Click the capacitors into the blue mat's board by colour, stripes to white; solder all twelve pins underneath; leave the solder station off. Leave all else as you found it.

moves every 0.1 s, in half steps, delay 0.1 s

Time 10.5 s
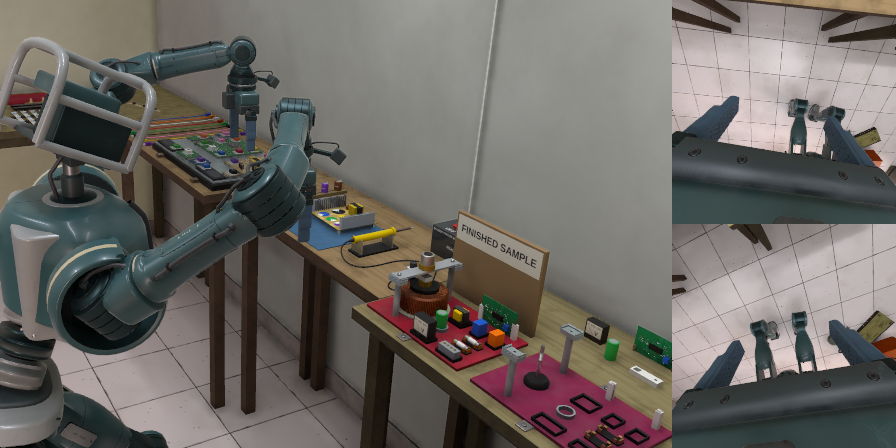C522 R483634570499600500542500409110e478593496 L448624673500600499542500409110e377588662

hold
R500496500 L500496500
R500486500e500486500 L500486500e500486500
R500472500e500472500 L500474500e500472500
R500460500e500460500 L500462500e500462500
R500452500e500456502 L500452500e502456499
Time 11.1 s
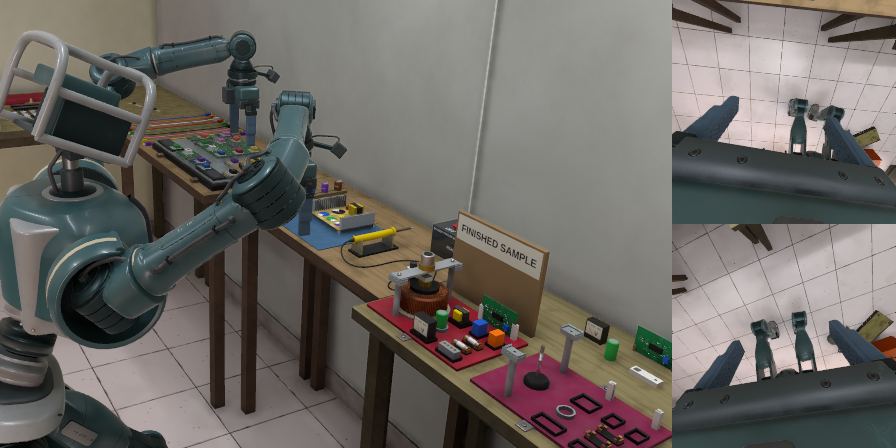C522 R483628570499600500542500409110e478588496 L448618673500600499542500409110e377583662

R500448500e500454502 L500448500e503454497
R500454500e500456500 L500452500e500456498
R500458500e500458500 L500458500e500458500
R500458500e500458500 L500458500e500458500
R500458500e500458500 L500458500e500458500
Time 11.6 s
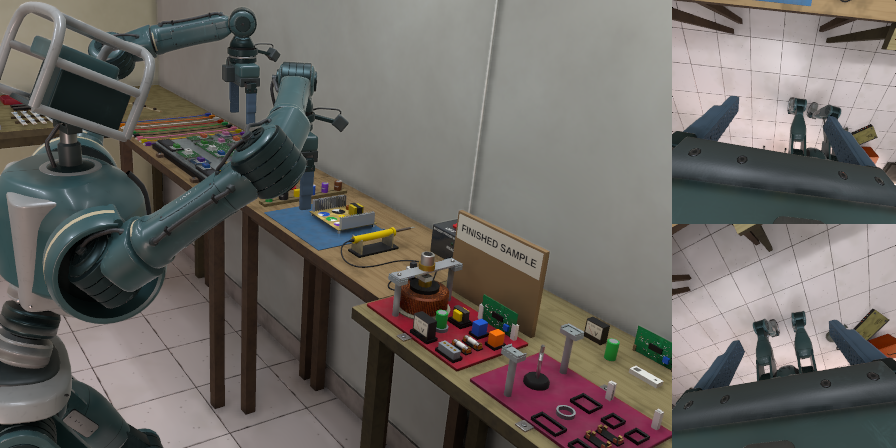C522 R483617570499600500542500409110e478578496 L448607673500600499542500409110e377573662

R500458500e500458500 L500458500e500458500
R500458500e500458500 L500458500e500458500
R500460500e500458500 L500460500e500458500
R500460500e500458500 L500460500e500458500
R500458500e500458500 L500458500e500458500
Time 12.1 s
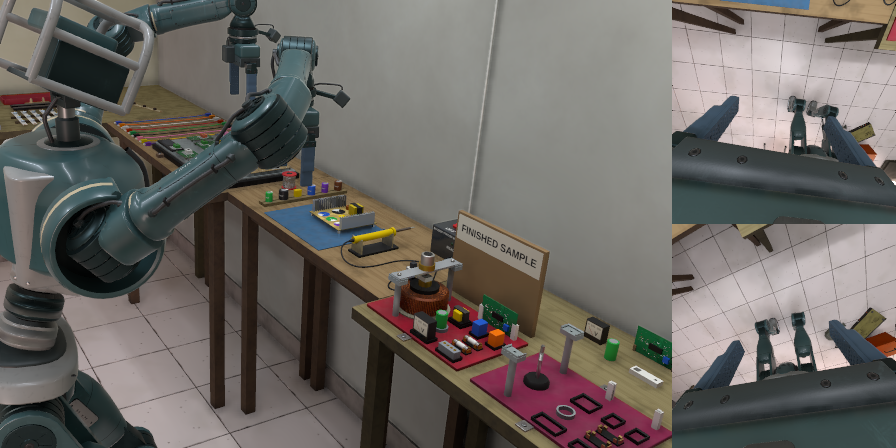C522 R483606570499600500542500409110e478567496 L448596673500600499542500409110e377562662

R500460500e500460500 L500460500e500460500
R500462500e500460500 L500462500e500460502
R500470500e502460499 L500470500e497462503
R500482500e502474499 L500482500e497474505
L500494500
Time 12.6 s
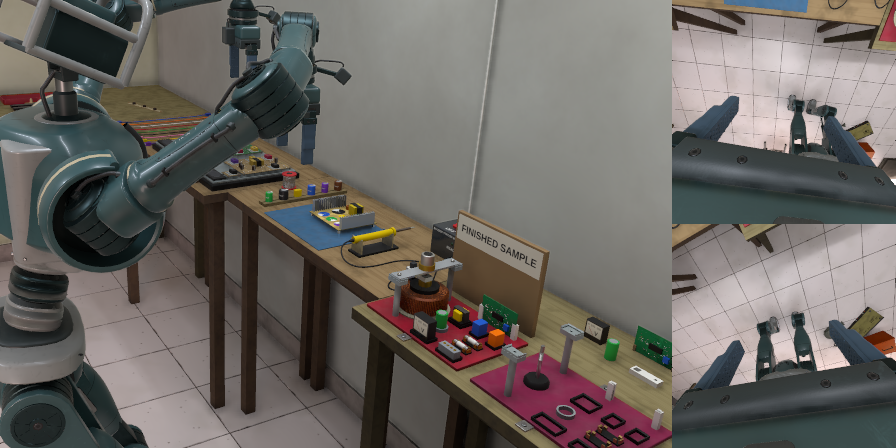C522 R483596570499600500542500409110e478556496 L448586673500600500542500409110e377551662

hold
hold
hold
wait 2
R497502503501502502500
R494504509505504505500
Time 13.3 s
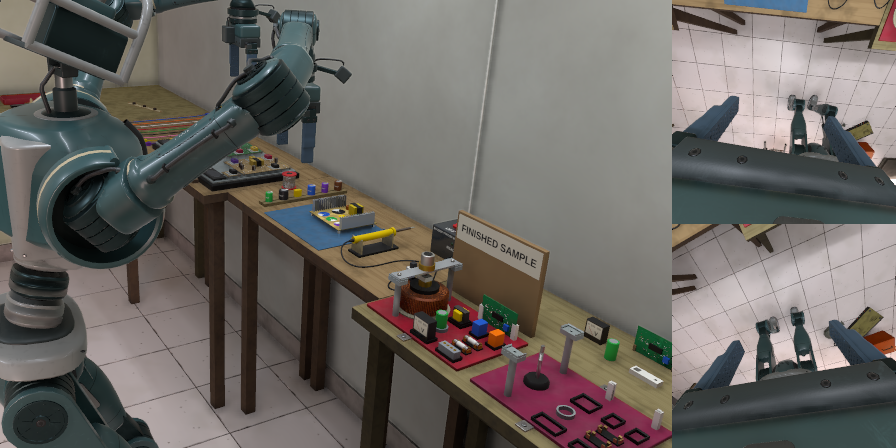C522 R483596570499600500542500409110e478555496 L448586673500600499542500409110e377550662

R487506518510506509500
R482506524516510512500
R476508531519516517500
R470508538521520524500e508512494
R467504543524522529500e508512492
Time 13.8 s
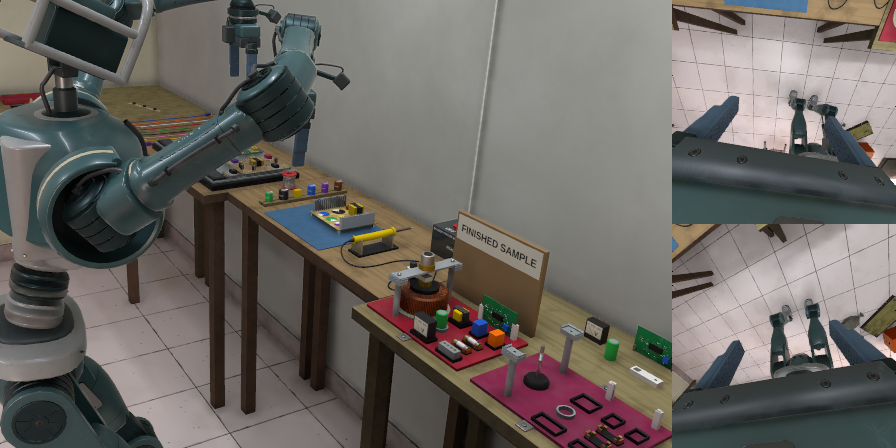C522 R479598575490599511534513407110e480558495 L448586673500600499542500409110e377550662

R461498548527528533500e511518490
R458492554527532540500e515524489
R457484557527536548500e515526489
R459474560528542554500e515528487
R465462559526546562500e516532485
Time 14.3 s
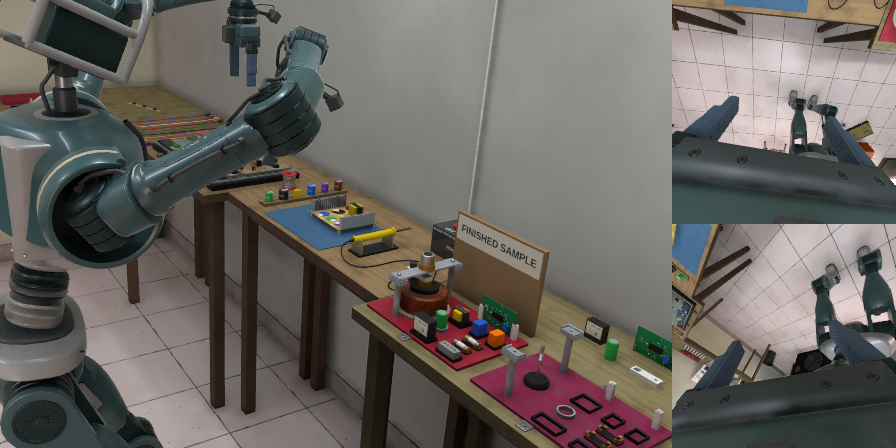C522 R468596588465586538499540408110e483563493 L448586673500600499542500409110e377550662

R473450559525548568500e516534483
R484440558522552578500e514534483
R499434553520552585500
R517430547518554593500
R538430538514554596500
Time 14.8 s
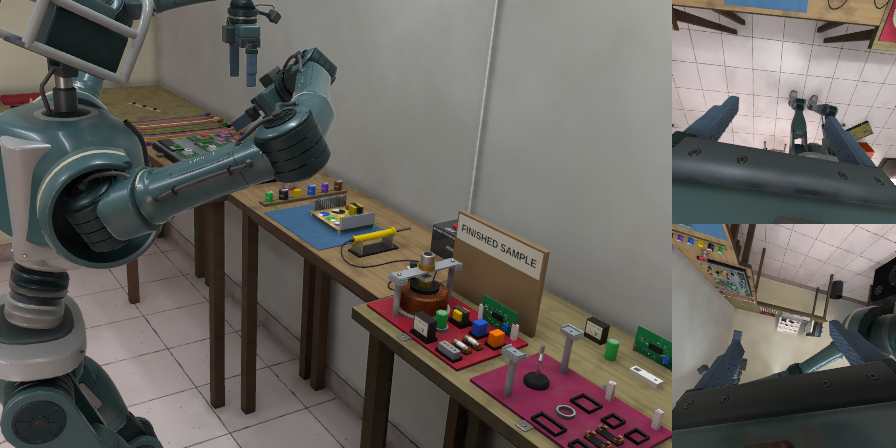C522 R463583603447544572435533432110e487571489 L448586673500600499542500409110e377550662

R560434531510554603500
R581444522508554609500
R602458511509554615500
R618478498508554617500
R629504486508554619500
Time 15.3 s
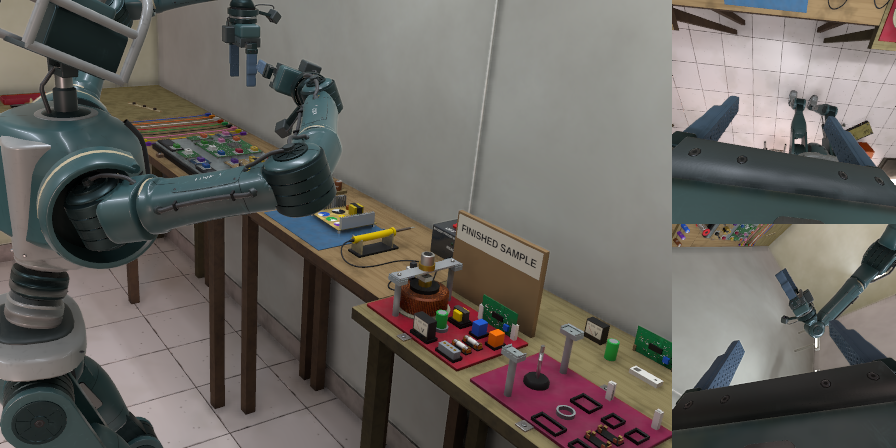C522 R483567611477493597419447477110e490584482 L448586673500600499542500409110e377550662

R632530475508552619500
R631556462508552619500e500538475
R623580450508554617500e498536475
R610600438507556615500
R594620428506556611500
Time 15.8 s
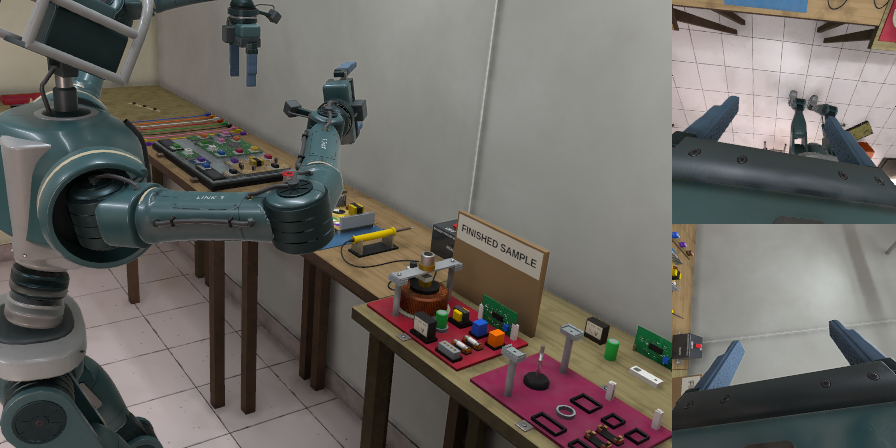C522 R513577604530492595495400494110e490592477 L448586673500600499542500409110e376550662

R573634419505558604500
R553640408503560597500
R535642389499564597500
R516638374498566592500
R495628369493564587500
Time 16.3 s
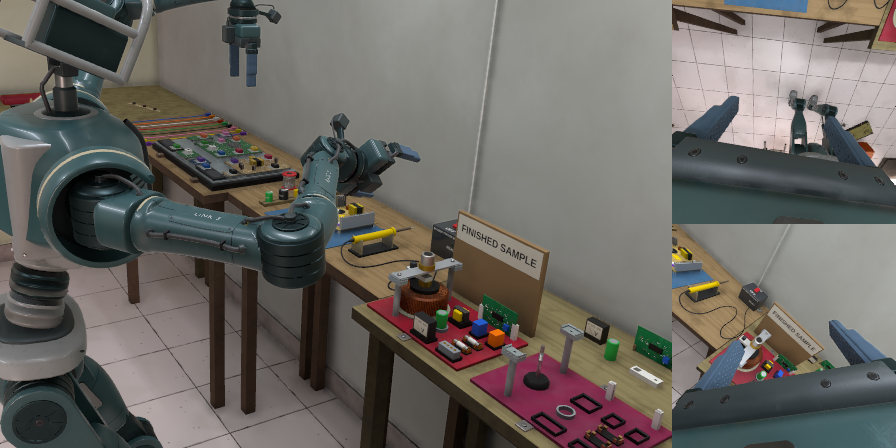C522 R531612581562539568571436471110e488601470 L448586673500600499542500409110e376550662

R474616372491560580500
R456600378488558573500
R443584387486552567500
R435566396483546560500
R431552405483542553500
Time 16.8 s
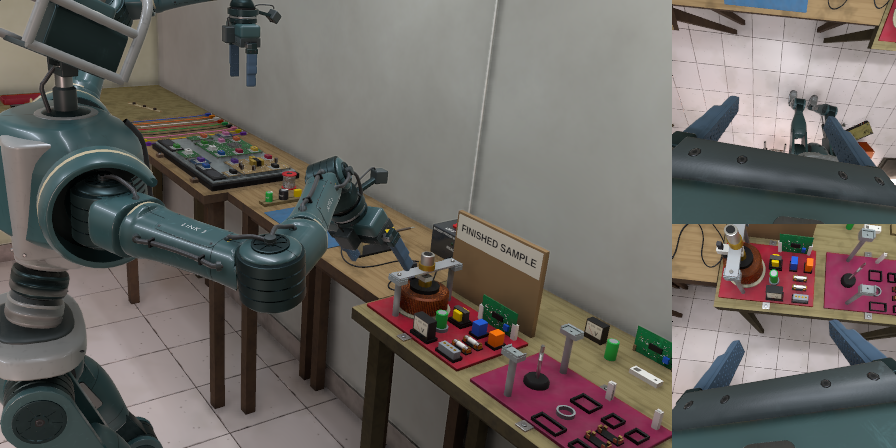C522 R524641548544584531573487432110e482604459 L448586673500600499542500409110e376550662

R434538418482536547500
R437528429482532541500
R444518443484526533500
R454512454487520528500
R463508464490514522500
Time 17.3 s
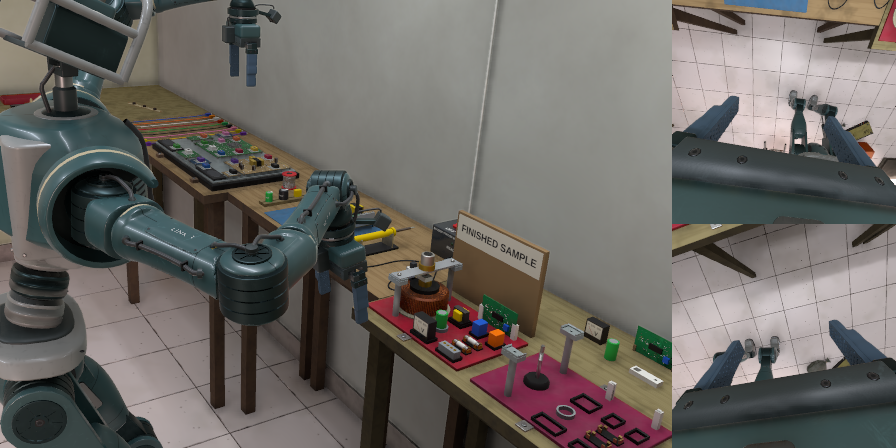C522 R507651527512599507550500413110e477604452 L448586673500600499542500409110e376550662

R474504473492510515500
R483502484494506509500
R491500494
R498500500500502502500
hold
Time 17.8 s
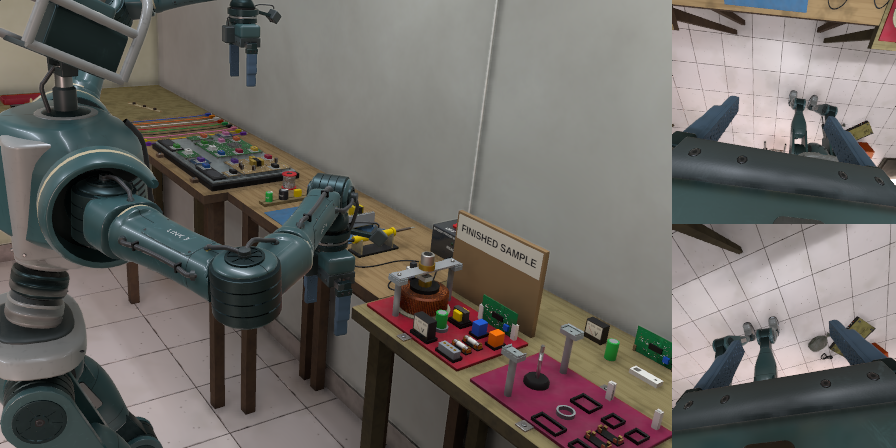C522 R500652521500600500542500409110e475604450 L448586673500600499542500409110e376550662

hold
R500500500
L500500502
L495498505500498498500
L489496512500494498500
L481494518501490496500
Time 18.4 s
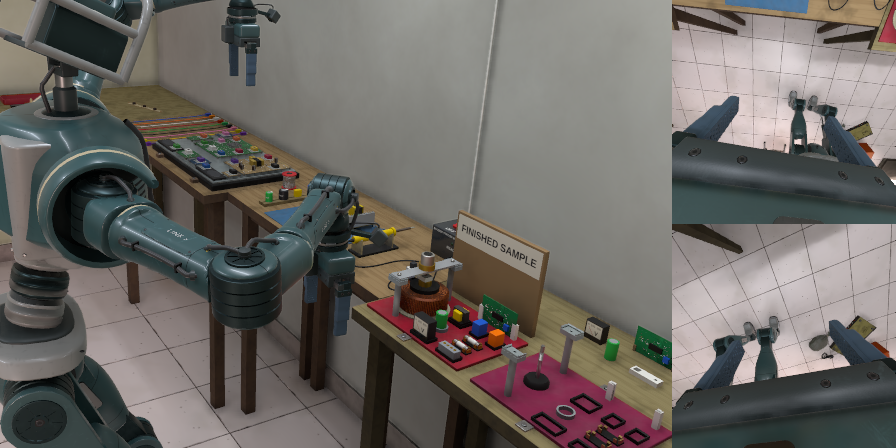C522 R501652521500600500542500409110e475604450 L447585674500600500544500410110e375550663

L475492525501486494500
L468492529502482492500
L460492536502478490500e452506505
L455492540503476488500e445510505
L451494541501474488500e442516508
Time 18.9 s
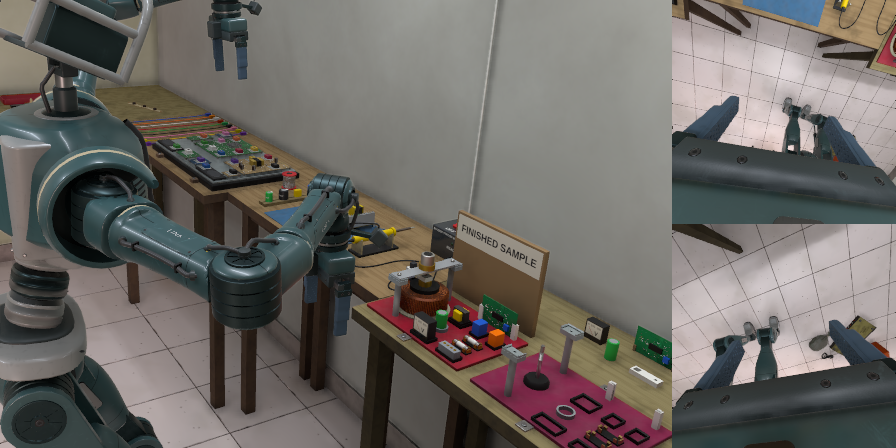C522 R501652521500600500542500409110e475604450 L439584681507600502557498418110e367552664

L448500543499472485500e437524511
L446506544498470485500e435532513
L444512542496468484500e435540515
L447518539494470482500e437548515
L455526534492470482500e438558516
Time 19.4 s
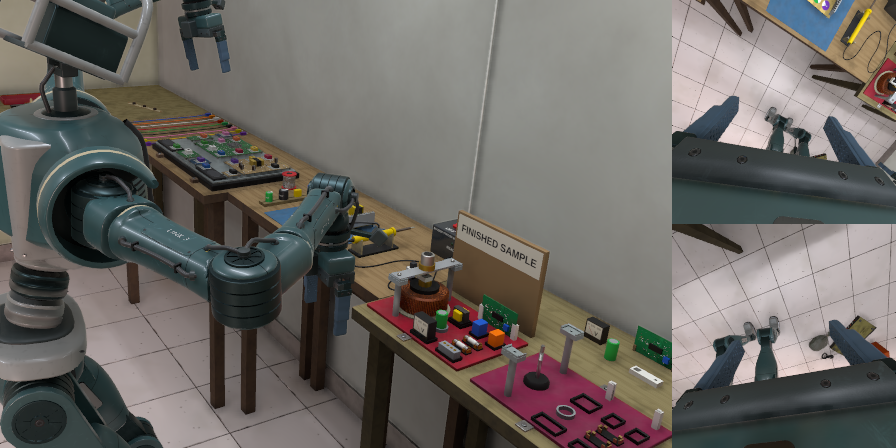C522 R501652521500600500542500409110e475604450 L425585692520598504576487436110e351559667

L462534528488472481500e447564516
L472542522486472482500e454570518
L484552515485476484500e465576518
L499564504483480486500e478586521
L512578493478486488500e490590522
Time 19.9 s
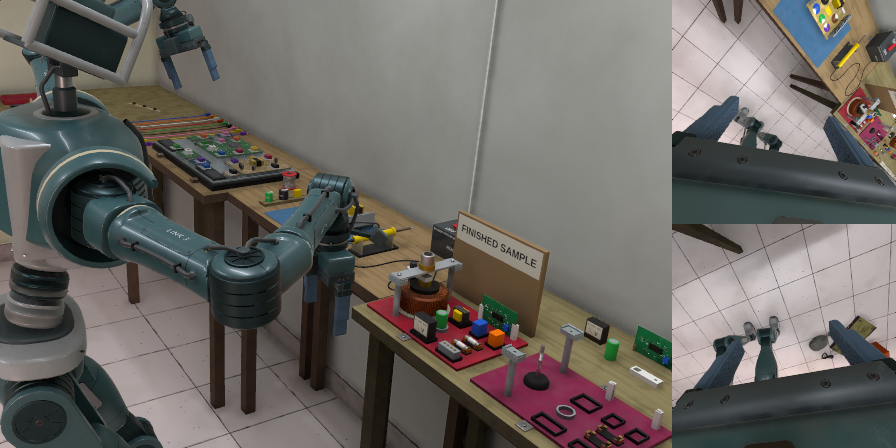C522 R501652521500600500542500409110e475604450 L418596698536593500585467458110e337577671

L530592479475494492500
L545602460476500498500e528592528
L557604442478508505500e541590525
Re502506500 L563596427482514508500e556580522
L569586414484520508500e569568519
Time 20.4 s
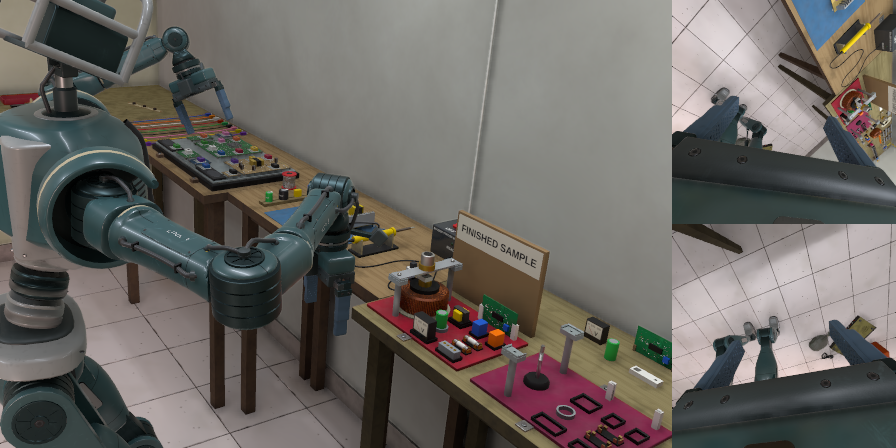C522 R501652521500600500542500409110e475605450 L428621688538590481584457467110e341601678

L574576401487524509500e581558516
L570564392493528511500e582542512
L563552386498530510500e589530507
L557542386502530509500e590520503
L550534387506532510500e591510500
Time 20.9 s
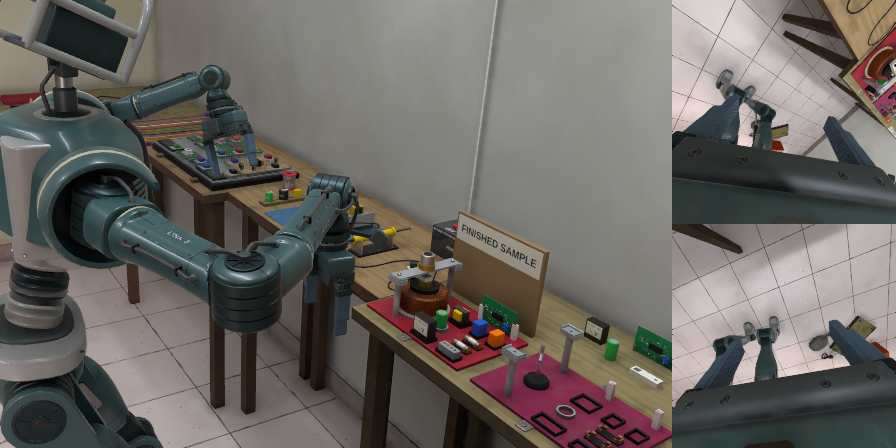C522 R501652521500600500542500409110e475606450 L447638660523591467578462451110e362615682

L539528392510530509500e588502495
L529524398513530507500e584492492
L520520408515528506500e579484488
L514516417517528504500e576478486
L509514428519526505500e570472484
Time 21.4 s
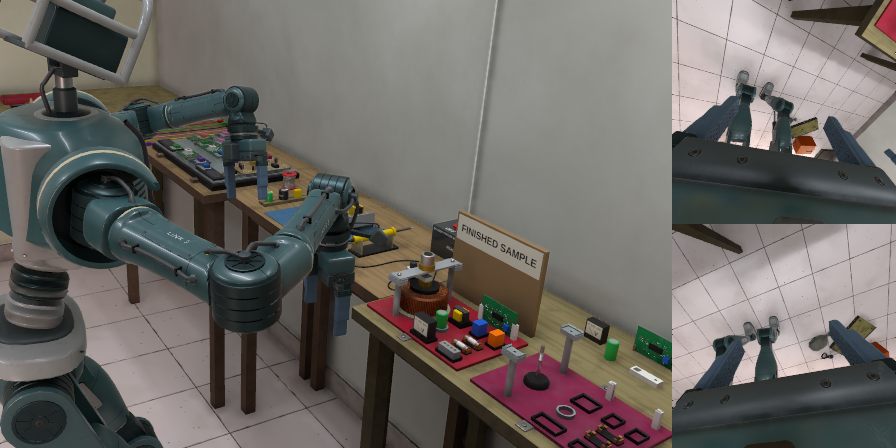C522 R501652521500600500542500409110e475606450 L456645634508596473564475427110e385615681

L505514437520522503500e564472481
L500512449520520503500e554472482
L496512458518518502500e548474481
L497510468516516502500e536474486
L498508475514512501500e532476485
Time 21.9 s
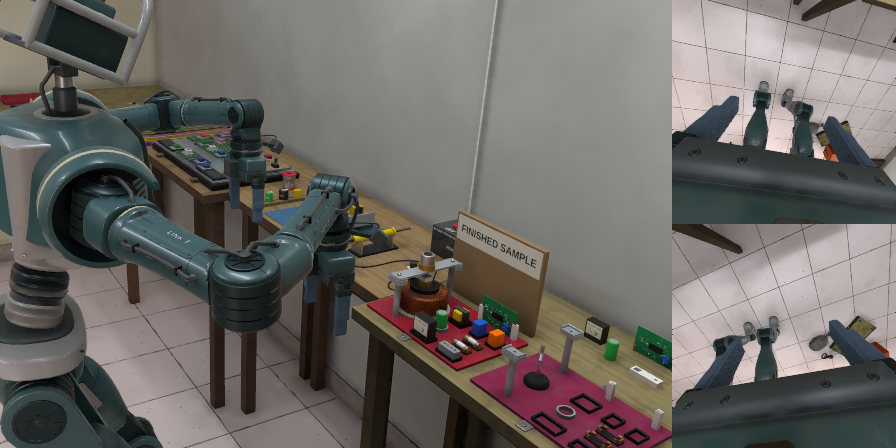C522 R501652521500600500542500409110e475606450 L456649619501600492548492412110e403607675

L497506481512510501500e526478488
L497506487510508500500e516484492
L498504491506506499500e512490495
L499502496
L499502498502500500500
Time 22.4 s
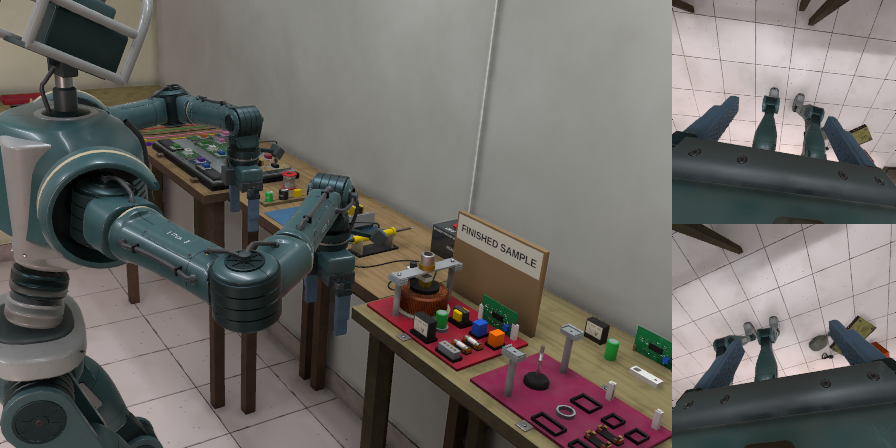C522 R501652521500600500542500409110e475606450 L456650616500600499542499409110e407603673

hold
hold
hold
B501501500
B503503501
B506507501
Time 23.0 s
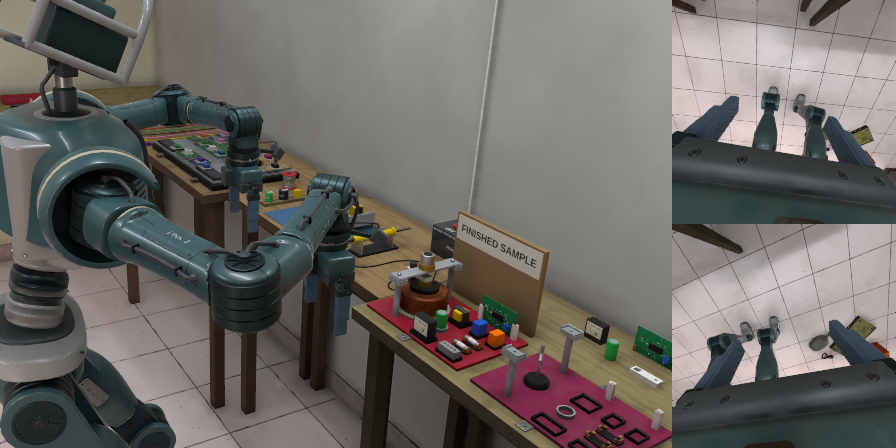C522 R501652521500600500542500409110e475606450 L455650616500600500542500409110e408603673

B509510502
B512514502
B515517503
B517520504
B520523504
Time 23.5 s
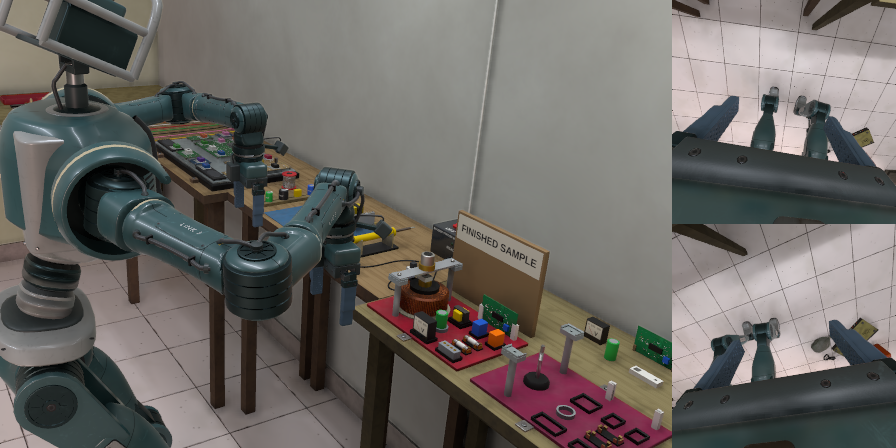C522 R503652531500600500542500409110e478606459 L457650625500600500543500410110e409603681

B523526504
B525529505
B526531506
B528533506
B531535506
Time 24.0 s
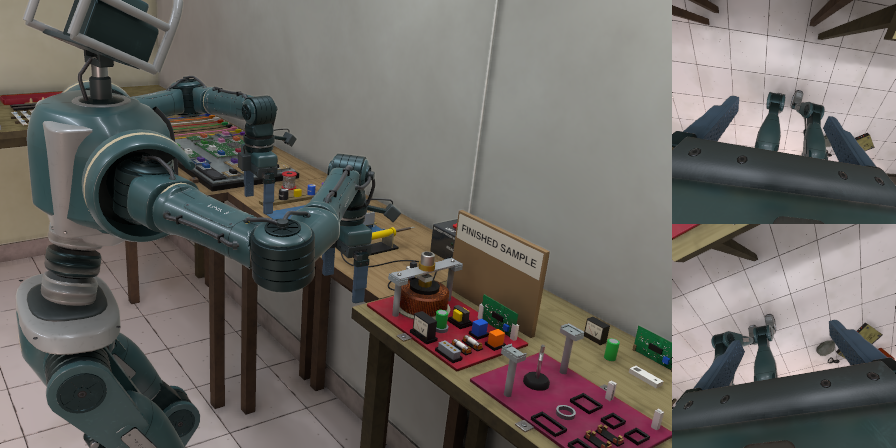C522 R509652552500600500544500410110e485606478 L461650645500600500545500411110e412603699

B532537506
B533538507
B534539507
B535540507
B535541507
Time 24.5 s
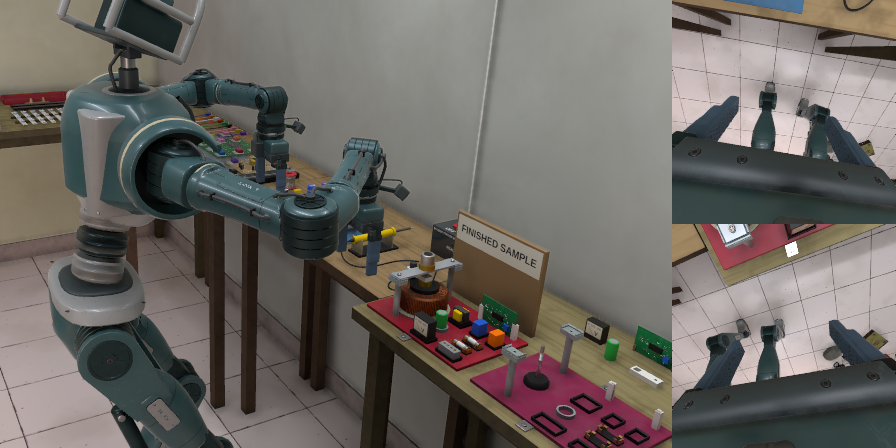C522 R516652580500600500546500411110e494606505 L466650672500600500547500412110e415603725

B535541507
B534540507
B535540507
B534539507
B533538507
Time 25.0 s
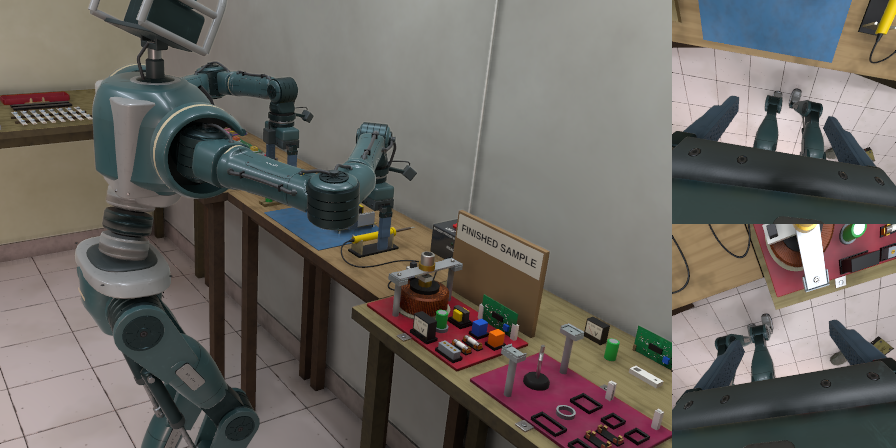C522 R523652611500600500549500413110e502606536 L470650702500600500549500413110e418603753

B531536507
B531535506
B529533506
B527531505
B525529505
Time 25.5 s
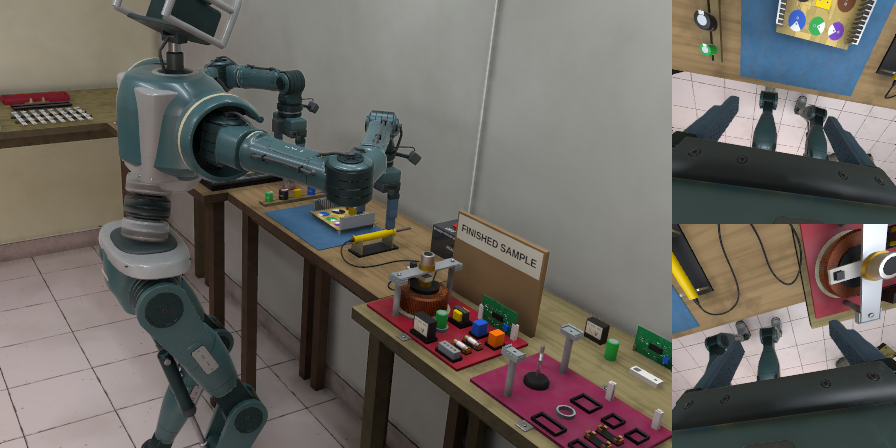C522 R528652638500600500551500414110e509606563 L474650728500600500551500414110e420603778

B522527505
B520524505
B518521504
B516517503
B513514502
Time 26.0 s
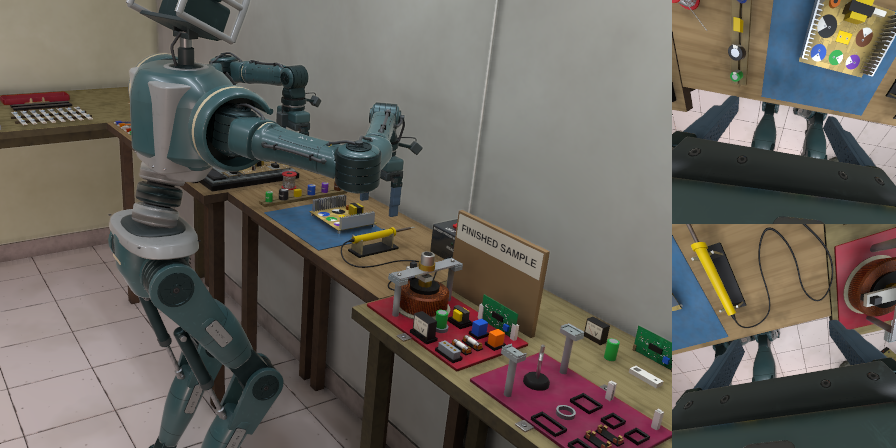C522 R531652657500600500552500415110e514606582 L475650746500600500553500415110e421603796

B509511502
B506508501
B503504501
hold
hold
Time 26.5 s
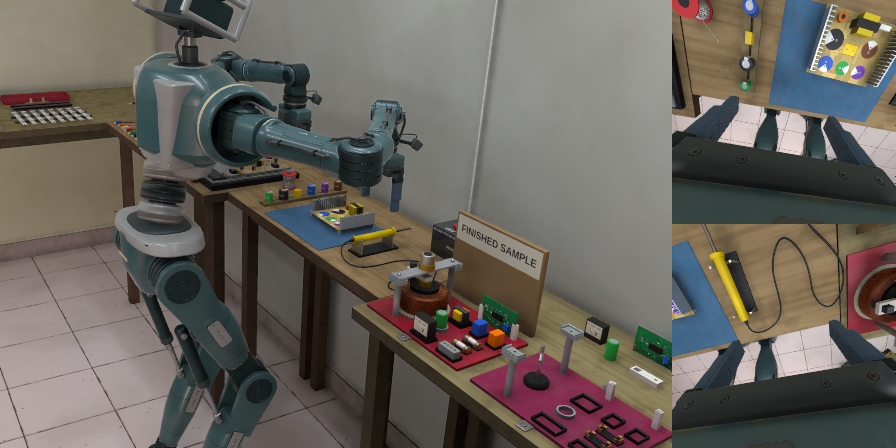C522 R532652663500600500552500415110e516606590 L476650752500600500553500415110e421603803

hold
hold
hold
L499508506500500500460
L494520515500500500460
L488538532500500500460
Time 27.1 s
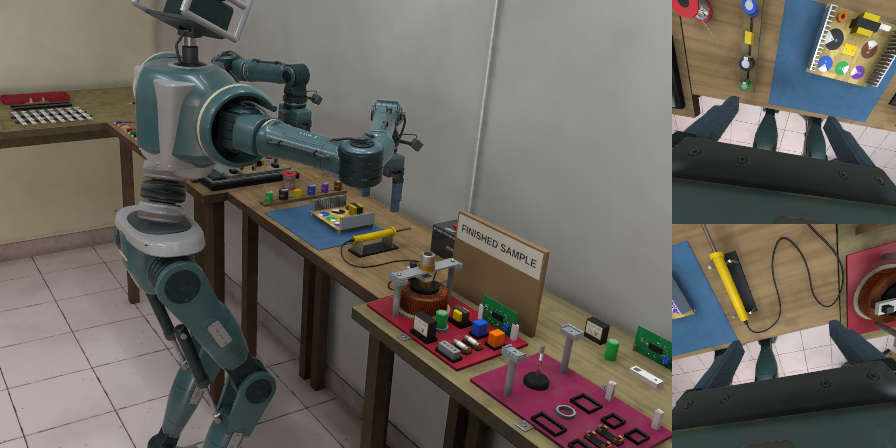C522 R532652663500600500552500415110e516606590 L476651752500600500553500415106e421603803

L485554546500498500460
L481572559500498500460
L479584567500498500462
L480584565
L482580555
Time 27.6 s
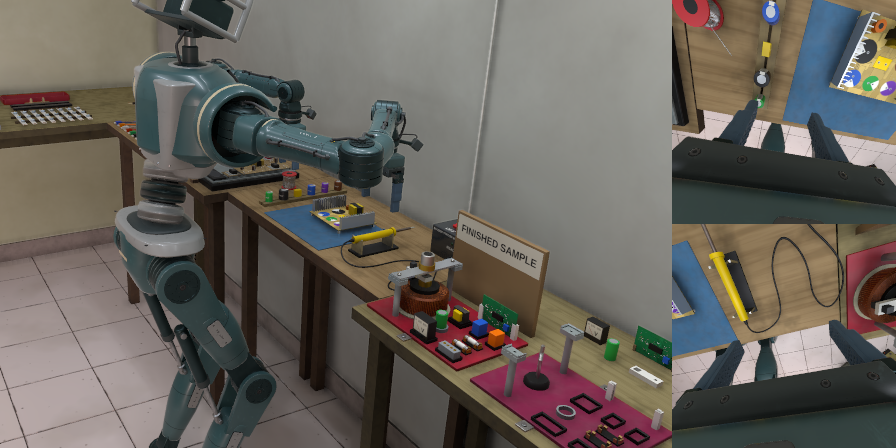C522 R532652663500600500552500415110e516606590 L471666764500600500554500416061e409610806

L489566538500500500500
L492552525
L497532512
L497520503
L500508500
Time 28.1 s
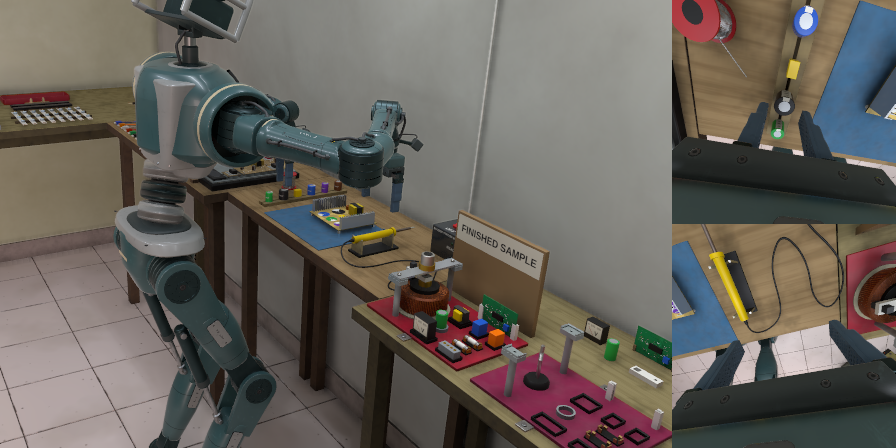C522 R532652663500600500552500415110e516606590 L468682773499600500554500416041e402616807

hold
hold
L500504498e504492501
L500510498e506496499
L502518499500498500500
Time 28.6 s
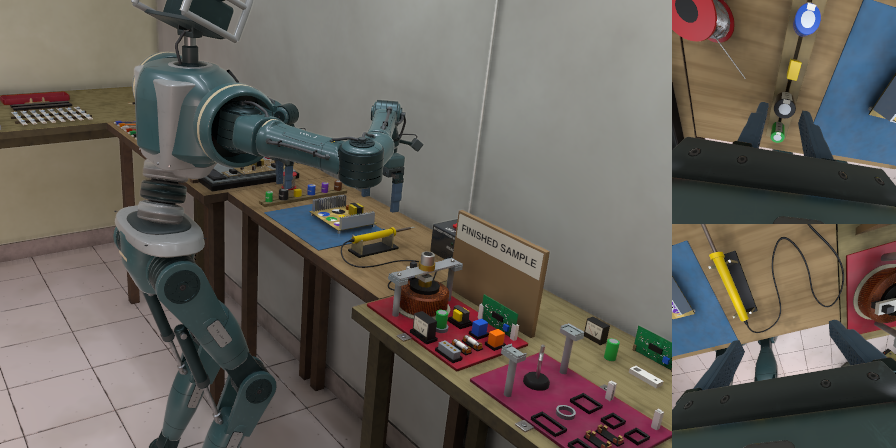C522 R532652663500600500552500415110e516606590 L468684773500600500554500416041e402616807

L500526498
L500528500
L500528500
L500522500
L500514500500500500460
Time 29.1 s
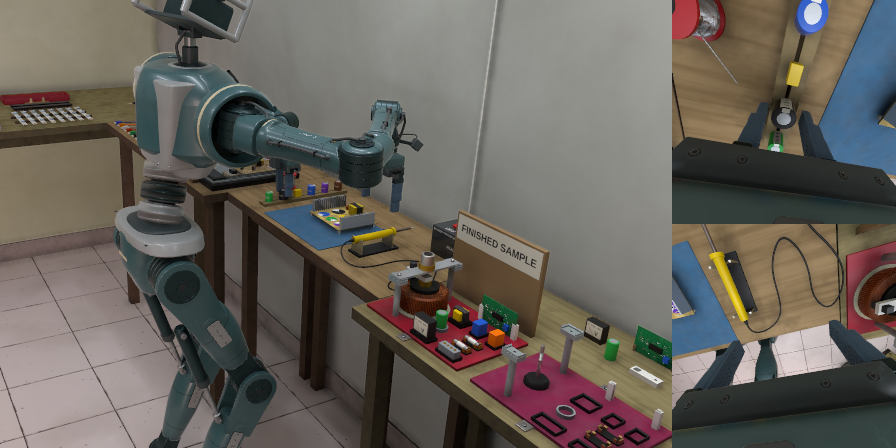C522 R532652663500600500553500415110e516606590 L468691773499600500555500416041e403618806

hold
hold
hold
hold
L500494500
L500486500
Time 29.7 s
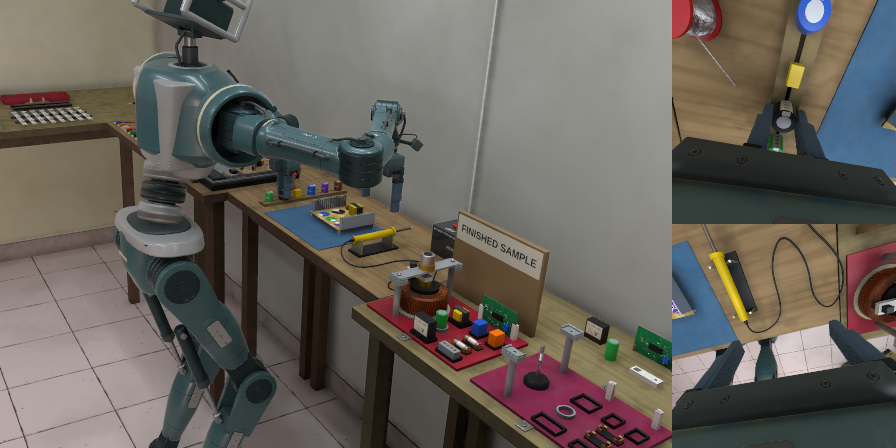C522 R532652663500600500553500415110e516606590 L468692773499600500555500416028e403619806

L502468499500494500500
L505452497500484500500
L519442488500468500500
L534448479500454500500
L553462468500442500500
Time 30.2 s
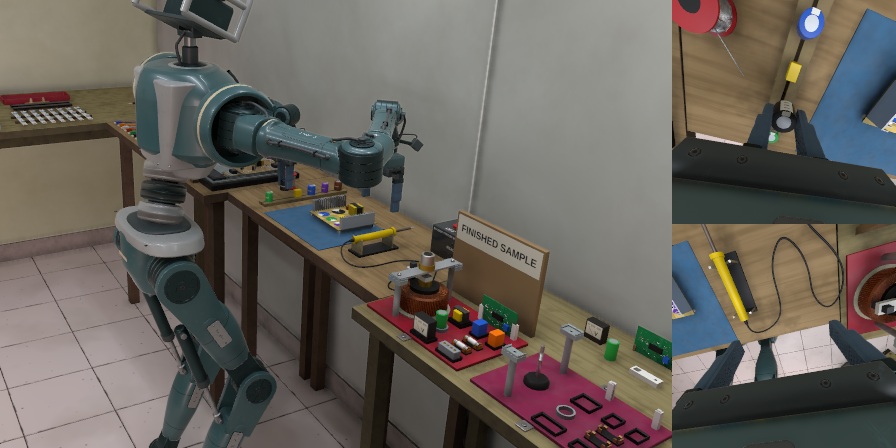C522 R532652663500600500552500415110e516606590 L470682772500600500565500424028e404616806

L568478457500432500500e578500478
L580490452500428500500e588504468
L585496449500426500500e588506462
L585500447500424500500
L585500447500424498500
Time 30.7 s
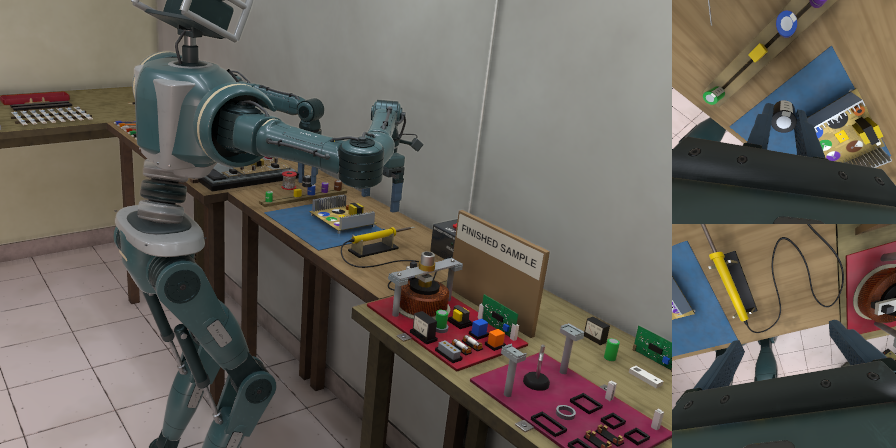C522 R532652663500600500552500415110e516606590 L488677761499600500597501475028e424617800

L578506451500428498500
L570514457500432498500
L553524468500440498500
L536534478500452498500
L519538490500468498500
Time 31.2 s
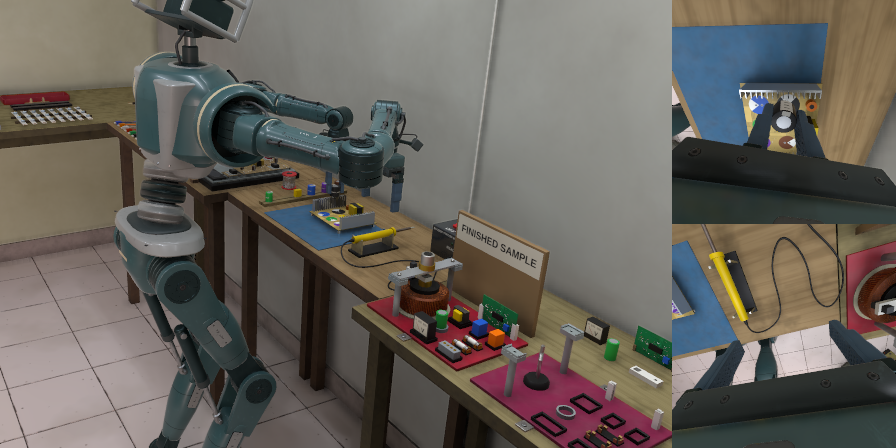C522 R532652663500600500553500415110e516606590 L508679749499600500593501537028e443621786

L507536496500480498500e504512491
L502526500
L500514500
L500506500498500500500
hold
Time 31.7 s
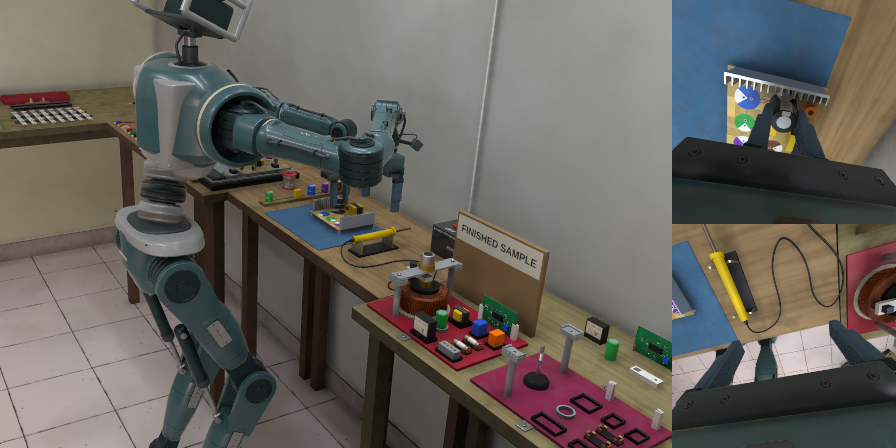C522 R532652663500600500553500415110e516606590 L510687748500600500585500552028e444624783

hold
hold
L498500501
L498504501
L498508500500498500500
L500510500
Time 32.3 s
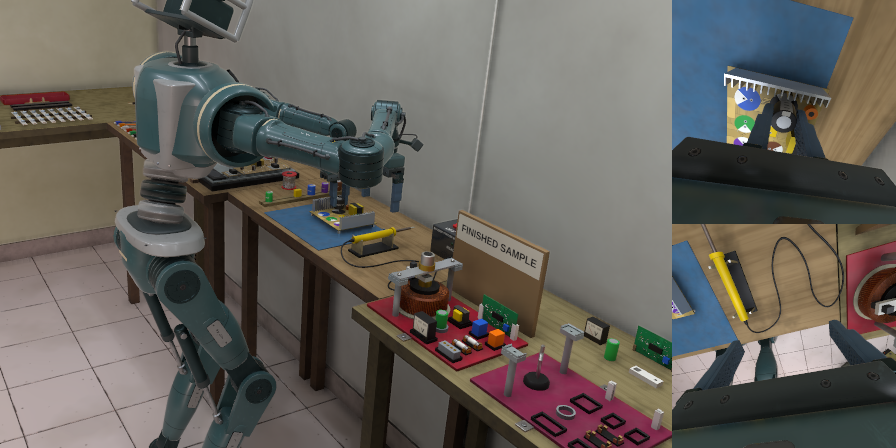C522 R532652663500600500552500415110e516606590 L510688748500600499585500553028e444625784

L500514500
L500518500
L500522500
L500526500
L500526502
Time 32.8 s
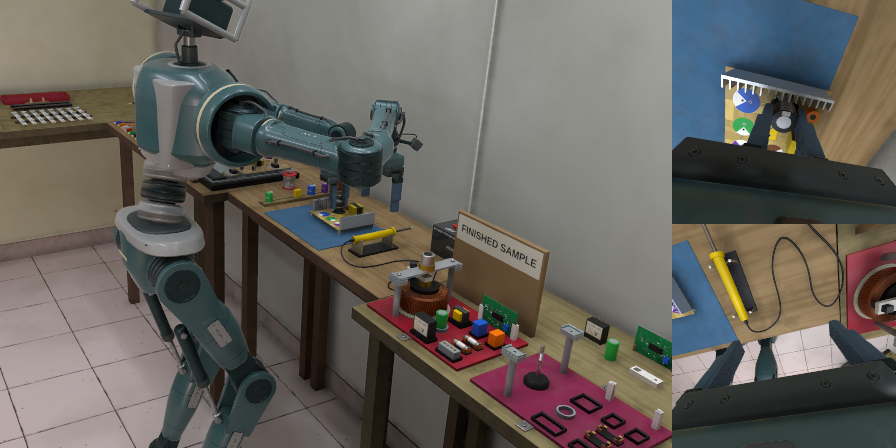C522 R532652663500600500552500415110e516605590 L510690748500600499585500553028e444626783

hold
hold
L500530502
L500536502
hold
L500532502
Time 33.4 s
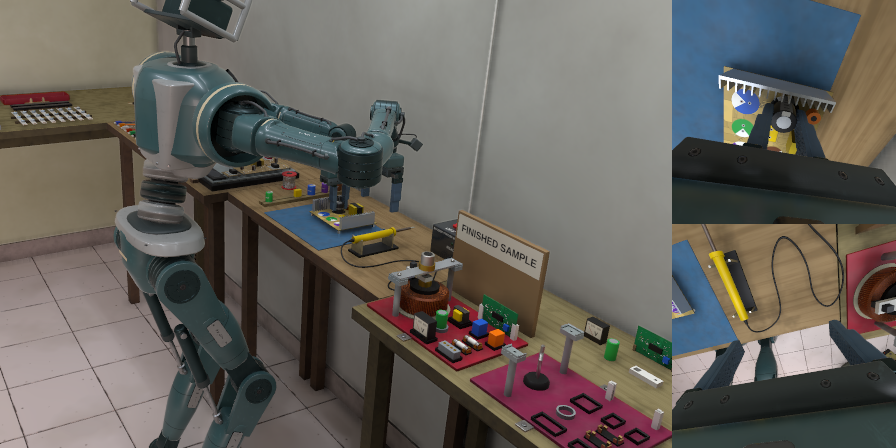C522 R532652663500600500553500415110e516606590 L510690748500600499585501553028e444626783

hold
hold
L500516502
L500502500500500500510
L500500500500500500508
L500496500
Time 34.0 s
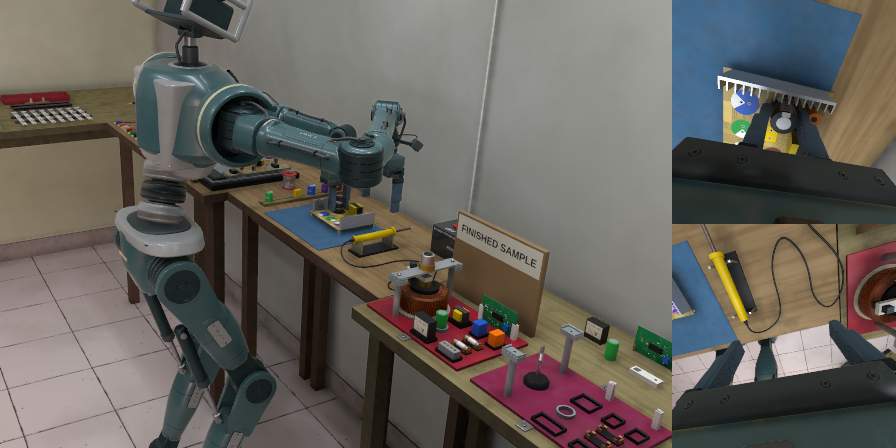C522 R532653663500600500552500415110e516606590 L510691748499600499585501553038e444627783

hold
L502498500
L502494500
L500486500
L499474504500504500500
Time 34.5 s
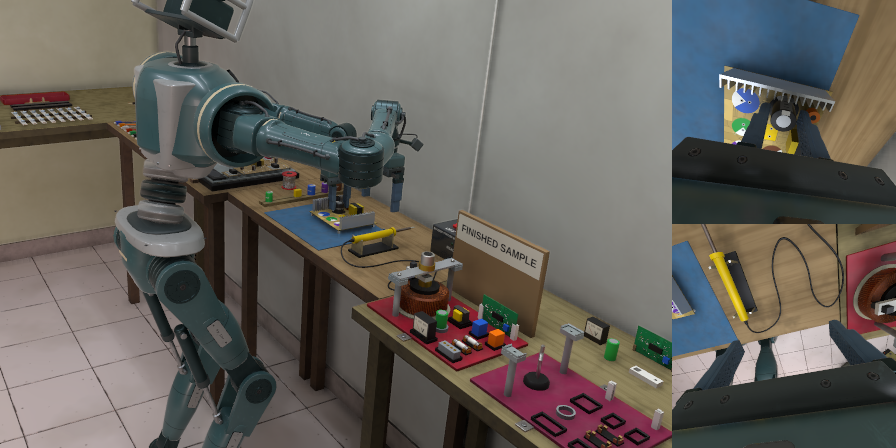C522 R532652663500600500552500415110e516606590 L510689748500600499585501553036e444626783

L498464510500508500500
L495460521500520500500
L492464533500536500500e490468522
L490476551502552500500e481476526
L487488563502564500497e474482529
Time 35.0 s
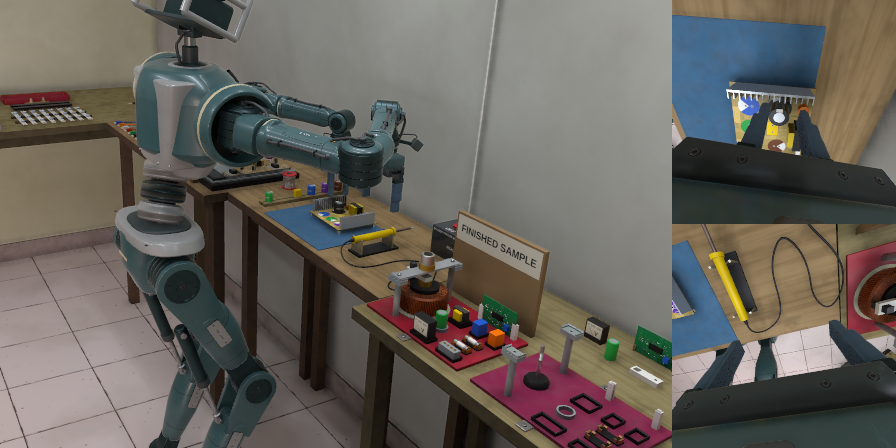C522 R532652663500600500553500415110e516606590 L509681753500600499593500536036e442621787

L483496570500570502500
L484498572500572502500
L484500574500574500500
L484502574500576500500
L484502574500576500500
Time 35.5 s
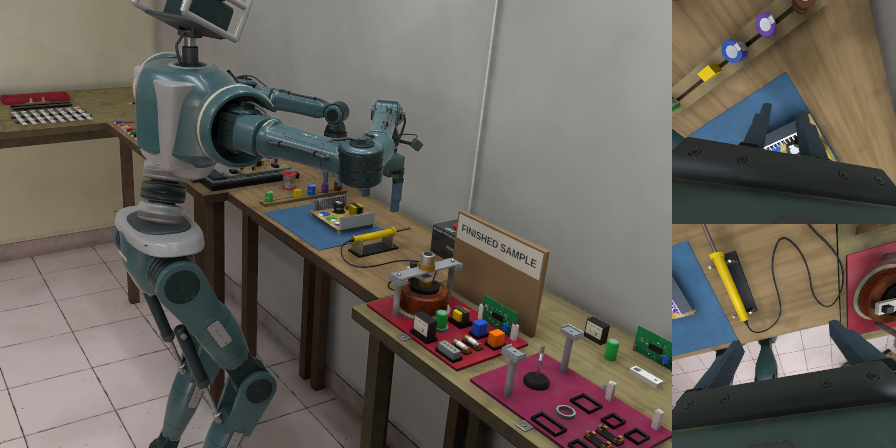C522 R532652663500600500552500415110e516606590 L505680772500600499596500472033e434618794

L484500572500574500500
L485502568502570500500e475488517
L487506563502564500500e478488513
L490512551500552500500
L491514537500538500500
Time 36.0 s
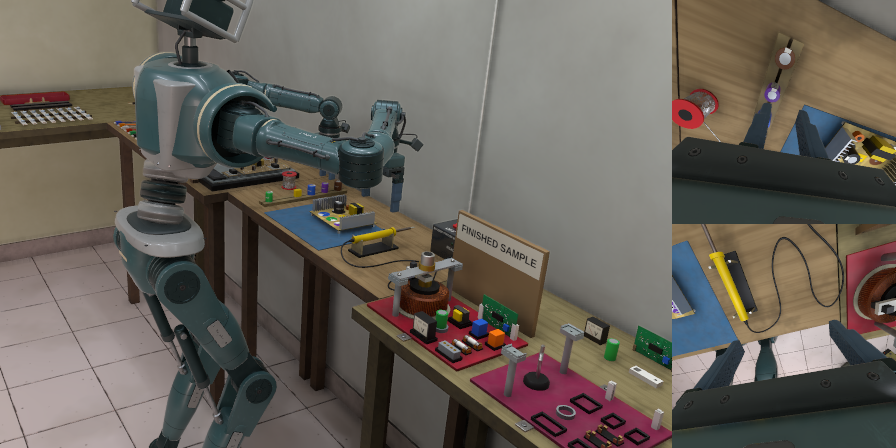C522 R532652663500600500552500415110e516606590 L501680790500600500562500421033e427616799

L495514521500522500500
L498510510500510500500
L500508502
hold
hold
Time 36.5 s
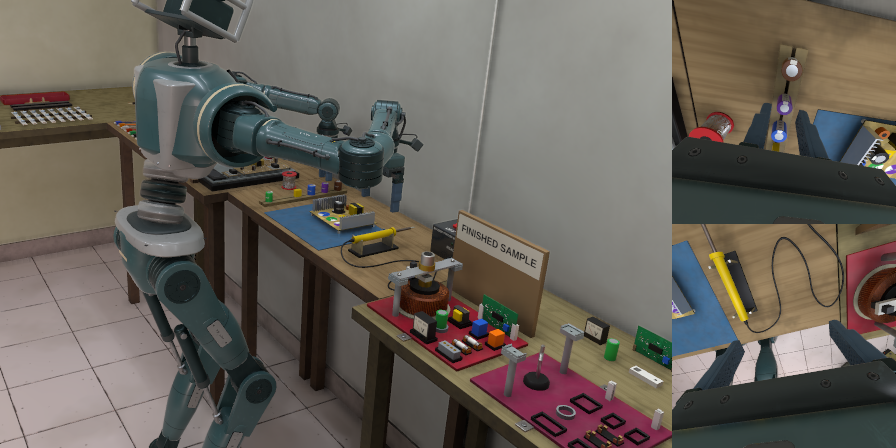C522 R532652663500600500552500415110e516606590 L500683794500600499550500413033e426617799

hold
L500504498
L500510498
L500520500
L500526500
L502528500
L502528500
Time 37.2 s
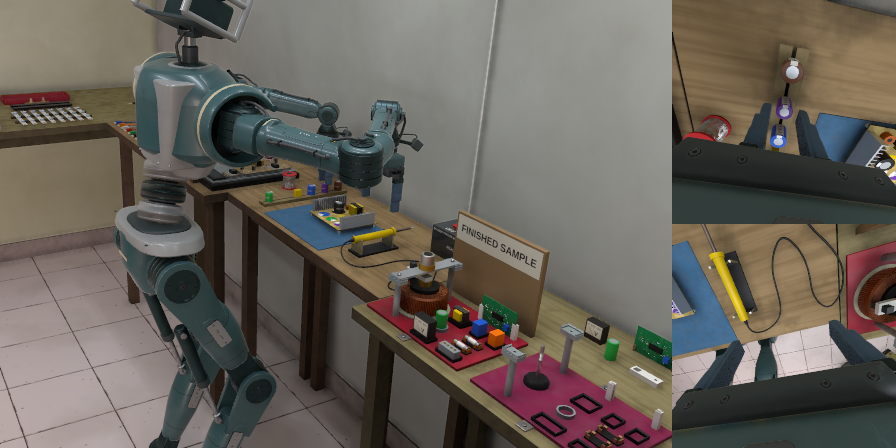C522 R532652663500600500552500415110e516606590 L500687794499600499550500413033e426619799

L500522500
L500512500502500500467
L500504500
hold
hold
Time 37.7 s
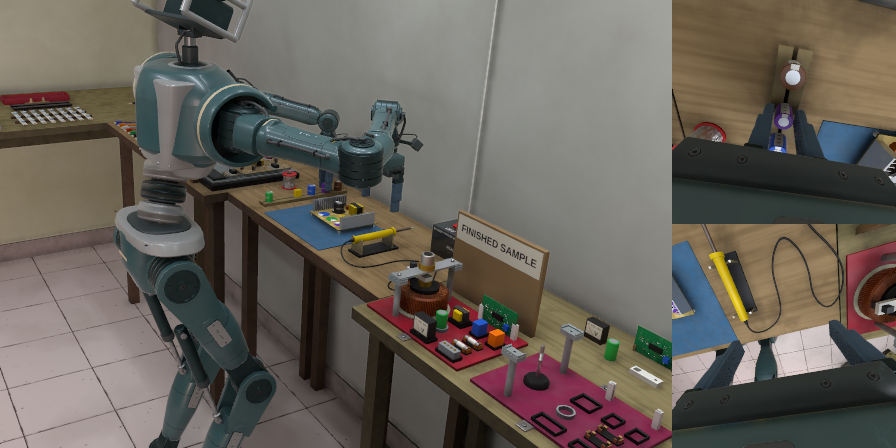C522 R532652663500600500552500415110e516606590 L500692794499600500550501413022e427621798

hold
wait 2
L500496500
L500486500
L500468498500494500500
L502452492500484500500
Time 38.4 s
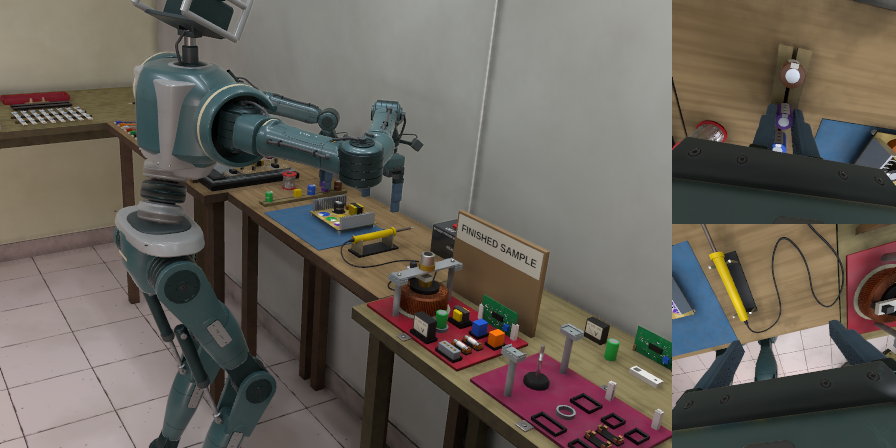C522 R532652663500600500552500415110e516606590 L500690793499600500550500414020e427620798

L504444476500472500500
L505446456500462500500e508472502
L509460428500450500500
L513478404498442500500
L517492387498438500500
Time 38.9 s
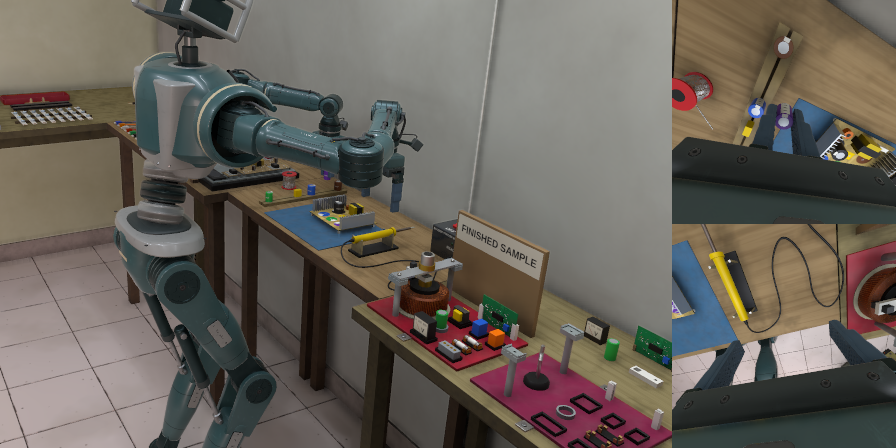C522 R532652663500600500552500415110e516606590 L502677782499600500576501435020e428615798

L517498381500436500500
L518500377500436500500
L517500379500438500500e554506456
L518500377498436500500
L517500381498436500500
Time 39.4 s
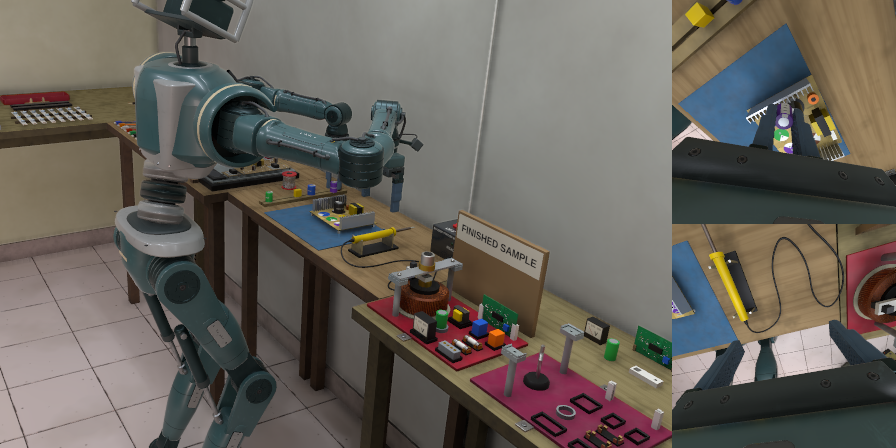C522 R532652663500600500552500415110e516606590 L506677751499600500599501486020e440617789

L515506388498438500500
L514514402500442500500
L510526426500448500500
L508534450500456500500
L504538474500470500500
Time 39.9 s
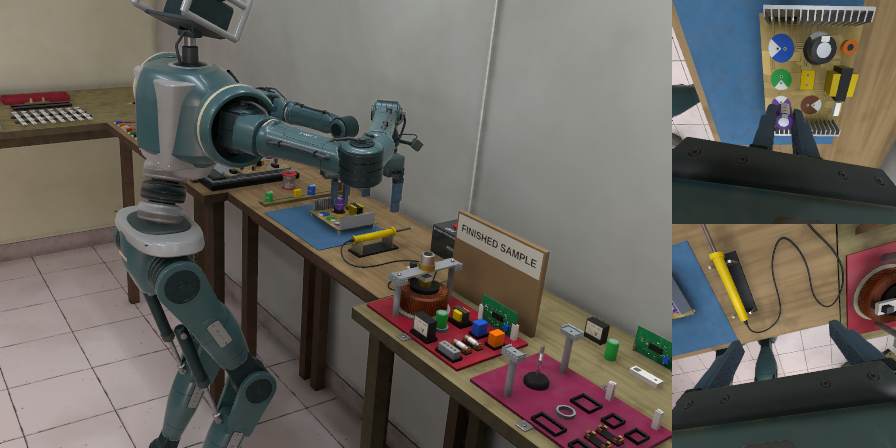C522 R532652663500600500553500415110e516606590 L510680726499600500593501537020e452622775

L502534492500482498500e502512490
L500526498
L500514500
L500506500500500500500
hold
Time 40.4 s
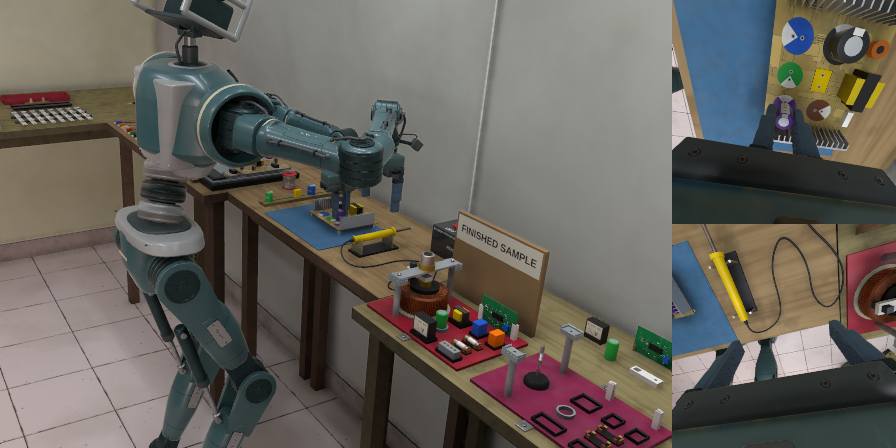C522 R532652663500600500553500415110e516606590 L510687723500600500588501547020e453626772

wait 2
L500502502
L500504502500498500500
L500508502
L500510500
L498514500
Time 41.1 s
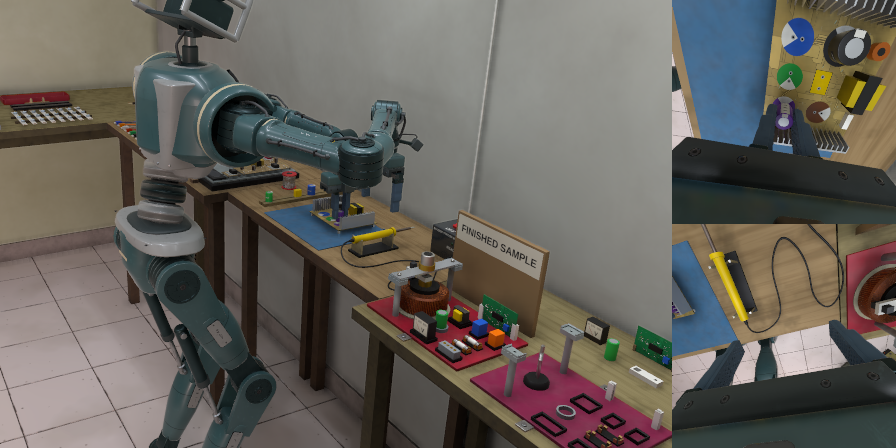C522 R532652663500600500552500415110e516606590 L510688724499600500588501548020e453626772

L498518500
L498522500
L498524501
L498520501
L498520501
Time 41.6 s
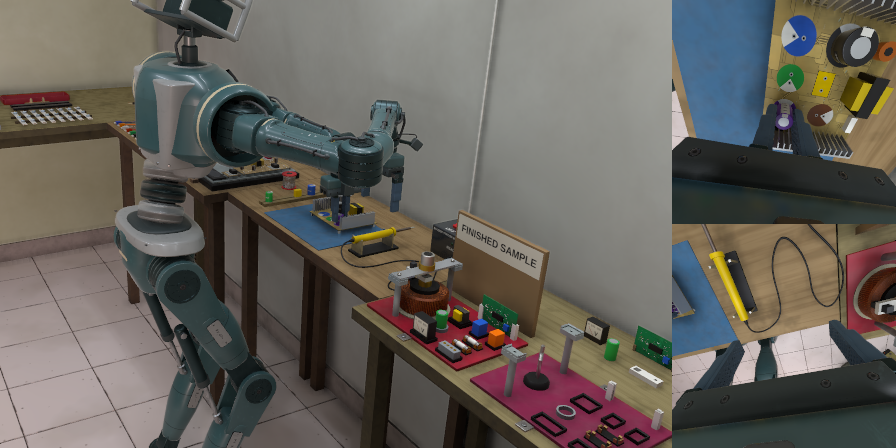C522 R532652663500600500552500415110e516605590 L510690724500600500588500548020e453628771

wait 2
L500510500
L500502500501500502510
L500500500500500500508
L500498500
hold
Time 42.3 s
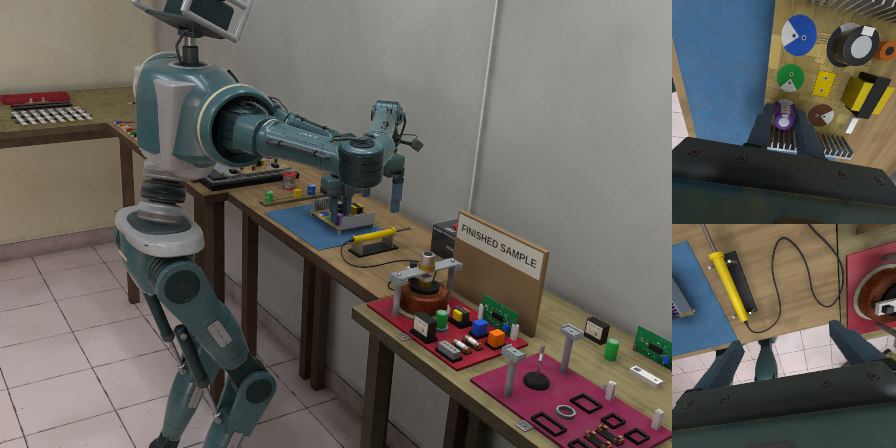C522 R532652663500600500552500415110e516606590 L510690723500600500588501548028e453628771

hold
L500494500
L500484502
L496470507500506500500
L492460517500514500500
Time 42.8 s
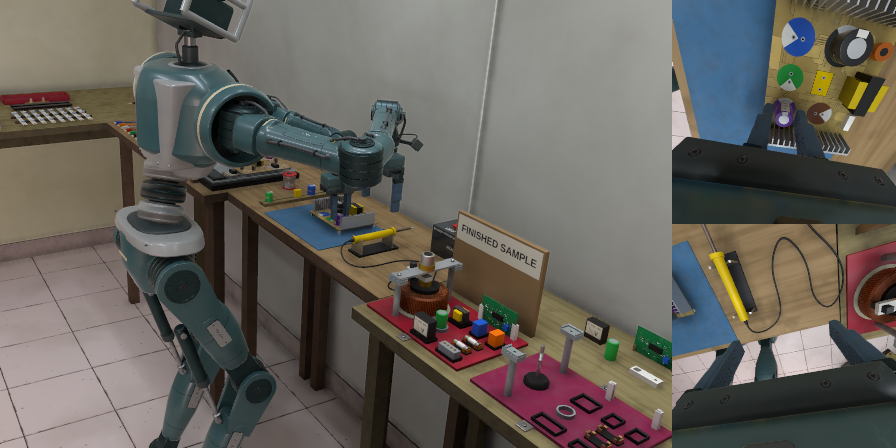C522 R532652663500600500552500415110e516606590 L510688724500600500588500548028e453627772

L478460538500528502500
L467468560500544502496e468472556
L455480584500562500500e447470573
L447492598500574500500
L441498605500578502500
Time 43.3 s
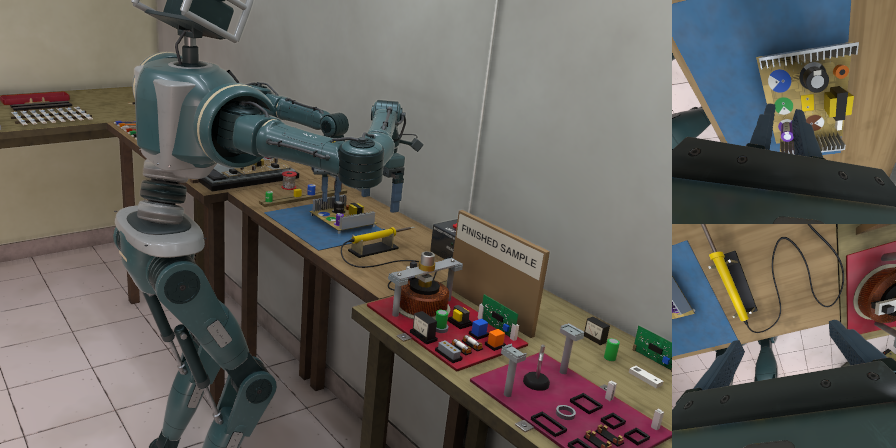C522 R532652663500600500553500415110e516606590 L501679741500600500600500504024e441620788

L441500605501580502500
L441500605502580500500
L443502606500580500500
L445504600500576502500
L449508592500572502500e424484533
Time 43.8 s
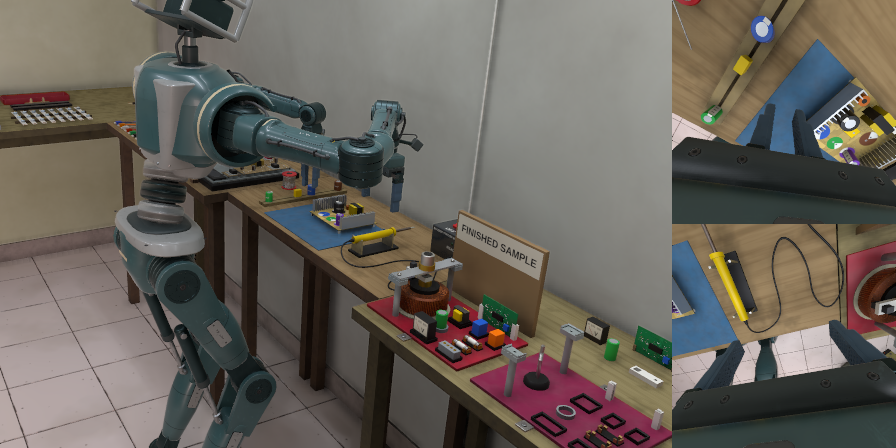C522 R532652663500600500552500415110e516606590 L487680766500600500582500443024e423617800

L462514571500556502500e443490521
L474520547502538500500e464494512
L486522525502520500500e483504504
L495516511e491504502
L500508502500502500500
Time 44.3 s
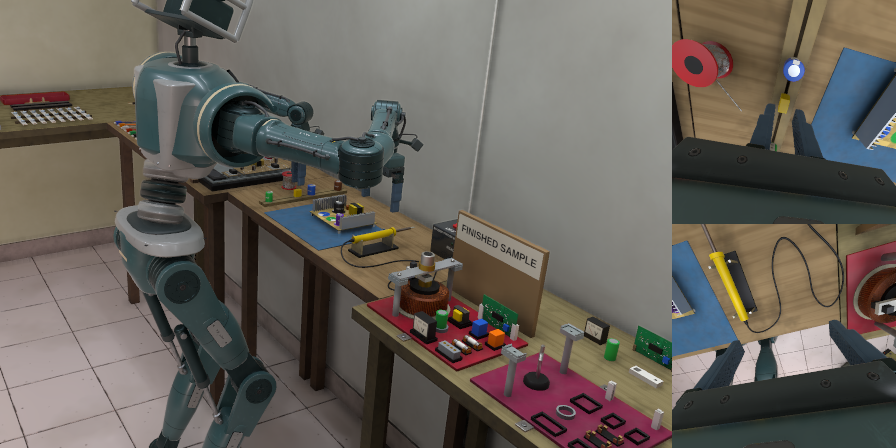C522 R532652663500600500552500415110e516606590 L479684780499600500555500417024e410615805

hold
hold
hold
L500508500
L500516498
L500528498500498500500
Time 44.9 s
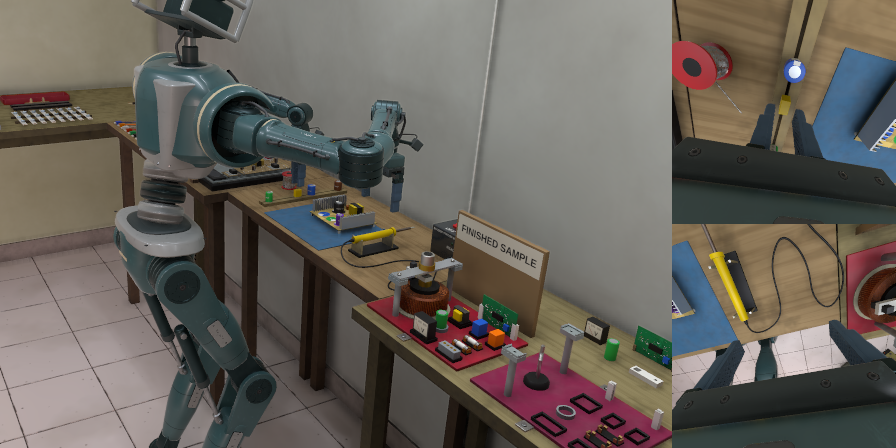C522 R532652663500600500553500415110e516606590 L479685780500600500555500417024e409616805

L502534500
L500532500
L500520500500500500476
L500510500
hold
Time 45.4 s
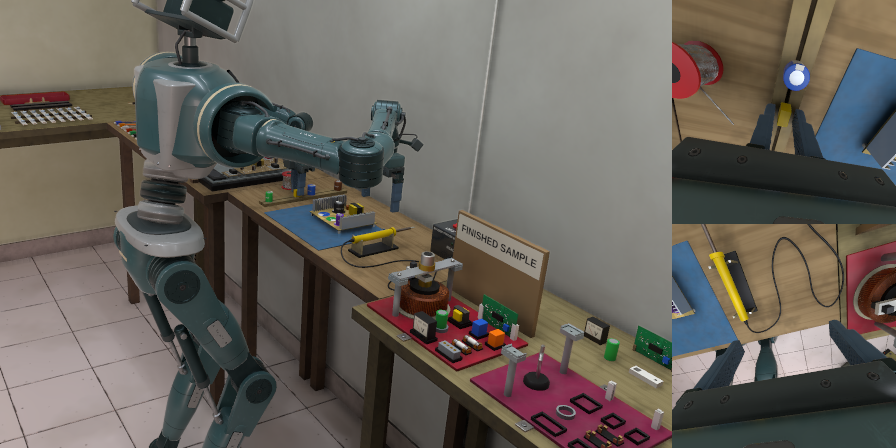C522 R532652663500600500553500415110e516606590 L479692780499600500556500417016e410619804

hold
hold
L500494500
L500486500
L500468498500494500500
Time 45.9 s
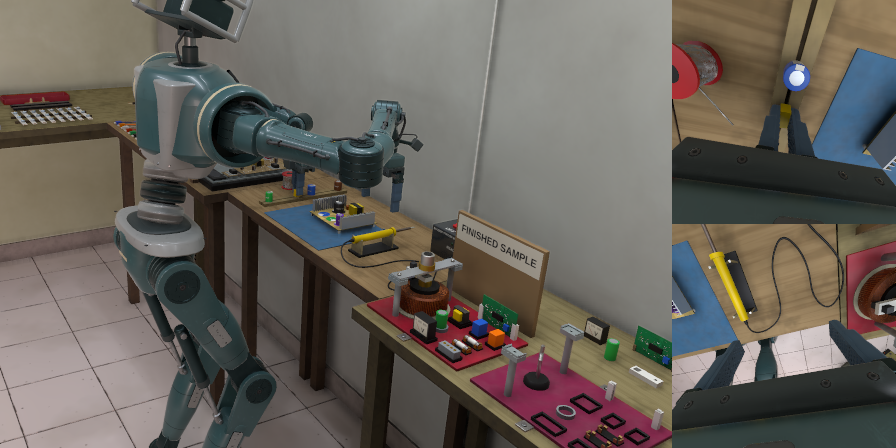C522 R532652663500600500553500415110e516606590 L479691780499600500556500417012e410619805

L503452495500484500500
L514444483500470500500
L527448465500456502500
L544462445500442500500e556492483
L558478430500432500500e573498473
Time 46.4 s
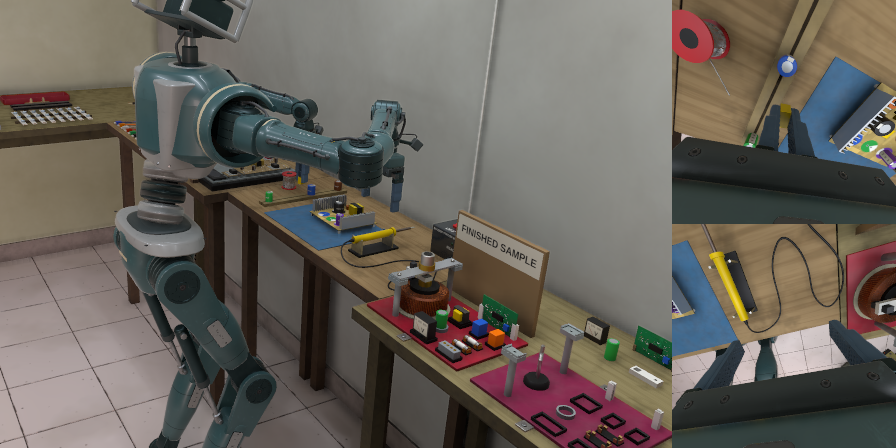C522 R532652663500600500552500415110e516606590 L483679775499600500575501434012e413616804

L568490418500426500500e586502461
L571498412500424500500
L571500410500424498500
L571502412500424498500
L568506418500426498500
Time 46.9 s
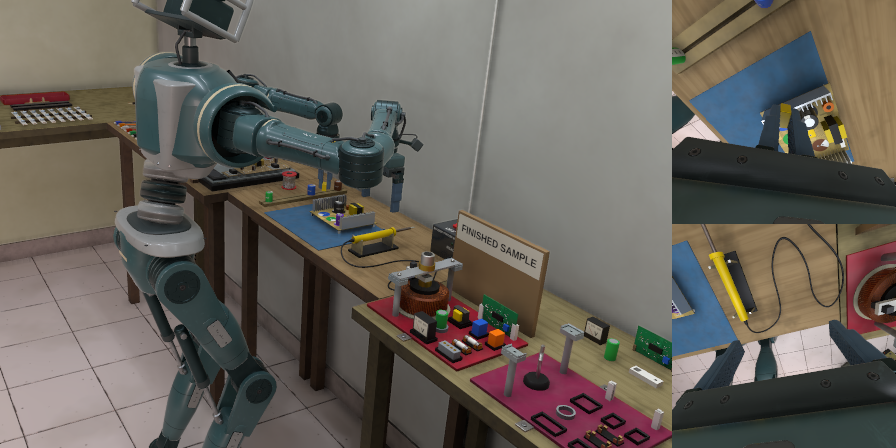C522 R532652663500600500552500415110e516606590 L501677753499600500600501495012e435617794

L559512426500430500500
L544524445500442498500
L530534462500452498500e528514462
L514538483500468498500
L505536495498482500500
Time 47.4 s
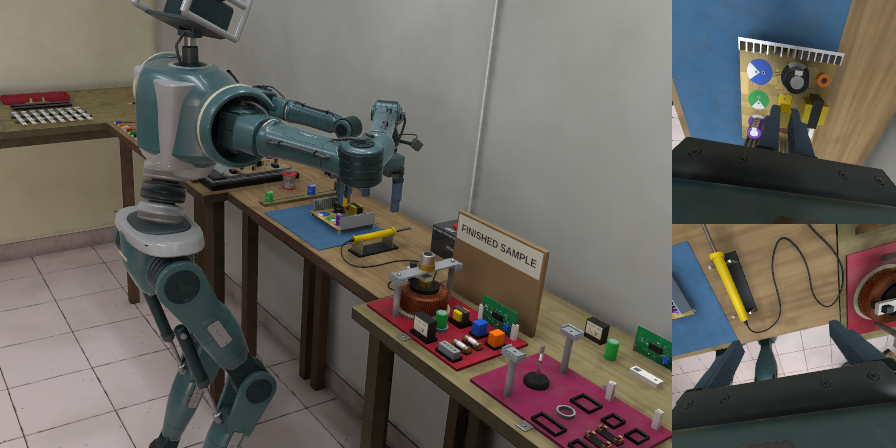C522 R532652663500600500553500415110e516606590 L513683738499600500588501547012e450622778

L500528500500490500500
L500514500
L500506500500500500500
hold
hold
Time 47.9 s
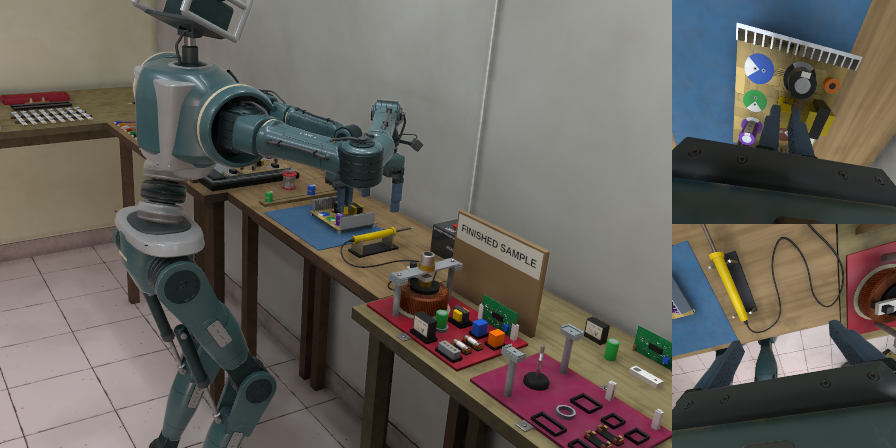C522 R532652663500600500552500415110e516606590 L514688738499600500585501552012e450624777

hold
L500500500
L500504500
L500506500
L500510500
L500514500
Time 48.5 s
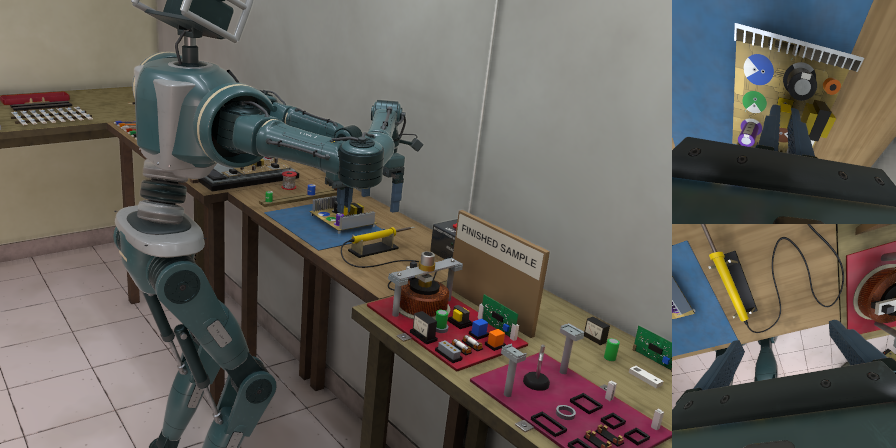C522 R532652663500600500552500415110e516606590 L514689738499600500585501552012e450625777

L500518500
L500522500
L500526502
L498524501
hold
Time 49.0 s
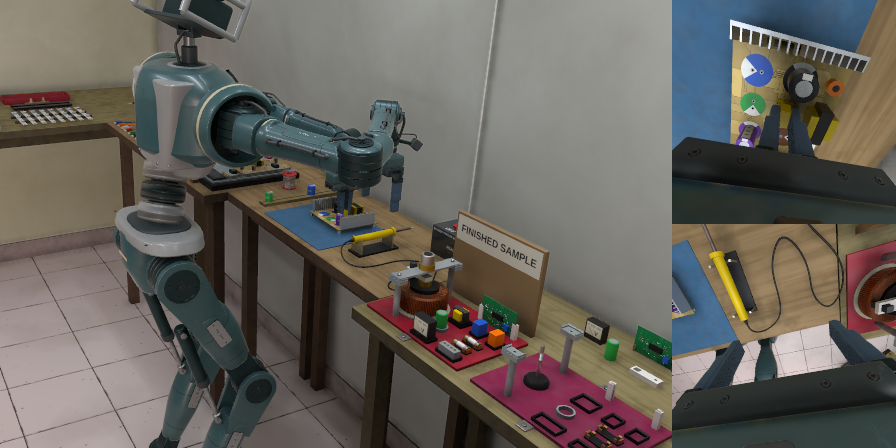C522 R532652663500600500552500415110e516606590 L514691738499600500585501552012e450626776

hold
L500510500
L500502500500500502510
L500500500500500502508
hold
hold
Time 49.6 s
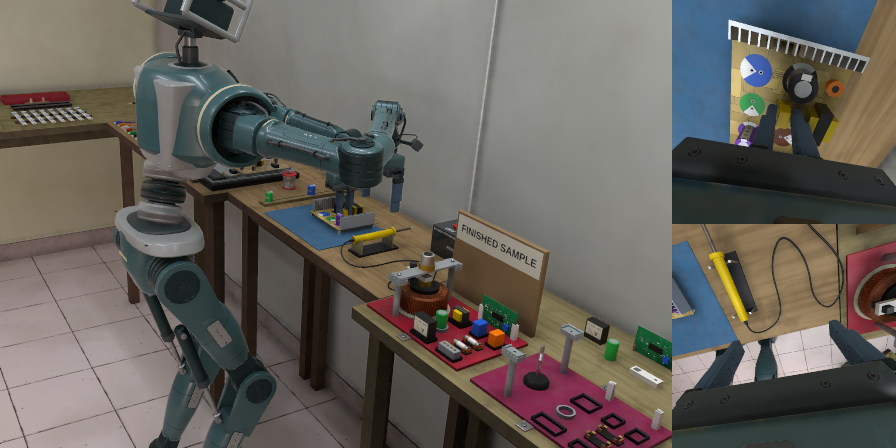C522 R532652663500600500552500415110e516606590 L514691738499600499585501552020e450626776

L500498500
L500492500
L500484500
L493470502500504500500
L485458509500512500500
L467454519500526498500
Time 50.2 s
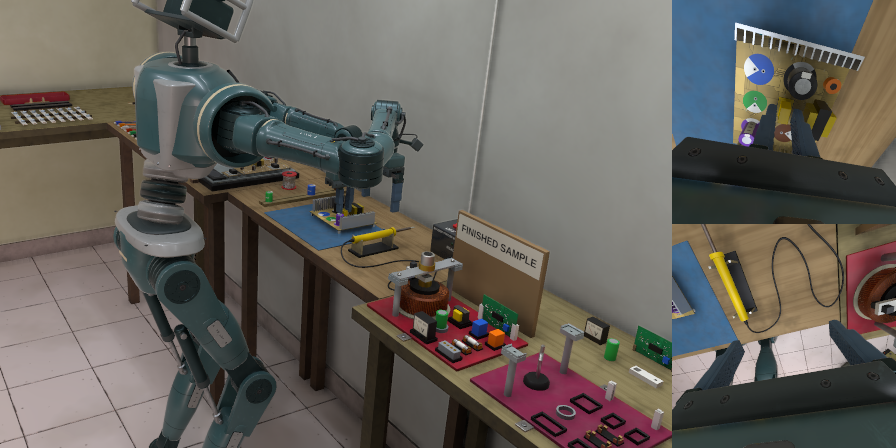C522 R532652663500600500552500415110e516606590 L513688738499600499586502551020e450625777

L445462530500544498514e459472556
L422478541500560500500
L408492549500574502500
L400500554500580502500
L398502553500582502500
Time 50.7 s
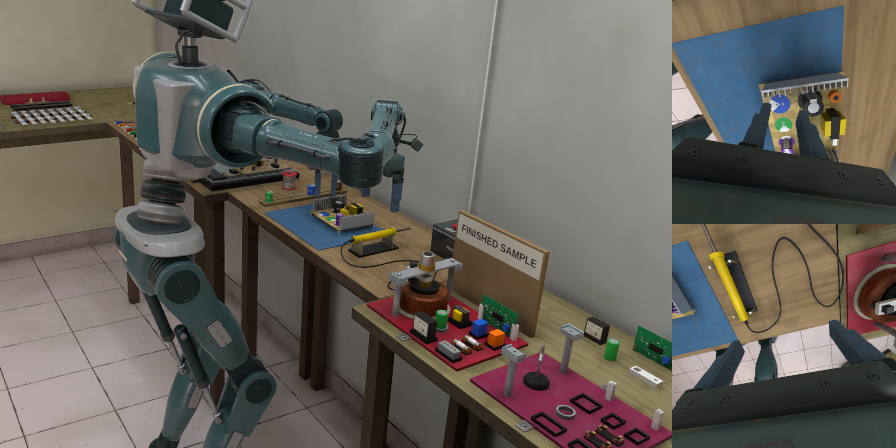C522 R532652663500600500553500415110e516606590 L497679746500600500599500510034e437619791

L398502553500580502500
L398502553500582502500e399478549
L403504552500578500500
L408504549500574500500
L423510539501562502500
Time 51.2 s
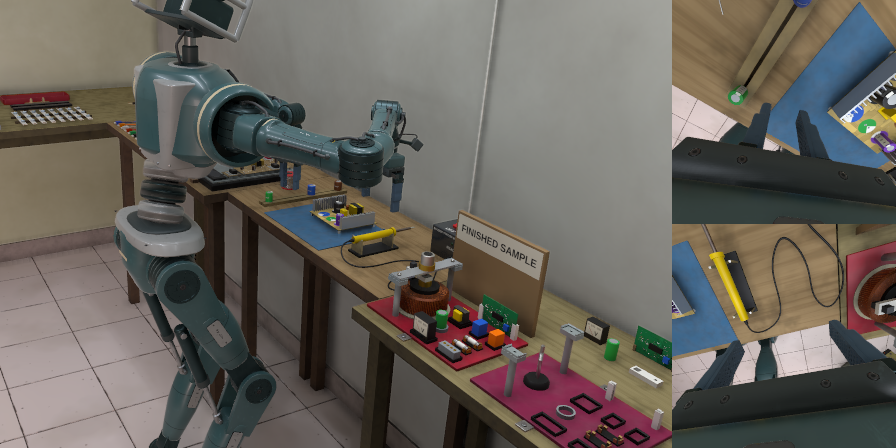C522 R532652663500600500552500415110e516606590 L468680761500600499576499435034e405615806

L446514528501546502500
L467516517500526502500
L485514509500512500500
hold
hold
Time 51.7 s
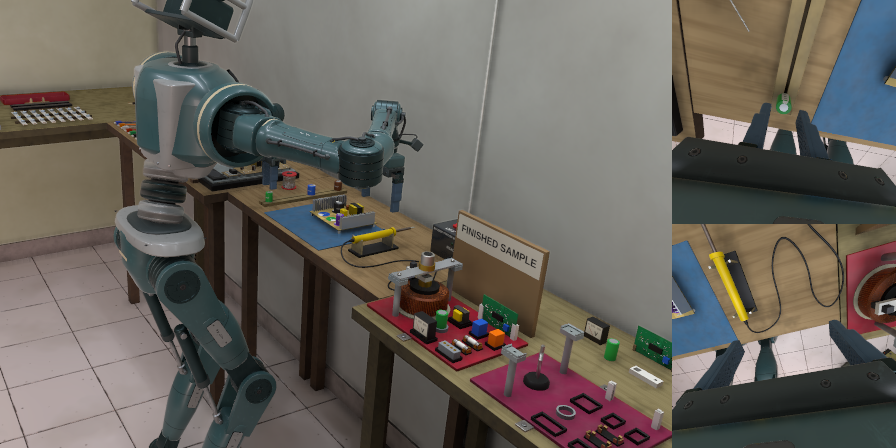C522 R532652663500600500552500415110e516606590 L458683766500600500554500416034e396614808

L500500500
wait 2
L500504500
L500510500
L500520500
L502526500500498500500
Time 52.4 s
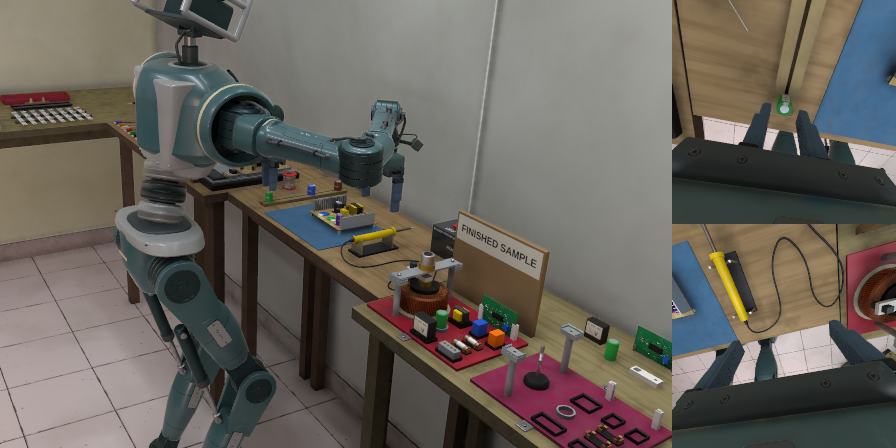C522 R532652663500600500552500415110e516606590 L458684766500600500554500416034e396615808

L502530500
L500528500
L500520500
L500512500500500500467
hold
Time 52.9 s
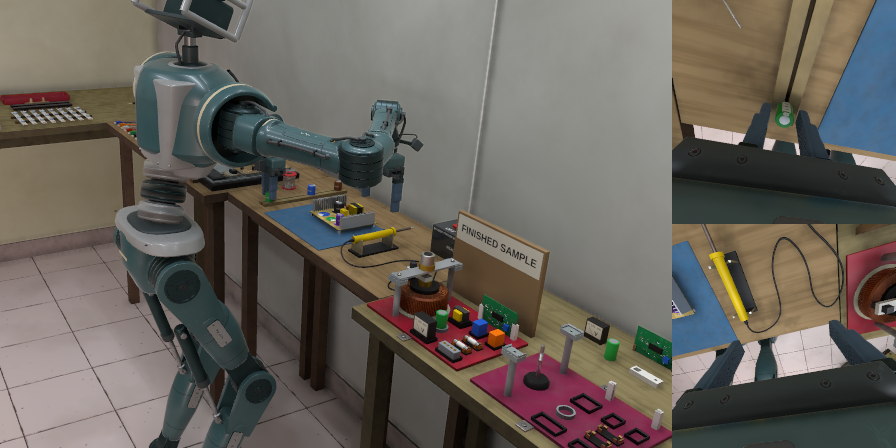C522 R532652663500600500553500415110e516606590 L458691766500600500555500416034e397618807

L500502500
hold
hold
L500494500
L500486498500502500500
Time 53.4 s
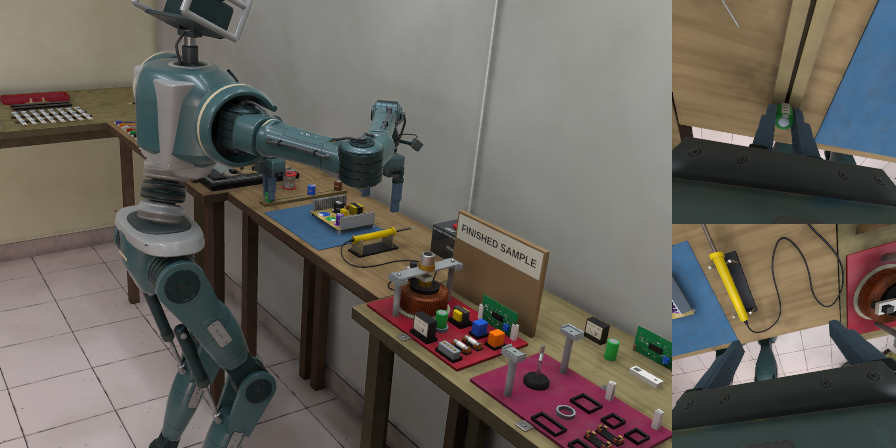C522 R532652663500600500552500415110e516606590 L458691766499600500555500416020e397618807

L502466499500508500500
L507450496500518500500e507474504
L520444484500532500500
L538448472500546502500
L560462455500562502500
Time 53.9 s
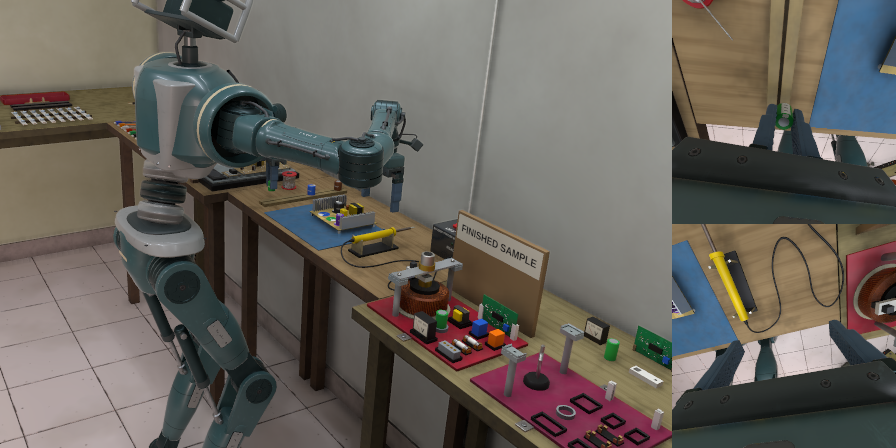C522 R532652663500600500552500415110e516606590 L461681764500600500540500408020e399614808

L580478443500572500500
L590492434500576500500
L593498432500576500500e610498455
L596500429500578498500e608496444
L595500431499578498500e600496438
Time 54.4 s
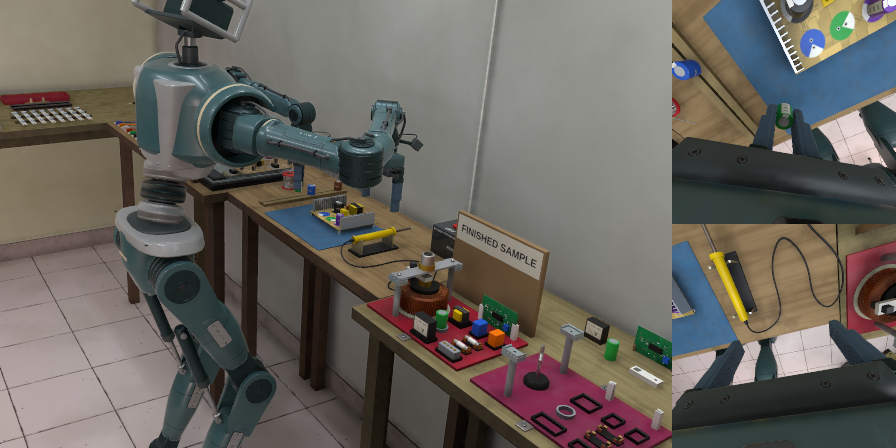C522 R532652663500600500552500415110e516606590 L483677749498600500475499403020e425613800

L590504434499576498500
L580510443500570498500
L562524456500562498500
L543534469500550500500
L522540485500534500500
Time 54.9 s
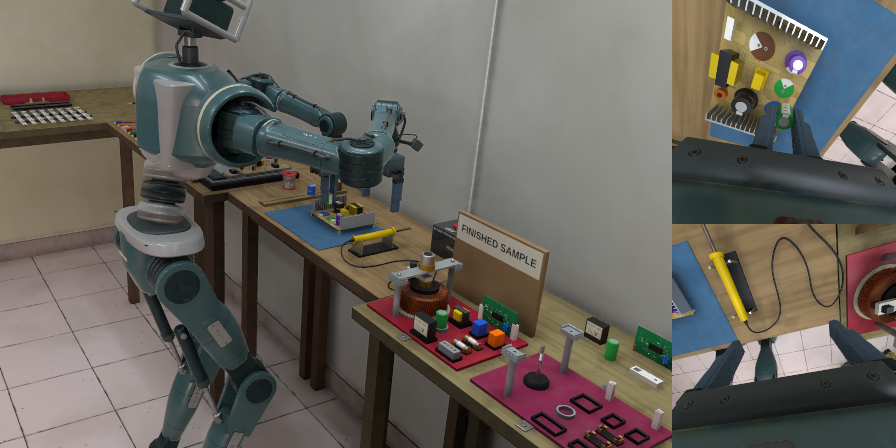C522 R532652663500600500553500415110e516606590 L503680734499600500423499437020e447614784

L509538496500520500500
L502526500
L500514500499504498500
hold
L498502501500500500500
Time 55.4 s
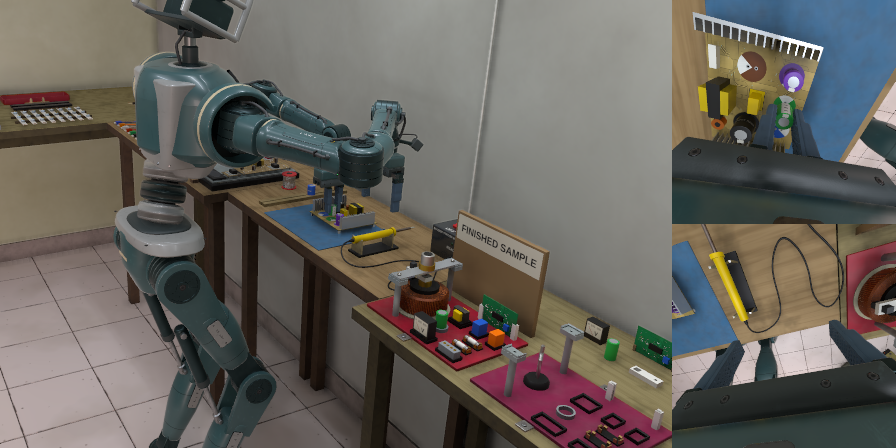C522 R532652663500600500553500415110e516606590 L505687732500600499415499448020e449618781

hold
L500500500
hold
L500502500
L500504500
L500508500500498500500
L500510498
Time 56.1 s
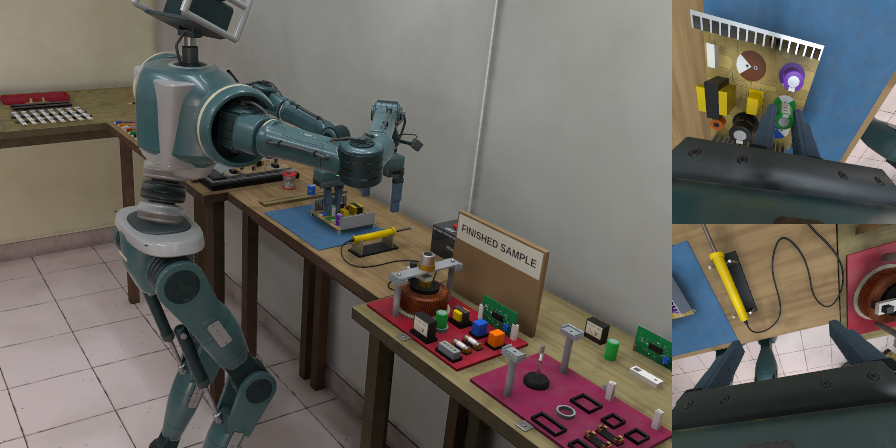C522 R532652663500600500552500415110e516606590 L505687733499600499415499448020e449618781

L500516498
L500518500
L498522501
L498524501
L498522501
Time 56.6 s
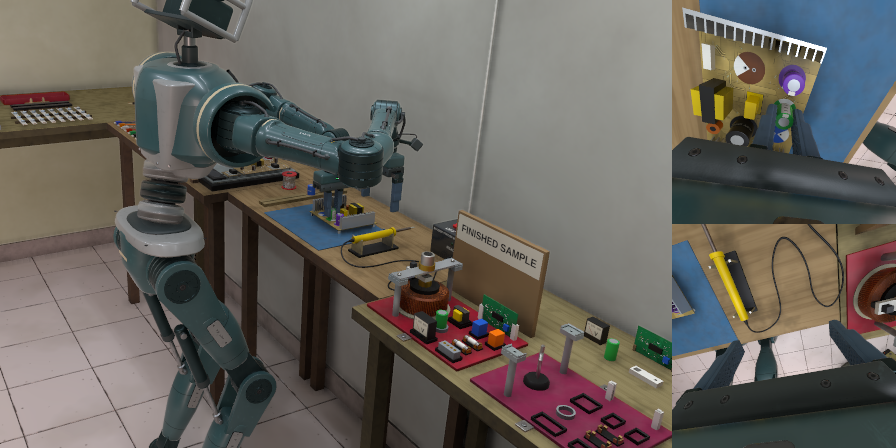C522 R532652663500600500552500415110e516606590 L505690732500600500415500447020e449620780

L498520501
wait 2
L500510502
L500502500500500500510
L500500500500500500508
hold
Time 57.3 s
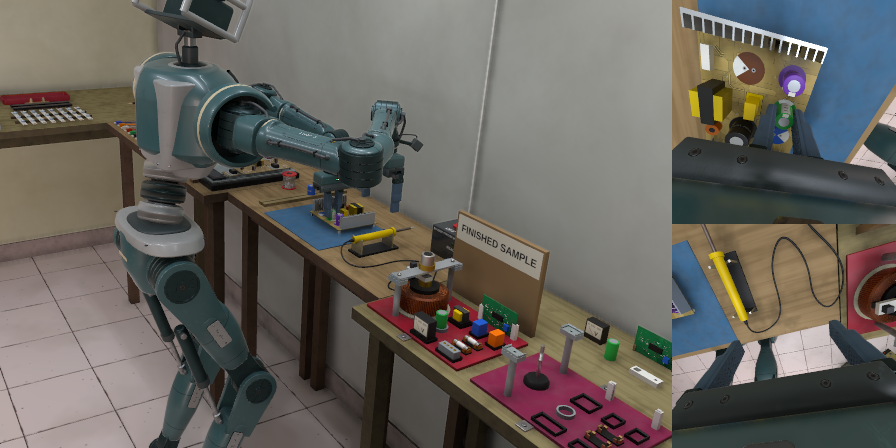C522 R532653663500600500552500415110e516606590 L505690732500600500415499447025e449620780

hold
L500498500
L500492500
L500484502e501482504
L498472508e498478510
L495462519
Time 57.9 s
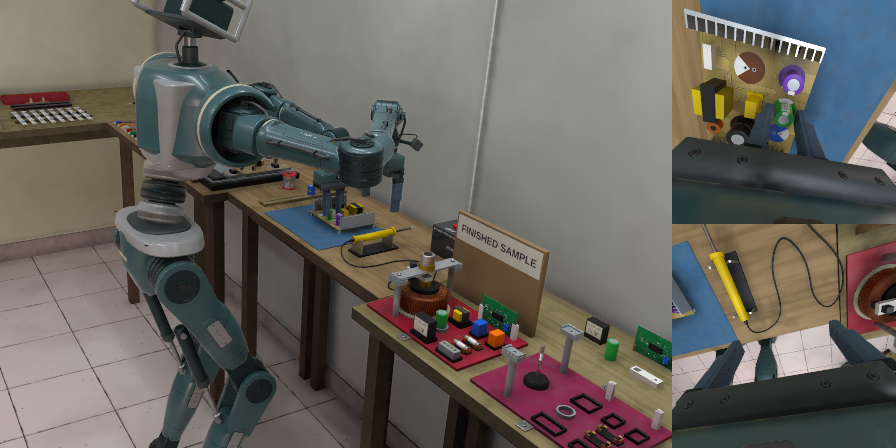C522 R532652663500600500552500415110e516606590 L505689732500600500415499447028e449618780

L488460542
L481466568500500502508
L473478594
L468490614
L466498623500498500500e427488556
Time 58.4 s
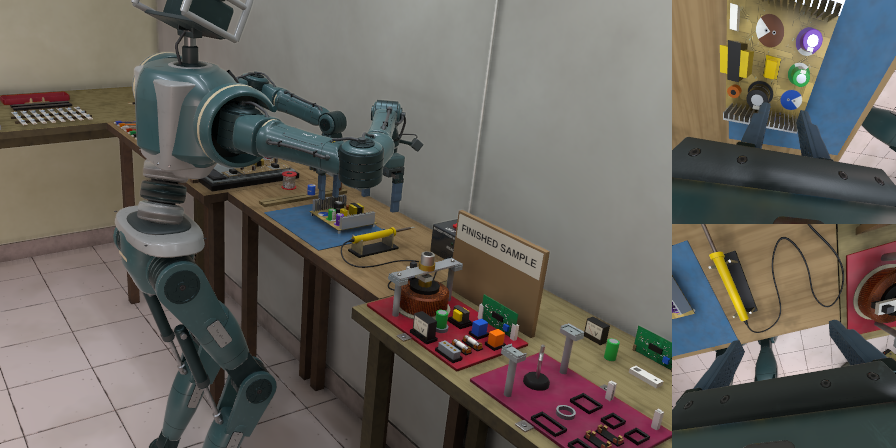C522 R532652663500600500553500415110e516606590 L501680746499600499415499447036e441613790

L466502623e426486550
L467502619
L468506612
L474510590502498500500
L479514567
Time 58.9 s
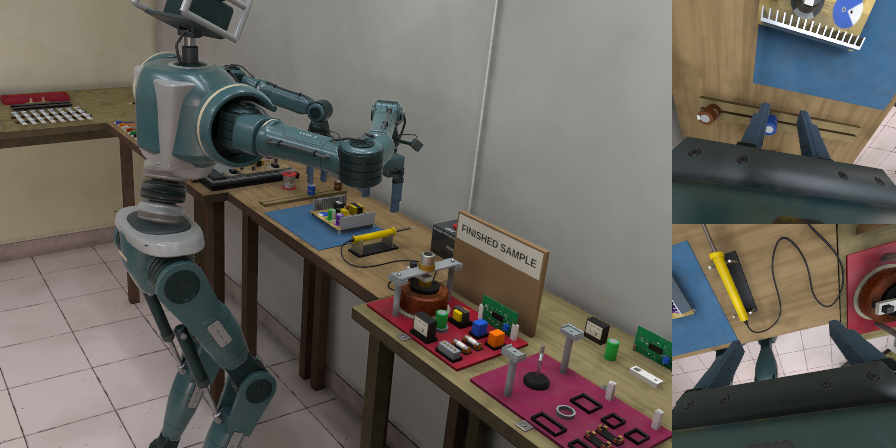C522 R532652663500600500552500415110e516606590 L492680777499600499416499447036e422611802

L489514538
L496512517500500500500
hold
hold
hold
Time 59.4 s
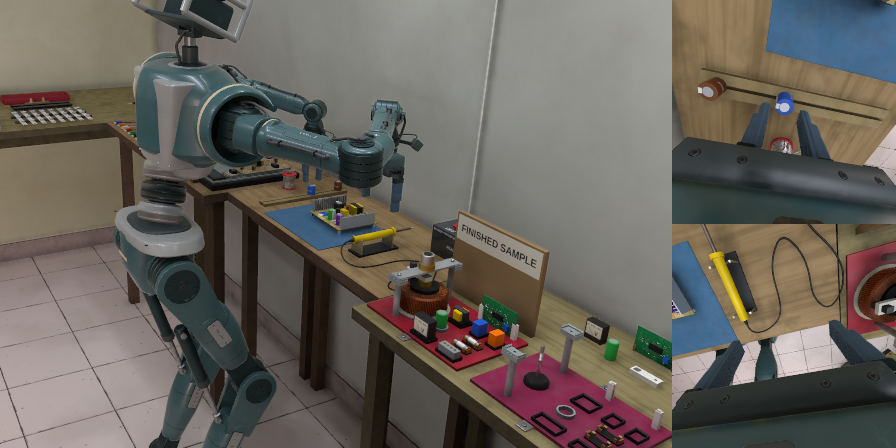C522 R532652663500600500552500415110e516606590 L489683787499600499416499446036e418613803

hold
hold
L502500499
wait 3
L498506500
L498512500
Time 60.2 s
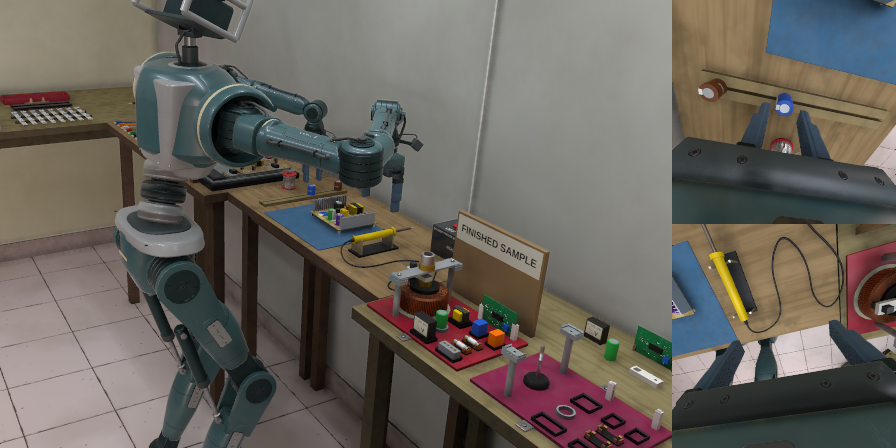C522 R532652663500600500553500415110e516606590 L490683787499600499416499446036e418613803

L498520500500498500500
L500526498
L500530498
L500530500
L498522501
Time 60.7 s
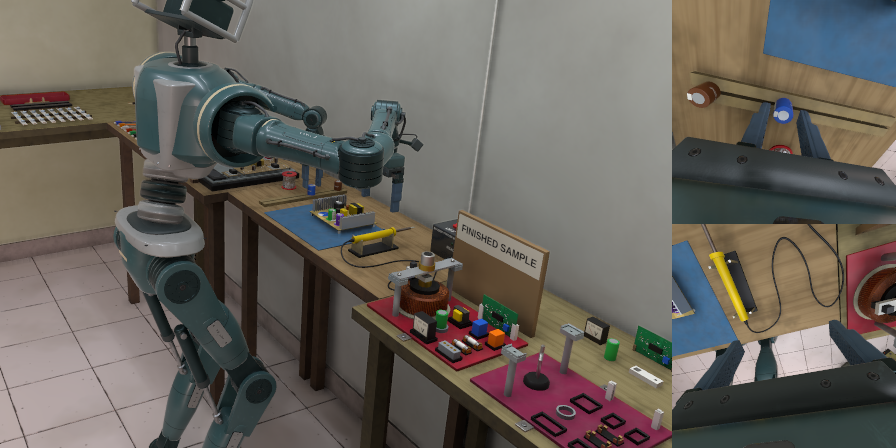C522 R532652663500600500553500415110e516606590 L489689786499600499416499445036e419616803

L500512500500500500464
hold
hold
L500500500
hold
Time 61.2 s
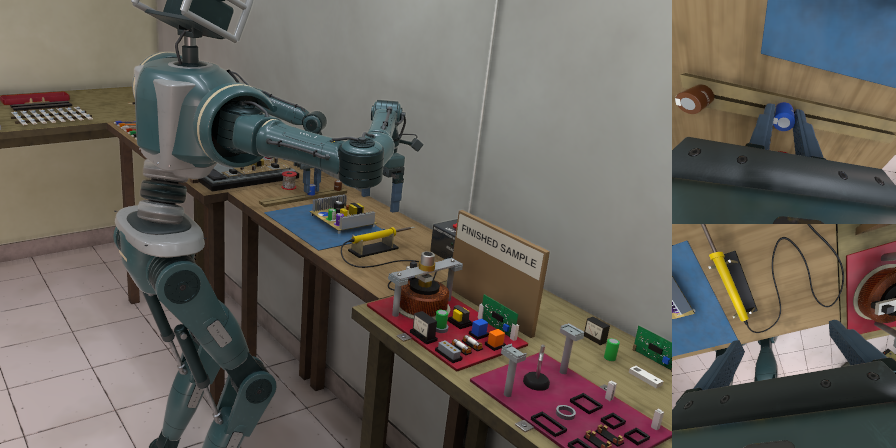C522 R532652663500600500552500415110e516606590 L489692786499600499417499445024e419617802

hold
hold
L500494500e504488501
L500484500500498500500e501484502
L500464498500492500500
L501448496500482500500
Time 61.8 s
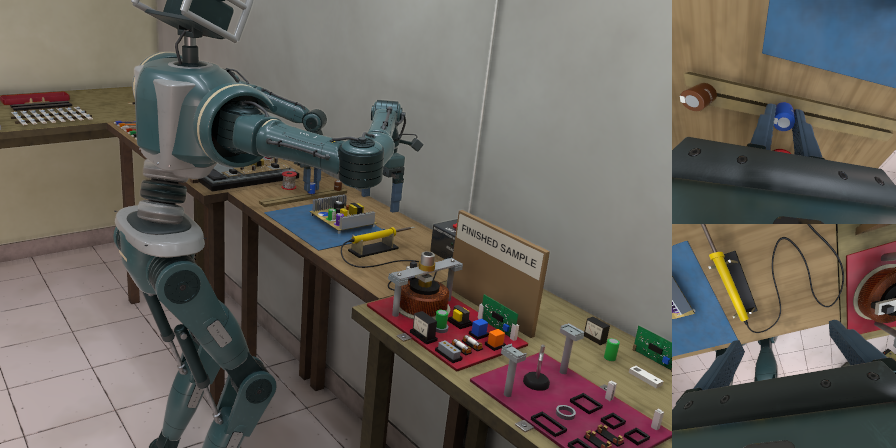C522 R532652663500600500552500415110e516606590 L489690786499600499417499444023e419615803

L502442490500466500500
L504446483500450500500
L505464470500436502500
L507480463500428502500
L510494457500422500500e518500492
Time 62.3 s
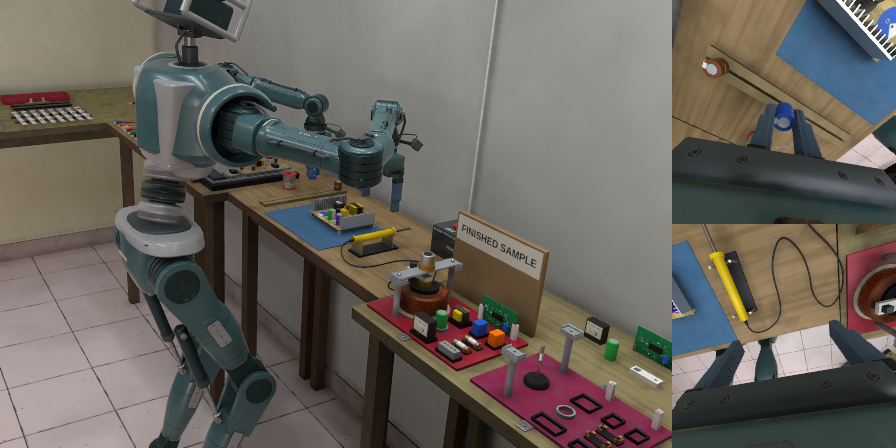C522 R532652663500600500552500415110e516606590 L490677782499600499447499415023e419611803

L510500457500422500500e518498492
L509500455500422500500
L509500457500420500500
L510500457500420500500
L510502457500420500500
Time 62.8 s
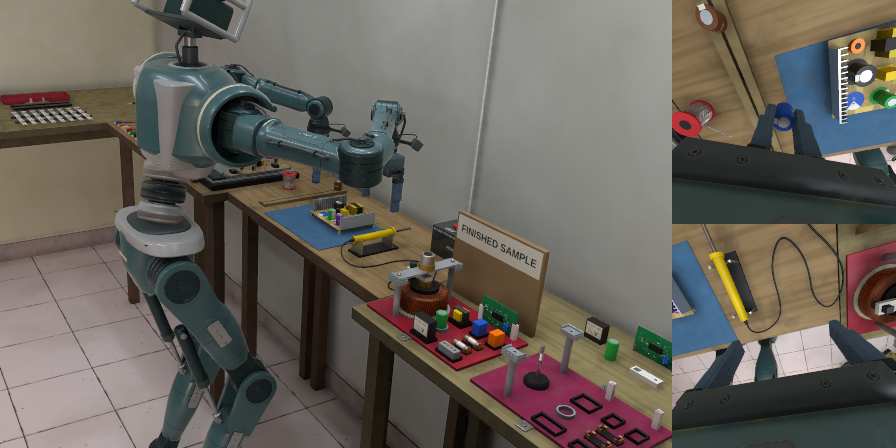C522 R532652663500600500552500415110e516606590 L493677770499600499516500401023e424611801

L509500455500420500500e526500486
L509500455500420500500
L511498455500420500500
L509500455500420500500
L509500455500418500500
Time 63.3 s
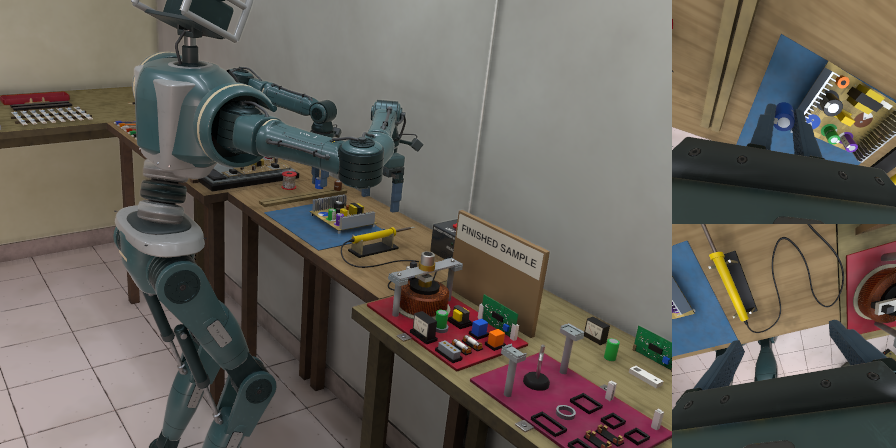C522 R532652663500600500553500415110e516606590 L496677757499600500582501442023e432613796

L509500457500420500500
L510500457500420500500e525504481
L510500457500420500500e525500481
L510504459500422500500
L508510461500426500500
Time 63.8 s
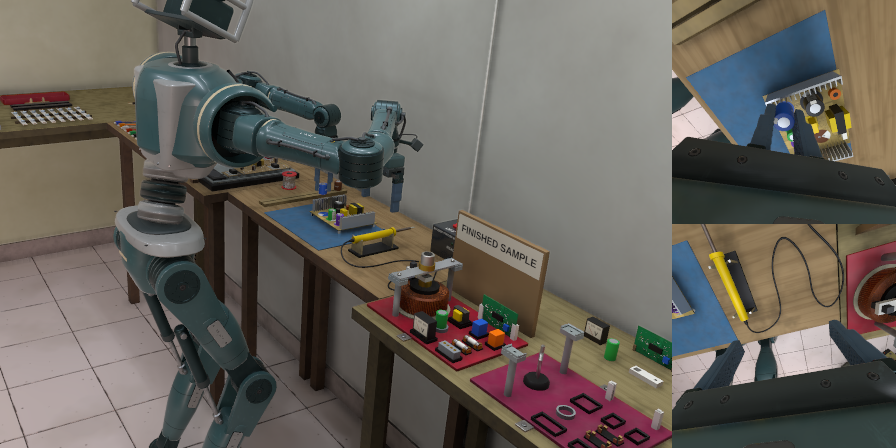C522 R532652663500600500553500415110e516606590 L498677747499600499600501504023e438615792

L507522471500434500500
L505532481500446500500
L503540488500462500500
L501538496500478498500
L500528500500490498500
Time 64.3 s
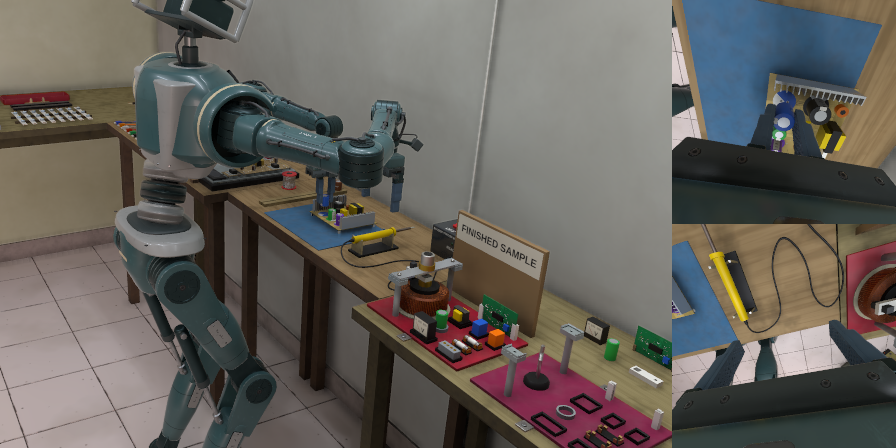C522 R532652663500600500553500415110e516606590 L500684741499600499587501550023e441620788

L500516500500496500500
hold
hold
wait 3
L500500502
hold
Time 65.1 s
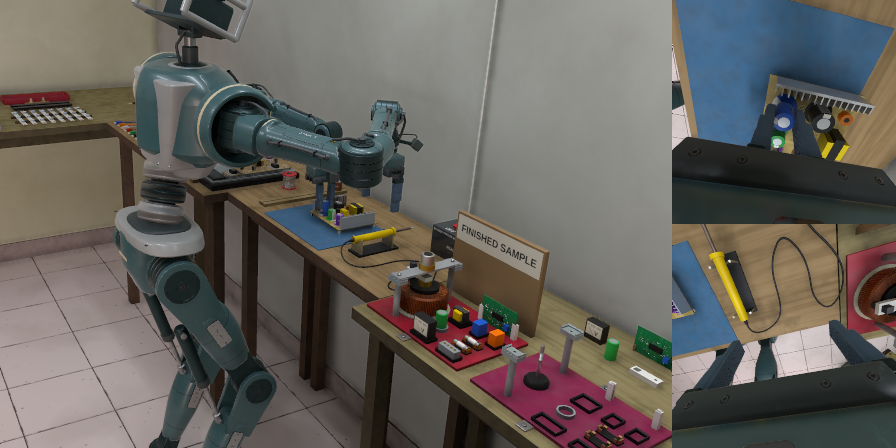C522 R532652663500600500552500415110e516606590 L500687741499600499585501552023e441622787

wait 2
L500502500
L500504500
L500508502
L500510502
L500514500
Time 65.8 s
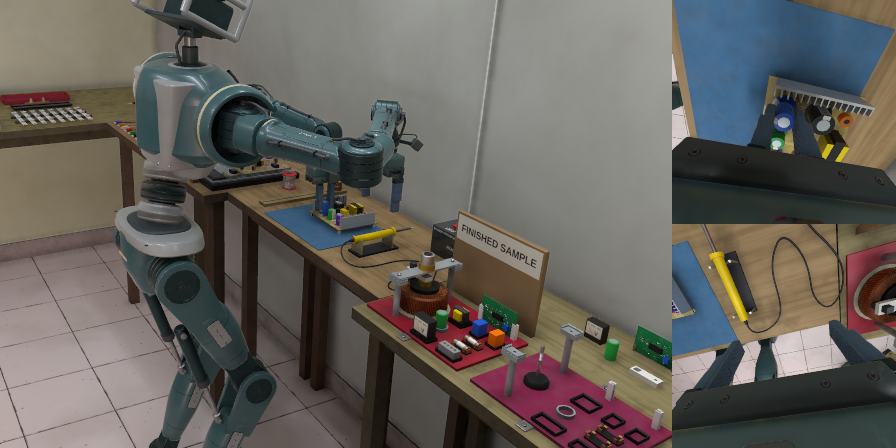C522 R532652663500600500552500415110e516606590 L500688741499600499585501552023e441623787

L500518500
L498522500
L498526500
L498524500
hold
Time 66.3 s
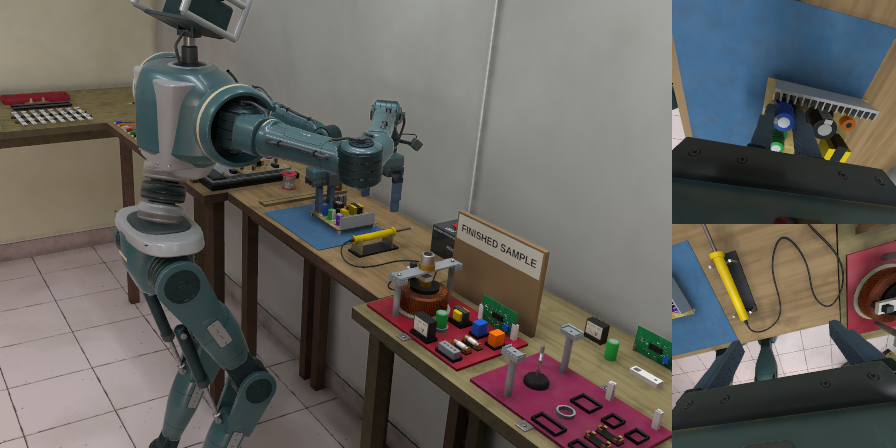C522 R532652663500600500553500415110e516606590 L500690742500600500585500552023e441624787

hold
R502500500500500500460 L500508500e502494500
R502500500500500500460 L500500500500500502510
R502500500500500500460 L500498500500500502508
R500500500500500500460
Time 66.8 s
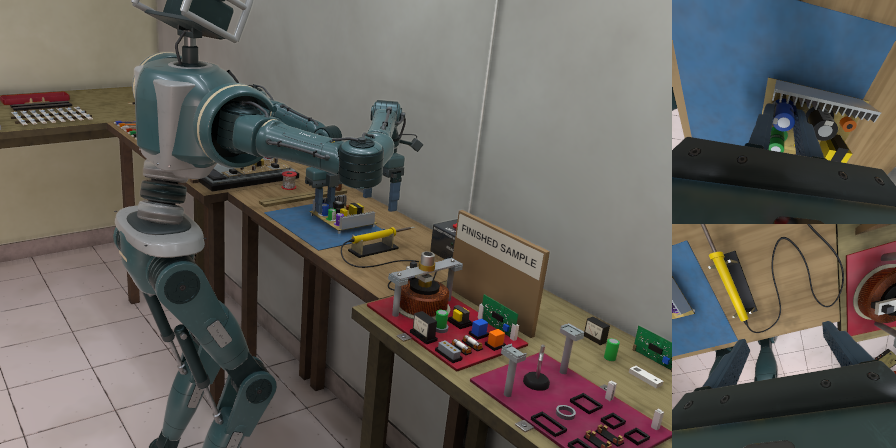C522 R532653663500600500552500415090e516606590 L500690742499600500585501552030e441623787

R500500500500500500460
R500500500500500500460 L500498500
R500500500500500500460 L500494500
R501500502500500500460 L500484502
R509500504500500498460 L502470509
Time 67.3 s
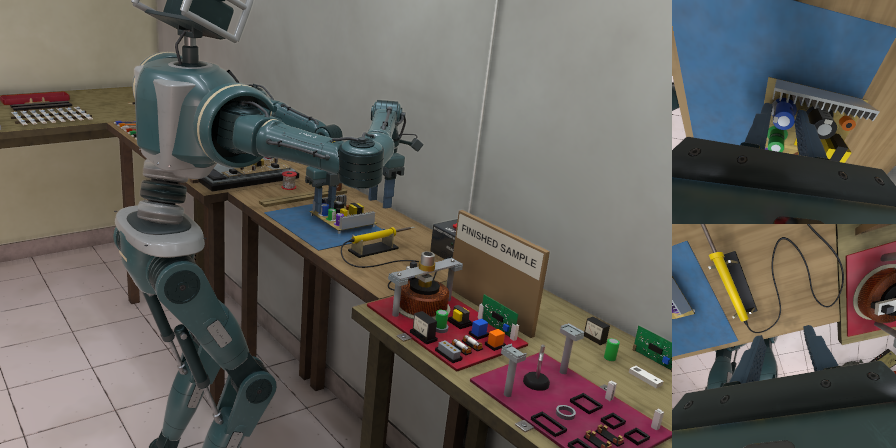C522 R532652663500600500552500415045e516606590 L499689742499600499585501552031e441623787

R522502510503500497460 L505460520
R548504522506500491500 L509460547
R574506535507498487500 L512464575500498500505
R598508547511498482500 L520478604
R615508553513498479500 L522494619
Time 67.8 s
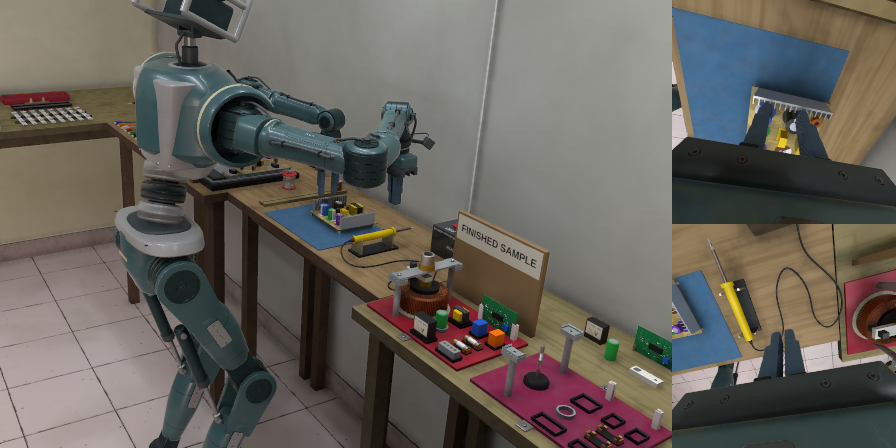C522 R544653669507600505553500415000e518607593 L502680754499600499585501553036e438618791

R622508555514498477500e526504552 L524500627
R624508555514498477500 L524500629500498498500
R624506555514498477500 L524502627
R621508554514498477500 L522504621e509492498
R605516549512498478500 L519508597502500500500e515492491
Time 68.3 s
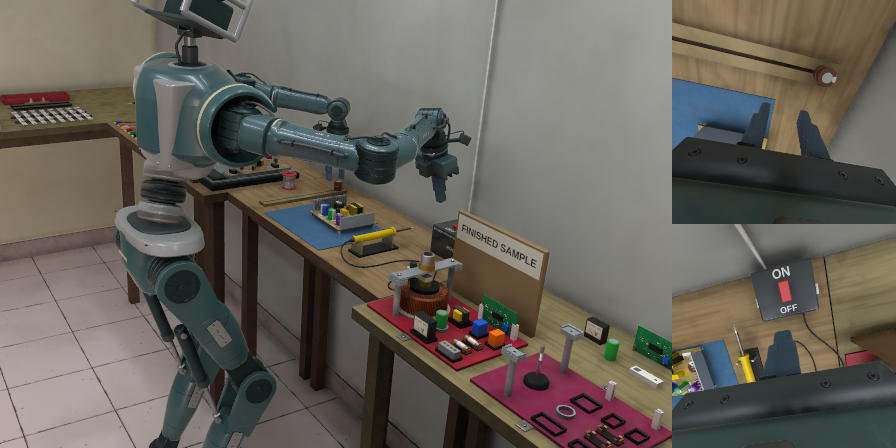C522 R576655683525595517554501416000e524609607 L508680787499600499584501554036e433616795

R587526540509498482500 L513512573
R559534529 L507516539
R538536520503500495500 L503514519
R520530511 L503508505
R509518504
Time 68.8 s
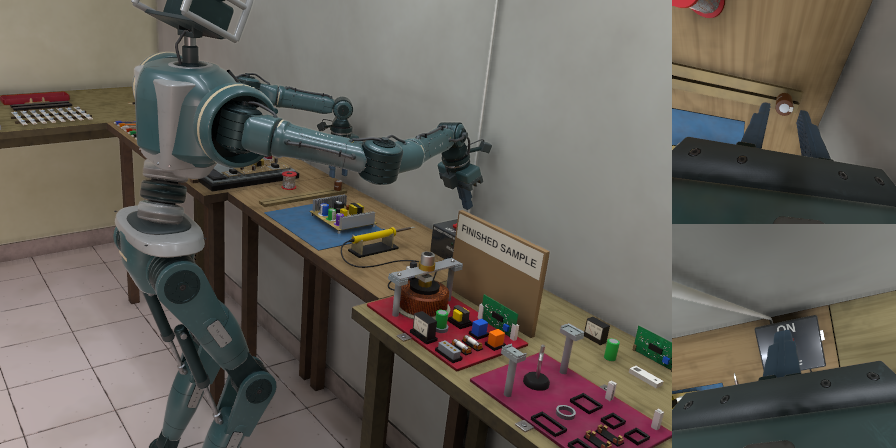C522 R593663692534591523555500417000e527613620 L510683801499600499584501554036e436616793

R503508503500500498500
R500504500
hold
hold
L500506500
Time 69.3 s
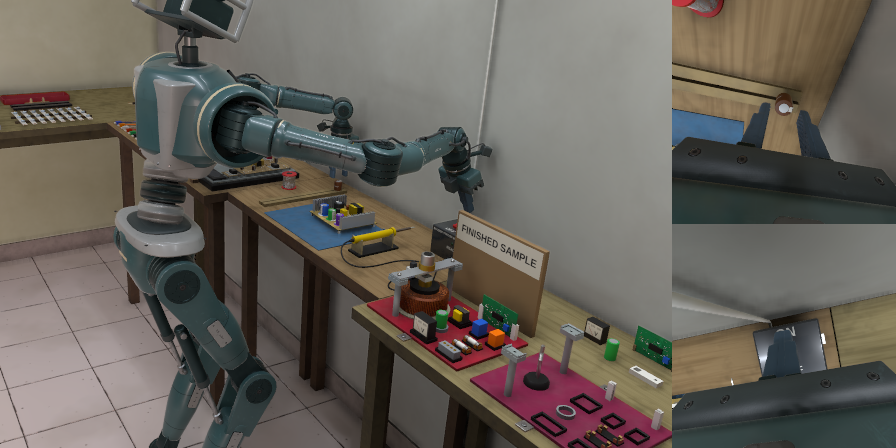C522 R593665692535591523555500417000e527614621 L510683800499600500584501554036e437616793

L500512500
L500520500
L500526500
L498530500
L498528500
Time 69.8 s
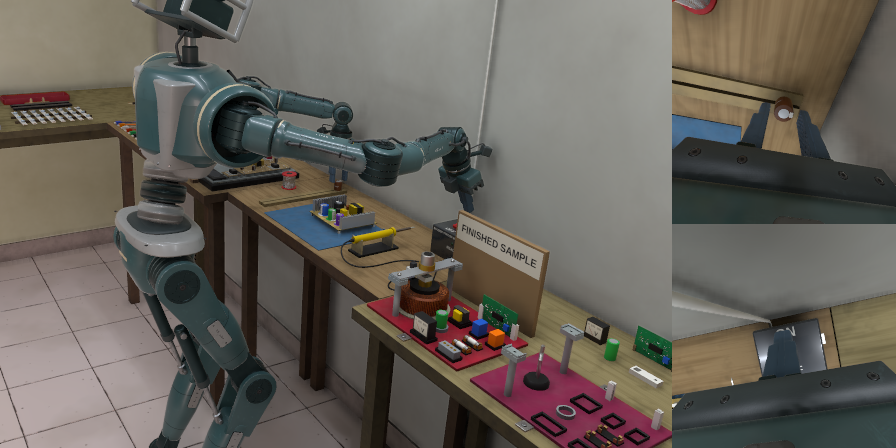C522 R593665692535591523555500417000e527614621 L510689800499600500584501554036e437619792

L500520500
L502512500500500500464
L500506500
hold
hold
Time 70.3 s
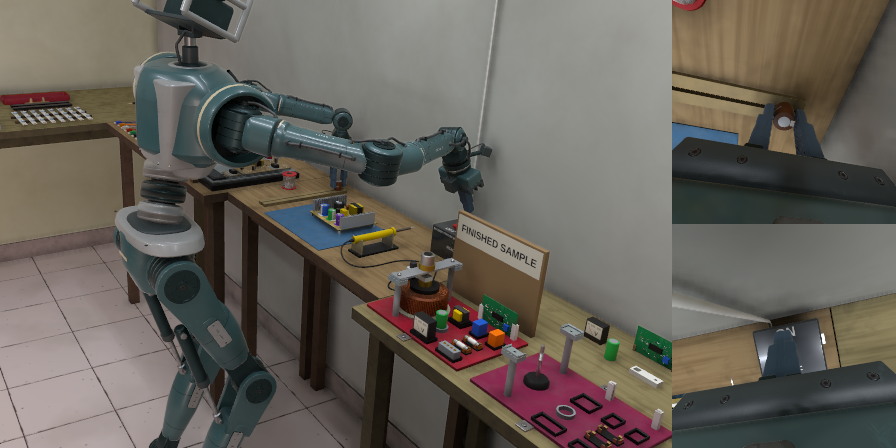C522 R593665692535591523555500417000e527614621 L510692800499600500584501554024e437621791

hold
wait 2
L500494500
L500486500
L500468498
L502452492
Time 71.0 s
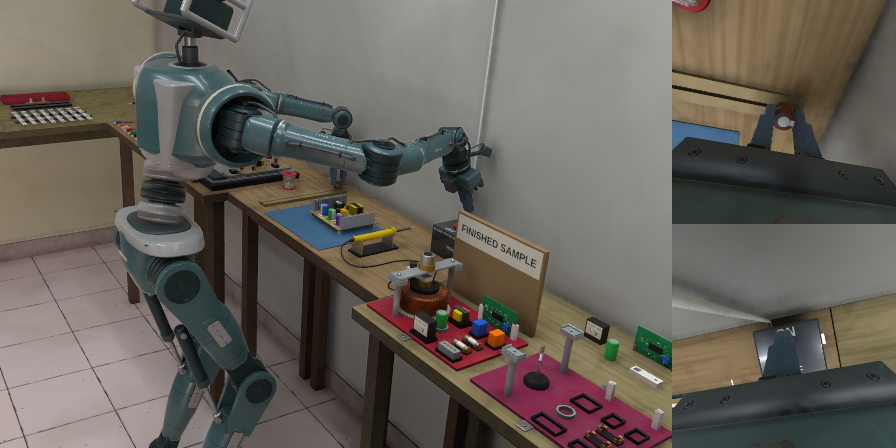C522 R593665692535591523555500417000e527614621 L510690800499600500584501554023e437620791

L504444476
L507446454500502500500e499472506
L512460427e509476498
L515478405
L517492387
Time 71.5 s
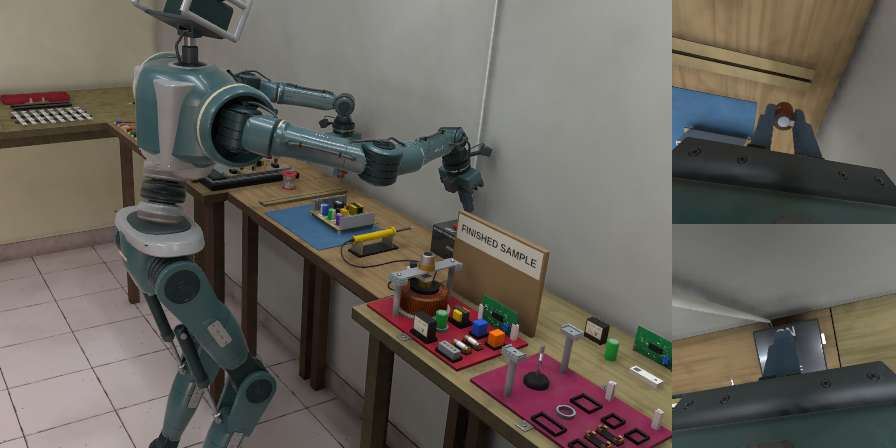C522 R593665692535591523555500417000e527614621 L512677789499600500585501553023e437614793

L519498381
R498504500 L518500375
R495512497 L518500377e539502460
R491520494 L517500379498500500500e542502455
R489524493 L518500383e543502449
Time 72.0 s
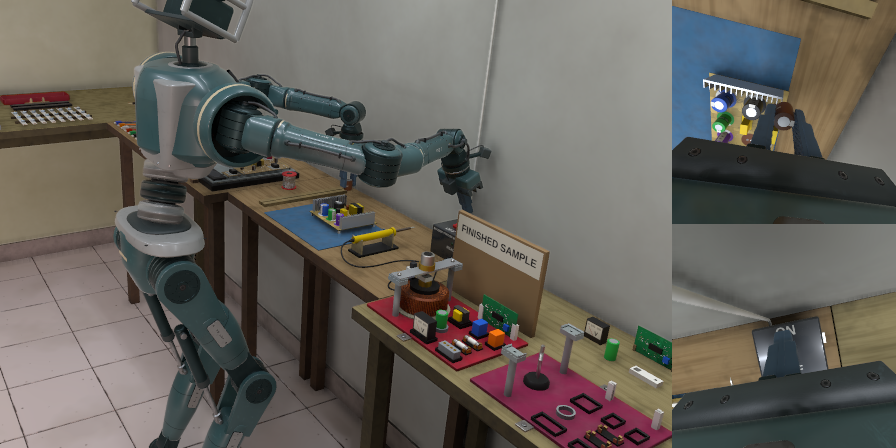C522 R592667692535591523555500417000e527615620 L517677757499600500585501553023e446615785

R493522496 L517506389e542506445
R497518497502500500500 L516512401e539510444
R500512500 L512524427e528514453
R501510502 L508534450
R501508502 L504540474500502500500
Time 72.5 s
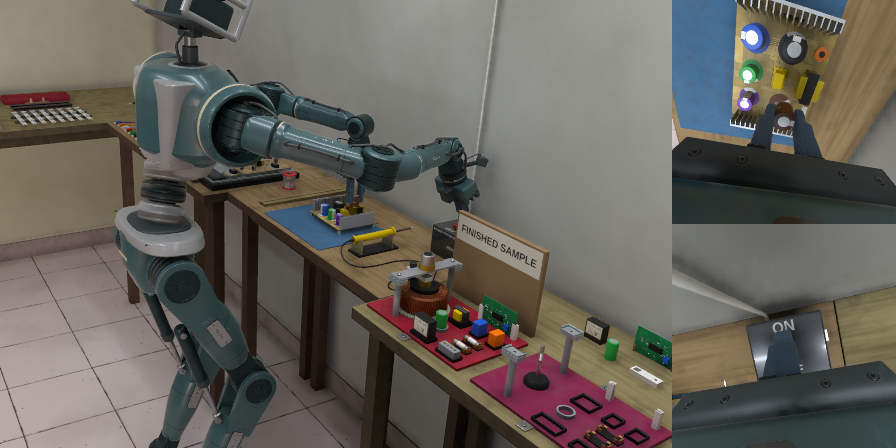C522 R591671691535591524555501417000e526617618 L521680732499600499585501553023e456617771

R501512502 L502536492
R501514502 L500526500
R500512502 L500514502
L502506500
hold
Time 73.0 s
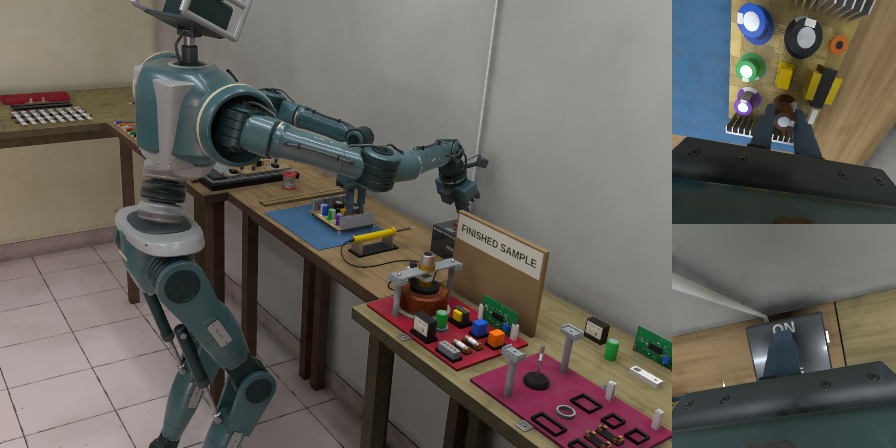C522 R592672691535590524555500417000e526617619 L521687730499600500585501553023e457621768

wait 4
L502502500
hold
hold
hold
R498504500 L500502500
R496496499 L500504502500502500500
R496480499 L500506502
R496464499 L500508502
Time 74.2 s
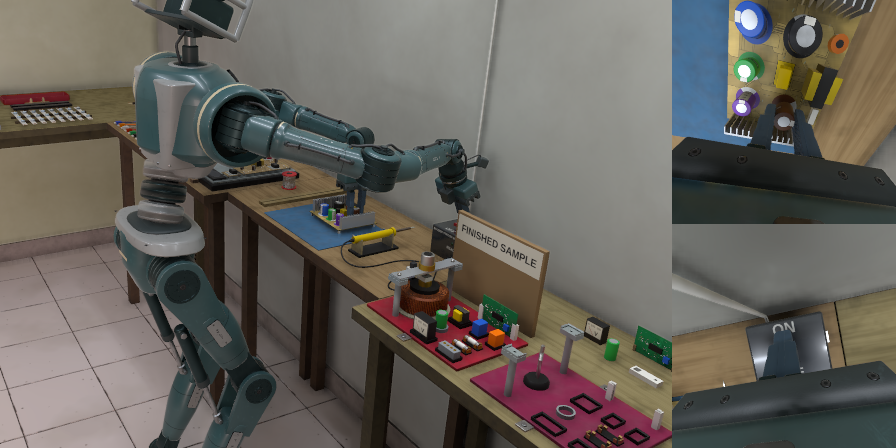C522 R592672691535591524555500417000e526617619 L521688730499600500585501552023e457621767

R498464500 L500514500
R500476500 L500520500
R502490500 L498524500
R502498500 L498528500
L498530500
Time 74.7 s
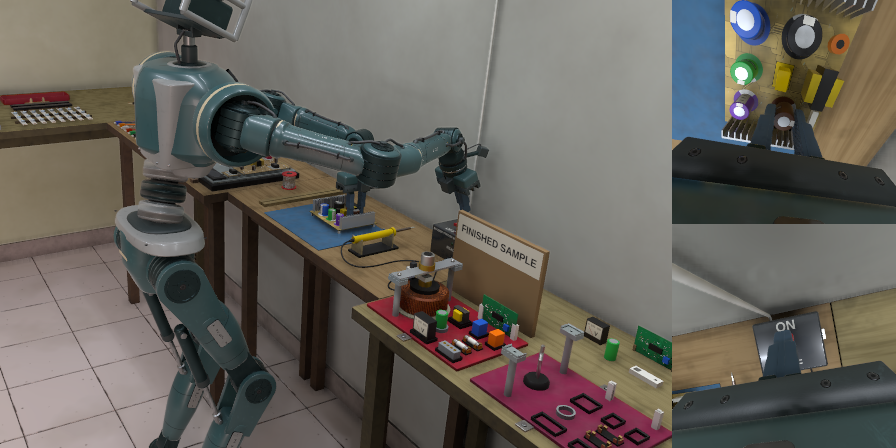C522 R591665691535591524555500417000e527615618 L521689730500600500586501552023e457622767

hold
hold
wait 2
R506506501e502490500
R508506502e501494502
hold
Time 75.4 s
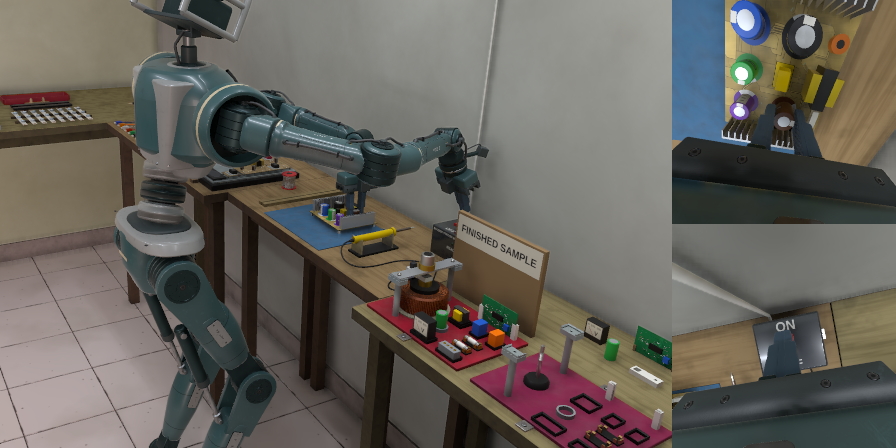C522 R591665691535591524555500417000e527614618 L521689730499600500586501552023e457623767

hold
hold
L502526500
L503524503
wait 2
L498524500
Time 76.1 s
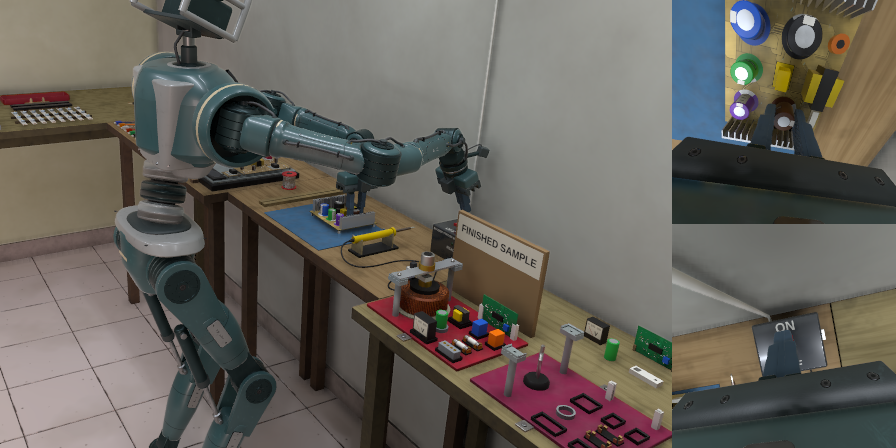C522 R591665691535591524555500417000e527614618 L521689730499600500586501552023e457623767

L495524497
hold
hold
L498524500
L500528500
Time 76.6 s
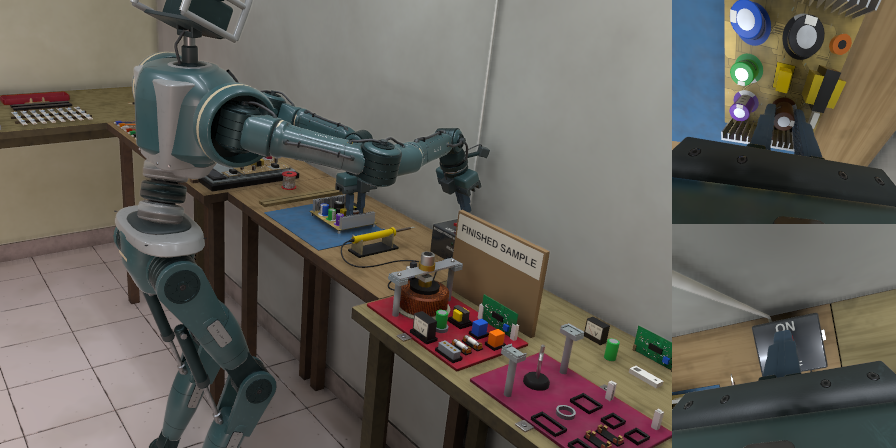C522 R591665691535591524555500417000e527614618 L521690730500600500586500552023e457623767

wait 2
L500524500
hold
L500522500
L500512500
L500502500500500500510
L502500500500500500508
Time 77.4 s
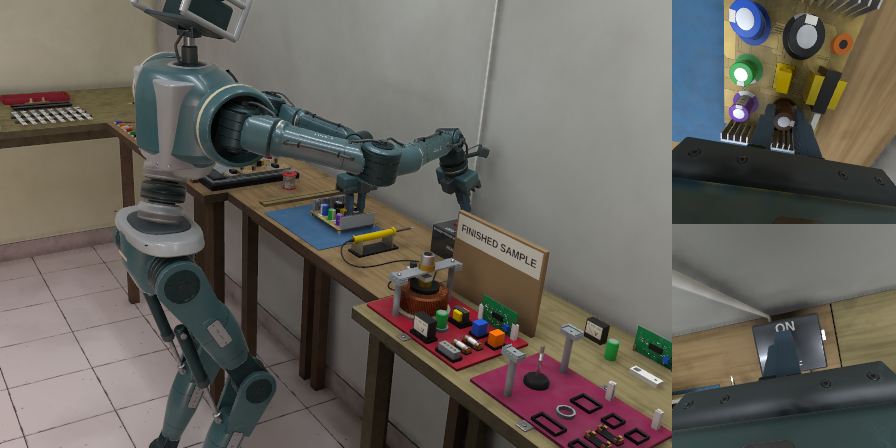C522 R592666691535591524555501417000e527614618 L521690730499600500586501552025e457623767

hold
hold
L500498500
L500494500
L500484500500502500500e501482506
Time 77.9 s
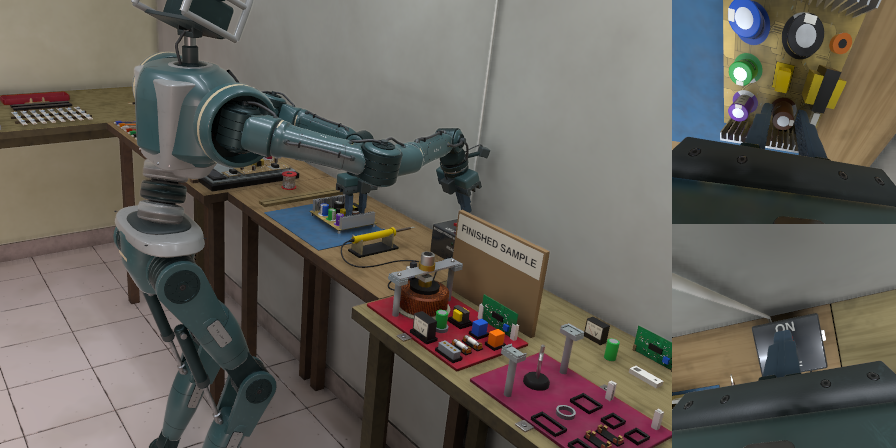C522 R592665691535591524555501417000e527614618 L521690730499600500586501552031e457623767

R496502501 L495464503498506500500e498476516
R491502504498500501500 L490444508498514501500
R470504513495500505500 L479426518496530501500
R446504528493500511524 L469418525492546500489
R418508542489502518500 L456414537489562502500
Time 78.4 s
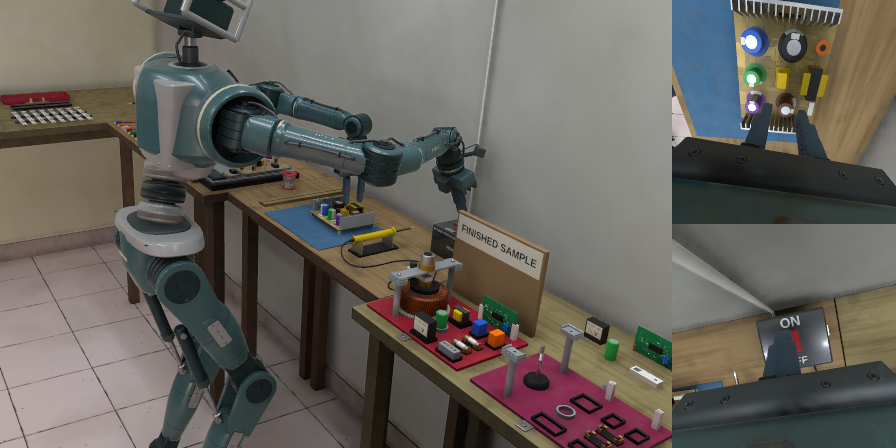C522 R587666693533592522555500417000e527614619 L518676733499600497593502537031e456617772

R396510553486502523500 L448414543487576503500
R383512558483502527500e508496551 L445416546487582503500e458460555
R379512559483502529500 L443416546485582502500
R376510560483502529500 L443416546487580503500
R379510559483502527500 L446422542487576503500
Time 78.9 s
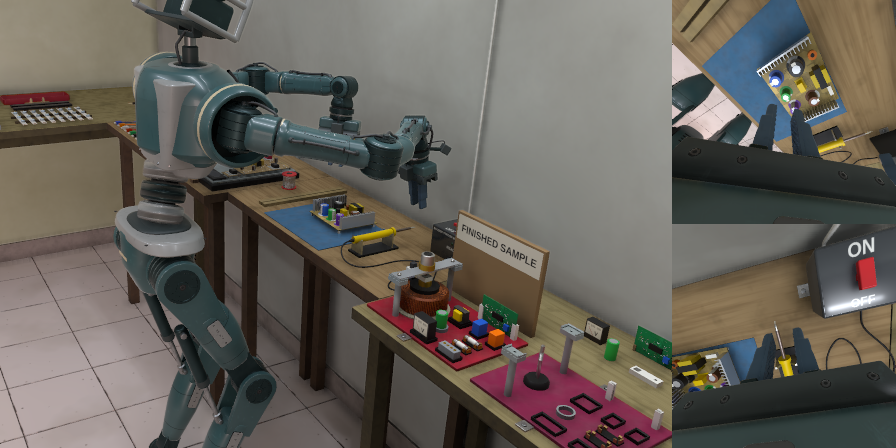C522 R559668707512599508554500416024e528614629 L505654744493599488595503470020e445607787

R378510561483502527500 L456432537489566502500
R382512560483502527500e491510578 L466448529491550502500e479468519
R397518549486502523500e489510569 L479470518495530503500e485468511
R414524539489502520500 L489484510498514501500e493474504
R443530523493502513500
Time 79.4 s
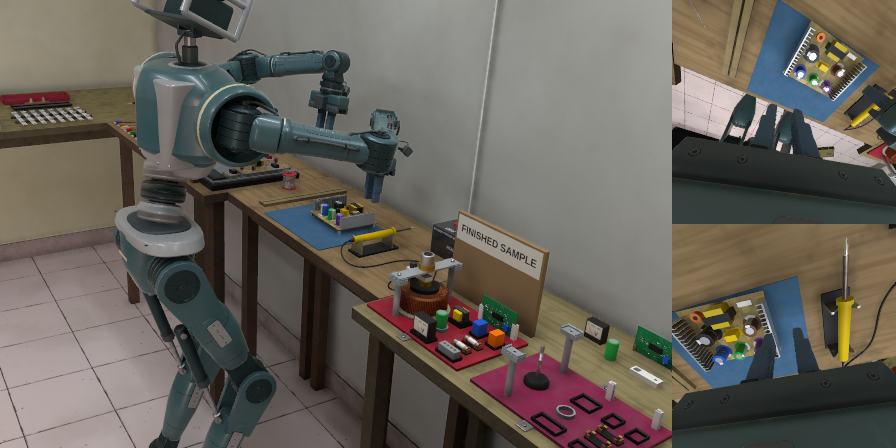C522 R529672721489599493552500415024e527617648 L495640752486598485572500431020e437600793

R469532511496500507500
R485526502 L500500500500500500500
R494518499
hold
R500504500
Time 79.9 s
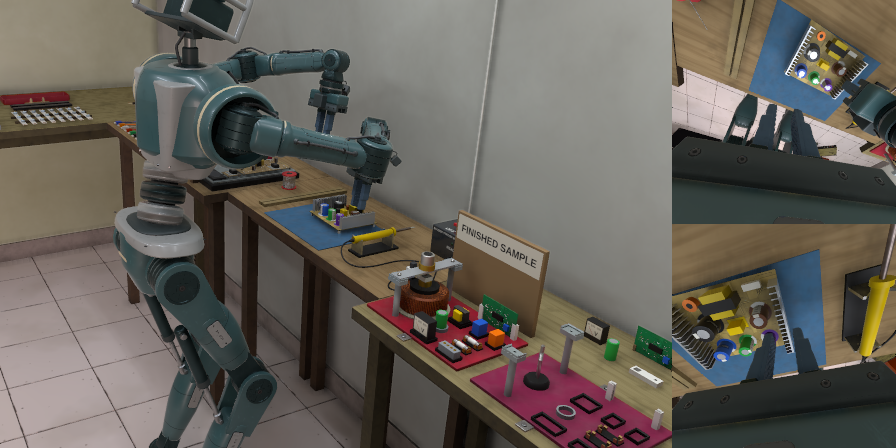C522 R522678723485598490552500415024e525621653 L495640752486598485571500430020e437598794

hold
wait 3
R500498500
R498498500
R498498500
hold
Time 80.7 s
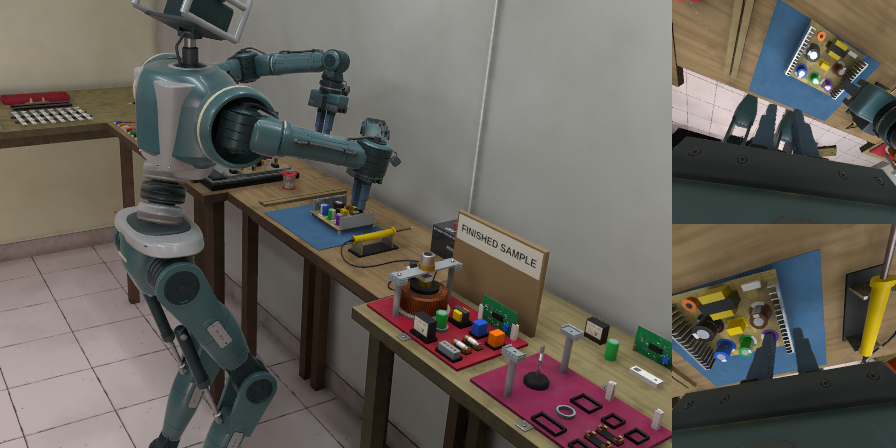C522 R522678723485598490552500415024e525622653 L495640752486598485571500430020e437599794

hold
R499502498
R499508498
R497516497502500500500
R495524495
R493528494502500499500
R493532496
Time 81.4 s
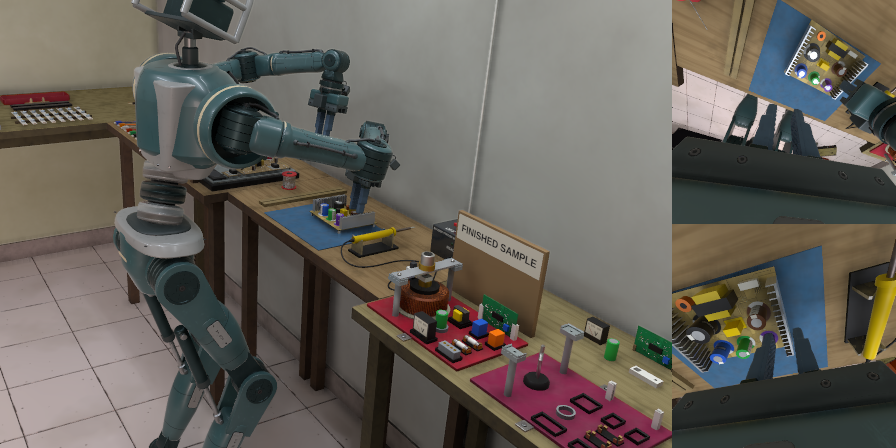C522 R521681722484598491552501415024e525623652 L495640752486598485571500430020e437599794

R495534497
R496532499
R496524499
R496516499500500500476
hold
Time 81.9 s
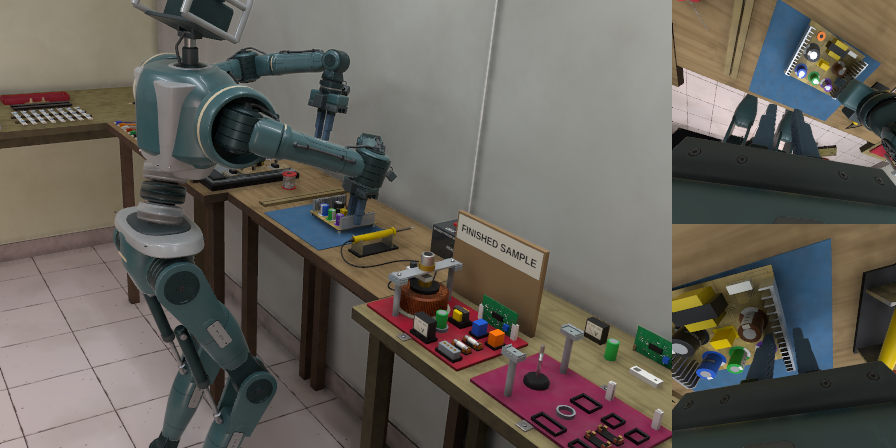C522 R520689721485599492552501415024e524627651 L495640752486598485571500430020e437599794

hold
hold
hold
R500496500
R500490500
R502480500502500499500
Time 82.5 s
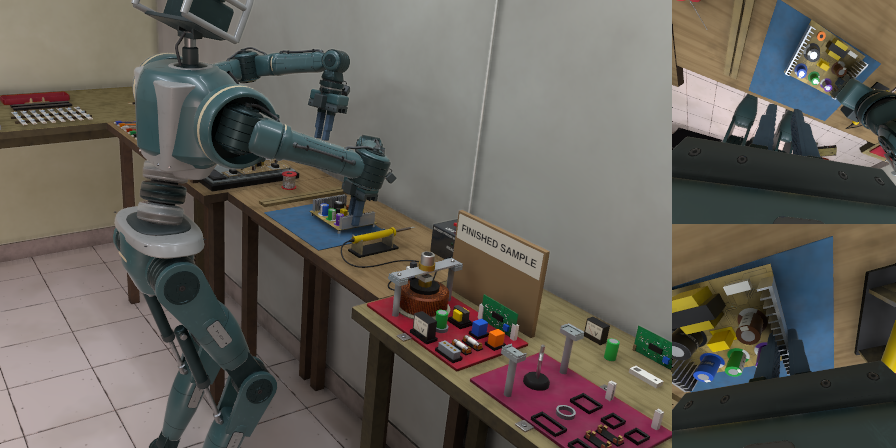C522 R519690721485599491552500415012e524628651 L495640752486598485571500430020e437599794

R501472504507500496500e507480489
R503468505513498489500
R502466507520496478500
R506472508528496468500
R507476512534494461500
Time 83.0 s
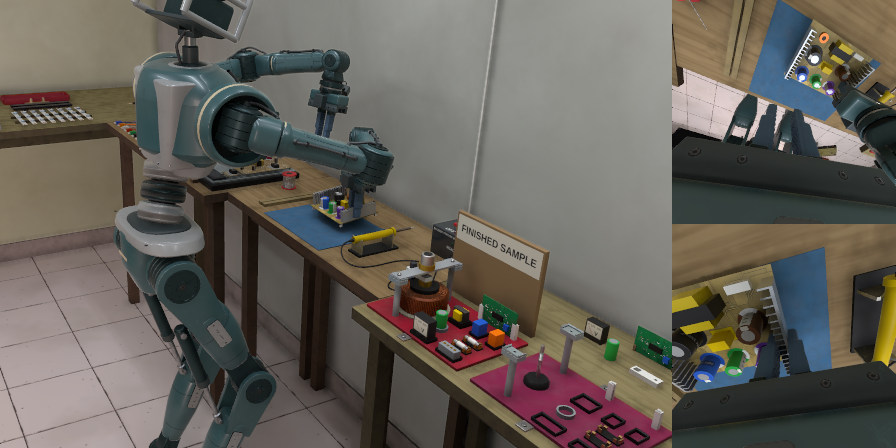C522 R520683722501600503554502416012e526623645 L495640752486598485571500430020e437598794

R507478512538492456500
R505478512538492454500
R503476511538492454500
R503476511538492454500
R503474511538492454500e495516470
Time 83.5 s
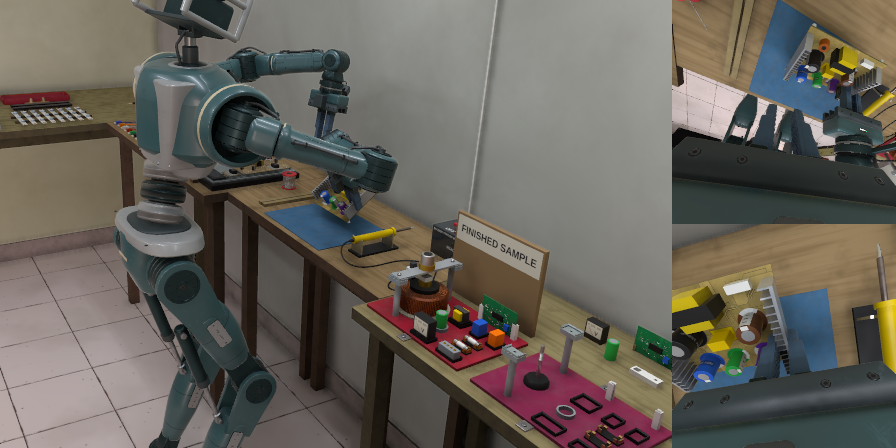C522 R522677725540584536561506421012e526625634 L495640752486598485571500430020e437598794

R503472511539492452500e492520473
R503470511539492452500e489528477
R502470509539492452500e487532478
R500468508539492452500
R498466508538492454500
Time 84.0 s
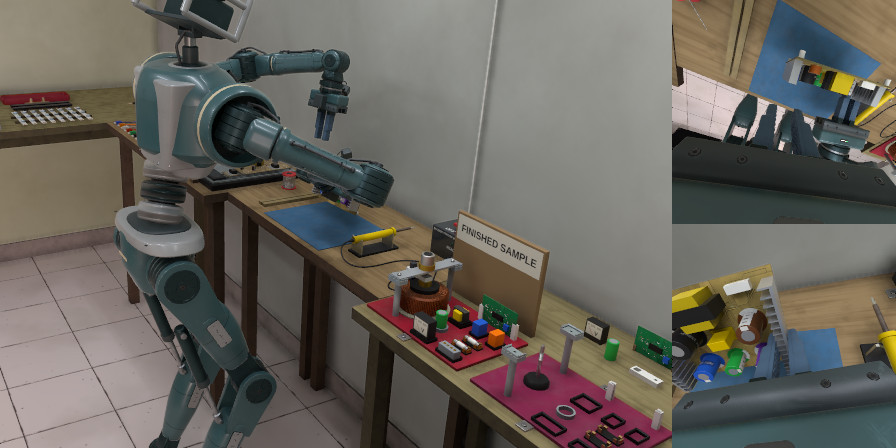C522 R523672727563549560567504426012e524630629 L495640752486598485571500430020e437598794

R497470505535494459500
R497474503529496464500e488524497
R497480503521496474500
R498486501512498484500 L500500500
R500492500508500494500
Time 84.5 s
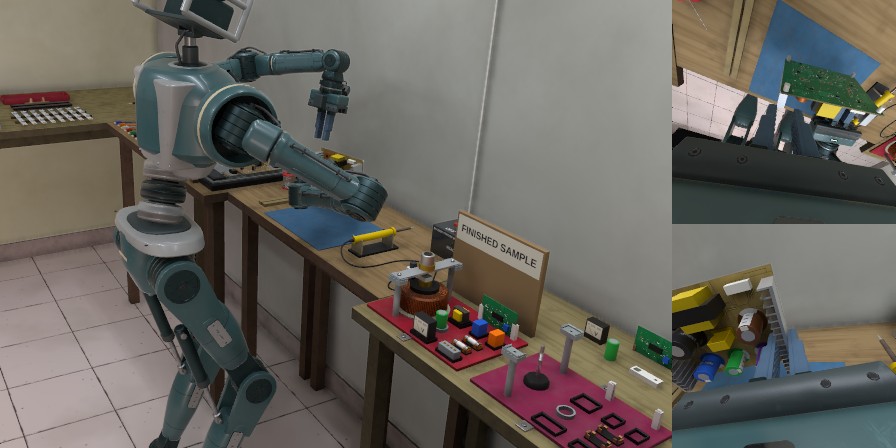C522 R522666728570512571571500430012e521638627 L495640752486598485571500430020e437598794

hold
hold
hold
L498504500500500500497
L496512499500500500497
L494522499
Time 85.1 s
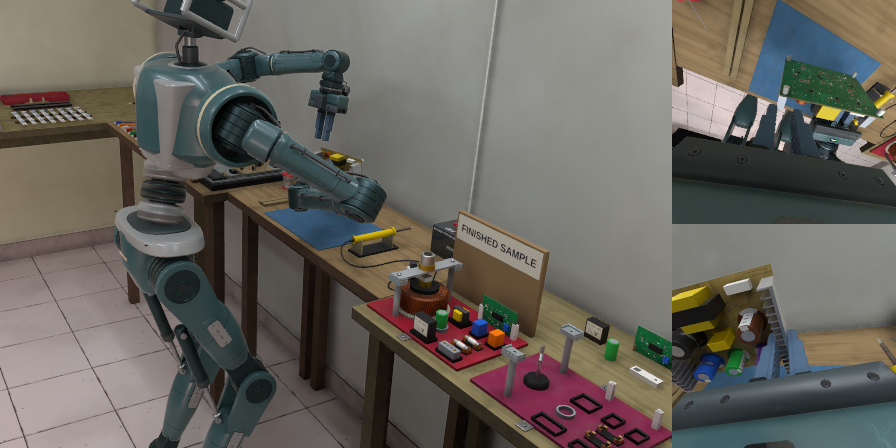C522 R522665728570509571571500430012e520638627 L495640752486598485571500430017e437598794

L492530498
L493534496498502501500
L493536496
L493536494500500500500
L495534495
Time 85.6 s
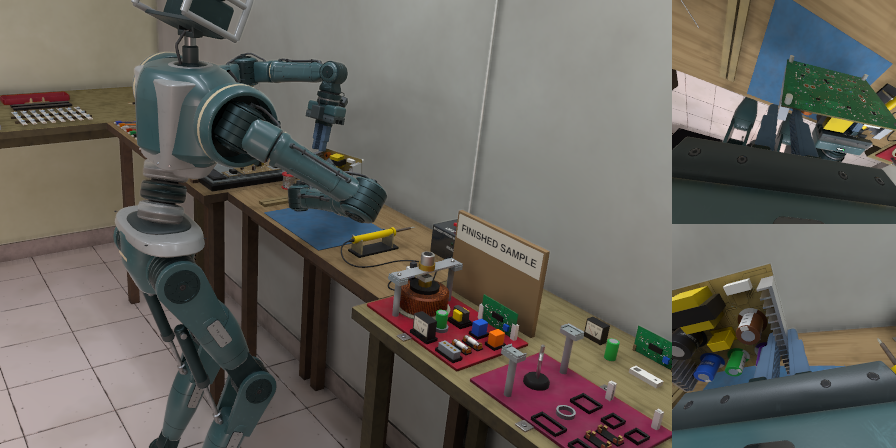C522 R522665728570509571571500430012e520638627 L493649751485598484571499429017e436603795

L497524495
L497514497500500500483
L498506500
hold
R500496502502500500500
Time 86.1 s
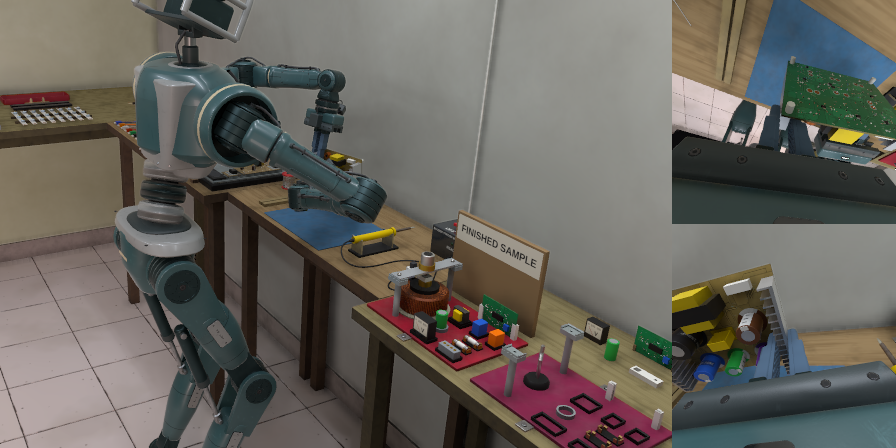C522 R522665728570509571571500430012e520638627 L492653750485598484571499430012e435605795

R500498502500500500510
hold
hold
R499502498
hold
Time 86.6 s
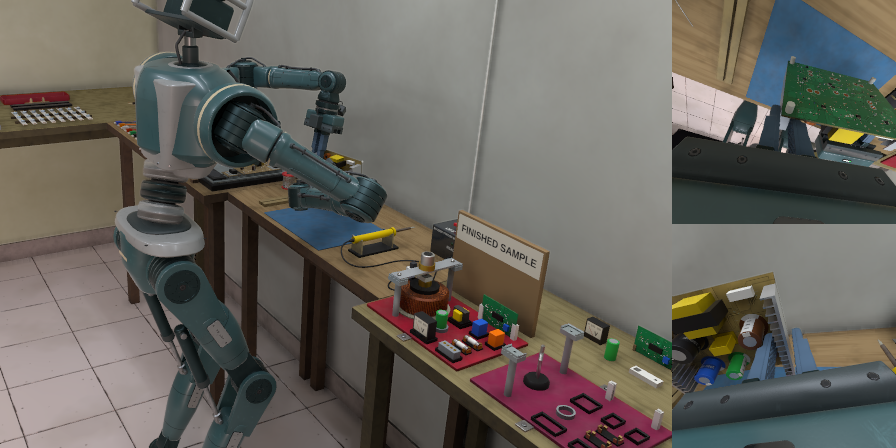C522 R522665728570509571571500430022e521638627 L492654750484598485571501430011e435606795

R494500492
R487500486
R477498476 L500496498
R469496466e497502481
R468496461e497500479 L500498498
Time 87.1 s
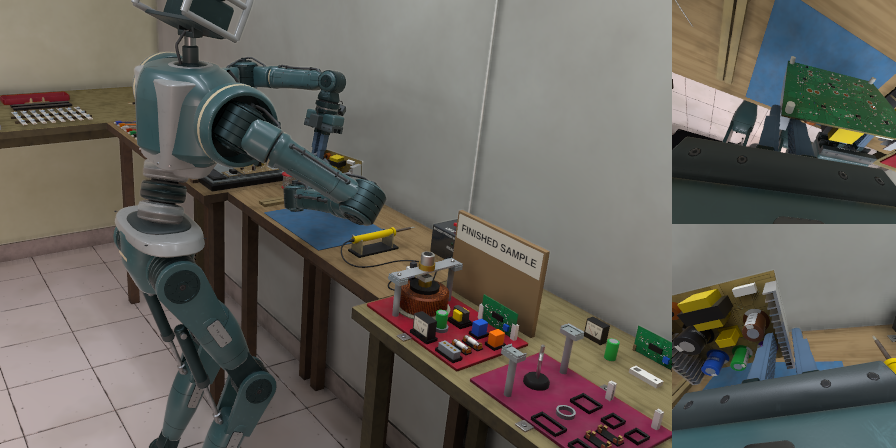C522 R519665724570509571571500430022e520639625 L492654750484598485571501430011e435605795

R478498462497502503500 L500502498501500494500
R504502450491506512500 L498514500510502484500
R532504438481510520500 L494528499519504472500
R556506429469514534500e510434433 L490542498528506462500
R565510427462518546512e511418437 L489548495534508455500
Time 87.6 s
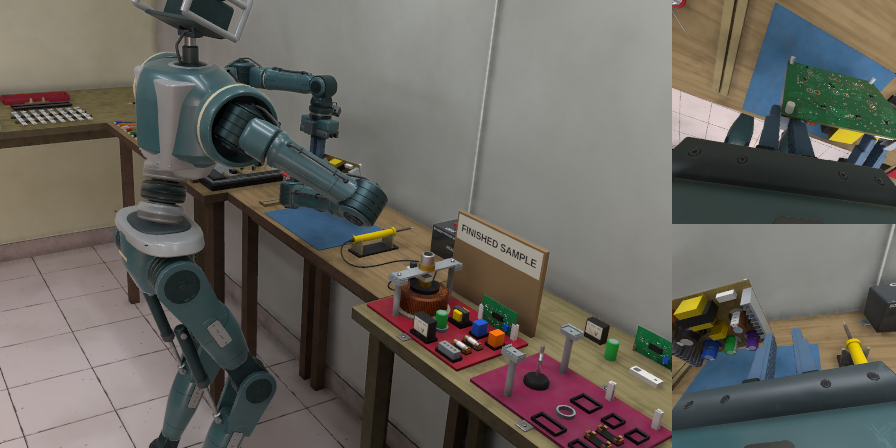C522 R520665711572524565567500426022e520636615 L492658750498600496570499428011e433606796

R561514435461518550500e507422448 L489550495537508451500
R547520442461516550500e503436462 L487550493537508451500
R525532448469512542500e500456475 L487548495539508452500
R505544456478508530500 L489544493539510452500
R493550461485506521500 L490542491539510450500
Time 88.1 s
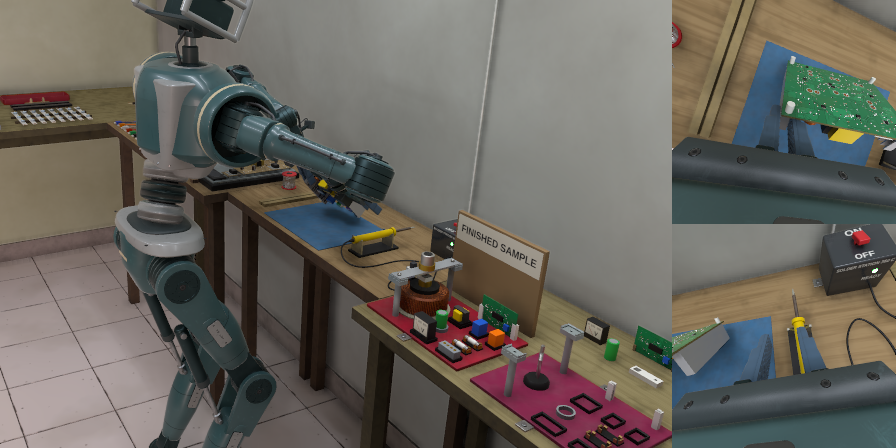C522 R532670696560568542558500418034e521618603 L488673749540587530564497423011e430611798

R490544467490506516500 L488542491539508450500
R491530479 L486542490540508448500e532562461
R496514491497502503500 L486540490537508449500e528568453
L488534489531508456500e508578459
R500500500 L488534491527506463500e485584468
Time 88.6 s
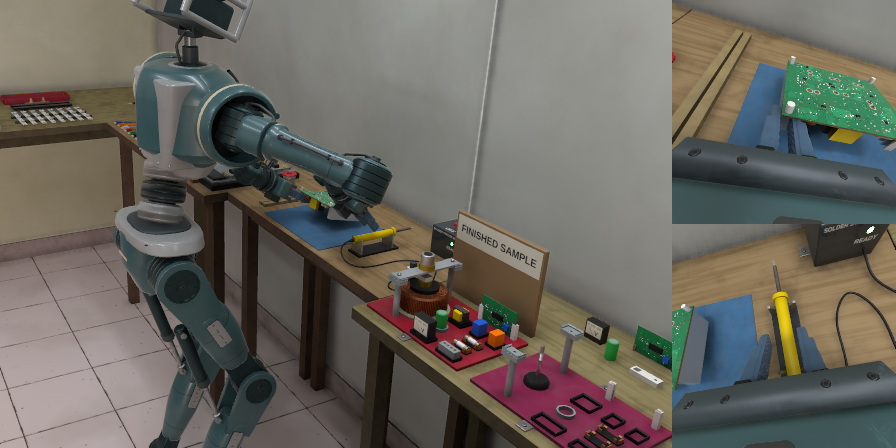C522 R530678690554576535555500416034e520618600 L485684746573547550557499418011e437627789

L493530494518504476500e474568479
L497528495507502487500e472548489
L500522498501500494500e476532496
L500516500e480522499
L500508500e483516502
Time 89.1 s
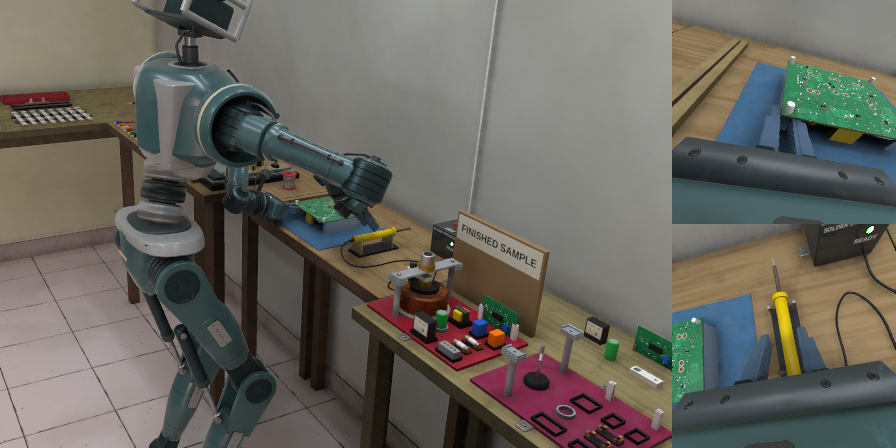C522 R530678690554576535555500416034e520618600 L483692745580530553555501417011e432643784

L500506502e487510503
Le491508502
hold
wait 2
L498504500
L498502500500500500510e489506502
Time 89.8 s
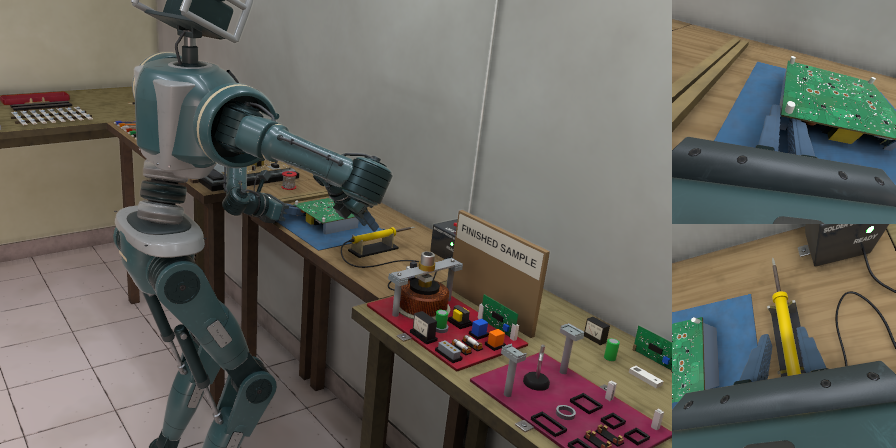C522 R530678690554576535555500416034e520618600 L483692745580529553555500417011e429645784

L498500500500500500507e489506502
Le494504501
hold
L498500500
L493498496
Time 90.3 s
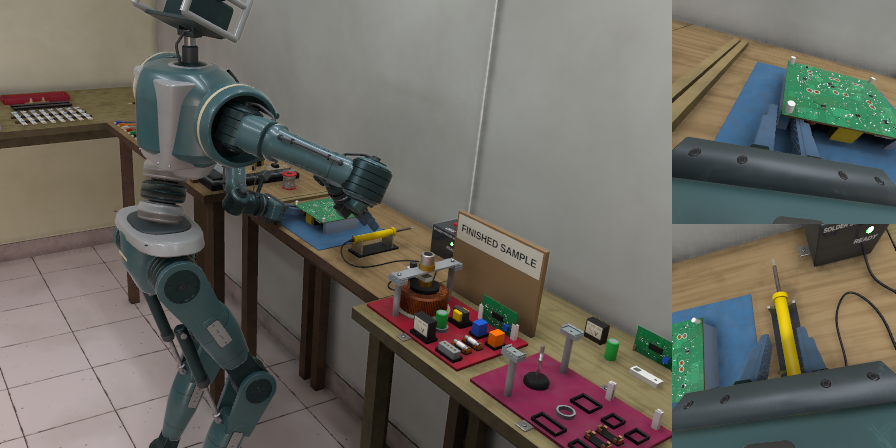C522 R530678690554576535555500416034e520618600 L483692745580529553555500417018e427646784

L485496492e488512499
L475490484500500502500e476520498
L466482479497500505500e467524500
L466466479487500518500e459518508
L470454488478496530500e455510516
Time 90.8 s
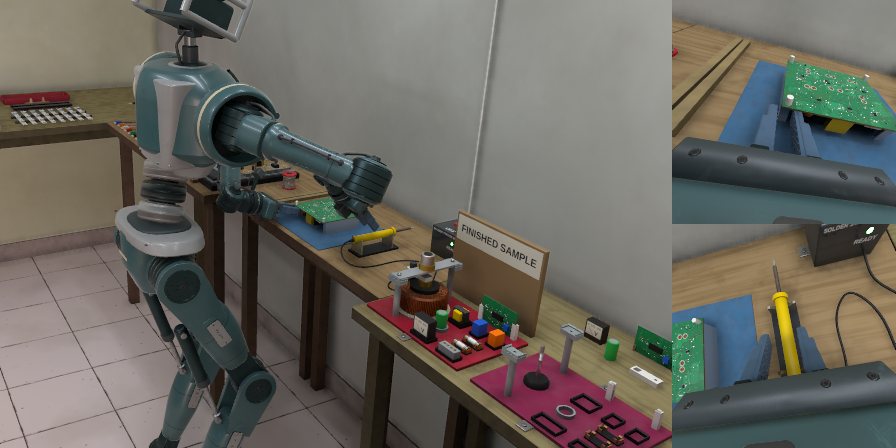C522 R530678690554576535555500416034e520618600 L478690742579531552555500417018e423650784

R500500500 L479452518467484533500
L486458550459470531540
L491472580453456523540
L494486601451444515540
L494494610452436511533e443468538
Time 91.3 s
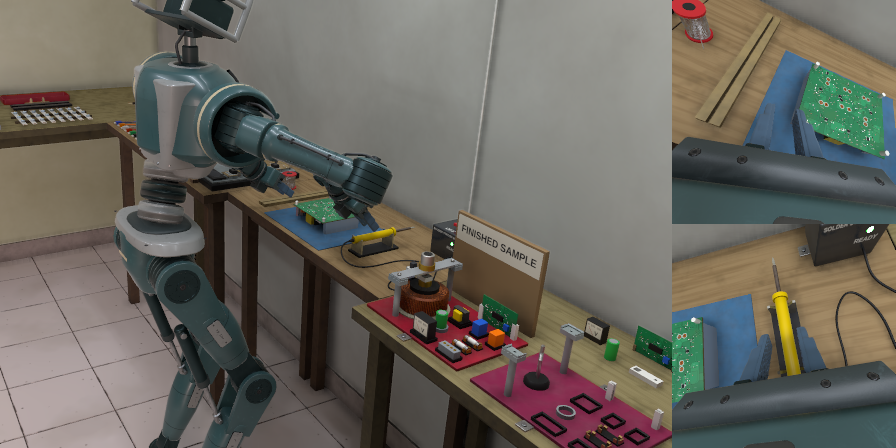C522 R530678690554576535555500416034e520618600 L473679750557566550571491431029e411647791

L496494610454436511500e451464533
L498492611454436511500e456464528
L496492608452436511500
L497492606452436511500
L498490602454436511500
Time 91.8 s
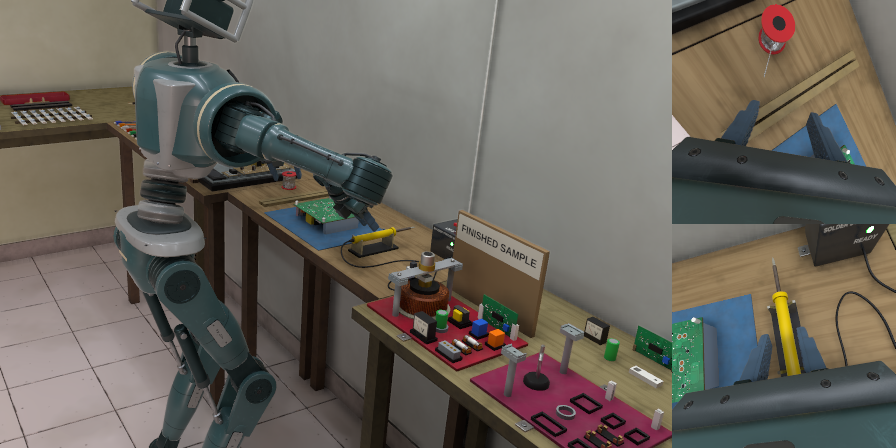C522 R530678690554576535555500416034e520618600 L471678779522590538598481489062e398639799

L498490600454436511500
L498494592456442510500
L498508574465454508500
L500520551476468504500
L502526525489484502500
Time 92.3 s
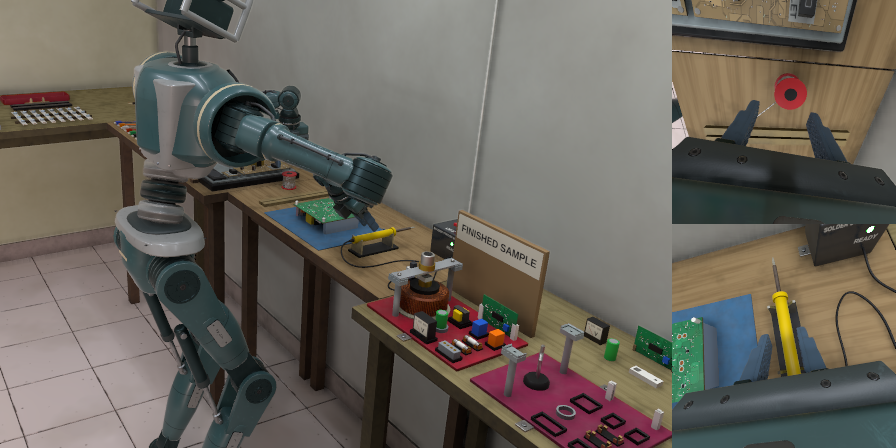C522 R530678690554576535555500416034e520618600 L470677803500600505589498545062e397635801

L500524508498494501500
L500514502
L500506500
hold
hold
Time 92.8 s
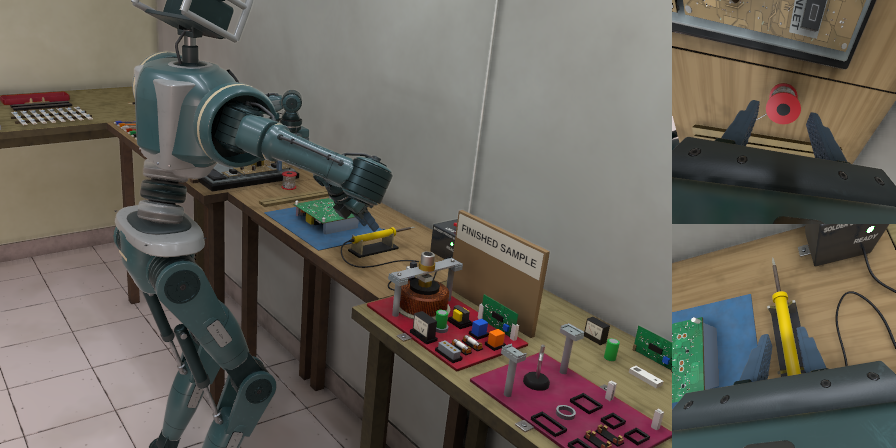C522 R530678690554576535555500416034e520618600 L471681807499600500585501552062e397636801

hold
hold
R500504500 L500504498
R502508500 L500510498
R504516501 L500522498
R508524502 L500530500
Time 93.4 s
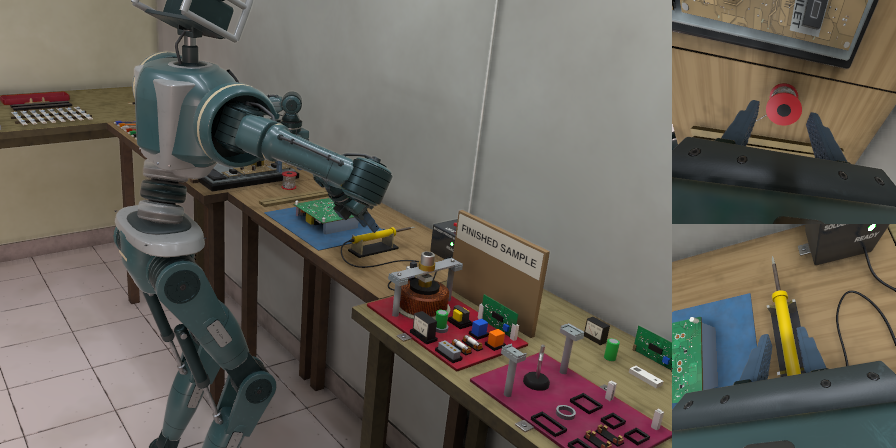C522 R531679690554576535555500416034e520618600 L471683807499600500586501552062e397637801

R509528504 L500536500e494506499
R511526507 L500538500499500498500
R515524508 L500536500
R515522508 L500530500500500500500
R511516507 L500520500
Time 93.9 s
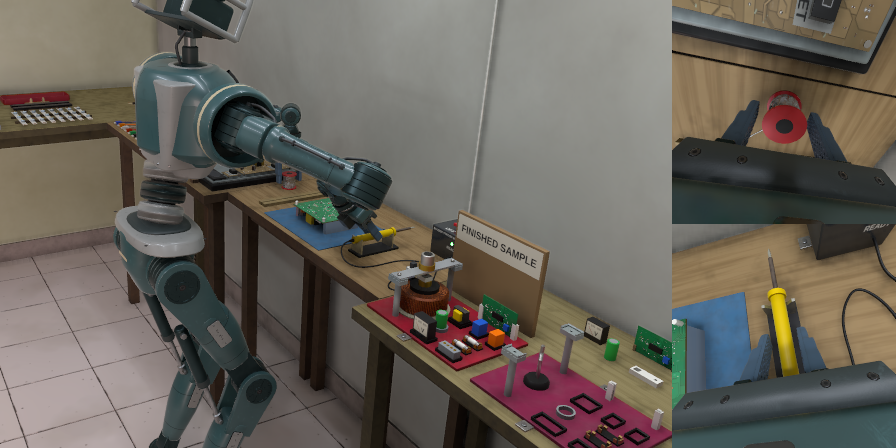C522 R534686691554576535555500416034e520621602 L471692806500600499586501552062e396639800

R507510504502500500466 L500510500500500500460
L500504500500500500460
R500500500500500500500 L500502500500500500460
R500500500 L500500500500500500460
L500500500500500500490
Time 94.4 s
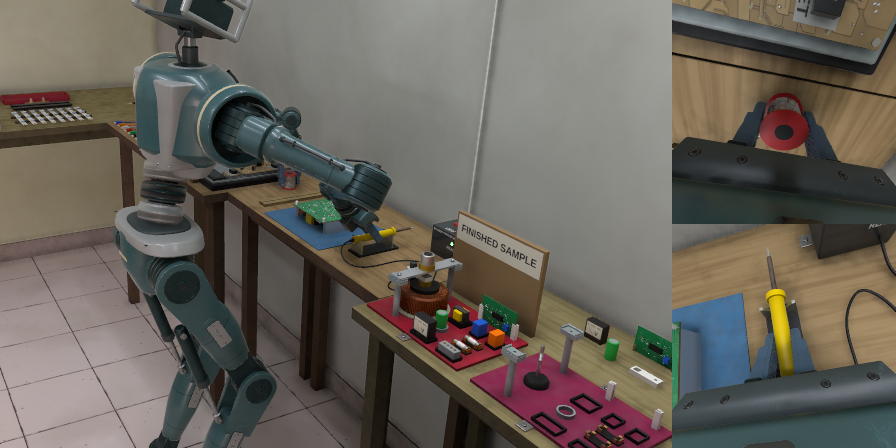C522 R535688692554576535555500416018e520622603 L471694806499600500586501552047e396640799

L500500500500500500490
L500498500500500500490
R500494500 L500492500
R500488500 L500484500
R500474500 L500466500
R498464500500498500500e503478497 L502450499500500498500
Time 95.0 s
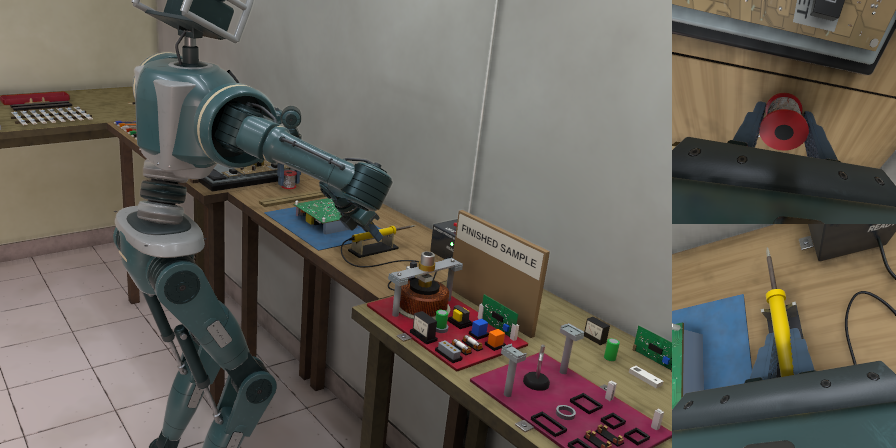C522 R535686692554576535555500416017e520622603 L471693806499600500586501552047e396640799

R491456502495492503500 L510440486503508497500
R481454502490484506500 L520444470504516493500
R466456504483472510500 L532458446507528487500
R451460507474458514500 L543470426508538483500
R438466508469448519500 L552484412511546480500
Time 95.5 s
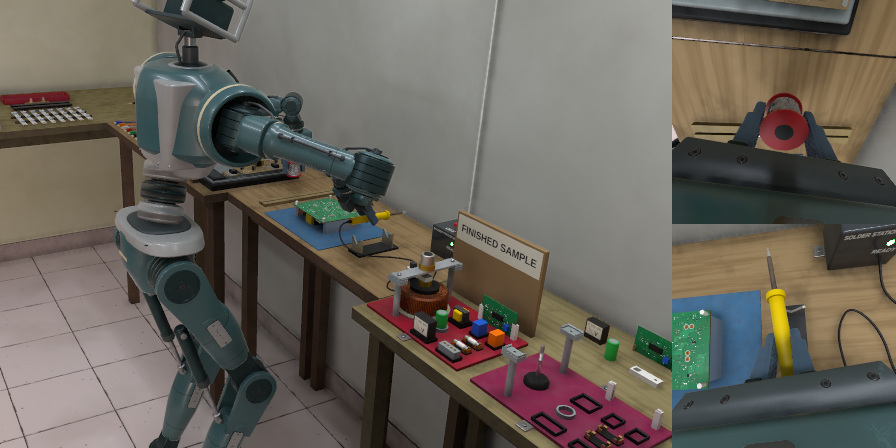C522 R529675693544582536567496426017e521615601 L476680798506600503592493538047e398637800

R428468507464440520500 L559490403512550478500
R426468507464438522500 L557490401512550478500e534514486
R427468505462440522500 L558490399512552476500e537512484
R435470503466446521500 L558490399512552476500e539514483
R444474501471452518500 L558490399512552476500e545516478
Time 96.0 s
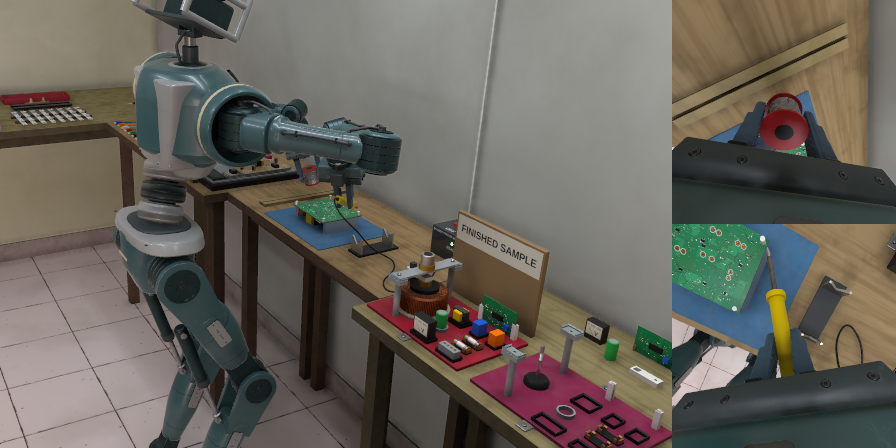C522 R511666694512597521596494474017e525605609 L491678773529596506596472492047e406641797

R461480501479466511500 L558488397512552476500e547514477
R473488500486478507500 L559488395512552476500e550512473
R487494501493490504500 L557488394512552476500e550510471
L557488394512552476500e551508469
R498500500 L554488396514552477500e551506467
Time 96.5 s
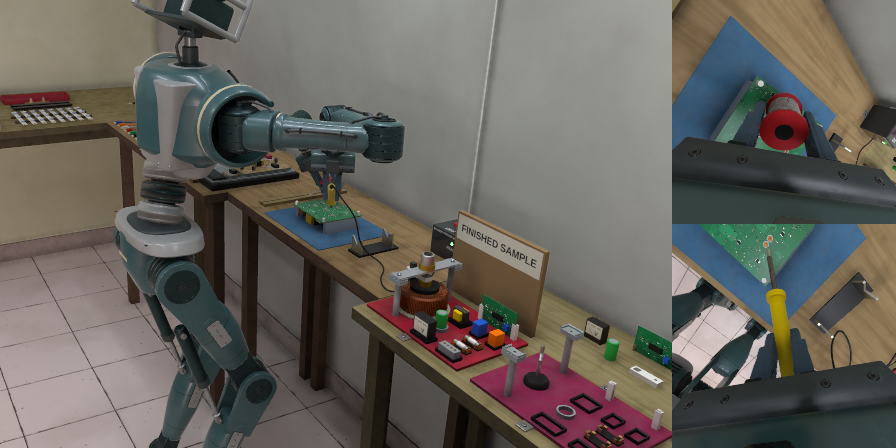C522 R503663694500600508600500497017e528601619 L507676746550587498573457446047e419645790

R498500500502500500500 L552488397512550478500e552502465
L548488407511546480500e547500468
L539490423509538482500e538498472
R500500500 L527494447505526487500e526498480
L516494469504516493500e517496488
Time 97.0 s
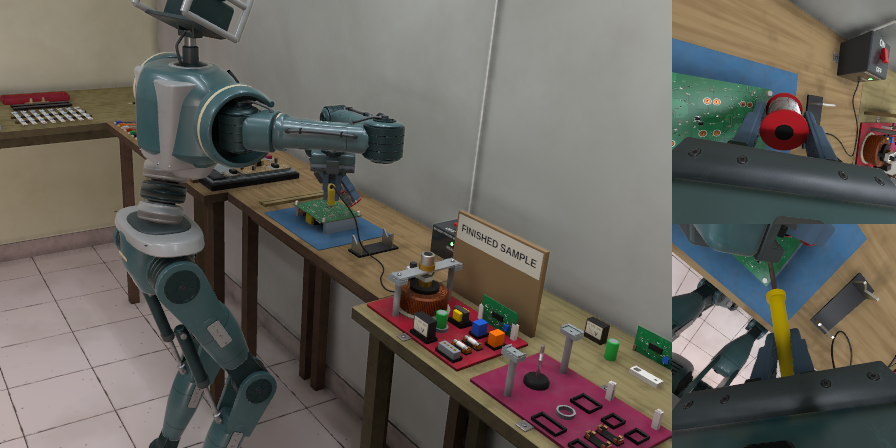C522 R503663694500600509600501497017e528602619 L519674722561578484537454419047e431646782

L507496487
hold
hold
hold
hold
R499518504 L494508499
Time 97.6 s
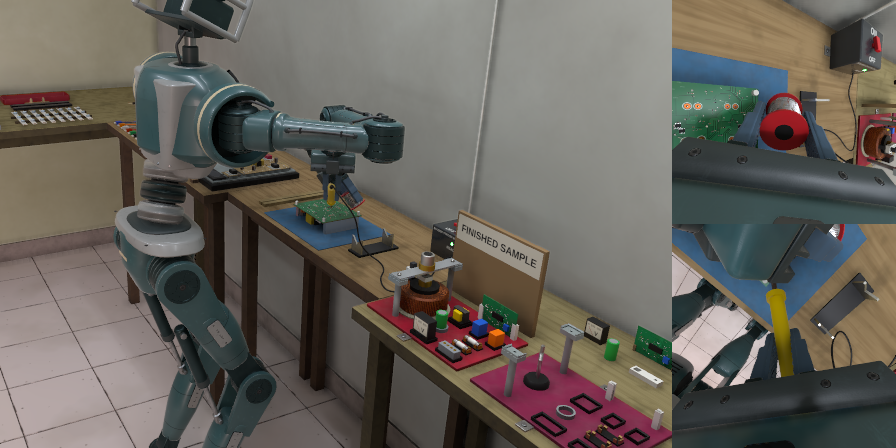C522 R503663694500600509600501497017e528602619 L521674719561577482532455417047e434646780

R498532510499498498500 L490518498499500498500
R496532509e503508519 L492520500
R498520508500500500500 L495512503
L498504501
hold
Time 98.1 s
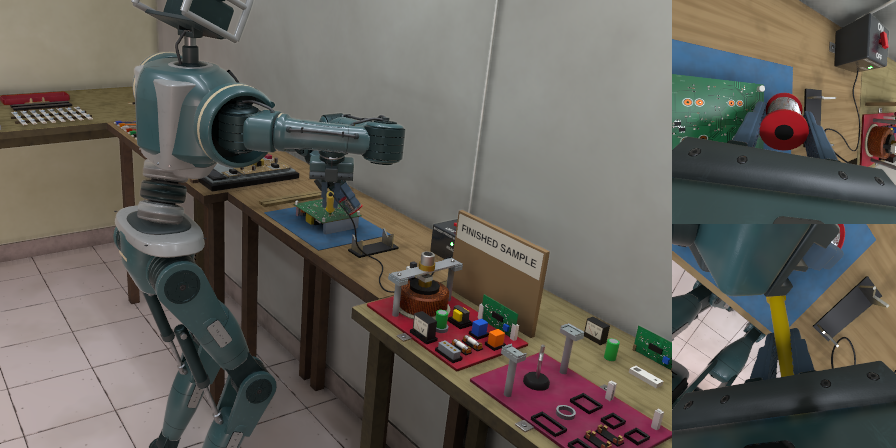C522 R503669696500600508600500498017e528603622 L520678719562576481532454417047e431648780

hold
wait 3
R500500500
hold
hold
hold
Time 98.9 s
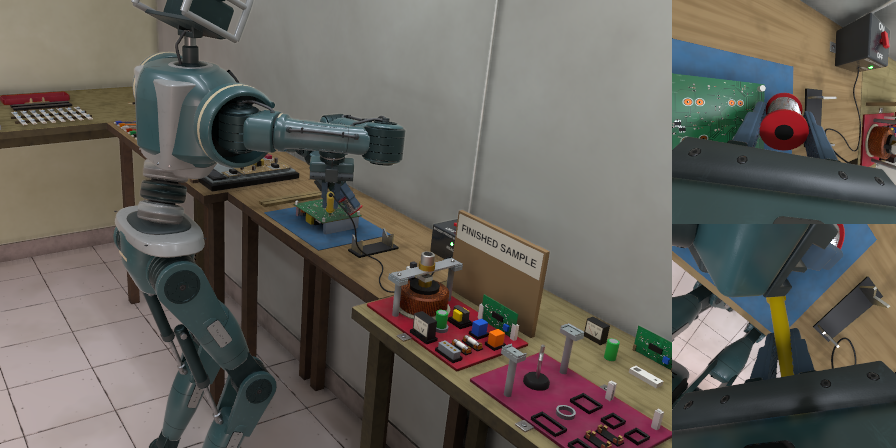C522 R503669696500600509600500498017e528604622 L520678719562576481532454417047e431648780

hold
hold
hold
L498496500
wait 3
R499494498 L500492500502500500500
R499488496 L502488500
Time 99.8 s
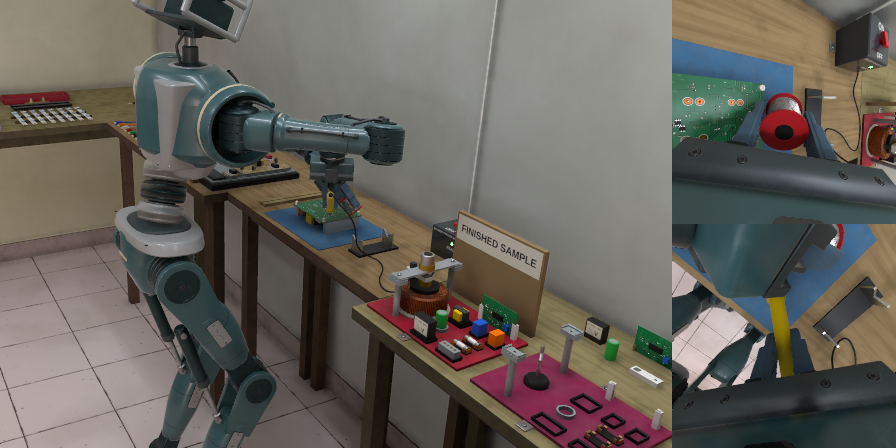C522 R503669696500600509600500498017e528604622 L520678719562576481532454417047e431648780

R508490502 L509488504
R515496508 L514496510
R510504511 L510502509
R504510507 L501506502
R500510502 L496506499
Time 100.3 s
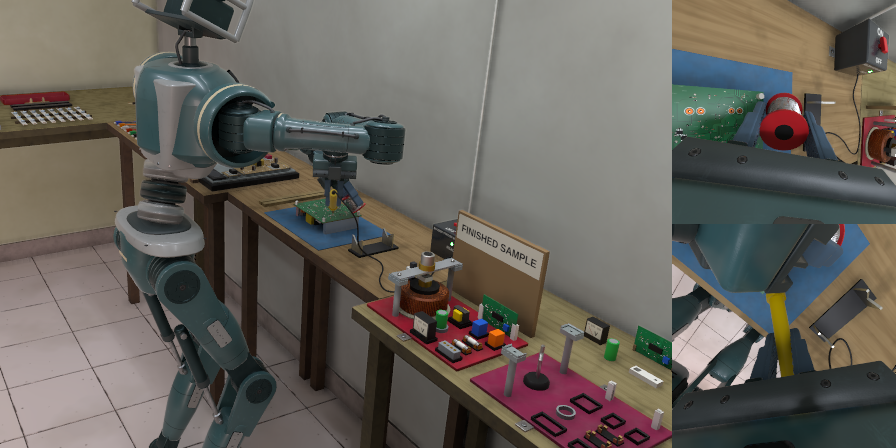C522 R505668698500600508600500498017e528604622 L522678721562577482532455417047e432647780

hold
hold
hold
hold
hold
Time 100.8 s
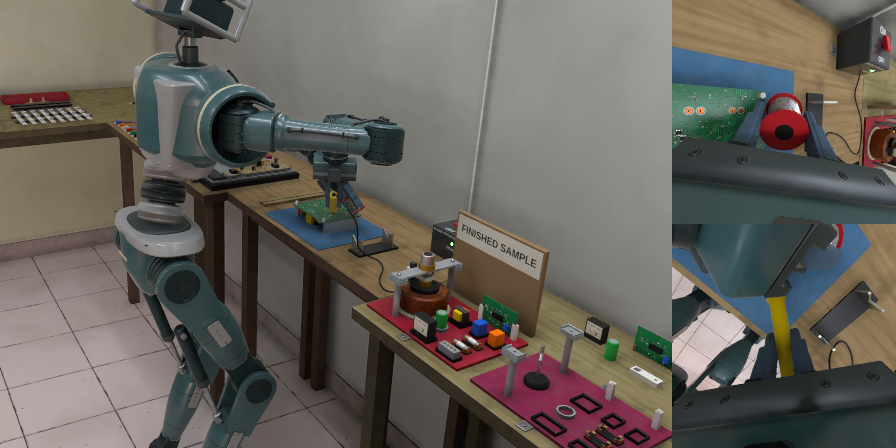C522 R505669698500600509600500498017e528604622 L522679720562577482532455417047e432648780

hold
hold
hold
hold
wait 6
R500492500 L502490500
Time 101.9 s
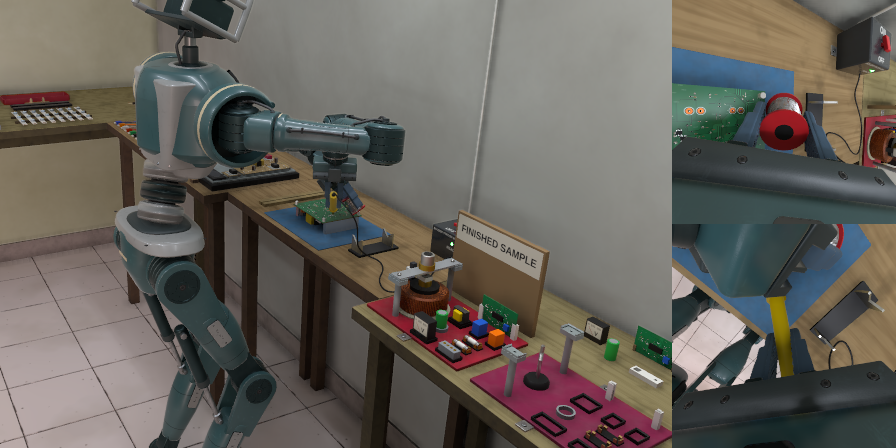C522 R505669698500600509600500498017e528604622 L522679720562577482532455417047e432648780

R498488500 L501486502
R492490515 L494486515
R487496530 L487494530
R484498539 L482496539
R485500537 L483498535
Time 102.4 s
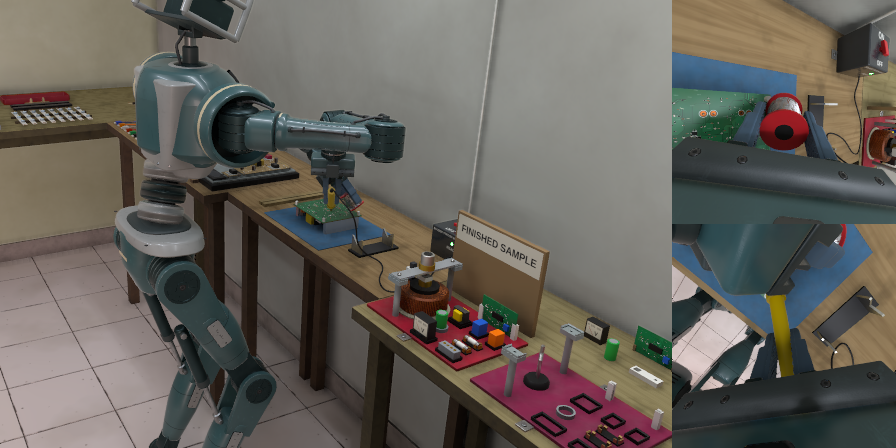C522 R503667701500600508600500498017e529603626 L520677725562577482532455417047e430647782

R490506524 L488502522
R498510510 L494508509e492496508
R500508502
L498498500500500500500
hold
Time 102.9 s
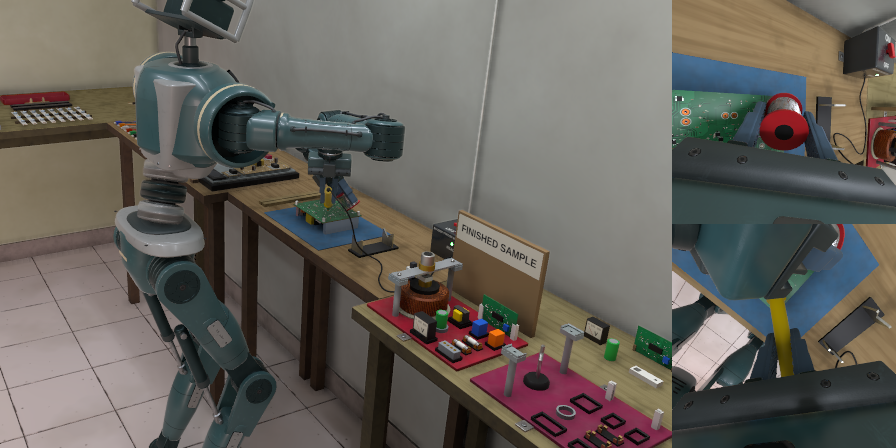C522 R501669706500600509600500498017e529605632 L518678728562577482532455417047e426646785

hold
hold
L500498500
hold
hold
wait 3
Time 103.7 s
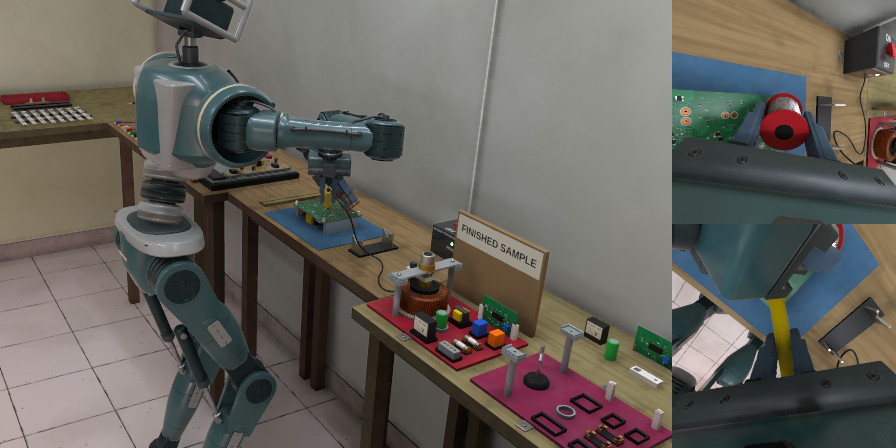C522 R501669706500600508600500498017e529604632 L518678728561577482532455417047e426646785

hold
hold
R499494498 L500492500
R499488498 L500488502
R492490508500502500500 L493488513
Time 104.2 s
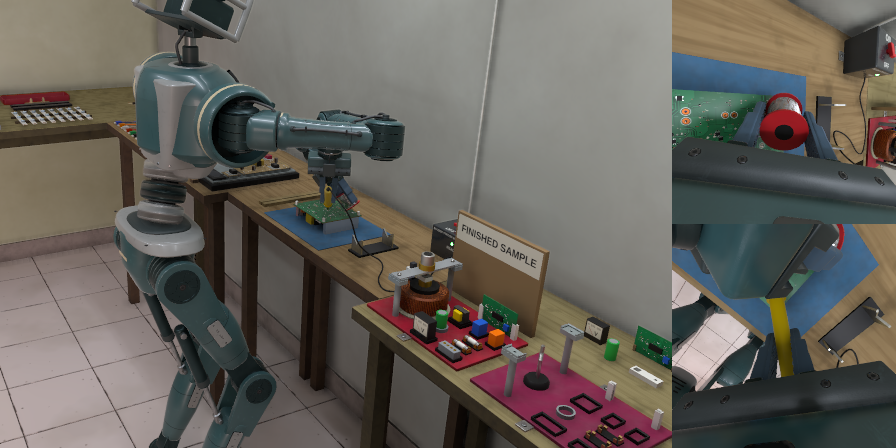C522 R501668706500600509600500498017e529604632 L518678728561577482532455417047e426646785

R485498521 L486494523
R489506520e500500527 L487502519
R495510511e501496513 L492506506
R500508502e499502506 L496504499
Re500502502
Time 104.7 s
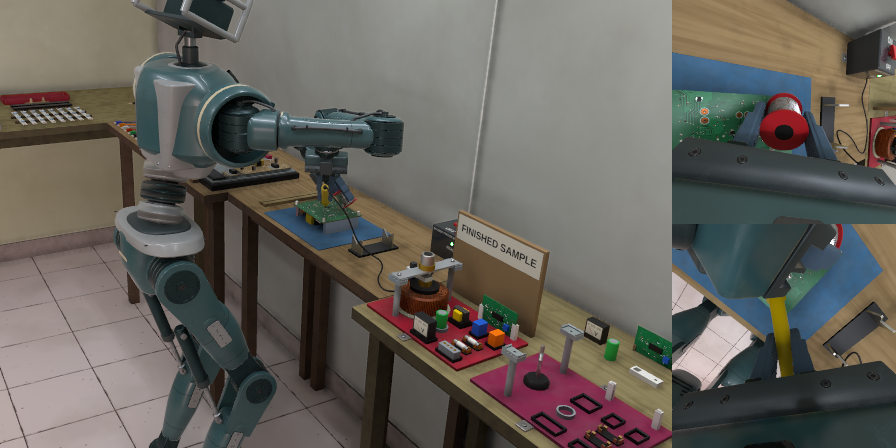C522 R499669709500600508600500497017e529604636 L516678732561577482532455417047e423645788

hold
L500498500
R500500500
hold
hold
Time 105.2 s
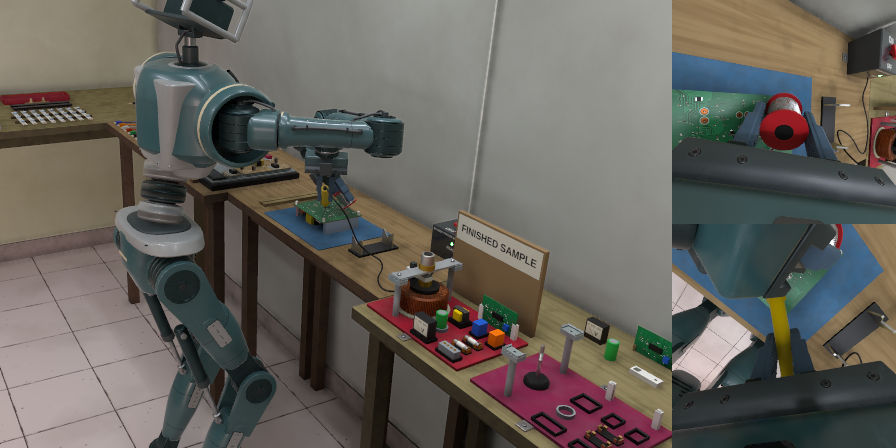C522 R499669709500600509600500497017e529604636 L516679732561577482532455417047e423645788

hold
hold
hold
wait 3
R499494498500498500500 L500492498
R494488499 L498488501
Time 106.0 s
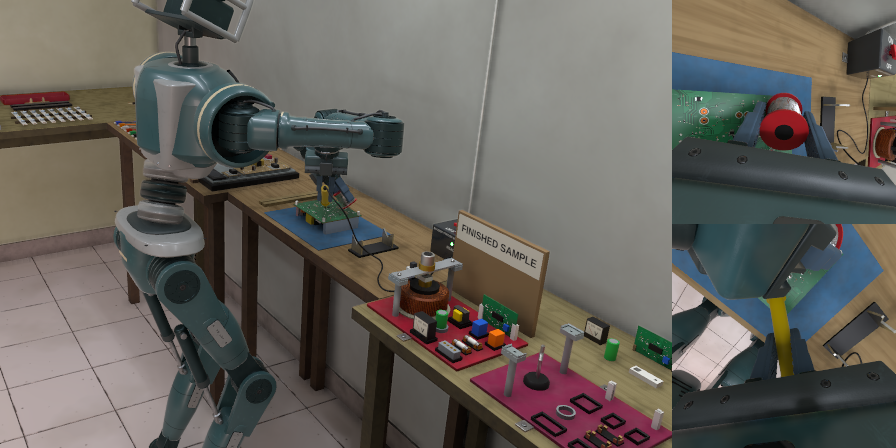C522 R499669709500600509600500497017e529604636 L516678732561577482532455417047e423645788

R476490515 L477488517499500498500
R459496533 L459494533
R468506531 L464504530
R486510515 L483508512
R500508502
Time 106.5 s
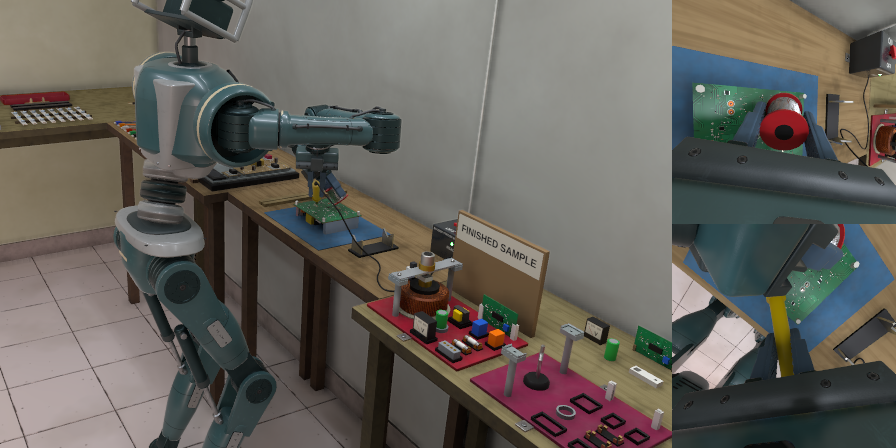C522 R493668714500600508600500498017e529604643 L510678737562576481531454417047e416645791

L500500498
R500500500
L500498502500500500500
hold
hold
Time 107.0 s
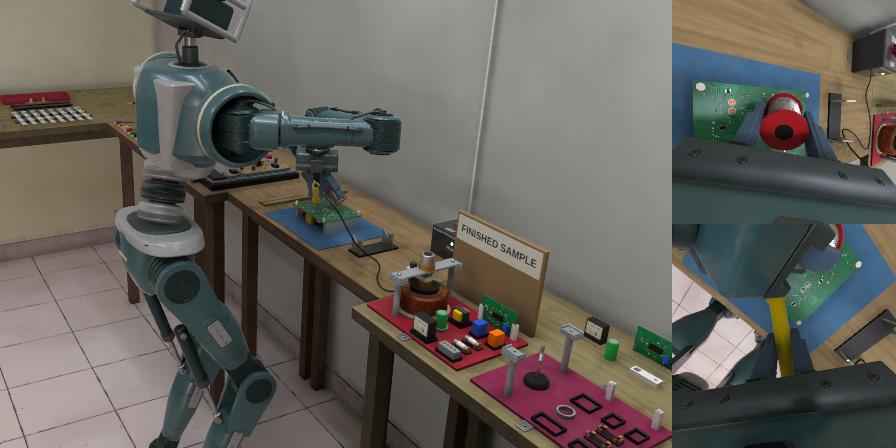C522 R493669714500600509600500498017e529605643 L510679736562576481532454417047e416645791

hold
hold
hold
hold
hold
hold
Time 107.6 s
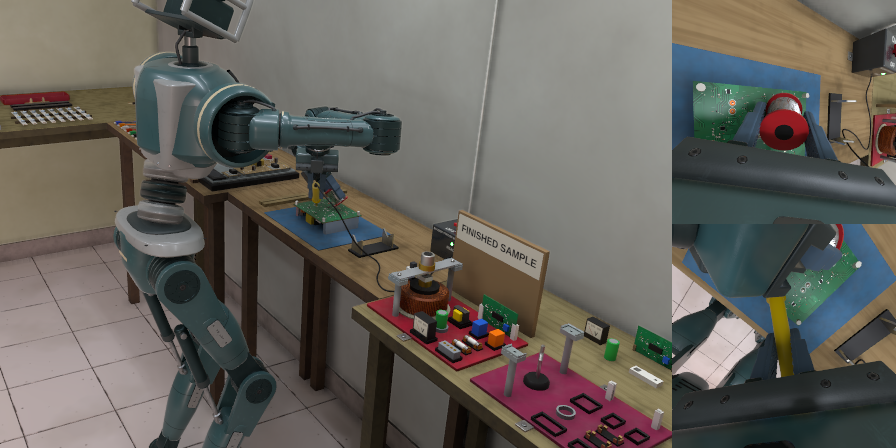C522 R493669714500600509600500498017e529605643 L510679736562576481532454417047e416645791

hold
R499494498 L500490498
R499488498 L500484498
R495490505 L497486505
R488496514 L490494514
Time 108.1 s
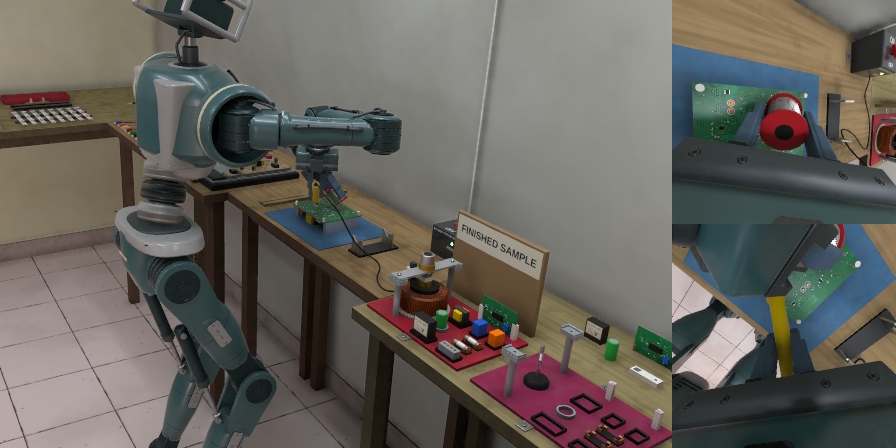C522 R493668713500600509600500498017e529604643 L510677736562576481532454417047e416645791

R490506514 L490502514500500500500
R498510508 L492508506
R500508502
hold
R500500500
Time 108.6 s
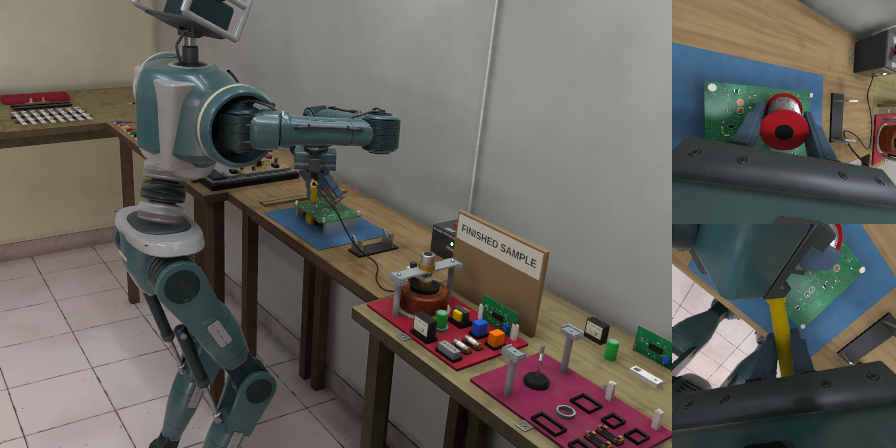C522 R492669716500600508600500498017e528605646 L508679738562577481532454417047e414645792

R500500500
hold
hold
hold
hold
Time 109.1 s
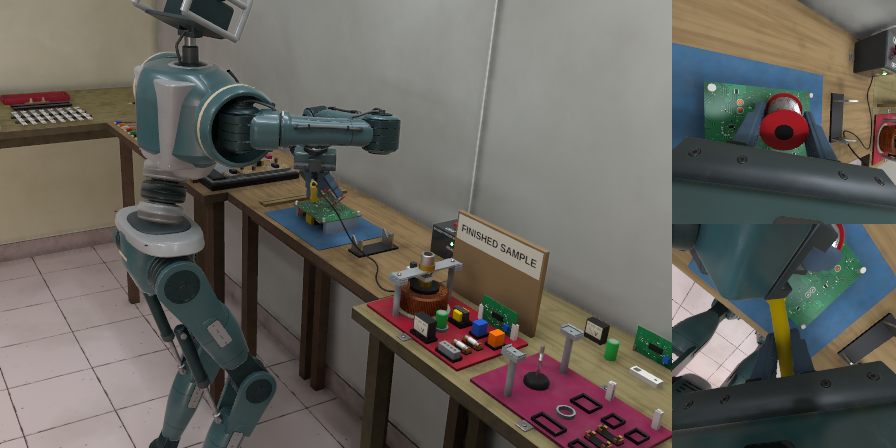C522 R491669716500600509600500498017e528605646 L508678738562576481532454417047e414645792

hold
hold
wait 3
R501494496 L500492500
R503488497500502498500 L506488501502500500500
R519490505 L522488510
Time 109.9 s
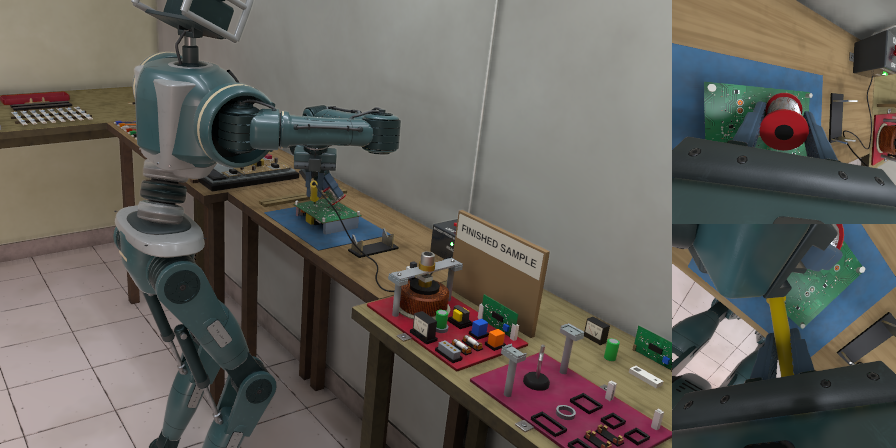C522 R492668715500600509600500498017e528605646 L509678738562577481532454417047e414644792

R537496515500500500500 L538494520e523488497
R548500522 L547498526e525486498
R546500522 L544498523e524490496
R529504515 L526502512e513496497
R510510509 L507504506
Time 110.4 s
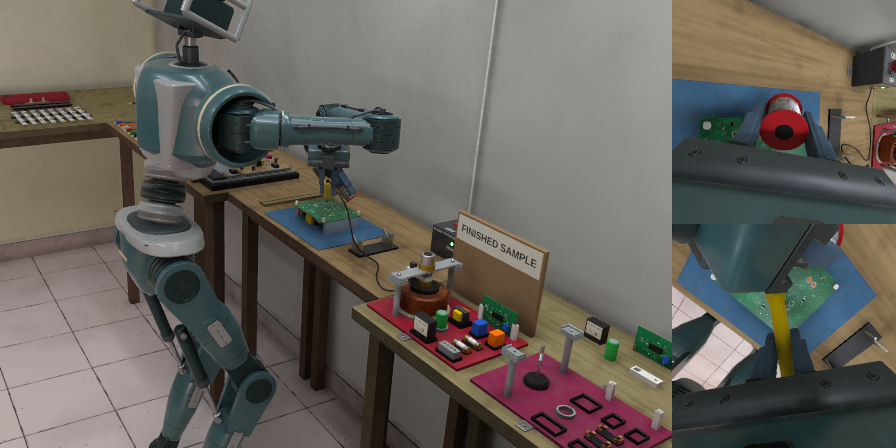C522 R501667720500600509600500497017e528604645 L519678743561577482532455417047e420642792

L496504501
L496500501
R498500500
hold
hold
hold
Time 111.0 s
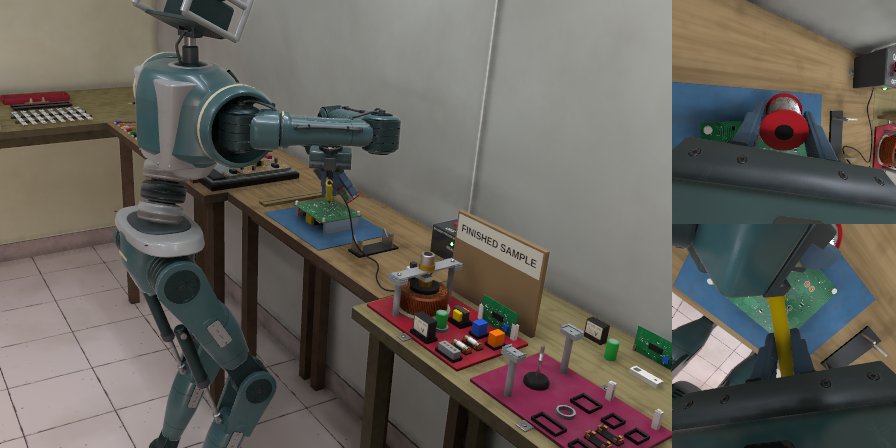C522 R502669721500600509600500497017e528605646 L519679744561577482532455417047e420642791

hold
hold
hold
hold
hold
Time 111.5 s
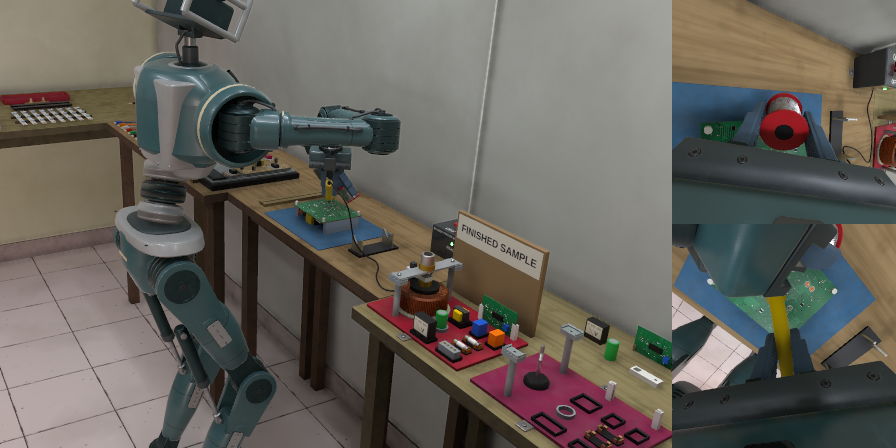C522 R502669721500600509600500497017e528605646 L519679744561577482532455417047e420642791

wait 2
R500492498 L502492499
R500488498 L504486499499500498500
R508490502 L509488504
R515496508 L512494509
R512504509 L510502509
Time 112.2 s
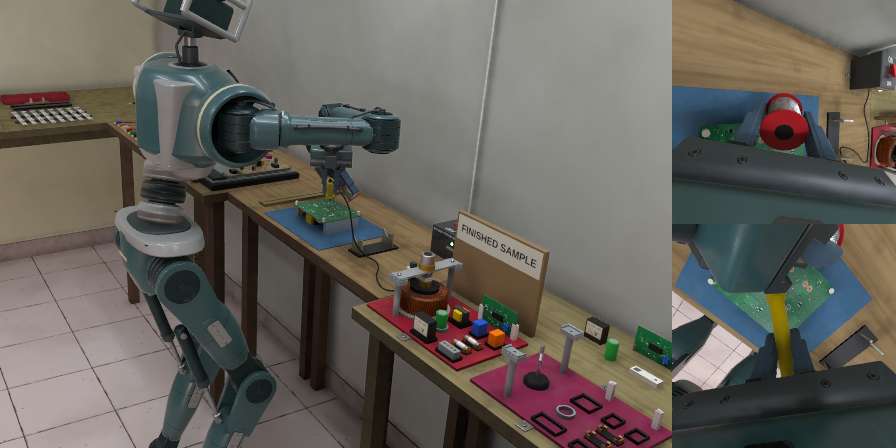C522 R503667721500600509600500497017e528604646 L520677744562576482532454417047e421642791

R502510507 L501506502
R499508504
hold
hold
L500498500
hold
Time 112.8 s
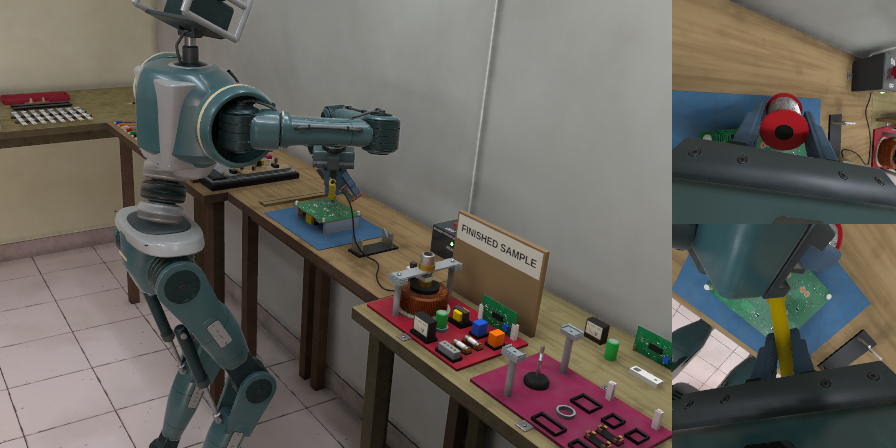C522 R504669722500600509600500497017e528605647 L521679745562576482532454417047e421642791

hold
hold
hold
hold
hold
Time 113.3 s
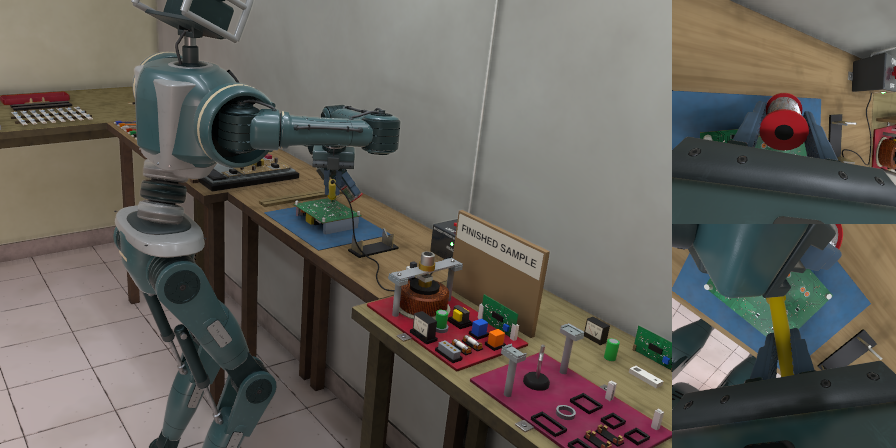C522 R504669722500600509600500497017e528605647 L521679745562576482532454417047e421642791

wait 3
R499494498 L500490500
R499488494500498502500e501486494 L503486497
R505488481 L508488483
R512494466500500500500 L514494468
R518500459 L518496461500498502500
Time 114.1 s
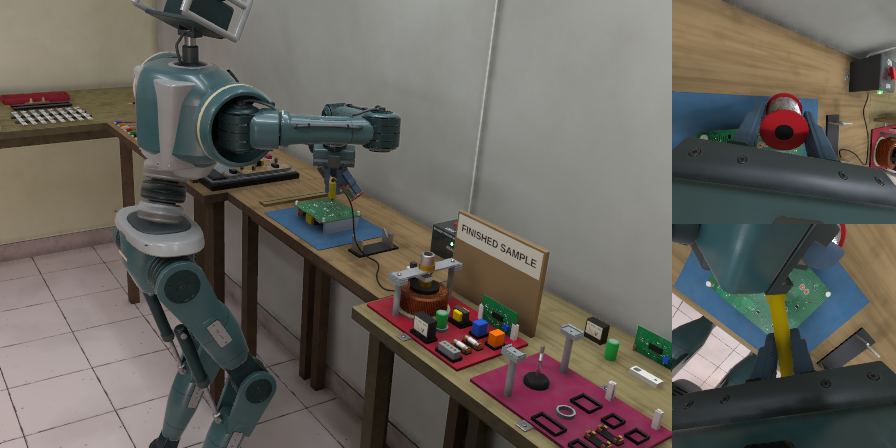C522 R504667721499600509600501498017e529603645 L522677743562576481531454417047e422642791

R518502461 L518496461
R510506478 L508502477
R503510495 L500508492
R500508502
L498500501
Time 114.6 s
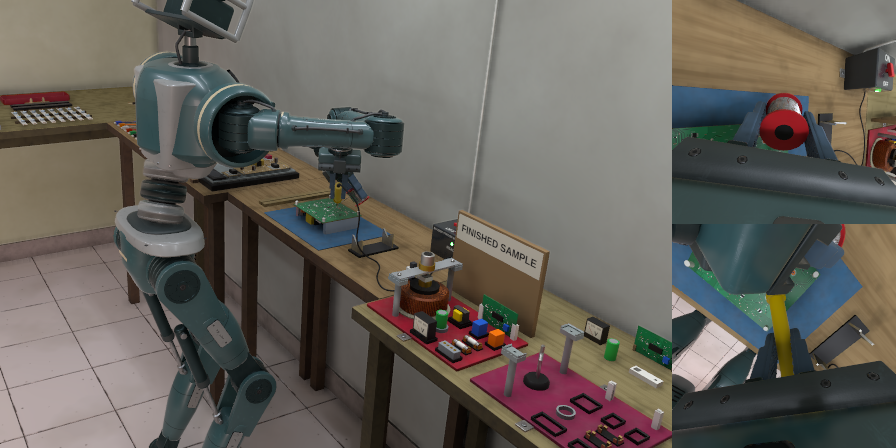C522 R508668713500600509600500498017e529604637 L525678736561577482533454417047e428644786

hold
hold
hold
hold
hold
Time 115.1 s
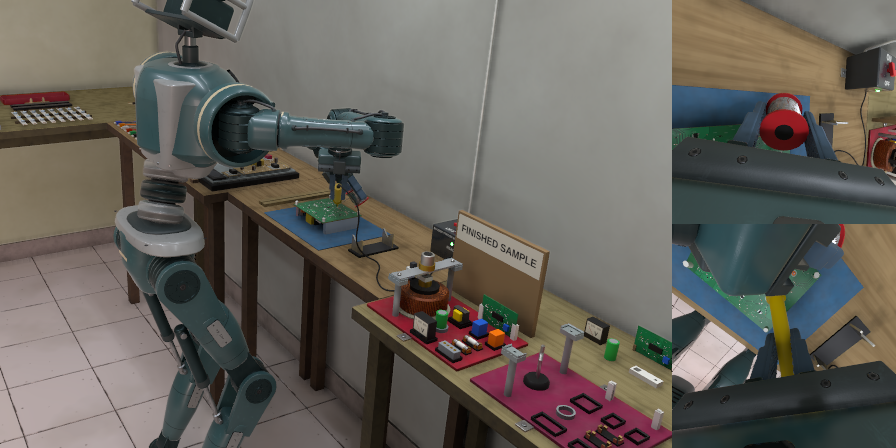C522 R508669714500600509600500498017e529604637 L525679736561577482533454417047e428644786

hold
hold
hold
hold
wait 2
R500494500 L500492500500502498500
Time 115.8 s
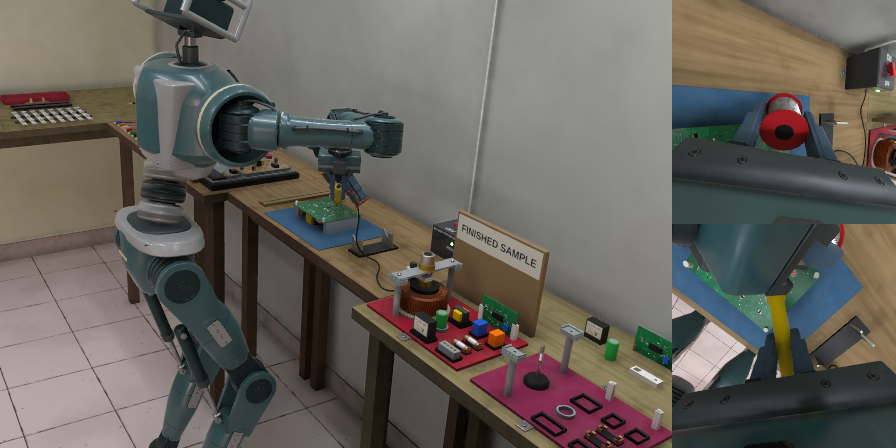C522 R508669714500600509600500498017e529604637 L525679736561577482533454417047e428644786

R500488498 L502486499
R504490491 L506488491
R508498483 L508494483
R507506489 L505502487
R500510498 L501506496
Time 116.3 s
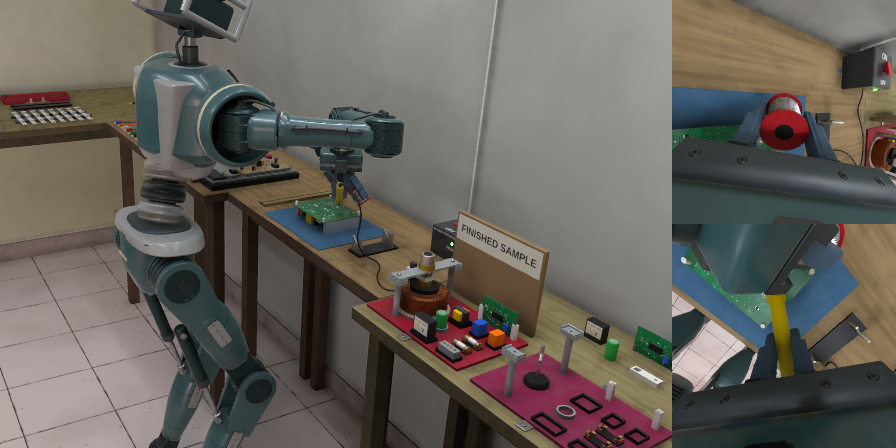C522 R509668711500600509600500498017e529604635 L526677734562576481532454417047e430644785

R500508502
L498500501
R500500500
L498498500
hold
hold
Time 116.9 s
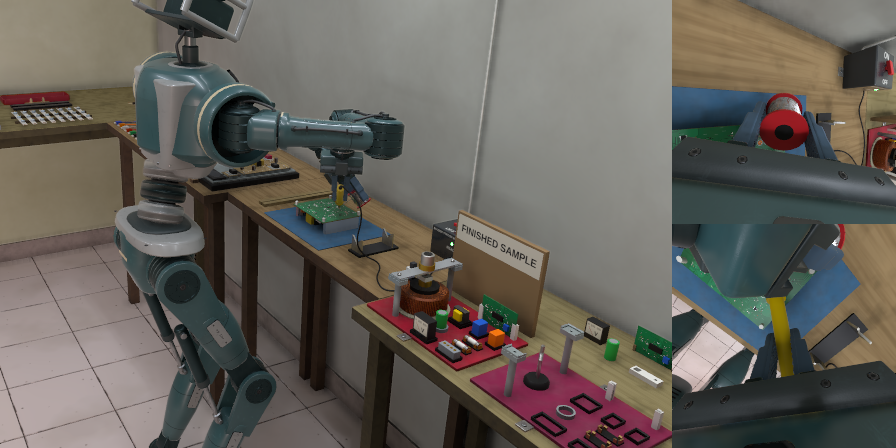C522 R509669712500600509600500498017e529604635 L526679734562576481532454417047e429644785

hold
hold
hold
hold
hold
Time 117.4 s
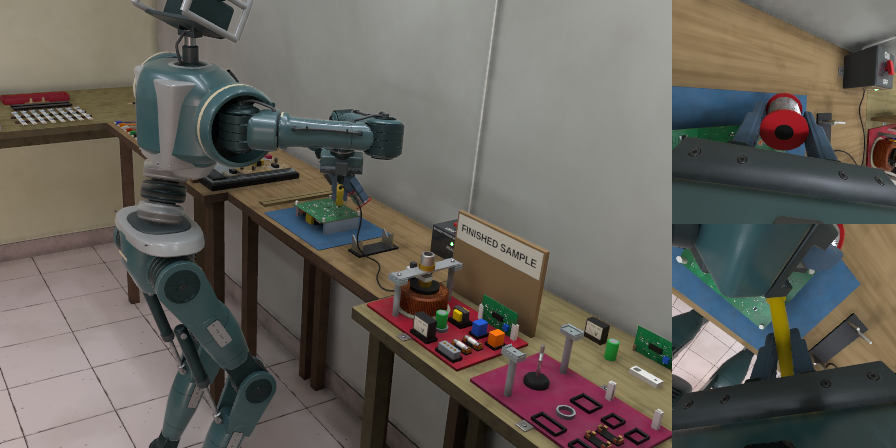C522 R509669712500600509600500498017e529604635 L526679734562576481532454417047e429644785

hold
hold
R499492498 L500490500
R502488492 L503486495
R516490469 L517486471e529492484
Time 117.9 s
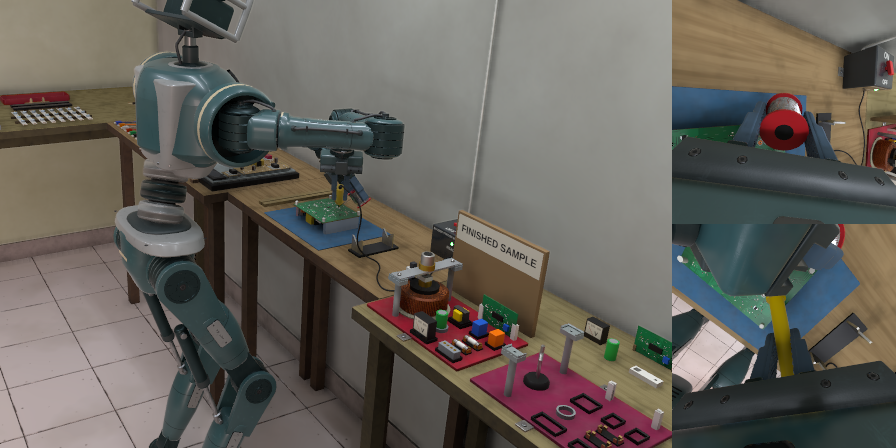C522 R509668712500600509600500498017e529604635 L526678734562576482532454417047e429644785

R528496451 L530494454
R524506463 L522500460
R509510488 L506506485
R499508504 L495506503
hold
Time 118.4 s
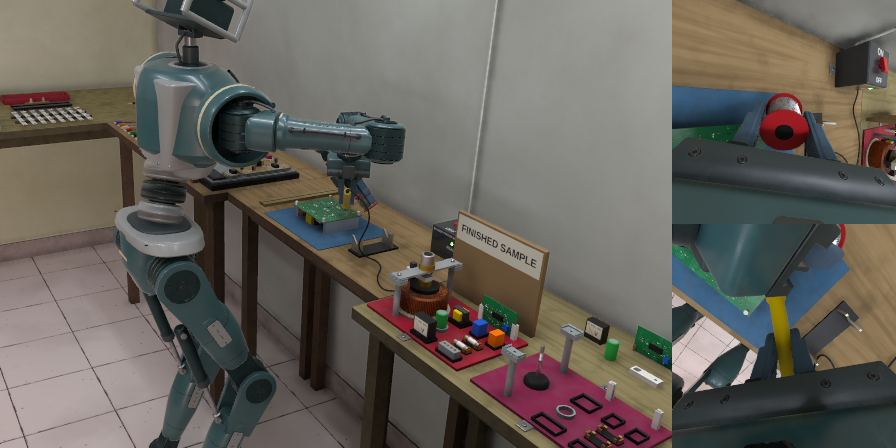C522 R513669705500600509600500498017e529604627 L531678727562577482532454417047e435644780

hold
hold
L500496500
hold
hold
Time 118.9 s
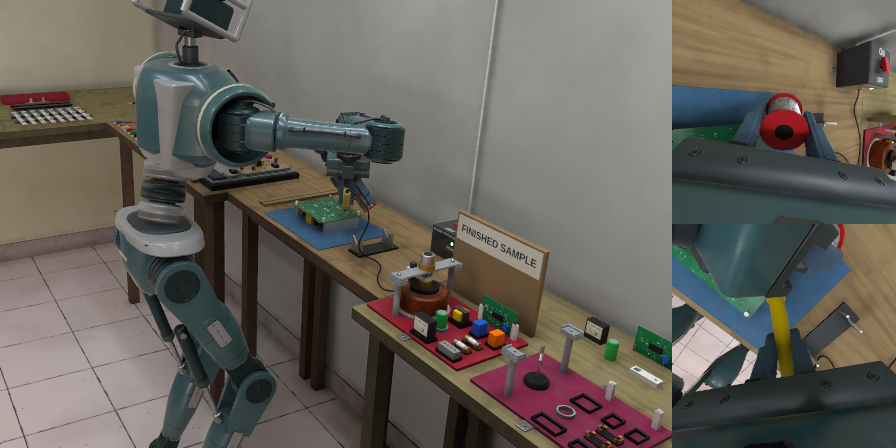C522 R513669705500600509600500498017e529604627 L530679728562576481532454417047e435644780

hold
hold
hold
hold
hold
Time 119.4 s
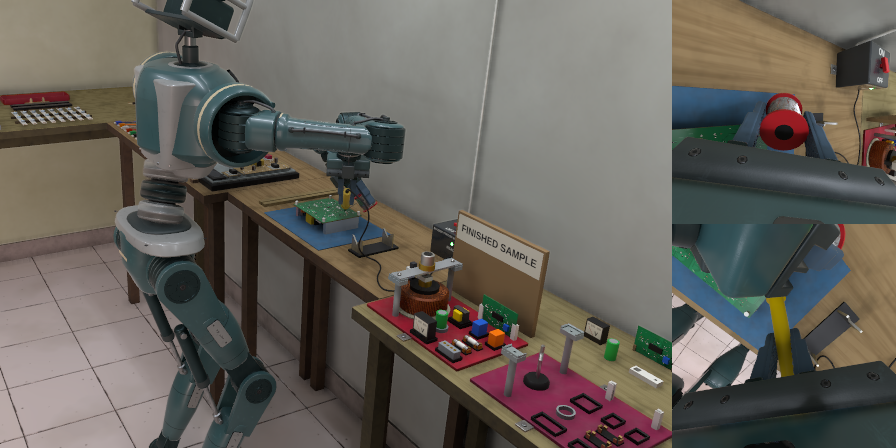C522 R513669705500600509600500498017e529604627 L530679728562576481532454417047e435644780

hold
R500494498 L500492500
R503488495498502500500 L502486499
R507490487 L506488491
R508496483500500500500 L510494486
R507506489 L505502489
R502510499 L499506494
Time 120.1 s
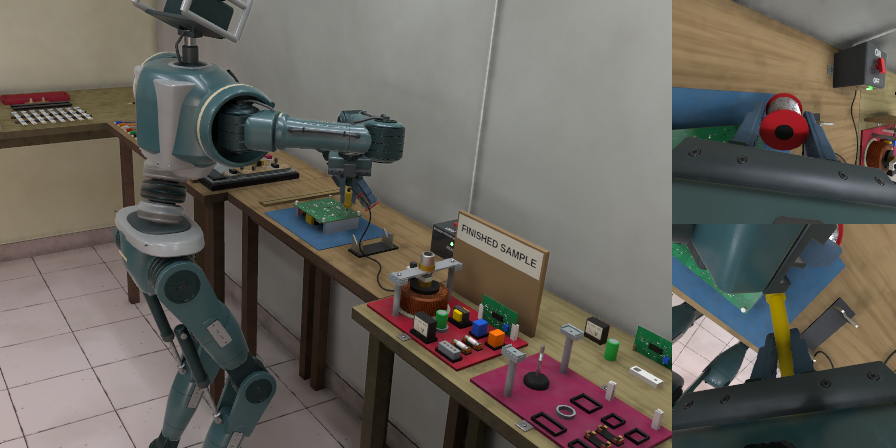C522 R515667703500600508600500497017e529604624 L532677726562576482532454417047e437644779

R499508504 L496506501
hold
hold
hold
hold
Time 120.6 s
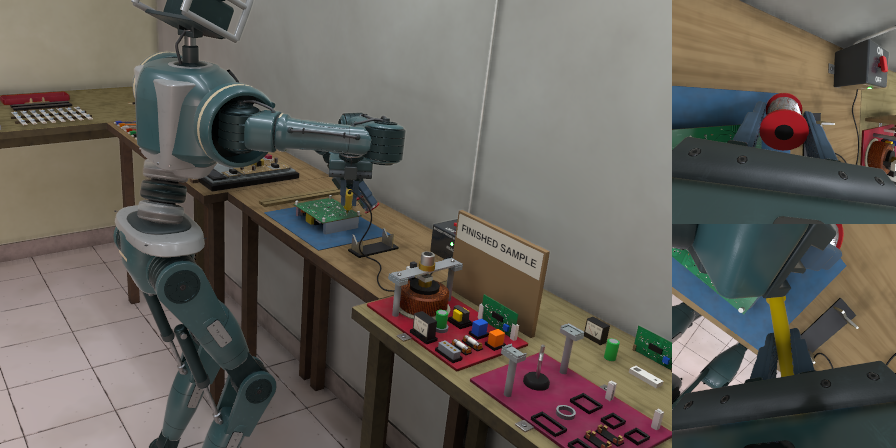C522 R515669703500600509600500497017e529604625 L532679726562576481532454417047e436644779

hold
hold
hold
hold
hold
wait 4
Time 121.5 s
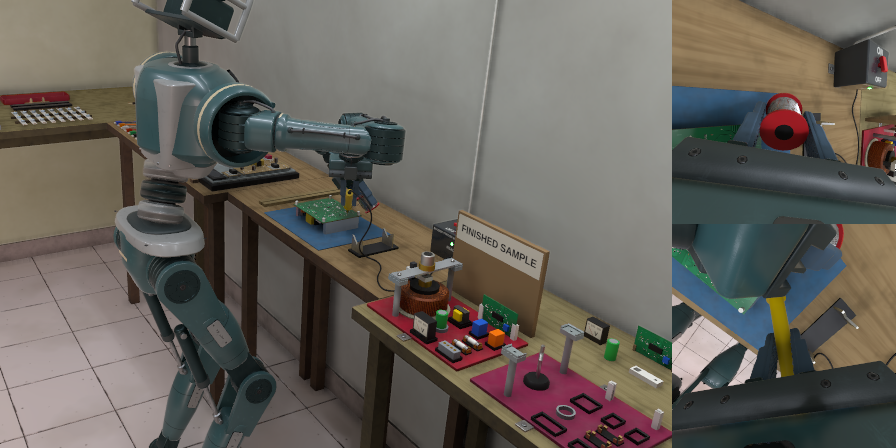C522 R515669703500600509600500497017e529604625 L532679726562576481532454417047e436644779

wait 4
R499494496 L500490498
R500488490 L502484500500498500500
R504478483500506500500 L495476513499492504500
R508472477502516499500e495480472 L482474531496484507500e498494508
R517476473505532497500 L465478557493470513500e479490528
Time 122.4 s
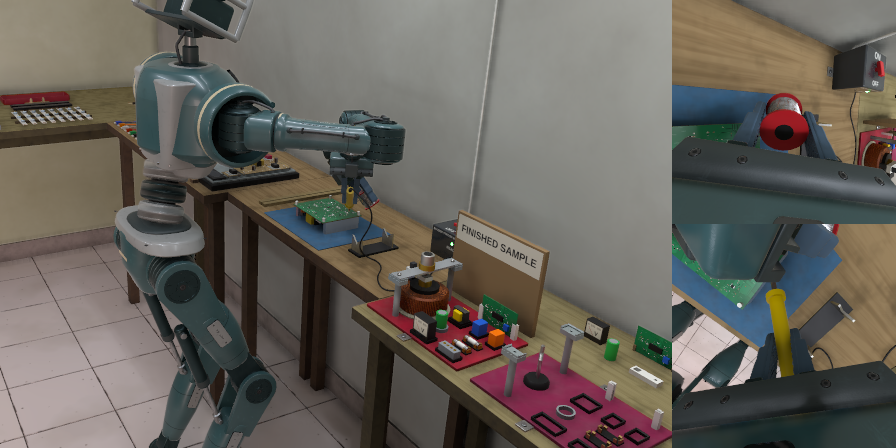C522 R516666700500600508600500494017e529604623 L531675727561578484536455418047e437643779

R530484470505546497500 L448490578489458518500e464492537
R541496469507562498500 L433498599488448522500e450496543
R548504473507574496500 L422504607486444523500e442498541
R548512473510576492500 L419508612486440525500e439496541
R547516477513570489500 L419506612486440525500e440492537
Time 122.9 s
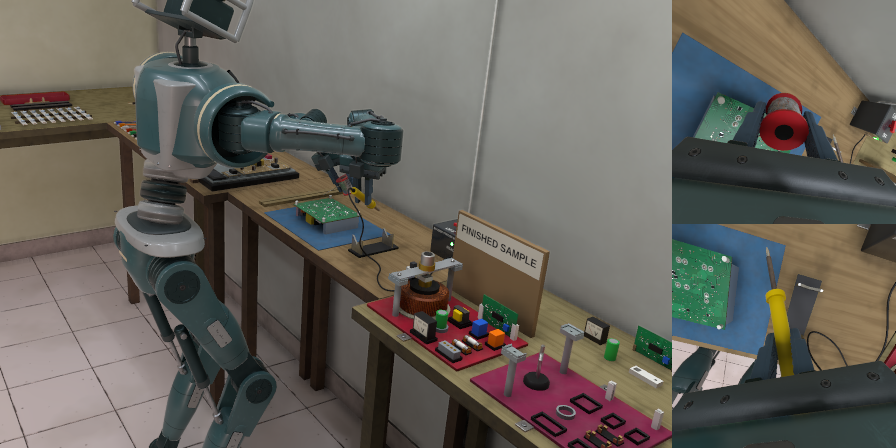C522 R525664693509599512583499445017e526602613 L515674750550587499573457447047e426642788

R539528483519556482500 L418508610485440527500e440492535
R533538492526542471500 L415506613485440527500e440488533
R520552501530524460500 L413508610485440527500e439486530
R513558507532510454500 L416506609486440525500e444482525
R506558510528502460500 L416506609488440526500e447482522
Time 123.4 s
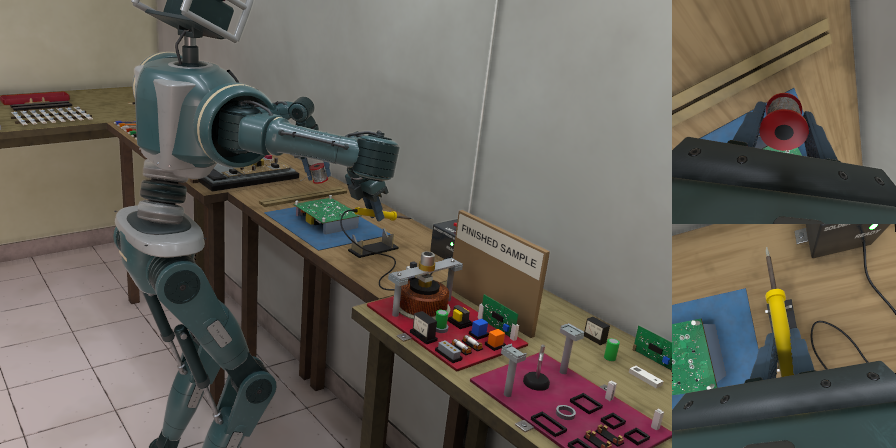C522 R534674691538589524555499417017e524607605 L493677779526596506597474499047e411640797

R502552509520498470500 L417506605488442526500e452482519
R501542504511498482500 L424512592488446524500e459484515
R500534502 L435518581489452520500e469488511
R500526500502500499500 L453532558492466515500e478498505
R500518500 L470542538496480509500e486506499
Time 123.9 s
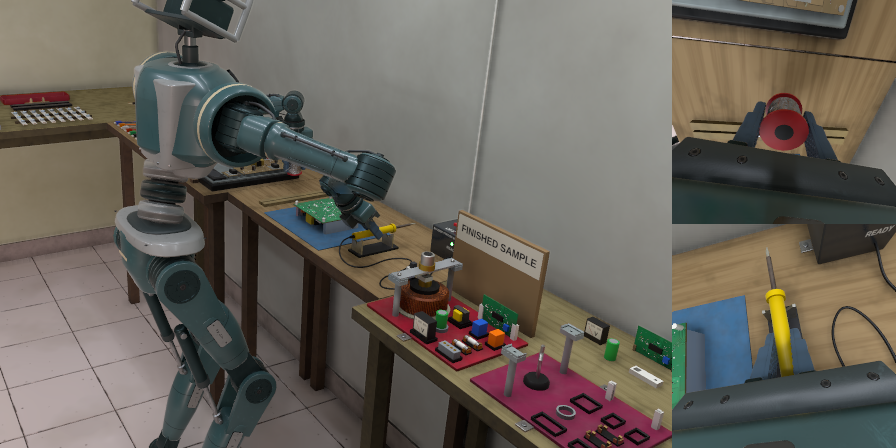C522 R535686692554577535555499417017e522617604 L474681803503600502588497547047e398636801

R500510500 L486548515497492505500e495512495
L497546505500498502500e499512494
L500536500
L502522499
R500502498 L500510498
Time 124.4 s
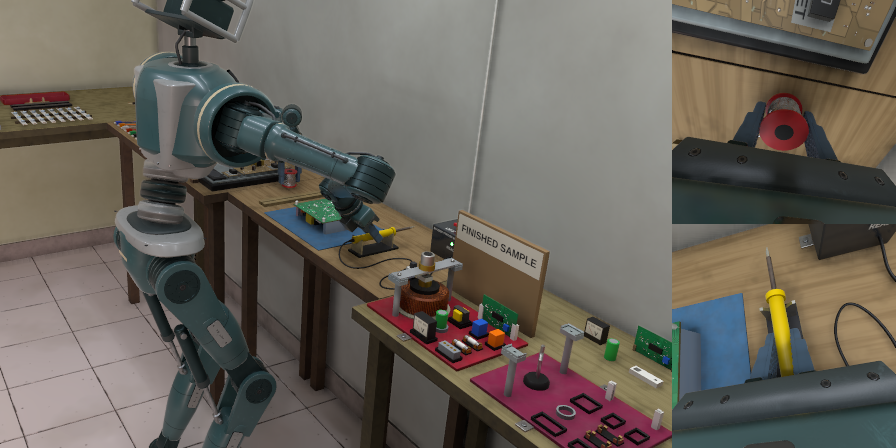C522 R535688692554576535555500416017e522619604 L471693807499600500585501552047e397639800

L500504500
L500498500
hold
hold
R500500500500500500500
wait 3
R500500500500500500513 L500500500500500500510
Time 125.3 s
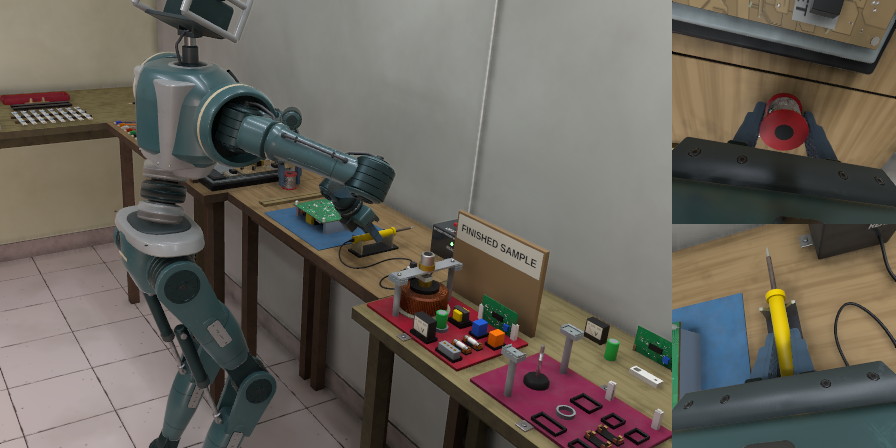C522 R535688692554576535555500416017e522619604 L471694806499600500586501552047e397639799

R500500498 L500498500
hold
R500498500 L500498498
R500492500 L500494500
R502482500 L500482500
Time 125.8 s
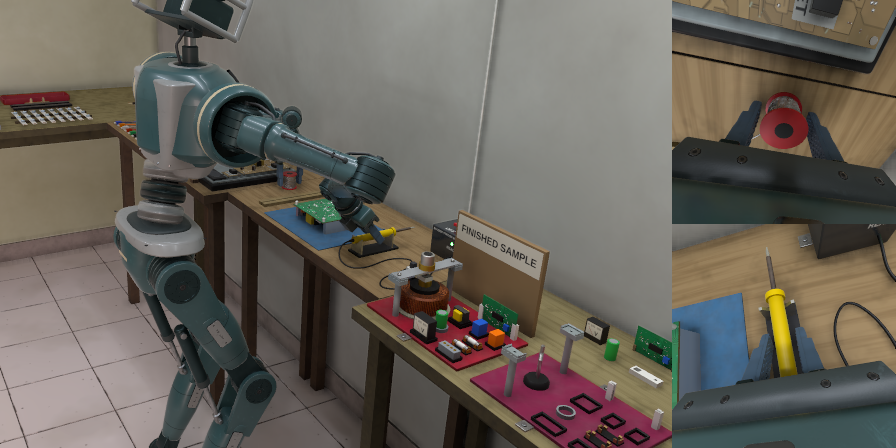C522 R535687692554576535555500416030e522619604 L471693806499600500586501552057e397639799

R504464499 L500464500
R511450498498500501500 L501452496502502500500
R532444494497500505500 L500450484509512498500
R556444489496500507470 L500456467516522496500
R580450483493500511500 L499474444526536494500
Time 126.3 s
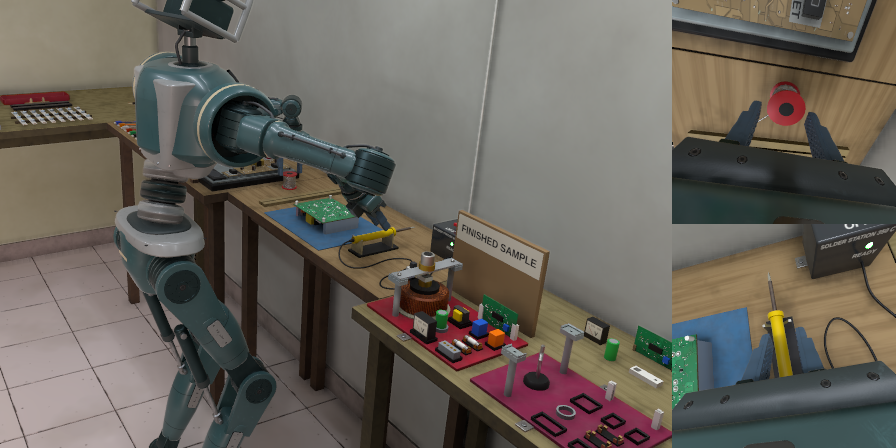C522 R540677691552578534555500416030e521614602 L471683804501600504588497547057e397637801

R597454481490500514500 L502488426534548494461
R608456479490500516500e504458501 L503498412539558491500
R608458479490500516500e509466515 L504500408542560490500
R606460481490500514500e512476526 L504500406544560490500
R599468483490500514500 L505498404544562490500
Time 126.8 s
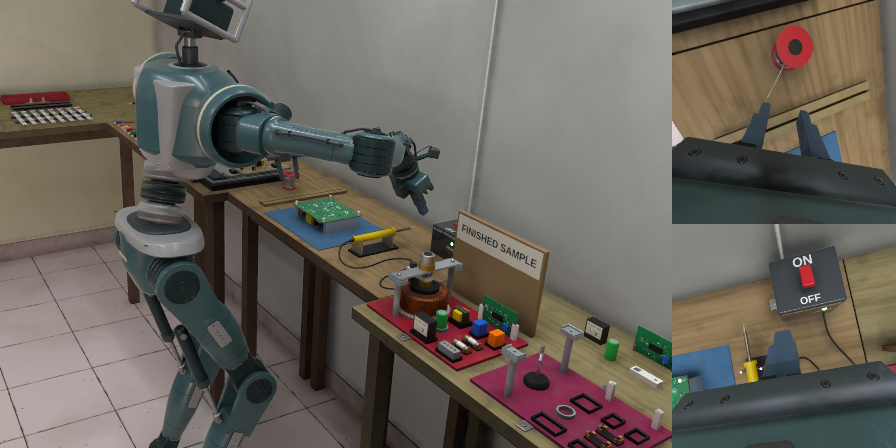C522 R566665686542587527555500416000e522604600 L472680783517593534598482498031e396638800

R586484492493500511500 L505498402544562490500
R567504502494500507500 L505498402544560490500e542522481
R549516510 L508496401544560490500
R532520512 L508496401544560490500
R517516508 L506502409542554488500
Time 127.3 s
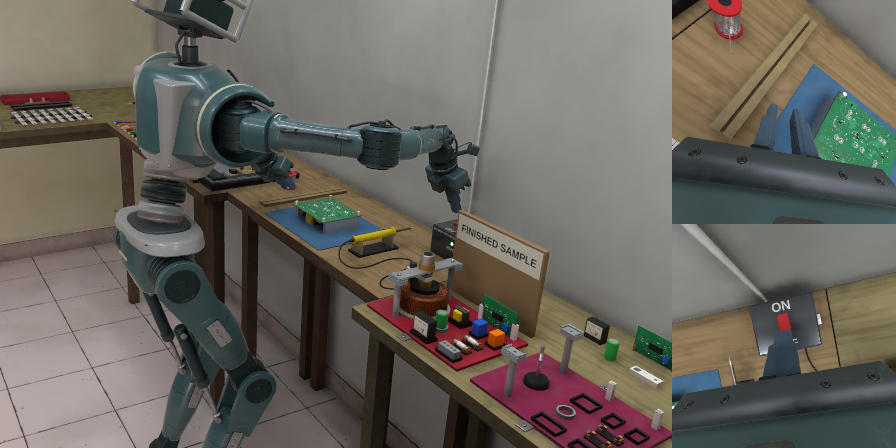C522 R585664687535591523555500416000e526602610 L474680757549572549579488439018e406644795

R507506504500500500500 L505510421539546485500e542522471
R501502502 L504522441534532479500e532522471
L503530462529518472500
L501536478524508471500e495536470
L501534486519504472500e480540470
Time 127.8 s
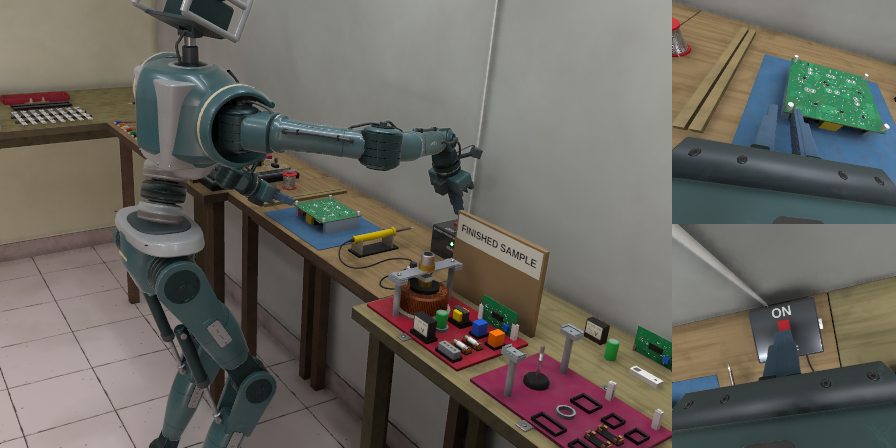C522 R586665688535591523555500417000e526604612 L475685741575544550555500417018e415651787

L500524492513502479500e477532478
L499516494507502487500e483522486
L499508498503500495500e489510493
L500502500
hold
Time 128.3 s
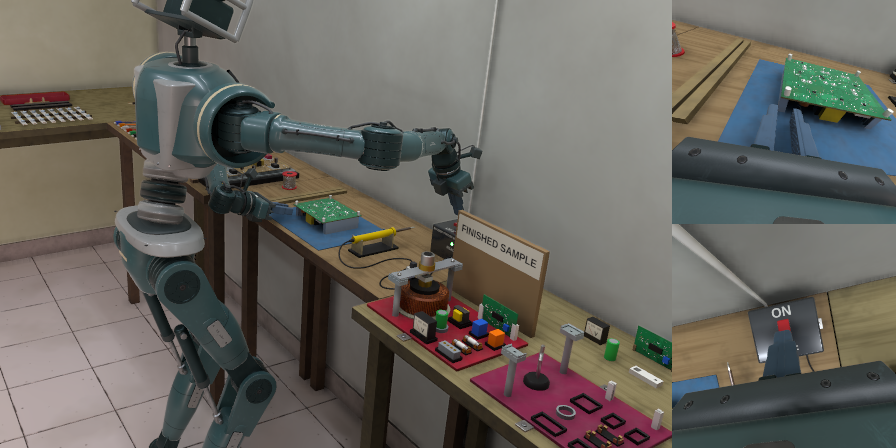C522 R586665688535591523555500417000e526604612 L475689739580529552554501416018e411658782

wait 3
L500500502
L501500502
L501500502
hold
hold
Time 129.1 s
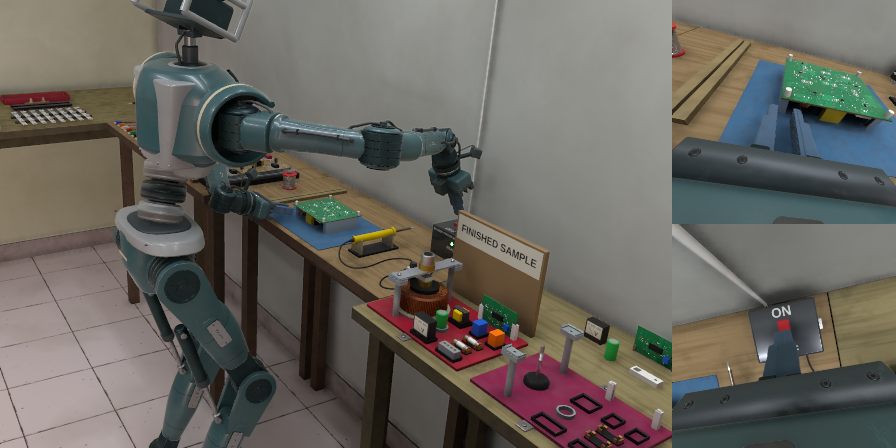C522 R586665688535591523555500416000e526604612 L475690740580529552554501416018e411658782

hold
R500506500 L502500500
R500512500 L505502503e489504502
R500520500 L512502509498500500500e483506502
R500522500 L516504512e485502502
R500520500 L521506513
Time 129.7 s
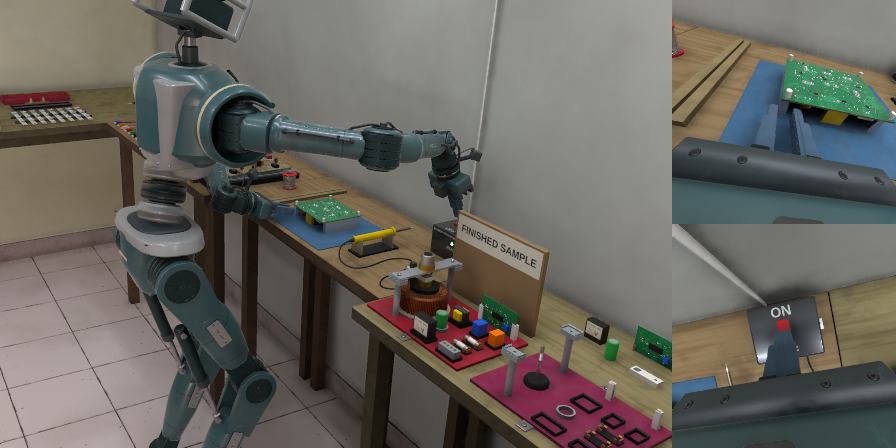C522 R586667688535591523555500416000e526605613 L476690740580529552554500416018e409659782

R500516500 L525508516
R498512500 L525510516
R498510500 L523508516
R496508499 L518506511
R496512499 L511504507500500502482
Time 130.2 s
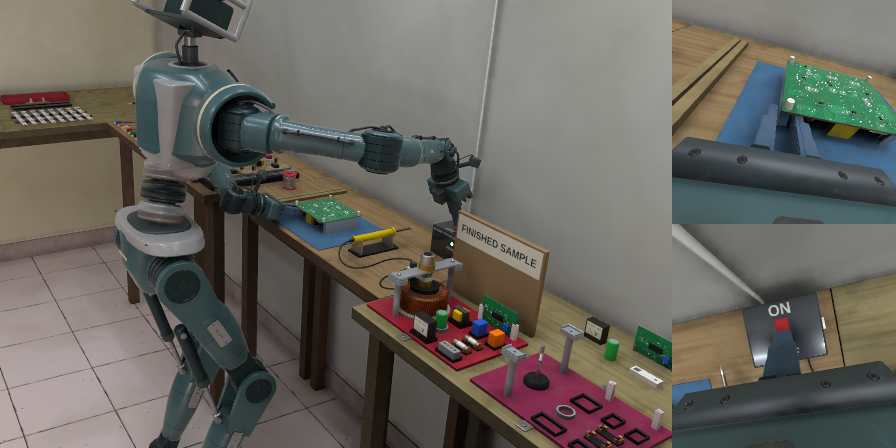C522 R586671687535591523555500416000e526606613 L482692744580529552554500416018e409658783

R496512499
R498510500 L502500500500500500500
R498510500 L500496500
R496510499 L502490500
L502480500498500501500
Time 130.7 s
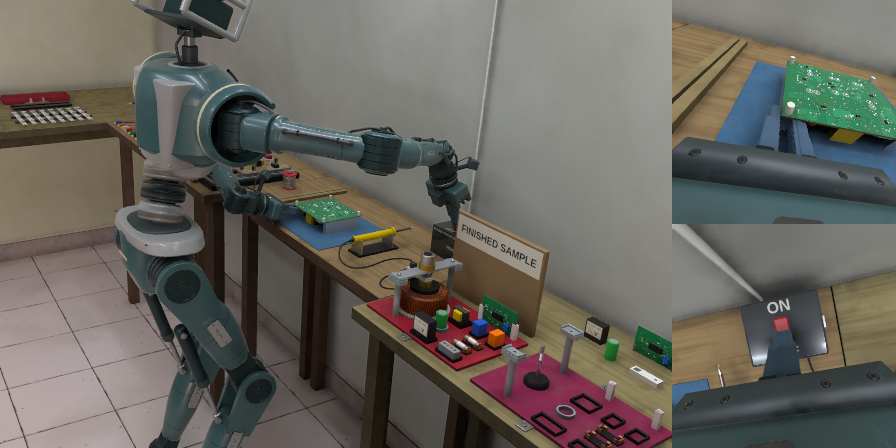C522 R585672687536590523555500416000e526606612 L483692745580530552554500416011e409657783

R498508500 L504472501495498505500
R498498500 L507464504486496513500e511482515
R498484501 L511456507478496521500e514476520
R490468506500500498500 L515452508470494530500e518470521
R470462511504500493500 L515452508466492537500e522470518
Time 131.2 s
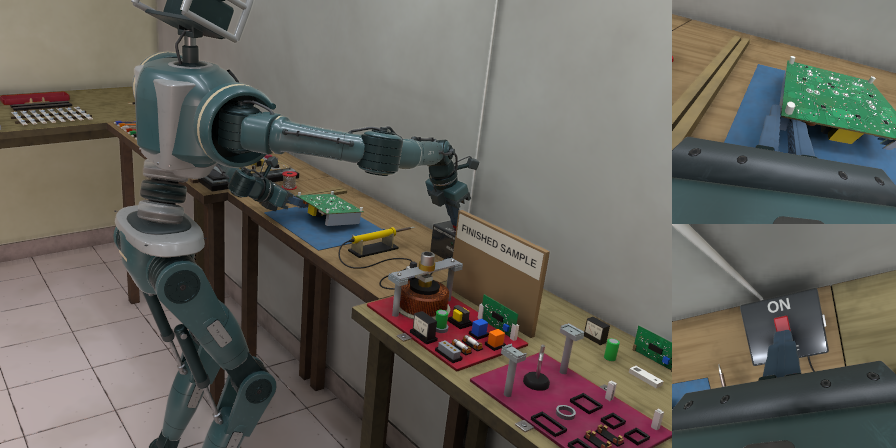C522 R585671687535591523555500416000e526606612 L485685746574545550556500417011e411654786

R436474517509498488500 L517450508463492540500e530468513
R404492522513498482524 L515452506461492542500e533472510
R385500523513498479500 L513450505461492540500e536472505
R376502525516496477500 L513448505461492542500e541470502
R372504526516496477500 L513448505461492542500e545448511
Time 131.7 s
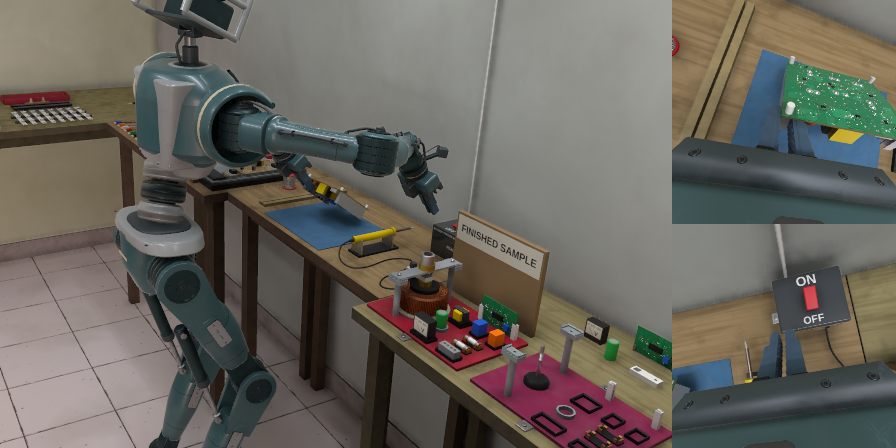C522 R563666692548582531556499417015e522606601 L489672749541586530563497422011e423644789

R374504529516496477500 L514448503461492542500e545426519
R381502533521496472500 L514444503463492542500e542414521
R392500537525492467500 L512444501463492542500e537416515
R409498542532488461500 L510448500466492537500e531424510
R431492547538488454500 L508458502472494528500e519440507
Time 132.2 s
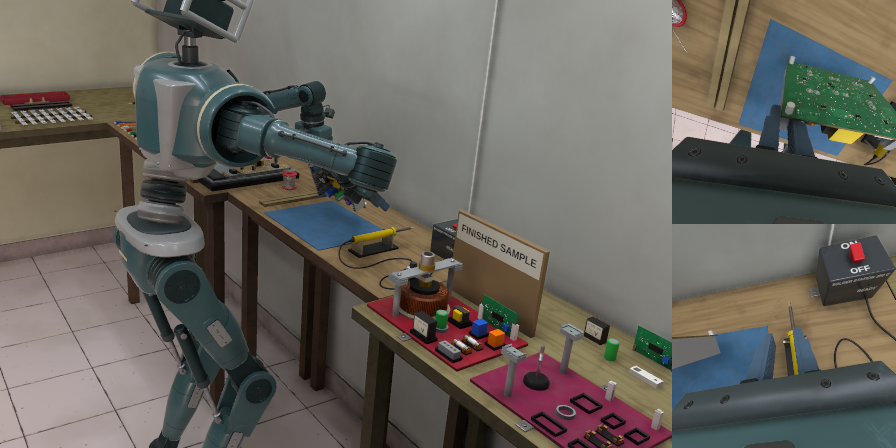C522 R535667698563564545559499419024e523614604 L492660750503600502568499427011e433627792

R441490547536486455500 L506468501481496520500e512458503
R452490544530488462500 L504480501486496513500e508474500
R464492538523490473500 L502490499e504484501
R473494535515492481500 L500494500496500499500
R480496532509494488500 L500496500497500497500
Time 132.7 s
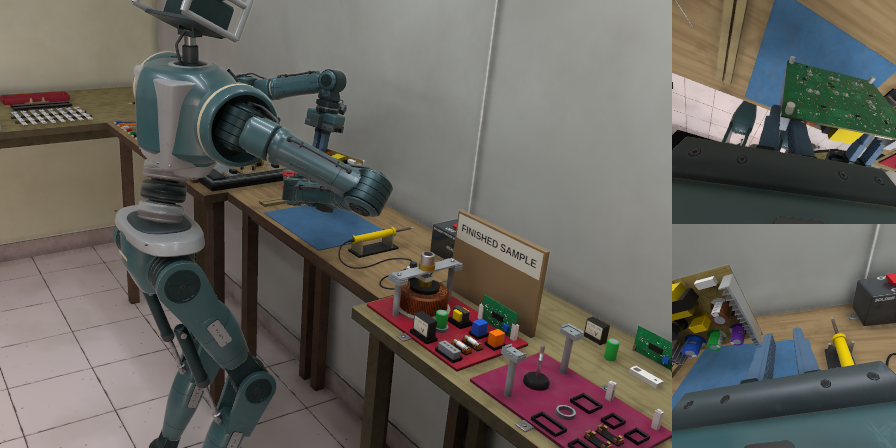C522 R520666709572524565567500425024e522630615 L493653750485598486571501430011e437617792

R482496531509494490500e500516533
R483496529508494492500e501512531
R483496527508494492500
R485498521506496493500
R490498514505498495500
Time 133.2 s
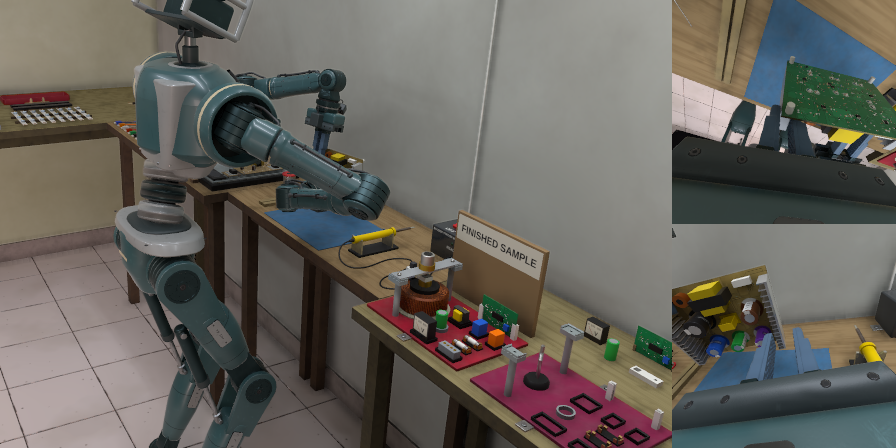C522 R515665718570511570571500429024e521636624 L493653750485598485571500430011e436617793

R494498507
hold
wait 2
R500500500
R501500502
R503500503
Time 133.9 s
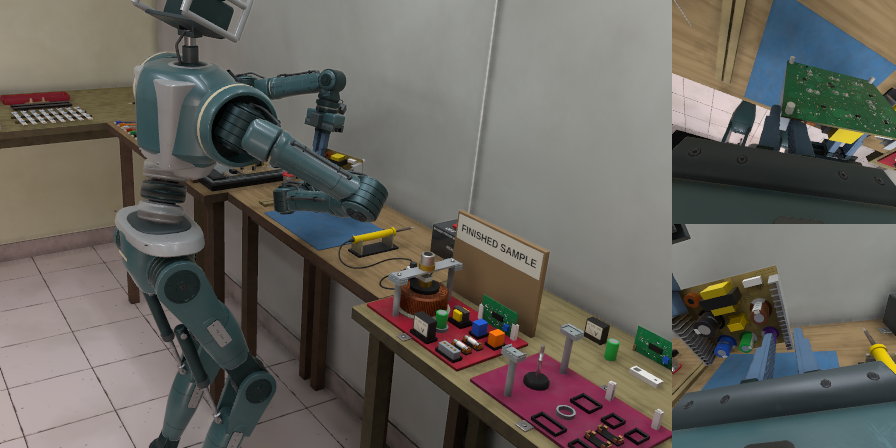C522 R514664719570509571571500430024e521637625 L493653750485598485571500430011e436617793

R508500508
R516500512
R520502519502498500500
R523502522e505490512
R525502525e506490516
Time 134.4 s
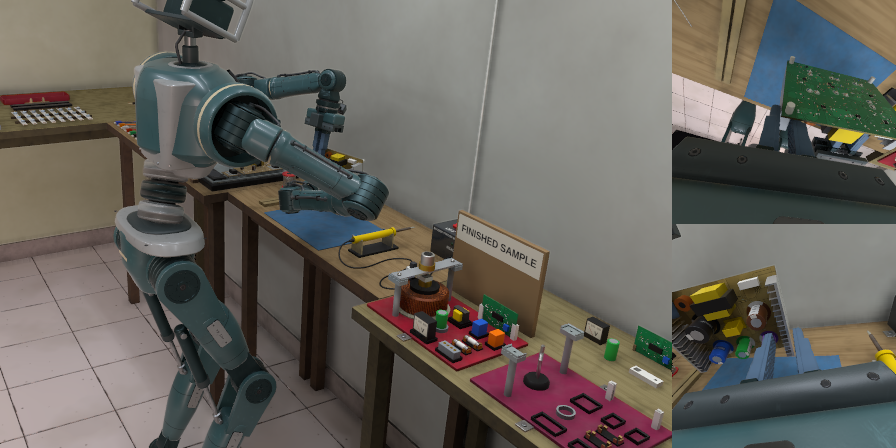C522 R517665723570509571572501430024e521636626 L493653750485598485571500430011e436617793

R525502525e504492516
R523504522
R517500516
R510500511500500500476
hold
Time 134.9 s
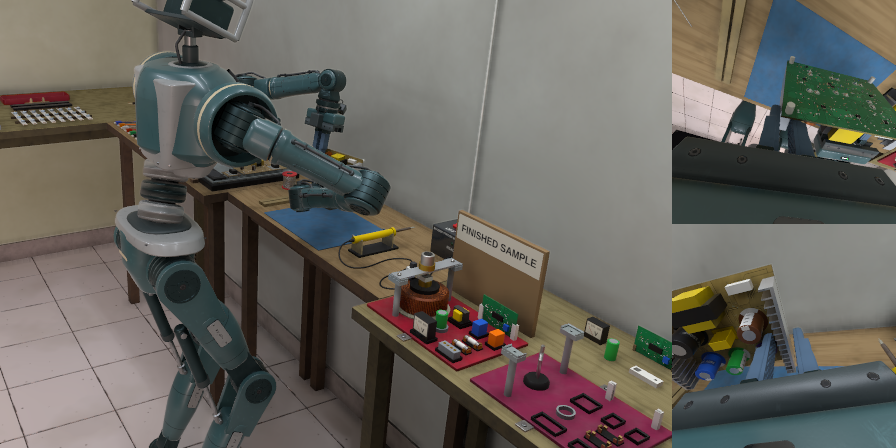C522 R523665728569508571572501430023e522634629 L493653750485598485571500430011e436617793

hold
hold
L500500498500500500510
L500500498500500500507
hold
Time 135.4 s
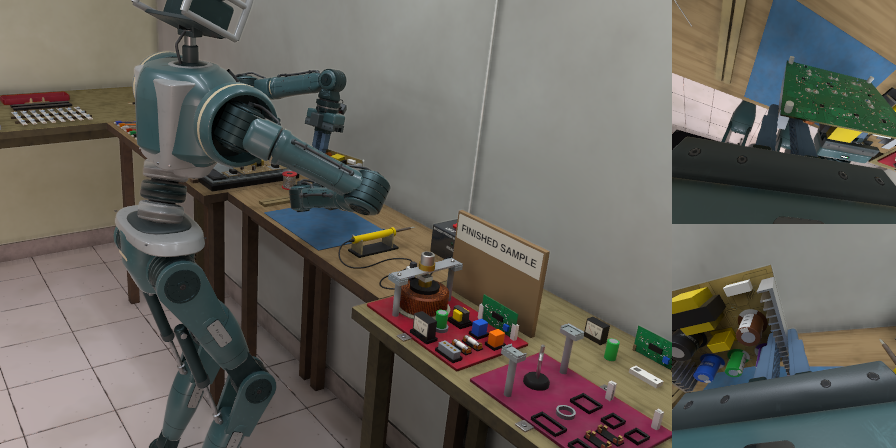C522 R523666728570509571572500430012e522634629 L493653750485598485571500430020e437617792

hold
L500498500
L502492500
L503480503e501476504
L505464505e502456507
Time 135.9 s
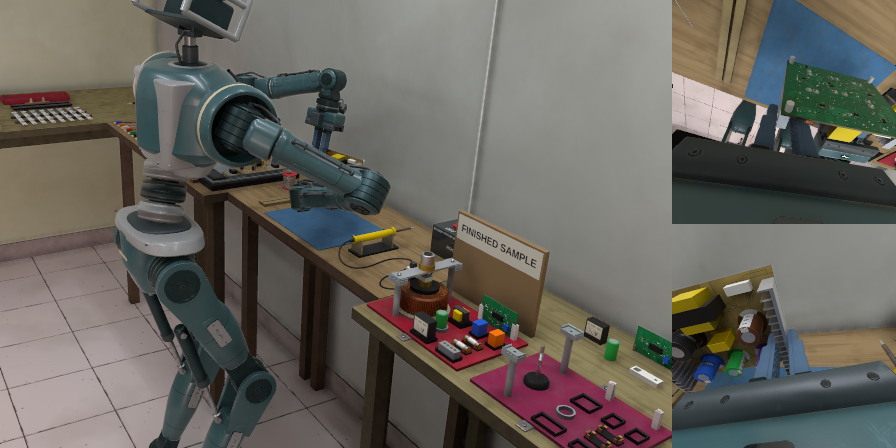C522 R523665728570509571571501430012e522634629 L493652750485598485571500430018e437616792

R498500500498500501500 L506452508e503450505
R500504498494500509500 L506448508e503444503
R502510499487502519500 L507452506e503448503
R505518497477506534500e502490499 L505466505e500462500
R503520497471508544500e513464507 L501478502e500474500
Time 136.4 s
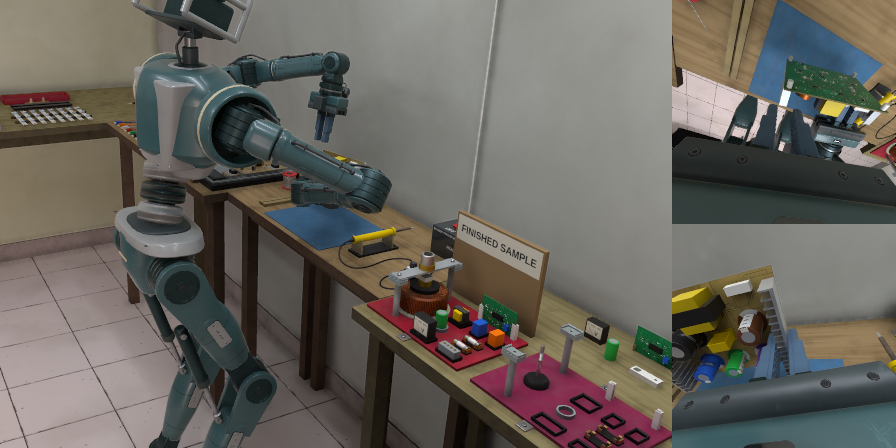C522 R523668728569521569571500429012e523633629 L495640752485598485571500430018e437604793

R499528494467508550500e516458512
R499526494468508548500e515456514
R498528491465508551500 L500500500
R496524491465508549500
R495522488465508551500
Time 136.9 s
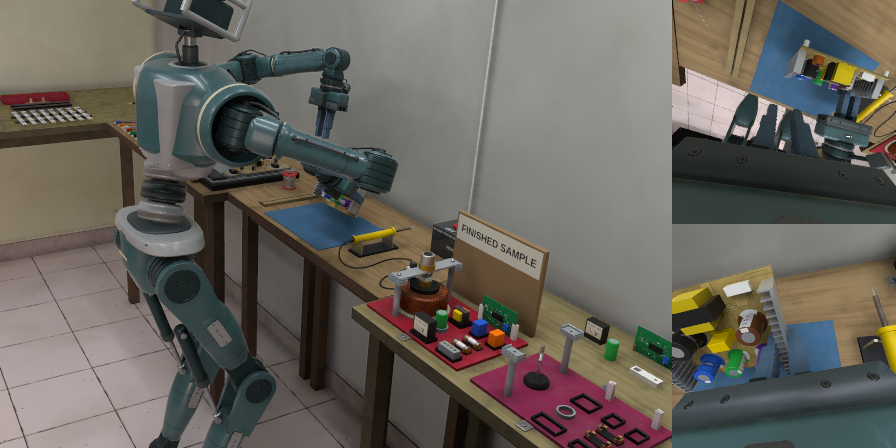C522 R523675726553569549564504423012e526624633 L495638752485598485571500430018e437600793

R493522488465508549500
R493520488467508550500e504478526
R491520487465508549500
R491516487465508551500
R488516489465508549500
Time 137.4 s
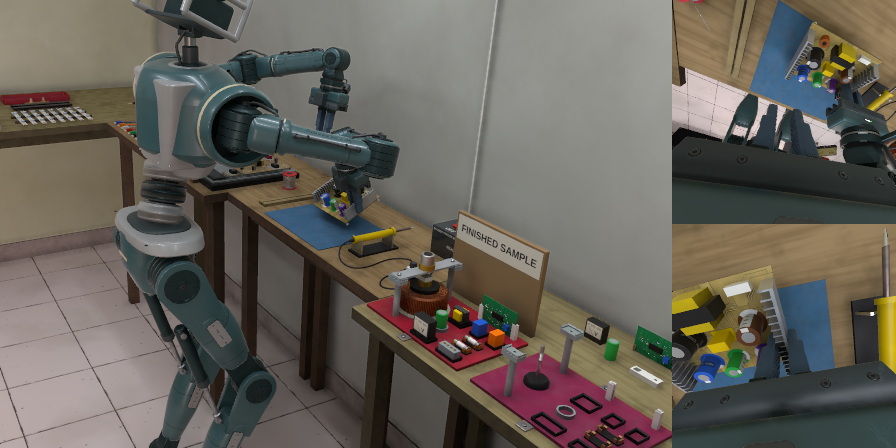C522 R522681723518597516557503418012e528617640 L495638752485598485571500430018e437600793

R490516491469508544500 L500500500
R492516492474508537500
R493522494484506525500
R497524497493502513500
R498524500
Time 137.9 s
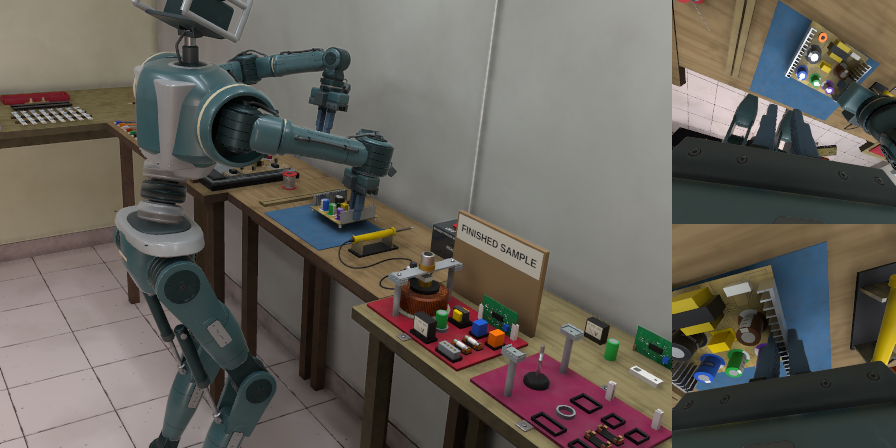C522 R520687721486599491552500415012e525620651 L495638752485598485571500430018e437600793

R500518500
R500510500
R500504500
hold
hold
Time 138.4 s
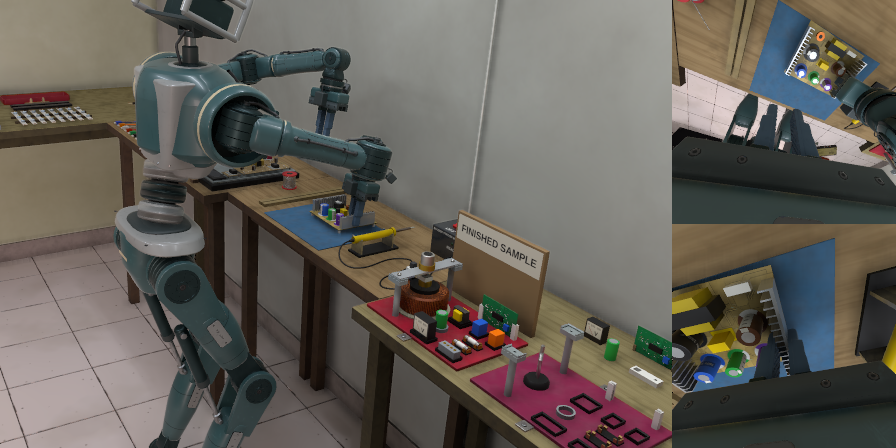C522 R520690721484598492552501415012e524623652 L495638752485598485571500430018e437600793

hold
R501500502500500500510
hold
hold
hold
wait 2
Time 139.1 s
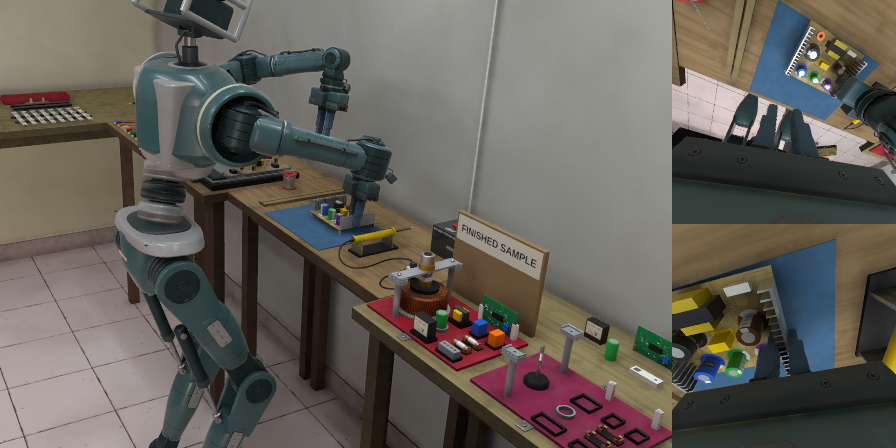C522 R520690721484598492552501415012e524623652 L495638752485598485571500430018e437600793

hold
hold
R500498498 L500500500500500500527
R502494500
R502488500
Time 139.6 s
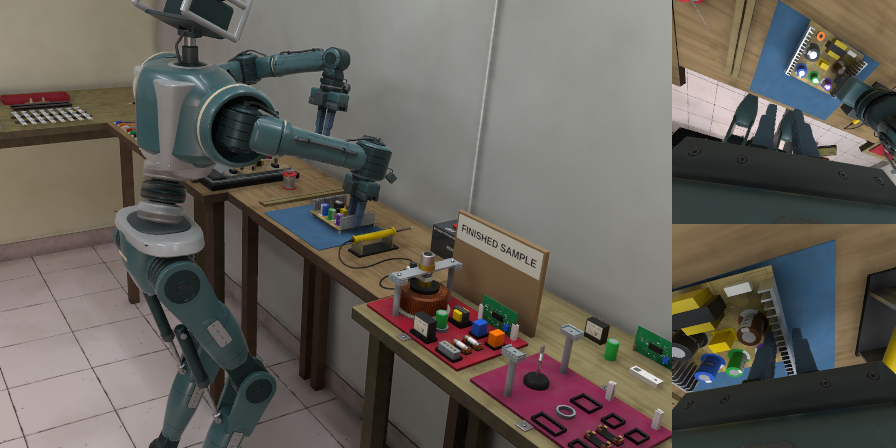C522 R520690722484598492552501415022e524623652 L495638752485598485571500430025e437600793

R504476501
R506462501e506474499
R507448498
R509438490
R509430480
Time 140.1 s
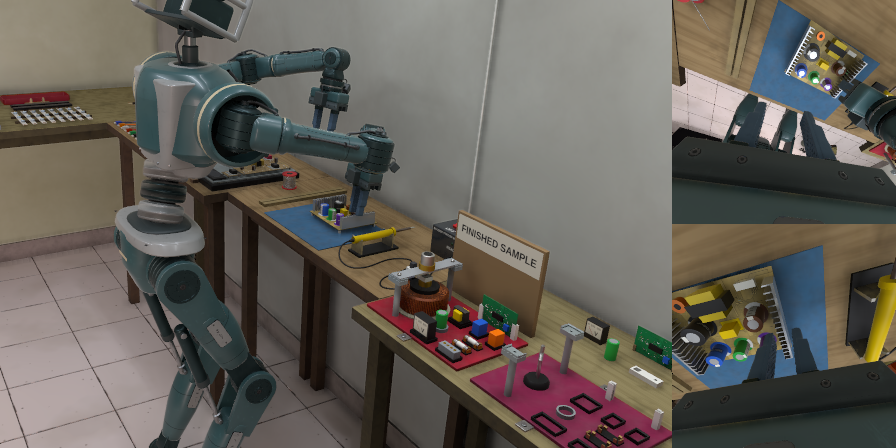C522 R521680721484598492552501415022e526618652 L495638752485598485571500430045e437600793

R509430473498500500523
R506448477
R504466484
R501484494
R500494498
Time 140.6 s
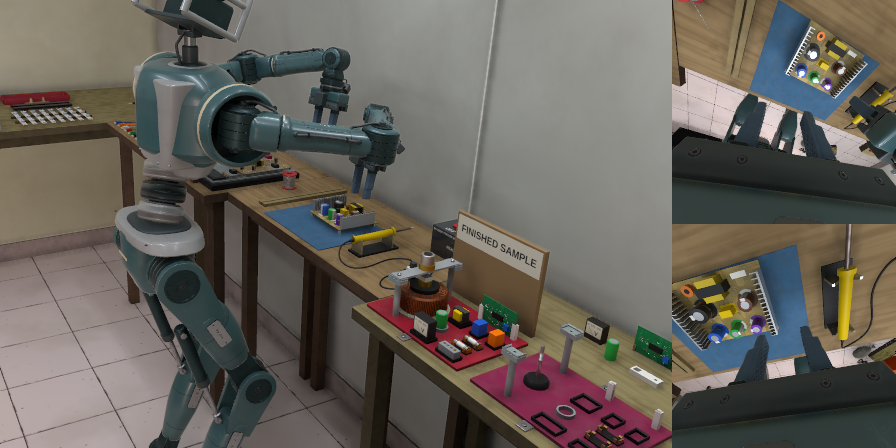C522 R523667716485598491553501415045e528612646 L495638752485598485571500430045e437600793

hold
hold
hold
hold
hold
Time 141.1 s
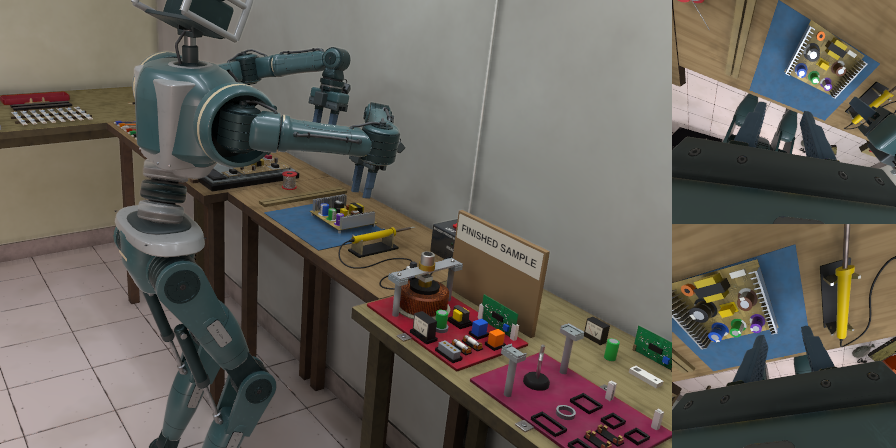C522 R523666716485598491553500415045e528611646 L495638752485598485571500430045e437600793

hold
hold
hold
hold
hold
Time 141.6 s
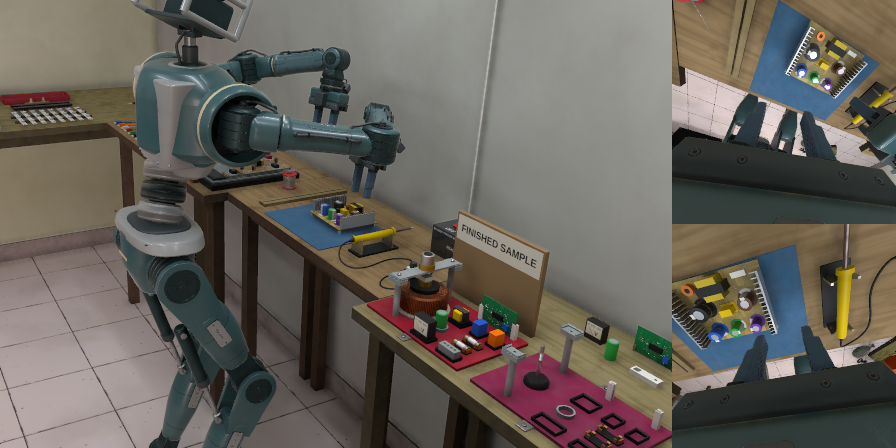C522 R523666716485598491553500415045e528611646 L495638752485598485571500430045e437600793

done
